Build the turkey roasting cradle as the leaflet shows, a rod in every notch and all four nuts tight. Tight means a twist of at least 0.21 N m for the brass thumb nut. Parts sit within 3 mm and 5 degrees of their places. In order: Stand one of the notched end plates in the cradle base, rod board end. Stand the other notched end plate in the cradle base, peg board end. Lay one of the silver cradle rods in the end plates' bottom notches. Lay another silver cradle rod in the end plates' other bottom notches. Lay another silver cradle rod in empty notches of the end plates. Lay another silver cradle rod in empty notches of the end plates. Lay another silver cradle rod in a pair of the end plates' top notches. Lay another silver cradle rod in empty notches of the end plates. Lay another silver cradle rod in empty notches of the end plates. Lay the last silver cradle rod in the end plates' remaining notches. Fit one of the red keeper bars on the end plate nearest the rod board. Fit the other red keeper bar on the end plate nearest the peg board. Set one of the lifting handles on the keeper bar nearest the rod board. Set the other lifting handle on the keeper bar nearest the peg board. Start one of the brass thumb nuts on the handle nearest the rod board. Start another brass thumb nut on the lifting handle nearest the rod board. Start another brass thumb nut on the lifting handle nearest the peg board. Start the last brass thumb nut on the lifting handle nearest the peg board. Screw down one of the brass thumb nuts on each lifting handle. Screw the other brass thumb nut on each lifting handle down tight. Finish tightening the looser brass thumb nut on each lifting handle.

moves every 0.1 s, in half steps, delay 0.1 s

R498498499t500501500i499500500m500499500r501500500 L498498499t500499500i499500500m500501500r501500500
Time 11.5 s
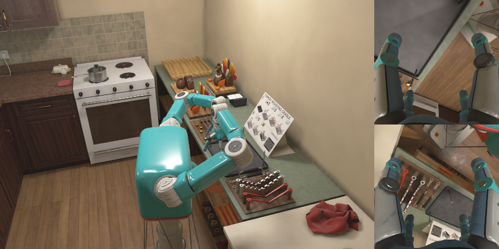C530 R533731586500600499493501600126t500427623i572500623m500572623r428500623e546688517 L538761668499600500507500400126t500573623i573500623m500427623r427500623e485723715

R499500492t500509500i491500500m500491500r509500500 L503498492500502500500t500491500i491500500m500509500r509500500
R499502482t500512500i488500500m500488500r512500500 L512500481500504500500t500488500i488500500m500512500r512500500e521498496
R502502471t500511500i489500500m500489500r511500500 L521504473500506500500t500489500i489500500m500511500r511500500e537508491
R502504464t500508499i490500499m500490499r510500499 L527504465500506500500t500492500i489500500m500511500r511500500e550516488
R501506463t500506500i489500500m500489500r511500500 L528506461500506500500t500494500i489500500m500511500r511500500e552512485
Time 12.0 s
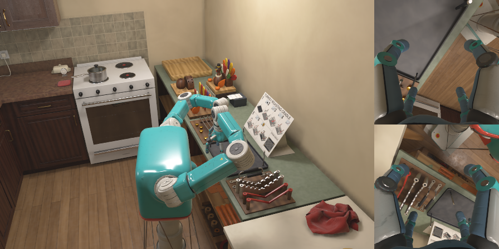C530 R533731582500600499493501600109t500439624i561500624m500561624r439500624e547688513 L540762664499600500504500400109t500561623i561500623m500439623r439500623e490724714

R501506463t500505500i489500500m500489500r511500500 L528506461500508500500t500495500i489500500m500511500r511500500e548502484
R502504461t500505500i488500500m500488500r512500500 L526506462500508500500t500495500i489500500m500511500r511500500e546496483
R502504461t500507500i489500500m500489500r511500500 L526506462501508498500t500494500i489500500m500511500r511500500e547504478
R502506461t500508500i489500500m500489500r511500500 L528506461500508497500t500492500i489500500m500511500r511500500e545508477
R501506463t500509500i488500500m500488500r512500500 L528506461498508499500t500491500i488500500m500512500r512500500e544502476
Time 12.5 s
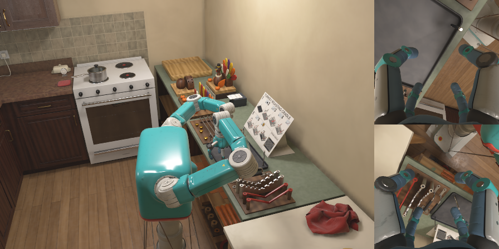C530 R534734572500600499493501600084t500448623i545500623m500545623r455500623e549690503 L548764654499600500497500400085t500552624i546500624m500454624r454500624e504726709

R501504463t500508500i488500500m500488500r512500500 L529506462500508500500t500491500i488500500m500512500r512500500e541496476
R502504461500500500500t500509500i487500500m500487500r513500500 L526506462500508500500t500491500i488500500m500512500r512500500
R502504461t500512500i488500500m500488500r512500500 L528504461500508500500t500488500i487500500m500513500r513500500
R501508463t500512500i494500500m500494500r506500500 L526508462500508500500t500488500i488500500m500512500r512500500
R501506463500500500500t500512500i496500500m500496500r504500500 L528506461498508499500t500487499i494500499m500506499r506500499
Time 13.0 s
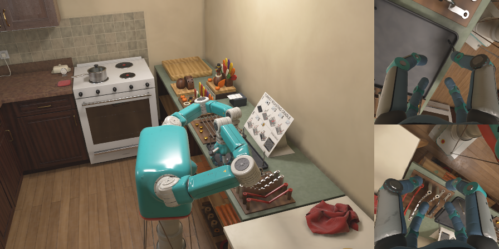C530 R535736561500600499493501600049t500464623i527500624m500527624r473500624e550691493 L557767642499600500489500401049t500536624i527500624m500473624r473500624e515727702

R501504463t500504499i493500498m500493498r507500498 L526506462498508499500t500487499i496500499m500504499r504500499e535496471
R502504461t500512495i480500491m500480491r520500491 L526504462501508498500t500492497i487500495m500513495r513500495e533486470
R502504461t500503499i497500499m500497499r503500499 L528504461501508498500t500497500i498500500m500502500r501500500e534496468
R501504463t500511497i489500495m500489495r511500495 L528504461500508500500t500495498i493500497m500507497r507500497
R499508462t500498502i510500504m500510504r490500504e492510458 L526510462499508502500t500486494i483500491m500516491r517500491
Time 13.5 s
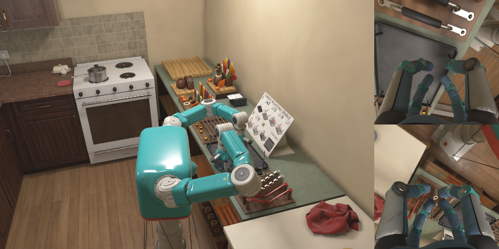C530 R536738551500600500493500600024t500477621i515500620m500515620r485500620e549694482 L565769632499600500481500402026t500522622i517500622m500483622r483500622e525727693

R502502461t500498502 L529502462498508499500t500499500i499500500m500501500r501500500
R499506462 L525506461500508497500t500495499i493500497m500507497r507500497
R501508463 L525508461501508498500t500507505i513500506m500488506r487500506
R504504462 L529506462500506500500t500505503
R502504464 L529504462500508500500
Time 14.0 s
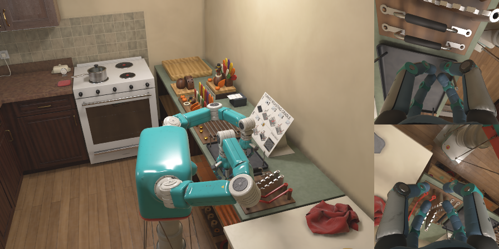C530 R537740540500600500493500600033t500476623i523500623m500523623r477500623e546697471 L573771622499600500474500403017t500517622i513500621m500487621r487500621e533728683

R499504469 L526504462500508500500
R499502479 L526506462500508500500
L528506461498508499500m500499500
L526508462500508497500
L525510464501508498500
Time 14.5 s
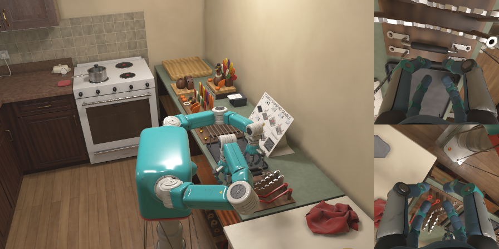C530 R537741535500600500493500600034t500476623i523500623m500523623r477500623e544699464 L581774611499600500467500406028t500521623i520500623m500480623r479500623e540729672

L525516464500508500500
L524522465500510500500
L519528472500510500500
L515534477500510500500
L511540483498510499500
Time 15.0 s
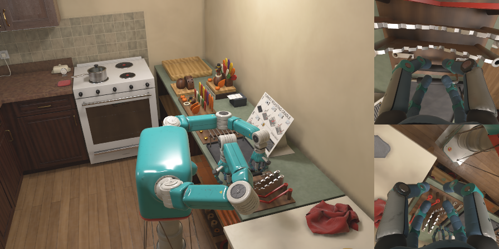C530 R537741535500600499493501600034t500476623i523500623m500523623r477500623e544699464 L587780602499600501459500409028t500521623i521500623m500480623r479500623e544732661

L509542489500510497500
L504540495501508498500
L500534497500506500500
L498524499500504500500
hold
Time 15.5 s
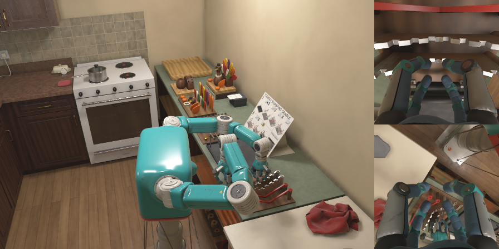C530 R537741535500600499493501600034t500476623i523500623m500523623r477500623e544699464 L589791600499600500452500412028t500521623i521500623m500480623r479500623e545737657

hold
hold
hold
hold
R497496500 L497494500
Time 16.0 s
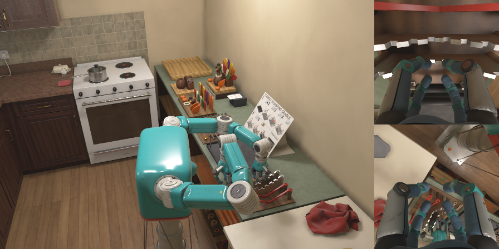C530 R537741535500600499493501600034t500476623i523500623m500523623r477500623e544699464 L589792600499600501452500412028t500521623i521500623m500480623r479500623e545738657

R497496500501500498500
R497496500 L498494499
hold
hold
L494512501
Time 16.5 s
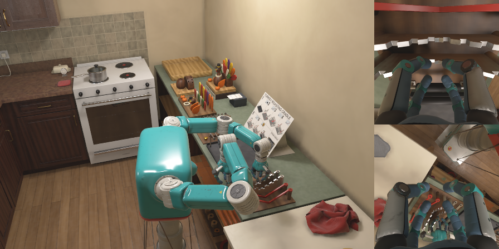C530 R537741535500600500493500600034t500476623i523500623m500523623r477500623e543699464 L589791600499600501452500412028t500521623i521500623m500480623r479500623e545737657

L494528501
L494542501498502499500
L494548501t500495500i495500500m500504500r505500500
L494540501m500505500
L496528499t500495500i494500500m500505500r506500500
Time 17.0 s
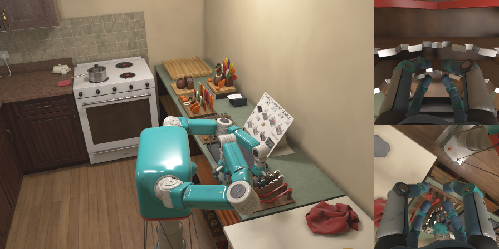C530 R537741535500600500493500600034t500476623i523500623m500523623r477500623e543699464 L588801600500600500451500413025t500519623i519500624m500481623r481500624e544742658

L498512499t500495500i494500500m500506500r506500500
Lt500495500i494500500m500505500r506500500
Lt500495500i494500500m500506500r504500500
L497498500t500497500i497500499m500502499r503500499
Lt500489494i483500490m500517490r518500490
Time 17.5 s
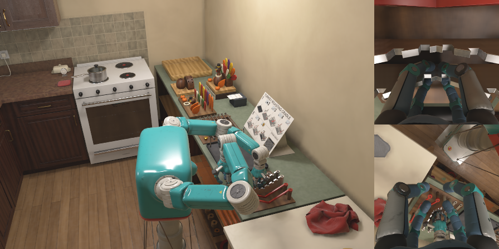C530 R537741535500600500493500600034t500476623i523500623m500523623r477500623e543699464 L588804600500600500451500413013t500513624i513500625m500486624r486500625e543744657

Lt500480485i470500477m500530477r531500477
Lt500477482i467500472m500533473r534500472
Lt500482488i473500480m500527481r528500480
Lt500483489
hold
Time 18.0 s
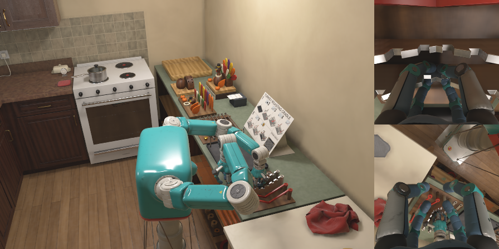C530 R537741535500600500493500600034t500476623i523500623m500523623r477500623e543699464 L588804600500600500451500413008t500510622i510500623m500488622r489500623e543744658

R500498497t500503500i498500500m500498500r502500500 L498492499
R505500486500496500500t500507497i490500496m500490496r510500496 L498482499
R516504469500490500500t500503500i498500500m500498500r502500500 L498464499t500482487i472500478m500528479r529500478
R531510446500482500500t500508497i488500495m500488495r512500495 L498436499t500479485i469500474m500531475r532500474
R545514426500478500500t500498502i503500502m500503502r497500502 L498410499t500477483i466500470m500534471r534500470
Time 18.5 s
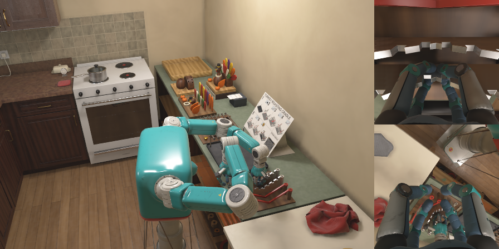C530 R540742530500600500488500599024t500481622i518500622m500518622r482500622e542700461 L588800600500600500451500413008t500510622i510500623m500488622r489500623e543743658

R553518415500474500500 L500398500t500476482i465500468m500535469r536500468
R556518411500472497500t500496502e447524431 L496398499e504458501
R556518411500470497500 L484400501500502500500e502462504
R556518411498472499500 L469408501500506500500e499462512
R557518410498472499500 L444436500500512500500e495474524
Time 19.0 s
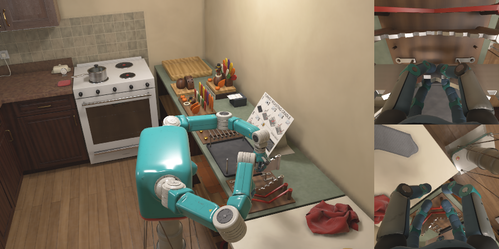C530 R555747507500600500464500593027t500479623i520500623m500520623r480500623e530708443 L586775600500600500450500413008t500510622i510500623m500489622r489500623e545731659

R556518411500470497500 L426466498500518500500e490488533
R556518411500470497500 L436486498500516500500e491494528
R554518410498472499500 L457490500500510500500e494488518
R553518412498472499500 L478496499e497488508
R551516418498474499500
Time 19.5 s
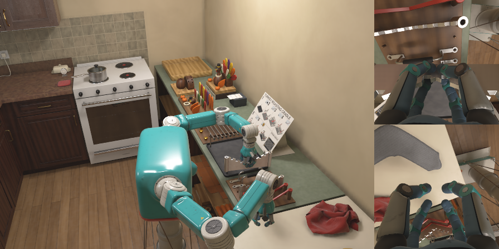C530 R570753483499600500441499581028t500479623i520500623m500520623r480500623e520712434 L572768600500600500440500420008t500510622i510500623m500489622r489500623e543727666

R538512438498480499500 L497496500
R524508463498486499500
R511502483
hold
hold
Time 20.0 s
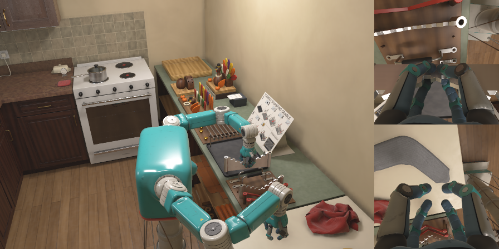C530 R578756471499600500430500572028t500479623i520500623m500520623r480500623e518713433 L572769600500600500440500420008t500510622i510500623m500489622r489500623e543726666

hold
hold
hold
B500500496
B500500490
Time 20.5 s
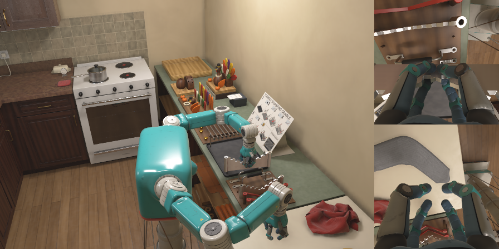C530 R578756471500600500430500572028t500479623i520500623m500520623r480500623e518713433 L572769600500600500440500420008t500510622i510500623m500489622r489500623e543726666

B500500482
B500499474
R495496496 L497494498 B499499468
B499497462
B500496455
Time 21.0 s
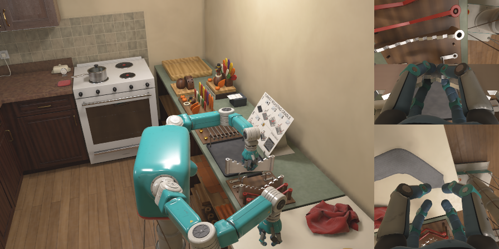C530 R569756463500600500437500577028t500479623i520500623m500520623r480500623e508713430 L574769592500600500434500425008t500510622i510500623m500489622r489500623e549726661

R498498499 B500495450
B499493445
L498494499 B499491440
B499489435
R498498499 B500487429
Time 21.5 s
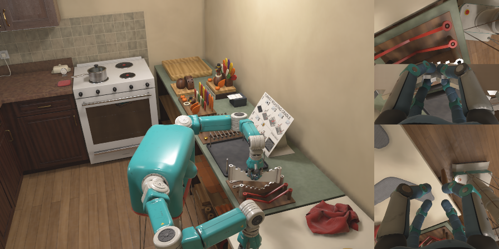C530 R545756446500600500453500588028t500479623i520500623m500520623r480500623e481713426 L576768572500600500420500439008t500510622i510500623m500489622r489500623e565726645

B501485423
B502482423
B502479424
R498498500 L498496498 B502477425
B501474425
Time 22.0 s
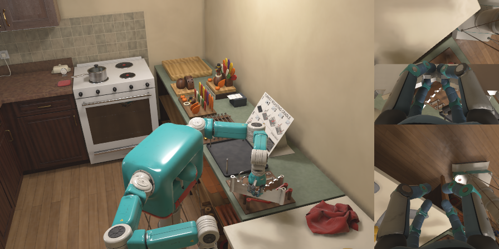C530 R507756430500600500481500598028t500479623i520500623m500520623r480500623e440713430 L573769541500600500406500465008t500510622i510500623m500489622r489500623e583726616

B501471424
Lt500477483i465499467r535499468 B501469424
B501466424
Li465499467r535499468 B501463430
Li465499467r535499468 B501460435
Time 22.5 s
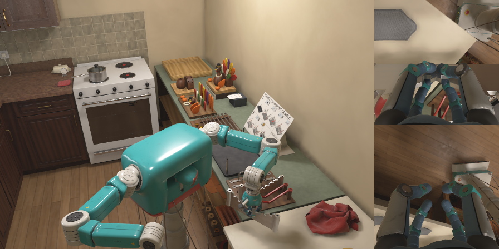C530 R467756426500600500510500599028t500479623i520500623m500520623r480500623e399713447 L562769513500600500400500494008t500510622i510500623m500489622r489500623e594726577

R500498500 Li465499467r535499468 B500456443
Li465499467r535499468 B500453447
R500496500 Li465499467r535499468 B499451451
Li465499467r535499468 B498448455
Li465499467r535499468 B498445458
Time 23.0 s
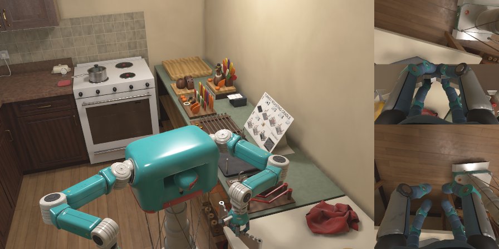C530 R428756432500600500539500592028t500479623i520500623m500520623r480500623e370713472 L544769487500600500403500523008t500510622i510500623m500489622r489500623e594726540

R498498501 Li465499467r535499468 B498443461
Li465499467r535499468 B498441469
Li465499467r535499468 B497439475
Li465499467r535499468 B500500503
Li465499467r535498468 B504499522
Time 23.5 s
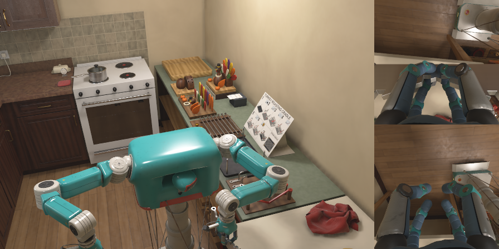C530 R406756442500600500554500584028t500479623i520500623m500520623r480500623e356713491 L530768477500600500408500539008t500510622i510500623m500489622r489500623e588726520

Li465498467r535498468 B503497522
Li465498467r535498468
Li465498467r535498468
Li465498467r535498468
Li465498467r535498468
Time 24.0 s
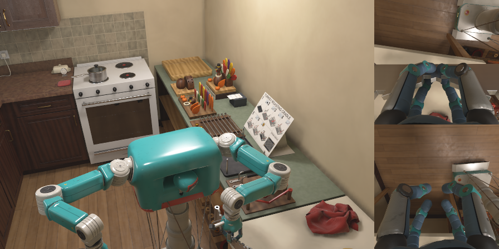C530 R414756437500600500549500587028t500479623i520500623m500520623r480500623e361713483 L536768479500600500406500534008t500510622i510500623m500489622r489500623e592726525

Li465498467r535498468
Li465498467r535498468
Li465498467r535498468
Li465498467r535498468
Li465498467r535498468
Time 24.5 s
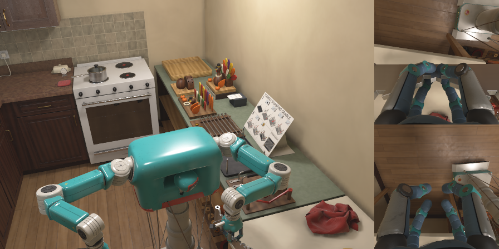C530 R415756437500600500549500587028t500479623i520500623m500520623r480500623e361713484 L537769479500600500406500534008t500510622i510500623m500489622r489500623e592726525

Li465498467r535498468 B500500500
Li465498467r535498468
Li465498467r535498468
Li465498467r535498468
Li465498467r535498468
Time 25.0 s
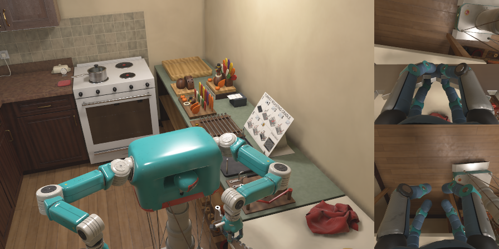C530 R415756437500600500549500587028t500479623i520500623m500520623r480500623e361713484 L537769479500600500406500534008t500510622i510500623m500489622r489500623e592726525

Li465498467r535498468
Li465498467r535498468 B500500502
Li465498467r535498468 B500500505
Li465498467r535498468 B500500509
Li465498467r535498469 B500500511
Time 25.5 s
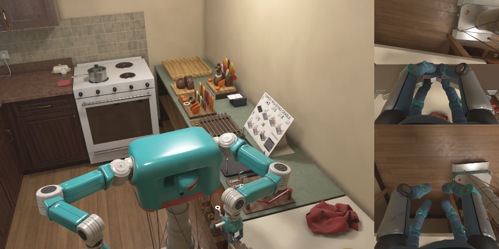C530 R415756436500600500549500587028t500479623i520500623m500520623r480500623e361713483 L537769479500600500406500534008t500510622i510500623m500489622r489500623e592726526

Li465498467r535498469 B500500500
Li465498467r535498469 B496501496
Li465498467r535498469 B486501497
Li465498467r535498469 B475500501
Li465498467r535498469 B464501502
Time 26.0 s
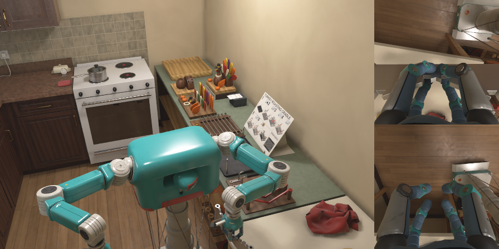C530 R416756437500600501548500588028t500479623i520500623m500520623r480500623e361713484 L537769482500600500405500533008t500510622i510500623m500489622r489500623e591726530

Li465498467r535498469 B453501503
Li465498467r535498469 B445501507
Li465498467r535498469 B439501511
Lt500478484i465498467r535498469 B436501513
Li465498467r535498469 B435501515
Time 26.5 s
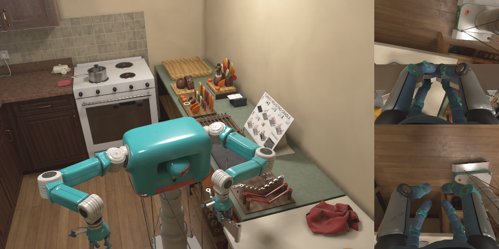C530 R408756464500600500546500589028t500479623i520500623m500520623r480500623e353713506 L528769511500600500405500531008t500510622i510500623m500489622r489500623e582726556

Li465498467r535498469 B437501516
Li464498467r535498469 B442501515
Li464498467r535498469 B448501514
Li464498467r535498469 B457502514
Li464498467r535498469 B468502513
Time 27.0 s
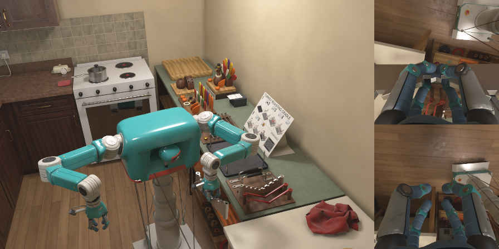C530 R399756491500600500543500590028t500479623i520500623m500520623r480500623e343713532 L518769541500600500404500528008t500510622i510500623m500489622r489500623e570726589

Li464498467r535498469 B481502513
Li464498467r535498469
Li464498467r535498469
Li464498467r535498469
Li464498467r535498469
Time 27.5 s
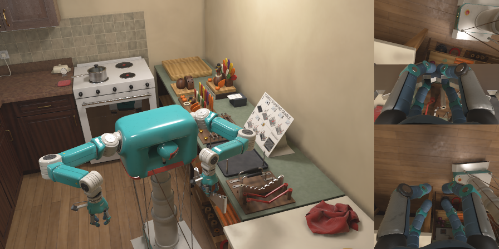C530 R400756495500600500541500591028t500479623i520500623m500520623r480500623e342713537 L517769548500600500403500525008t500510622i510500623m500489622r489500623e567726600

Li464498467r535498469
Li464498467r535498469
Li464498467r535498469
Li464498467r535498469
Li464498466m501535469r535497468
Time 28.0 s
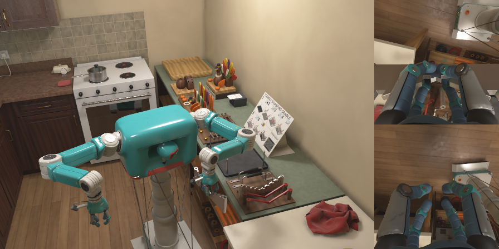C530 R400756495500600500541500591028t500479623i520500623m500520623r480500623e342713537 L517769549500600500403500525008t500510622i510500623m500489622r489500623e567726600

Li464498466m501535469r535497468
Li464498466m501535469r535497468 B499500501
Li464498466m501535469r535497468 B496500508
Li464498466m501535469r535497468 B491500519
Li464498466m501535469r535497468 B485500532
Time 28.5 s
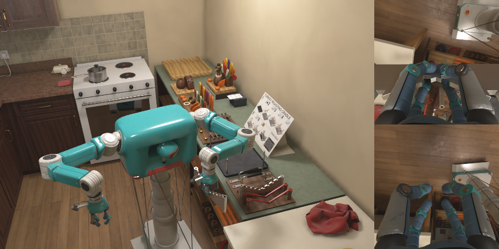C530 R400756496500600500540500592028t500479623i520500623m500520623r480500623e342713537 L517769550500600500403500525008t500510622i510500623m500489622r489500623e567726601

R500496504 Li464498466m501535469r535497468 B479500546
L500494504i464498466m501535469r535497468 B474500561
R501496502 Li464498466m501535469r535497468 B470501574
L502494504i464498466m501535469r535497468 B466501584
R500498500 Li464498466m501535469r535497469 B463502594
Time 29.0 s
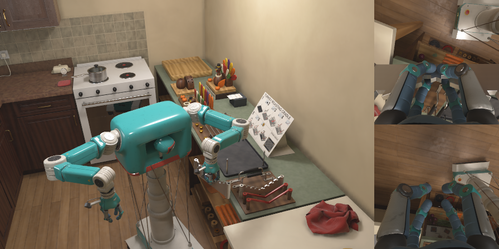C530 R413756502500600500527500596028t500479623i520500623m500520623r480500623e348713534 L521769572500600500401500511008t500510622i510500623m500489622r489500623e564726627

R501498502 L500494504i464498466m501535469r535497469 B462503601
Li464497466m501535469r535497469 B461505604
L500496500500498500500i464497466m501535469r535497469 B461506606
R498498502500498500500 Li464497466m501535469r535497469 B463508603
Li464497466m501535469r535497469 B466510599
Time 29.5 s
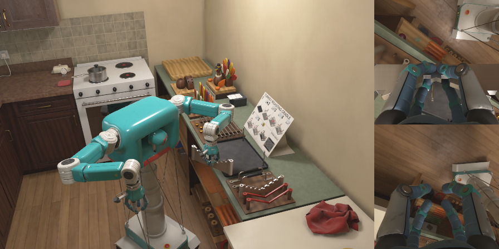C530 R438756513500600500499500600028t500479623i520500623m500520623r480500623e366714528 L523769611500600500402500482008t500510622i510500623m500489622r489500623e549726674

R500498500500500500500 Li464497466r535497469 B468512595
Li464497466r535497469 B472514588
Li464497466r535497469 B476516578
Li464497466r535497469 B481517568
Li464497466r535497469 B486519558
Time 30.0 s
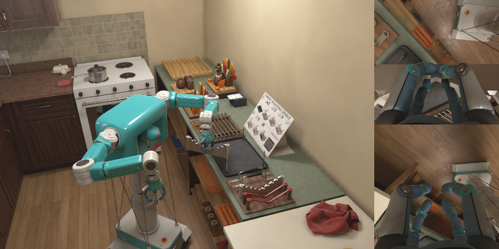C530 R456756527500600500478500598028t500479623i520500623m500520623r480500623e384713525 L518769640500600500407500462008t500510622i510500623m500489622r489500623e530726709

R498498500 Li464497466r535497469 B491520546
Li464497466r535497469
R498498500 L500496498500502500500i464497466r535497469
Li464497466r535497469
Li464497466r535497469
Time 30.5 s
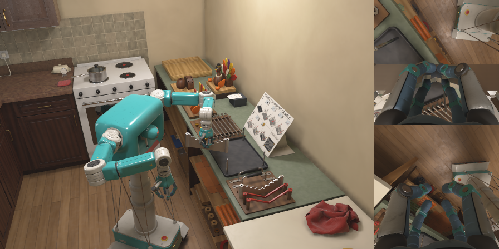C530 R467756532499600500469500595028t500479623i520500623m500520623r480500623e396713524 L519769650499600500411499454008t500510622i510500623m500489622r489500623e521726722

R492494500 Li464497466r535497469
Lt500478485i464497466r535497469
Li464497466r535497469
L498494500i464497466r535497469
Li464497465m501535469r535497468
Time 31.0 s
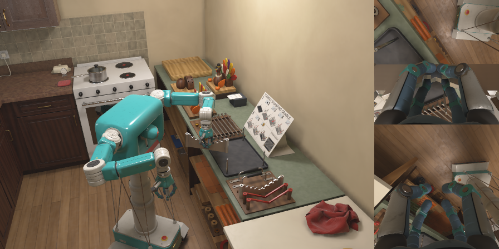C530 R466756531500600500469500595028t500479623i520500623m500520623r480500623e396713524 L518769650500600500411500454008t500510622i510500623m500489622r489500623e521726722

Li464497465m501535469r535497468
Li464497465m501535469r535497468 B501500502
Li464497466r535497469 B505500510
Li464497466r535497469 B510500523
Li464497465m501535469r535497468 B516501534
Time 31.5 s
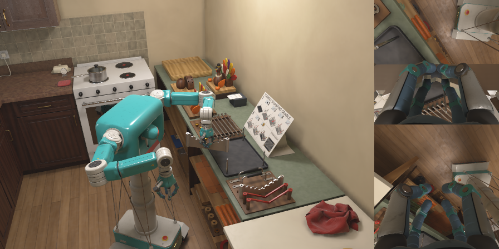C530 R469756531500600500468500595028t500479623i520500623m500520623r480500623e398713523 L519768650500600500412500453008t500510622i510500623m500489622r489500623e522726722

R504498501 L501498502i464497465m501535469r535497468 B522502539
Li464497465m501535469r535497469 B527503544
R502498501 Li464497465m501535469r535497469 B531505548
L501494503i464497465m501535469r535497469 B533507551
Li464497465m501535469r535497469 B535509553
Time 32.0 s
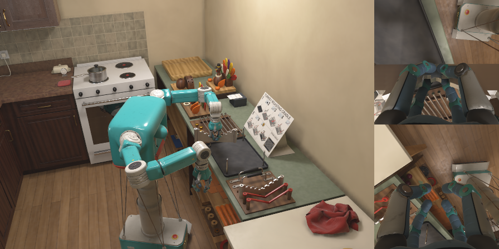C530 R514756544500600500446500584028t500479623i520500623m500520623r480500623e442713519 L534769672500600500425500434008t500510622i510500623m500489622r489500623e520726740

R499498502 Lt500479485i464497465m501535469r535497469 B537511554
Li464497465m501535469r535497469 B537513554
Li464497465m501535469r535497469 B535515553
Li464497465m501535469r535497469 B533517548
Li464497465m501535469r535497469 B530520540
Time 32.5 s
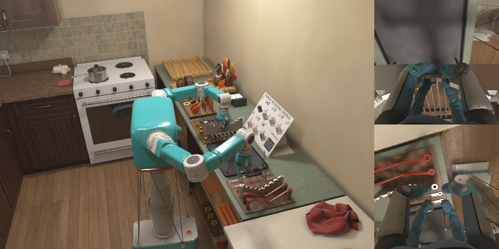C530 R565756571500600500425500566028t500479623i520500623m500520623r480500623e502713527 L549769699500600500446500416008t500510622i510500623m500489622r489500623e516726761

Li464497465m501535469r535497469 B525522531
Li464497465m501535469r535497469 B520523522
L496494498i464497465m501535469r535497469 B515525511
R492494496 Li464497465m501535469r535497469 B509527500
Li464497465m501535469r535497469
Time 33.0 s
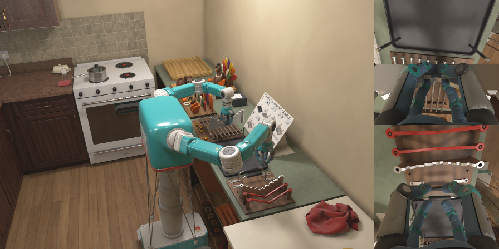C530 R592756594499600499415500553028t500479623i520500623m500520623r480500623e541713541 L555769718500600500461499408008t500510622i510500623m500489622r489500623e511726774

Li464497465m501535469r535497469
R495496494 L495492494i464497465m501535469r535497469
Li464497465m501535469r535497469
Li464497465m501535469r535497469
Li464497465m501535469r535497469
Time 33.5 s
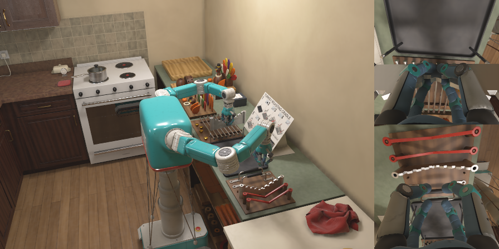C530 R588756589500600500417500556028t500479623i520500623m500520623r480500623e537713539 L557769714500600500458500409008t500510622i510500623m500489622r489500623e515726772

Li464497465m501535469r535497469
Li464497465m501535469r535497469
Li464497465m501535469r535497469
Li464497465m501535469r535497469
Li464497465m501535469r535497469 B500500500
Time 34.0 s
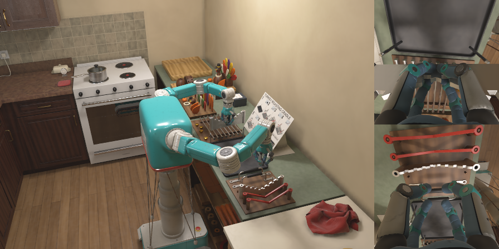C530 R589756590500600500417500555028t500479623i520500623m500520623r480500623e539713540 L556769715500600500459500409008t500510622i510500623m500489622r489500623e514726773

R497506500 L498500501500504500500i464497465m501535469r535497469
R500522500500498500500 L500508503500508500500i464497465m501535469r535497469
R502548499500496500500 L500516503500510500500i464497465m501535469r535497469
R503568497500494500500 L500518503502510499500i464497465m501535469r535497469
R506582498499494498500 L498512501i464497465m501535469r535497469
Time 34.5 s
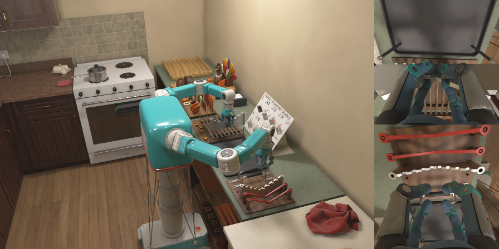C530 R590764590500600500415500553028t500479623i520500623m500520623r480500623e539715539 L557772716500600500454500411008t500510622i510500623m500489622r489500623e514727773

R507588499499494498500 Li464497465m501535469r535497469
R504586499500494500500 Li464497465m501535469r535497469
R503578497500494500500 L499494498i464497465m501535469r535497469
R502560499 Li464497465m501535469r535497469
R502536499 Li464497465m501535469r535497469
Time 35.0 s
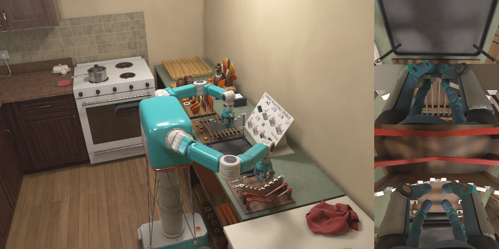C530 R591787589499600499413500549028t500479623i520500623m500520623r480500623e540725540 L557774716500600500452500412008t500510622i510500623m500489622r489500623e513728773

R500516500 Li464497464m501535469r535497469
Li464497464m501535469r535497469
Li464497464m501535469r535497469
Li464497464m501535469r535497469
L499494498500502500500i464497464m501535469r535497469
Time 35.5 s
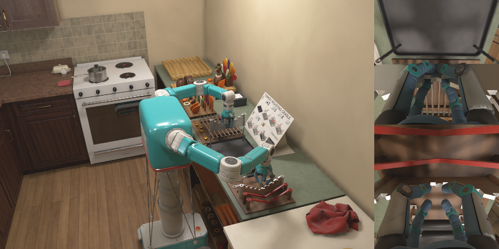C530 R592790590500600499413500549028t500479623i520500623m500520623r480500623e541727540 L557774716500600500452500412008t500510622i510500623m500489622r489500623e513728773

L497502500503504500500i464497464m501535469r535497469
L496510498506504500500i464497464m501535469r535497469
L496514498504504499500i464497464m501535469r535497469
L496514498i464497464m501535469r535497469
L496516501i464497464m501535469r535497469
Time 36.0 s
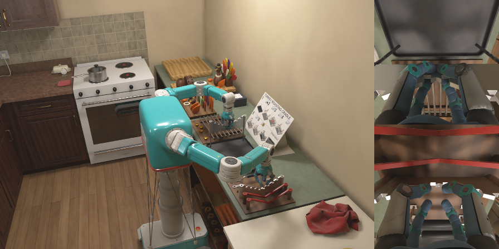C530 R592790589500600499413500549028t500479623i520500623m500520623r480500623e541727540 L556777715500600503450503414008t500510622i510500623m500489622r489500623e514729773

L497522500i464497464m501535469r535497469
L499540498i464497464m501535469r535497469
L499556498i464497464m501535469r535497469
L498566501i464497464m501535469r535496469
L498566501i464497464m501535469r535496469
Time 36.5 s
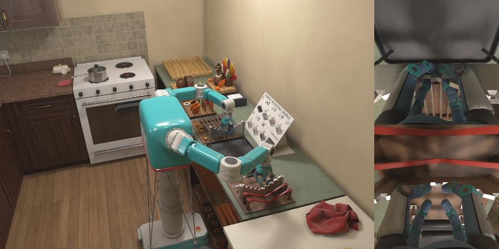C530 R592790589500600499413500549028t500479623i520500623m500520623r480500623e541727540 L556787715500600503450503414008t500510622i510500623m500489622r489500623e513735773

L497562500i464497464m501535469r535496469
R499496498500498500500 L497556500i464497464m501535469r535496469
L497540500i464497464m501535469r535496469
L499524498i464497464m501535469r535496469
R497498500 L499508498i464497464m501535469r535496469
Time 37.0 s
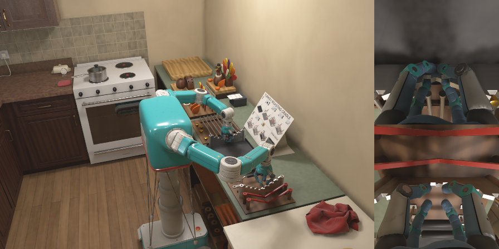C530 R592790589499600499412500548028t500479623i520500623m500520623r480500623e541727540 L556804716500600503450503414008t500510622i510500623m500489622r489500623e512744772

Li464497464m501535469r535496469
R498498501 L497496500i464497464m501535469r535496469
Li464497464m501535469r535496469
L497498500t500483489i468498473m501530477r530498477
Lt500493496i486498492m501513493r513498493
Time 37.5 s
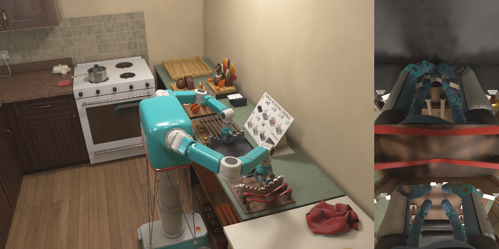C530 R592790590499600499412500548028t500479623i520500623m500520623r480500623e541727540 L556805715500600503450503414008t500510622i510500623m500489622r489500623e512744772

Lt500501500i501500500m500499500r499500500
Lt500502500i502500500m500498500r498500500
Lt500503500i503500500m500497500r497500500
Lt500504500i504500500m500497500r497500500
Lt500508500i508500500m500493500r492500500
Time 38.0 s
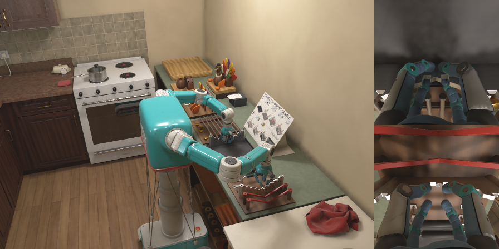C530 R592790590499600499412500548028t500479623i520500623m500520623r480500623e541727540 L556805715500600503450503414015t500514623i513500623m500485623r486500623e512744772

Lt500508500i509500500m500492500
Lt500504500i505500500m500495500r495500500
Lm500498500r498500500
R497498500
R496512498 L500484500
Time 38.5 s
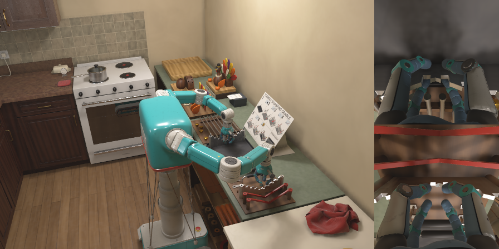C530 R592790590499600499412500548028t500479623i520500623m500520623r480500623e541727540 L556805715500600503450502414029t500521623i521500623m500479623r479500623e512745772

R495528497 L500466500
R493544498 L497438500
R492550499t500504500i497500500m500497500r503500500e503516503 L497414500
R494544500t500505500i495500500m500495500r505500500 L499400498
R497530500500500500500t500505500 L499402498
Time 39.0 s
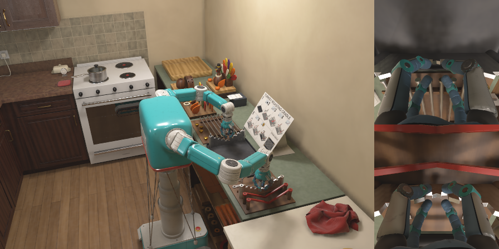C530 R590800589499600499412500548025t500481623i519500623m500519623r481500623e541730540 L556791716501600503450503414029t500521623i521500623m500479623r479500623e513738773

R497516500t500505500i495500500m500495500r505500500 L497424500
Rt500505500i495500500m500495500r505500500 L498448501
Rt500505500i495500500m500495500r505500500 L497474500
Rt500501500i494500500m500494500r506500500 L499490498
Rt500506497i493500496m500493496r507500496
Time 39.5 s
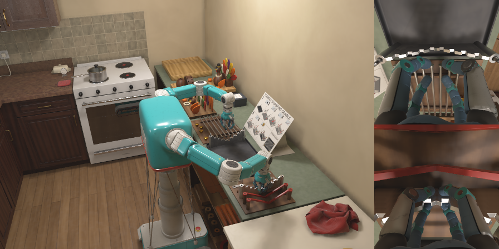C530 R590804589499600499412500548014t500487624i514500624m500514624r486500624e541732541 L556777716501600503450503414029t500521623i521500623m500479623r479500623e514729773

Rt500516490i478500486m500478486r522500486
Rt500525482i467500473m500467473r533500473
Rt500522485i471500477m500471477r529500477
Rt500518488i474500481m500474481r526500481
hold
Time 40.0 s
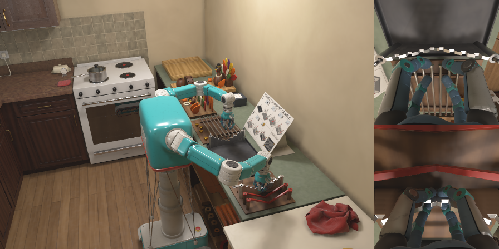C530 R590804589499600499412500548008t500490622i511500622m500511623r489500623e541732541 L556777715500600503450503414029t500521623i521500623m500479623r479500623e514729773

hold
hold
R499494498
R500492500
hold
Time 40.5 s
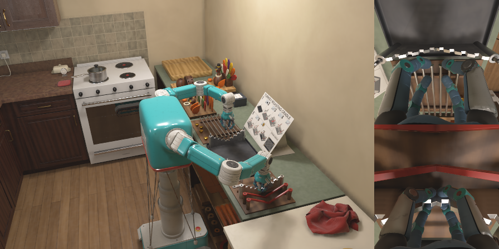C530 R590804589499600499412500548008t500489622i511500622m500511623r489500623e541732541 L556777715500600503449503414029t500521623i521500623m500479623r479500623e514729773

hold
hold
E493499
R497494500 E471497
E439493
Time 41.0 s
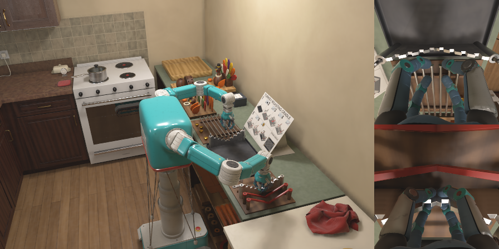C530 R591804589499600499412500548008t500489622i511500622m500511623r489500623e541732541 L556777715500600503449503414029t500521623i521500623m500479623r479500623e514729773

E407489
E387487
E384486
E400488
E432492
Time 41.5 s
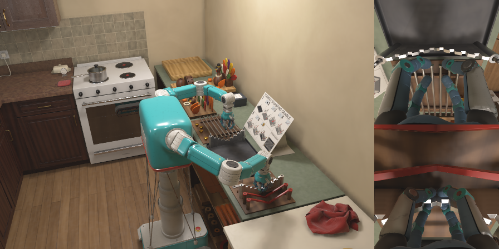C530 R591804589499600499412500548008t500489622i511500622m500511623r489500623e541732541 L556777715500600503449503414029t500521623i521500623m500479623r479500623e514729773

hold
hold
hold
hold
hold
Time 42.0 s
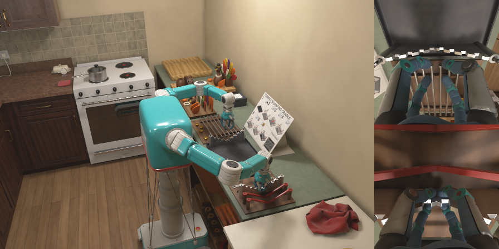C530 R591804589499600499412500548008t500489622i511500622m500511623r489500623e541732541 L556777715500600503449503414029t500521623i521500623m500479623r479500623e514729773

hold
R498480500 L493496507500494500500i499500500m500501500r501500500
R498460500 L487496518500488500500t500498500i496500499m500504499r505500499
R498432500t500519488i473500479m500472479r528500479 L476498533500478500500t500492497i488500495m500512495r513500495
R498406502 L468498543500470500500t500498500i496500499m500504499r504500499
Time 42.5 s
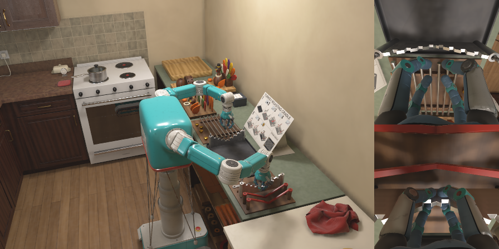C530 R591799589499600499412500548008t500489622i511500622m500511623r489500623e541731540 L555777718500600503455503411025t500519622i519500622m500481622r482500623e513729775

R497394506t500521485i470500475m500469475r530500475 L466498547500466498500t500502501i503500501m500497501r497500501
R494396513t500523483i467500471m500467471r533500471 L465496549500464498500i506500503m500494503
R488408536t500524482i466500469m500466469r534500469 L465496551500464500500r495500502
R483424562 L465498551498464500500
R478454585 L465498551498462500500
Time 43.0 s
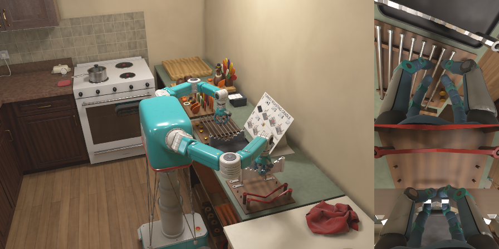C530 R589774595499600499412500548008t500490622i511500622m500511622r489500622e541721541 L546777731500600503486503401026t500520623i519500623m500481623r481500623e503729786

R474478595e543504548 L465496551500462500500
R471492599e545506556 L465496549500464500500e454500535
R471494601e545508560 L465498549500466500500
R471496601e544512566 L465500551500464500500
R473492599 L465496551500464500500
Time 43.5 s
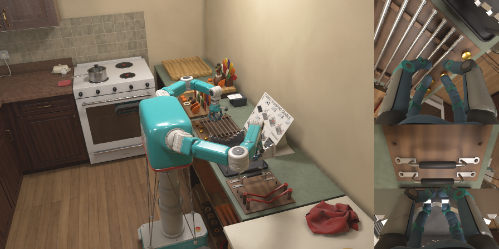C530 R583771620499600499412500548008t500490622i511500622m500511622r489500622e552723554 L537777745499600502520502402026t500520623i519500623m500481623r481500623e490729796

R472494595 L463498549498464500500
R475494589 L466498547498464500500
R481500566 L470504546500464500500
R488504536 L473510540500464500500
R494502513 L474516532500464500500
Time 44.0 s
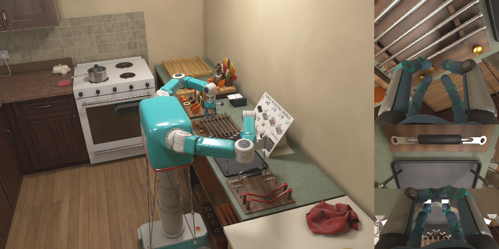C530 R578771642500600498412500548008t500490622i511500622m500511622r489500622e561725573 L529777757499600501549501413026t500520623i519500623m500481623r481500623e475726804

L479522529500464500500
R498496500 L484528524500464498500
L487536518500464498500
L488542510500466500500
L493542507500468500500
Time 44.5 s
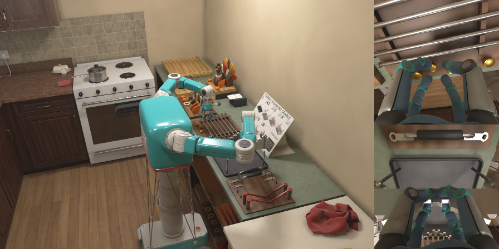C530 R577772643500600499412500548008t500490622i511500622m500511622r489500622e562726574 L524786764499600501577501437026t500520623i519500623m500481623r481500623e466727807

R498494500 L495534503498474500500
L498524502498482500500
L498510500
hold
hold
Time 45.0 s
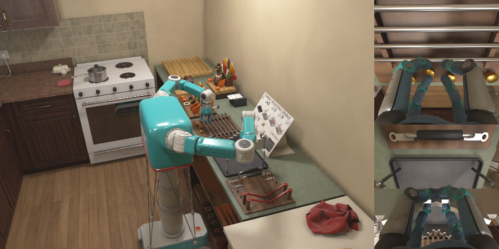C530 R577772643500600499412500548008t500490622i511500622m500511622r489500622e562726574 L524793765499600499587500451026t500520623i519500623m500481623r481500623e465731807

hold
hold
hold
R496496499
Rt500523483m500465468
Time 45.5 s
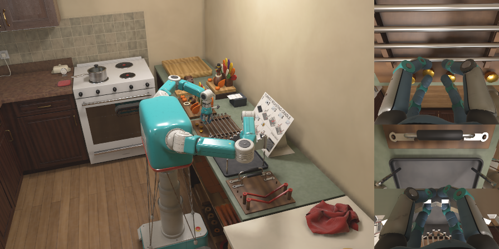C530 R577772643500600499412500548008t500490622i511500622m500511622r489500622e562726574 L524793765499600499587500451026t500520623i519500623m500481623r481500623e465731807

L498498500
hold
hold
R500506498502500502500
R502518498503498505500
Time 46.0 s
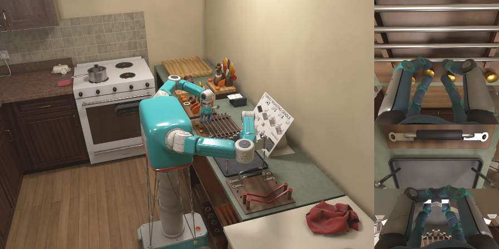C530 R577772643500600499412500548008t500490622i511500622m500511622r489500622e562726574 L524793765499600500587500451026t500520623i519500623m500481623r481500623e465731807

R500520498504498503500
R498518500504500501500
R498518498502500500500
R498522498
R498538500
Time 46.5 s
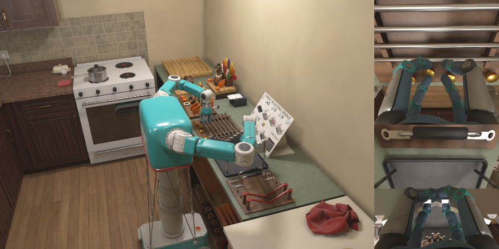C530 R577779643497600501412497547008t500490622i511500622m500511622r489500622e561730573 L524793765499600499587500451026t500520623i519500623m500481623r481500623e465731807

R498556500
R498566500
R498568498
R498566500
R498558500e495528503
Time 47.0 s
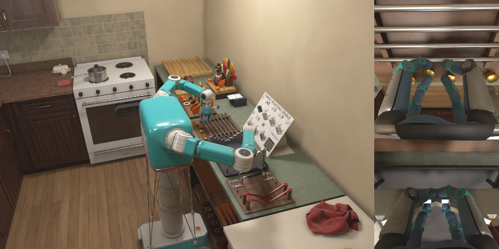C530 R577797643497600501412497547008t500490622i511500622m500511622r489500622e560738573 L524793765499600499587500451026t500520623i519500623m500481623r481500623e465731807

R498540500e497516504
R496522499
R496508499t500523484
hold
hold
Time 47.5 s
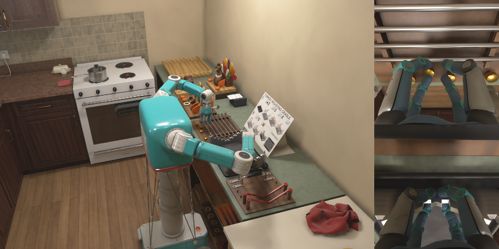C530 R577805643497600501412497547008t500490622i511500622m500511622r489500622e560743573 L524793765499600499587500451026t500520623i519500623m500481623r481500623e465731807

R498500498t500512493i480500487m500479486r520500487
Rt500500499i499500500m500499500r501500500
Rt500499500i501500500m500501500r499500500
Rt500498500i503500500m500503500r497500500
Rt500497499i503500499m500503499r497500499
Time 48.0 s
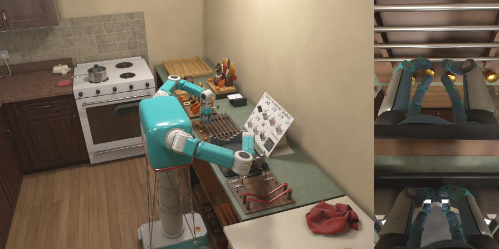C530 R577805643497600501412497547012t500488623i513500623m500513623r487500623e560743573 L524793765499600499587500451026t500520623i519500623m500481623r481500623e465731807

Rt500493500i507500500m500507500r493500500
R498498500t500492500i508500500m500508500r492500500
Ri506500501
Rt500498501m500503501r497500501
hold
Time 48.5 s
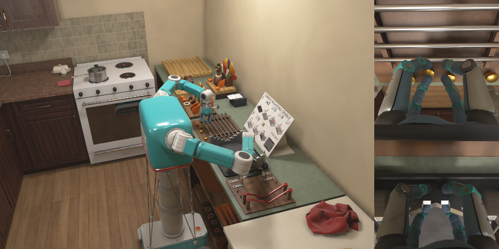C530 R577806643497600501412497547029t500479622i520500623m500521623r479500623e559743573 L524793765499600499587500451026t500520623i519500623m500481623r481500623e465731807

R500488500m500499500r501500500 L500504500
R500474500r501500500 L498518498502500498500
R498450500 L499532496
R498422500 L499542496502498500500
R498404500 L498540498t500495500i495500500m500505500r505500500
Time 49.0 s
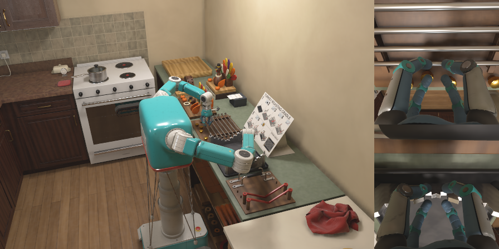C530 R577800643497600501412497547028t500479623i521500623m500521623r479500623e560741573 L524797765500600500587500451026t500520623i519500623m500481623r481500623e466733807

R498398500 L498532498
R498412500 L498520500t500495500i495500500m500505500r506500500
R498438498 Lt500495500i495500500m500505500r506500500
R498466500 L498498500t500498500i499500500m500501500r502500500
R500484500 Lt500490494i484500491m500515491r516500490
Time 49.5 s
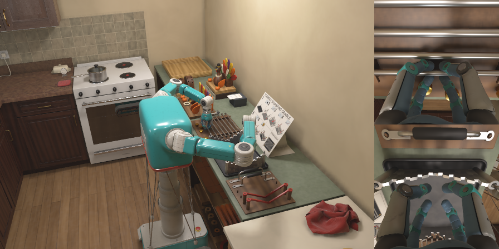C530 R577777643497600501412497547028t500479623i521500623m500521623r479500623e561730572 L524805764499600501587501452016t500514624i515500624m500485624r485500624e467737806

Lt500481487i471500479m500529479r529500478
R498498500 Lt500474480i464500468m500536469r536500468
Lt500477482i467500471m500533472r533500471
Lt500482487i474500477m500526477r526500477
Lt500483487m500526478r526500478
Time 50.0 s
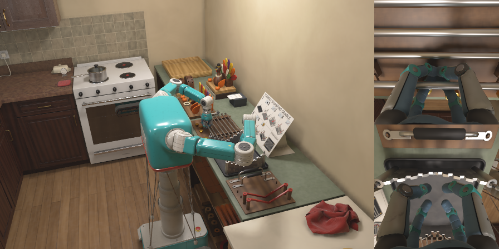C530 R577776643497600501412497547028t500479623i521500623m500521623r479500623e561729572 L524805764499600501587501452000t500506618i505500618m500494618r495500618e467737806

Lt500510505i506500505m500494505r494500505
Lt500513505i514500505m500486506r486500506
hold
Li510500502m500491502r490500502
Li505500500
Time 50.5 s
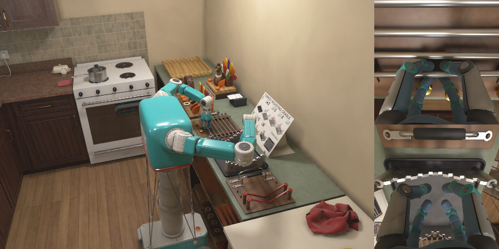C530 R577777643497600501412497547028t500479623i521500623m500521623r479500623e561729572 L524805764499600501587501452020t500517623i516500623m500484623r484500623e467737806

Li502500500m500498500
hold
hold
hold
hold
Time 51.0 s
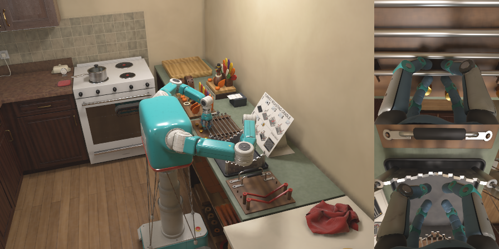C530 R577777643497600501412497547028t500479623i521500623m500521623r479500623e561729572 L524805764499600501587501452023t500518623i519500623m500482623r481500623e467737806

Lm500498500
hold
hold
hold
hold
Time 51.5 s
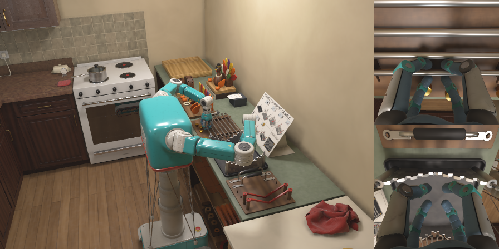C530 R577777643497600501412497547028t500479623i521500623m500521623r479500623e561729572 L524805764499600501587501452024t500519623i519500623m500481623r481500623e467737806

L498500500
Lm500500501
hold
hold
L501496496t500495500i496500500m500505500r505500500
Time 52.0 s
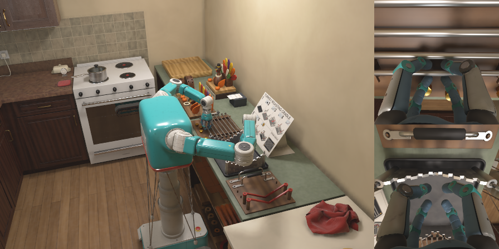C530 R577777643497600501412497547028t500479623i521500623m500521623r479500623e561729572 L524805764499600501587501452024t500519623i519500623m500481623r481500623e467737806

L501494494500502498500
Lt500495500i495500500m500506500r505500500
Lt500497500i495500500m500501500r506500500
L500496500t500500499i495500500r501500499
Lt500498499i498500499m500504498r503500498
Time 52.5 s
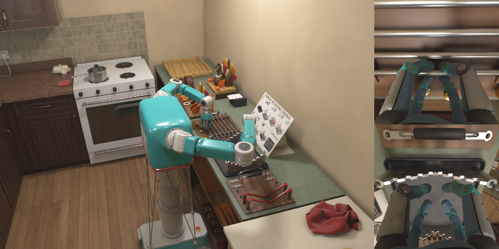C530 R577776643497600501412497547028t500479623i521500623m500521623r479500623e561729572 L524805764500600501587501451017t500514624i515500624m500484624r485500624e467737806

Lt500487494i484500491m500520490r518500490
Lt500477486i472500479m500532478r531500478
Lt500473480i465500469m500538468r537500468
Li466500471m500536469r535500470
R498496498t500499500i501500500m500501500r499500500 L498494500i467500472
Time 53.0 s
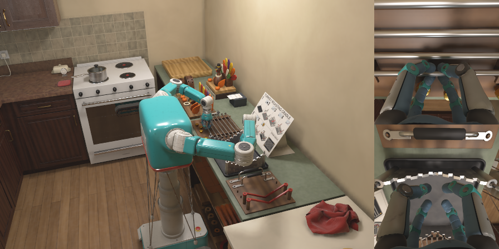C530 R577776643497600501412497547028t500479623i521500623m500521623r479500623e561729572 L524805764500600501587500451010t500511622i511500621m500488622r488500622e467737806

R503496484 L498480500t500478484i470500475m500532472r531500473
R508498465 L498460498t500482486i474500478m500528475r527500477
R515498436 L498430498t500505504i505500505m500496504r495500505
R521498412498500500500e469486430 L501404494t500508504i504500505m500498504r497500505
R525496401e464482427 L508396477i502500504m500500503r499500503
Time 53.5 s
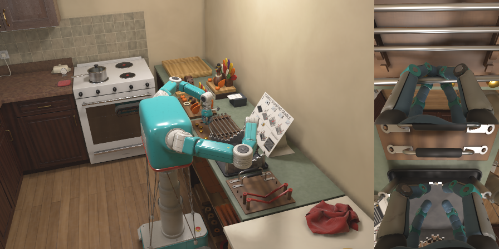C530 R580776633497600501412497547030t500479623i522500623m500522623r478500623e559728566 L524794764500600501587500451002t500508621i507500621m500492622r493500621e467733806

R525498397e461484431 L517406456i498500501m500504500r503500501e543464487
R528498395 L532436432t500498499i497500498m500504498r503500498e568486479
R528498395498500498500 L541464412t500487493i482500488m500519487r518500488
R519500424 L531486426t500477485i470500475m500532473r530500474
R507496469 L514494468t500476482i466500469m500535466r534500468
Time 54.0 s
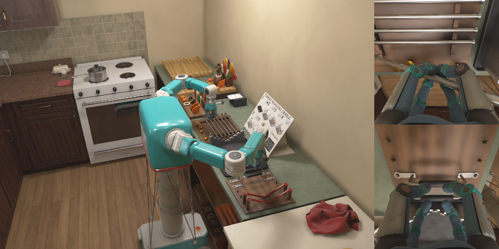C530 R586777608497600500412498547030t500479623i522500623m500522623r478500623e548724548 L531777750500600501587501451003t500509621i507500622m500493623r494500622e481727802

R499496496 L501498496498498500500t500479484i469500471m500534467
Lt500501503i500500503m500503501r501500502
Lt500502503i501500503m500502502
Lt500501502i500500502m500502501
Lt500496500i497500499
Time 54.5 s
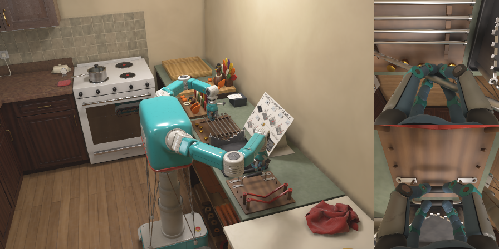C530 R587777603498600500412498547030t500479623i522500623m500522623r478500623e546724546 L533777745500600501587500451004t500509623i507500624m500492625r493500624e485728800

hold
Lt500495500
Lt500494495i489500493m500514492r511500493
L495498507t500483487i474500481m500528479r526500480
L491500515t500475479i464500467m500538464r536500466
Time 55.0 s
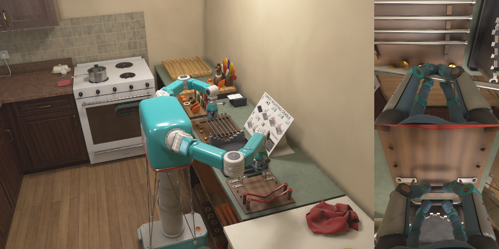C530 R587776604498600500412498547030t500479623i522500623m500522623r478500623e546724546 L533777746500600501587500451001t500507624i506500623m500493625r494500624e485728800

L488500520t500474479i464500465m500539462r537500464
L486500524
L485500526
L485500526
L488500524
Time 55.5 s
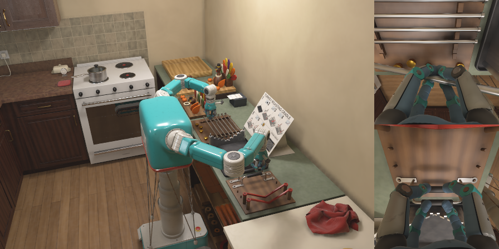C530 R587776604498600500412498547030t500479623i522500623m500522623r478500623e546724546 L530777752500600500587500451000t500506622i504500622m500495623r495500623e479727802

L488500524
L487500526
L485500526
L486500524
L486500524
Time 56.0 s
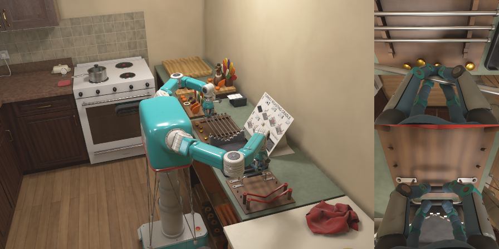C530 R587776604498600500412498547030t500479623i522500623m500522623r478500623e546724546 L526778759500600500587500451000t500506622i504500622m500495623r495500623e472726805

L488500522
L488500520
L494498513
hold
hold
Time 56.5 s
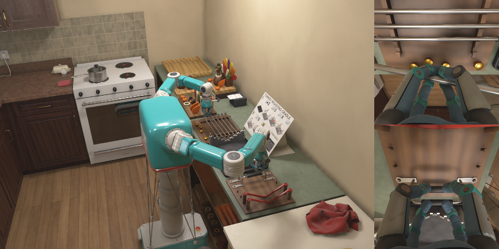C530 R587776604498600500412498547030t500479623i522500623m500522623r478500623e546724546 L524779764500600500587500451000t500506622i504500622m500495623r495500623e466725807

hold
L498506498
L498516498500498500500
L498522500500496500500
L498524500
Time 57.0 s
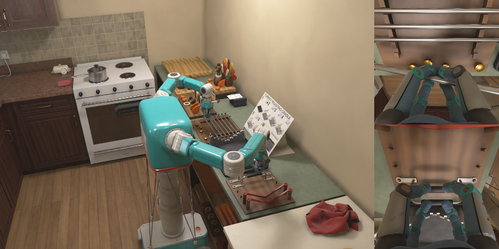C530 R587776604498600500412498547030t500479623i522500623m500522623r478500623e546724546 L524782763500600500588500452000t500506622i504500622m500495623r495500623e466726807

L498526500500496500500
L498526500
L498524498500496500500
L498524498
L498526500500496500500
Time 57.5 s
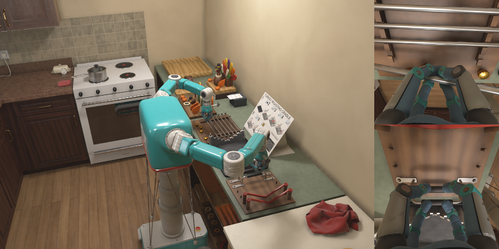C530 R587776604498600500412498547030t500479623i522500623m500522623r478500623e546724546 L524788763500600500589500455000t500506622i504500622m500495623r495500623e466729807

L498524500
L498522500500498500500
L498518498500498498500
L498510498
hold
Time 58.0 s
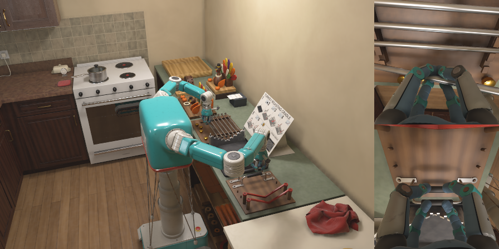C530 R587776604498600500412498547030t500479623i522500623m500522623r478500623e546724546 L524796763500600500590500457000t500506622i504500622m500495623r495500623e467733806

hold
hold
L500504500
L500512500
L498518500
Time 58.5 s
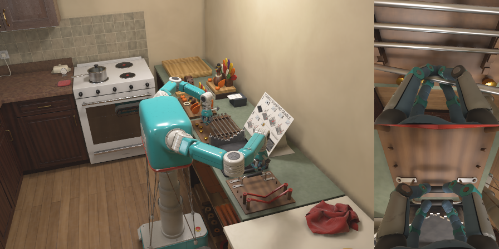C530 R587776604498600500412498547030t500479623i522500623m500522623r478500623e546724546 L524797763500600500590500457000t500506622i504500622m500495623r495500623e467733806

L498518500
L498518502
L500516500
L500516500
L500516500t500476480i466500466m500537463r536500465
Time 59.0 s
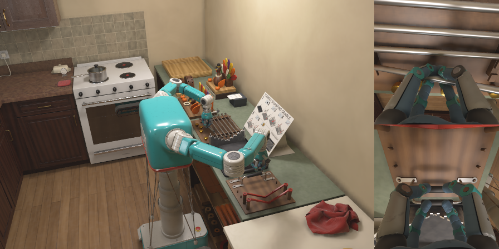C530 R587776604498600500412498547030t500479623i522500623m500522623r478500623e546724546 L524803763500600500590500457000t500506622i504500622m500495623r495500623e467736806

L498508500t500483487i474500478m500528476r527500477
Lt500499497i495500494m500506493r505500494
Lt500511501i512500500m500489499r488500500
Lt500512502i514500501m500487500r487500501
Lt500510502
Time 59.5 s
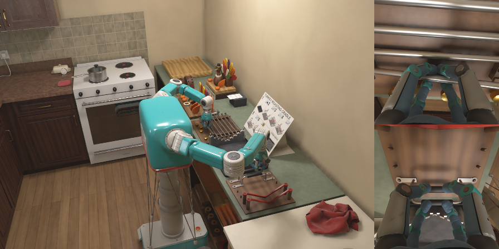C530 R587776604498600500412498547030t500479623i522500623m500522623r478500623e546724546 L524805763500600500590500457008t500512622i509500621m500490622r491500622e467738806

Li508500502
Li505500501r497500500
Li501500500m500499500
hold
hold
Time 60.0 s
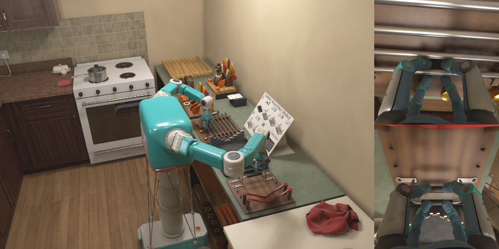C530 R587776604498600500412498547030t500479623i522500623m500522623r478500623e546724546 L524805763500600500590500457024t500519623i520500623m500481623r481500623e467738806

L498498500502502502500
L498496502502506502500
L500496502500510500500
L500494502500510500500
L498496502
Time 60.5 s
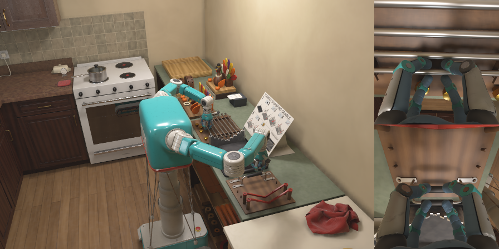C530 R587776604498600500412498547030t500479623i522500623m500522623r478500623e546724546 L524804764499600501588501453024t500519623i519500623m500481623r481500623e467737806

hold
L498498500
hold
hold
L497498504
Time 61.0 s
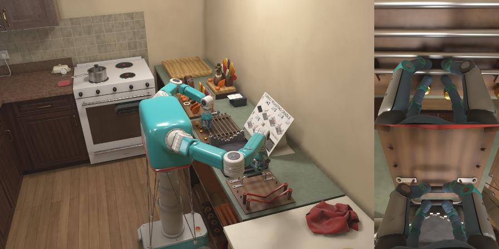C530 R587776604498600500412498547030t500479623i522500623m500522623r478500623e546724546 L524804764499600501587501452024t500519623i519500623m500481623r481500623e467737806

L497498508t500495500i496500500m500505500r504500500
L496498510498500498500t500494500i495500500r505500500
L498498510t500494500i495500500m500505500r505500500
Lt500494500i495500500r505500500
Lt500500499i495500500m500500499r501500500
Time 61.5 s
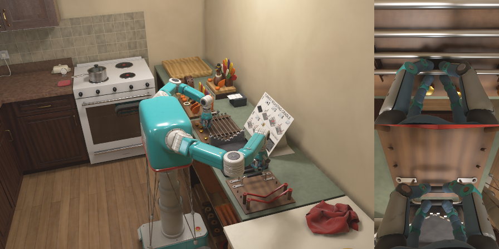C530 R587776604498600500412498547030t500479623i522500623m500522623r478500623e546724546 L524804766500600500587500451016t500514624i515500623m500485624r484500624e465737806

Li494500499
Lt500488493i485500491m500517491r517500491
Lt500477486i472500479m500530480r530500479
Lt500472480i464500467m500538468r538500467
Lt500475481i467500470m500537469r537500468
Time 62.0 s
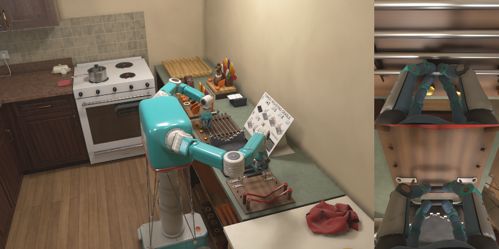C530 R587776604498600500412498547030t500479623i522500623m500522623r478500623e546724546 L524804766500600500587500452009t500510622i510500622m500487622r487500623e465736806

Lt500476482i468500472m500536470r536500469
Lm500535471r534500472
Lt500477484
R498498498 L498496500
R502498486 L498480500
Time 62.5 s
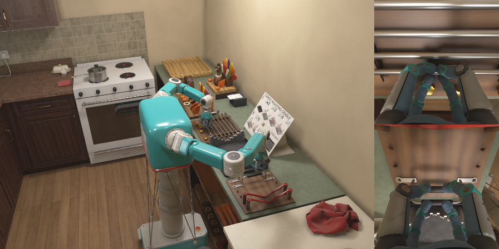C530 R587776604498600500412498547030t500479623i522500623m500522623r478500623e546724546 L524804766500600500587500451007t500508621i510500622m500488622r488500622e465736806

R507496471 L498460500t500479485i470500475m500533473r532500474
R513496445 L498428498t500484490i477499483m500527481r526499482
R519500424 L501402492i476499482r526499482e502450502
R521512414498502498500 L510394475t500482488i473499479m500530477r529499478
R520528416 L520406453t500479485i470499474m500533473r532499473
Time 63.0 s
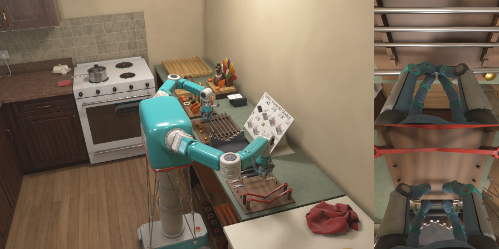C530 R591777590498600500412498547030t500479623i522500623m500522623r478500623e541722541 L524787765500600501587500452007t500509621i510500622m500488622r488500623e465729807

R517550436 L532438428t500477483i467499471m500535469r535499470
R511566459 L542468410i467499471r535499470
R505558483 L545488400i467499471r535499470
R501538494 L546494396i467499471r535499470
R498516500 L546498396
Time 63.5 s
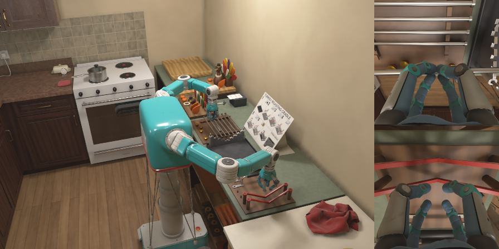C530 R594791578498600499412499548030t500479623i522500623m500522623r478500623e537726537 L535776743500600501587500451007t500508621i510500622m500488622r488500622e485728800

L546498396
L546498396
L546496398
L544496398
L544496398i468499471m501535469r535499470
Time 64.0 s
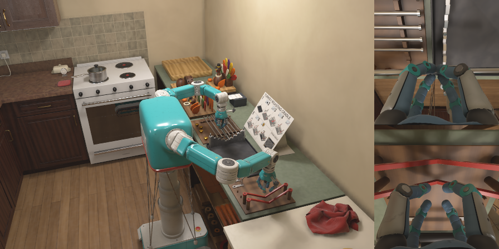C530 R594792578498600499412499548030t500479623i522500623m500522623r478500623e537727537 L547776715499600501587501451007t500508621i510500622m500488622r488500623e509731779

L546498398i468499471m501535469r535499469
L546498396i468499472m501535469r535499470
L544506398i468499472m501535469r535499470
L540520405498500498500i468499472m501535469r535499470
L533550426i468498472m501535469r535499470
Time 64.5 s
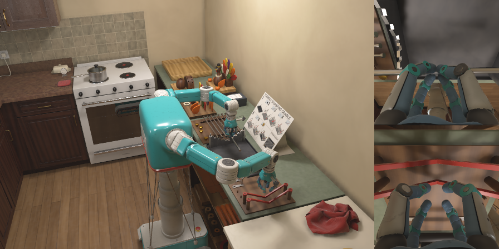C530 R594792578499600499412499548030t500479623i522500623m500522623r478500623e537727537 L558777690499600501587501451007t500508621i510500622m500488622r488500623e523730753

L522574451i468498472m501535469r535498470
L510570477i468498472m501535469r535498470
L501548492i468498472m501535469r535498470
L498522500i468498472m501535469r535498470
Li468498472m501535468r535498469
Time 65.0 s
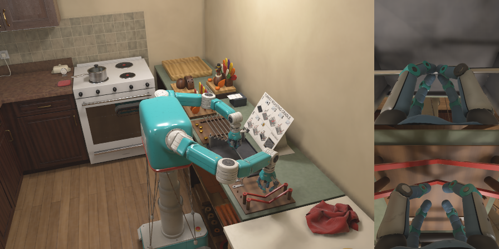C530 R594792578498600499412499548030t500479623i522500623m500522623r478500623e537727537 L564793678500600500587500452007t500508621i510500622m500488622r488500623e525738740

Li468498472m501535468r535498469
Li468498472m501535468r535498469
Li468498472m501535468r535498469
Li468498472m501535468r535498469e502482502
Li468498472m501535468r535498469e506458499
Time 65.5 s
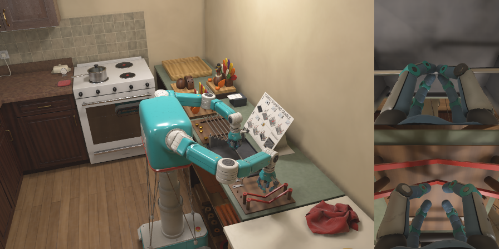C530 R594792578498600499412499548030t500479623i522500623m500522623r478500623e537727537 L564794678500600500587500451007t500508621i510500622m500488622r488500623e525738740

Li468498472m501535468r535498469e507452497
Li468498472m501535468r535498469e505456495
Lt501477483i468498472m501535468r535498469
Lt501477483i468498472m501536468r535498469e500486498
Lt501477483i468498472m501536467r535498469
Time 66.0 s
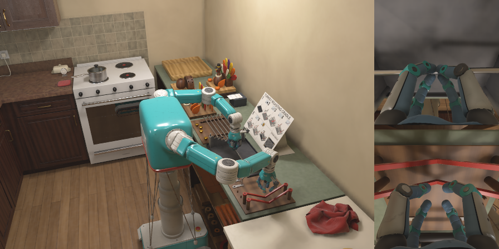C530 R594792578498600499412499548030t500479623i522500623m500522623r478500623e537727537 L564794678500600500587500451007t500508621i510500622m500488622r488500623e526728739

Lt501477483i468498472m501536467r535498469
Lt501477483i468498472m502536467r535498469
Lt501477483i468498472m502536467r535498469
L498504498498500500500t501477483i468498472m502536467r535498469
L499516496494500501500t501477483i468498472m502536467r535498469
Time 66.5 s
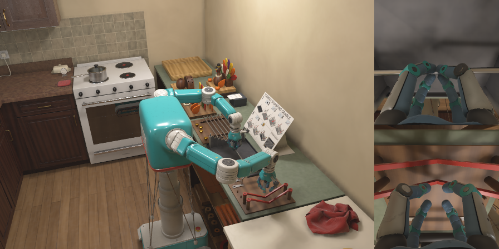C530 R594792578498600499412499548030t500479623i522500623m500522623r478500623e537727537 L564794678500600500587500452007t500508621i510500622m500488622r488500623e526727739

L500522498t501477483i468498472m502536467r535498469
L500520500496500499500t501477483i468497472m502536467r535498469
L498516498t501477483i468497472m502536467r535498469
L498514500t501479485i470498475m502533471r532498473
L498508500t500490494i485499491m501518489r517499490
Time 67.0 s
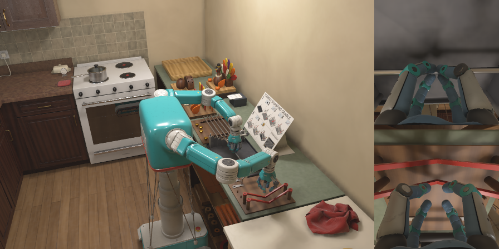C530 R594792578498600499412499548030t500479623i522500623m500522623r478500623e537727537 L564799678500600496587498452007t500508621i510500622m500488622r488500623e526731740

Lt500501500i501500500m500499500r499500500
Lt500502500i502500500m500498500r498500500
Lt500503500i503500500m500497500r497500500
Lt500503500i503500500m500497500r497500500
Lt500506500i505500500m500496500r495500500
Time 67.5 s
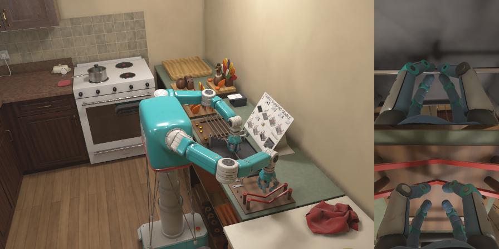C530 R594792578498600499412499548030t500479623i522500623m500522623r478500623e537727537 L564800678500600496587498452013t500511622i513500622m500485622r485500623e526732740

Lt500507501i506500500m500495500r495500500
Lt500506501i506500500
Lt500503501i503500501m500499501r499500500
Li501500501
hold
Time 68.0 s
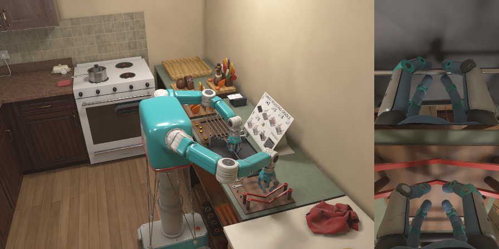C530 R594792578498600499412499548030t500479623i522500623m500522623r478500623e537727537 L564801678500600496587498452025t500519623i519500623m500481623r481500623e526732740

hold
L500482500
L498462500
L498432502
L494412509
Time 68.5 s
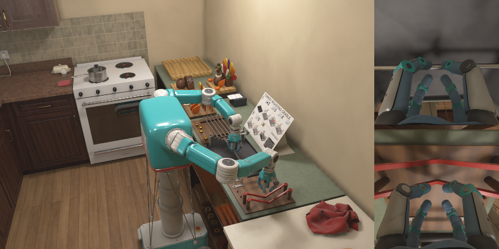C530 R594792578498600499412499548030t500479623i522500623m500522623r478500623e537727537 L564797678500600496587498452025t500519623i519500623m500481623r481500623e526730740

L486408532
L476422557i501500500m500499500r499500500
L468450580
L464476593502500500500
L461492599
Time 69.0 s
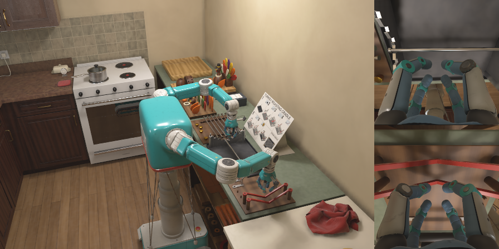C530 R594792578498600499412499548030t500479623i522500623m500522623r478500623e537727537 L559777692501600497588498452025t500519623i520500623m500481623r480500623e523718754

L461496599502500502500
L461498599
L461498599502500502500
L461498599504500501500
L461498599
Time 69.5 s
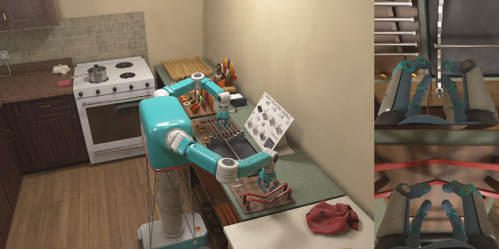C530 R594792578498600499412499548030t500479623i522500623m500522623r478500623e537727537 L549777719500600498588499452025t500519623i520500623m500480623r480500623e510717778

L461498599
L461498601
L461496601502500502500
L461498599
L461508597502500500500e420492541
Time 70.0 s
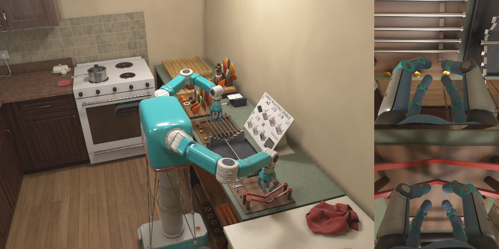C530 R594792578498600499412499548030t500479623i522500623m500522623r478500623e537727537 L540777744500600499588500452025t500519623i520500623m500480623r480500623e490716796

L464522591e426492532
L472550572502500500500e448508522
L480570547e476528512
L490562525502500500500
L497542508
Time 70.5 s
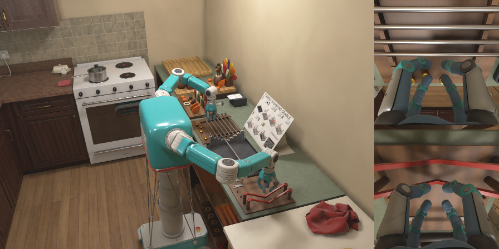C530 R594792578499600499412499548030t500479623i522500623m500522623r478500623e537727537 L532789765499600500588501452026t500519623i520500623m500480623r480500623e473717804

L498522500
hold
hold
hold
L500510500
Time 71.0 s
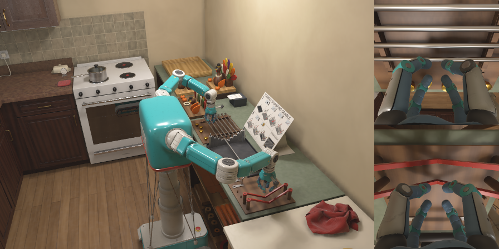C530 R594792578498600499412499548030t500479623i522500623m500522623r478500623e537726537 L531793766499600501588501452026t500519623i520500623m500480623r480500623e473720804

L500524500
L498536502500502500500
L498538502t500496500i496500500m500505500r503500500
L498534500i495500500m500506500r504500500
L500522500t500495501i495500500
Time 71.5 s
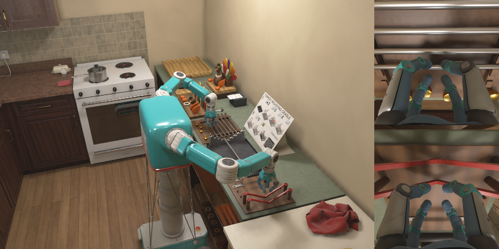C530 R594792578498600499412499548030t500479623i522500623m500522623r478500623e537726537 L531801766499600501587501451022t500517623i518500623m500482624r481500623e474724804

L498512500t500495500i494500499m500506499r504500500
Lt500495500i495500500m500502500r504500501
Lt500500499i495500500m500501500r504500501
Li501500500r503500500
Lt500488494i485500491m500517491r515500491
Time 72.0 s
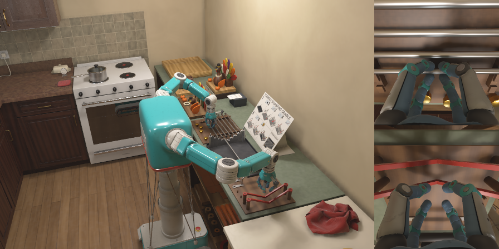C530 R594792578499600499412499548030t500479623i522500623m500522623r478500623e537726537 L531804766499600501587501451015t500513624i513500624m500485624r485500624e475725804

Lt500478487i472500479m500530479r528500479
Lt500475484i468500474m500533473r531500475
Lt500480487i473500480m500529479r525500481
L498496500t500480487i471500478m500530477r527500479
L498482500t500479485i469500474m500533473r530500475
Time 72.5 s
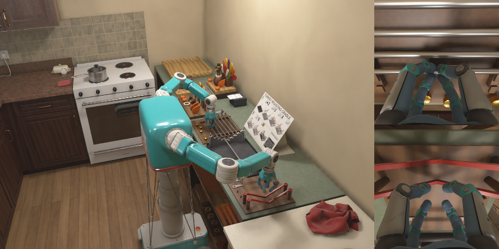C530 R594792578498600499412499548030t500479623i522500623m500522623r478500623e537726537 L531804766499600501587501451007t500509621i511500622m500489622r489500622e475725804

L500460500t500478484i467500472m500534471r532500473
L500428498
L501404494t500477483i466500470m500535469r533500471
L508396479
L517406456499500504500e529462485
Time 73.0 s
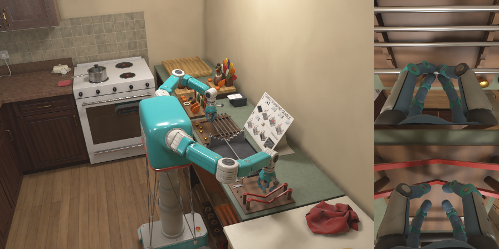C530 R594792578498600499412499548030t500479623i522500623m500522623r478500623e537726537 L532788765500600501587501451007t500509621i511500622m500489622r489500622e473719804

L532436430497500508500e564478470
L541464412497500508500
L545484402497500508500
L546494398499500508500
L546498396498500510500
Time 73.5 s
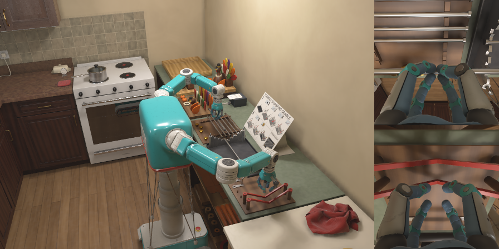C530 R594792578499600499412499548030t500479623i522500623m500522623r478500623e537727537 L540776747494600499587504451007t500509621i511500622m500489622r489500622e490715796

L546498398497500508500
L545498400497500508500
L545496400497500508500t500478484r533499470
L546496398497500508500
L546496398497500508500
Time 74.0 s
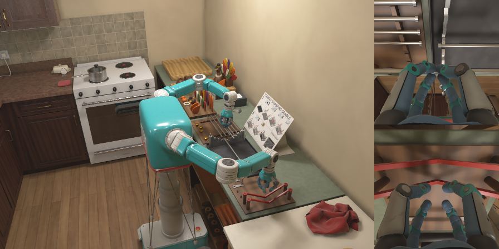C530 R594792578499600499412499548030t500479623i522500623m500522623r478500623e537727537 L553776719485599497586511451007t500509621i511500622m500489622r489500622e512718775

L546498398497500508500
L546498398497500508500
L545508402499500508500
L542524408499500506500
L530554430497498504500
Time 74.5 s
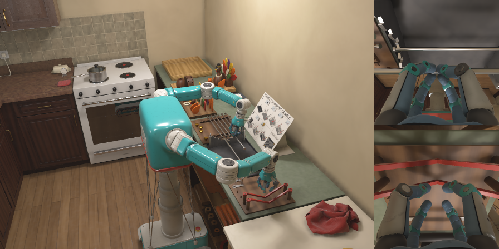C530 R594792578499600499412499548030t500479623i522500623m500522623r478500623e537727537 L567778689476597494585518450007t500509621i511500622m500489622r489500622e525722745

L520574455498498502500t500478485i466499469r533499470
L511568482
L503546494
L500522500i466499469r533499470
Lt500479485i466499469m501535469r533499470
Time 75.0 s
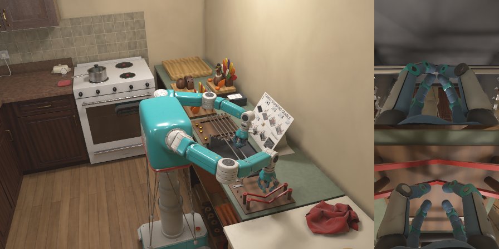C530 R594792578498600499412499548030t500479623i522500623m500522623r478500623e537727537 L570793680475596493585519451007t500509621i511500622m500489622r489500622e526731728

Li466499469m501535469r533499470
Li466499469m501535469r534499470
L498498500i466499469m501535469r534499470
L498508500i466499469m501535469r534498470
L496518499500502502500i466498469m501535469r534498470
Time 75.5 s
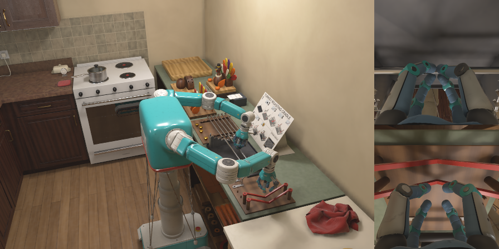C530 R594792578498600499412499548030t500479623i522500623m500522623r478500623e537727537 L571794681475597493585518451007t500509621i511500622m500489622r489500622e526732728

L496520499i466498469m501535469r534498470
L498520500i466498469m501535469r534498470
L498516500i466498469m501535469r534498470
L498514500t500484490i472498479m501529479r527498479
Lt500494497i489499494m500511494r511499494
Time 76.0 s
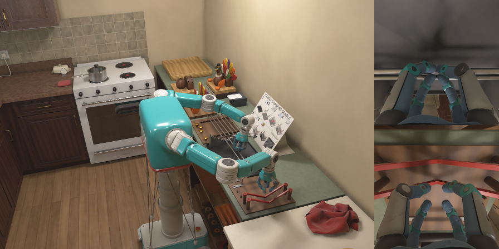C530 R594792578498600499412499548030t500479623i522500623m500522623r478500623e537727537 L570799680474596493584519450007t500509621i511500622m500489622r489500622e526735726

Lt500501500i501500500m500499500r499500500
Lt500502500i502500500m500498500r498500500
Lt500503500i503500500m500497500r497500500
L498500500t500504500i504500500m500497500r496500500
Lm500497500r496500500
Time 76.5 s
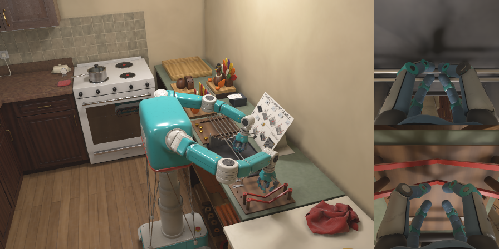C530 R594792578498600499412499548030t500479623i522500623m500522623r478500623e537727537 L570800680474596493584519450013t500512622i513500622m500486623r486500622e526736726

Lt500503500i503500500m500497500
Lr499500500
Lt500500499m500499500
Lt500501500i501500500m500499500
Lt500502501i502500500r499500500
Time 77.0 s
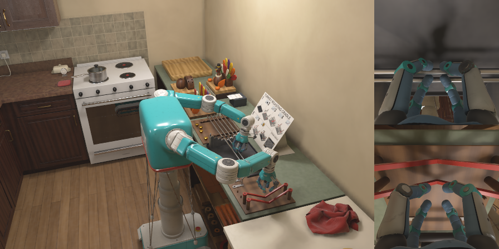C530 R594792578498600499412499548030t500479623i522500623m500522623r478500623e537727537 L570801681474596493584519450019t500515621i517500622m500483623r483500622e526736726

Lt500503502i502500501r499500501
hold
Lr499500501
L498494500m500499500
L498482500
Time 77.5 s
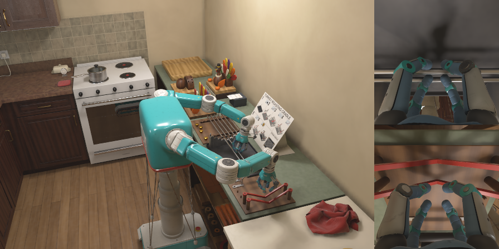C530 R594792578498600499412499548030t500479623i522500623m500522623r478500623e537727537 L570801680474596493584519450023t500518623i519500623m500482623r482500623e526736726

L498462500502500498500
L498434502503500496500
L494410509501500494500
L487406530501500492500
L477420555501500492500t500501500i501500500m500499500r499500500
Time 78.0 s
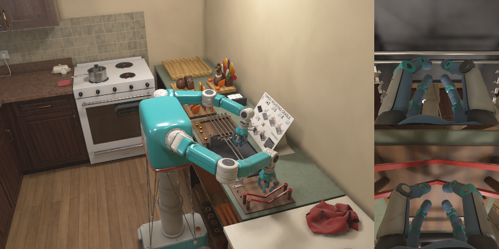C530 R594792578498600499412499548030t500479623i522500623m500522623r478500623e537727537 L570785682478597494585517450024t500518623i519500623m500481623r481500623e527728730

L469450578501500494500
L464476593503500494500t500501500
L461492599503500494500
L461496601501500494500
L461498601501500496500
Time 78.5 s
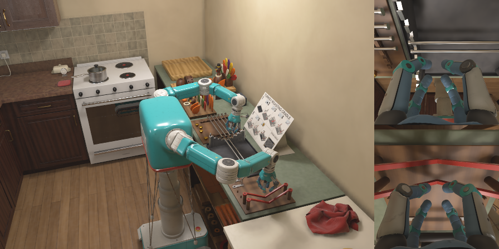C530 R594792578498600499412499548030t500479623i522500623m500522623r478500623e537727537 L561777705484599496586512451026t500519623i520500623m500480623r481500623e521719758

L461498599503500496500
L461496599503500494500
L461496599503500494500
L461498599503500494500e433486572
L461498599503500496500
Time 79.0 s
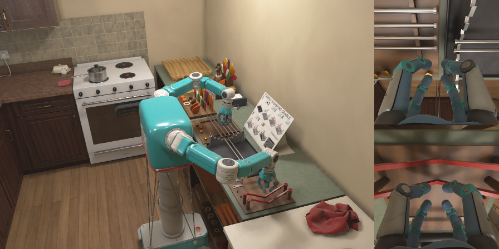C530 R594792578498600499412499548030t500479623i522500623m500522623r478500623e537727537 L551776732490599498587508451026t500519623i520500623m500480623r481500623e506718782

L461496599501500496500
L461498599501500494500
L461510599503500494500
L464524591503500494500
L472550570503500492500
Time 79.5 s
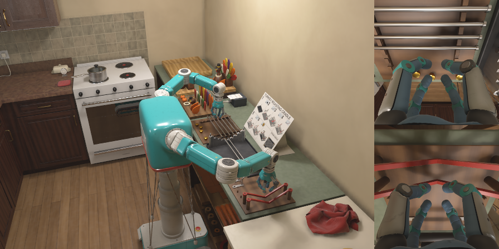C530 R594792578498600499412499548030t500479623i522500623m500522623r478500623e537726537 L543778757494600499587505451026t500519623i520500623m500480623r481500623e486716798

L482570548503500492500
L490564525
L497542508501500496500
L498520500
hold
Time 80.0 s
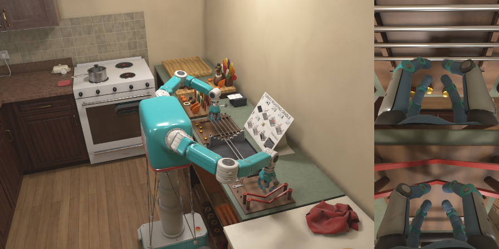C530 R594792578498600499412499548030t500479623i522500623m500522623r478500623e537726537 L539792768499600501587501451026t500519623i520500623m500480623r481500623e477721803

hold
hold
L500510500
L500524500
L500536500
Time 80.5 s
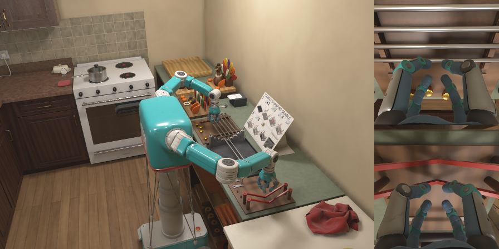C530 R594792578499600499412499548030t500479623i522500623m500522623r478500623e537726537 L538795768500600501587501451026t500519623i520500623m500480623r481500623e477722803

L500538498t500496500i495500500m500503500r505500500e509514497
L498534498t500495500m500504500r506500500
L498524500500498500500t500495500i494500500
Lt500495500i494500500m500504501r506500500
L498502500500500500500t500495500i494500500m500504501r501500500
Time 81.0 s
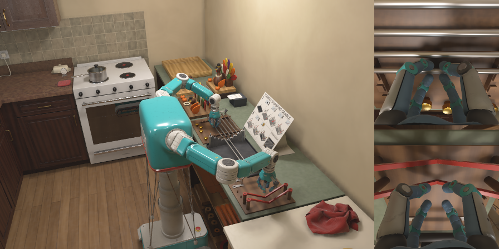C530 R594792578498600499412499548030t500479623i522500623m500522623r478500623e537727537 L539804768499600500588501452018t500515623i515500624m500484623r485500624e479726802

Lt500500499i499500500m500505500
Lt500499499i497500499m500503499r503500499
Lt500488494i482500490m500517491r519500490
Lt500478487i469500478m500529479r532500478
Lt500472480i462500466m500536468r538500467
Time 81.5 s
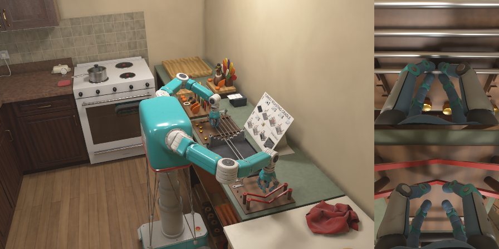C530 R594792578498600499412499548030t500479623i522500623m500522623r478500623e537727537 L539804768500600501588501452011t500512623i512500624m500488623r488500623e479726802

Lm500534471
L498498500t500477482i465500468m500534470
L498484500
L500462500
L500430500
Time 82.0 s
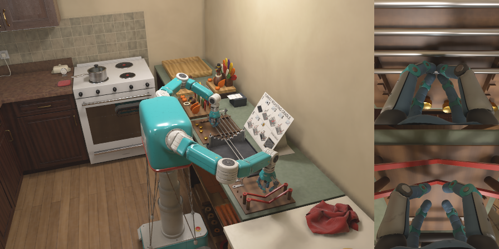C530 R594792578498600499412499548030t500479623i522500623m500522623r478500623e537727537 L538803768499600500587501452007t500509622i510500623m500489623r489500623e479726802

L501406496
L502398478
L507404459
L514432429
L520462408e560482468
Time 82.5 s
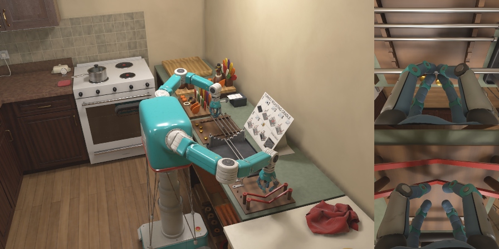C530 R594792578499600499412499548030t500479623i522500623m500522623r478500623e537727537 L540779762500600501588500452007t500509622i510500623m500489623r489500623e479716802

L522482396e572494459
L522492394e572502455
L520498392e574504447
L520498394
L522496392
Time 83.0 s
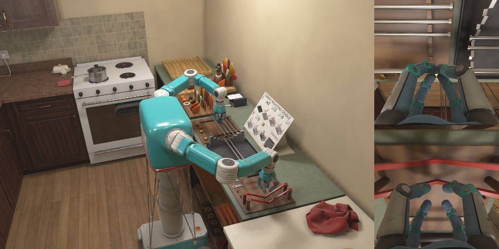C530 R594792578498600499412499548030t500479623i522500623m500522623r478500623e537727537 L546776734499600501587501452007t500509622i510500623m500489623r489500623e497715790

L522496394498500500500
L520496394
L520496394
L522496392
L522498392t500477484m500535469
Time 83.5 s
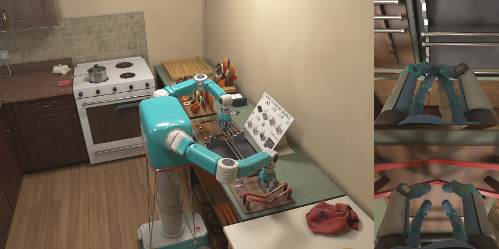C530 R594792578499600499412499548030t500479623i522500623m500522623r478500623e537727537 L551776708499600500588501452007t500509622i510500623m500489623r489500623e515716770

L520502394
L519512400
L516538417
L510562441
L503560468
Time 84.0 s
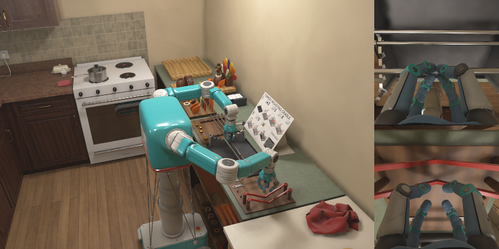C530 R594792578499600499412499548030t500479623i522500623m500522623r478500623e537727537 L557782679499600500587501452007t500509622i510500623m500489623r489500623e525720745

L502542490
L498520500
L498504500
hold
hold
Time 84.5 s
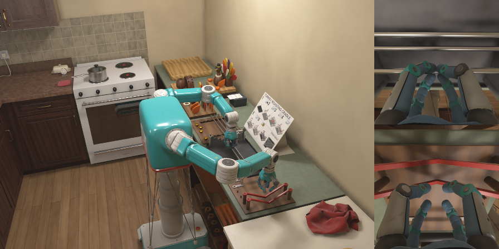C530 R594792578498600499412499548030t500479623i522500623m500522623r478500623e537727537 L558791677499600500588501452007t500509622i510500623m500489623r489500623e526726741

hold
hold
L498506502
L496518501
L496522499
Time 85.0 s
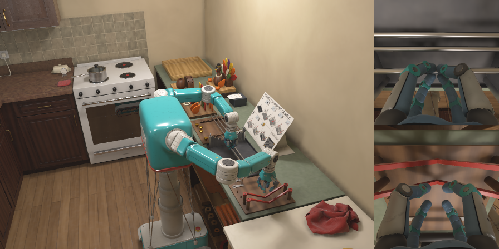C530 R594792578498600499412499548030t500479623i522500623m500522623r478500623e537727537 L558792677499600500588501452007t500509622i510500623m500489623r489500623e526726741

L498518500
L498514500
L498512500t500483488i471500477m500528478r529500477
L498508500t500494497i489500494m500511494r511500494
Lt500501500i501500500m500499500r499500500
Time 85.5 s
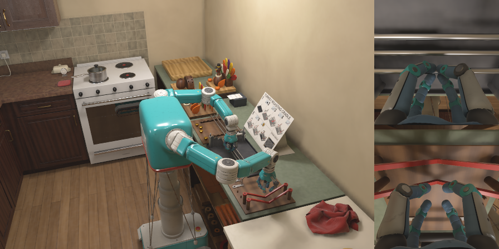C530 R594792578498600499412499548030t500479623i522500623m500522623r478500623e537727537 L557797677499600500587501451007t500509622i510500623m500489623r489500623e526729741

L498498500t500502500i502500500m500498500r498500500
Lt500503500i503500500m500497500r497500500
Lt500504500i504500500m500496500r497500500
Lt500507501i507500500m500494500r495500500
Lt500508501i507500500m500494500r494500500
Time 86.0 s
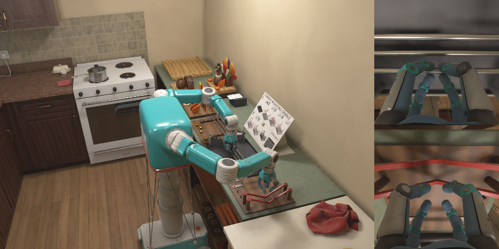C530 R594792578498600499412499548030t500479623i522500623m500522623r478500623e537727537 L557797677499600500587501452016t500514622i515500623m500485623r485500623e526729741

Lt500505501i504500500m500497500r496500500
Lt500501500i501500500r499500500
Lm500501500
hold
hold
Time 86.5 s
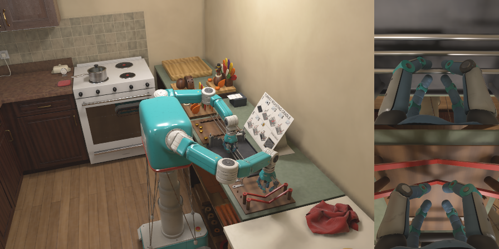C530 R594792578498600499412499548030t500479623i522500623m500522623r478500623e537727537 L557797677499600500587501452025t500519623i519500623m500481623r481500623e526729741

L498482500
L498462502
L499436508498500500500
L497418518t500501500i501500500m500499500r499500500
L493418543
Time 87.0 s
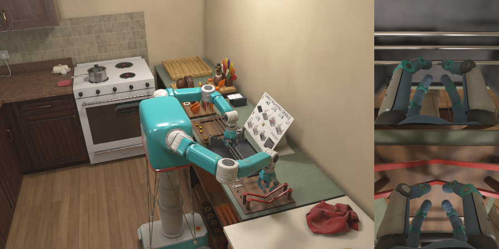C530 R594792578498600499412499548030t500479623i522500623m500522623r478500623e537727537 L557787678499600499588500452024t500519623i519500623m500481623r481500623e526725742

L488436571
L487464591
L485484601
L484496605502500500500
L484498605
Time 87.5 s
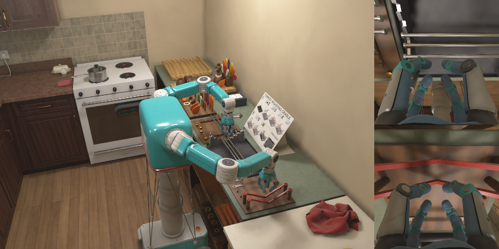C530 R594792578498600499412499548030t500479623i522500623m500522623r478500623e537727537 L555776697500600499588500452026t500520623i520500623m500481623r480500623e520717761

L485498603
L487498603
L487498603
L485498603e443492561
L485496603
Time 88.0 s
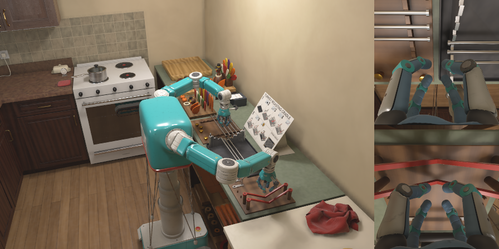C530 R594792578498600499412499548030t500479623i522500623m500522623r478500623e537727537 L551777728500600500587500452026t500520623i520500623m500481623r480500623e506717782

L484496605
L484498605
L485500603502500500500
L487510599
L488524595
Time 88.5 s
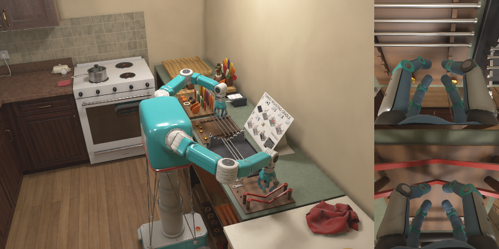C530 R594792578498600499412499548030t500479623i522500623m500522623r478500623e537727537 L548777756500600500587500451026t500520623i520500623m500481623r480500623e489716796

L490550573
L492570547
L496562522
L499540506
L498518500
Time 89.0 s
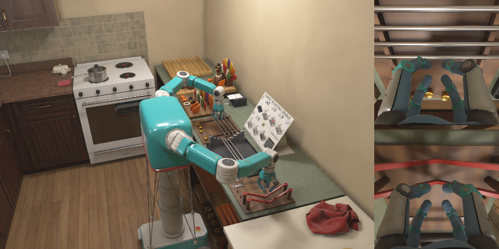C530 R594792578498600499412499548030t500479623i522500623m500522623r478500623e537727537 L546790770499600500587501452026t500520623i520500623m500481623r480500623e482722801

hold
hold
hold
L498510500e502498500
L498526500
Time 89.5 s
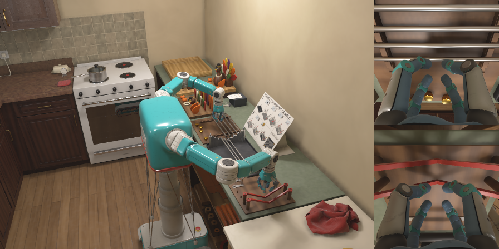C530 R594792578498600499412499548030t500479623i522500623m500522623r478500623e537727537 L546793770500600500587501452026t500520623i520500623m500481623r480500623e482723801

L500536498
L498542498t500496500i496500500m500503500r504500500
L498534500i495500500m500504500r505500500
L498524502t500495500i495500500r505500500
L500512500t500495500i495500500m500504500r506500500
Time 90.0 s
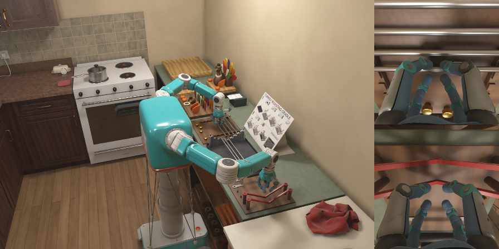C530 R594792578498600499412499548030t500479623i522500623m500522623r478500623e537727537 L546803770499600500587501452020t500517623i517500623m500483623r483500623e483727800

Lt500495500i495500500m500504500r506500500
Lt500499500i495500500m500504500r500500499
L498498500t500495497i491500496m500508496r510500495
Lt500484490i477500485m500522486r525500484
Lt500477483i468500473m500531475r534500473
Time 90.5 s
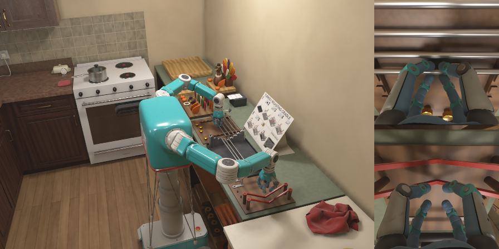C530 R594792578498600499412499548030t500479623i522500623m500522623r478500623e537727537 L546804770500600500587501452015t500514623i513500624m500486623r486500623e484727800

Lt500482489i474500481m500524483r527500481
Lt500484490
L498496500t500486491m500524483
L498482500
L498462500
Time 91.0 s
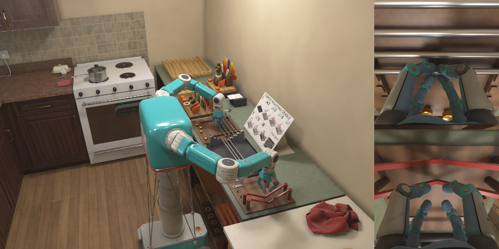C530 R594792578498600499412499548030t500479623i522500623m500522623r478500623e537727537 L546804770499600500587501452008t500509621i511500622m500488622r489500622e484728800

L500430498
L499404496
L499398480t500484489i473500479m500527480r529500478
L501406458t500481487i470500475m500530476r532500474
L504432428t500479485i467500471m500532472r534500470
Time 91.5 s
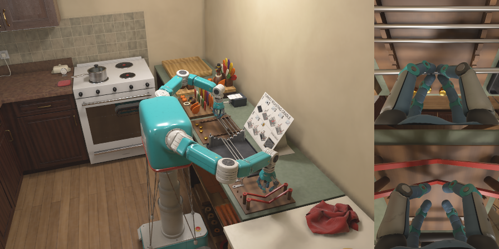C530 R594792578498600499412499548030t500479623i522500623m500522623r478500623e537727537 L546783767500600500588500452008t500510621i511500622m500488622r489500622e482719801

L506460406e545484473
L505482395e554492467
L506494392e559500461
L504498389e563500454
L504498389
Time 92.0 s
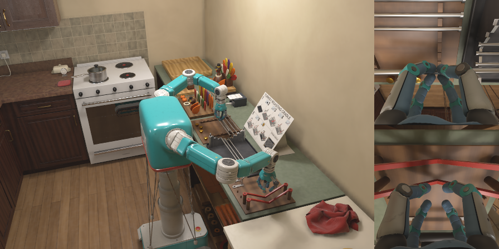C530 R594792578499600499412499548030t500479623i522500623m500522623r478500623e537726537 L548776741499600501587501452008t500509621i510500622m500488621r489500622e494715793

L504496391
L506496392
L506496392
L506498392
L506496392
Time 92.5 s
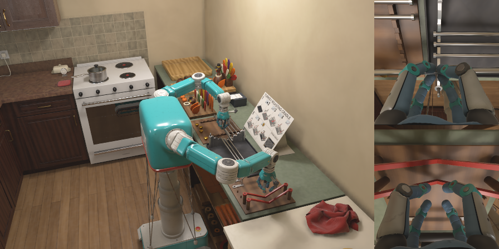C530 R594792578498600499412499548030t500479623i522500623m500522623r478500623e537727537 L549776712499600501587501452008t500509621i510500622m500488621r489500622e511716776

L504496391
L504496389498500500500
L504502393
L503522407
L502544425
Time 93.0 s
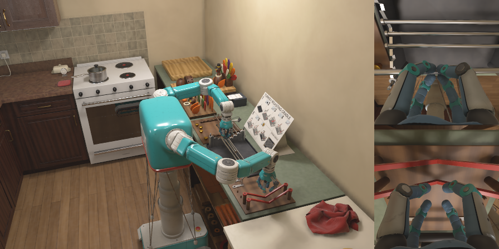C530 R594792578499600499412499548030t500479623i522500623m500522623r478500623e537727537 L551777683499600500587501452008t500509621i510500622m500488621r489500622e523717752

L501548458
L501538484
L500520498t500480486i467499471m499533472r534499470
hold
hold
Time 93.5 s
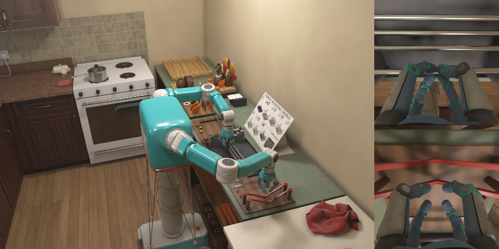C530 R594792578498600499412499548030t500479623i522500623m500522623r478500623e537727537 L552787675499600500588501452008t500509621i510500622m500488621r489500622e526723742

hold
L496506501
L496518501498502500500
L496522501
L498518502i467499471m499533471r534499469
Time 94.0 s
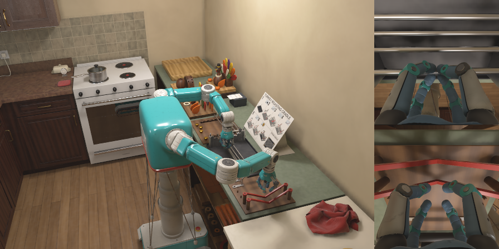C530 R594792578498600499412499548030t500479623i522500623m500522623r478500623e537727537 L551790675499600499587500451008t500509621i510500622m500488621r489500622e526724742

L498514500
L498512498t500485491i473499480m499527480r528499479
L498506500t500495497i490500494m500510494r511500494
Lt500501500i501500500m500499500r499500500
Lt500502500i502500500m500498500r498500500
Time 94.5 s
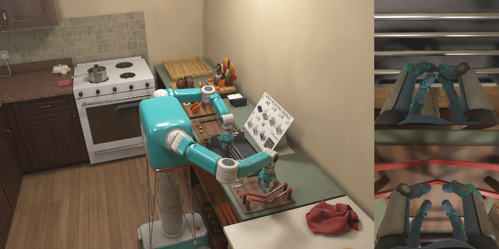C530 R594792578498600499412499548030t500479623i522500623m500522623r478500623e537727537 L551794675499600499587500451008t500510621i511500622m500488622r489500622e526727742

Lt500503500i503500500m500497500r497500500
Lt500503500m500497500
Li502500500r498500500
hold
Lt500499500
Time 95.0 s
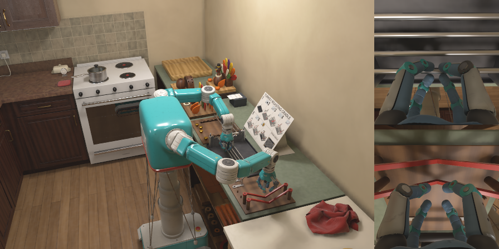C530 R594792578498600499412499548030t500479623i522500623m500522623r478500623e537727537 L551793675499600499587500451016t500514621i514500622m500484622r485500622e526727743

Lt500499500
Lt500502500i502500500m500499500r498500500
Lt500502500
Lt500502500
L500496498t500502502i502500501m500499501
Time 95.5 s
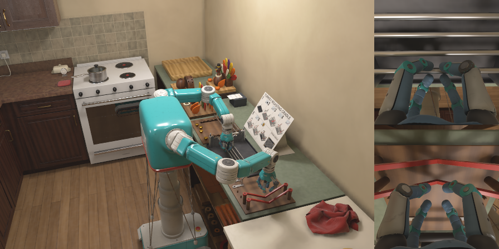C530 R594792578498600499412499548030t500479623i522500623m500522623r478500623e537727537 L551794675499600499587500451018t500515621i516500622m500484622r483500622e526727743

L500482500t500502502i502500501m500498501r499500501
L498464502t500502502
L498440514t500502500
L499422532t500502500i502500500m500498500r498500500
L500432561
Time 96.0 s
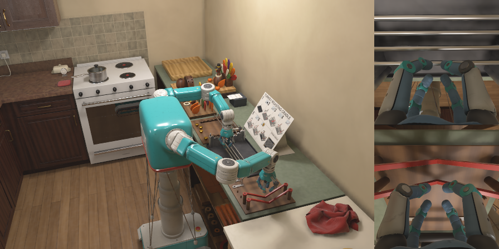C530 R594792578498600499412499548030t500479623i522500623m500522623r478500623e537727537 L551784677499600499587500451023t500518623i518500623m500482623r482500623e525723744

L500454585
L500476599500500500500
L499490603
L499498603
L500498606
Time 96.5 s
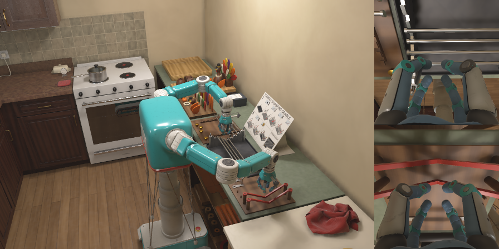C530 R594792578498600499412499548030t500479623i522500623m500522623r478500623e537727537 L552776701500600499587500451026t500519623i519500623m500480623r480500623e519717764

L500498606
L499498605e451492565
L499498603502500500500
L501496604
L501496604
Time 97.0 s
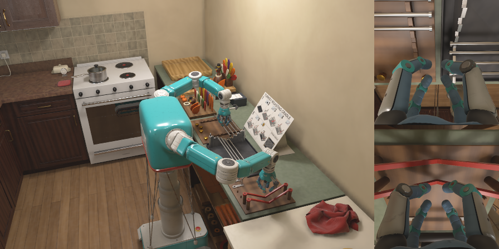C530 R594792578498600499412499548030t500479623i522500623m500522623r478500623e537727537 L552776727500600499587500451026t500519623i520500623m500480623r480500623e505716783

L500496606
L499498605
L499500603
L499510601
L500526595
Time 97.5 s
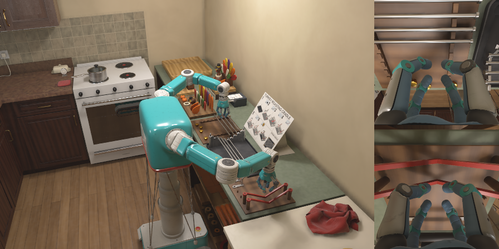C530 R594792578498600499412499548030t500479623i522500623m500522623r478500623e537727537 L553777758500600499587500451026t500519623i520500623m500480623r480500623e492716795

L500550573502500500500
L500570547
L498564522
L499542506
L498518500
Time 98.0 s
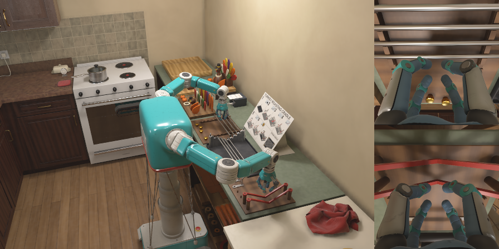C530 R594792578498600499412499548030t500479623i522500623m500522623r478500623e537727537 L553791773499600500587501451026t500519623i520500623m500480623r480500623e487723799

hold
hold
L500510500500498498500
L500524500
L500536498e509512495
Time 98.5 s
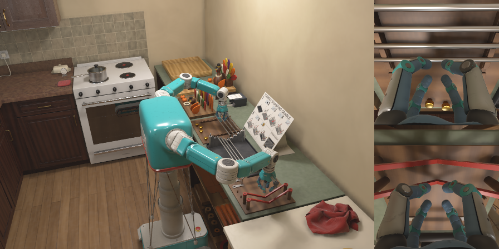C530 R594792578498600499412499548030t500479623i522500623m500522623r478500623e537727537 L553795772500600500587500452026t500519623i520500623m500480623r480500623e487725799

L500540498t500496500i496500500m500503500r504500500
L500534498t500495500m500504500r505500500
L498524500t500495500i496500500r505500500
L498510500t500495500i495500500m500504500r505500500
L498502500t500495500i495500500m500504500r505500500
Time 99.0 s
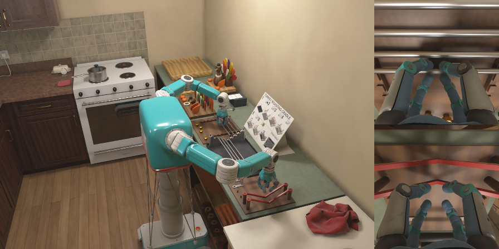C530 R594792578498600499412499548030t500479623i522500623m500522623r478500623e537727537 L553804772500600500588500452017t500514623i516500623m500484623r484500623e488728798

Lt500499500i495500500m500504500r500500499
Lt500501500i495500500m500499500r499500499
Lt500493497i492500496m500508496r511500495
Lt500482490i478500485m500523486r526500485
Lt500475482i469500473m500533475r535500474
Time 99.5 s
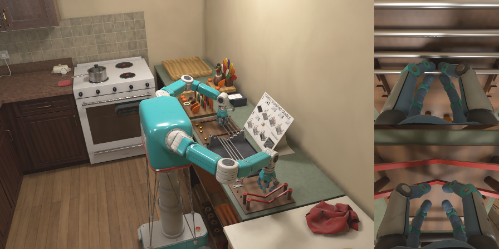C530 R594792578498600499412499548030t500479623i522500623m500522623r478500623e537727537 L553804772500600500587500452012t500511623i511500623m500486623r486500623e488729798

Lt500480486i474500480m500527481r530500479
L498496500t500483488i474500480m500528480
L498482500t500482487i472500478m500529478r531500477
L500460500
L500428498
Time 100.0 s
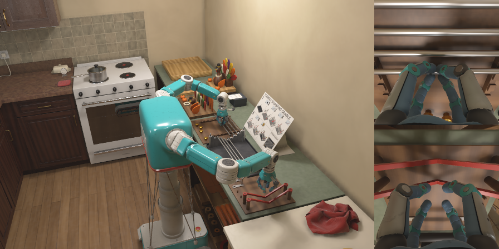C530 R594792579498600499412499548030t500479623i522500623m500522623r478500623e537727537 L553802772500600500588500452008t500508621i510500622m500487622r488500623e488728798

L497404493t500482488
L495398479t500480485i470500474m500532474r534500473
L495404457t500477483i467500470m499534470r536500469
L494432426
L492464403
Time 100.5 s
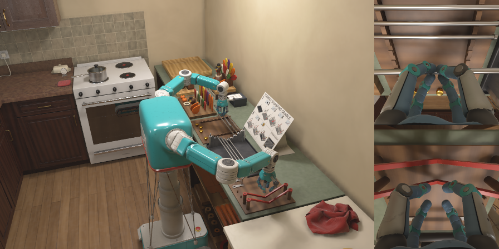C530 R594792578498600499412499548030t500479623i522500623m500522623r478500623e537727537 L553781768500600500587500452007t500508621i510500622m500488622r488500623e487718798

L490486393t500478483m499534470
L490492391e549490464
L490496389e551496460
L490496389e554502454
L490498389e555504448
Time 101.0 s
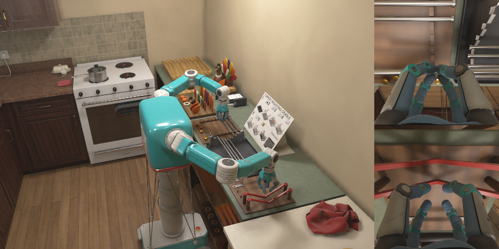C530 R594792578499600499412499548030t500479623i522500623m500522623r478500623e537727537 L550776737500600501587500452007t500508621i510500622m500488622r488500623e498715790

L490498391e557498439
L490498389
L490496389
L490496391
L490496391
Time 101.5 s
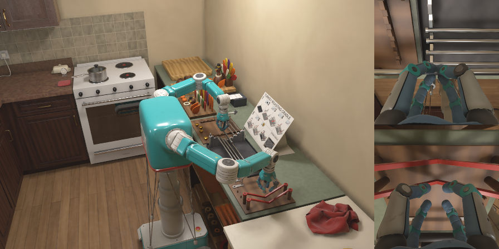C530 R594792578498600499412499548030t500479623i522500623m500522623r478500623e537727537 L548776707500600501587501452007t500508621i510500622m500488622r488500623e513716773

L490496389
L490498391
L491508397t500478484i467499470m499534470r536499469
L491522409i467499470m499534469r536499469
L493530444i467499470m499534469r536499469
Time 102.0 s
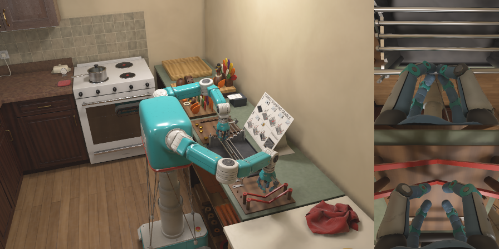C530 R594792578499600499412499548030t500479623i522500623m500522623r478500623e537727537 L546778678500600501588501452007t500508621i510500622m500488622r488500623e524716749

L497530479i467499470m499534469r536499469
L499520496i467499470m499534469r536499469
L498506500i467499470m499534469r536499469
Li467499470m499534469r536499469
Li467499470m499535470r536499469
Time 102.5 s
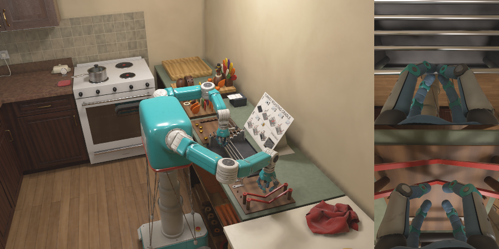C530 R594792578498600499412499548030t500479623i522500623m500522623r478500623e537727537 L545784673500600501588500452007t500508621i510500622m500488622r488500623e526720742

Li467499470m498535469r536499469
L498506502498500500500t499479485i467499470m498535469r536499469
L498518502496500501500t499479485i467499470m498535469r536499469
L498522502t499479485i467499470m498535469r536499469
L500518500498500500500t499479485i467498470m498535469r536498469
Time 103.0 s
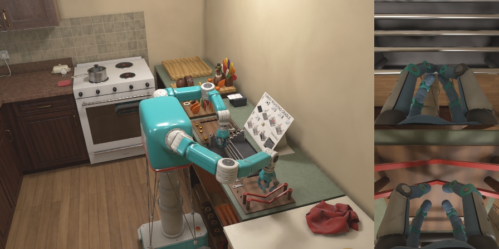C530 R594792578498600499412499548030t500479623i522500623m500522623r478500623e537727537 L545786674499600499588500452007t500508621i510500622m500488622r488500623e525722743

L498516500t499479485i467498470m498535469r536498469
L498514500t499484489i473499479m498528478r529499478
L498506500t500494497i490499494m499511494r511499494
Lt500501500i501500500m500499500r499500500
Lt500502500i502500500m500498500r498500500
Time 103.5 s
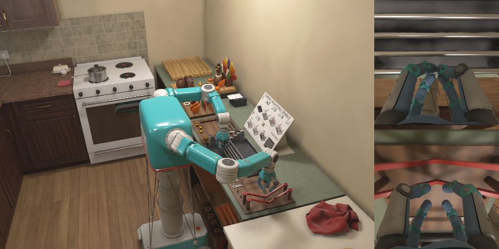C530 R594792578498600499412499548030t500479623i522500623m500522623r478500623e537727537 L545790674499600498587500452008t500509622i510500622m500487622r488500623e525725744

Lt500503500i503500500m500497500r497500500
Lt500504500i504500500m500496500r496500500
Lt500507500i506500500m500494500r495500500
Lt500507501i506500501m500494501r495500500
Lt500504501m500498501r498500500
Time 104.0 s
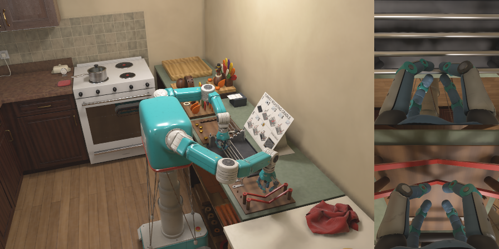C530 R594792578498600499412499548030t500479623i522500623m500522623r478500623e537727537 L545790674499600498587500452021t500516622i516500622m500482622r482500623e525724744

hold
hold
Lm500501500
hold
hold
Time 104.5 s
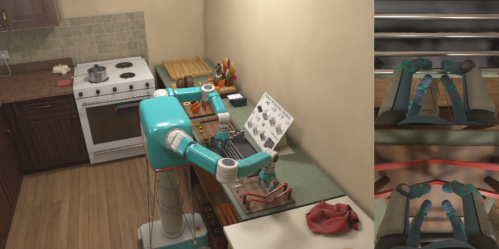C530 R594792578498600499412499548030t500479623i522500623m500522623r478500623e537727537 L545790674499600498587500452024t500518623i519500623m500481623r481500623e525725744

L498482500
L499464504
L502442523
L505432545t500501500i501500500m500499500r499500500
L508446572
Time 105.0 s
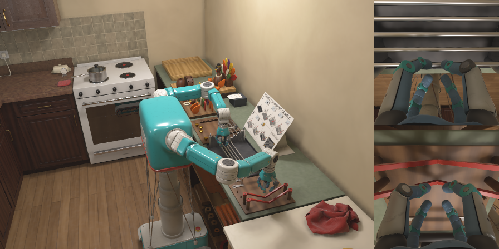C530 R594792578498600499412499548030t500479623i522500623m500522623r478500623e537727537 L545783676499600498588500452024t500518623i519500623m500481623r481500623e525721746

L510472595
L513490606
L515496606
L515498604502500500500
L515498606
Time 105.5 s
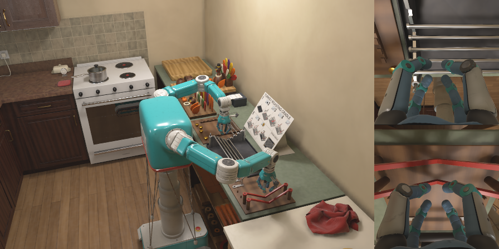C530 R594792578498600499412499548030t500479623i522500623m500522623r478500623e537727537 L549776700500600498588499452026t500519623i520500623m500480623r480500623e517717766

L513498606
L513498606
L515498604502500500500
L515496604
L515496606
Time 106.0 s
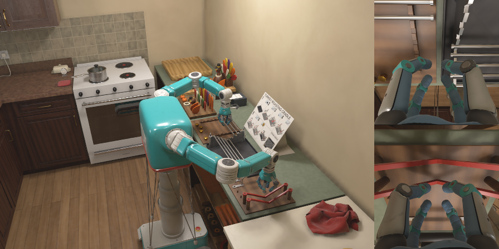C530 R594792578498600499412499548030t500479623i522500623m500522623r478500623e537727537 L554776731499600499587500452026t500519623i520500623m500480623r480500623e505717783

L515496606
L513498604e460494532
L513500604
L513508602502500500500
L512524597
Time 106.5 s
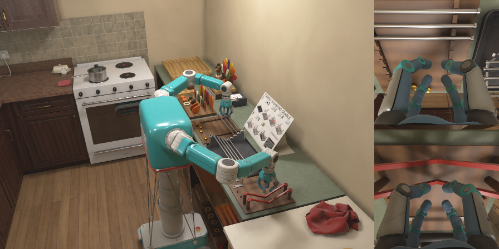C530 R594792578498600499412499548030t500479623i522500623m500522623r478500623e537727537 L558777760499600499587500452026t500519623i520500623m500480623r480500623e494717793

L510550575
L506570550
L502564523502500498500
L501542506
L498518500
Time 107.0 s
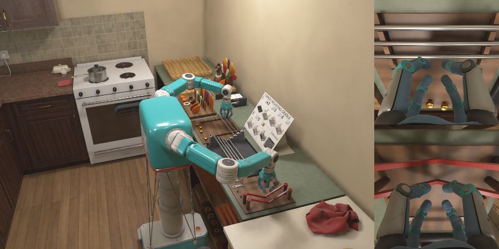C530 R594792579498600499412499548030t500479623i522500623m500522623r478500623e537727537 L560791775499600500587501452026t500519623i520500623m500480623r480500623e492724795

L498504498
L498498500
hold
L498498500
L498510500
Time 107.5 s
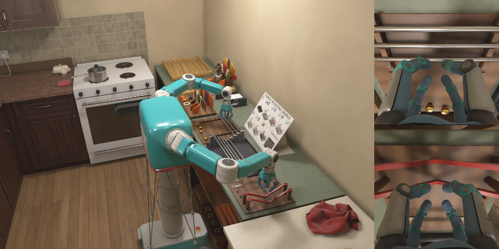C530 R594792578498600499412499548030t500479623i522500623m500522623r478500623e537727537 L560793775499600500587501452026t500519623i520500623m500480623r480500623e492725795

L498524500
L498536500
L500540500t500496500i496500500m500504500r504500500
L498534500t500495500i495500500m500505500
L498524500i495500500m500505500r505500500
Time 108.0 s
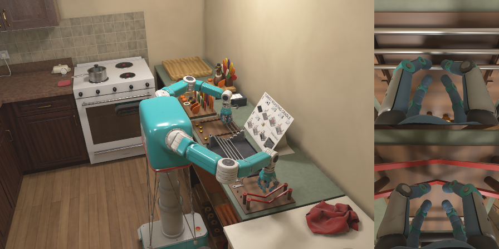C530 R594792578498600499412499548030t500479623i522500623m500522623r478500623e537727537 L560802775499600500588501452023t500518623i518500623m500482623r481500623e493729795

L498510500t500495500i495500500m500505500r505500500
Lt500495500i495500500m500505500r505500500
Lt500501500i495500500m500500499r500500499
Lt500495497i491500496m500510495r509500496
Lt500484490i477500485m500524484r523500485
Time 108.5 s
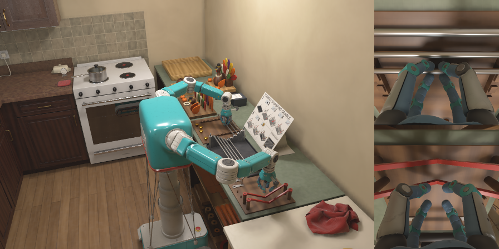C530 R594792578498600499412499548030t500479623i522500623m500522623r478500623e537727537 L560804775499600500588501452016t500514623i513500624m500485624r485500623e493731794

Lt500476483i468500473m500534474r533500475
Lt500479486m500531476r530500477
Lt500482487i471500476
L500496500
L500482500t500482488
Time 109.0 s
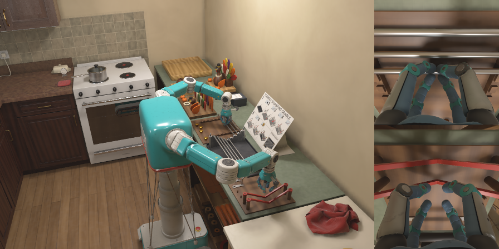C530 R594792578498600499412499548030t500479623i522500623m500522623r478500623e537727537 L560804775499600500588501452008t500509621i510500622m500488622r488500622e493731794

L498460500
L498430500
L499406496t500481487i470500474m500532474r531500475
L502398478t500479484i467500470m500534470r534500471
L505404456
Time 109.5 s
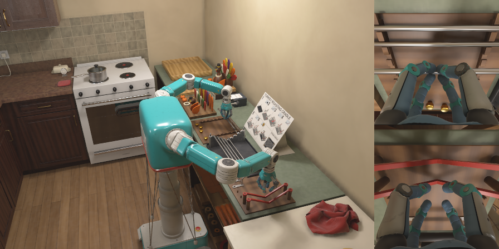C530 R594792578498600499412499548030t500479623i522500623m500522623r478500623e537727537 L560791774500600500587500452008t500509621i510500622m500488622r488500622e492725795

L512430427e528466476
L516462407e538480468
Re500496500 L518484395e547492459
L518494393
L518494392498500500500
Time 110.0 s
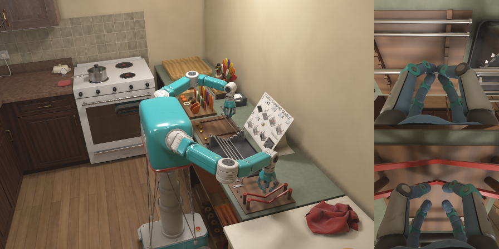C530 R594793578498600499412499548030t500479623i522500623m500522623r478500623e537727537 L564776755499600500587501452008t500509621i510500622m500488622r488500622e500717789

L516498391
L518496392
L518496393
L518496393
L516496391
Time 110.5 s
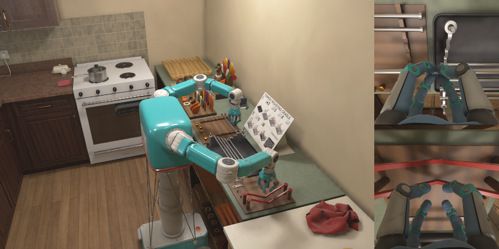C530 R594792578498600499412499548030t500479623i522500623m500522623r478500623e537726537 L569776723499600500587501452008t500509621i510500622m500488622r488500622e514718773

L516496391
L518498393t500479485i467499470r534499470
L518502393
L515510397
L512536415
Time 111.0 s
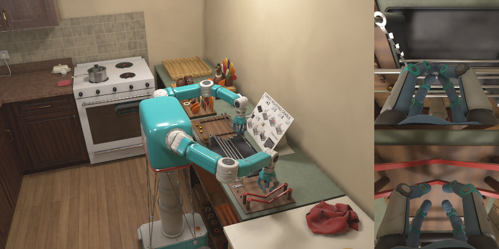C530 R594792578498600499412499548030t500479623i522500623m500522623r478500623e537726537 L574777694499600500587501452007t500509621i510500622m500488622r488500622e524719749

L510562441
L505560468
L500542488t500480486i467499470m499534470r534499470
L498518498i467499470m499534470r534499470
Li467499470r534499470
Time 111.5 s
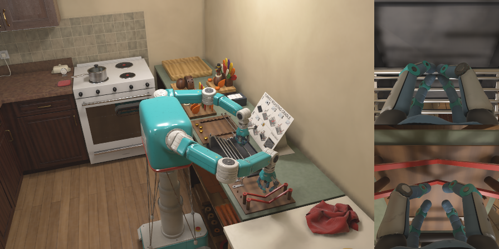C530 R594792578498600499412499548030t500479623i522500623m500522623r478500623e537726537 L576790682499600500587501452008t500509621i510500622m500488622r488500622e527727734

Li467499469m499534470r534499470
Li467499469m499534470r534499470
L498498502i467499469m499534470r534499470
L498508502i467499469m499534470r534498470
L498518502i467498469m499534470r534498469
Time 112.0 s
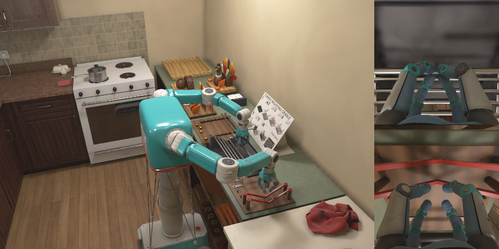C530 R594792578498600499412499548030t500479623i522500623m500522623r478500623e537726537 L576790683499600500587500452008t500509621i510500622m500488622r488500622e527727735

L498520500i467498469m499534470r534498469
L498518500i467498469m499534470r534498469
L498516500i467498469m499534470r534498469
L498514502t500485490i473498478m499528479r528498479
Lt500495497i490499494m500511494r511499494
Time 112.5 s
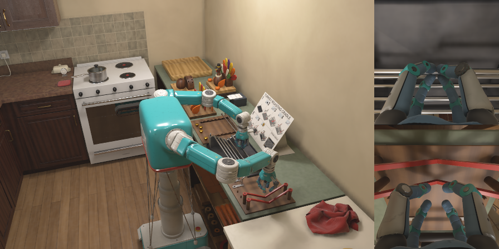C530 R594792578498600499412499548030t500479623i522500623m500522623r478500623e537726537 L576796683499600499587500451007t500509621i510500622m500488622r488500622e526730734

Lt500501500i501500500m500499500r499500500
Lt500502500i502500500m500498500r498500500
Lt500503500i503500500m500497500r497500500
Lt500503500i503500500m500497500r497500500
Lt500503500r497500500
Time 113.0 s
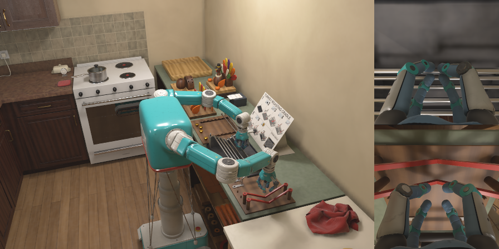C530 R594792578498600499412499548030t500479623i522500623m500522623r478500623e537726537 L576797683499600500587500451012t500511621i513500622m500486622r486500622e526731734

Lm500498500
Lt500501500
L498498498t500499500
Lt500501501i502500500
Lt500502501i503500500m500499500r499500500
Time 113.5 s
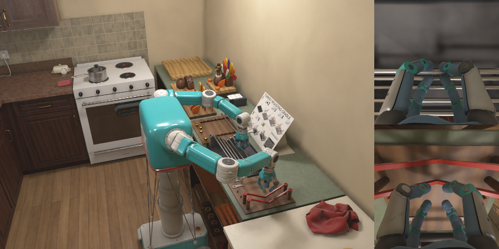C530 R594792578498600499412499548030t500479623i522500623m500522623r478500623e537726537 L576797683499600500587500452017t500514621i515500622m500484622r483500622e526731734

Lt500504502m500498501r499500501
L498494500i502500501r498500501
L498482500
L498464502t500501500
L499436508t500501500
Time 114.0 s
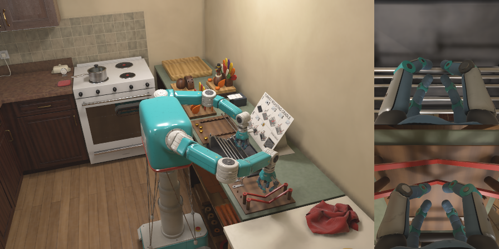C530 R594792578498600499412499548030t500479623i522500623m500522623r478500623e537726537 L576795683499600500587500452023t500518623i518500623m500482623r482500623e526730734

L497416518t500502500i501500500m500498500r499500500
L493418543
L490436571m500499500r499500500
L491464592i501500500
L489484602
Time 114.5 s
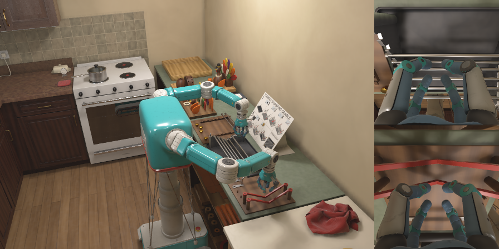C530 R594792578498600499412499548030t500479623i522500623m500522623r478500623e537726537 L575777695500600500588500452026t500520623i519500623m500480623r481500623e525720745

L488496606
L488496606
L489498604
L489496604
L489498604
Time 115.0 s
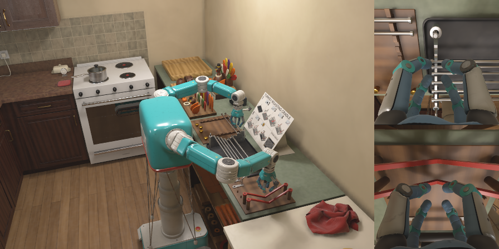C530 R594792578498600499412499548030t500479623i522500623m500522623r478500623e537726537 L573776723500600499587500452026t500520623i520500623m500480623r480500623e517719767

L489498604
L488498606
L487496603
L487496603
L489500604
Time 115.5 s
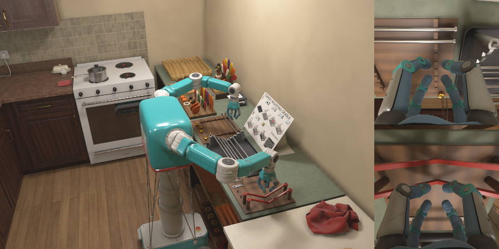C530 R594792578498600499412499548030t500479623i522500623m500522623r478500623e537726537 L570776751499600499587500452026t500520623i520500623m500480623r480500623e506719783

L489510602
L490526596
L492550574502498498500
L494570548
L496562524
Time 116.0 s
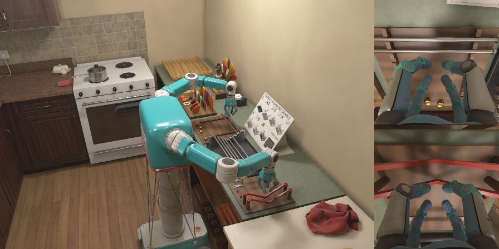C530 R594792578498600499412499548030t500479623i522500623m500522623r478500623e537726537 L568785775500600500588500452026t500520623i520500623m500480623r480500623e498722791

L499540508
L498518498
L498504498
hold
hold
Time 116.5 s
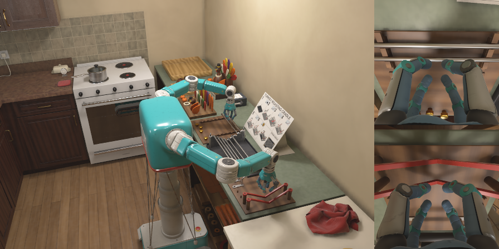C530 R594792578498600499412499548030t500479623i522500623m500522623r478500623e537726537 L568793777500600500588500452026t500520623i520500623m500480623r480500623e497727791

L498510498500502500500
L498524498
L498536498
L496540499500500502500t500496500i495500500m500504500r504500500
L496534499t500495500m500505500r505500500
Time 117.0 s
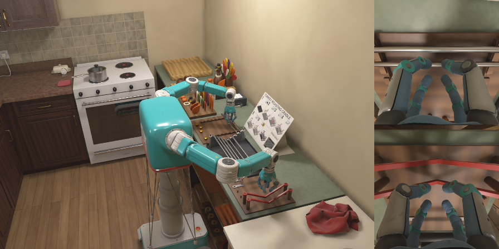C530 R594792578498600499412499548030t500479623i522500623m500522623r478500623e537726537 L568799776500600500587500451026t500520623i520500623m500480623r481500623e498730791

L498524500t500495500i494500500m500505500r505500500
L498512500t500495500i494500500m500505500r505500500
Lt500495500i494500500m500505500r505500500
Lt500496498i492500496m500507497r507500497
Lt500486491i478500485m500522486r522500486
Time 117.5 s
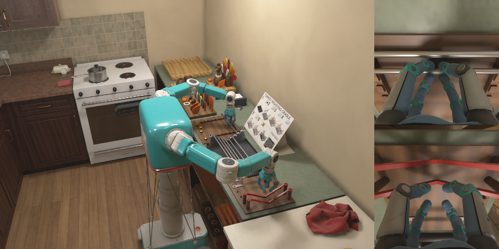C530 R594792578498600499412499548030t500479623i522500623m500522623r478500623e537726537 L567804776499600500587501451015t500514624i514500624m500485624r486500624e498733790

Lt500477483i467500472m500533473r533500473
Lt500476481i465500469m500535469r535500469
Lt500479484m500533471r533500471
Li467500471
L500494500
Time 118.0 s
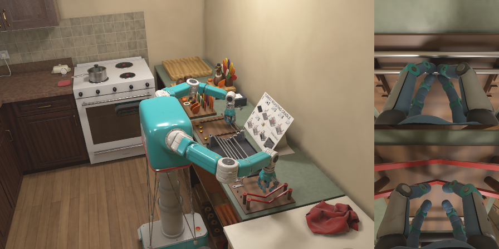C530 R594792578498600499412499548030t500479623i522500623m500522623r478500623e537726537 L567804776499600500587501451008t500509621i510500622m500489622r489500622e498733790

L500482500
L500462500e495474503
L498430500
L499406496
L501400480
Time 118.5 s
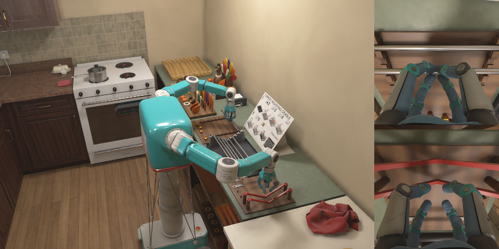C530 R594792578498600499412499548030t500479623i522500623m500522623r478500623e537726537 L567794777499600500587501451008t500509621i510500622m500489622r489500622e498728791

L505406460
L510430431
L513458409t500480486
L516480395
L518492393
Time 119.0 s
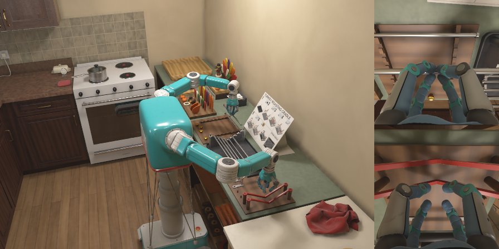C530 R594792578498600499412499548030t500479623i522500623m500522623r478500623e537726537 L570777763499600500587501451008t500509621i510500622m500489622r489500622e502719787

L516498393
L516496393
L516496395
L516496393
L516496393i467499471m500534470r533499470
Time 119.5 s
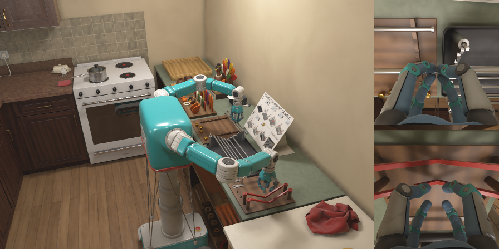C530 R594792578498600499412499548030t500479623i522500623m500522623r478500623e537726537 L575776731499600500587501451008t500509621i510500622m500489622r489500622e513719773

L516498393
L516498393
L516496395
L516496395
L515502397i467499471r534499470
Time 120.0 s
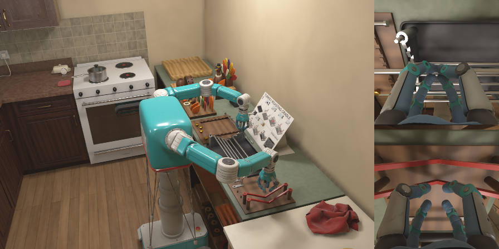C530 R594792578498600499412499548030t500479623i522500623m500522623r478500623e537726537 L580776703499600500587501451007t500509621i510500622m500489622r489500622e523719751

L513522409i467499471r534499470
L510544427i467499471r534499470
L507546459i467499471r534499470
L503536484i467499471r534499470
L498518500i467499471r534499470
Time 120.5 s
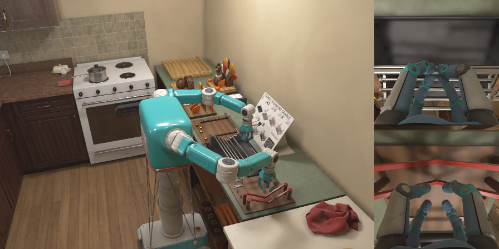C530 R594792578498600499412499548030t500479623i522500623m500522623r478500623e537726537 L583785684499600500587501452007t500509621i510500622m500489622r489500622e527725729

L498504502i467498471r534499470
Li467498471r534498470
Lt500481487i467498471r534498470
L498498500i467498471r534498470
L498508500498502500500i467498471r534498470
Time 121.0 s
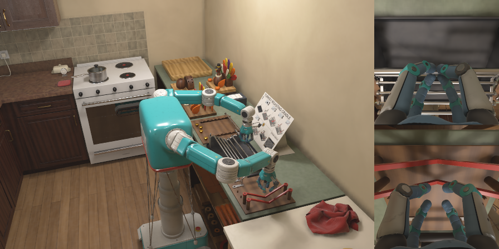C530 R594792578498600499412499548030t500479623i522500623m500522623r478500623e537726537 L583787684499600500587501451007t500509621i510500622m500489622r489500622e527726729

L498518500i467498471r534498470
L498520500i467498471r534498470
L498518500500500498500i467498471r534498470
L498516500i467498471r534498470
L498514500t500485491i473498480m500527479r528498479
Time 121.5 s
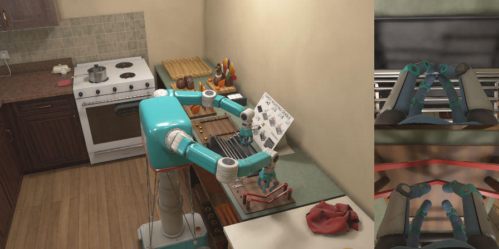C530 R594792578498600499412499548030t500479623i522500623m500522623r478500623e537726537 L583792684500600499587500451007t500509621i510500622m500489622r489500622e527729729

Lt500495497i490499494m500510494r511499494
Lt500501500i501500500m500499500r499500500
Lt500502500i502500500m500498500r498500500
Lt500503500i503500500m500497500r497500500
Lt500503500m500497500r497500500
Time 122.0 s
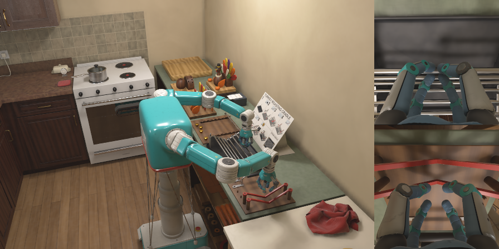C530 R594792578498600499412499548030t500479623i522500623m500522623r478500623e537726537 L583793684500600499587500451011t500511621i513500622m500487622r487500622e526730730

Li502500500
Lm500498500r498500500
Lm500499500
L498498500
Li502500500
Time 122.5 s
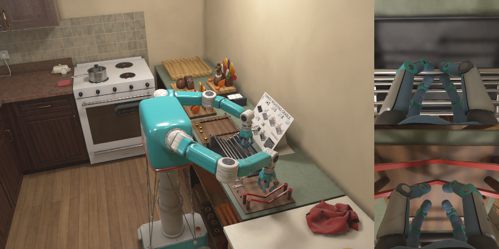C530 R594792578498600499412499548030t500479623i522500623m500522623r478500623e537726537 L583794684500600499587500451017t500514621i515500622m500484622r484500622e526730729

Lt500502501i503500500m500499500r499500500
Lt500503502i503500501m500498501r498500501
L498494500t500504502
L498480500i502500501m500498501
L499460504r499500500
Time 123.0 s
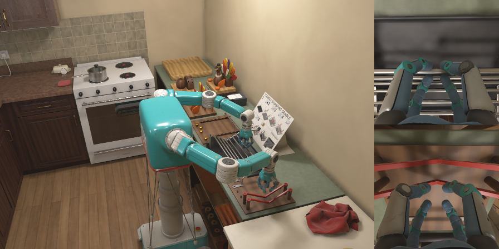C530 R594792578498600499412499548030t500479623i522500623m500522623r478500623e537726537 L582793684500600499587500451022t500517623i518500623m500482623r482500623e526730730

L497434520t500501500r499500500
L495416540t500502500i502500500m500498500r498500500
L492432570
L490460596i501500500m500499500
L488482609
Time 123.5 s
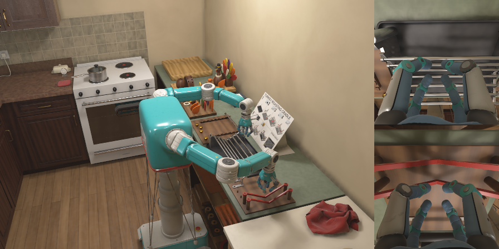C530 R594792578498600499412499548030t500479623i522500623m500522623r478500623e537726537 L582778693500600500587500451025t500519623i519500623m500481623r481500623e526721739

L489492612
L490496610
L487498611
L487498611
L489498612
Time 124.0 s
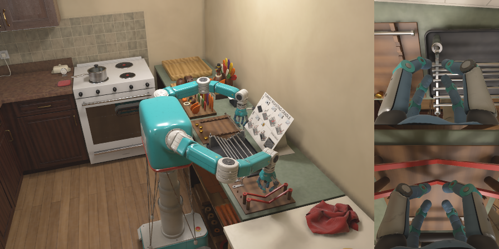C530 R594792578498600499412499548030t500479623i522500623m500522623r478500623e537726537 L579776723500600499587500451026t500520623i520500623m500480623r480500623e519719763

L490496610
L489498612
L489498614
L487498611
L488504609
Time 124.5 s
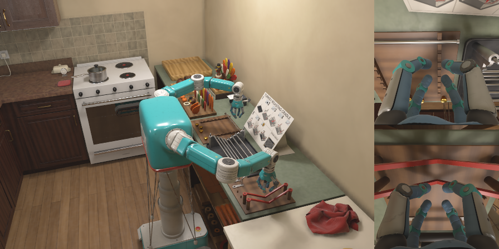C530 R594792578498600499412499548030t500479623i522500623m500522623r478500623e537726537 L577777756500600499587500451026t500520623i520500623m500480623r480500623e509720779

L489518604502498500500
L492548584
L494572558
L495566530
L498544510
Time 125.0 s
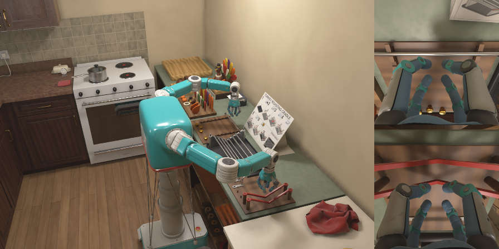C530 R594792578498600499412499548030t500479623i522500623m500522623r478500623e537726537 L575789778499600500587501451026t500520623i520500623m500480623r480500623e503725786

L498522500
hold
hold
hold
hold
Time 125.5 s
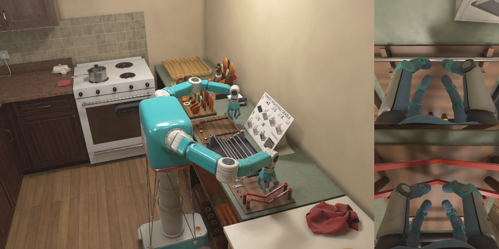C530 R594792578498600499412499548030t500479623i522500623m500522623r478500623e537726537 L575793779499600500587500451026t500520623i520500623m500480623r480500623e503728786

hold
L500510500
L500524500
L498536498
L498538498t500496500i496500500m500504500r504500500
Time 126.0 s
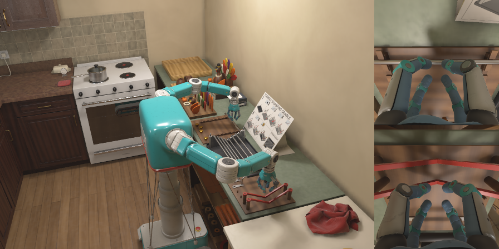C530 R594792578498600499412499548030t500479623i522500623m500522623r478500623e537726537 L575797779499600500587500451026t500520623i520500623m500480623r480500623e504730785

L498534500t500495500i495500500m500505500r505500500
L498524500t500495500i495500500m500505500r505500500
L500510500t500495500i495500500m500505500r505500500
L498502500t500495500i495500500m500505500r505500500
Lt500495500i494500500m500499500r499500500
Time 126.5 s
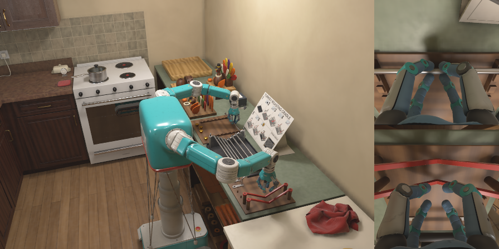C530 R594792578498600499412499548030t500479623i522500623m500522623r478500623e537726537 L575804778499600500587500451016t500514623i515500623m500485623r485500623e504734784

Lt500499499i498500499m500502499r502500499
Lt500489493i484500490m500518490r517500490
Lt500480486i471500478m500531478r531500478
Lt500478484i469500475m500533474r533500475
Li469500474m500533474r532500474
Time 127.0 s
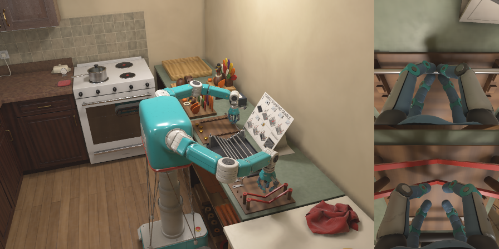C530 R594792578498600499412499548030t500479623i522500623m500522623r478500623e537726537 L575804778500600500587500451008t500509621i510500622m500488622r488500622e504734784

L498496500t500479485i468500473m500533473r533500473
L498482500t500479484i468500472m500533472
L500462500
L500432500
L499408496
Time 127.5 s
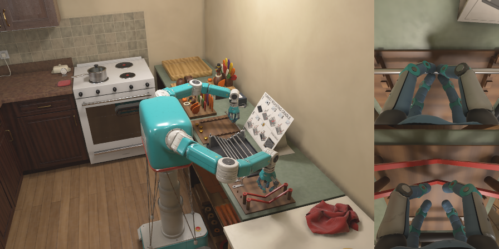C530 R594792578498600499412499548030t500479623i522500623m500522623r478500623e537726537 L575799779499600500587500451008t500509621i510500622m500488622r488500622e504732785

L501398482t500477483i466500470m500535470r535500470
L504404462498500498500
L509430435
L511456413500500498500m500535469
L513478399e528482464
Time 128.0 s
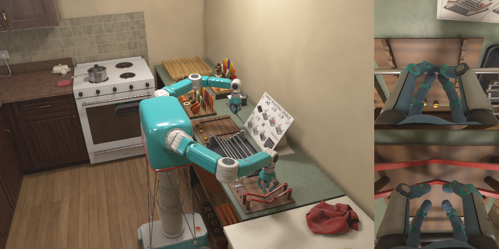C530 R594792578498600499412499548030t500479623i522500623m500522623r478500623e537726537 L576777768501600499587499451007t500509621i510500622m500488622r488500622e504721785

L516490395500500498500
L514496395501500496500
L514498395
L516498395500500498500
L516496393501500496500
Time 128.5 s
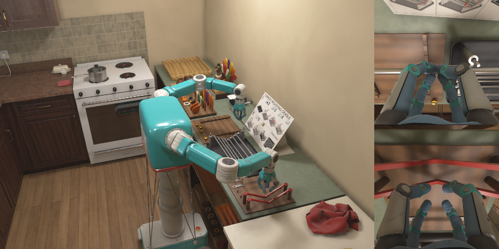C530 R594792579498600499412499548030t500479623i522500623m500522623r478500623e537726537 L581776740503600500587498451007t500509621i510500622m500488622r488500622e513719774

L514496395
L514496395501500496500
L514498395
L514496395501500496500
L514496395
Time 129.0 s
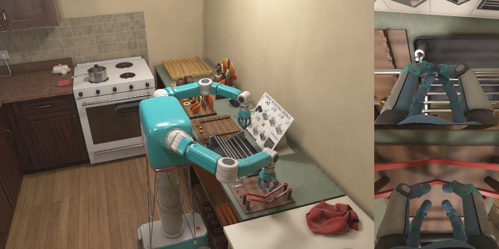C530 R594792578498600499412499548030t500479623i522500623m500522623r478500623e537726537 L585776712505600501587496451007t500509621i510500622m500488622r488500622e522719756

L513498397501500496500
L512510403
L512522417
L507530448500502498500
L501530482
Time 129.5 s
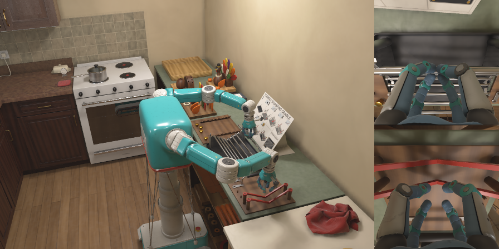C530 R594792578498600499412499548030t500479623i522500623m500522623r478500623e537726537 L589780687507600502587495451007t500509621i510500622m500488622r488500622e527721731

L498518498
hold
L498496500
hold
L498498502
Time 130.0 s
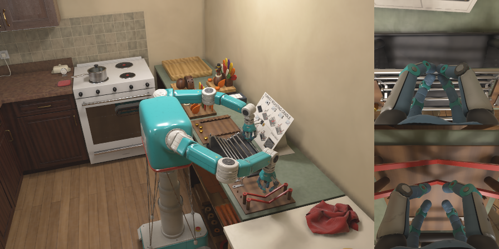C530 R594792578498600499412499548030t500479623i522500623m500522623r478500623e537726537 L589783686508600502587494451007t500509621i510500622m500488622r488500622e527724728

L498508500500498500500
L498516500
L498520500
L498520500
L498516500
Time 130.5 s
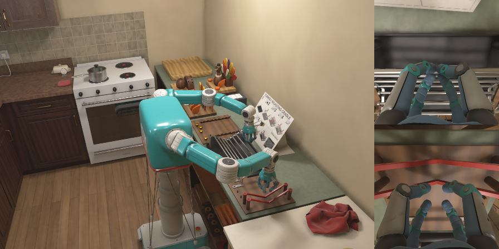C530 R594792578498600499412499548030t500479623i522500623m500522623r478500623e537726537 L589787686508600502587494452007t500509621i510500622m500488622r488500622e527726728

L498512500i467500470m500535470r534500470
L500506500t500484489i474500480m500527480r527500480
Lt500498498i492500494m500509494r509500494
Lt500508501i507500500m500495500r495500500
Lt500510502i509500501m500492501r492500501
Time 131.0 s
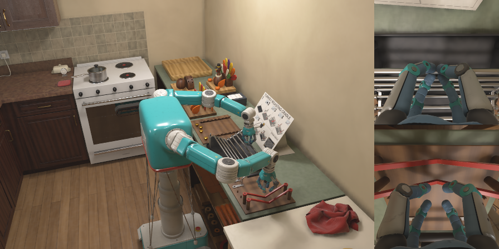C530 R594792578498600499412499548030t500479623i522500623m500522623r478500623e537726537 L589790686508600502587494451009t500510621i511500622m500488622r488500622e527728728

Lt500511502i509500501m500492501r492500501
Lt500505501m500493501r493500501
L496498499t500501501i502500501m500498501r498500501
hold
Lt500499500i499500500m500502500r502500500
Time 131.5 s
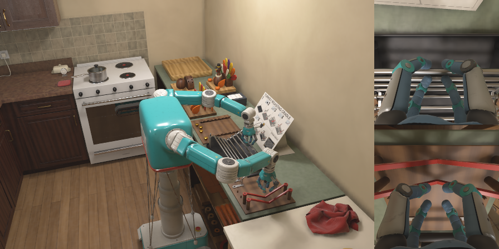C530 R594792578498600499412499548030t500479623i522500623m500522623r478500623e537726537 L589790686508600502587494452027t500520623i520500623m500480623r480500623e527728728

hold
hold
R498512500 L498484500
R496528499 L498470500
R496540499 L500450500
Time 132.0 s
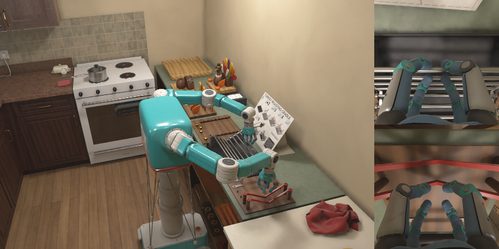C530 R594794578498600499412499548030t500479623i522500623m500522623r478500623e538726537 L589788686508600502587494452024t500519623i519500623m500481623r481500623e527727728

R496544499t500505500i496500500m500496500r505500500 L498436500
R496540499i495500500m500495500 L498444500
R498526498t500505500i495500500m500495500r506500500 L498462500
R498514500500500498500t500505500i495500500m500495500r506500500 L498480500
Rt500505500i495500500m500495500r506500500
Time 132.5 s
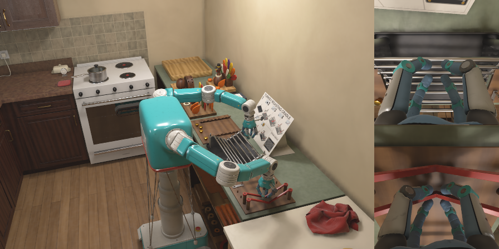C530 R594804578498600499412499548020t500484623i517500623m500517623r483500623e538731538 L589777686508600502587494452024t500519623i519500623m500481623r481500623e526720729

Rt500505500i495500500m500495500r506500500
Ri494500500m500495500r502500500
Rt500500499i494500499m500499499r501500499
Rt500511493i485500491m500485491r517500490
Rt500521486i473500479m500471479r531500478
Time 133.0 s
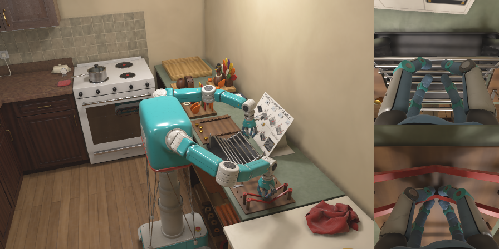C530 R593805578499600499412500548013t500487624i512500624m500514624r486500624e538731538 L589776686508600502587494452024t500519623i519500623m500481623r481500623e526720729

Rt500527480i465500468m500464468r538500466
Ri467500470m500465470r537500468
Ri467500471m500466471
R498494500t500524482r535500469 L496496501t500504500i504500500m500496500r496500500
R498480500 L488496510t500506500i506500500m500494500r494500500
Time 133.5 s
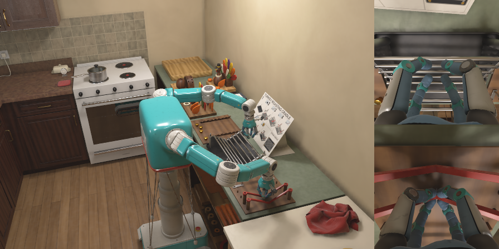C530 R593805578499600499412500548007t500490622i510500622m500511622r489500622e538731538 L589776686508600502587494452024t500519623i519500623m500481623r481500623e526720729

R500460500 L476498524500498500500
R500428500 L456498547
R498404500 L438496567498498502500
R496390501 L429496575498496502500
R495392507 L426496577500496502500
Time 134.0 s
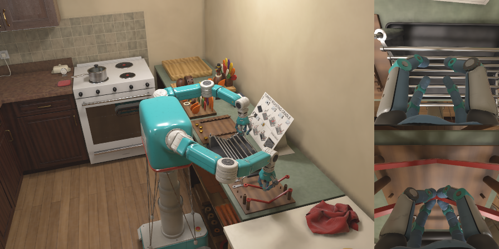C530 R594788578499600499412500548007t500490622i510500622m500511622r489500622e537726536 L578776698507600501588494453036t500525623i525500623m500476623r476500623e525718746

R488410535 L426498577501496504500
R480434568 L428498577
R473462591 L428498579499498504500
R471484603e544504542 L426498579499496504500
R468496604 L426498577499496504500
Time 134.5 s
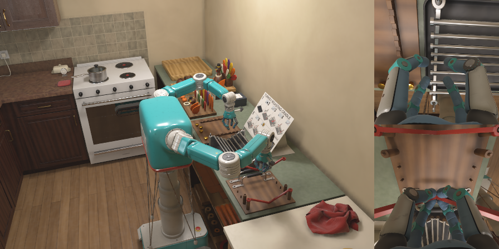C530 R589771594499600499412500548007t500490622i510500622m500511622r489500622e540720540 L559776719505600501590496456036t500525623i525500623m500475623r475500623e513716773

R468498606 L426496577500496502500
R468500606 L426498579500496502500
R470496606 L426498579499498504500
R468496606 L426498579499498504500
R468496604 L426496577500496502500
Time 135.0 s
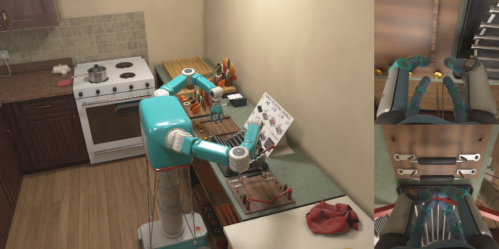C530 R582771623499600499412500548007t500490622i510500622m500511622r489500622e553724555 L539776740503600501591497459036t500525623i525500623m500475623r475500623e493714793

R468496604e539504584 L426496577502496502500
R468496606 L426498577501496504500
R468496606 L426498577
R468496606 L426498579500496502500
R466498604 L428510577500496502500
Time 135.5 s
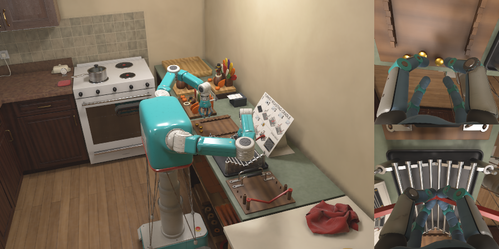C530 R575771648500600499412500548007t500490622i510500622m500511622r489500622e563726579 L522776759502600501592499462036t500525623i525500623m500475623r475500623e466711805

R468498604502500500500 L433526570499498504500
R470498605m499466471r536500468 L451554553
R470498605m499466471 L468572535500498502500
R468496604500500500500m499466471 L483564517
R468496604m499466471 L493542505
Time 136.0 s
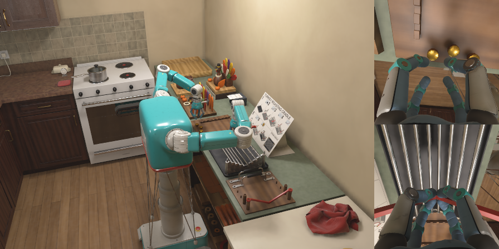C530 R566771680499600499412500548007t500490622i510500622m500511622r489500622e565727606 L506789776499600500593501464036t500525623i525500623m500475623r475500623e446710807

R468496604m499466471e471490601 L498520500
R468500604m498466471e463488601
R469508602t499524482m498466471e455496598
R472524593t499524482m498466471e452506595
R481554564t499524482m498466471e461524564 Le500494498
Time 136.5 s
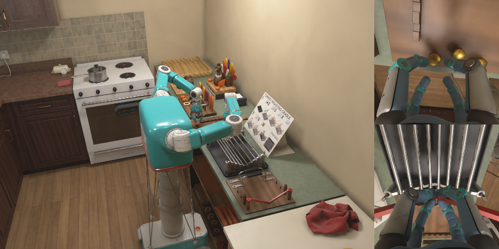C530 R558773708499600499412500548007t500490622i510500622m500511622r489500622e556725634 L506794776499600500593501464036t500525623i525500623m500475623r475500623e447712808

R488576533t499524482m498466471
R496568512t499524482m498466471
R498548502t499524482m498466471
R500522500t499524482m498466471
R498504500t499524482m498466471
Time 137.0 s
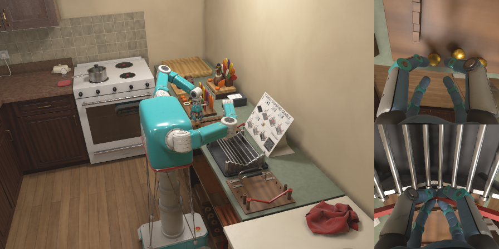C530 R556788715499600499412500548007t500490622i510500622m500511622r489500622e550733644 L506793776499600500593501464036t500525623i525500623m500475623r475500623e447712807

Rt499524482m498466471
Rt499524482m498466471
R498498500t499524482m498466471
R502506498502500498500t499524482m498466471
R504516501505500497500t499524482m498466471
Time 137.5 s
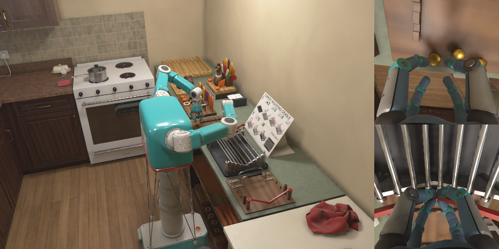C530 R556789715500600499412500548007t500490622i510500622m500511622r489500622e550733644 L506793776499600500593501464036t500525623i525500623m500475623r475500623e447712807

R502520500505500497500t499524482m498466471
R500518500t499524482m498466471
R500516498t499524482m498466471
R500516500t499524483m498467472
R498516500t499524483m498467472
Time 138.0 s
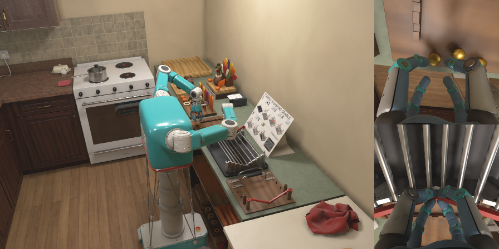C530 R557794715501600502412500548007t500490622i510500622m500511622r489500622e550736642 L506793776499600500593501464036t500525623i525500623m500475623r475500623e447712807

R498512500t499524483m498466472
R498506500t499524483m498466472
Rt499524483m498466472
Rt499524483m498466471
Rt499524483m498466471
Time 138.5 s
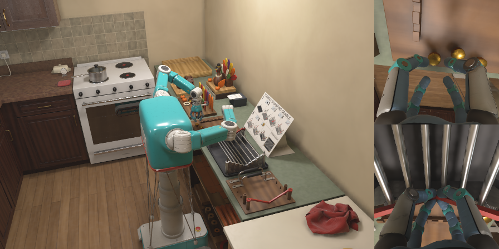C530 R557798715501600502412500548007t500490622i510500622m500511622r489500622e549738643 L506793776499600500593501464036t500525623i525500623m500475623r475500623e447712807

Rt499519488i474500481m498473480r529500478
Rt500507496i490500494m499490494r511500494
Rt500499500i501500500m500501500r499500500
Rt500498500i502500500m500502500r498500500
Rt500497500i502500500m500502500r498500500
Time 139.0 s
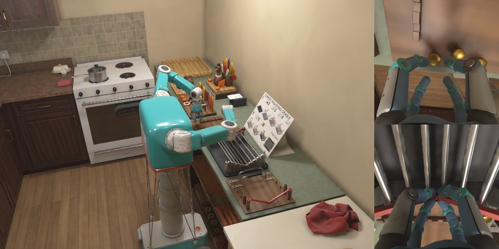C530 R557798715501600502412500548011t500488623i512500623m500513623r487500623e549738643 L506793776499600500593501464036t500525623i525500623m500475623r475500623e447712807

Rt500497499i503500499m500503499r497500499
Rt500491500i508500500m500508500r492500499
Rt500490500i510500500m500510500r490500499
Rt500494501i507500501m500506501r494500501
Ri503500501
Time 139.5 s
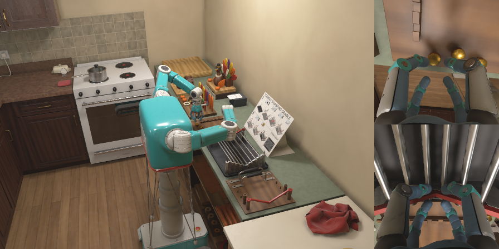C530 R557797715501600502412500548029t500478623i520500622m500521622r479500622e549738643 L506793776499600500593501464036t500525623i525500623m500475623r475500623e447712807

R500494498m500500501
R498480498t500501500
R498460498
R501430492
R504410478e522448479
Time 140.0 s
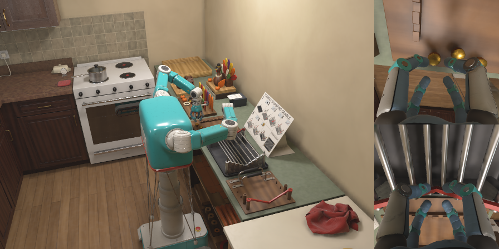C530 R557792715501600502412500548030t500478623i522500623m500522623r478500624e550736642 L506793776499600500593501464036t500525623i525500623m500475623r475500623e447712807

R513418449
R521440420
R527466401
R528486391
R528496391
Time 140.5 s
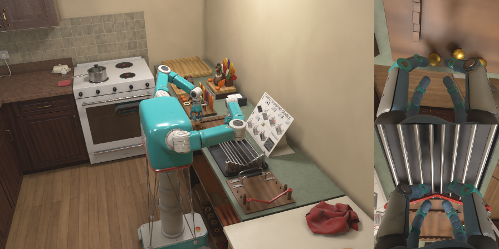C530 R562776696502600502412500548030t500478623i522500623m500522623r478500624e560727626 L506793776499600500593501464036t500525623i525500623m500475623r475500623e447712807

R528498391498500502500
R528498391
R530498392e507494398
R530498392
R528498391
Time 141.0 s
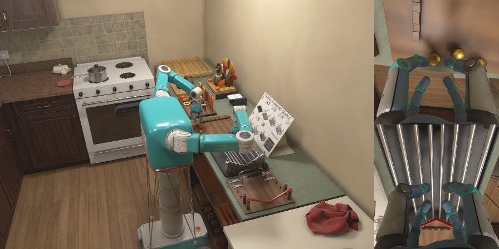C530 R570776667501600501412500548030t500478623i522500623m500522623r478500624e565728597 L506793776499600500593501464036t500525623i525500623m500475623r475500623e447712807

R528498391498500502500
R528498391
R528496391
R528496391
R530498392
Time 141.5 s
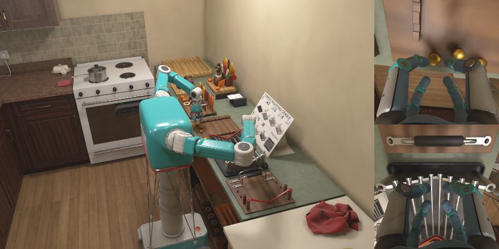C530 R578776637500600501412500548030t500478623i522500623m500522623r478500624e560727570 L506793776499600500593501464036t500525623i525500623m500475623r475500623e447712807

R530498392498500500500
R528498391
R528498391e454480434
R528498391498500502500e453478441
R531496390e457480452
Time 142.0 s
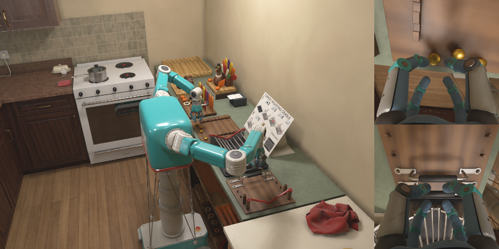C530 R586776608500600500412500548030t500478623i522500623m500522623r478500624e549724549 L506793776499600500593501464036t500525623i525500623m500475623r475500623e447712807

R530498392e457482456
R529498389498500500500
R528504391
R528516395
R522544417
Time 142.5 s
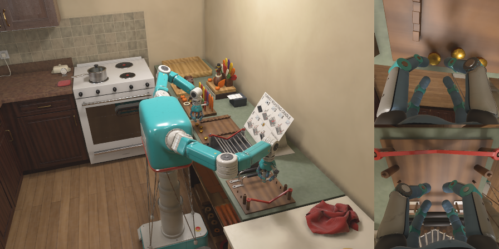C530 R594777578498600499412499548030t500478623i522500623m500522623r478500624e537720537 L506793776499600500593501464036t500525623i525500623m500475623r475500623e447712807

R514568441498500500500
R507564469
R502546488
R500522498
hold
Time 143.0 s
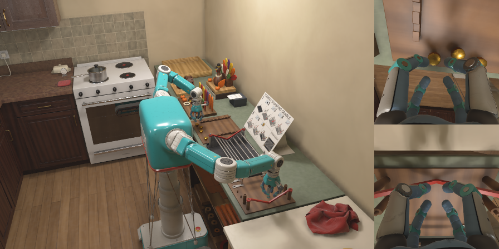C530 R597792567498600498412499548030t500478623i522500623m500522623r478500624e535724535 L506793776499600500593501464036t500525623i525500623m500475623r475500623e447712807

hold
hold
R498512502
R498528502
R498542502
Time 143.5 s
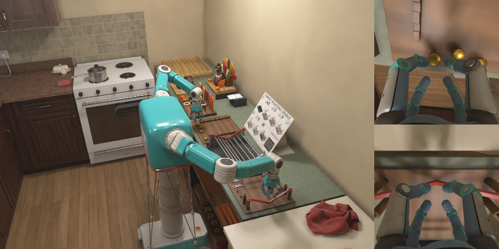C530 R597794568498600498412499548030t500478623i522500623m500522623r478500624e535725535 L506793776499600500593501464036t500525623i525500623m500475623r475500623e447712807

R498548502500500498500t500504500i496500500m500495500r505500500
R496540501t500505500i495500500r506500500
R496528499t500505500i495500500m500494500r506500500
Rt500505500i495500500m500494500r506500500
R500502500t500505500i495500500m500494500r506500500
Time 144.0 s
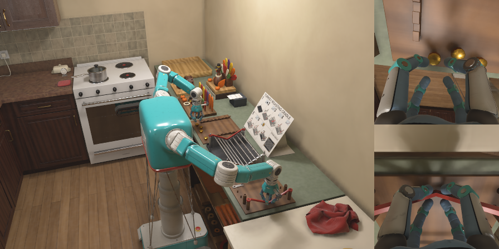C530 R596804568499600498412500548020t500483623i517500623m500517624r483500624e536730536 L506793776499600500593501464036t500525623i525500623m500475623r475500623e447712807

Rt500505500i494500500m500494500r506500500
Rt500501500i494500500m500494499r507500499
Rt500501499i498500499m500497498r503500498
Rt500512493i484500490m500483489r518500489
Rt500522486i471500478m500470478r530500477
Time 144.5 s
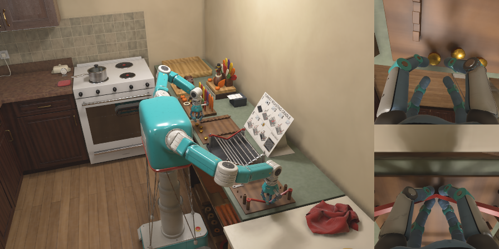C530 R597804568499600498412500548013t500486624i514500624m500513624r488500624e536730536 L506793776499600500593501464036t500525623i525500623m500475623r475500623e447712807

R498498500t500527480i464500468m500464468r536500467
Ri466500470m500465470r535500469
Ri466500471m500466471
R498494500t500524482r534500470
R500480500
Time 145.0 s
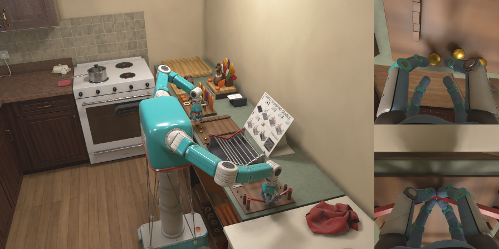C530 R596805568499600498412500548007t500489622i511500622m500510622r490500622e536730536 L506793776499600500593501464036t500525623i525500623m500475623r475500623e447712807

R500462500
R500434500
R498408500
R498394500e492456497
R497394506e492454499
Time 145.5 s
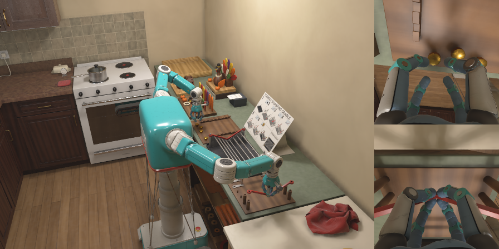C530 R596789568499600498412500548007t500489622i511500622m500510622r490500622e535725535 L506793776499600500593501464036t500525623i525500623m500475623r475500623e447712807

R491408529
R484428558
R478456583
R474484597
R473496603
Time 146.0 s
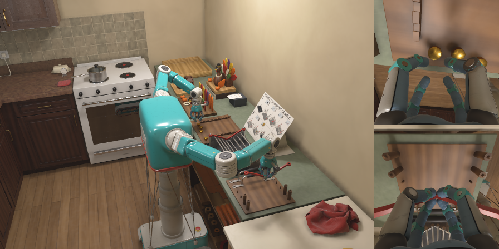C530 R593771582499600498412500548007t500489622i511500622m500510622r490500622e536717537 L506793776499600500593501464036t500525623i525500623m500475623r475500623e447712807

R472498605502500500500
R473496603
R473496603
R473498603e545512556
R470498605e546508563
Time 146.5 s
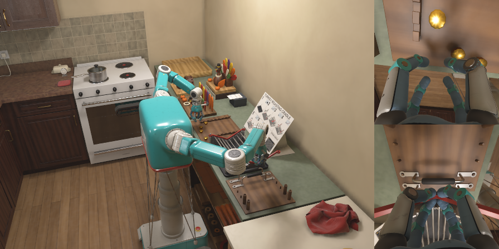C530 R586771610500600499412500548007t500489622i511500622m500510622r490500622e547722548 L506793776499600500593501464036t500525623i525500623m500475623r475500623e447712807

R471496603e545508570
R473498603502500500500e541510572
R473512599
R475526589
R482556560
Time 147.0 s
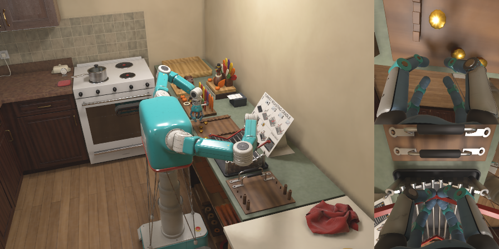C530 R579773637500600499412500548007t500489622i511500622m500510622r490500622e559724567 L506793776499600500593501464036t500525623i525500623m500475623r475500623e447712807

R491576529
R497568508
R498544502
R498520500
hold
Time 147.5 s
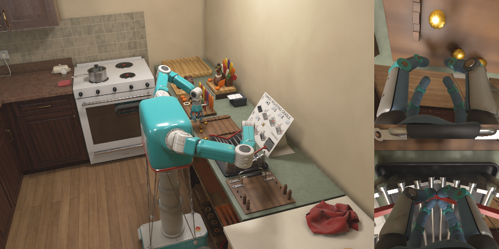C530 R578788643499600499412500548007t500489622i511500622m500510622r490500622e561734574 L506793776499600500593501464036t500525623i525500623m500475623r475500623e447712807

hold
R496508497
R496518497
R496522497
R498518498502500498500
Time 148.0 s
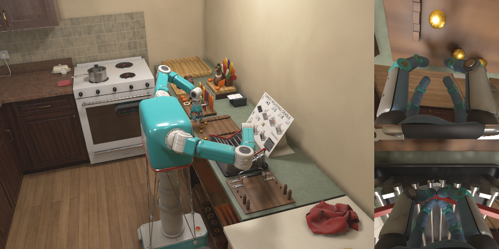C530 R577792643500600499412500548007t500489622i511500622m500510622r490500622e561735573 L506793776499600500593501464036t500525623i525500623m500475623r475500623e447712807

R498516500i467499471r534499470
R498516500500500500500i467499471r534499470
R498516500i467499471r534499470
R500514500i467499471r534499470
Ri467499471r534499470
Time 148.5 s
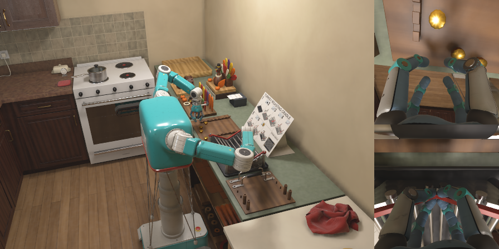C530 R577797643500600500412500548007t500489622i511500622m500510622r490500622e561738573 L506793776499600500593501464036t500525623i525500623m500475623r475500623e447712807

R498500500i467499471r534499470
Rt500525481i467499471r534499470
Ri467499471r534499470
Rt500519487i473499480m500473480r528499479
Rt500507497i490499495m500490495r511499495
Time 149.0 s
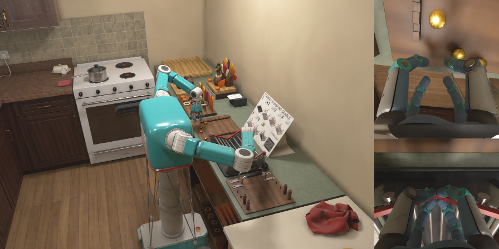C530 R577798643500600500412500548007t500489622i511500622m500510622r490500622e561739573 L506793776499600500593501464036t500525623i525500623m500475623r475500623e447712807

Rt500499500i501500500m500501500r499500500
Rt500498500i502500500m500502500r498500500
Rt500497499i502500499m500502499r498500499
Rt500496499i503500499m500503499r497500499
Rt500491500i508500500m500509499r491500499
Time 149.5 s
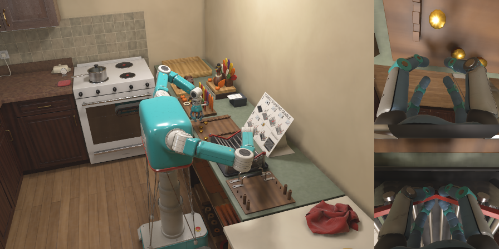C530 R577798643500600500412500548014t500486622i514500622m500513623r487500623e560739573 L506793776499600500593501464036t500525623i525500623m500475623r475500623e447712807

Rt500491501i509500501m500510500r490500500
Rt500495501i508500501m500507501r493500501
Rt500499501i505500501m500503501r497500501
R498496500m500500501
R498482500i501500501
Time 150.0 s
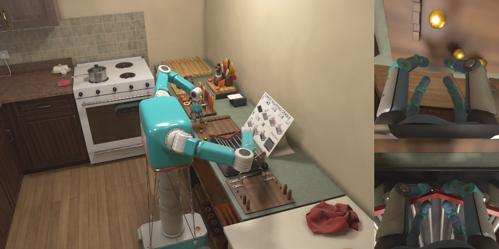C530 R577798643500600500412500548031t500478623i522500622m500522623r478500623e561739573 L506793776499600500593501464036t500525623i525500623m500475623r475500623e447712807

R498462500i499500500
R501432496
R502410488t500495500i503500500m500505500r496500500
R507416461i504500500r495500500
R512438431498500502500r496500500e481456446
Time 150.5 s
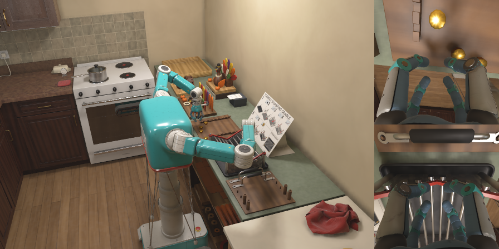C530 R578782641500600500412500548034t500476623i524500623m500524623r476500623e561732572 L506793776499600500593501464036t500525623i525500623m500475623r475500623e447712807

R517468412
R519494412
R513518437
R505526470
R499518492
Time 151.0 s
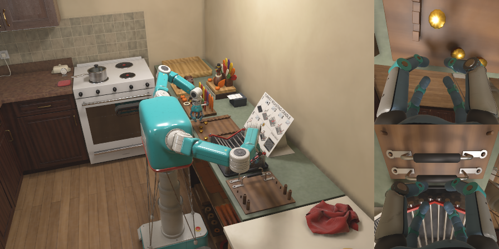C530 R581779622499600499412500548040t500473623i527500623m500527623r474500623e554726557 L506793776499600500593501464036t500525623i525500623m500475623r475500623e447712807

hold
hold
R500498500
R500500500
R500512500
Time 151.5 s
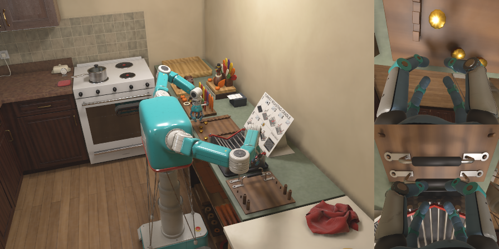C530 R582781621499600499412500548040t500473623i527500623m500527623r473500623e553727556 L506793776499600500593501464036t500525623i525500623m500475623r475500623e447712807

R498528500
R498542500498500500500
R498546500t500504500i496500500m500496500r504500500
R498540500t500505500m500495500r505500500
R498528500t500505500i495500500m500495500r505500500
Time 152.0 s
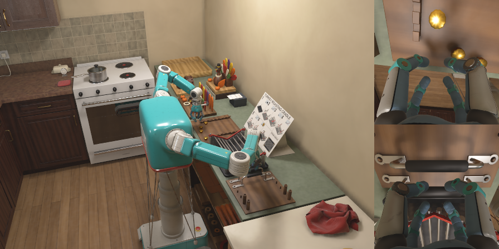C530 R582790621499600498412500548039t500474623i526500623m500526623r474500623e554732556 L506793776499600500593501464036t500525623i525500623m500475623r475500623e447712807

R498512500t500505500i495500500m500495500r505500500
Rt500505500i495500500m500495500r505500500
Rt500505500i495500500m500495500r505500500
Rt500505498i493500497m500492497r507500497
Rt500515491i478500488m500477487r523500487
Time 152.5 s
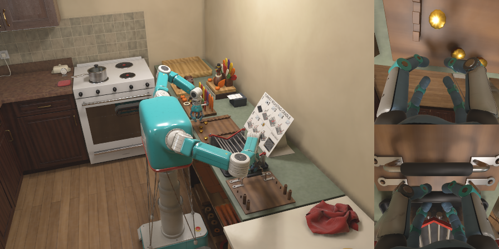C530 R581794621499600498412500548027t500480624i520500624m500520624r480500624e554734556 L506793776499600500593501464036t500525623i525500623m500475623r475500623e447712807

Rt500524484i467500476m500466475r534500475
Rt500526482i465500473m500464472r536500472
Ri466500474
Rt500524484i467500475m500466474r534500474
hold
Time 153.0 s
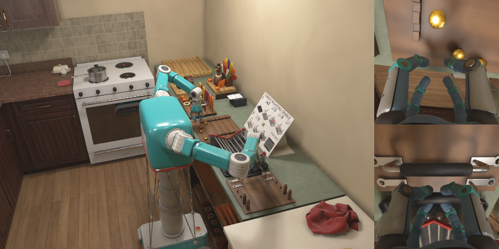C530 R581794621499600498412500548021t500483622i517500621m500518622r482500622e554734556 L506793776499600500593501464036t500525623i525500623m500475623r475500623e447712807

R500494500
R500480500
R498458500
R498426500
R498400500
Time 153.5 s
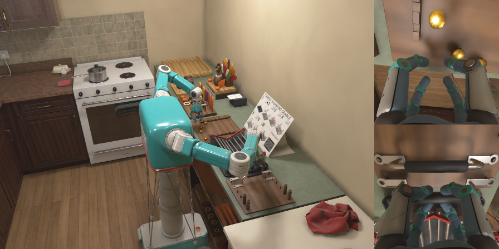C530 R581790621499600498412500548021t500483622i517500621m500518622r482500622e554732556 L506793776499600500593501464036t500525623i525500623m500475623r475500623e447712807

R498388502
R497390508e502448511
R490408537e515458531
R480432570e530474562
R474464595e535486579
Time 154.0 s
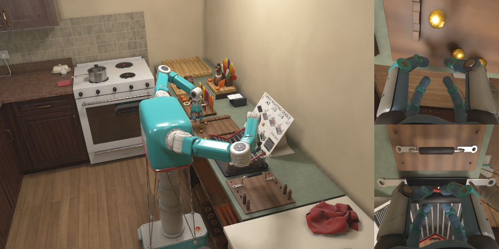C530 R580762627500600498412500548021t500483622i517500621m500518622r482500622e555720559 L506793776499600500593501464036t500525623i525500623m500475623r475500623e447712807

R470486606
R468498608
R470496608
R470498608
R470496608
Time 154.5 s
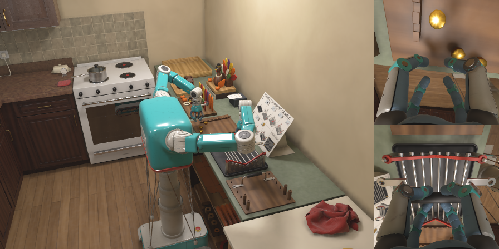C530 R573760655500600498412501548021t500483622i517500621m500518622r482500622e564718583 L506793776499600500593501464036t500525623i525500623m500475623r475500623e447712807

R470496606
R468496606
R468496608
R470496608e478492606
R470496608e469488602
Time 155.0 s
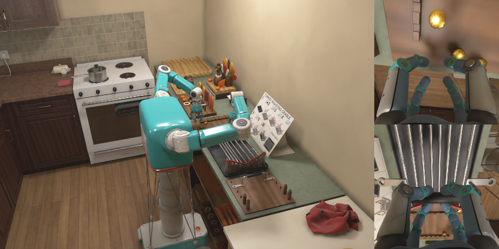C530 R565760685499600498412501548021t500483622i517500621m500518622r482500622e563718612 L506793776499600500593501464036t500525623i525500623m500475623r475500623e447712807

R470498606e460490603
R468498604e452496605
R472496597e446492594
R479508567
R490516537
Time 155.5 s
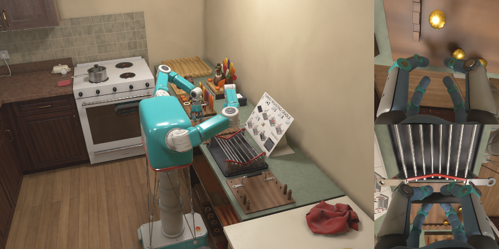C530 R558760712500600498412501548021t500483622i517500621m500518622r482500622e552715640 L506794776499600500593501464036t500525623i525500623m500475623r475500623e447711807

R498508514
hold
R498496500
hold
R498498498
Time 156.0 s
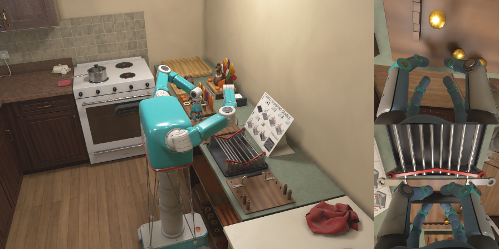C530 R557762716500600498412501548021t500483622i517500621m500518622r482500622e548717645 L506793776499600500593501464036t500525623i525500623m500475623r475500623e447712807

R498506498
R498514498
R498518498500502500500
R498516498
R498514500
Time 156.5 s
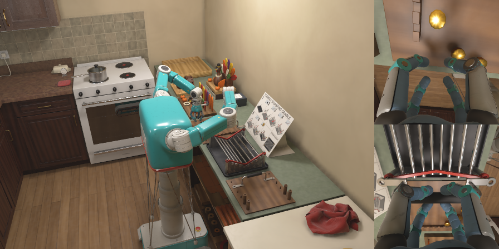C530 R557766715500600498413501549021t500483622i517500621m500518622r482500622e549718645 L506793776499600500593501464036t500525623i525500623m500475623r475500623e447712807

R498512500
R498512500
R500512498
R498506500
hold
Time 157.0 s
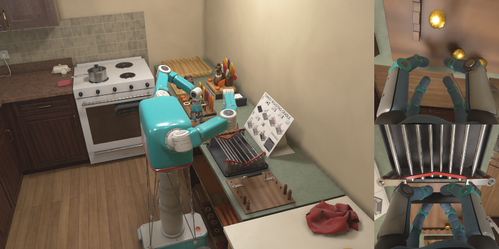C530 R557770715500600498413501549021t500483622i517500621m500517622r482500622e549721644 L506793776499600500593501464036t500525623i525500623m500475623r475500623e447712807

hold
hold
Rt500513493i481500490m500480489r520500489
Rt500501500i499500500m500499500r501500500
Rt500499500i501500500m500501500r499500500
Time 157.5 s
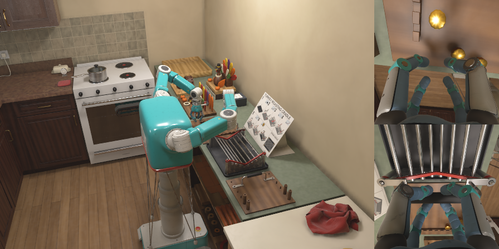C530 R557770715500600498413501549022t500483622i518500622m500518622r482500622e549721645 L506793776499600500593501464036t500525623i525500623m500475623r475500623e447712807

Rt500498500i502500500m500502500r498500500
Rt500497499i503500499m500503499r497500499
Rt500495500i505500500m500505500r495500500
Rt500494500i506500500m500506500r494500500
Rt500495501i505500501m500505501r495500501
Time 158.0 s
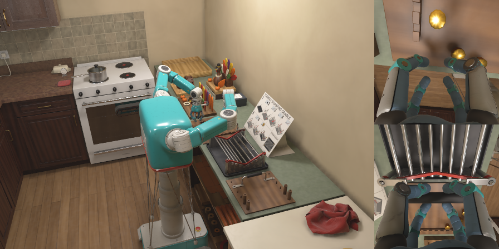C530 R557770715500600498413501549033t500477622i523500622m500523622r477500622e549721645 L506793776499600500593501464036t500525623i525500623m500475623r475500623e447712807

R500490498
R500476498m500501501r499500501
R503460482
R510450455
R518456428e542480430
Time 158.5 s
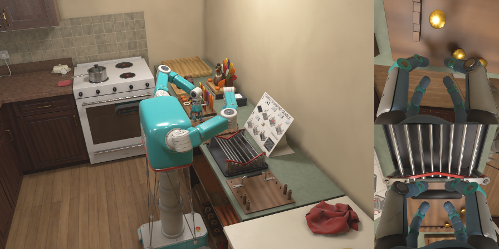C530 R558765713500600498413501549040t500473623i526500623m500527623r473500623e550719643 L506793776499600500593501464036t500525623i525500623m500475623r475500623e447712807

R523478409e547492413
R525492399e545500400
R525500397500500502500
R527494399
R525496399
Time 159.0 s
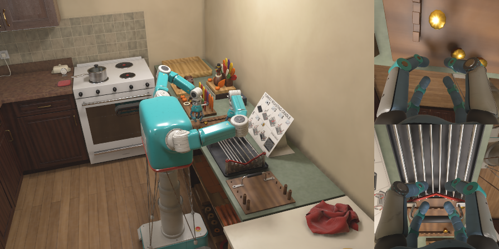C530 R565761687500600499413500549040t500473623i526500623m500527623r473500623e562717619 L506793776499600500593501464036t500525623i525500623m500475623r475500623e447712807

R525498399
R527498397
R527496397e500502403
R525496399e492496401
R525498399
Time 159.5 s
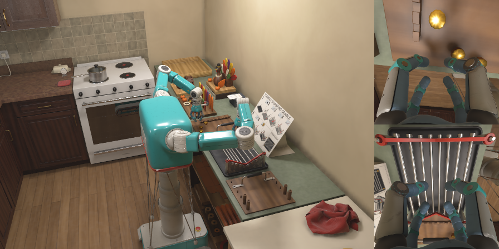C530 R571761662499600499413500549040t500473623i526500623m500527623r473500623e565719593 L506793776499600500593501464036t500525623i525500623m500475623r475500623e447712807

R525498399
R527496399
R527498399
R525498399
R525498399500498500500
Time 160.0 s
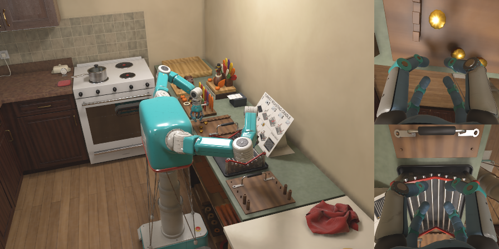C530 R579761632499600499413500549040t500473623i526500623m500527623r473500623e559719568 L506793776499600500593501464036t500525623i525500623m500475623r475500623e447712807

R524510405e458494426
R522534415500500500500
R517560438
R507582469
R501576492
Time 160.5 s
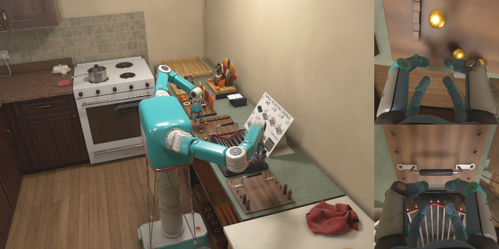C530 R585770611498600499412499548040t500473623i526500623m500527623r473500623e549720550 L506793776499600500593501464036t500525623i525500623m500475623r475500623e447711807

R500554500
R498530500
R498512500
hold
hold
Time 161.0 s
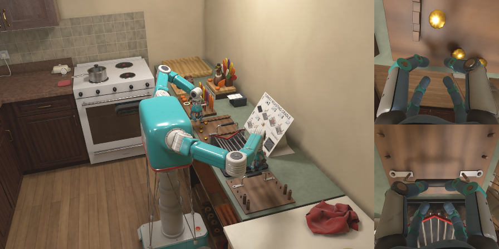C530 R585781611499600499412499548040t500473623i526500623m500527623r473500623e549726549 L506793776499600500593501464036t500525623i525500623m500475623r475500623e447711807

hold
R498510500
R498526500
R498540500500500498500
R498546500t500503501i497500501m500495500r505500500
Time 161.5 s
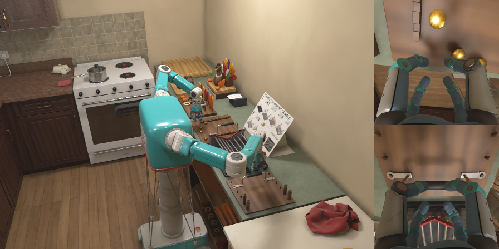C530 R585785611499600499412499548040t500473623i526500623m500527623r473500623e549727549 L506793776499600500593501464036t500525623i525500623m500475623r475500623e447711807

R496540499t500504501i496500501
R498526500t500505500i496500500m500494500r505500500
R500512500t500506500i494500500m500494500r506500500
Rt500506500i494500500m500494500r505500500
Rt500504500m500496500r506500500
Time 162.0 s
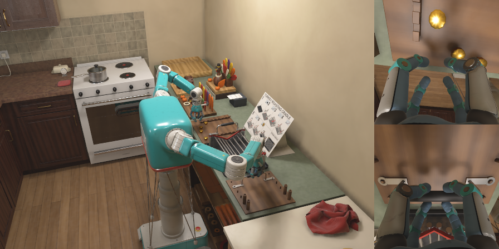C530 R584794611499600499412500548028t500479624i522500623m500521624r479500624e549732549 L506793776499600500593501464036t500525623i525500623m500475623r475500623e447711807

Rt500506497i492500496m500491496r508500496
Rt500517491i477500487m500476486r523500487
Rt500526483i466500475m500464474r535500474
R498498500t500527481i464500472m500463470r537500471
Rt500526482i465500473m500464471r536500472
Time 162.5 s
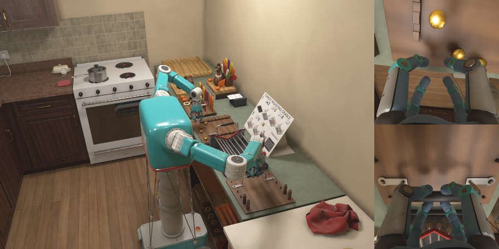C530 R584794611499600499412500548021t500483622i518500622m500517623r483500622e549732549 L506793776499600500593501464036t500525623i525500623m500475623r475500623e447711807

Ri466500474m500464472
Rt500525483
R498494500
R498480500
R498460500
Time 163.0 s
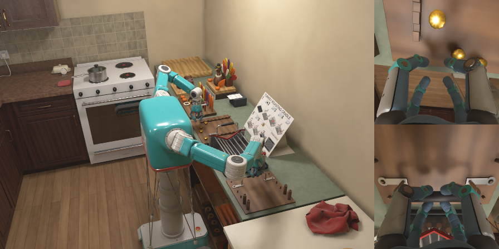C530 R584793611499600499412500548021t500483622i517500622m500517622r483500622e549732549 L506793776499600500593501464036t500525623i525500623m500475623r475500623e447711807

R498430500
R498406500
R500392500e500450502 Le500502500
R497392506e503448509
R491406531e516462527
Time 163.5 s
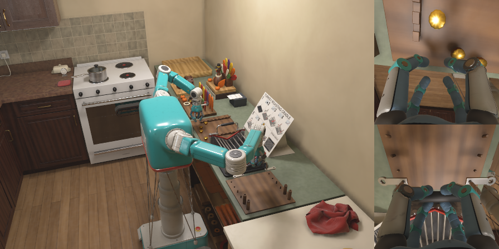C530 R584772611500600499412500548021t500483622i517500622m500517622r483500622e548723549 L506793776499600500593501464036t500525623i525500623m500475623r475500623e447712807

R484426560
R479456586
R477482600
R476496604
R478498596
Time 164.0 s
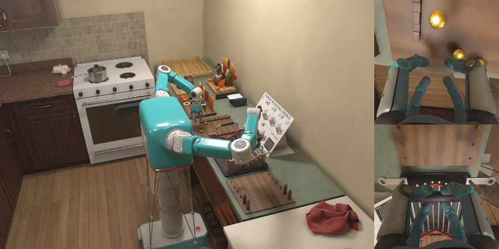C530 R580759631500600499412500548021t500483622i517500622m500517622r483500622e556718562 L506793776499600500593501464036t500525623i525500623m500475623r475500623e447712807

R483508566
R490516535
R494512511
hold
R498496500
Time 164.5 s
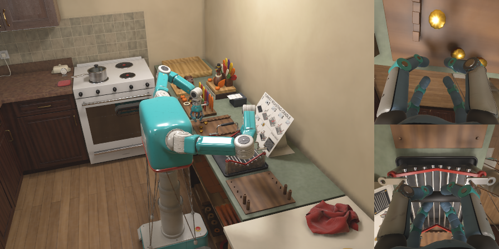C530 R577762643500600499412500548021t500483622i517500622m500517622r483500622e562720574 L506793776499600500593501464036t500525623i525500623m500475623r475500623e447712807

hold
hold
R500506500
R500514500502500500500
R498518498
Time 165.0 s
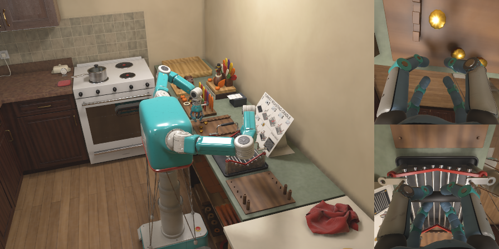C530 R578764643500600499412500548021t500483622i517500622m500517622r483500622e562720574 L506793776499600500593501464036t500525623i525500623m500475623r475500623e447712807

R498516498
R498514500
R498512500
R498512500
R498510500
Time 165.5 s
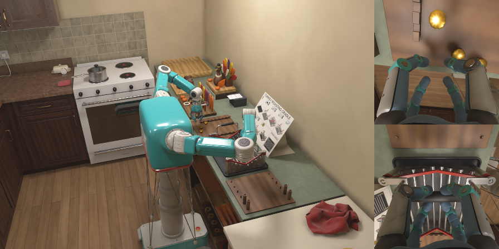C530 R578768643500600500412500548021t500483622i517500622m500517622r483500622e562723573 L506793776499600500593501464036t500525623i525500623m500475623r475500623e447712807

R498504500
hold
hold
L506498491
L513498482
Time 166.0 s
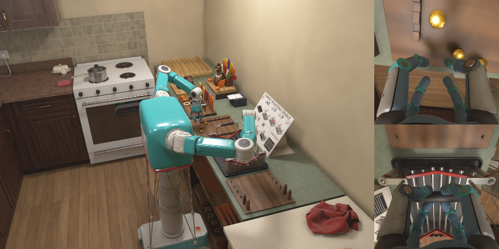C530 R578770643500600500412500548021t500483622i517500622m500517622r483500622e562724573 L506793776499600500593501464036t500525623i525500623m500475623r475500623e447712807

L523496471
L531496463
L526498466
L518498477
L508498489
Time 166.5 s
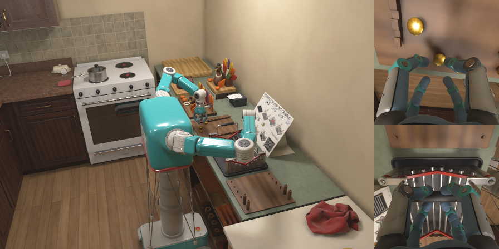C530 R578770643500600500412500548021t500483622i517500622m500517622r483500622e562724573 L513793768499600500593501464036t500525623i525500623m500475623r475500623e456715807

hold
hold
R498498500t500520489i473500483m499471481r529500481
Rt500507497i490500496m500489495r511500495 L498496500500502500500
Rt500499500i501500500m500501500r499500500
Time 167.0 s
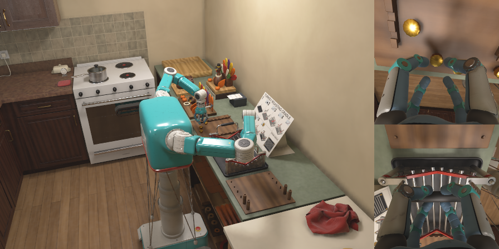C530 R578770643500600500412500548021t500483622i518500622m500517622r483500622e562724573 L513793767499600500593501464036t500525623i525500623m500475623r475500623e458716807

Rt500498500i502500500m500502500r498500500
Rt500497500i502500500m500502500r498500500
Rt500497500i503500500m500503500r497500500
Rt500494500i506500500m500507500r493500500
Rt500493500i507500500m500508500r492500500
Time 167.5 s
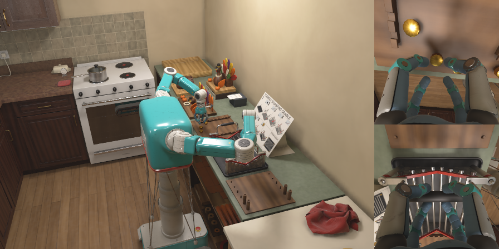C530 R578770643500600500412500548030t500478623i522500623m500521623r479500623e562724573 L513793767499600500593501463036t500525623i525500623m500475623r475500623e458716807

Rt500496500m500505500r495500500
Ri502500500m500502500r498500500
L498500500
R500488500 L498512500
R500478500 L498524500498500500500
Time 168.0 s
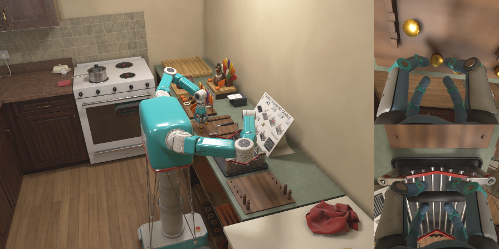C530 R578770643499600500412500548041t500473623i527500623m500527623r473500623e562724573 L513794767499600500593501463036t500525623i525500623m500475623r475500623e458716807

R498464500 L498536500
R498454498 L496540499t500496500i496500500m500505500r505500500e512514500
R498458498 L496534499t500495500i495500500r506500500
R498472500 L498524500t500495500m500506500
R498486500 L498512500t500495500i495500500m500506500r506500500
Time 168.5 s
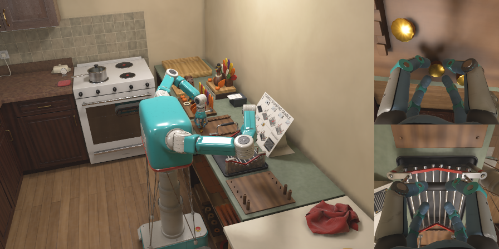C530 R578761643500600500412500548041t500473623i527500623m500527623r473500623e561720574 L513803767499600499593500463029t500521623i522500623m500479623r479500624e460719808

L500502500t500495500i495500500m500506500r501500500
Lt500501500i495500500m500501499
Lt500497498i496500498m500506497r507500497
Lt500492496i489500494m500514493r515500493
Lt500487494i484500491m500519490r520500490
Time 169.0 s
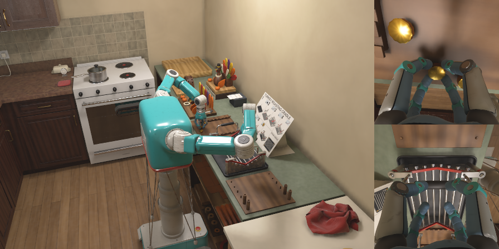C530 R578760643500600500412500548041t500473623i527500623m500527623r473500623e561719574 L513804767499600499593500463025t500519623i519500623m500481623r481500624e461720808

Lt500490496i487500494m500516493r516500493
Li487500494m500515493
Lr515500493
hold
L498494500
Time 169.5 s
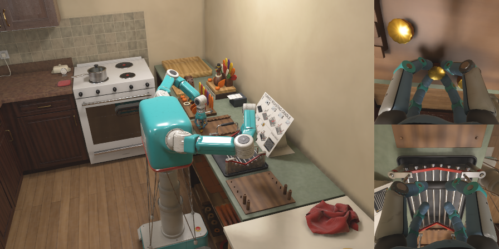C530 R578760643500600500412500548041t500473623i527500623m500527623r473500623e561719574 L513805767499600499593500463023t500518623i518500623m500482623r482500623e461720808

L498480500
R498496500 L498458500
L498426500
L498402500t500490495i486500493m500516492r516500492
L498388498t500488494i484500492m500518491r518500491
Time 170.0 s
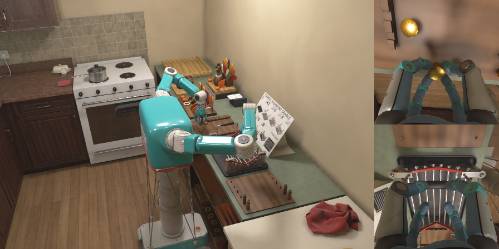C530 R578760643500600500412500548041t500473623i527500623m500527623r473500623e561719574 L513796767499600499593500463023t500518623i518500623m500482623r482500623e458716807

L500386498t500487494i482500491m500520490r520500490
L507388493t500487493i481500490r521500489
L520396487500502500500
L550426470500504500500e557482489
L577460452500504500500e596494482
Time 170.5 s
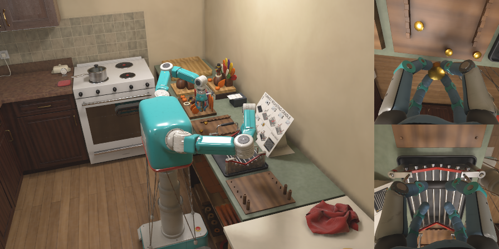C530 R577760643500600500412500548041t500473623i527500623m500527623r473500623e561719574 L516765765500600500593500462022t500518623i518500623m500482623r482500623e455706806

L593482443500504500500e614506475
L595494441500506500500e613510466
L595496441500506500500
L595498441500504500500
L595498441500504498500
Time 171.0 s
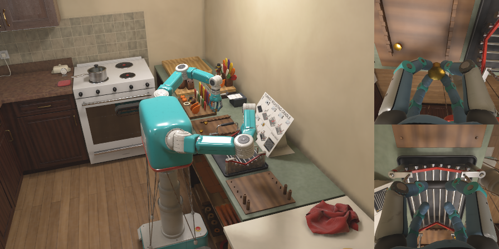C530 R578760643500600500412500548041t500473623i527500623m500527623r473500623e561719574 L542762750499600499591501458022t500518622i518500623m500482623r482500623e483707798

L595496441500506498500
L593496443498506498500
L595496443500506498500
L595496441500504498500
L593502443500504498500
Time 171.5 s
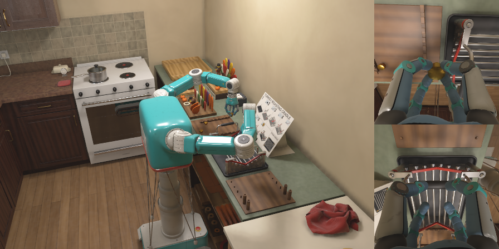C530 R578760643500600500412500548041t500473623i527500623m500527623r473500623e561719574 L568762734499600500589501454022t500518622i518500623m500482623r482500623e507710780

L582522449500504498500
L566542458500504498500
L540548476
L515540492
L500522500
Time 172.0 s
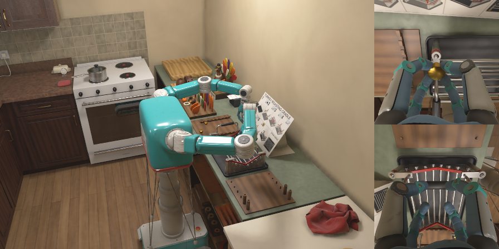C530 R578760643500600500412500548041t500473623i527500623m500527623r473500623e561719574 L585771724499600500587501451022t500518622i518500623m500482623r482500623e521716758

hold
hold
hold
L498506502
L497514504
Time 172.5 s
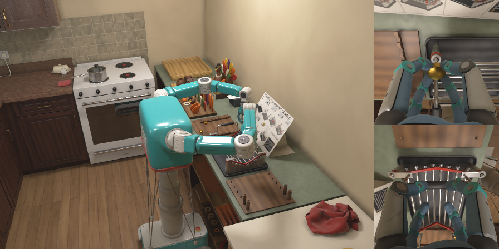C530 R578760643500600500412500548041t500473623i527500623m500527623r473500623e561719574 L585773724500600500587500451022t500518622i518500623m500482623r482500623e521718758

L500518502
L500514500
L498510500
L498508500500508500500
L498504502497544506500
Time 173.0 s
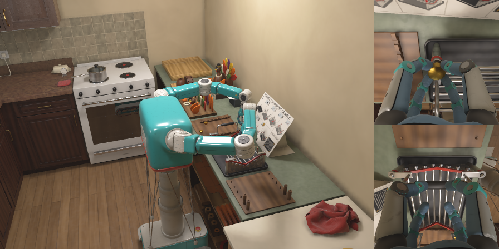C530 R578760643500600500412500548041t500473623i527500623m500527623r473500623e561719574 L585778724500600499587500451022t500518623i518500623m500482623r482500623e521720758

L500500502494582509500
L502500502492602511500
L502500502490606511500
L499500504489606504500
L499500504490604500500
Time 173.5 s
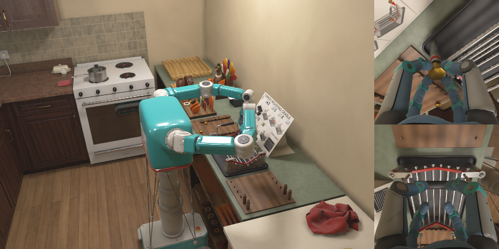C530 R578760643500600500412500548041t500473623i527500623m500527623r473500623e561719574 L586778724490599497525499403022t500518622i517500622m500482623r482500624e523722753

L499500504490604498500
L499498504490598496500
L499498504494562497500
L499500504498524500500t500486493i483500491m499519490
Lm499519490
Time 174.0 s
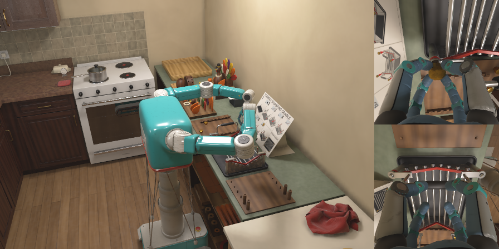C530 R578760643500600500412500548041t500473623i527500623m500527623r473500623e561719574 L586778724490599497453492412022t500518623i517500622m500483623r482500623e523723753

Lm499519491
Lt500489495i486500494m499514494r516500492
L499500504500502500500t500496498i495500498m500505498r506500497
L499500504500504500500t500501500i501500500m500499500r499500500
L499500504500504500500t500502500i502500500m500498500r498500500
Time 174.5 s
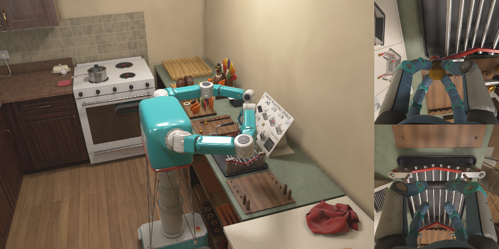C530 R578760643500600500412500548041t500473623i527500623m500527623r473500623e561719574 L586778724490599497449492414024t500519623i518500622m500482623r481500624e523723752

Lt500500499i500500499m500499500r500500499
L500498502500496500500t500500499i501500500m500499500r499500500
L498494500500492500500t500502500i503500500m500497500r497500500
L498480500t500502500
L498460500500500500500i502500500
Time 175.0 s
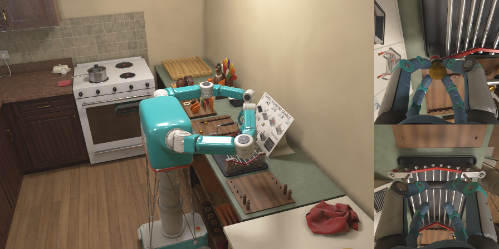C530 R578760643500600500412500548041t500473623i527500623m500527623r473500623e561719574 L586778725489599497451492413030t500523623i521500622m500480623r479500624e523723752

L491432503500506498500m500498500r498500500
L478416510501510496500i501500500m500497500r497500500
L449430528500510498500t500501500i502500500
L422458542500510498500
L406482551500510498500r500500499
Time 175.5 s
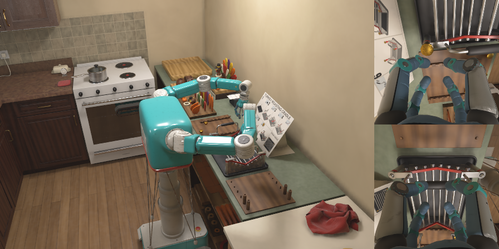C530 R578760643499600500412500548041t500473623i527500623m500527623r473500623e561719574 L579762729491600498445493417034t500524623i523500622m500477623r475500624e520715760

L402492552500510498500m500499500
L400498552500508498500i501500501
L402500552500508500500
L402500554500510500500
L404498555500510500500
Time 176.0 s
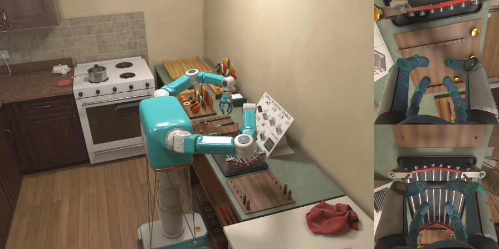C530 R578760643499600500412500548041t500473623i527500623m500527623r473500623e561719574 L553761743494600499438495422036t500525623i525500623m500476623r476500623e501713786

L402498552498508498500e405484559
L402498552500508498500e400484552
L402498552500510498500
L406500551500510500500
L413518548500510500500
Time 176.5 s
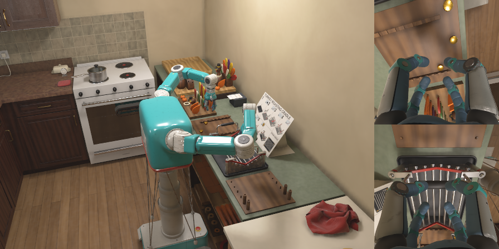C530 R578760643499600500412500548041t500473623i527500623m500527623r473500623e561719574 L530761756496600499432497427036t500525623i525500623m500475623r475500623e475710802

L422540544500510498500
L451570526500510498500
L480594511500510498500
L496602501500510498500
L498598500500508498500
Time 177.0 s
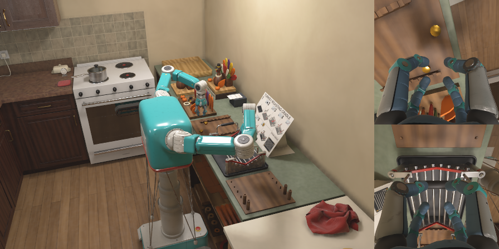C530 R578760643500600500412500548041t500473623i527500623m500527623r473500623e561719574 L514779765498600500424498435036t500525623i525500623m500475623r475500623e456712807

L498574500500506498500e514528502
L498546500500504498500
L500520500
hold
hold
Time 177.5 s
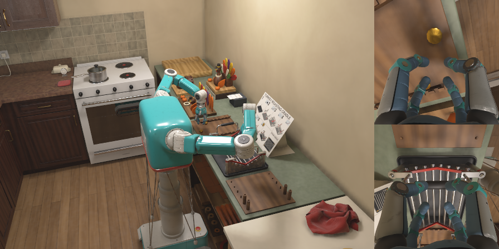C530 R578760643500600500412500548041t500473623i527500623m500527623r473500623e561719574 L514794765499600500422499438036t500525623i525500623m500475623r475500623e458719808

hold
L498482500500498500500
L500466500500496500500
L501444504500490500500
L504426513500484500500
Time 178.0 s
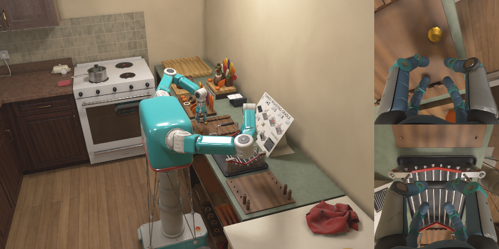C530 R578760643500600500412500548041t500473623i527500623m500527623r473500623e561719574 L514789765499600500423499436036t500525623i525500623m500475623r475500623e458718808

L516430535500478500500
L529454560500472500500
L534492573500470500500
L533524570500470500500
L520556548500476500500
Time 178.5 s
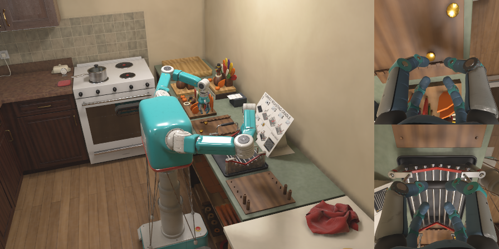C530 R578760643500600500412500548041t500473623i527500623m500527623r473500623e561719574 L520779779499600499440499420036t500525623i525500623m500475623r475500623e455713807

L509572522502482500500
L501560506502488500500
L500536500500492498500
L498516500
hold
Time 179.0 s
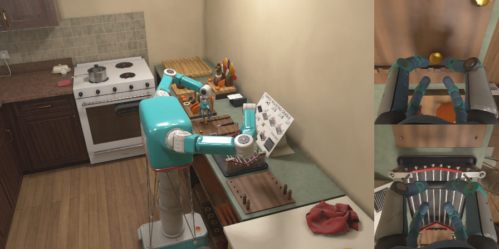C530 R578760643500600500412500548041t500473623i527500623m500527623r473500623e561719574 L523793784499600499451499413036t500525623i525500623m500475623r475500623e457719808

hold
hold
L500510498
L500526498502500500500e510508500
L501538496e512512500
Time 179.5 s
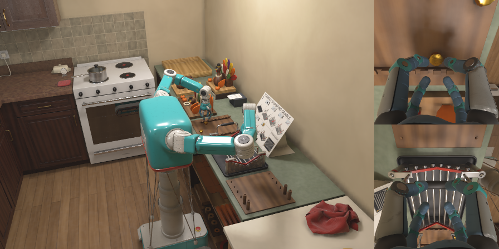C530 R578760643500600500412500548041t500473623i527500623m500527623r473500623e561719574 L523794783499600500452499412036t500525623i525500623m500475623r475500623e457720808

L501540496t500496500i495500500m500503500r503500500
L498536498t500495500m500504500r504500500
L498526500t500495500i494500499m500504500
L498512500t500495500i494500499m500504500r504500500
Lt500495500i495500500m500504500r504500500
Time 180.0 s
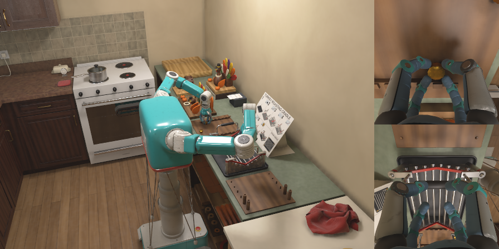C530 R578760643500600500412500548041t500473623i527500623m500527623r473500623e561719574 L523805783499600500452500412028t500520623i520500623m500479623r479500623e460724808

Lt500501500i501500500m500504500r504500500
Lt500497499i497500499m500503499r502500499
Lt500492496i489500495m500510495r509500496
Lt500489495i484500493m500514493r513500494
hold
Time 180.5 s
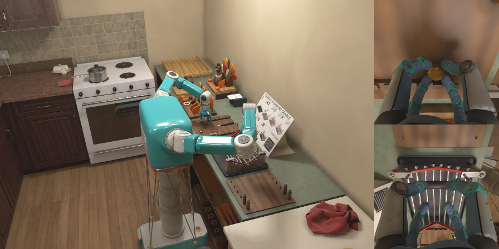C530 R578760643500600500412500548041t500473623i527500623m500527623r473500623e561719574 L523805783499600500452500412024t500518623i518500623m500481623r481500623e460724808

Li487500494
hold
hold
L500480500
L500458500
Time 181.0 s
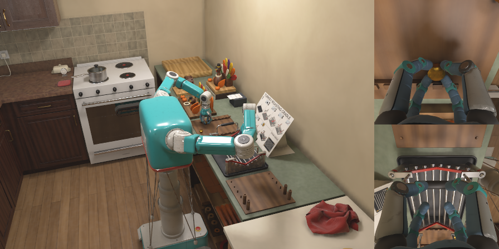C530 R578760643500600500412500548041t500473623i527500623m500527623r473500623e561719574 L523805783499600500452500412023t500517623i518500623m500481623r481500623e460724808

L498426498
L499400496
L499388496i486500493m500514494r513500494
L498390486t500489495i484500492m500516493r515500493
L502416452t500488494i482500490m500518491r517500491
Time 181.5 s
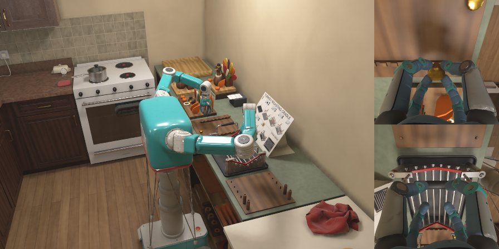C530 R578760643500600500412500548041t500473623i527500623m500527623r473500623e561719574 L523782782499600500452500412023t500517623i518500623m500481623r481500623e457716808

L504446417t500487493i481500490m500519490r518500490
L505474395e557496489
L507490388r518500491
L507496386
L507498386
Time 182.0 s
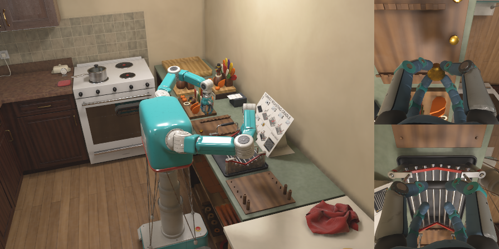C530 R578760643500600500412500548041t500473623i527500623m500527623r473500623e561719574 L524772758499600501452500413023t500517622i517500623m500481623r482500622e467713805

L507498388
L507498388e593504455
L507498388
L507496388
L507496388
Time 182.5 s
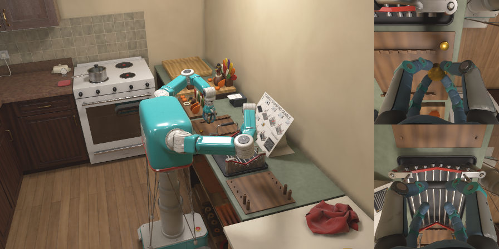C530 R578760643500600500412500548041t500473623i527500623m500527623r473500623e561719574 L527772728499600501452500413023t500517622i517500623m500481623r482500622e492715794

L505498395
L503502421
L500504451
L498502477
L499498494
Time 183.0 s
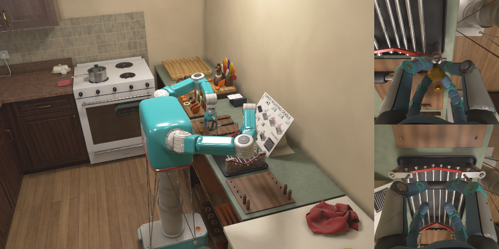C530 R578760643500600500412500548041t500473623i527500623m500527623r473500623e561719574 L528773707499600501452500412023t500517622i517500623m500481623r482500622e510717777

L500496500498500500500
hold
L498500502
L495506503
L495514503
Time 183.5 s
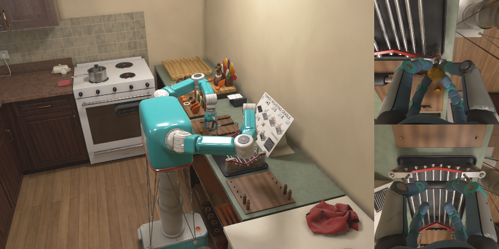C530 R578760643500600500412500548041t500473623i527500623m500527623r473500623e561719574 L528773707499600500452499412023t500517622i517500623m500481623r482500622e511717777

L495516503
L498514502
L498510500
L498508500500508498500
L496504499503544494500
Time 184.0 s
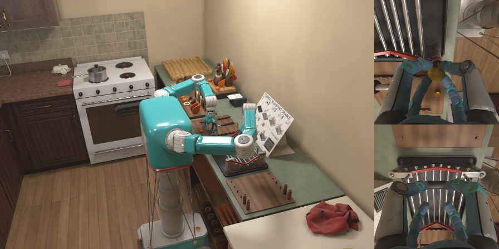C530 R578760643500600500412500548041t500473623i527500623m500527623r473500623e561719574 L528778707499600500451499413023t500517622i517500623m500481623r482500622e510720778

L496500499506582491500e502494498
L496498501508602489500
L498498502510606489500
L498498502511604496500t500488495
L500498502510604500500
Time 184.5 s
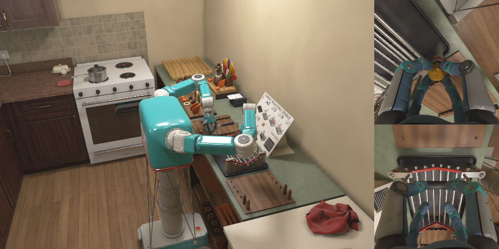C530 R578760643500600500412500548041t500473623i527500623m500527623r473500623e561719574 L527778707508600503404509474023t500517622i517500623m500481623r482500622e511719777

L500498502510606504500
L500498502510598504500
L500498502506562501500
hold
hold
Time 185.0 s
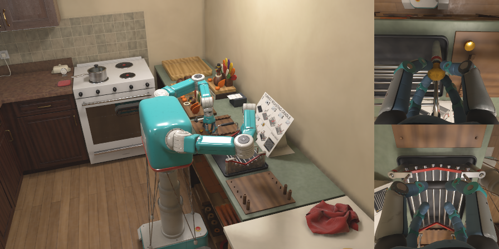C530 R578760643500600500412500548041t500473623i527500623m500527623r473500623e561719574 L527778707508600503413506548023t500517623i517500622m500481623r481500622e510719777

hold
L500498502502504500500t500494497i490500496m500511495r509500496
L500498502502506500500t500499500i499500500m500501500r501500500
L500498502500504498500t500502500i501500500m500499500r499500500
L500498502500500498500t500501500
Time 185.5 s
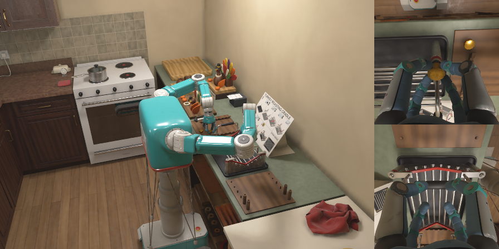C530 R578760643500600500412500548041t500473623i527500623m500527623r473500623e561719574 L527778708508600503414505552025t500518623i518500623m500480623r480500623e511719777

L500500500500496500500t500501499i501500499m500499499r499500499
L500496500500492500500t500502500i502500500m500498500r497500500
L498480500500492500500t500503500i503500500m500497500
L498460500498492500500t500503500m500498500r498500500e494468501
Re502498500 L497430504498488502500e487450504
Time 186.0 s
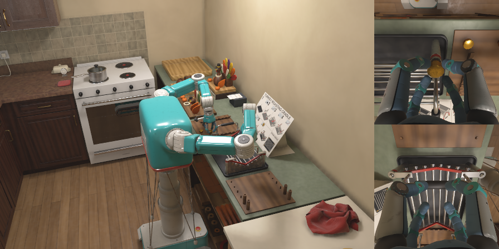C530 R578760643500600500412500548041t500473623i527500623m500527623r473500623e561719574 L527776708508600503412505548031t500521623i522500623m500477623r478500623e510718777

L492408513497484504500t500502500e480450511
L481418543497478504500r499500500e457460539
L469450578497474506500i501500500e430478565
L463474599497474506500e407488580
L460490603497476506500e398498576
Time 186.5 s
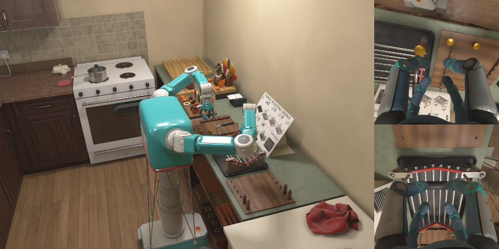C530 R578760643499600500412500548041t500473623i527500623m500527623r473500623e561719574 L523758720504600502405503530034t500523623i523500623m500476623r477500623e500707786

L458498603497476506500e387500570
L461498597497478504500
L469498574499482504500
L480498547499488504500
L490498523
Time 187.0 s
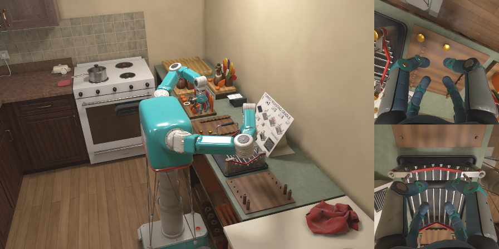C530 R577760643500600500412500548041t500473623i527500623m500527623r473500623e561719574 L514758743500600500401500512034t500523623i524500623m500476623r477500623e472706802

hold
hold
hold
B499500503
B497500512
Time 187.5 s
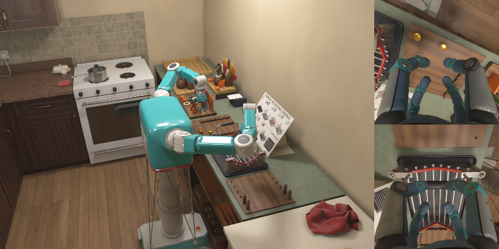C530 R578760643500600500412500548041t500473623i527500623m500527623r473500623e561719574 L513758745499600499401499510034t500523623i524500623m500476623r477500623e469706803

B494500526
R496496501 B491500539
L496496501 B488501550
L498498501 B486503561
R499498502 B484504572
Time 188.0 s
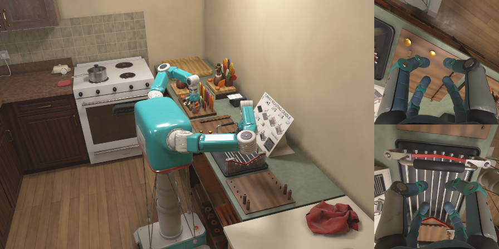C530 R575760652500600500408500540041t500473623i527500623m500527623r473500623e566719582 L501758748500600499400500500034t500523623i524500623m500476623r477500623e452706801

L498498499 B483505581
B482507588
R500498500 B482508593
L500498500500498500500 B483510596
L497498501 B485512595
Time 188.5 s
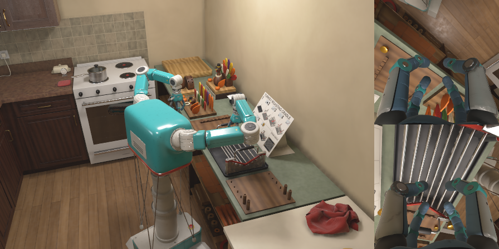C530 R566760676500600500401500516041t500473623i527500623m500527623r473500623e573719603 L470758750500600499403500475034t500523623i524500623m500476623r477500623e413706791

B486514588
B489516581
L501496498 B493518570
B497519554
B500520532
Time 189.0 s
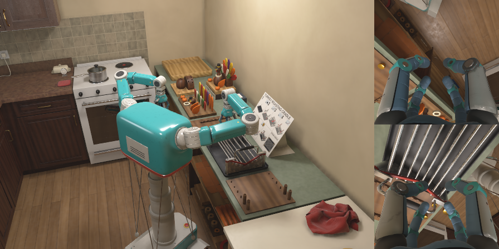C530 R554760695500600500400500494041t500473623i527500623m500527623r473500623e577719627 L444758747500600499411500455034t500523623i524500623m500476623r477500623e379706774

R501498499 L503498500500502500500
R501498496
hold
R499496496
hold
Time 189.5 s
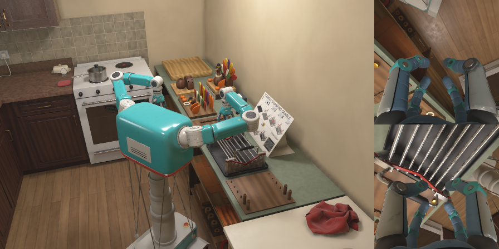C530 R553760700500600500401500490041t500473623i527500623m500527623r473500623e578719634 L441758747500600499412500452034t500523623i524500623m500476623r477500623e372706769

L501498499
hold
hold
hold
B500500500 E497500
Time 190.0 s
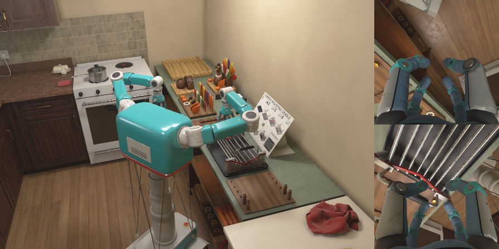C530 R553760700500600500401500490041t500473623i527500623m500527623r473500623e578719634 L441758747500600499412500452034t500523623i524500623m500476623r477500623e372706770

E479500
E450500
E423500
E411500
E421500
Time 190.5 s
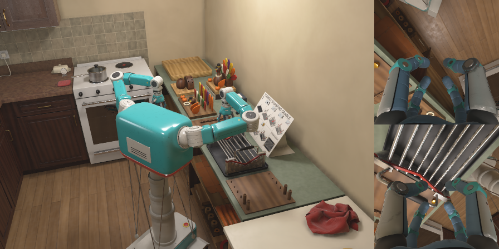C530 R553760699500600500401500490041t500473623i527500623m500527623r473500623e578719633 L441758747500600499412500452034t500523623i524500623m500476623r477500623e372706769

E449500
hold
hold
hold
hold
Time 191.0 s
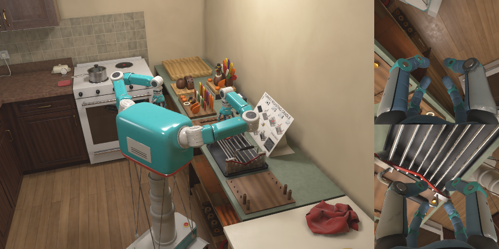C530 R553760700500600500401500490041t500473623i527500623m500527623r473500623e578719634 L441758747500600499412500452034t500523623i524500623m500476623r477500623e372706770

hold
hold
R490498509t500502500i498500500m500498500r502500500
R479498525t500503499i496500499m500494498r505500498
R462498549500498500500t500502500i498500500m500498500r502500500
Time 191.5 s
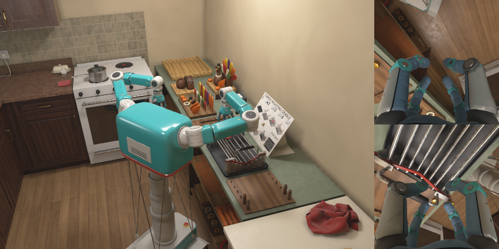C530 R552760701500600500401500490039t500474623i526500623m500526623r474500623e578719635 L441758747500600499412500452034t500523623i524500623m500476623r477500623e372706770

R448498567t500504499i495500499m500494499r506500499
R438498576500498500500t500500501i500500501m500501501r499500501
R434498581500498500500t500504499i494500498m500494498r506500498
R436498582500498500500t500499501i502500501m500503501r498500501
R437500580
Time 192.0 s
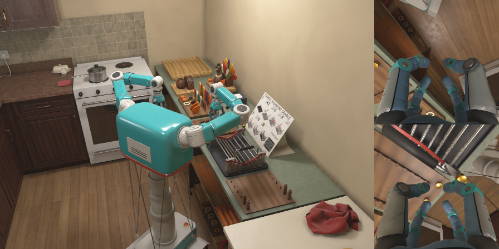C530 R537760721499600499401499488030t500478622i522500622m500521622r479500622e569719654 L441758747500600499412500452034t500523623i524500623m500476623r477500623e372706770

R437500580501496498500
R437498580
R437498580502498501500t500499500
R438504578502498501500
R445528570
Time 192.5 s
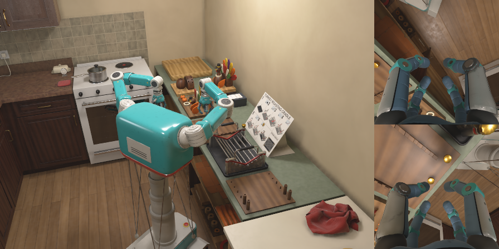C530 R521761743499600499401499486036t500476623i524500623m500525623r476500623e548718675 L441758747500600499412500452034t500523623i524500623m500476623r477500623e372706770

R455554557
R475578531e458534519
R492592510
R500596500
R498590499
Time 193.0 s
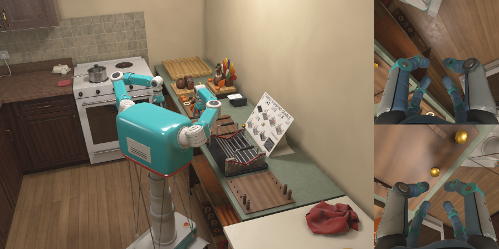C530 R513780753499600499401499485036t500475623i525500623m500525623r476500623e532725684 L441758747500600499412500452034t500523623i524500623m500476623r477500623e372707770

R498568499
R498542499
R501518498
hold
hold
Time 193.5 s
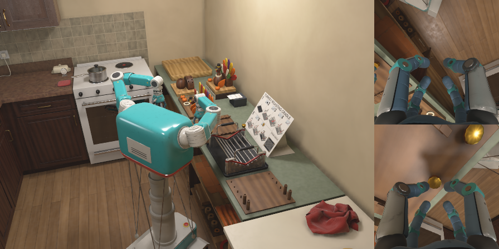C530 R513794753499600499401499485036t500475623i525500623m500525623r476500623e531735684 L441758747500600499412500452034t500523623i524500623m500476623r477500623e372707770

hold
R503510499500498500500
R504524499
R504536499
R503540499t500504500i496500500m500496500r504500500
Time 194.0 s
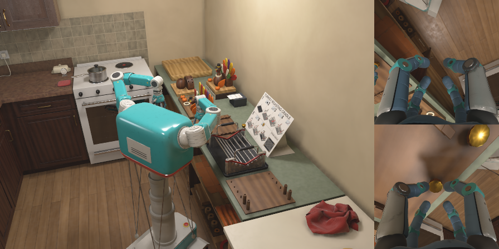C530 R514796753499600499401499484036t500475623i525500623m500525623r476500623e530736684 L441758747500600499412500452034t500523623i524500623m500476623r477500623e372707770

R500536500t500505500i495500500m500495500r505500500
R500524500t500505500m500495500r505500500
R501510498t500505500i495500500m500495500r505500500
Rt500505500i495500500m500495500r505500500
Rt500500499i497500500m500499500r501500500
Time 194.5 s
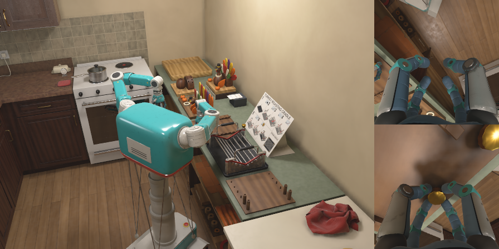C530 R514805753499600499401499484026t500480623i520500623m500520623r480500623e528741683 L441758747500600499412500452034t500523623i524500623m500476623r477500623e372707770

Rt500505497i493500496m500492496r508500496
R498500499t500511495i486500493m500484492r516500492
Rt500513494i484500491m500482490r518500490
Rt500510496i487500494m500486494r514500494
Rt500509496
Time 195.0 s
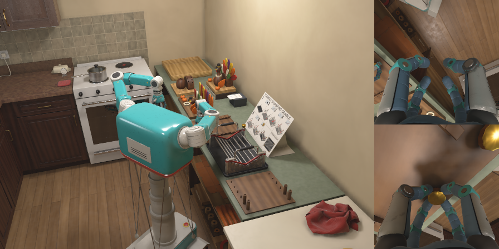C530 R514805753499600499401499484023t500482623i518500623m500518623r482500623e528741683 L441758747500600499412500452034t500523623i524500623m500476623r477500623e372707770

Rm500487494
hold
R499494497r514500493
R499480497500502500500
R500462500500504500500
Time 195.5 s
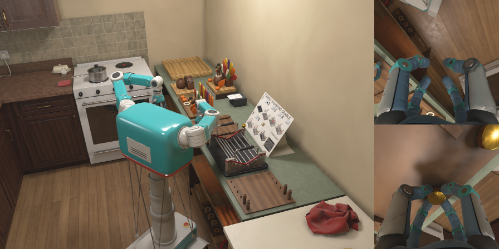C530 R514804753499600499401499484023t500482623i518500623m500518623r482500623e528741683 L441758747500600499412500452034t500523623i524500623m500476623r477500623e372707770

R500432500500506500500e513456500
R501406498500508500500t500510495i486500493m500485493r515500493e517446499
R499392497500510500500t500511495i484500493m500484492r517500492e512444502
R499390497500512500500t500513494i483500491m500482490r518500490e509444499
R501388496500512500500i482500491m500481490r519500490e504442501
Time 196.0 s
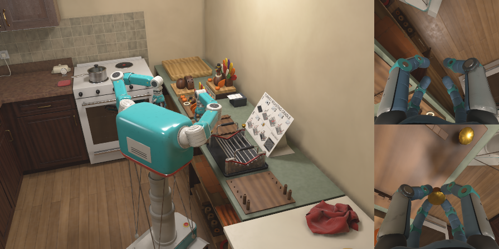C530 R514786753500600499400499491023t500482623i518500623m500518623r482500623e532730683 L441758747500600499412500452034t500523623i524500623m500476623r477500623e372706770

R509394486500510500500t500513493i482500490e514444496
R531420464500512500500
R554448440500514500500
R567474426499512502500
R571488421497510501500
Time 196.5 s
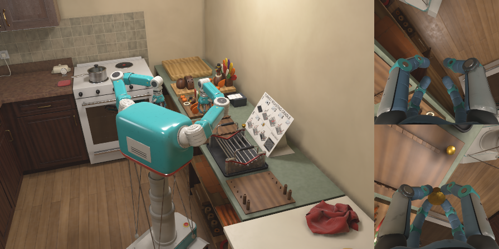C530 R521763746500600500400500502022t500482623i518500622m500518623r482500623e543718678 L441758747500600499412500452034t500523623i524500623m500476623r477500623e372706770

R572496419498510499500e587504430
R573498417500510500500e579498421
R574498418500510500500e574504419
R574498419498512499500e561506419
R572496419498512499500e555506417
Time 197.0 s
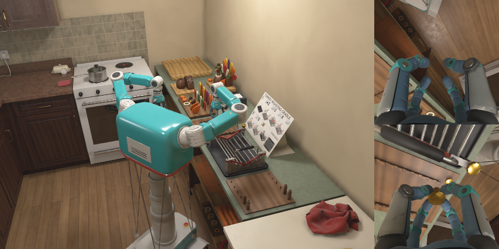C530 R542762722500600500401500513022t500482623i518500622m500518623r482500623e566719658 L442758747500600499412500452034t500523623i524500623m500476623r477500623e372706770

R572496419499510502500e548502413
R572496419500510500500e542500413
R572496419500510500500e535500410
R574496419500510500500e528498410
R574498419498510499500e521498412
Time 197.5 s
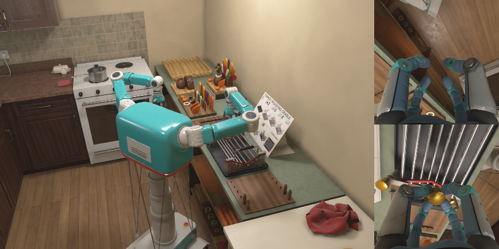C530 R562762700500600500403500523022t500482623i518500622m500518623r482500623e578720634 L441758747500600499412500452034t500523623i524500623m500476623r477500623e372706770

R574496419498510499500e514490414
R572498419500512500500
R572498419500512500500
R572498419500510500500
R574496419498510499500
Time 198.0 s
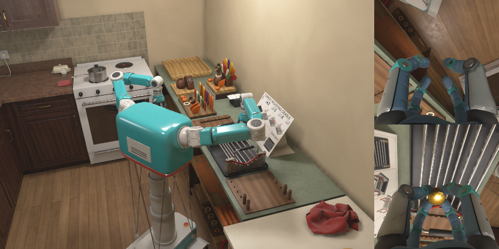C530 R582762679499600499406500533022t500482623i518500622m500518623r482500623e582718610 L441758747500600499412500452034t500523623i524500623m500476623r477500623e372706770

R572496419498512499500
R572496419500512500500
R571502421501510498500
R564524431501510498500
R551546443498512499500
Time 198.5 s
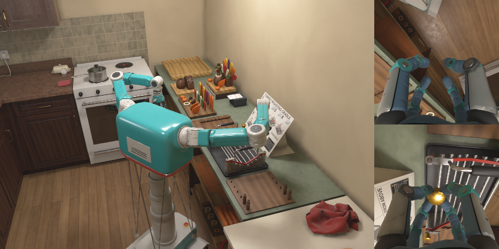C530 R601763657500600499409500542022t500482623i518500622m500518623r482500623e579716591 L441758747500600499412500452034t500523623i524500623m500476623r477500623e372706770

R528550467498510499500
R509538486500506500500
R501518498
R498504499
hold
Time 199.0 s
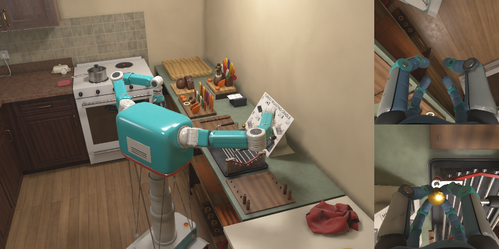C530 R606773651499600499412500548022t500482623i518500622m500518623r482500623e578718586 L441758747500600499412500452034t500523623i524500623m500476623r477500623e372706770

hold
R498506499e499492502
R498514499e500500500
R498514499e500502500
R499514497e501508498
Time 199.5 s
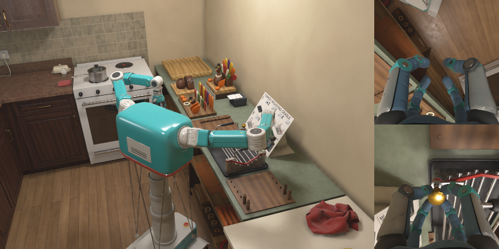C530 R606775651499600499412500547022t500482623i518500622m500518623r482500623e578717586 L441758747500600499412500452034t500523623i524500623m500476623r477500623e372706770

R501510498e501508498
R500510500500508500500e501504503
R500504500498544506500
R500498500495582509500
R500498500490602511500
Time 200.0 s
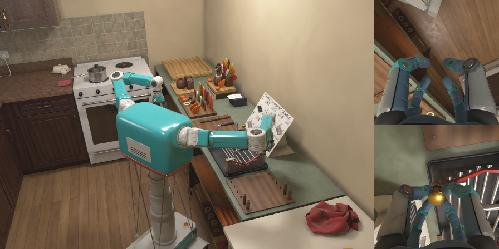C530 R606778651497600498425499566022t500482623i518500622m500518623r482500623e578719586 L441758747500600499412500452034t500523623i524500623m500476623r477500623e372706770

R500498500488606511500
R500498500490606505500
R500498500489604501500
R500498500490604499500e501494504
R500498500490598499500
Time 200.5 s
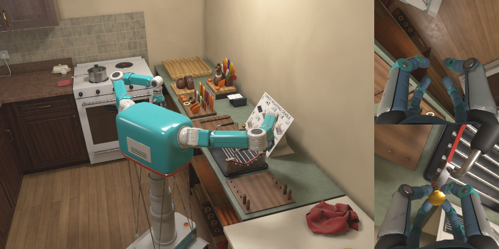C530 R606778651490599496512506599022t500482623i518500623m500518622r483500622e579720589 L441758747500600499412500452034t500523623i524500623m500476623r477500623e372706770

R500498500494562498500
R500498500498522499500
hold
hold
R500498500499504502500t500507497i490500495m500491496r509500496
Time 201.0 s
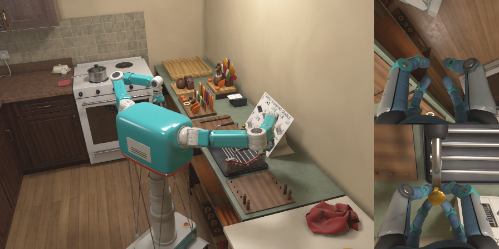C530 R606778651490599496547508588022t500482623i518500623m500518622r483500622e579719590 L441758747500600499412500452034t500523623i524500623m500476623r477500623e372706770

R500498500499508502500t500501500i499500500m500499500r501500500
Rt500499500i501500500m500501500r499500500
hold
R498498499500496500500t500499500i501500500m500501500r499500500
R498496499500492500500t500498500i502500500m500503500r498500500
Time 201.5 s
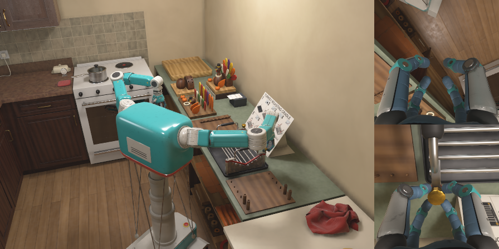C530 R606778651489599496550509586026t500480623i520500623m500519622r481500623e579719590 L441758747500600499412500452034t500523623i524500623m500476623r477500623e372706770

R498482499t500498499i503500500m500503500r497500500
R498462499
R492434504r499500500
R483416511t500498500i502500500m500502500r498500500
R459430535501500498500
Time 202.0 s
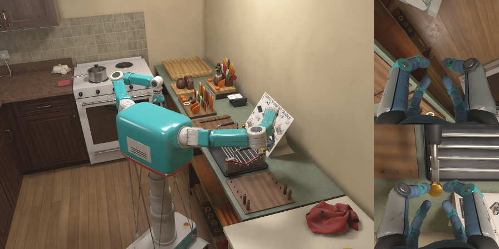C530 R605768652489599496547509588031t500477623i523500623m500522623r478500623e579717590 L441758747500600499412500452034t500523623i524500623m500476623r477500623e372706770

R435458554m500502501
R422480567501500498500r498500501e507492541
R419492570501500498500e509498549
R417496571501500498500r499500500
R419498572501500498500
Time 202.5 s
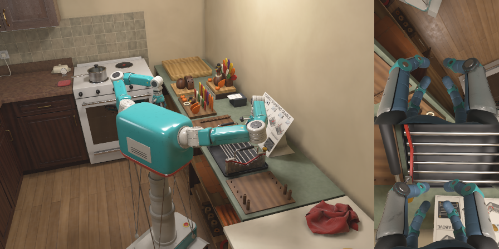C530 R588761668492600496547508588035t500476623i524500623m500524623r475500623e581714598 L441758747500600499412500452034t500523623i524500623m500476623r477500623e372706770

R419498572503500497500
R417498571
R417496569501500498500
R417496569501500498500
R419498570e486496584
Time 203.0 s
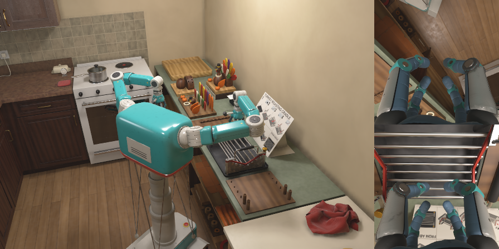C530 R566760688494600497547505588035t500476623i524500623m500524623r475500623e582717617 L441758747500600499412500452034t500523623i524500623m500476623r477500623e372706770

R419498570501500498500
R417496569501500496500
R417498569
R417498569503500499500
R419498570503500497500
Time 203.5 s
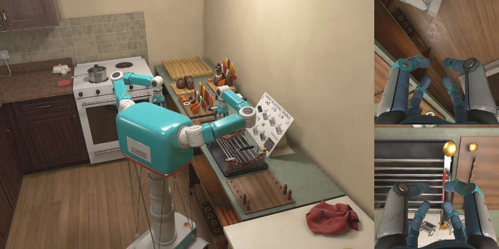C530 R544761707497600497548504588035t500476623i524500623m500524623r475500623e575716641 L441758747500600499412500452034t500523623i524500623m500476623r477500623e372706770

R419498570
R420500568501500498500
R426520562501500498500
R436546552503500499500
R462574531503500499500e473532531
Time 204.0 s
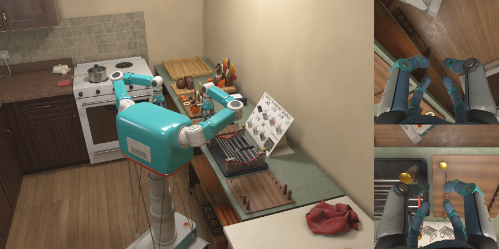C530 R524764726499600498548502588035t500476623i524500623m500524623r475500623e561717663 L441758747500600499412500452034t500523623i524500623m500476623r477500623e372706770

R485594512
R497600501
R499596497
R499570497
R499544497
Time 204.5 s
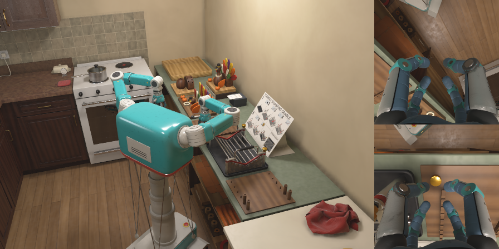C530 R521789729500600499548502588035t500476623i524500623m500524623r475500623e557729668 L441758747500600499412500452034t500523623i524500623m500476623r477500623e372706770

R498518499
hold
R500498500
hold
R501500498
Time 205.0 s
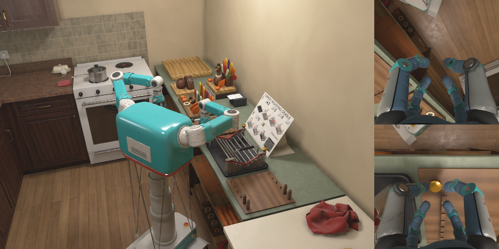C530 R520793729499600499548501588035t500476623i524500623m500524623r475500623e557733668 L441758747500600499412500452034t500523623i524500623m500476623r477500623e372706770

R503512497
R508528496
R508536496502502501500
R505536497t500503501i496500500m500495500r504500501
R501530498t500504501i495500500m500494500
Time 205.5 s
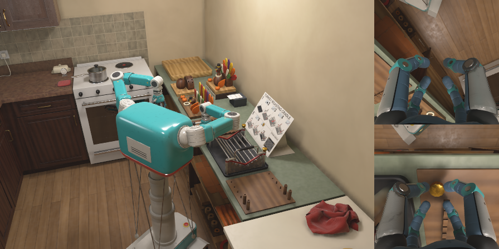C530 R522800728499600499548501587035t500476623i524500623m500524623r475500623e557736667 L441758747500600499412500452034t500523623i524500623m500476623r477500623e372706770

R498526499t500505500i495500500m500494500r505500500
R498514499t500506500i495500500m500494500r506500500
Rt500506500i499500500m500499500r506500500
Rt500500499r506500500
Rt500504498i494500498m500492497r506500498
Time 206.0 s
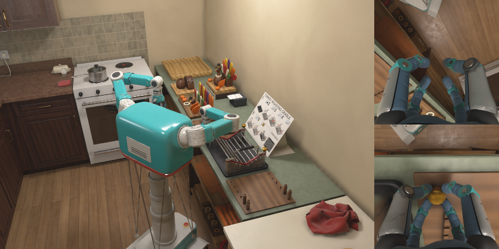C530 R522805728499600500548501588025t500481624i520500624m500520624r481500624e557740666 L441758747500600499412500452034t500523623i524500623m500476623r477500623e372706770

Rt500509495i485500493m500484492r512500493
Rt500512495i483500492m500482492r514500492
Rm500484492
Rr514500493
Rm500484492
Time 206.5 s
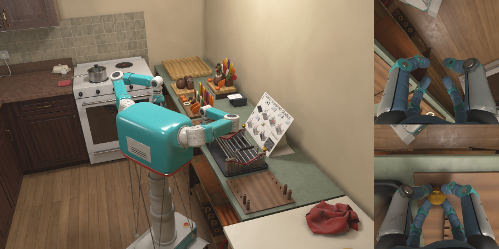C530 R522805728499600500548501587023t500482623i519500623m500518623r483500623e557740666 L441758747500600499412500452034t500523623i524500623m500476623r477500623e372706770

Rt500511495m500483492r515500493
R501494498i483500492r515500492
R501482498501498498500t500512494m500482491r516500492
R498462499
R498432499500496500500r517500491e508458501
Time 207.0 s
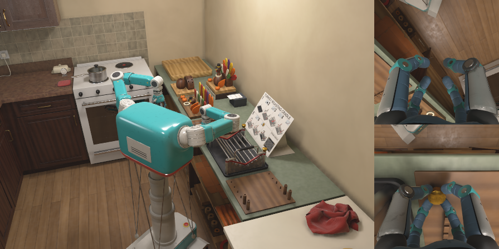C530 R522803728500600500548500588022t500482623i519500623m500518623r483500623e557739666 L441758747500600499412500452034t500523623i524500623m500476623r477500623e372706770

R499408497500492500500t500513494i481500491m501480490
R501394498500490500500t500514493i480500489m501479489r519500489
R499390497500492500500m501479489
R498388499500492500500m501479489
R500392494500490500500m501479489
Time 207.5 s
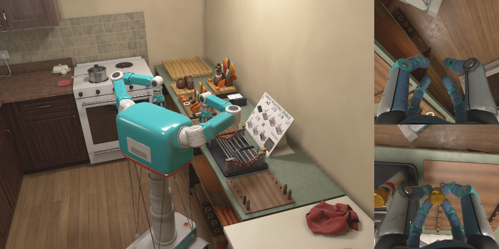C530 R522778728500600500542500591022t500482623i519500623m500518623r483500623e559726666 L441758747500600499412500452034t500523623i524500623m500476623r477500623e372706770

R503404472500486500500
R507422443500480500500e530456462
R513452418500476500500
R514480401501474498500
R517498394498474499500
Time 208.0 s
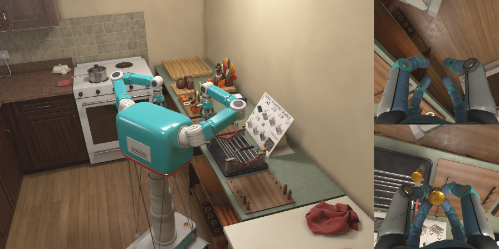C530 R524758715500600500525500597022t500482623i519500623m500518623r483500623e565714659 L441758747500600499412500452034t500523623i524500623m500476623r477500623e372706770

R517498394498474499500
R514498395500474500500
R514498401500476500500
R510498425500482500500
R508498452498488499500
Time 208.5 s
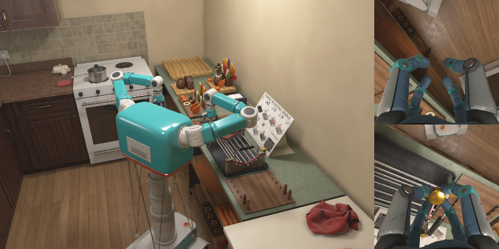C530 R528758690500600501504499600022t500482623i519500623m500518623r483500623e577715638 L441758747500600499412500452034t500523623i524500623m500476623r477500623e372706770

R501498477
Rm501479489
R500498500500500500500m501479489
Rm501479489
Rm501479489 B500500499
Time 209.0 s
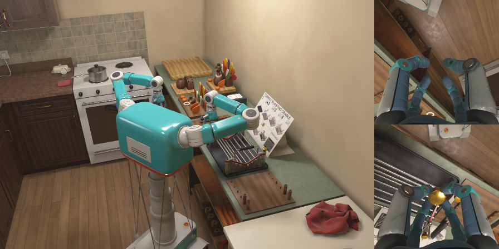C530 R529758684500600500499500600022t500482623i519500623m500518623r483500623e578715632 L441758747500600499412500452034t500523623i524500623m500476623r477500623e372706770

R499496497m502479489 B499500491
Rm502479489 B496500476
Rm502479489 B494500458
Rm502479489 L499496496 B492499445
R501498498m502479489 B491497436
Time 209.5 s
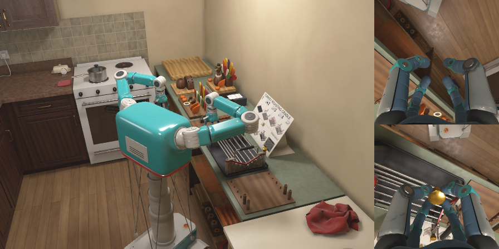C530 R530758675500600500507500600022t500482623i519500623m500518623r483500623e576715623 L447758746500600499409500459034t500523623i524500623m500476623r477500623e378706773

Rm502479489 B491496430
Rm502479489 L500498498 B491494429
Rm502479489 B492492435
Rm502479489 B493490444
Rm502479489 B495488461
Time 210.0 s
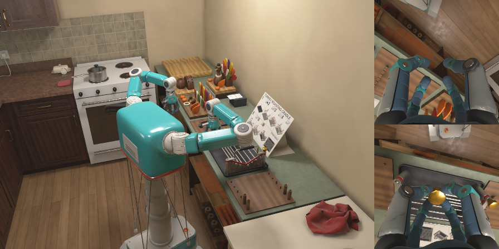C530 R530758655501600500528500596022t500482623i519500623m500518623r483500623e564715594 L465758741500600499402500479034t500523623i524500623m500476623r477500623e404706783

Rm502479489 L498498502 B496487479
Rm502479489
R498496502m502479489 L496498500
Rm502479489
Rm502479489
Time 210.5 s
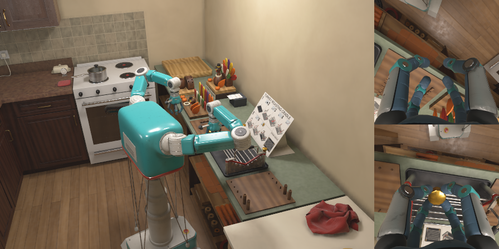C530 R530758651500600500533500594022t500482623i519500623m500518623r483500623e559715585 L470758740500600499401500485034t500523623i524500623m500476623r477500623e413706785

Rm502479489
Rm502479489
Rm502479489
Rm502479489 L498496500
Rm502479489
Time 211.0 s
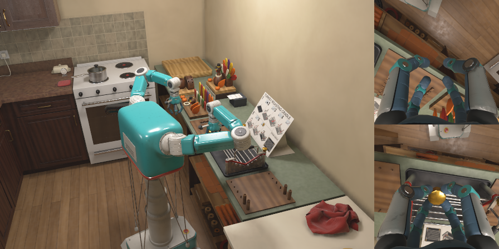C530 R530758651500600500533500594022t500482623i519500623m500518623r483500623e559715585 L470758740500600499401500485034t500523623i524500623m500476623r477500623e413706785

Rm502479489 B501500499
Rm503479489 L498498498 B506500490
Rm503479489 B513500473
Rm503479489 L502500498 B522499457
R502498498m503479489 B530497452
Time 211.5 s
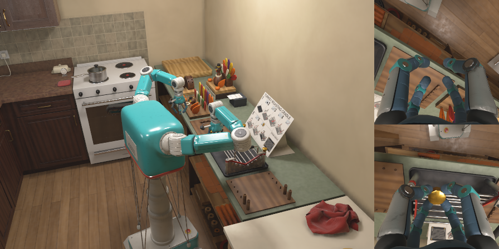C530 R534758647501600500539500592022t500482623i519500623m500518623r483500623e559715582 L480758741500600499400500491034t500523623i524500623m500476623r477500623e422706788

R504500500m503479489 L506500501 B534497449
Rm503479489 B533496451
Rm503479489 B528494464
R498496499m503479489 B520492485
Rm503479490 L494496500 B509491506
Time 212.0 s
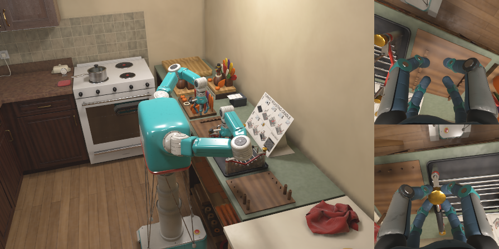C530 R548759634500600500559500581022t500482623i519500623m500518623r483500623e557715565 L516758738499600499401499513034t500523623i524500623m500476623r477500623e470706797

R492494502m503479490
Rm503479489
Rm503479489
Rm503479489r519500490
Rm503479489
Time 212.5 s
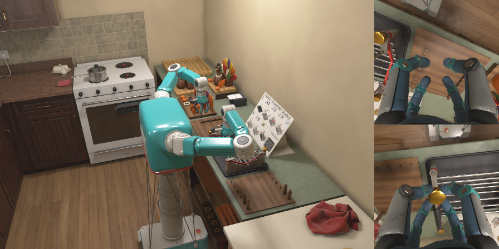C530 R549758637500600500557500582022t500482623i519500623m500518624r483500623e560715566 L515758739500600499401500511034t500523623i524500623m500476623r477500623e471706798

Rm503479489
Rt501515493m503479489
Rm503479489 L500498500
Rm503479489
R498498499t501514493m503479489 B500500500
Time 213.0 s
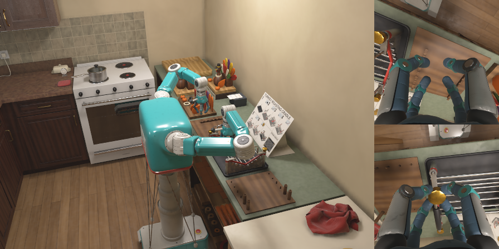C530 R549758637500600500557500582022t500482623i519500623m500518624r483500623e560715566 L514758739500600499401500511034t500523623i524500623m500476623r477500623e471706798

R497508497500498500500m503479489 L498496494500496500500
R499522496500494500500m503479489 L501498489499490498500
R498544494500490500500m503479489 L505498482499480496500
R497562490498488501500m503479489 L507498475499472496500
R495554491499488502500m503479489 L508496471499466496500
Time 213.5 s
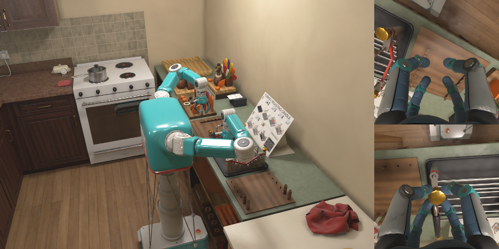C530 R549766636500600500552500585022t500482623i519500623m500518624r483500623e560718565 L515758737501600499400501500034t500523623i524500623m500476623r477500623e472706797

R498536494m503479489 L509498468498464494500
R499516498500498500500m503479489 L510498470498466494500
R498504499m503479488 L508498471496466495500
Rm503479488r518500490 L507496469496464495500
Rm503479488 L509496468498464494500
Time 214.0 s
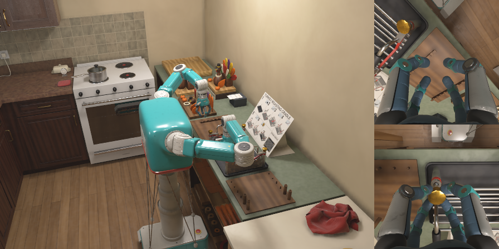C530 R549773635499600499548501588022t500482623i519500623m500518624r483500623e560724564 L518758729505600499404505471034t500523623i524500623m500476623r477500623e480706794

Ri480500489m503479489 L509498468499466496500e532492482
Rm503479489 L510498470499466496500e530488481
Rm504479489 L510498470498466494500
Rt501515492m504479489 L507496469498464494500
Rt501515492m504479489 L507498469496464495500
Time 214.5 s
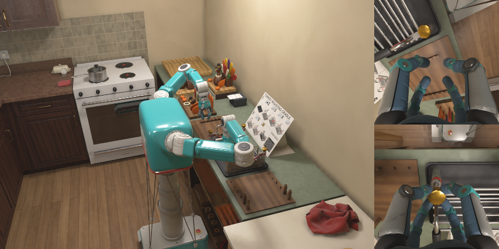C530 R549773635499600499548501588022t500482623i518500623m500517623r483500623e560724564 L521758720511599500421508439034t500523623i524500623m500476623r477500623e489704789

Rt501515492m504479488 L510498470498466494500
Ri479500489m504479488 L510498470498466494500
Rm504479488 L509498468499464496500
Rt501514493m504479489 L509502468499464496500
Rt501514493m504479489 L510512470498466494500
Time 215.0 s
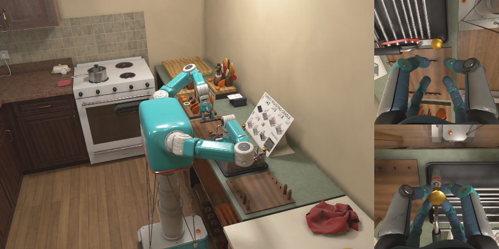C530 R549773635499600499548501587022t500482623i518500623m500518623r483500623e560724564 L524758713514599503443510419034t500523623i524500623m500476623r477500623e498702781

Rt501514493m504479489 L512536476496470495500
Rm504479488 L513558481497476497500
Rm504479488 L509558489499486498500e524532489
Rm504479489 L505544496e513520494
Rt501515492m504479489 L500522500
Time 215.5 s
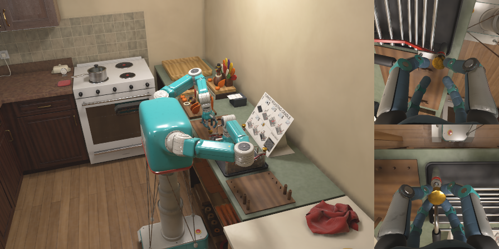C530 R549773635499600499548501587022t500482623i518500623m500518623r483500623e560724564 L527769707516599505465510407034t500523623i524500623m500476623r477500623e506707775

Rt501515492m504479489 L498506501
Rm504479489
Rm504479488
R498498499m504479488
R499506498m504479488
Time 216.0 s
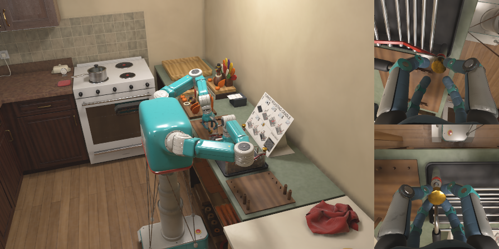C530 R549773635499600499548501587022t500482623i518500623m500518623r483500623e560723564 L528772707516599505465511407034t500523623i524500623m500476623r477500623e507709775

R501514498m504479489
R502516499m504479489
R498514501m504479489
R498512501t501514493m504479489
R498510499501504498500t501514493m504479489
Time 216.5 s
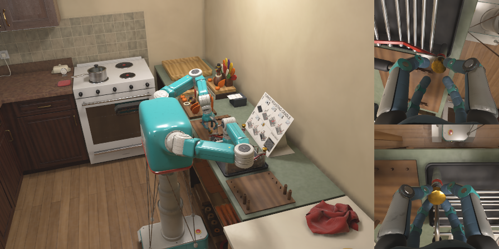C530 R549777635499600499548501587022t500482623i518500623m500518623r483500623e560726564 L528772707516599505465511407034t500523623i524500623m500476623r477500623e507709775

R498504499503538495500t501515493i480500490m504479489
R499500498503580491500t501515493m504479489
R499500498507602489500t501515493m504479489
R498500499509606489500t501515493m504479489
R499500498511608495500t501515493m504479489
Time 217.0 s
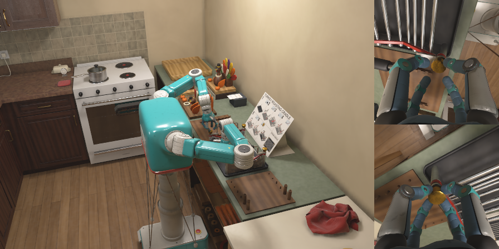C530 R549778634506600501588494547022t500482623i519500623m500518624r483500623e560726563 L527772707516599505465511407034t500523623i524500623m500476623r477500623e507709775

R499500498510608499500t501514492i479500489m504479488
R499500498509606502500t501514493m504478488r517500491
R499500498509602502500t501514493m504478488
R499500498506568500500t501514493m504478488
R501500498502528499500t501514493m504478488
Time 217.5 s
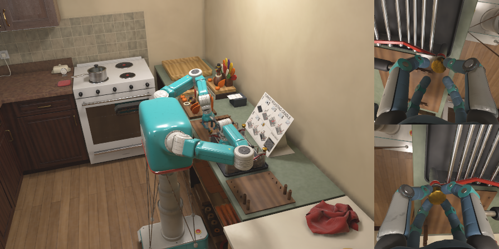C530 R549778634509600502590493457022t500482623i519500623m500518624r483500623e560728563 L528772707516599505465511407034t500523623i524500623m500476623r477500623e507709775

Rt501514493m504478488
Rt501514493m504479488
Rt501512495i483500492m502482491r514500494 L499498498500496500500
R499500498502504499500t500504498i493500497m501493497r505500498 L499498498493464498500
R499500498502508499500t500499500i501500500m500501500r499500500 L500498500486426496500
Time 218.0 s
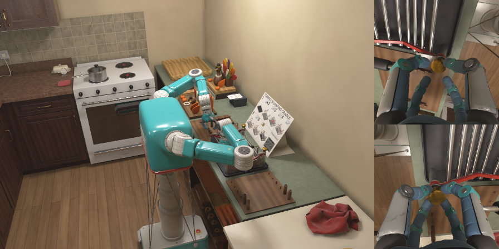C530 R549778634509600502587493452022t500482623i519500623m500518624r483500623e560729563 L528772707516599505469510406034t500523623i524500623m500476623r477500623e507709775

Rt500498500i502500500m500502500r498500500 L498498501484406494500
Rt500500499i500500499m500500499r500500499 L498498501484400494500
R500500500500498500500t500499500i501500500m500501500r499500500 L499498498482400495500e500500500
R500498500498488499500t500497500i503500500m500504500r496500500e502492499 L500496500482400495500
R499496498495456491500t500496500i504500500 L498496501484400494500
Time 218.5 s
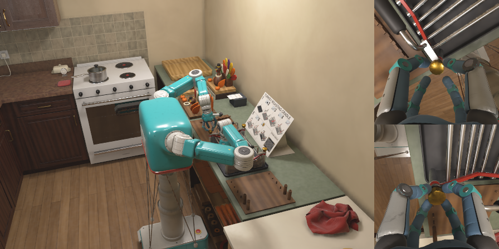C530 R549778634509600502587493451027t500480623i521500623m500520624r481500623e560729563 L528772707517599505553495415034t500523623i524500623m500476623r477500623e507710775

R498496499495420483500i502500500m500503500 L498498501484400494500
R496496501491400484500t500499500m500503500 L498498499482402495500
R498496501486396489500m500501500r499500500 L498498499482402495500e500502500
R498496501485396492500 L498498501482400495500
R498496501483398492500 L500496500484400494500
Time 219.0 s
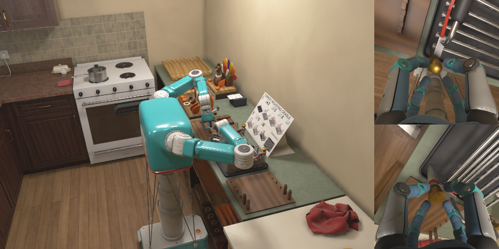C530 R549778635516599504597483518034t500476623i524500623m500524624r477500623e560726563 L528772707517599505597484484034t500523623i524500623m500476623r477500623e507711776

R498498501483398492500m500500499 L499496498484400494500
R498498501482396495500 L498498499482402495500e500502500
R499498498482396495500 L498500501482402495500
R499496498483398492500 L498498501484406496500
R498496501483398492500 L498496499489436497500
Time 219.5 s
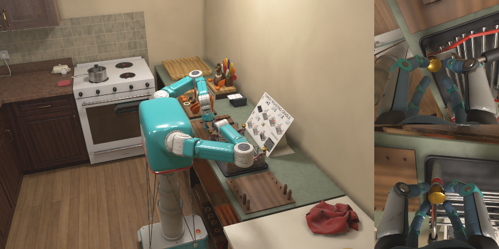C530 R549778634517598505531490595034t500476623i524500623m500524623r477500623e559724563 L528772707517598505564485576034t500523623i524500623m500476623r477500623e507711776

R498498501481396493500
R498498501481396493500e499482498 L498498501500496500500
R499498498484396494500
R498498499484396494500
R498498501483398492500
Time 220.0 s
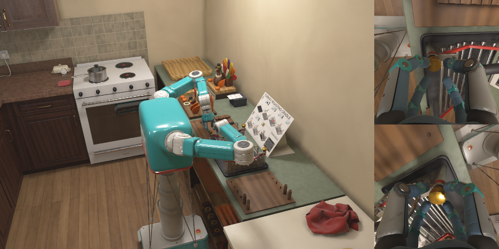C530 R549778634516599506439506579034t500476623i524500623m500524623r477500623e559720562 L528772707517598505547488587034t500523623i524500623m500476623r477500623e507712776

R498496501481398493500
R498496501481396493500
R499498498483396492500
R499498498483396492500
R498498501483396492500
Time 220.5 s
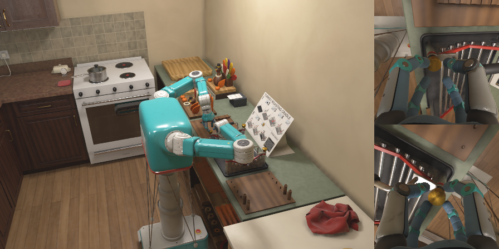C530 R549778634516599505402517494034t500476623i524500623m500524623r477500623e559718563 L528772707517598505548488587034t500523623i524500623m500476623r477500623e507712776

R498498501481398493500
R498498499481398493500
R499496498482396495500
R499496498484396494500
R498498501484402494500e499488504
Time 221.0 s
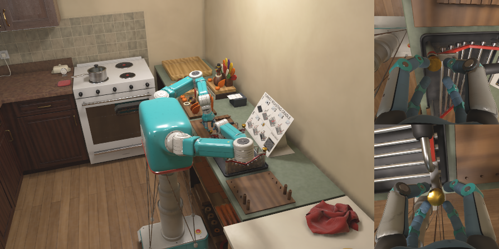C530 R549778634516599505450512414034t500476623i524500623m500524623r477500623e559716563 L528772707517598505548488587034t500523623i524500623m500476623r477500623e507712776

R498498501488436495500
R498496501495474497500
hold
hold
R498498499500496500500 L498502501498494499500
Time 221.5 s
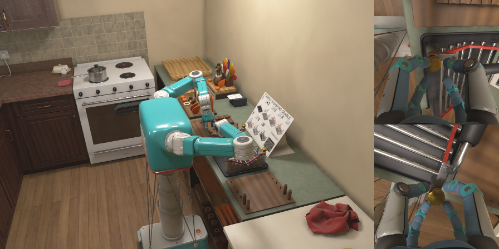C530 R549778635517599504487507401034t500476623i524500623m500524623r477500623e559715564 L528772707517598505548488587034t500523623i524500623m500476623r477500623e507712776

R498498499500490500500 L498508501498488499500
R498498501498482499500 L497516503498480499500
R498498501496476499500t500504500i495500500m500497500r503500500 L497520503496474499500t500496500i497500500m500504500r503500500
R498498501496478499500m500496500r504500500 L497518503496476499500i496500500r504500500
R498498499498486499500t500504500i494500500m500496500r504500500 L498512501498484499500t500496500i496500500m500505500
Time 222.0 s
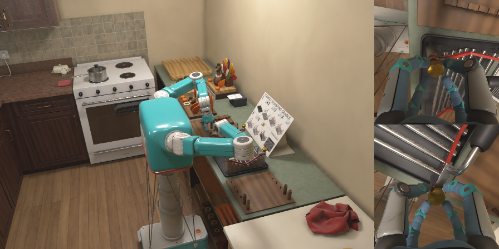C530 R549778635516599505501505400031t500478623i522500623m500523623r478500623e559714564 L527777708516599505533490594030t500522623i523500623m500478623r478500623e507715776

R499498498499492498500t500504500i494500499m500496500r504500500 Lt500496500i496500500m500502500r504500500
R499498498500504500500t500501500i499500499m500496500r505500500 L498500501500504500500t500496500i496500500m500499500r499500500e498494501
R498498499507544502500t500499500m500496500r499500500 L499498502507542502500t500501500i495500500m500499500
R498498499514584504500t500504498i493500497m500496498r505500497 L498498501514582504500t500497498i495500498m500507497r506500498
R500498500519600507500t500511495i483500493m500487494r514500493 L499498498518602505500t500491495i487500493m500518492r516500493
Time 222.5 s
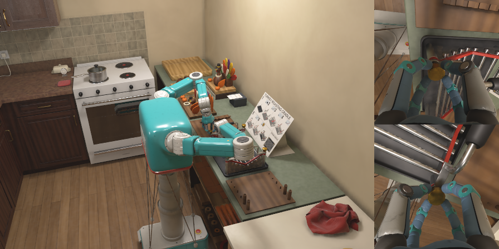C530 R548778634517598505484507402026t500479623i520500623m500519623r480500624e559715563 L527778708517598505548488587027t500519623i518500623m500478623r478500623e507715776

R500498500519604507500t500518491i476500487m500480488r522500488 L500498500518604505500t500488494i484500491m500519491r519500491
R498496501518606505500t500518491i475500486m500478487r524500487 L499496498518604505500m500517492r517500492e501486496
R498496501516604506500i477500487m500479488 L498496501518604505500
R498496501519604507500e499502498 L498496501520606504500
R498496501519606507500 L498496499520606504500
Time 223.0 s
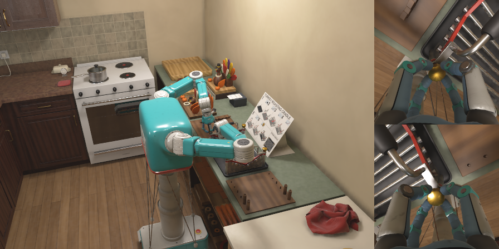C530 R549778634516599504410517459022t500482623i517500622m500517622r481500623e559718563 L527778708516599504598483508023t500518622i517500622m500481622r481500622e507713776

R500496500518606505500 L496498499518606505500t500487494i483500491m500518491r518500492
R500496500518604505500 L496498501518604505500t500486492i480500488m500521489r520500490
R500496500520606504500 L496498501520606504500t500484491i478500486m500523487r522500489e501490496
R500496500520606504500i479499489r525499485 L496498501520606504500m500522488
R500496500518606505500 L497496503520606504500r521501490
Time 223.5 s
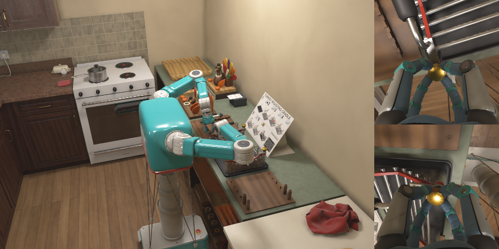C530 R548778634516599505417511554022t500482623i516500621m500518622r481500624e559719563 L528778707516599504560493421022t500517622i517500623m500481622r482500621e507711776

R500498500518606505500 L497496503520606504500t500485492i477501486m501523487r520501490e499490498
R500498500520606504500 L497498503520604504500
R500498500520606504500 L497498503520604504500
R500498500518604505500i480499490m499477486r525499484e499506496 L497498505521604502500i477501486m501524486r520501491e500486494
R502498499518604505500 L497498505521606502500t500486493i477501486m501524486r520501491
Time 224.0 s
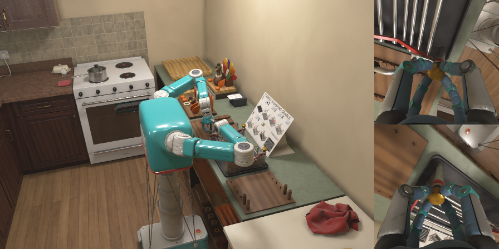C530 R548778635516599504498496600022t500483622i516500621m500518623r481500624e560723563 L527778707516599504468509406022t500516621i517500623m500481623r482500621e507709775

R502498499520606504500 L497498505520606504500m501525485
R499498498520606504500 L499498504520604504500i477501486m502525485r520501490
R499498498518606503500 L499498504521604502500i477501486m502525485
R499498498518606503500 L499498504521604502500t500487494i478501486m502525484r521501489e501488496
R499500498518606505500 L501498504520606503500m502526484
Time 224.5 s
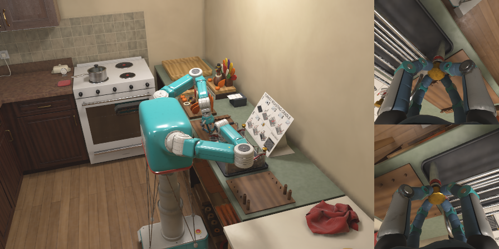C530 R548778635516599504582484556022t500483622i517500622m500519623r482500623e560725563 L527778707516599504404517476022t500516621i517500622m500480624r481500622e507707775

R499500498518606505500t500514493i478500489m499476485 L501498504520606503500m502526484
R499500498518604503500 L501498504520604503500i479500488m502526484r522500488
R499500498518604503500t500511495i482500492m499481490r518500491e499508498 L501498504520604503500t500490496i484500492m502520489r517500492e499490496
R499500498518606505500t500504498i494500497m500493497r506500497 L503498503520604503500t500497499i494500498m501507497r506500498
R499500498516600506500t500499500i500500499m500501500r499500500 L502498501520598503500t500501500i501500500m500499500r499500500
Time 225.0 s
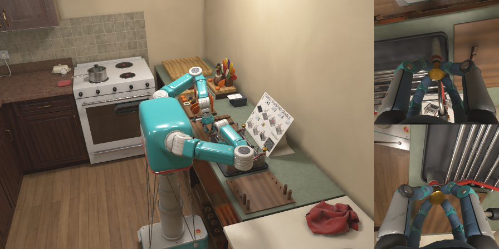C530 R548778635516599504595486471022t500483622i518500623m500518623r483500622e560728563 L527778707516599504421510561022t500516621i516500621m500481623r481500623e507705774

R499500498511562503500t500498500i502500499m500502500r498500500 L502498501513562500500t500502499i502500500m500498500r498500499
R499500498504522499500t500498500i502500499m500504500r497500501 L502498501504524499500t500503499i503500500m500497500r497500499
Rt500497500i503500499m500504500r496500500 Lt500503499i504500500m500496499r496500499
Rt500487500i513500499m500512500r487500500 Lt500514501i514500500m500488499r488500500
R498498501500500500500t500481500i516500500m500515500r484500500 Lt500516502i520500501m500486500r486500501
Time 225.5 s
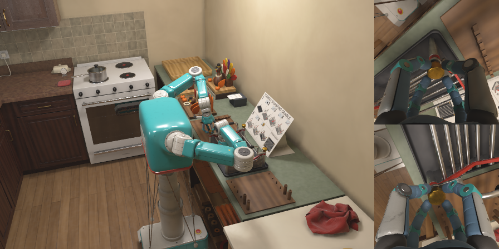C530 R549779634517598504571491430031t500478622i522500623m500523623r478500622e559730563 L527778708517599504458503591031t500521621i521500622m500477623r476500622e506704774

R498498501498488499500t500500501i500500501m500499500r500500501 L498498499498486499500t500503502i504500502m500501500r499500501
R498496501491448497500 L498498499491448498500t500492499i489500498m500513497r511500498
R498496501486412496500 L498498501486412496500t500483496i476500493m500523493r522500493e502502499
R499498498484398494500 L498498501484398494500t500482493i472500488m500526488r526500488
R499498498483396492500 L498496499482396495500t500501502i504500502m500496502r497500502
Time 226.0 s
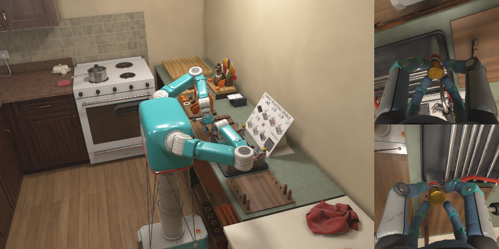C530 R549779635516599505594486468036t500476623i525500624m500524623r475500623e560729563 L527778708517598505423510563026t500519620i520500620m500481621r482500620e507705774

R498496501481396493500 L498496501482396495500t500503502i499500501m500502500r500500501
R498498501481394493500 L498498501481394493500t500499500i493500498m500508497r505500499e499502504
R498498501482394495500 L498498501481394493500t500503501i503500501m500497501r496500502
R498498499484396494500 L498498501482396495500i504500502m500495502r494500502
R498498501483396492500 L498498501482394495500t500504502i505500502m500493503r493500503
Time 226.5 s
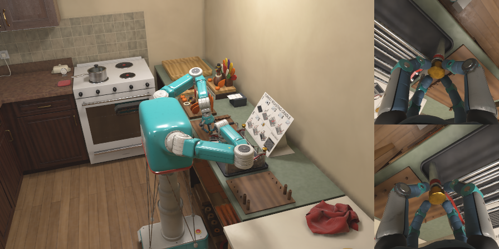C530 R549779634517599505577484561034t500476623i524500624m500524623r476500623e560726563 L527778708517598505406518470028t500521622i521500622m500480622r480500622e507706774

R498498501481394493500e500482500 L500498500482394495500t500502501i502500501m500496501r497500501e501506502
R499496498481394493500 L499498498481396493500m500499500
R499496498481394493500 L498498499481394493500
R498498501483396492500 L498496499482396495500m500501500e501506502
R498498501482396495500 L498496501482396495500
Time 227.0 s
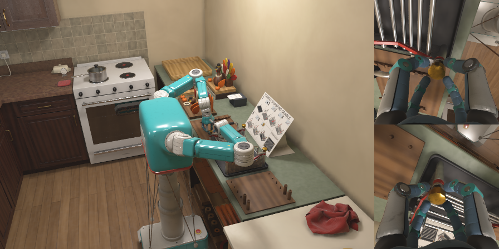C530 R549779634517598505491496600034t500476623i524500624m500524623r476500623e559722563 L527778708517598505475509404035t500524623i524500623m500475623r476500623e507709775

R498498499481394493500 L500496500481394493500
R498496501483394492500 L498498501481394493500
R498496501483394492500 L498498499482396495500e501504502
R498498499481396493500 L498498499482396495500
R498498499481396493500 L500498500482394495500
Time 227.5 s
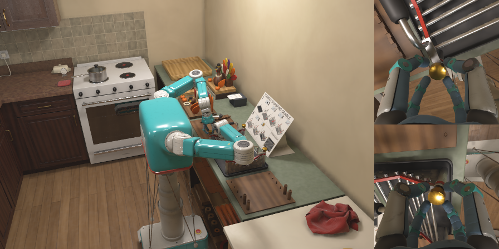C530 R549779635517598505413512548034t500476623i524500624m500524623r476500623e559720563 L527778708516599505566493425035t500524623i524500623m500476623r476500623e507711776

R498498501482394495500 L498498501482394495500
R500498500482394495500 L498498499482396495500e501506502
R499498498483396492500 L498498499482396495500
R499496498483396492500 L500498500482394495500
R498496501481394493500 L500498500482394495500
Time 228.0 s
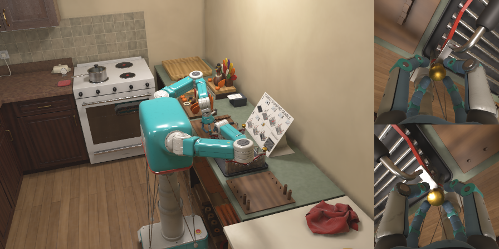C530 R549779634516599505409517462034t500476623i524500624m500524623r476500623e559718563 L527778708516599505599484504035t500524623i524500623m500476623r476500623e507713776

R498498501481396493500e499486504 L498496501484396494500e502504501
R498498501483396492500t500506500i494500500m500495500r506500500 L498498499484396494500t500494500i494500500m500506500r505500500
R499496498484394494500 L498498499481394493500
R499498498484408494500t500506500i494500500m500494500r506500500 L498498501484408494500t500494500i494500500m500506500r505500500
R498498501491446497500t500501500i493500500m500494500r501500500 L500496500491446497500t500494500i494500500m500501500r506500500
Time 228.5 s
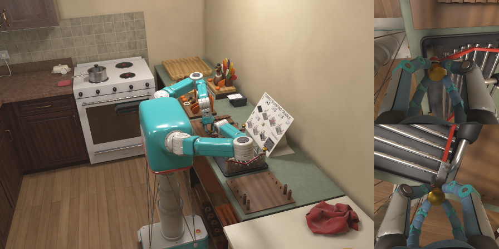C530 R549779634516599505483508402027t500480624i520500624m500521623r480500624e559715563 L527778708517598505550487586027t500520624i521500624m500479624r479500623e507716776

R498498499500496500500t500503499i497500499m500498499r504500499 L500498500500494500500t500494499i494500499m500501499r501500499
R499498498509550503500t500509496i487500494m500488494r513500494 L500498500509550503500t500495498i493500497m500509497r507500497e501490496
R498498499514588506500t500515493i481500489m500482490r520500490 L500498500514588504500t500490494i484500491m500519491r516500492
R498498499516602506500t500514493 L499498498516602506500t500486491i479500487m500525487r522500488
R498498501516604506500r519500490 L498498499518604505500t500488493i482500490m500520490r518500491
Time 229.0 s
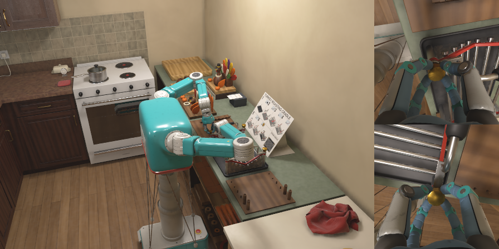C530 R549779634516599505462511408023t500482624i517500623m500518623r481500623e559715563 L527778708516599504566486574023t500517623i517500623m500480624r481500623e507715776

R498496501518606505500t500514493i481500490m500483491r520500490 L498496499520606504500e501486498
R498496501519606507500t500513493i483500491m500484492r519500490 L498496501518606505500r517500492
R498496501518604505500 L496496501518606505500m500519491
R498496501518604505500i484500492e499504498 L496496501520606504500t500486493i480500489m500521490r518500492e500488500
R498496501520606504500 L496496501520606503500t500484492i478500487m500523488r520500490
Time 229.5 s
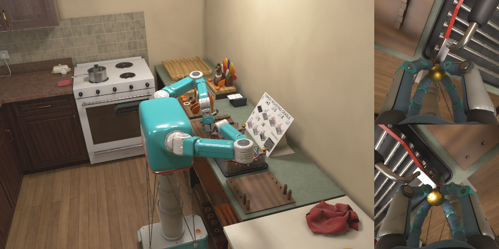C530 R549779634516599504403517481023t500482623i517500622m500518622r481500624e559718563 L528778708516599504597485483023t500517623i517500623m500481623r482500622e507713776

R500496500520606504500t500515492i482500491m500482491r521500488 L496496501520604504500t500483490i476500485m500525486r522500488
R500496500518606505500t500514493i484500492m500483492r520500489 L497496503520604504500i475500484e501490496
R500498500518606505500t500515492i482500491m499481490r523500487 L497496503520606504500r522500489
R500498500518604505500t500517491i480500490m499478488r525500485 L497496503520606503500r521500490
R500496500520604504500i479500489m499476486r526500484 L497496503520604503500e500488494
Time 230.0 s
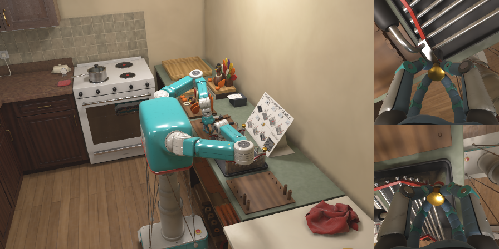C530 R548779634516599504431508572022t500482623i516500622m500518623r481500624e559720563 L527778707516599504540497408022t500517623i517500624m500481623r482500621e507711776

R500496500520606504500t500517491m499476486 L497496503522604504500
R500498500518606505500m499476486e500506500 L497496505522606504500
R500498500518606505500m499476486 L497496505520606503500
R500498500518606505500 L499496504520604503500t500484492m501526485
R502498499520606504500m499475485 L499496504521604502500e499486498
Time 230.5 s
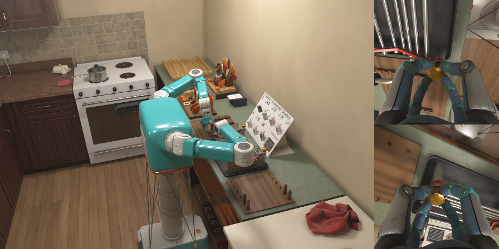C530 R548779635516599504521492597022t500483622i516500621m500518623r481500624e560723563 L527778707516599504447512416022t500516622i518500624m500481624r482500622e507709775

R502498499520606504500 L499496504521606502500
R501498498518606503500m499475485r526500484 L499498504520606503500i474500483m501527483
R501498498518606505500m499474484 L501498504520606504500
R499498498518606505500m499474484 L501498504520604503500e500490494
R499498498518606505500t500515492i478500488m499474484 L501498504520604503500
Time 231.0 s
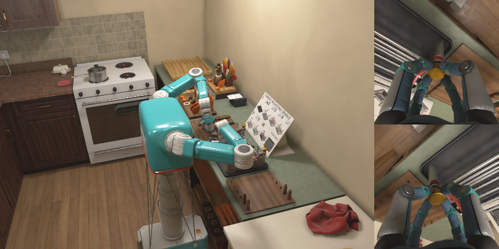C530 R548779635516599505592484534022t500483622i517500623m500519624r482500623e560726563 L527778707515599504401515500022t500516622i517500623m500481624r482500623e507707774

R499498498518606503500i477500488m499474484 L501498504520606503500
R499498498518604503500t500510495i484500492m499482490r517500491e499508498 L501498502520606503500t500490495i483500491m501519490r515500493
R499498498518604505500t500503499i496500498m500496498r504500499 L501498502519604501500t500498499i496500498m500505498r504500498
R499498498516594504500t500499500i501500499m500501500r499500500 L502498501517592501500t500501500i501500501m500499500r499500500e499490498
R499500498509554502500t500498500i502500499m500503500r497500500 L501498502511554501500t500502500i502500501m500497500r498500500
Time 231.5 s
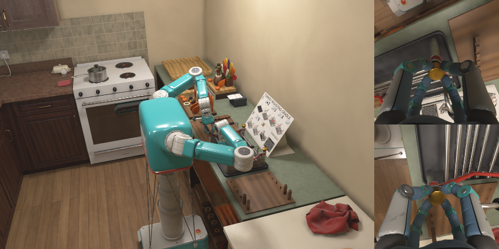C530 R548779635516599505580490441024t500482623i519500624m500519624r482500623e559729563 L527778708516599504444506583024t500517622i518500622m500480624r480500624e507705774

Rt500497500i502500499m500504500r496500500 Lt500503499i503500500m500497499r497500499
Rt500495500i504500500m500506500r494500501 L500498500t500505500i505500500m500494499r495500499
Rt500485500i513500500m500513500r487500501 Lt500514501i515500500m500487499r487500500
R498496501500500500500t500484500i515500500m500514499r485500500 Lt500516501i519500499m500485499r486500500
R498496501498488499500t500502500i499500500m500498500r501500500 L499498498498488499500t500499501i501500500m500502500r502500500
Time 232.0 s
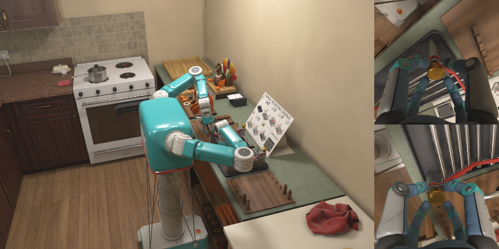C530 R549779634517599505571491430044t500471623i527500623m500528624r473500624e559730563 L527778708517598505457503590043t500527623i528500623m500471624r472500623e507704774

R498496501491448497500m500493500 L499498498491448497500t500493500i493500500
R498498499486412494500m500492500 L498498501484412496500m500509500r508500500
R498498499484398494500 L498496501482398495500e500504500
R498498501481396493500 L498496501482396495500
R500496500481396493500 L498498499482396495500
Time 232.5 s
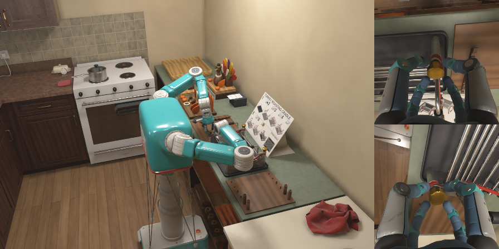C530 R548779634517598505598484487035t500476623i524500623m500525624r476500623e559729563 L527778708517598505412513546035t500524623i525500623m500475624r476500623e507705774

R500498500484396494500 L498498501482394495500
R499498498484394494500 L500498500482394495500e501504502
R498498499481394493500 L498498499482396495500
R498496501481396493500 L498498499482396495500
R498498501481396493500e501482502 L498498501482394495500
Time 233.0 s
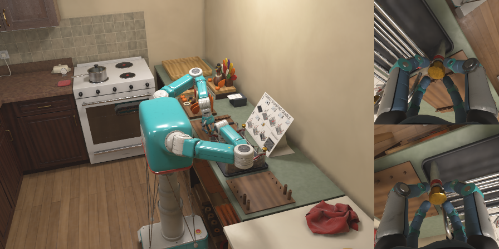C530 R549779634517598505564485576035t500476623i524500623m500524623r476500623e559726563 L527778708516599505414517452034t500523623i524500623m500476623r476500623e507707774

R500498500483394492500 L500496500481394493500
R498496499484394494500 L498496499481396493500e500506500
R498496499482396495500 L498498501482396495500
R498498499481396493500 L498498501482394495500
R498498501481394493500 L500498500482394495500e501504498
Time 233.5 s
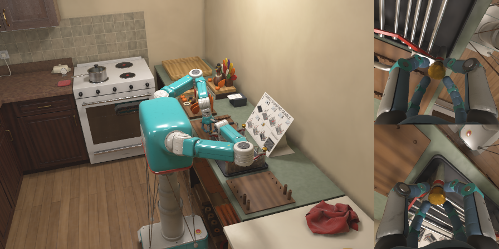C530 R549779634516599505472500596035t500476623i524500623m500524623r476500623e559722562 L527778708516599505494506400034t500523623i524500623m500476623r476500623e507709775

R498496501483394492500 L499498498482396495500
R498498501483396492500 L498498499482396495500
R499498498481396493500 L498498501482396495500
R500498500481394493500 L498498501482394495500
R498496501482396495500 L500496500484394494500e503506497
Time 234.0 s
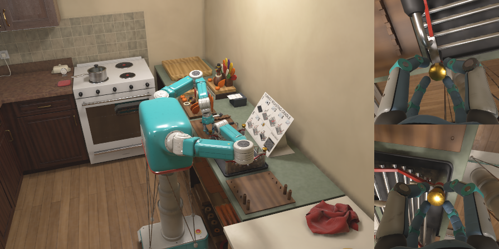C530 R549779634517598505405514529035t500476623i524500623m500524623r476500623e559720563 L527779708516599504579490440034t500523623i524500623m500476623r476500623e507712776

R498498499484396494500 L498496499484396494500
R498498499483394492500 L498498499482396495500
R500498500483394492500 L498498499482396495500
R498496501481396493500 L498498501481394493500e500506500
R498496499481396493500 L498498501481394493500
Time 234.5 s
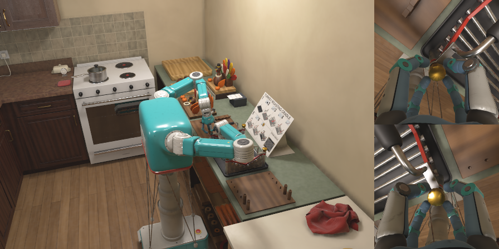C530 R549779635516599505425516436035t500476623i524500623m500524623r476500623e559717563 L527778708516599505593483533034t500523623i524500623m500476623r476500623e507714776

R498498499481394493500t500505500i495500500m500494500r506500500 L498498501482394495500t500496500i495500500m500505500r505500500
R500498500484394494500e498486499 L500498500482396495500
R500498500486408494500t500505500i495500500m500494500r506500500 L500496500484408494500t500496500i495500500m500506500r505500500
R498498499491448497500t500505500i495500500m500494500r506500500 L498496499491446497500t500496500i495500500m500501500r506500500
R498498499498496501500t500499500i495500500m500498499r501500499 L498498499500496500500t500496500i495500500m500501499r501500500
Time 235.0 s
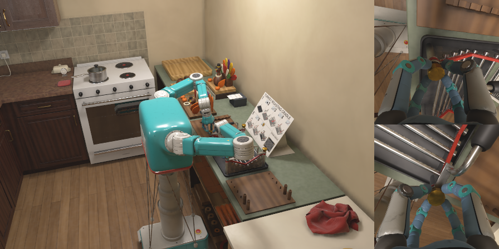C530 R549779634517598505503504400026t500480623i520500623m500519624r480500624e559714564 L527778708517598505530490595027t500519623i519500623m500479624r479500624e507717777

R500498500509550503500t500505497i492500496m500491496r509500496 L500498500509550503500i499500500e501488496
R500498500516588504500t500512494i483500491m500483491r518500491 L500498500516588504500t500496498i492500496m500511496r510500496
R498498499518602505500t500518490i476500485m500475485r526500485 L500498500518602505500t500490494i484500491m500519491r519500490
R498496501519604507500t500517491 L498498501518604505500t500489494i482500490m500520491r520500490
R498496501519606507500 L498498499518606505500
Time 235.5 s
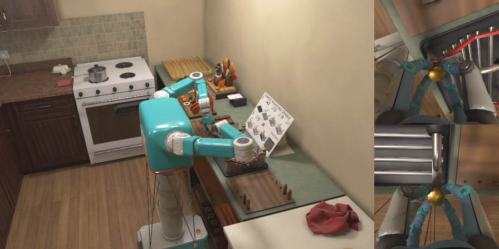C530 R549779634516599505445513417022t500482623i517500623m500517623r482500623e559716563 L527779708517598505579484559023t500517623i517500623m500480623r481500623e507715776

R498496501516606506500i478500487m500477487 L498496499518606505500e499486498
R498496501518606505500i479500489m500478488r524500486 L496496501518606505500t500489494i482500491m500519491
R500496500518604505500t500512494i486500493m500484492r518500490 L496498501520604504500t500487493i480500489m500521490r521500490
R500496500518604505500r519500490e499506498 L496498501520606504500t500485492i478500487m500524488r523500488
R500496500518606505500t500513493i484500492m500482491r521500488 L496498501520606504500t500484491i476500485m500525487r524500487
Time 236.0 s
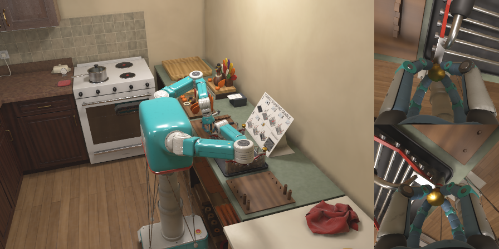C530 R548779634516599504402516491022t500481623i517500622m500517622r481500624e559719563 L528779708517599504595485474023t500517623i517500623m500481623r482500623e507713776

R500496500520606504500t500515492i482500491m500479489r523500486 L497498503520604504500e499486498
R500496500520604504500t500517491i480500490m500477487r526500484 L497498503520604504500
R500496500518606505500 L497498503522606504500m500525486
R500496500518606505500m499476486 L497498503522606504500
R500496500520606504500m499476486 L497498505520604504500i475500484m500525485r522500489e500488494
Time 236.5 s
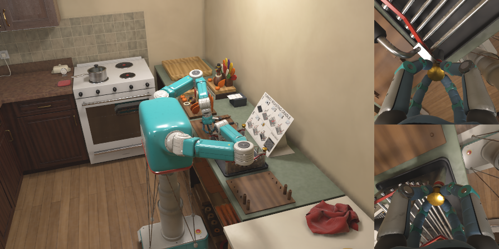C530 R548779634516599504446505584022t500482622i516500621m500518623r481500624e560721563 L527779707516599504521500402022t500516622i518500624m500481624r482500622e507710775

R500496500520606504500 L497498505520604504500
R500496500518606505500e500506494 L497498505520606503500
R500496500518604505500 L499498504520606503500
R500498500518604505500m499475485 L499498504521604502500t500487493m500526484
R499498498520606504500t500514493i481500491m499475485 L499498504521604502500
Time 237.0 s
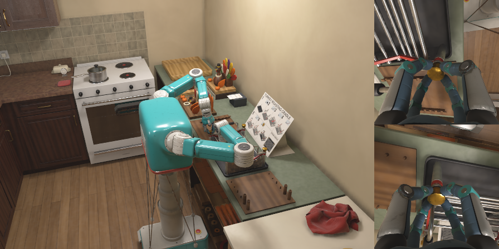C530 R548779635516599504540490591022t500483622i517500621m500518624r482500624e560724563 L527779707516599504431513429022t500516621i517500623m500480624r482500622e507708775

R499498498518606505500t500510495i486500494m499480489r520500488 L499498504520606503500e498488499
R499498498518606505500t500511495i483500492m499478487r522500487 L501498504520606503500
R499498498518606503500t500513494i480500490m499475485r524500486e500508500 L501496504521604502500
R499498498518606503500t500514493i478500489m499474484r525500485 L501496504520604503500i476499485m501527483r524499487
R499498498518606505500i478500488m499474484 L501498504520606503500
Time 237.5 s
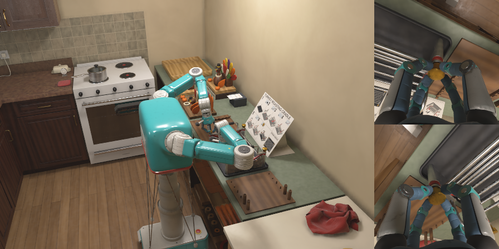C530 R548779635516599505595483525022t500483622i518500623m500518624r482500623e560727563 L527779707516599504402515510022t500516621i517500622m500480624r481500623e507706774

R499498498518606505500t500510496i485500493m499482491r517500492 L503498503520606503500t500492496i484499491m500519490r516499492
R499498498518604505500t500502499i496500498m500496498r504500498 L502498501520604503500t500498499i496500498m500505498r504500498e499488498
R499498498516592504500t500499500i501500499m500501500r499500500 L502498501517592501500t500501500i501500501m500499500r499500500
R499500498509554502500t500498500i502500499m500503500r497500500 L502498501510554499500t500502500i502500501m500497500r498500500
Rt500497499i502500499m500504500r496500500 Lt500503500i503500501m500497500r497500500
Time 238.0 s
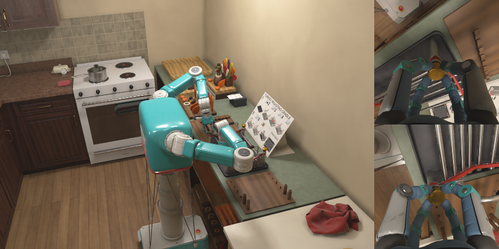C530 R548779634516599505572491432025t500481622i520500623m500519624r481500623e559731563 L527779708516599505455503589025t500518621i518500622m500479624r479500624e507704774

Rt500495500i505500500m500507500r493500501 L500498500t500505500i506500500m500493499r494500499
Rt500484500i514500500m500514499r485500500 Lt500515501i516500499m500486499r487500499
Rt500485501i515500500m500515499r485500500 Lt500515501i519500499m500486499r486500499
R498496501498484499500t500503501i498500500m500498500r502500500 L498498499498484499500t500499501i500500501m500503499r502500500
R498496501491444497500m500493500 L499496498491444498500i493500501m500508500
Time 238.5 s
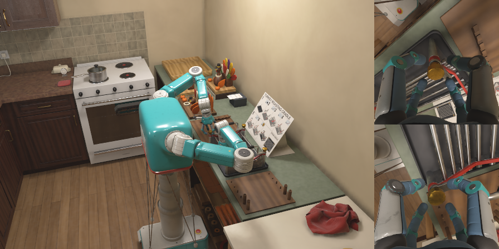C530 R549779634517599504571491430054t500466623i533500623m500533623r467500623e559731563 L527779708517598505456503590053t500532622i534500622m500466623r468500623e507704774

R498498501486410494500e500484500 L500496500484410496500i490500500
R498498501483398492500t500503500i496500500 L498498501482398495500m500505500
R498496499481396493500 L496498501482396495500e500506500
R498498499482394495500 L498498499482394495500
R500498500482394495500 L499498498482394495500i499500500
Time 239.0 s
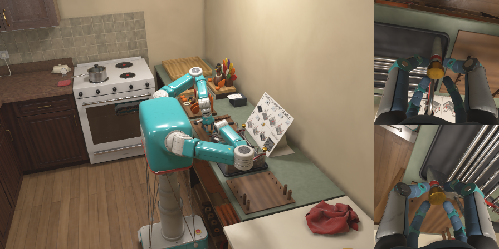C530 R548779634517598504598483508035t500476623i524500623m500524623r476500623e560728563 L527779708516599505405515526034t500523623i525500623m500476623r476500623e507705774

R500496500483394492500 L500498500481394493500
R498496501483396492500 L498498501481396493500e500506500
R498498499481396493500 L498496501482396495500
R498498499481394493500 L498496501482394495500
R500498500482394495500 L500498500482394495500
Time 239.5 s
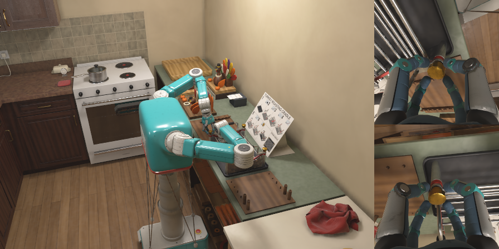C530 R549779634517598505546488588035t500476623i524500623m500524623r476500623e559725563 L527779708516599505427515434034t500523623i524500623m500476623r476500623e507707775

R498498501482394495500 L499498498482396495500e501502502
R498496501483396492500 L498498499482396495500
R498496499483396492500e500482500 L498498501481394493500
R499498498481396493500 L498498501482394495500
R500498500481394493500 L498496501482396495500
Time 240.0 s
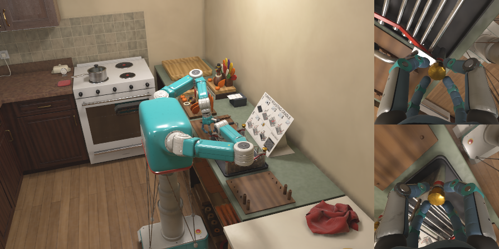C530 R549779634517598505452504588035t500476623i524500623m500524623r476500623e559722563 L527779708517599505516502401034t500523623i524500623m500476623r476500623e507710775

R498498501482394495500 L499496498482396495500
R498496499484396494500 L498498499482396495500e501504498
R498496501483396492500 L498498501484394494500
R498498501483394492500 L498498501484394494500
R498498501481394493500 L498498499482394495500
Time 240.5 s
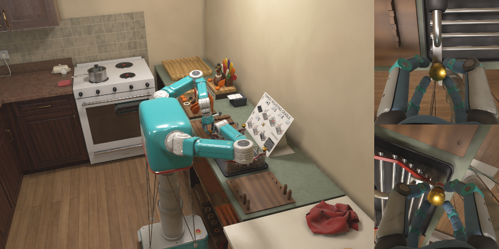C530 R549779635516598505402516508035t500476623i524500623m500524623r476500623e559719563 L527779708516599505590487458034t500523623i524500623m500476623r476500623e507712776

R499498498481396493500 L499498498481396493500
R499498498481396493500 L498498501481396493500e499506502
R498498499483394492500 L498496501482396495500
R498496501484394494500 L498496501482394495500
R498496501482396495500t500505500i495500500m500495500r506500500 L499498498482394495500t500496500i496500500m500505500r505500500
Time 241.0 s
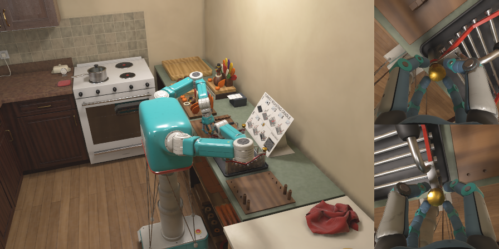C530 R548779634517599505440514421035t500476623i524500623m500524623r476500623e559717563 L527779708517598505583483553034t500523623i524500623m500476623r476500623e507714776

R500498500481396493500e500484506 L499498498482396495500
R500498500486410494500t500506500i495500500m500495500r506500500 L498498501484412496500t500496500i496500500m500505500r505500500
R498496499493450496500t500506500i495500500m500495500r501500500 L498498501491450497500t500496500i496500500m500501500r505500500
R498498499500502500500t500501500i495500500m500499500r501500499 L500498500500500500500t500496500i496500500r501500499
R499498498509554503500t500506496i492500496m500492496r510500495 L500498500511554503500t500499500i495500500r500500499e501486498
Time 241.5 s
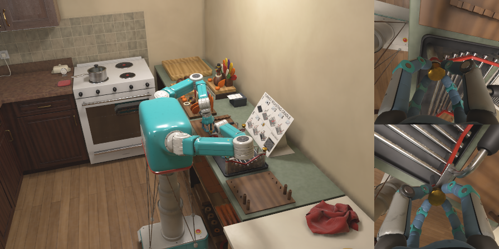C530 R549779635517598505505504400025t500481624i520500624m500520624r480500624e559714564 L527779708517598504529491595026t500518623i519500623m500479624r480500624e507718777

R499498498516590506500t500512493i483500491m500483491r519500491 L498498501516590504500t500496498i493500497m500510496r509500496
R498498499518604505500t500513493i483500490m500482490r520500490 L498498499518604505500t500491495i486500492m500519491r517500492
R498496499517606508500t500515493i482500490m500482491r521500490 L498498499518606505500t500488494i484500491m500520490r520500491
R498496499519604507500t500514493m500483492r520500490 L498496501518604505500m500519491
R498496499518604505500t500513494i485500492m500485493r518500491 L498496501518604505500r518500492e498484501
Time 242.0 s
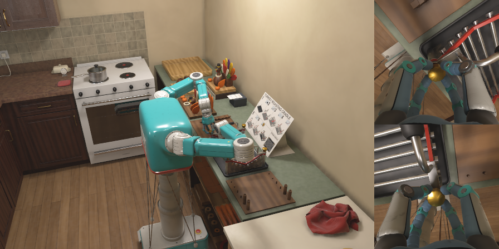C530 R549780634516599505436514425023t500482623i517500622m500518622r482500623e559716563 L527779708516599504586483548023t500517623i517500623m500481623r481500622e507715776

R498496501518606505500i485500493 L496496501520606504500t500487493i482500490m500520490r520500490
R498496501519606507500r519500490 L496496501520606504500t500486492i480500488m500522488r522500489
R498496501519606507500 L496498501520606504500t500484491i478500487m500524487r524500488
R498496501518604505500e500506500 L496496501520604504500r523500488
R498496501518604505500 L497496503520604504500
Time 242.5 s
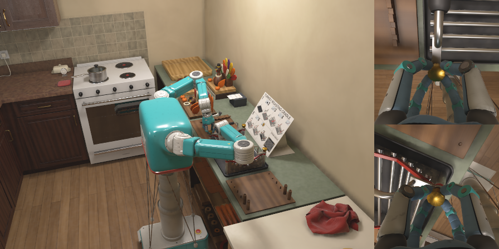C530 R549780634516599505404514523023t500482623i517500622m500518622r481500624e559719563 L527779707517599504583488445022t500517622i518500623m500481623r482500622e507713776

R498498501518606505500 L497498503520606504500i477500486r522500489
R500498500518606505500i486499494m499484492 L497498503520606504500e500486494
R500496500518606505500 L497498503520604504500
R500498500520606504500t500514493i485499493m499481490r522499488 L497498505520604504500
R500498500520604504500t500515492i482499492m499478488r525499486e498506494 L497498505520606504500
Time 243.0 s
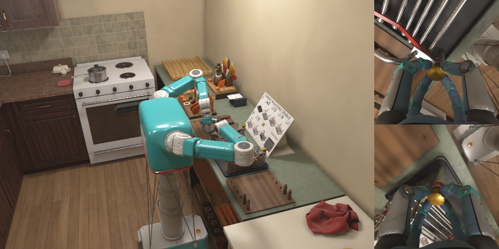C530 R548779634516599504457503590023t500483623i517500621m500519623r481500624e560722563 L527779707516599504510502401022t500517622i518500623m500481623r483500621e507710775

R500498500518604505500t500516491i480500490m499476486r526500484 L499498504521604502500i476500485m500524485r521500490
R500498500518606505500m499476486 L499498504521604502500
R500498500518606505500m499476485 L499498504520606503500e498486499
R500498500520606504500m499475485 L499498504520606504500
R500498500520606504500m499475485 L501498504520604503500
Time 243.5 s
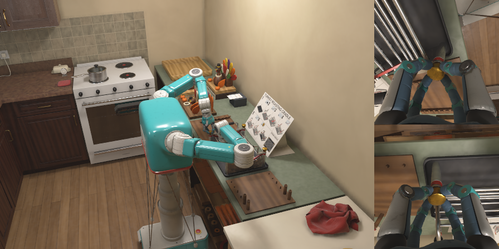C530 R548780634516599504559487580022t500484622i517500622m500519623r482500623e560725563 L527779707516599504418515446022t500516621i518500623m500481624r483500622e507708775

R500498500518606505500m499475485 L501498504520604503500
R500498500518604505500i479500489m499475485r525500485 L501498502520606503500t500486493m500525484
R500498500518604505500t500511495i484500493m498480489r520500490e499508498 L501498502520606503500e501490496
R500498500518606503500m498480489r519500490 L501498502520606503500
R499498498518606503500t500513494i481500490m498478487r521500489 L501498502520604503500r523500487
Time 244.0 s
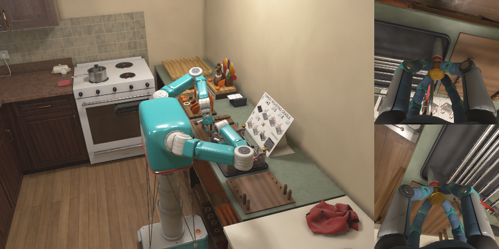C530 R548779635516599504599484504022t500483622i518500623m500519623r483500623e560728563 L527779707515599504406513531022t500516621i517500622m500481624r482500623e507706774

R499500498518606505500t500514493i479500489m499477487r522500488 L501498502520604503500e500486494
R499500498516588504500t500515492i478500487m499476485r522500487 L501498502517590501500
R499498498509548502500t500516492i477500486m499476485r523500487 L501498502508550500500
R499498498504516499500i476500486m499476485 Li478500488m500525485
Rm499476486
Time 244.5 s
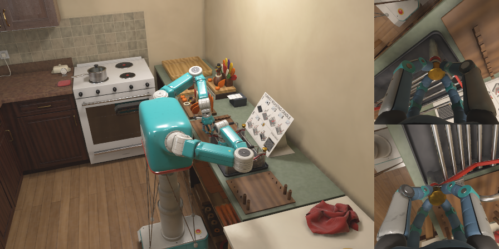C530 R548779635516599504571492430022t500483623i518500623m500518623r483500622e559731563 L527779708516599504458503590022t500516622i517500621m500481623r482500624e507704773

hold
Rt500510496i485500493m499485493r514500494 L500498500501500498500t500491496i486500494m500516492r515500493
R499498498500504500500t500502499i497500499m500497499r503500499 L500498500502504499500t500499499i497500499m500503499r503500499
R499498498500506500500t500499500i501500500m500501500r499500500 L500498500502506499500t500501500i501500500m500499500r499500500
Rt500498500i502500500m500502500r498500500 Lt500502500i502500500m500498500r498500500
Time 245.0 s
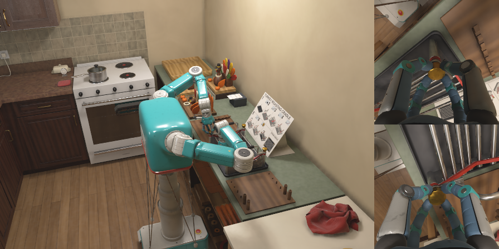C530 R548779635516599504568492428024t500482623i519500624m500519623r482500622e559731563 L527779708516599504460502591024t500518622i518500622m500480624r481500624e507704773

Rt500500499i500500499m500500499r501500500 L500498500501500498500t500500499i499500500m500500499r500500499
R500500500499494498500t500500499i501500500m500501500r499500500 L500498500499496498500t500501500i501500500m500499500r499500500
R500494500499492498500t500497500i503500500m500503500r497500500 L500492500499494498500t500502500i502500500m500498500r498500500
R498478501t500497500i503500500 L498478501500494500500t500503500
R500454500500498500500 L500454500t500501500
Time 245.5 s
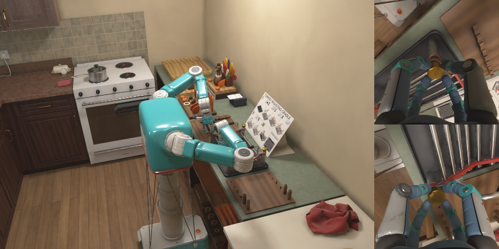C530 R549779634517598504570491430029t500479623i522500624m500521623r479500622e559731563 L527778708517598505458503591029t500520622i521500622m500478623r479500624e507703773

R506426500500494500500 L507426502498494501500m500498500r497500500
R518416505499488502500m500501500r499500500 L518418505499488502500t500501501i501500501m500499500
R534434511499478504500r499500501 L534436509499478504500t500502501i502500501r499500499
R548462515498468507500r499500501 L550462512498470507500t500502501
R556484515498466507500 L555482515496466507500
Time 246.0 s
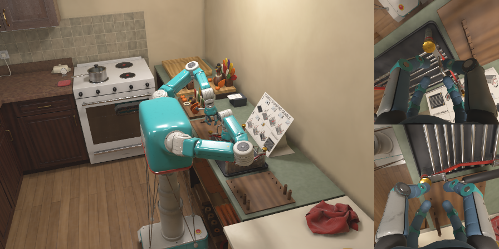C530 R553763636514599505577492436033t500477623i524500624m500523623r478500623e560722563 L531763709514599506449502586032t500522623i522500623m500476624r476500624e503695774

R555494517498466507500t500499500r499500500 L555494517498464507500e511502488
R553498516498464507500 L553498518498464507500t500501500e514502485
R555498515498464507500 L553498516498466507500
R555498515498466507500 L553498516498466507500
R553498516497466505500 L553498516498466507500
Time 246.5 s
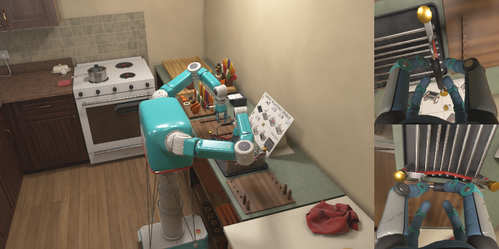C530 R569761640503600506595499468034t500476623i524500624m500523623r476500623e561723566 L548761714504600507422499563034t500523623i523500623m500476624r476500623e506696771

R553496516497464505500 L553498516498466507500
R553496516498464507500 L553498516498466507500
R553498518498466507500 L555496515498466507500
R555498517499466504500 L555496515498466507500
R555498515499464504500 L553498516498466507500
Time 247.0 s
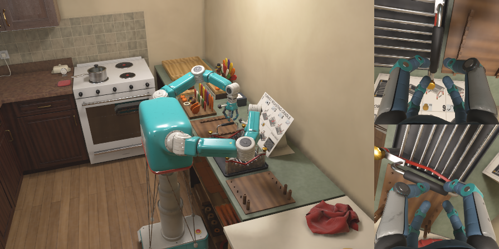C530 R584761645494600504600506499034t500476623i524500624m500523623r476500623e563724575 L563761718495600504406494535034t500524623i523500623m500476624r476500623e511700765

R553496516497464505500 L553498516498466507500
R553496516497466505500 L553496516498464507500
R553500516498466507500 L553498518500464506500
R553502516498464507500 L553502516500466506500
R548512515497466505500 L548514515498468507500
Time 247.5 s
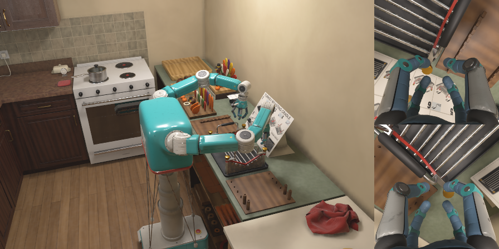C530 R599762649487599500594513531034t500476623i524500624m500523623r476500623e565722590 L577761722487599500401487503034t500524623i523500623m500476624r476500623e518704756

R541534513497468505500 L541534513497470505500
R529548508499474502500 L530548510499476504500
R511546503498486501500 L514546504501486502500
R499534498502482499500 L500532500502480499500
R496514499509448502500 L495514497509444502500
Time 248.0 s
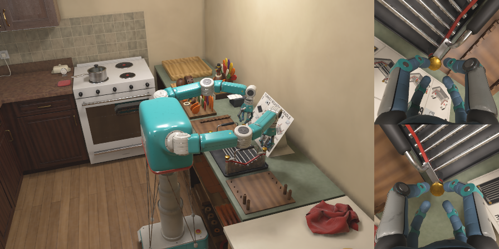C530 R607771652483598495585517550034t500476623i524500624m500523623r476500623e564725604 L586771725483598495403482483034t500524623i523500623m500476624r476500623e524714745

R498500499514418504500 L496500499516410504500
R498496501516406504500 L499496498518396505500e500486492
R498498499518402503500e503494497 L498496501518394505500
R498496499518402503500 L498496499518394505500
R498496501516402504500 L498496501518394505500
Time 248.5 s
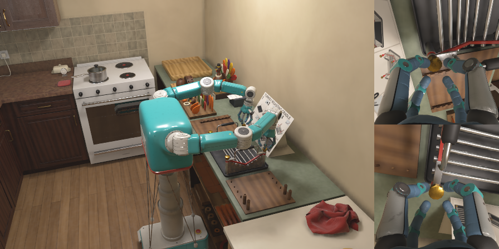C530 R607773651483598495522508597034t500476623i524500624m500523623r476500623e564726604 L585773725483598495452487413034t500524623i523500623m500476624r476500623e524713745

R498498501516402504500 L498498501518394505500
R498498501516404504500 L499496498518394503500
R498496499516404504500 L498496499518396503500
R498496499516402504500 L498496499516394506500
R498498499516402504500 L498498501516394506500
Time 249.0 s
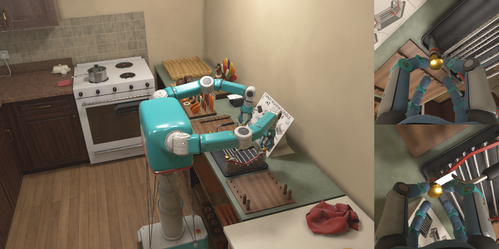C530 R607773652483598495445494583034t500476623i524500624m500523623r476500623e564726604 L585773725483599495537502407034t500524623i523500623m500476624r476500623e524711744

R498498501516402504500 L498498499518394505500
R498496501518402503500e502492499 L498496501518394505500
R498496499518402503500 L498496501518394505500
R499496498516404504500 L498496501518394505500
R500498500513418502500 L499496498518394505500
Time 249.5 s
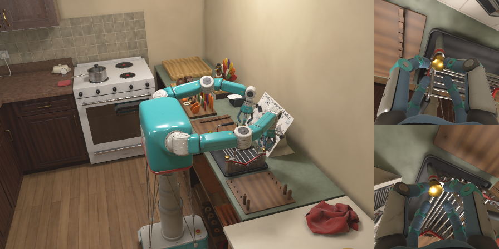C530 R607773651483598495402483497034t500476623i524500624m500523623r476500623e564725604 L585773725483598495598516491034t500524623i523500623m500476624r476500623e524710743

R498496501507456502500 L498496499516394506500
R498496499502486501500 L498498499516394506500
L498498499518396505500e497488490
L498498501518396505500
L498496499518394505500
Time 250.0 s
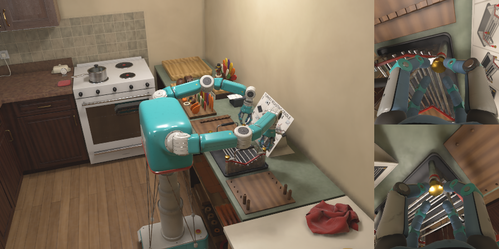C530 R607773652483598495407482468034t500476623i524500624m500523623r476500623e564726604 L585773725483598495560514579034t500524623i523500623m500476624r476500623e524708742

L498496499518394505500
L498496499518394505500
L498496501516394506500
L498498501516394506500
L498498501514410504500
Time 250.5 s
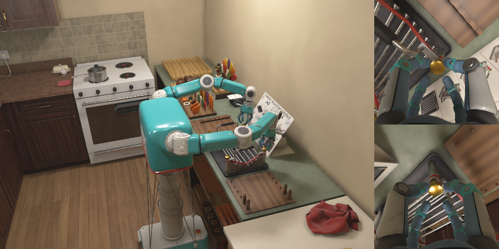C530 R607773652483598495407482468034t500476623i524500624m500523623r476500623e564726604 L585773725483598495467499594034t500524623i523500623m500476624r476500623e524705740

L498496499509452502500
L498496499
hold
L498498499500500500500
hold
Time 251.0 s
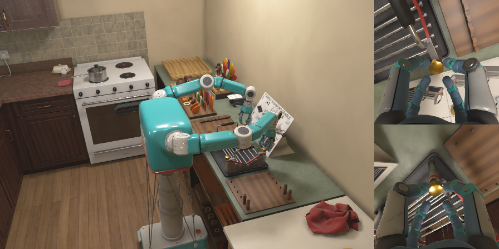C530 R607773652483598495407482468034t500476623i524500624m500523623r476500623e564726604 L585773725484599495439494579034t500524623i523500623m500476624r476500623e524705739

hold
R498502499502494499500 L500500500500494500500
R498508499502488499500 L500504500502488501500
R498516499502480501500 L498510499504478501500
R496520501504472501500 L498514499504470501500
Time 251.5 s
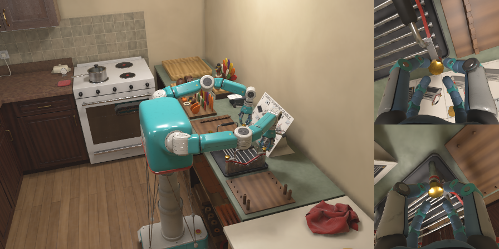C530 R607774651483598495409482462034t500476623i524500624m500523623r476500623e564726604 L585774725483598495434492575034t500524623i523500623m500476624r476500623e524705738

R498518501504476501500 L498516501504466501500
R498510499502484499500t500503500i495500499m500496500r504500500 L499516498505466503500t500496500i497500500m500505499r504500500
R498504499502492499500t500504500i494500499m500495500r505500500 L499512498505474503500t500495500i496500500m500506499
Ri494500500m500495500r505500500 L498506499504482501500m500506500r505500500
Rt500504501i495500500m500495500r505500500 L498500499t500495500i496500500m500505500r505500500
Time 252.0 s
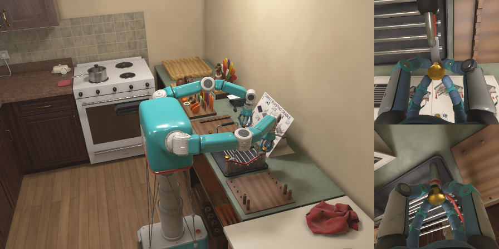C530 R606778651483598495416483448029t500478623i521500623m500521623r479500623e564729604 L586778724483598495417488555028t500521623i521500623m500479623r479500623e525708737

R498496501498506501500t500504501i500500499m500497500r503500500 L498498501499504498500t500501500i501500500m500499500r505500500
R498496501493542498500t500505498i491500496m500491496r509500496 L498500501493542498500t500497498i496500498m500505497r504500498e499500498
R498498499486582496500t500511493i482500490m500482490r518500490 L498498501486582496500t500490495i486500493m500515493r513500493
R498498499484602496500i481500491m500481490 L498498499482602495500t500485493i478500489m500522489r519500489
R498496499482606497500m500483491r516500492 L498496499482606495500m500522489r519500489
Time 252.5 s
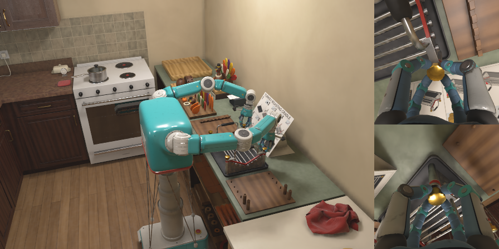C530 R606779651483598496403483486023t500481623i518500623m500518623r482500623e564729603 L586779724483599495442494582023t500518622i520500623m500481623r483500622e525707737

R498496499482606495500t500510495e502494501 L498496499484606494500t500486493i478500489m500523488r520500489
R499496498482606495500r515500493 L498496499484604494500i478500488m500523487
R499496498482606495500 L498496501482604495500m500524486r521500488
R498496499482606497500t500512494i479500488m500482490r517500491 L498496501482606495500t500486493i477500487m500525485
R497496497482604497500t500513493i477500486m501479488r519500490 L496496501482606495500
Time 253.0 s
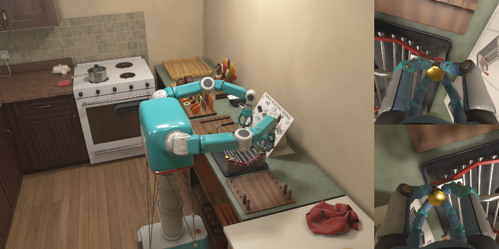C530 R607779652484599496435492575023t500481622i519500624m500517623r483500622e564729603 L586779724483598495535510593022t500517622i519500622m500481623r483500622e525710740

R497496497480604497500t500515492i475500484m501478487r521500489 L496496501482606495500
R497496497480606497500m501478488e499496502 L496496501482604495500
R497496497480606496500m501479488 L496496501482604495500
R497496497480606497500m501479489r520500490 L496496501482604495500i478499489m500526484r523499487
R497496497482606497500 L496498501480606497500
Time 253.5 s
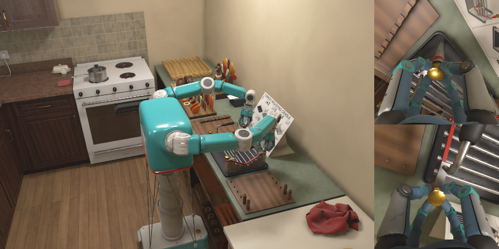C530 R607779652484599496526508596022t500481622i518500623m500517621r483500622e564729603 L586779724484599496597516520022t500516621i518500622m500481624r482500623e524712742

R495496497482604497500 L497498503482606497500
R495496497480604497500m501480490e499496502 L497498503482604497500i479499489m499527483r523499485
R496496499481606499500m501480490 L497498503482604497500i480499490m499527483r524499485
R496496499483606499500m501480490 L497498503482604497500e500506500
R496496499482604497500i476499485m501480490r521499488 L497498503482604497500i481499491m499526483r524499485
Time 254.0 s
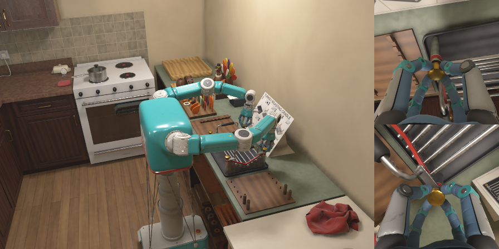C530 R607779652484599496591516539022t500481622i518500623m500516621r482500622e564729603 L586779724484599496576510436022t500517622i517500621m500482623r482500623e524714744

R496496499480604497500m501480490r522499488 L499498502482606497500i481499491m499526484r524499485
R496496499481606499500i476499486m501481490r522499488 L499498502480606497500i481499492m498526484r524499485
R496496499483606499500t500516491i476499486m502481490r522499487e499498502 L499498502480604497500i482499491m498525484r524499484
R496496499482604497500i477499486m502481490r522499487 L499498502482604495500i482499492m498525485r524499485
R496496499482604497500i477499487m502480491r522499487 L499498502482604495500i482499492m498524485r524499484
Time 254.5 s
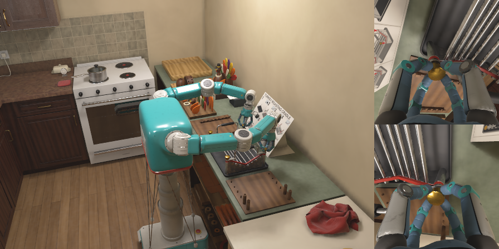C530 R607779651484599495577509437022t500481622i518500622m500517621r482500623e564729603 L586779724484599495480492402022t500518623i517500621m500483622r482500623e524716744

R496496501483606499500i477499487m502480491r522499487 L499498502482606497500i482499492m498524486r524499485
R498496501483606499500t500512494i482499491m501485493r517499491 L499498502482606497500t500488494i486499494m498518490r519499489
R498498501482606497500t500504498i494500497m500494497r506500497e499496502 L498498501482604497500t500496498i495500498m499507497r506500497
R498498501484598496500t500499500i501500500m500500499r499500500 L498498501484598496500t500501500i500500499m500499501r499500501
R498498499489560499500t500497500i502500500m500501499r498500499 L498498501491562498500t500502500i501500500m500498501r497500501
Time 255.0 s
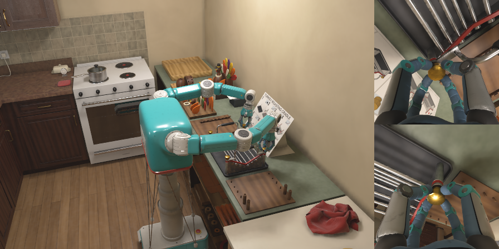C530 R607779651484599495491493401024t500481622i518500622m500518623r481500624e564729604 L586779724484599495409483463024t500519623i519500622m500482622r482500623e524718746

R498498499496522501500t500496500i503500500m500502499r497500499 L498500501496522499500t500503499i502500499m500497500r496500500
Rt500496500i504500500m500503499r496500499 Lt500503500i502500500m500496500r495500500
Rt500488501i513500501m500514500r486500500 Lt500512500i513500501m500487500r487500500
R498496501500500500500t500487501i515500501m500516501r485500500 Lt500515500i520500501m500484501r484500500
R498496501502490499500t500502501i500500501m500501501r501500500 L498496499502490501500t500499500i501500501m500500501r500500499
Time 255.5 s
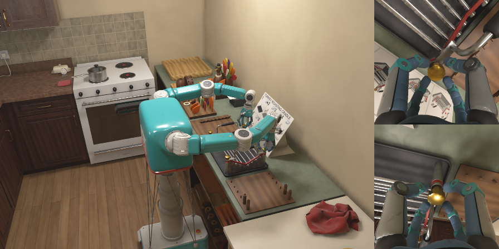C530 R606779651483598495473490404041t500472623i527500623m500526622r472500623e564729604 L586779724484599495403483481041t500528623i527500622m500474623r473500624e524718746

R498496501507452502500t500506499i492500499m500493499r509500498 L498496499507454504500i493500500m500505500
R498498499514416504500t500513497i482500496m500482496r519500496 L499496498514416504500t500490500
R498498499518398503500t500503500i497500500m500496500r504500500 L500496500518398503500t500496500e501490496
R498498499518396503500t500504499i495500498m500496499r504500499 L498496501518396505500t500499500i498500500r502500500
R498496499518394503500t500508497i489500495m500490496r510500496 L498496499518394505500
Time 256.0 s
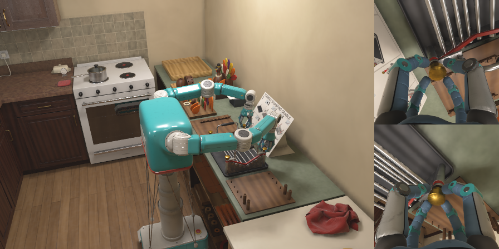C530 R606779651483598495534501406029t500478622i521500622m500520621r480500622e564729604 L586779724483598495433485427035t500523623i524500623m500475623r475500623e525718745

R498496501518394505500t500499501i503500501m500503501r497500501 L498498499516394506500
R498496501518394505500t500496502i505500502m500505502r495500502 L498498499516394504500
R498496501518396503500t500495502i506500503m500507503r494500503e502494499 L498496501518396505500
R498496499516396504500t500498501i503500502m500504502 L498496501518396505500e502488491
R499496498516394504500i501500500m500501500r499500500 L498496499518394505500
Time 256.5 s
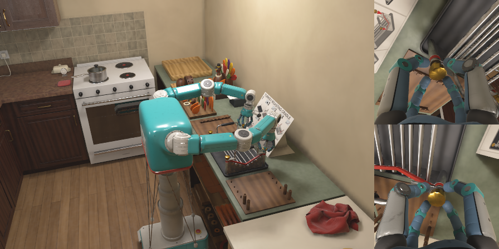C530 R606779651484599495596515477034t500476623i524500623m500524623r476500623e564729603 L586779725483598495524499403035t500524623i524500623m500476623r476500623e525716744

R498498501518394505500i499500500m500499500 L498496499518396505500
R498498501518394505500 L498498501518396505500
R498496499518396503500i499500500 L499496498518394503500
R498498499518396503500 L498496499518394503500
R498498499516394504500 L496496499516396506500
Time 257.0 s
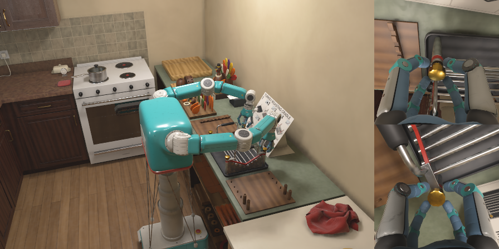C530 R606779651484599495571515568034t500476623i524500624m500524623r476500623e564729603 L586779724484599495593514467035t500524623i524500623m500476623r476500623e525713743

R498496501516394504500 L498498501516394506500
R500496500518394505500e501494502 L500498500518394505500
R499496498518394505500 L498496499518394505500
R498496499518396503500 L498496499516396506500
R496496501518396503500 L498496501516396506500e502490487
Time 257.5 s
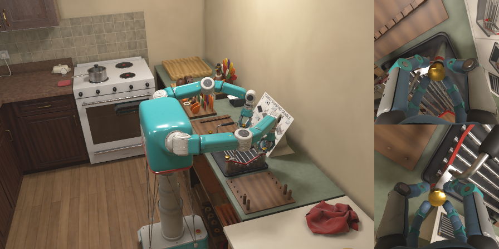C530 R607779651483599496482501598034t500476623i524500624m500524623r476500623e564729603 L585779724483598495578516561035t500524623i524500623m500476623r476500623e524712742

R498498501516394504500 L498498499518394505500
R498498499516394504500 L498496499518394505500
R498496499518394505500 L498498501518396505500
R500496500518396505500 L500496500518396505500
R500498500518396503500e501494502 L499496498516394506500
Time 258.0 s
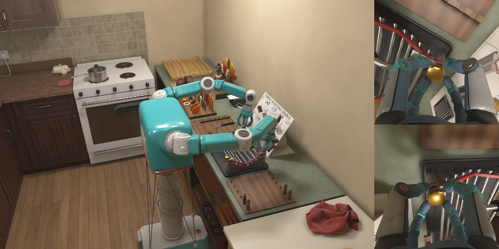C530 R606779651483598495413487548034t500476623i523500623m500524623r476500623e564729603 L585779725483598495502505600035t500524623i524500623m500476623r476500623e525709740

R498498499518394503500t500506500i494500500m500495500r504500500 L498496499516396506500t500495500i496500500m500505500r505500500
R498496499518394503500 L496498501518396505500
R498498499516406504500t500506500i494500500m500494500r504500501 L498498499516406504500t500494500i496500500m500505500
R498498501509442502500t500501499i494500499m500494499r505500500 L498496499509442502500t500494500i495500500m500505500r505500500
R496496501502490499500t500500499i499500499m500499499r503500500 L498496501502490499500t500499500i498500500m500505500r505500500
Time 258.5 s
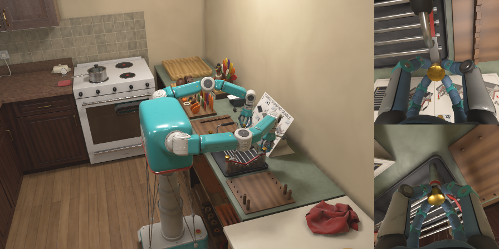C530 R607779651483598495415483451026t500480624i519500624m500520624r479500624e564729603 L586779724484599495417489555026t500519624i521500623m500480623r480500623e525708737

R496496501493544498500t500509496i489500495m500490495r510500495 L498496501493544498500t500500499i501500500m500501500r503500500
R498498501487586498500t500516493i480500489m500481490r517500490 L498498499486584496500t500491496i490500496m500511495r509500496
R498496501482602497500t500515494i481500490m500482491r516500491e499494502 L498498499482602495500t500484492i480500490m500519489r517500490
R498496499482604495500i481500490 L498498499482606495500t500485493i481500491m500519490
R498496499482606495500t500514493i479500489m500481490r516500492 L498496499484606494500
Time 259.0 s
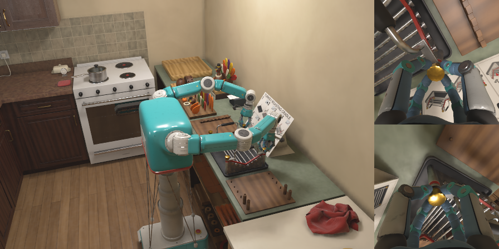C530 R607779651483598495402483507023t500482623i518500623m500518623r482500622e564729604 L586779724483598495461498592022t500517623i519500623m500481623r483500623e524708739

R498496499482606495500r517500492 L498496499484606494500t500487494r515500492
R498496499482606495500t500515493i478500488m500480490 L498496499482606495500
R498496499482606497500t500515492i478500487 L498496501482606495500i482500490m500520489r517500491
R498496499482606497500i477500486m501480489r518500491 L496496501482604495500t500486494i481500490m500521488r518500491e499502504
R498496499482606495500t500516492m501480489e503494503 L496496501482604495500
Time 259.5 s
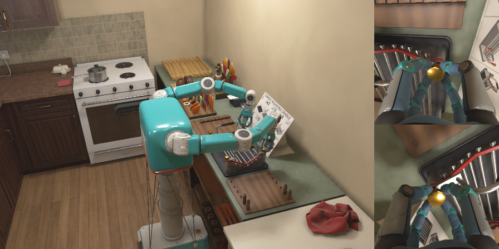C530 R606779652483598496452495587022t500482623i518500624m500517622r482500622e564729603 L586779724483599496555513583022t500516623i519500623m500481624r483500623e525711741

R498496499482606495500t500516491i476500485m501480489 L496496501482606495500t500486493i480500490m500523487r520500489
R498496499482604497500t500517490i475500484m501479489r519500490 L496496501482606495500t500484492i478500488m500525485r523500487
R498496499480606497500t500518490i474500483m501479489r520500490 L496498501482606497500m500526484r524500486
R498496499480606497500m501479489 L496498501480604497500
R498496499482604497500m501479489 L496498501480604497500
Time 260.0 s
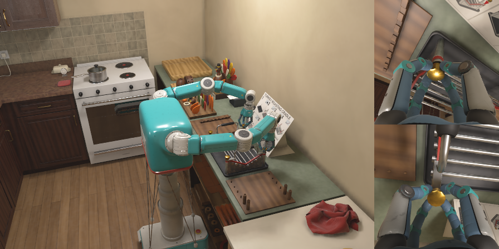C530 R607779652484599496537510592022t500482623i518500624m500517621r482500621e564729603 L586779724484599496598516508022t500516623i518500622m500481624r482500623e524712742

R498496499482606497500i474499484m501480490r520499490e498496501 L497498503482604495500
R497496497482606497500i474499484m501480491r520499490 L497498503482604495500
R498496499480604497500i474499484m502480491r520499490 L497498503482606497500i480499490r525499484
R498496499481604499500i474499484m502480491r521499489 L497498503482606497500
R498496499483606499500i475499484m502480491r521499489 L497498503482606497500
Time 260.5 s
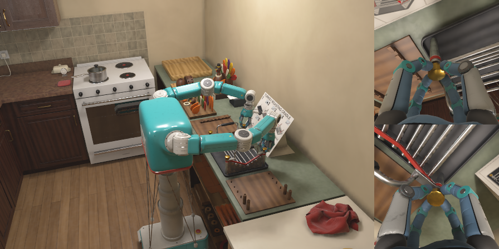C530 R607779652485599495597516519022t500482624i517500623m500517621r482500622e564729603 L586779724484599495561506421022t500517623i517500621m500482623r482500624e524714744

R495496497482606497500i475499485m502480491r521499488e502496501 L497498503482604497500
R495496497482606497500i475499485m502480491r522499488 L499498502482604497500t500483491i481499491r525499484
R496496499483606499500t500519490i475499485m502480491r522499488 L499498502482606497500
R496496499483606499500i475499485m502480490r522499487 L499498502482606495500t500482490i481499491m499524486
R496498499481606499500i475499485m502480490r522499487 L499498502482604495500
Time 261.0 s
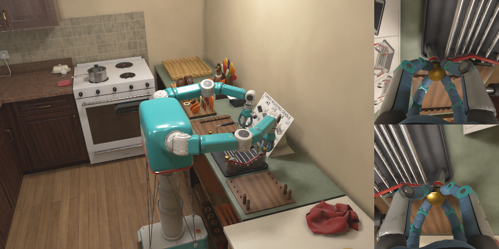C530 R607779652484599495562506422022t500482623i517500623m500517622r481500623e564729603 L586779724483599496459489409022t500518624i517500621m500483622r482500624e524717745

R496498499482606497500t500513493i482499490m501485493r516499491 L499498502482604495500t500487494i486500495m499517492r519500490
R496498499482606497500t500504498i494500498m500495498r505500498e501496502 L499498502482606497500t500496498i495500498m500505498r505500498e503502495
R496498499485596498500t500499500i501500500m500501500r499500500 L499498502484596496500t500501499i500500499m500499500r499500500
R496498499490558501500t500498500i502500500m500502500r498500500 L498498501491558498500t500502499i501500499m500498500r497500500
R498498499496520501500t500497500i503500500m500502500r497500500 Lt500502499i502500499m500497500r496500500
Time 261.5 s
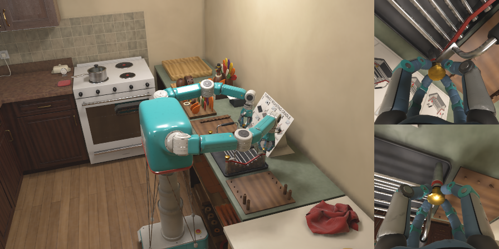C530 R607779651484599495476491403025t500481624i519500623m500519623r480500624e564729603 L586779724484599495404483478025t500520624i520500622m500482622r481500623e524718746

R498498501t500495500i504500500m500504500r496500500 Lt500504500i503500499m500496500r494500500
Rt500487500i514500500m500513500r488500500 L498498501500500500500t500513500i514500501m500486501r487500500
Rt500485499i516500500m500516500r485500499 Lt500516500i519500501m500484501r485500500
Lt500512500i513500501
Rt500495500i507500500r493500500
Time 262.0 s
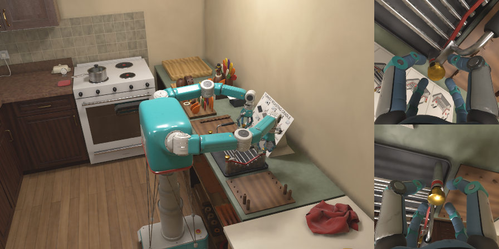C530 R607779651483598495473490404052t500466623i532500623m500532623r468500623e564729604 L586779725483598495403483481053t500534624i534500623m500468623r468500623e524718745

R498496499502486499500t500508500i493500500m500493500r506500500 L498496499502488501500t500491500i493500501m500505500r506500500
R498496499509448502500t500511500i488500500m500489500r512500500 L498496499509448502500t500488500i489500501m500512500r512500500
R498496499516414504500t500509500i491500500m500492500r509500500 L498496499516412504500t500494500i488500500
R498498501518398505500t500505499i492500498m500492498r508500498 L498496499516398506500t500495500i494500500m500506500r506500500
R498498501518394503500t500503500i497500500m500497500r503500500 L498496499516394506500t500496499i496500499m500503499r503500499
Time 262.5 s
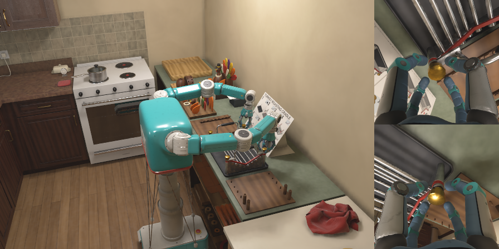C530 R606779652483598495517498401040t500474623i526500623m500527623r474500623e564730604 L586779724483598495422484440039t500527624i527500624m500474623r474500624e524718745

R498496499516394504500t500505499i492500498m500493498r506500498 L498496499518394505500t500491497i491500496m500508496r509500496
R498496499518394503500t500511496i485500494m500485494r515500494e501494498 L498496499518394505500t500499500i498500500m500501500r501500500
R498496499518396505500t500500501i501500501m500501501r499500501 L500498500518396505500
R498496499518396505500 L500498500518396505500t500503501
R498496501518396503500t500495502i505500502m500506503r494500503 L498498499518396505500
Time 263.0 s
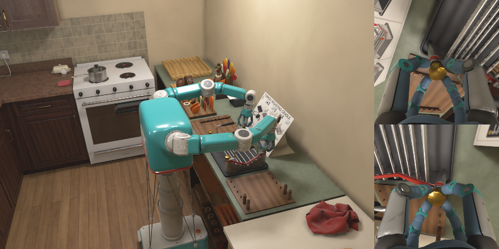C530 R606779651483598495591513460028t500479622i521500622m500520621r480500622e564729603 L586779725483598495507496400033t500523623i523500623m500477623r478500623e525716744

R498498501518394503500t500498500m500503501r497500501 L498496499518396503500
R499498498516394504500i501500500m500501500 L498496499518396503500e499484496
R498498499516396504500 L498496501518394505500
R498496499518396503500 L498496499516394506500
R498496499518394505500e502494501 L498498499516396506500
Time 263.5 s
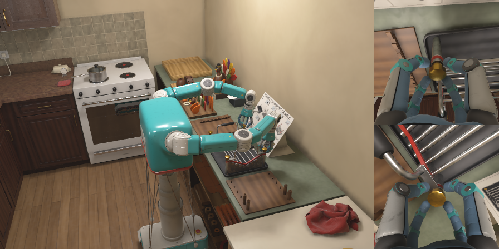C530 R606779651484599495582516554035t500476623i524500623m500524623r476500623e564730603 L586779724483598495586512451034t500524623i523500623m500477623r477500623e525714743

R498496501516394506500 L498498501518396505500
R500496500518396503500 L498496501518394505500
R498498501518396503500 L498496499518394505500
R498498499518394503500 L498496499518396505500
R498498501516394506500 L498498499518396505500
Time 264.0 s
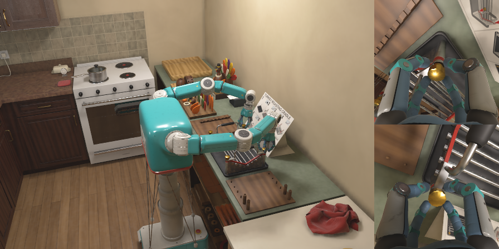C530 R607779651484599496499504600035t500476623i524500623m500524623r476500623e564729603 L586779724483598495587517546034t500524623i523500623m500477623r477500623e525712742

R498496499516396506500 L498498501516396506500
R498496501518394503500e499494498 L498496501516394504500
R499496498518394503500 L498496501518394505500
R498496499518394503500 L498496499518396505500
R498498501518394503500 L499498498518396505500
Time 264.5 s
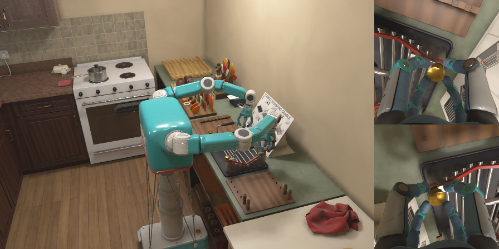C530 R607779651483598495423490563035t500476623i524500623m500524623r476500623e564729604 L586779725483598495519508598034t500524623i523500623m500477623r477500623e525710741

R498498501518396505500 L499496498516394506500
R498496499516396506500t500504500i495500500m500495500r505500500 L498496499516394506500t500495500i495500500m500505500r505500500e500490485
R498496499518394503500 L498496501518394505500
R498496499516408504500t500504500r505500500e499494498 L498496499516408504500t500495500i494500500m500505500r506500500
R499498498509448502500t500504500i495500500m500495500r506500500 L498496499509448502500t500495500i499500500m500505500r506500500
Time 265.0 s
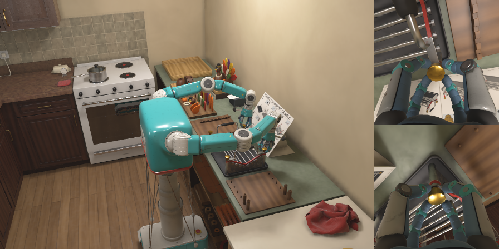C530 R606779651483598495407482469029t500479623i521500623m500521623r479500623e564729604 L586779724483598495429491570028t500520623i521500624m500479623r480500623e525708737

R498498501502496499500t500499500i495500500m500495500r501500500 L498498501500496500500t500499500m500506500r501500500
R498498501493550498500t500501499i498500499m500498499r503500498 L498498501491550498500t500495498i491500497m500507497r508500497
R498498501484588496500t500508497i489500495m500490495r512500494 L498498501486588496500t500489495i482500492m500515492r515500492
R498498501482602495500t500513494i482500490m500483490r520500490 L498498501484602494500t500487493i479500489m500518489r519500489
R498496501482604495500m500483491 L498498501484604494500m500518490r518500490
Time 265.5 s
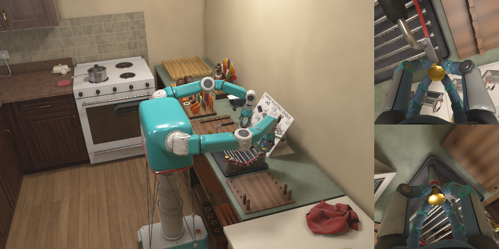C530 R607779651483598495402483491024t500481623i518500623m500518623r481500623e564729604 L586779724484599495446495584023t500518623i519500624m500482623r482500623e525708738

R498496499484604496500 L498498501482606495500r517500491
R498496499484606496500i482500490e501496496 L498496501482606495500t500489495i481500490
R498496499482606495500t500511494m500483491 L498496501482606495500i480500490m500519490r518500491
R498496499480606496500t500512494i481500489r518500491 L498496501484604494500
R498496499480606497500i480500489m500482491r519500491 L496496501482604495500t500489495i479500489m500521488r519500490
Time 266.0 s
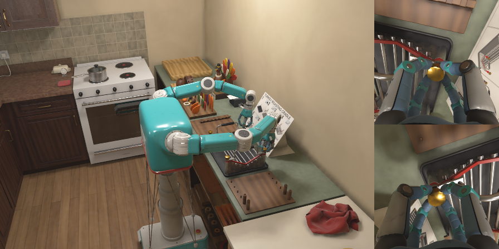C530 R606779652484599496437493577023t500481622i518500623m500518622r482500622e564729603 L586779724483598495539511591022t500517622i519500623m500481624r483500623e525711740

R498496499482606497500t500514493i478500487m500480490r521500489 L496498501482606495500t500487494i477500487m500523486r522500488
R498496499482604497500t500516492i476500485m500479489r523500488 L498498501482606495500t500485493i475500486m500526484r524500486
R498496499482604497500e501494504 L498498501482604495500r525499485
R498496499480606497500m501479489 L498498501480604496500t500486493r525499485
R498496499480606497500t500516491m501480490 L496498501480604496500i476499487r525499485
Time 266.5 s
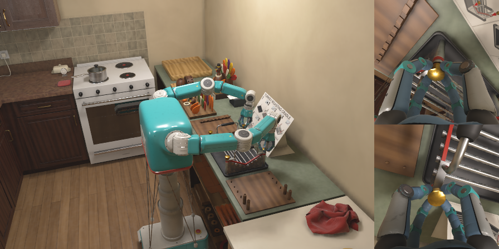C530 R607779652484599496529509595022t500482623i518500623m500517621r483500622e564729603 L586779724484599496597517517022t500517622i517500623m500481624r482500623e525713742

R498496499482606497500 L496498501482606495500
R498496499482606497500 L498498501482606497500i477499487m500526483r526499484
R498496499482604497500 L498498501482606497500i478499488r526499484e505508494
R496496499480606497500 L496498501482606497500
R496496499483606499500m501481491r523500487 L496498501482604497500i479499489r526499483
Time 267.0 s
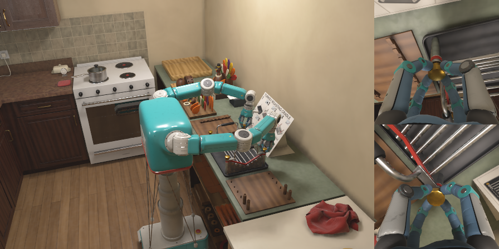C530 R607779652485599495595516527022t500481623i518500623m500517621r482500623e564730603 L586779724484599496567508426022t500517622i517500622m500482623r482500624e524714744

R498498499483606499500e499496504 L499498502480604497500i479499489m500525484r526499483
R496496499482604497500t500517490i477500487m501481491r524500486 L499498502480606497500i479499490m500524485r527499483
R496496499482606497500m501481491 L498498501482606497500i479499490r527499483
R496498499483606499500m501481491 L498498501482604497500t500484492i479499490r527499483
R496498499483606499500m501481491 L496498501482604497500i480499490m499523486r527499483
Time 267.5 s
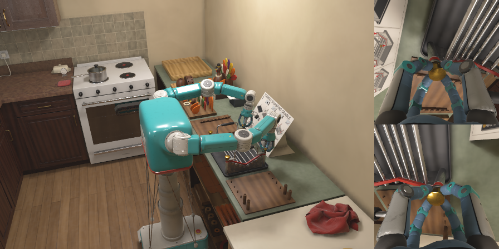C530 R607779651485599495581510442022t500482623i517500622m500517621r482500623e564729603 L586779724484599496486493401022t500518623i517500622m500483622r482500624e524716745

R498498499483604499500 L498498501482606495500i479499490m499523486r526499483
R498498499482604497500t500511494i485500493m501487494r517500491e499498502 L498498501482606497500t500489494i486499494m499515492r518499490
R496498499482606497500t500502499i496500499m500496499r504500498 L498498501482604497500t500497499i496500499m500504499r504500499
R498498499485592498500t500499500i501500500m500501500r499500500 L498498501485592498500t500501500i500500499m500499501r498500501
R498498501492554500500t500498500i502500500m500502499r498500500 L498498501491554498500t500502499i501500499m500498500r497500500
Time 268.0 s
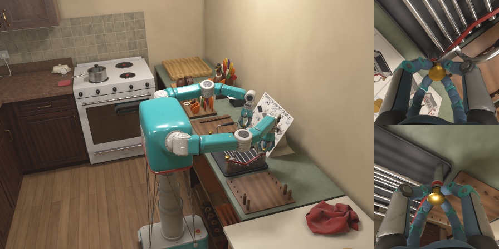C530 R607779651484599495488493401024t500481623i518500622m500518622r481500624e564730603 L586779724484599495407483466024t500520624i519500623m500483622r482500624e524718746

Rt500497500i503500500m500503499r497500499 Lt500503499i502500499m500497500r496500500
Rt500495500i505500500m500505499r494500499 Lt500505500i504500500m500495500r493500500
R496496499500500500500t500486501i515500501m500514501r485500500 Lt500513500i515500501m500485501r486500500
Rt500486501i515500501m500515502r485500500 Lt500514500i518500501m500484501r485500499
Rm500512501 Li512500500
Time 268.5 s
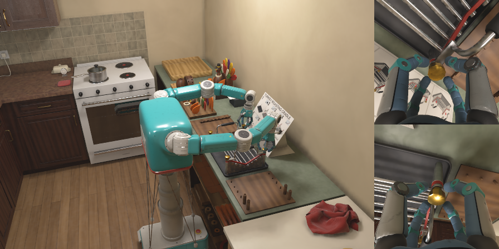C530 R606779651483598495473491404037t500474623i524500622m500524622r474500623e564730604 L586780724484599495403483481037t500527624i525500623m500476623r474500624e524719746

Ri506500500
Ri503500500 Li501500500m500497500
Lt500502500r499500500
hold
L496496499
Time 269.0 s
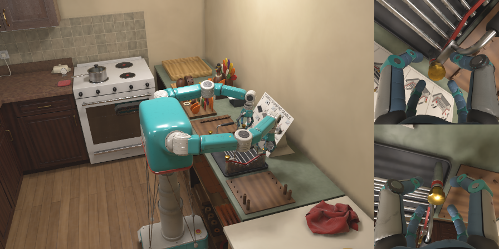C530 R606779651483598495473491404059t500464624i536500623m500536623r463500623e564730603 L586780724483598495403483481059t500536623i537500623m500464623r463500623e524719745

hold
hold
R498498501507456502500t500503500i498500500m500499500r502500500 L498498499507458502500t500499500i498500500m500502500r502500500
R500498500514414504500t500511500i490500500m500490500r510500500 L498498499514414504500t500490500i490500500m500510500r510500500
R498496499518396503500t500512500i488500500m500488500r512500500e501494498 L498498492516396506500t500489500i488500500m500512500r512500500
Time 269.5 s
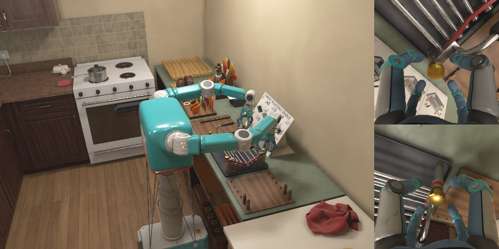C530 R607780652483598495495494400057t500465624i536500623m500536623r464500623e564730604 L586779725483598495410483461056t500534623i536500623m500464623r464500623e524719746

R498496499518396503500t500506499i490500500m500489500r511500500 L499496496518394505500t500497500i497500500m500503500r504500500
R500498492516394504500t500504499m500495500 L498496501518394505500t500494498i491500497m500509497r509500497e498488494
R497500497518394505500t500504499i497500499m500498499r503500499 L498496499518394505500t500497500i496500500m500504500r504500500
R498496499518394503500t500509497i491500496m500492496r510500496 L498496501518394505500t500495499i493500498m500507498r507500498
R498496501518394503500t500499500i499500500m500499500r501500500e499496498 L498496501518396505500t500491497i486500495m500514495r514500495
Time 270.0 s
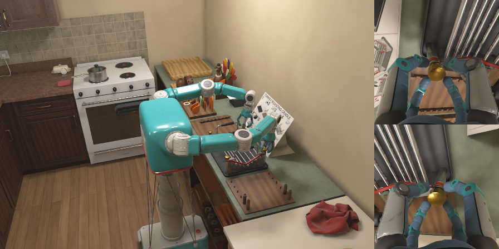C530 R606780651483598495573509432035t500476623i524500623m500525623r476500623e564730604 L585780724483598495474491404036t500525622i524500622m500476622r476500622e525717744

R498498499518396505500t500498501r497500501 L498496499518396505500t500499500i498500500m500502500r502500500
R500498500518396505500t500496502i504500502r495500502 L499496498518394503500t500495498i492500497m500508497r508500497
R500498500516394504500i502500501r497500501 L499496498518394503500t500495498i492500497r508500497
R498496501516394504500 L498496501518396505500i493500497m500507497r508500497
R498496499518394503500e504494499 L498496499518396505500t500499500i498500499m500503499r503500499
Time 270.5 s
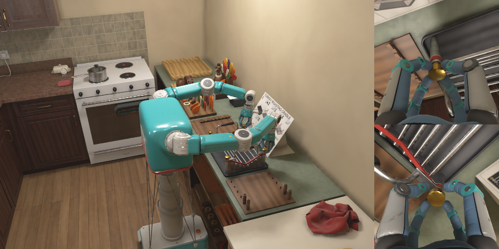C530 R607779651484599495593517534034t500476623i524500623m500523623r476500623e564730604 L585780724483598495572509432024t500519621i518500621m500482621r481500621e524714744

R498496499518396505500 L498496499516394506500t500501501i499500500m500501500r501500500
R498496499518396505500 L498496501516394506500i500500501m500501500
R498498501518394505500 L500498500518394505500t500501501i500500501m500500501r500500501
R498498501518394503500 L500498500518396505500t500501501i501500501m500499501r499500501
R498496501518394503500 L498498499518394505500i502500500m500499500
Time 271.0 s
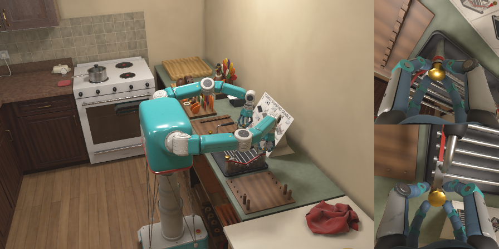C530 R606779651483598495532510594034t500476623i524500623m500523623r476500623e564729603 L585779724483598495598517513027t500521622i519500622m500480622r480500622e524713743

R498496499518396503500 L498496499518394505500t500503501i504500501m500496501r496500501
R499498498516396504500e501492502 L498496499518396505500r497500501e501488489
R499498498516394504500 L498498499516396506500
R498496501518394503500 L498496501516396506500m500499500
R496498501518394505500 L498496501518394505500
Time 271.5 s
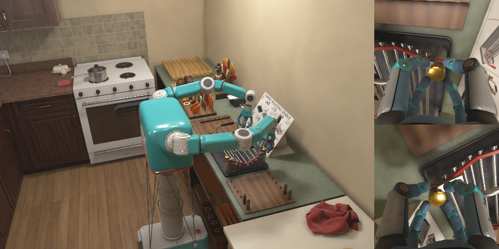C530 R607779651483598495432492573034t500476623i524500623m500523623r476500623e564729603 L585780724483598495533510594034t500524623i523500623m500476623r477500623e525710741

R498496499518396505500 L499496498518394505500
R498496499518396503500 L498498499516394506500
R498496499518394503500t500505500i496500500m500497501r504500500 L498498501516396506500t500496500i496500500m500504500r505500500
R498498501518394503500t500506500i495500500m500496501r505500500 L498496501518396505500t500495500i495500500m500505500
R500498500516402504500t500506500i495500500m500495500r505500500e499494502 L498496499516402506500t500495500i495500500m500505500r506500500
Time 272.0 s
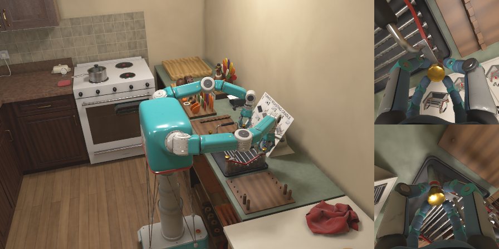C530 R606779651483598495403482483031t500478624i522500623m500523623r478500623e564730603 L585780724483598495440494580031t500522623i522500623m500478623r478500623e525709739

R499496498509438503500t500501500i495500500m500494500r506500500 L498496499509438503500t500495500i495500500m500505500r506500500
R498496501502484501500i494500500m500494500r501500500 L498498501502484499500t500499500i499500500m500501500r502500500
R496496501493540498500t500503499i498500499m500497499r503500499 L498498499495540497500t500493497i490500496m500510496r511500495
R498496499486582496500t500510496i489500495m500489495r511500495 L498498499486582496500t500487493i481500490m500519490r519500489e500502500
R498498501484602494500t500516493i481500490m500482490r519500490 L498498501482602495500t500483490i475500485m500525485r525500484
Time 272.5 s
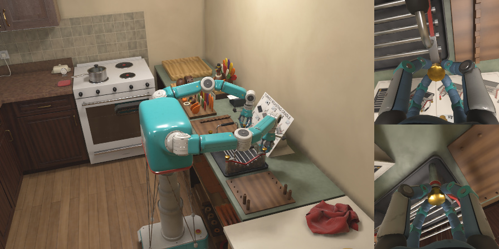C530 R607779651483598495407482467025t500480624i519500624m500519624r480500624e564729604 L585779724483598495428491569024t500518623i519500623m500481623r481500624e525708738

R498496499484606494500t500514493i482500490m500482490 L498496499484606494500t500484491r524500486
R498496499484606494500 L498496499484606494500
R498496499482606497500r517500492 L498496499482604495500
R498494499482606497500e501494504 L498496499482606495500
R498496499482604497500i482500490 L498496499482606495500
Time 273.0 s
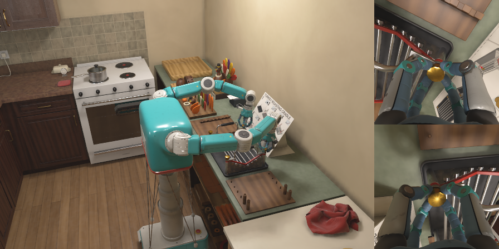C530 R607780652483598496421489561022t500482623i518500623m500518623r482500622e564730603 L586780724483599496517507598022t500517622i518500623m500482623r483500623e525710740

R498496499482604495500t500514493i481500489m500482491 L498496499482604495500
R498496499480606496500 L498496499480604496500
R498496499480606497500i480500488m500482490r518499491 L496496499480606496500t500489495i480500489m500522487r520500488
R498496499482606497500t500515492i479499488e499498502 L496496499482604495500t500492497i484499492m500518490r517499491
R498496499482606497500 L496496499482604495500
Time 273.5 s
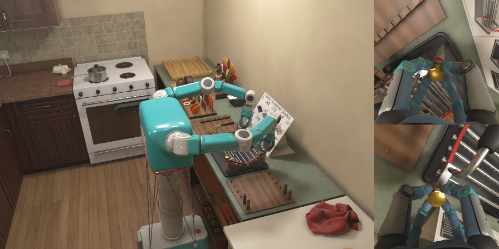C530 R607780652484599496506505600022t500482624i518500623m500517622r482500622e564730603 L586780724484599496591517539022t500517622i517500622m500481623r482500623e524712742

R498494499482606497500t500516491i478499487m501482491r519499491 L496498499482606497500i485499493
R498496499480604497500i478499487m501482491r519499491 L498498501482606497500t500490495i484499492m500519489r519499489
R498496499480606497500t500517491i478499487m501482492r519499491e497494503 L496498501480606497500t500488494i482499490m500522487r522499487
R498496499482606497500i478499487m501482492r519499490 L496498501480604497500t500491496i486499494m500518490r519499490
R498496499482604497500t500518490i477499486m501481491r521499489 L496498501482604495500t500490496i485499494m500519490r520499489
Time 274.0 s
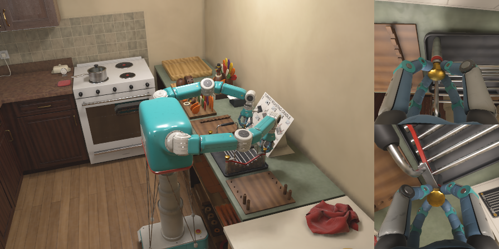C530 R607780652484599495586516548022t500482624i518500623m500517621r482500623e564729603 L586780724484599495582511444022t500517622i517500621m500482623r482500624e524714744

R498496499482606497500t500516491i479499488m501483493r519499490 L496498501482606495500i486499495m500518491r519499490
R498496499482606497500t500515492i481499489m501485494r517499491 L496498501482606497500i487499495r519499490
R498496499483604499500t500514493i483499491m501486495r517498492 L498498501482604497500t500489495i485499494m500518490r520499489
R498496499483604499500i483498491m501486495r517498492e500494506 L498498501482604497500t500487494i483499493m499520489r522499487
R496496499482606497500t500515492i482498491m501485494r518498491 L496498501482606497500t500485492i481499491m499522487r525499485
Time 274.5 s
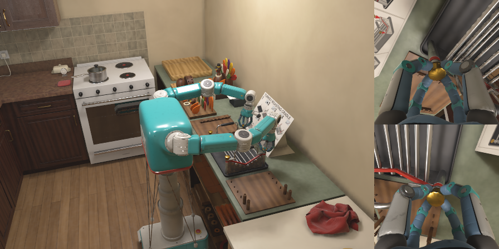C530 R607780652484599495592513463022t500482624i517500622m500517622r482500623e564730603 L586780724484599495509497400023t500518623i517500621m500482623r481500624e524716745

R496496499482606497500t500517491i480498489m501482492r521498488 L496498501482606495500t500484491i480499490m499522487r526499484e502502499
R496496499482606497500t500514493i483498492m501485494r518498491 L496498501482604495500i480499490m499522487r525499484
R496496499482606497500t500511495i486499494m501488495r515499493 L496498501482604497500t500487494i485500493m499517491r520500489
R496498499482604497500t500504498i495499498m500496498r505499498 L496498501482606497500t500496498i494500498m500506498r507500497
R498498499485598498500t500499500i501500500m500500499r499500500 L496498501484598496500t500501500i500500499m500499501r499500501
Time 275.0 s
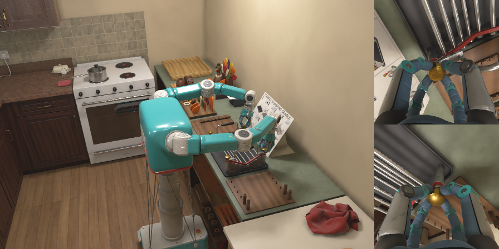C530 R607780651484599495510497401023t500482623i517500622m500518623r481500624e564730603 L586780724483599495417484446023t500519623i518500622m500483622r482500623e524717745

R498498499489562499500t500498500i502500500m500502500r498500500 L496498501489562497500t500502500i501500500m500498501r497500501
R498498499496522501500t500497500i503500500m500502500r497500500 Lt500503499i502500499m500497500r496500500
Rt500496500i504500500m500504500r496500500 L498500499500504500500t500504500i503500500m500496500r495500500
R496496501500500500500t500487499i512500500m500512500r489500499 L498498499t500511500i513500500m500487500r487500499
Rt500484499i516500500m500516500r485500499 Lt500514500i518500500m500484500r484500499
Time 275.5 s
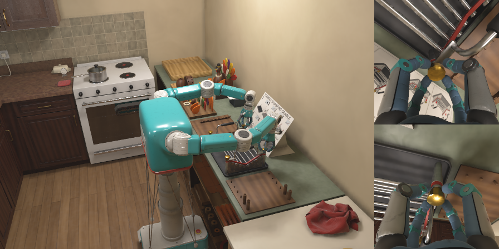C530 R607780651483598495473491404031t500477624i522500622m500522623r477500624e564730604 L585780724484599495403483481032t500523623i522500622m500479622r478500624e524719746

Rt500488499m500513500 Li513500501m500487501r487500500
Rt500495500i508500501
R498496499504476501500t500511500i494500501m500495500r506500500 L498496499502476501500t500493500i489500500m500506500r507500500
R498496499511436501500t500511500i489500500m500489500r512500500 L497496497509436503500t500489500i488500500m500511500r512500500
R498498499516406504500i491500500m500491500r509500500e499496498 L497498497516406506500t500492500i491500500m500508500r509500500
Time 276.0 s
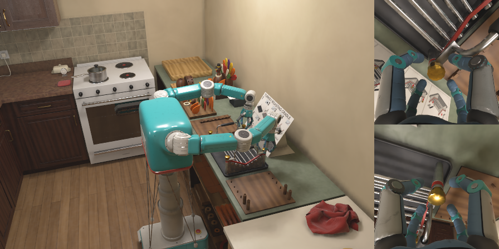C530 R606780652483598495486493401050t500469623i533500624m500533623r467500623e564730604 L585780725483598495407483469050t500531623i532500623m500468623r467500623e524719746

R499498498518396503500t500505498i490500497m500490497r510500497 L499498498518396505500t500494498i492500497m500510497r510500497
R499496498518396503500t500502500i497500500m500497500r503500500 L500496500518394505500t500486495i481500492m500521492r520500492
R497498497516396504500t500506498i491500497m500491497r508500497 L498496499518394505500t500498500i496500499m500504499r505500499
R498496499516394506500t500513495i482500492m500482492r518500492 L498496499518396505500t500493497i489500496m500510496r511500496
R498496501518394505500t500500501i501500501m500501501r498500501 L498496499518396503500t500493497i489500496m500510496r511500495
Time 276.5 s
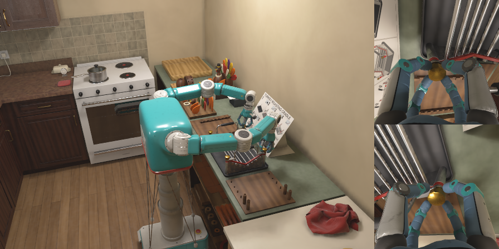C530 R606780651484599495566507425033t500477622i522500622m500523622r478500622e564730603 L585780724483598495465490407025t500520621i519500620m500482620r481500621e525718745

R498496501518394505500t500496503i504500502e499494498 L498496499518394503500t500493498i490500497m500509497r511500496e499486498
R498496501518394503500t500495503i505500503m500507504r493500503 L498496501516394506500t500496499i494500498m500505498r507500497
R500496500518394503500t500497501i503500501m500504502 L498496501516394506500t500498500i497500499m500503499r505500498
R498498499518396505500t500499500i501500500m500501500r499500500 L498498501518396505500t500500501i499500500m500501499r503500499
R498498499516396506500 L498498501518396505500t500501501i500500501m499500500r501500500
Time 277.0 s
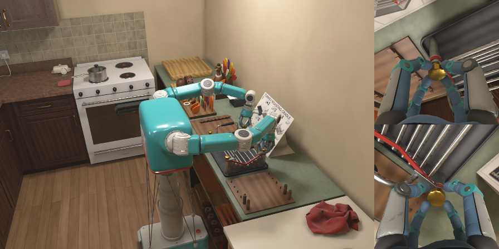C530 R607780651484599495598517515035t500476624i524500624m500524624r476500623e564729603 L585780724483598495558505419024t500519621i519500621m500482621r481500621e524715744

R499498498516394504500 L498498501518394505500t500501500i501500501m500499500r501500500
R498498501518394503500 L500498500518394505500t500501500i502500501m500498501r499500500
R498498501518396505500e499494498 L499498498518396505500t500501500i502500501m500498501
R500496500518396505500 L499496498516396506500t500501501m500498501
R498494501518394503500 L498496499516394506500t500503501i503500501m500497501r497500501
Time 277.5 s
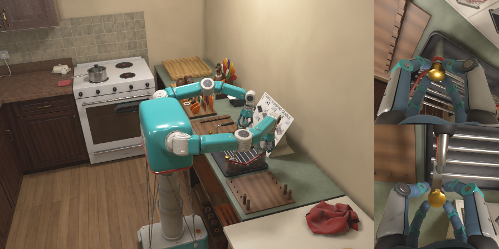C530 R607780651483598496532510594035t500476623i524500623m500524623r476500623e564730603 L586780724484599495598517513029t500521622i521500622m500479622r479500622e524714743

R496498499516396504500 L498496501518394505500e503490489
R498498499516396504500 L498496499518396505500
R500498500518394505500 L498496499518396505500
R498498499518394505500 L496498501516396506500
R498496499518396503500 L498496499516394506500
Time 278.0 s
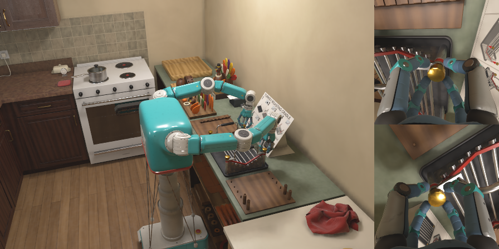C530 R607780651483598495447495585035t500476623i523500623m500524623r476500623e564730604 L585780724483598495550512586034t500524623i523500623m500477623r477500623e525711741

R498496499518396503500 L498496499518394505500
R498496501518394503500e501494502 L499498498518396505500
R498498501518394503500 L498498499516396506500
R500496500518396503500t500506500i495500500m500495500r504500500 L498496501516396506500t500495500i495500500m500505500r505500500
R498498499518396505500 L498496501518394505500
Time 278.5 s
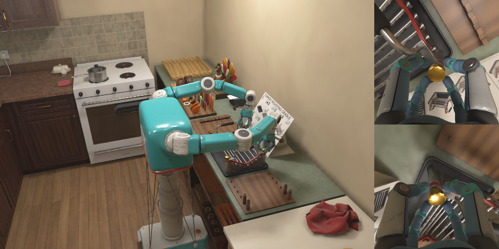C530 R606780651483598495402483493034t500476623i524500623m500524623r476500623e564729603 L585780724483598495448496585034t500524623i523500623m500477623r476500623e525709739

R498496499514418504500t500506500r505500500 L500496500514418504500t500495500i495500500m500505500r505500500
R498496499506458500500t500502500i495500500m500495500r505500500 L498498499507460502500t500495500i495500500m500505500r505500500
R498496501498512499500t500501499i495500500m500495500r501500500 L498498499498512499500t500499500i499500500m500501500r505500500
R498498501489564497500t500504498i498500499m500498499r502500499 L498498499491564497500t500495498i493500497m500507497r506500497
R498498501484596496500t500512494i487500493m500487493r514500493e500496500 L498498499484596494500t500487493i481500490m500519490r518500490
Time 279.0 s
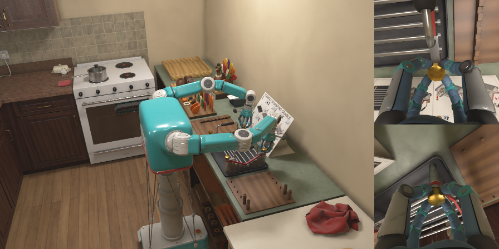C530 R607780651483598495410482459026t500480624i519500624m500519624r480500624e564730604 L586780724483598495422490562026t500519624i520500624m500480624r481500624e525708738

R498498501484604494500t500519490i477500486m500477486r524500486 L498498501482604495500t500480489i472500483m500528483r527500483e499504504
R498496501484604494500t500518491r523500488 L498498501482604495500t500482490i474500484m500526484r525500485
R498494499482606497500t500518491i477500486m500477487r522500488 L498496499484606494500t500485492i477500487m500523487r522500488
R498494501482606497500i476500486m500477487r523500488 L498496499482606495500
R498494499482606495500t500519490i476500485m500476486r523500487 L498496499482604495500
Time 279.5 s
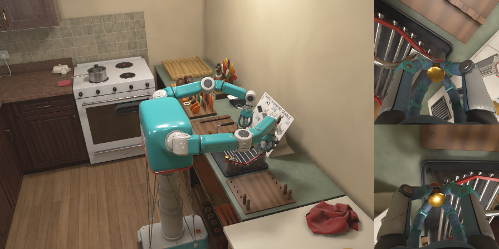C530 R606780651483598496416488553022t500482623i518500623m500518622r482500622e564729603 L586780724483598496507506600022t500517622i518500623m500482623r482500622e525710740

R498494499482606495500t500520489i474500484m500475485r524500487 L498496499482604495500
R498494499482606497500i473500482r525500486e501494502 L496496499482606495500
R498494499480604497500r524500486 L496496499482606495500t500487493m500524485
R498494499480606497500t500521488 L496496499480606496500
R498494499482606497500t500523486i470500479m500473483r527500484 L496496501480604496500t500485492i476499485m500527482r525499484
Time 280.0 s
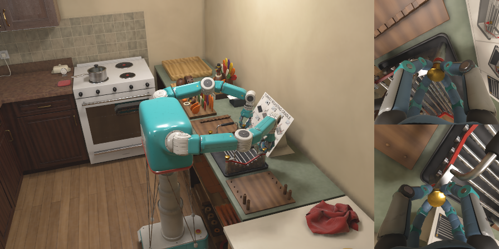C530 R607780652484599496487502599022t500482623i518500623m500517622r482500622e564729603 L586780724484599496581516556022t500517622i518500623m500481624r482500623e525712742

R497494497482606497500 L498496501482604495500t500484492i475499485m500528481r527499483
R497494497480604497500m500474484 L496496499482606495500t500483491i474499484m500530480r529499481
R497494497480604497500e499496504 L496496499482606497500t500482491i474499484m500531479r530499480
R497494497480606497500 L496496501482604497500i474499484r530499479
R497494497480606497500 L496496501480604497500t500481490i473499484m499532478r532499478
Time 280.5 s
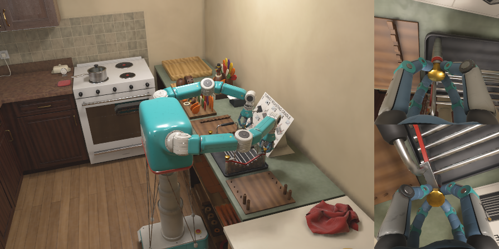C530 R607780652484599496581515557021t500481624i517500622m500516620r482500622e564730603 L586780724484599496587512453022t500517622i517500621m500482623r482500623e524714744

R497494497480606497500t500524485i471499480m501475486r528499483 L496498501480606497500i473499484r532499477
R495494497483606499500e501496504 L496498501482606497500t500480489i474499485m499531478r532499477
R495494497483606499500 L496498501482604497500
R495494497481606499500i472499481m501475486r529499481 L496498501482604497500
R496494499481606499500i472499481m501475486r529499481e497502509 L496498501480604497500e501504498
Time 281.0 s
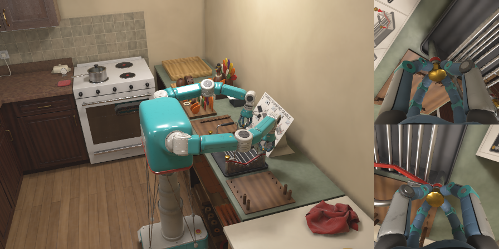C530 R607780652485599496592513462021t500481624i516500622m500516621r482500623e564730603 L586780724484599496510497400022t500518623i516500621m500483623r481500624e524716745

R496496499482606497500i472499481r530499480 L496498501482606497500t500479488i474499486m499530480r532499477
R496496499482606497500i473499482r530499480e498496501 L496498501482606497500i474499485m499529480r532499476
R496494499483606499500i473498482r530498479 L496498501482606497500i474499485m498529480r532499476
R496494499483606499500i473498483r530498480 L496498501482604497500i474499485m498529481r532499477
R496496499482606497500i473498483m500473484r531498479 L496498501482604497500i474499485m498528481r531499477
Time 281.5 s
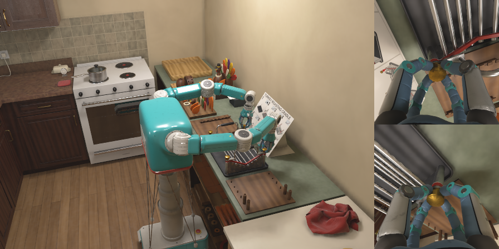C530 R607780651484599495520498402022t500482623i516500621m500517622r481500623e564730603 L586780724484599496423485438022t500518623i517500622m500483621r482500623e524717745

R496496499487584498500i473498482r530498479 L496498501487582498500t500478487i473499485m498528482
R496496499494544500500i473498483m500472483r530498480 L496498501494540500500i473499484m498528482
Rt500522487i472498482r530498479 Lm498528482
Ri472498482m500471482r530498479 L496496501499502502500m498528482r530500478
R496496499499504502500i473498482r530498479 Lm498528482
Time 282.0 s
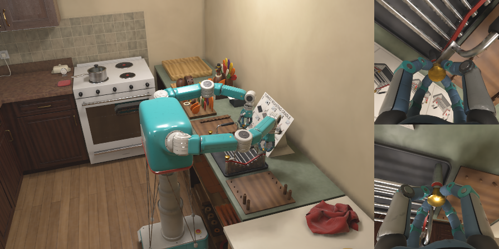C530 R607780652484599495475491404022t500483622i516500621m500518622r482500623e564730603 L586780724484599495403484481022t500518623i518500622m500483621r483500622e524719746

Ri473499483r530499479 Li472500483m498528482
Ri473499483r530499479 Lm498528482
Ri473499483r530499479 Lm498528482
Ri473499483r530499479 L496496501501500502500t500488494i485500493m499515493r517500491
Ri473499483r530499479 L496496501501504502500t500499500i499500500m500501500r501500500
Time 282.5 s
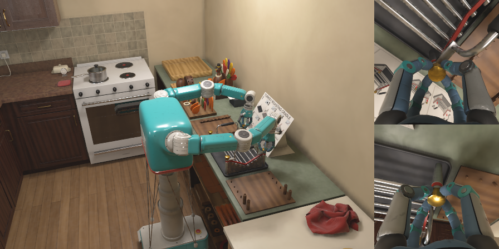C530 R607780652483598495474491404022t500483622i516500621m500518622r482500623e564730604 L586780724484599495403483482022t500518623i518500622m500483621r483500622e524719746

Ri473499483r531499479 L496498501500506500500t500502500i501500500m500499500r499500500
Ri473499483r531499479 Lt500503500i502500500m500498500r498500500
L496498501501498502500t500500499i500500499m500500499r500500499
L498498499501494502500t500501500i500500499m500499500r499500500
L498496499505470503500t500502500i502500500m500498500r497500500
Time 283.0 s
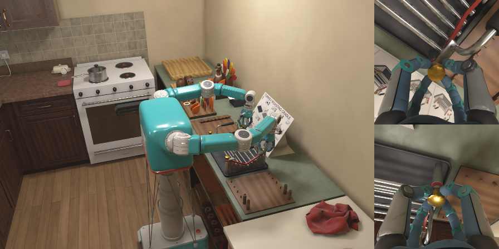C530 R607780652483598495475491404021t500483622i516500621m500518622r482500623e564730604 L586780724483598495403483484027t500521623i521500623m500481622r481500623e524719746

L498496499511430503500i502500500m500497500
L498496499516402504500i502500500m500498500
L496496499518392505500i501500500r498500500
L498496499518392505500t500501500m500499501
L498496499518392505500m500499501
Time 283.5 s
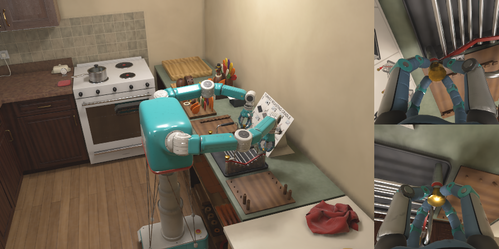C530 R607780652483598495475491404021t500483622i516500621m500518622r482500623e564730604 L585780724483598495441486421031t500523623i523500623m500478622r478500623e524718745

Ri473499484m499471481r531499478 L498496499518392505500m500498501r499500500
Re501498502 L498494499518392505500e500488494
L498496499518392505500
L498496499518392505500
L498496499518392505500
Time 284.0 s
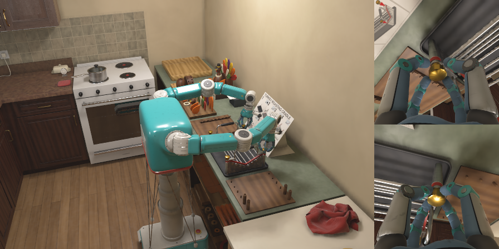C530 R607780652483598495475491404021t500483622i517500621m500518622r482500623e564730604 L586780724483598495536502407034t500524623i523500623m500477623r477500623e525716744

L498496499518392505500
L496496499518392505500
L496496499518392505500
L498496499518392505500
L498496499518392505500
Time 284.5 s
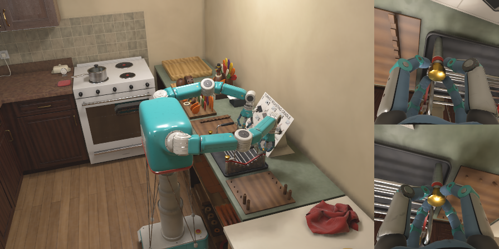C530 R607780652483598495474491404022t500483622i517500621m500518622r482500623e564730604 L585780724483598495597516482034t500524623i523500623m500477623r477500623e525715743

L498496499518392505500t500494499i496500500m500504500r504500500e498488492
L498496501518392505500
L498496499514416504500i496500500m500504500r504500500
L498496499507460502500t500496500i496500500m500504500r504500500
Rt500521488i474500484m499471481r531500477 L496496499498514499500t500501500i501500500m500499500r504500500
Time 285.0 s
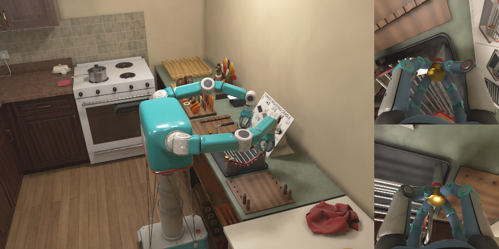C530 R607780652483598495474491404022t500483622i517500621m500518622r482500623e564730604 L586780724483598495575516564027t500519623i520500623m500479623r480500623e525712742

L496496499491566497500t500501500i499500500m500501500r501500500
L496498501484598494500t500492496i487500494m500513494r511500494
L496498501482606495500t500484492i477500488m500523488r522500487
L498496501482608495500t500482490i475500485m500525485r525500485
L498496501484608494500t500484492i478500488m500523488r523500487
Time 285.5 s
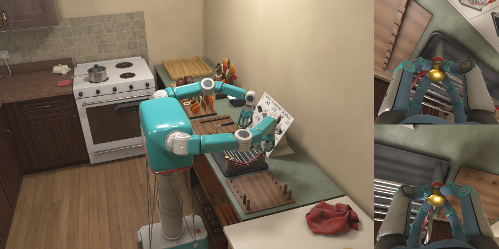C530 R607780652483598495474491404022t500483623i517500621m500518622r482500623e564730604 L586780724483598495598517508023t500518622i518500622m500481622r482500623e525714743

L498494501481608493500t500484491i477500487m500524486r525500485
L496494501481608493500
L496494501482608495500t500482490i475500485m500526484r528500482
Ri474500485m499470481r532500477 L498494501482608495500t500479488i473500483m500528482r530500479
Rm499470480 L498494501480610496500e499504498
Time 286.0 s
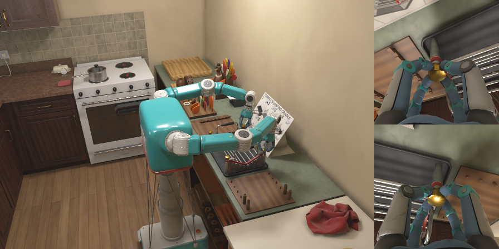C530 R607780652483598495474491404022t500483623i517500621m500518622r482500623e564730604 L586781724483598496552505414022t500518622i517500621m500482622r482500623e524716744

Rm499470480 L496494501480610496500m499527483
Rm499470480r532500476 L496494501482608495500t500479487i474500484m499526484
Rm499470480 L496494499480610496500
Rm499470480 L496494499480612496500m499524486
Rm499470480 L496494499480612496500
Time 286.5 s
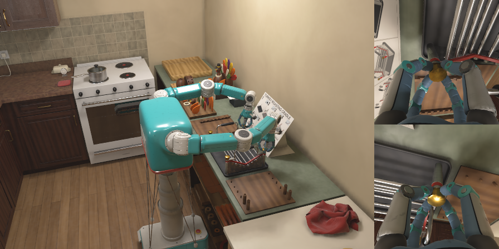C530 R607780652483598495475491404022t500483623i517500622m500518622r482500623e564730604 L586781724484599496465490407021t500518623i517500621m500484621r482500623e524717745

Ri474501485m499470480 L496494499482612495500
Ri474501485m499470480 L496494499482612495500t500477485i474501484m499523486r530501480
Ri474501485m499470480r532501476 L496496499485588498500t500477486i474501484m499524486r529501480
Ri474501485m499470480r532501476 L496496501493546498500i473501483m499524486r529501480
Ri474501485m499470480r532501476 L496496501498516499500i473501483m498524486r529501481
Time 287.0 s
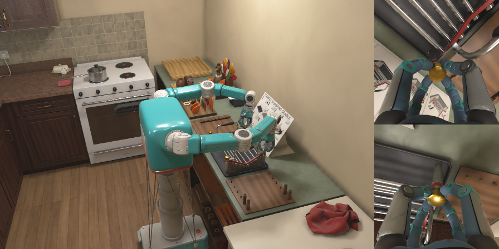C530 R607780652483598495475491404022t500483623i517500622m500518622r482500623e564730604 L586780724483598495404483477022t500519623i517500622m500484621r482500622e524719745

Ri474501485m499470480r532501476 Li473502483m498524486r529502481
Ri474501485m499470480r532501476 Li473502483m498523487r529502481
R498496499500506500500t500511495i486500494m499484492r518500490 L496496501500506500500t500488494i485501493m499513494r516501492
R498496499498510501500t500501500i499500500m500499500r501500500 L496496501498510501500t500499500i499500500m500501500r501500500
R496496499498510501500t500499500i501500500m500501500r499500500 L496496501498510501500t500501500i501500500m500499500r499500500
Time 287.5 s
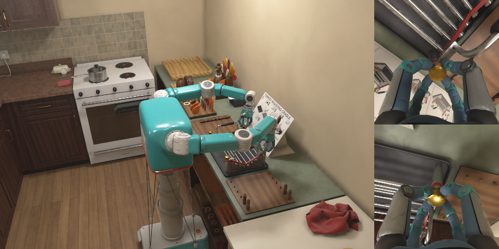C530 R607780652484599495473491404022t500482623i517500622m500518623r481500623e564730604 L586780724484599495403483481023t500520623i518500622m500484621r482500622e524719746

Rt500498500i502500500m500502500r498500500 Lt500502500i502500500m500497500r497500500
Rt500500499i499500499m500500499r500500499 L495496497t500500499i499500499m500500499r499500500
R498498499500496500500t500499499i500500499m500501499r499500499 L495496497502496501500t500501499i500500499m500499500r498500500
R498488499500494500500t500498500i502500500m500502500r497500500 L498488499m500499500
R498472499t500497500i502500500 L498474499500496500500
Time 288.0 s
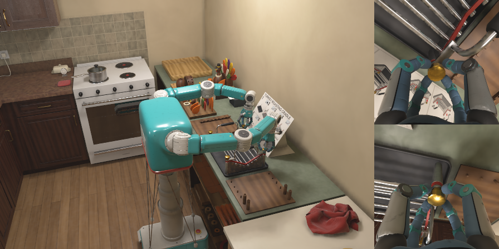C530 R607780651483598495472490404028t500480623i520500622m500520622r479500623e564730604 L585780724483598496403482482028t500522623i521500623m500480622r480500622e524719746

R494446500502496499500r498500500 L493448498499496498500m500500499r499500500
R489420497502494499500m500501500 L487420498499494498500
R475418493501486498500i501500500m500502500r499500500 L475416493501486498500t500501500i502500500m500499500r498500500
R457440488502474493500i502500501e504466449 L459440487503474495500i502500501m500497502e467446551
R445466485502468491500t500499500e504468434 L445468485502468493500i502500501r498500501e460454564
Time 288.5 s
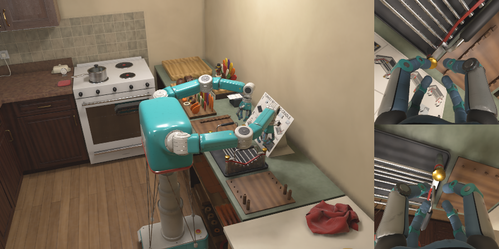C530 R603764651485599494481492402032t500477623i522500622m500523623r477500623e564723601 L582764723485599495405485474030t500523623i521500622m500480621r478500622e522710749

R443484483502466493500e501472439 L442486486502466491500i502500501m500497502e462466561
R443494483502464493500e499482446 L443492483502466493500e464468548
R443498483502464493500e495490449 L443498483500464494500r499500500
R442498482502466493500 L442496482500464494500e467474537
R441496484502466493500e495502456 L441498484502466493500
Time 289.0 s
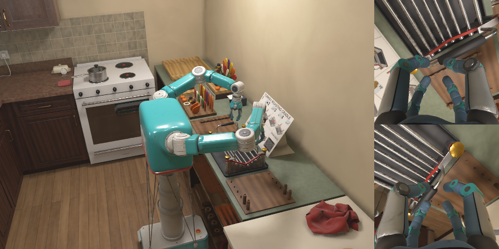C530 R588762646495600493513493401034t500476623i523500623m500524623r477500623e564717585 L567762719494600493417492444033t500523623i523500623m500477623r477500623e512701764

R441494484502466493500e495504462 L443494483502466491500
R442502482502466493500 L441502484502464493500
R445498483502466493500 L444498485500464494500
R443494483502466493500 L445494483500466494500
R440496482502466493500 L440498482502466493500
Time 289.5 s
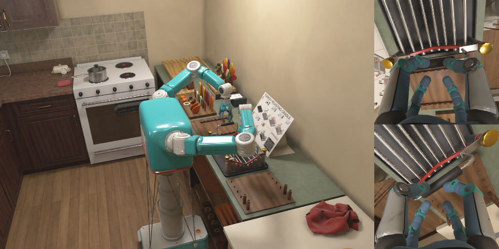C530 R573762642504600495543493410034t500476623i523500623m500524623r477500623e562717574 L552762715504600495439498421033t500523623i523500623m500477623r476500623e504693771

R443496483502466493500 L443498483502466493500
R445498483502466493500 L445496483502464493500e481468499
R445498483502464493500 L443498483502464493500e484466494
R443500483502464493500 L443498483502466493500
R443504483502466493500 L443502483502466493500
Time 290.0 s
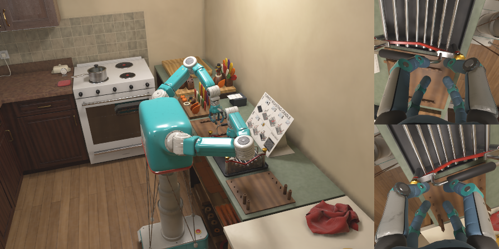C530 R558762637512599500569491429034t500476623i523500623m500524623r477500623e560716567 L537762711511599500468503405033t500523623i523500623m500477623r476500623e499686772

R450520486500468494500 L450518486502466493500
R459544487500472494500 L458542485502468493500
R474556491501480496500 L472552491501478496500
R491548497502490499500 L489546497499490498500
R501530502498474499500 L498530501496474499500e514512492
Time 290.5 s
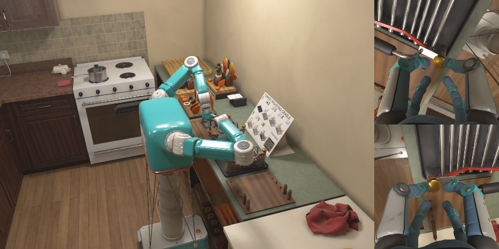C530 R548770634517598504584488447034t500476623i523500623m500524623r477500623e559721563 L527770708516599505492506401033t500523623i524500623m500477623r476500623e501684768

R501512502489436497500 L500512500489436497500e506502492
R498500501484408494500 L499500498484408494500e501498496
R498496499483398492500 L500496500484398494500
R499496498483396492500 L500498500482398495500
R500496500481396493500 L499498498482398495500e499496498
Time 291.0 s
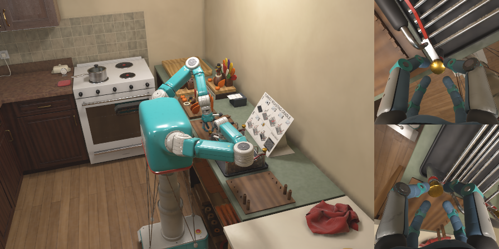C530 R548775634517598505597482515034t500476623i523500623m500524623r477500623e559722563 L527774708516599505558494419033t500523623i524500623m500477623r476500623e503685766

R498498501481396493500 L498498499482398495500
R498498501482394495500 L498496501482396495500
R499498498484396494500 L498498501482398495500e499496498
R500496500483396492500 L498498501482398495500
R498496499481396493500 L498496499482398495500
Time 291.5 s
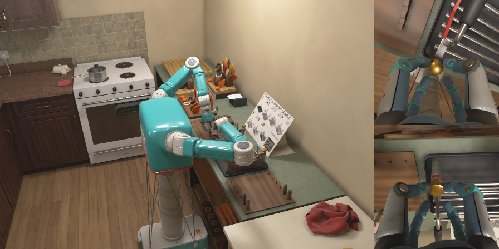C530 R549775635517598505549487586034t500476623i523500623m500524623r477500623e559721562 L527774708517599504598484492033t500523623i524500623m500477623r476500623e502685766

R498498501481396493500 L498496499482398495500e500496494
R498498501483396492500 L498498501482396495500
R498498499484396494500 L499498498482398497500
R498498499481394493500 L500498500487420498500
R500496500481394493500 L498498501493460498500e500494494
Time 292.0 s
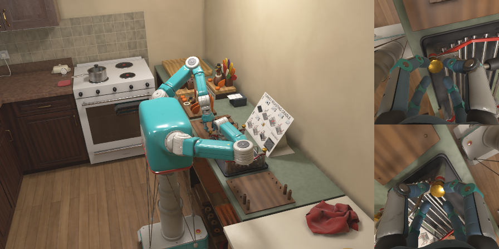C530 R548775634516598506448504585034t500476623i523500623m500524623r477500623e559719562 L527774708516599504556487582033t500523623i524500623m500477623r476500623e502684766

R498496501481396493500
R498498499483398492500
R498498499483396492500
R500498500481394493500
R498498501482396495500
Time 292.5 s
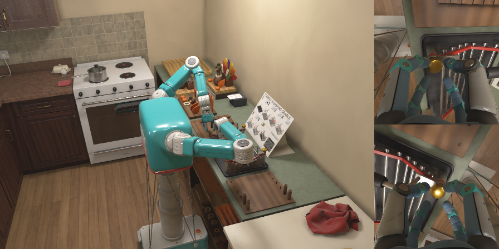C530 R549774634517598505401517503034t500476623i523500623m500524623r477500623e559718562 L527774708517598505547488587033t500523623i524500623m500477623r476500623e502683765

R498498501482396495500
R499496498483396492500
R499496498483396492500
R498498501483396492500
R498498501481396493500
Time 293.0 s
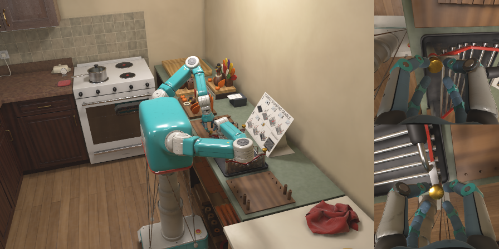C530 R549775634516599505443513419034t500476623i523500623m500524623r477500623e559717563 L527774708517598505547488587033t500523623i524500623m500477623r476500623e502683765

R498498501486420496500
R498496499493460498500
hold
R499498498
R500498500
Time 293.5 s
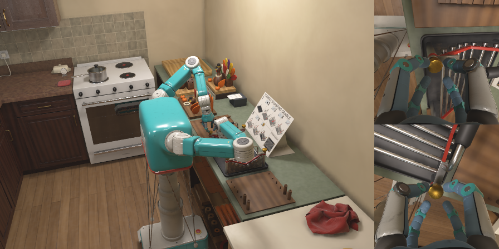C530 R548774634516599505487507401034t500476623i523500623m500524623r477500623e559716563 L527774708517598505547488587033t500523623i524500623m500477623r476500623e502683765

R500500500500498500500 L500500500500496500500
R498504501500494500500 L500504500500492500500
R498512501498486499500 L498510501498486499500
R498518501496478499500 L496518501496478499500
R498518501496478499500t500505500i495500500m500496500r505500500 L497518503496476499500t500496501i495500500m500505500r505500500
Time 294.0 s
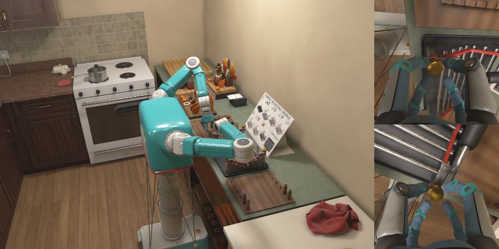C530 R549776634516599505492506401034t500476623i523500623m500524623r477500623e559717563 L527776708517598505542488590033t500523623i524500623m500477623r476500623e503684765

R500514500498482499500 L498514501498482499500
R499508498499490498500i495500500r505500500 L499506498498490499500t500496500i495500500m500506500r505500500
R498502499500496500500t500505500i495500500m500496500r501500500 Lt500494500i494500500m500500499r501500500
R498500501502522501500t500499500i499500500m500496500 L499498502504522501500t500494500i495500500
R498498501509564503500t500499500 L498500501513564502500t500499499i498500499m500504499r503500499
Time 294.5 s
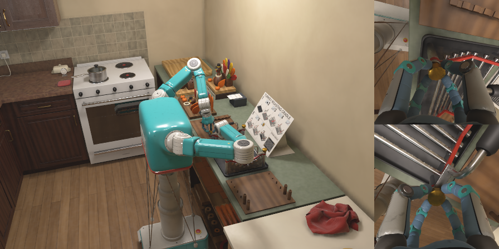C530 R549780635516599505503504400025t500481624i519500624m500520623r480500623e559719563 L527779708517599504531491595026t500518624i518500624m500479624r479500624e505686765

R499498498516594506500t500508496i487500494m500489495r513500494 L499500498516594504500t500492495i487500493m500518493r516500493e501498496
R498498499519604507500t500518491i476500486m500478487r524500487 L499498498518604505500t500484490i476500485m500529485r527500485
R498498501518606505500t500523487i468500479m500470480r532500480 L498498501518604505500t500478486i470500479m500532479r533500478
R498498501518606505500i470500480m500472481r531500480 L498498501518606505500i471500480m500531480r532500479e499496496
R498496501518604505500i471500481m500473482e501504496 L498496501518604505500t500479487r531500480
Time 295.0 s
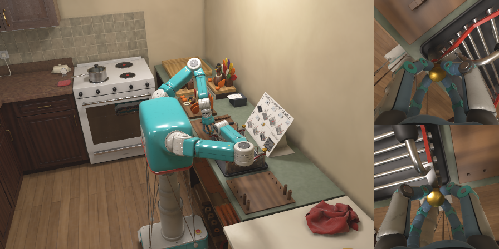C530 R549780634516599504426515435022t500482623i516500622m500517622r481500623e559722563 L527779708516599504592483535022t500517623i516500623m500482622r481500622e505686765

R498496501519606507500m500473483 L498496499520606504500
R499496502519606507500t500522487i472500482 L496496499520606504500r530500481
R501496502518606505500 L496496501520606503500e499496498
R501496502518606505500 L496496501520606503500
R501496502520606504500i473500483r532500478 L494496502520604504500i470500478r529500483
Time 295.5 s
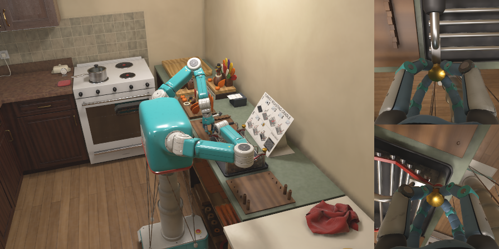C530 R548780634516599504403515518022t500482623i516500621m500517622r481500623e560724563 L527779708516599504585488449022t500517623i517500623m500482623r482500621e505686764

R501496502520606504500 L495496504520604504500e499496496
R501496502520604504500 L495496504520604504500
R501496502520604504500i474500485m499472482r533500477 L495496504522606504500r528500484
R501496502520606503500 L495498504522606504500e502494493
R502496501518606503500m499471481r533500476 L495498506521604502500m500532478
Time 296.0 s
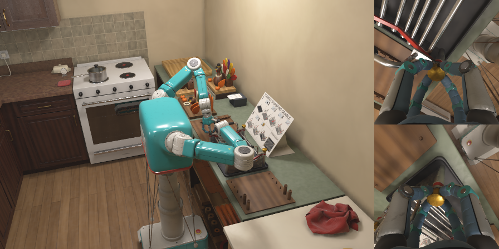C530 R548780634515599505470500595021t500483622i515500621m500518623r481500624e559728563 L527779707516599504495504400021t500516622i517500624m500481624r482500621e505686764

R502496501520606504500t500520489m499470480 L495496506521604502500
R502498501520606504500t500519489m499470479 L498496507521604502500e499494496
R502498499520606503500i474501485m499469479r533501476 L498498507522606504500t500482490i469499477m500533476r527499485
R502498499518606503500i474501485m499469479r533501476 L498498507521606502500
R502498499518608503500t500518490i474501484m498469478r533501476 L500498506520606503500i469499477m500534476r528499484e497496497
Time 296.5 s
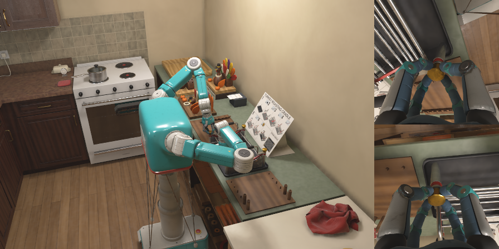C530 R548780635516599505562486578021t500484621i516500621m500519623r481500623e559732563 L527779707516599504415515450021t500515621i517500623m500481624r482500622e505685763

R502498499518608503500i473501484m498468477r532501476e499510498 L500496506520606503500
R502498499520608503500i473501483m498468477r532501476 L500496506521604502500i470499478m500534475r529499483
R502498499520608504500i472502483m498468477r531502478 L499498504521606502500i470499478r529499482
R502498499518608505500i471502482m498468477r530502478 L501498504520608503500i470499478r529498481
R504498501518608505500t500517491i470502482m498469479r529502481 L501498504520608503500t500483491i471498479m500533476r530498481e498496499
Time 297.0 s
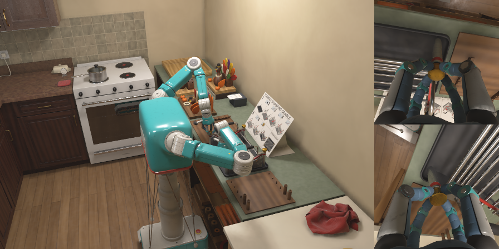C530 R548780634516599505599484500021t500485621i518500623m500520624r484500622e559736563 L527779708515599505407513535021t500515621i516500622m500481624r481500623e505684763

R502498499518610505500i470502481m499469479r528502481 L503498503520608503500i472498480r530498481
R504498501514588504500i469503480m499469478r527502481 L505498503515586502500t500484491i472498481r530498481
R504498501507546502500i468503479m499469478r527503482 L504496501508546500500i473498481m499535475r530498480
Ri468503479m499469478r526503482 Li473497481m499534476r531497480
R504498499i468503479r526503483 Li473497481m499535476r530497480
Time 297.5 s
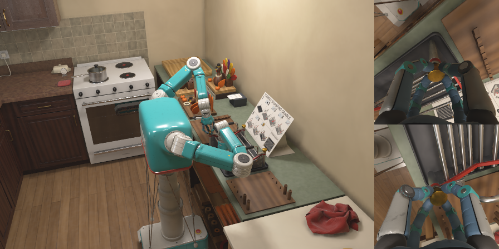C530 R548780635516599505571492431021t500484622i519500624m500519623r485500621e559740564 L526780708516599505456503590021t500514621i515500621m500479624r481500623e504684763

Ri468503479m500468478r526503483 Li473497481m499535476r530497480
R504498499499506498500t500509496i482502492m500482491r514502493 L504496499500506500500t500492496i485498492m499520490r517498492
R504498499502510499500t500501500i499500500m500499500r501500500 L504496499502510499500t500501500i499500500m500501500r500500501
R504498499502512499500t500499500i501500500m500502500r499500500 L503498497502510499500t500502500i501500500m500499500r498500500
R502500499t500498499i503500500m500503500r498500500 Lt500503500i501500500m500498500r497500500
R502500501500500500500t500501499i500500499m500501500r501500500 L502498499t500499499i499500499m500500499r500500499
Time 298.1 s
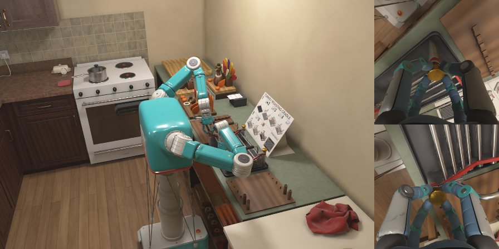C530 R548780634516599505568492427025t500481623i521500625m500520623r483500622e559740564 L527779708516599505460502592025t500516622i517500622m500478624r479500624e504684763

R501500502500494500500t500500499i501500499m500501500r500500499 L502498501499496498500t500500499i501500500m500498500r499500500e501494496
R500490500499494498500t500499500i503500500m500502500r498500500 L502492499498492499500t500502500i502500500m500497500r497500500
R500474500t500498499i503500500r498500499 L500484500498490501500i502500500
R502446499498498501500m500502500e509460502 L500470500499484502500t500502500i501500499
R503416497499496502500e507420496 L500450500497476503500
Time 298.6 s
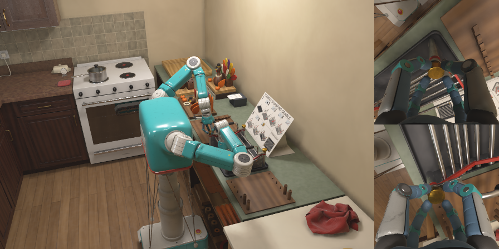C530 R549778635517598505570491429030t500479622i523500624m500522623r480500622e559738564 L527778708516599505457503590030t500519622i520500622m500475624r476500624e504683763

R514410490497488505500t500499501i501500500r499500501e499416484 L498440501495472506500t500501500i501500500
R530424481496476507500t500499501r498500501e489428470 L499438504495470506500t500502501i502500501m500501499r500500499
R545448474495468510500t500498501i500500499r498500502 L505444511495468506500t500503501i503500501r501500499
R552464472493466511500r498500501e485476469 L510450518495468506500t500503501i502500501m500501499
R550476473493468511500e489488476 L514462527495468506500t500502501i502500501m500501500
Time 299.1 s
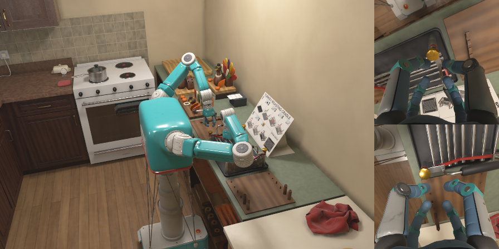C530 R555759631511599504580494441032t500478622i524500624m500523623r478500622e558721559 L528764709511599505435503576033t500521622i522500622m500475623r476500623e496677766

R548478473493468511500 L517470535495468506500
R539482478495472510500 L520476540496468507500
R529488485495480506500e496488493 L523480543496468507500
R516492491497488503500 L523480543495468506500
L521480542495470504500
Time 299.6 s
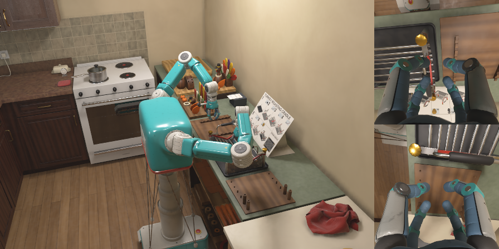C530 R566754625500600500593500464033t500477623i524500623m500523623r477500623e556718556 L533757719503600503415502553034t500523623i523500623m500476623r476500623e490677772

L517482535497476503500e486500510
L511488524499482502500
L506492513499490502500
hold
hold
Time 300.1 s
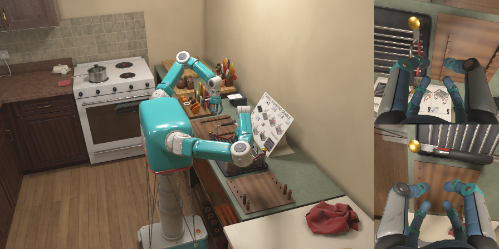C530 R567754624500600499594500466033t500477623i524500623m500523623r477500623e556717556 L537753727500600500406500535034t500523623i523500623m500476623r476500623e487678775

hold
hold
hold
hold
hold
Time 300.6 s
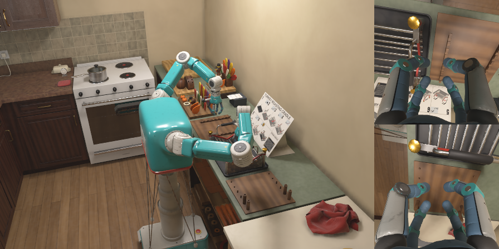C530 R567754624500600499594500466033t500477623i524500623m500523623r477500623e556717556 L537753727500600500406500535034t500523623i523500623m500476623r476500623e487678775

hold
hold
hold
hold
hold
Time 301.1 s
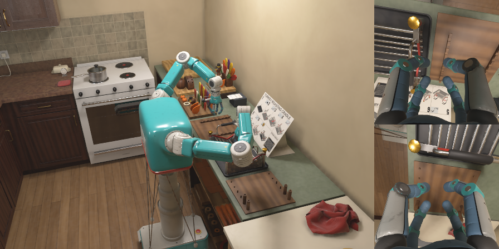C530 R567754624500600499594500466033t500477623i524500623m500523623r477500623e556717556 L537753727500600500406500535034t500523623i523500623m500476623r476500623e487678775

done
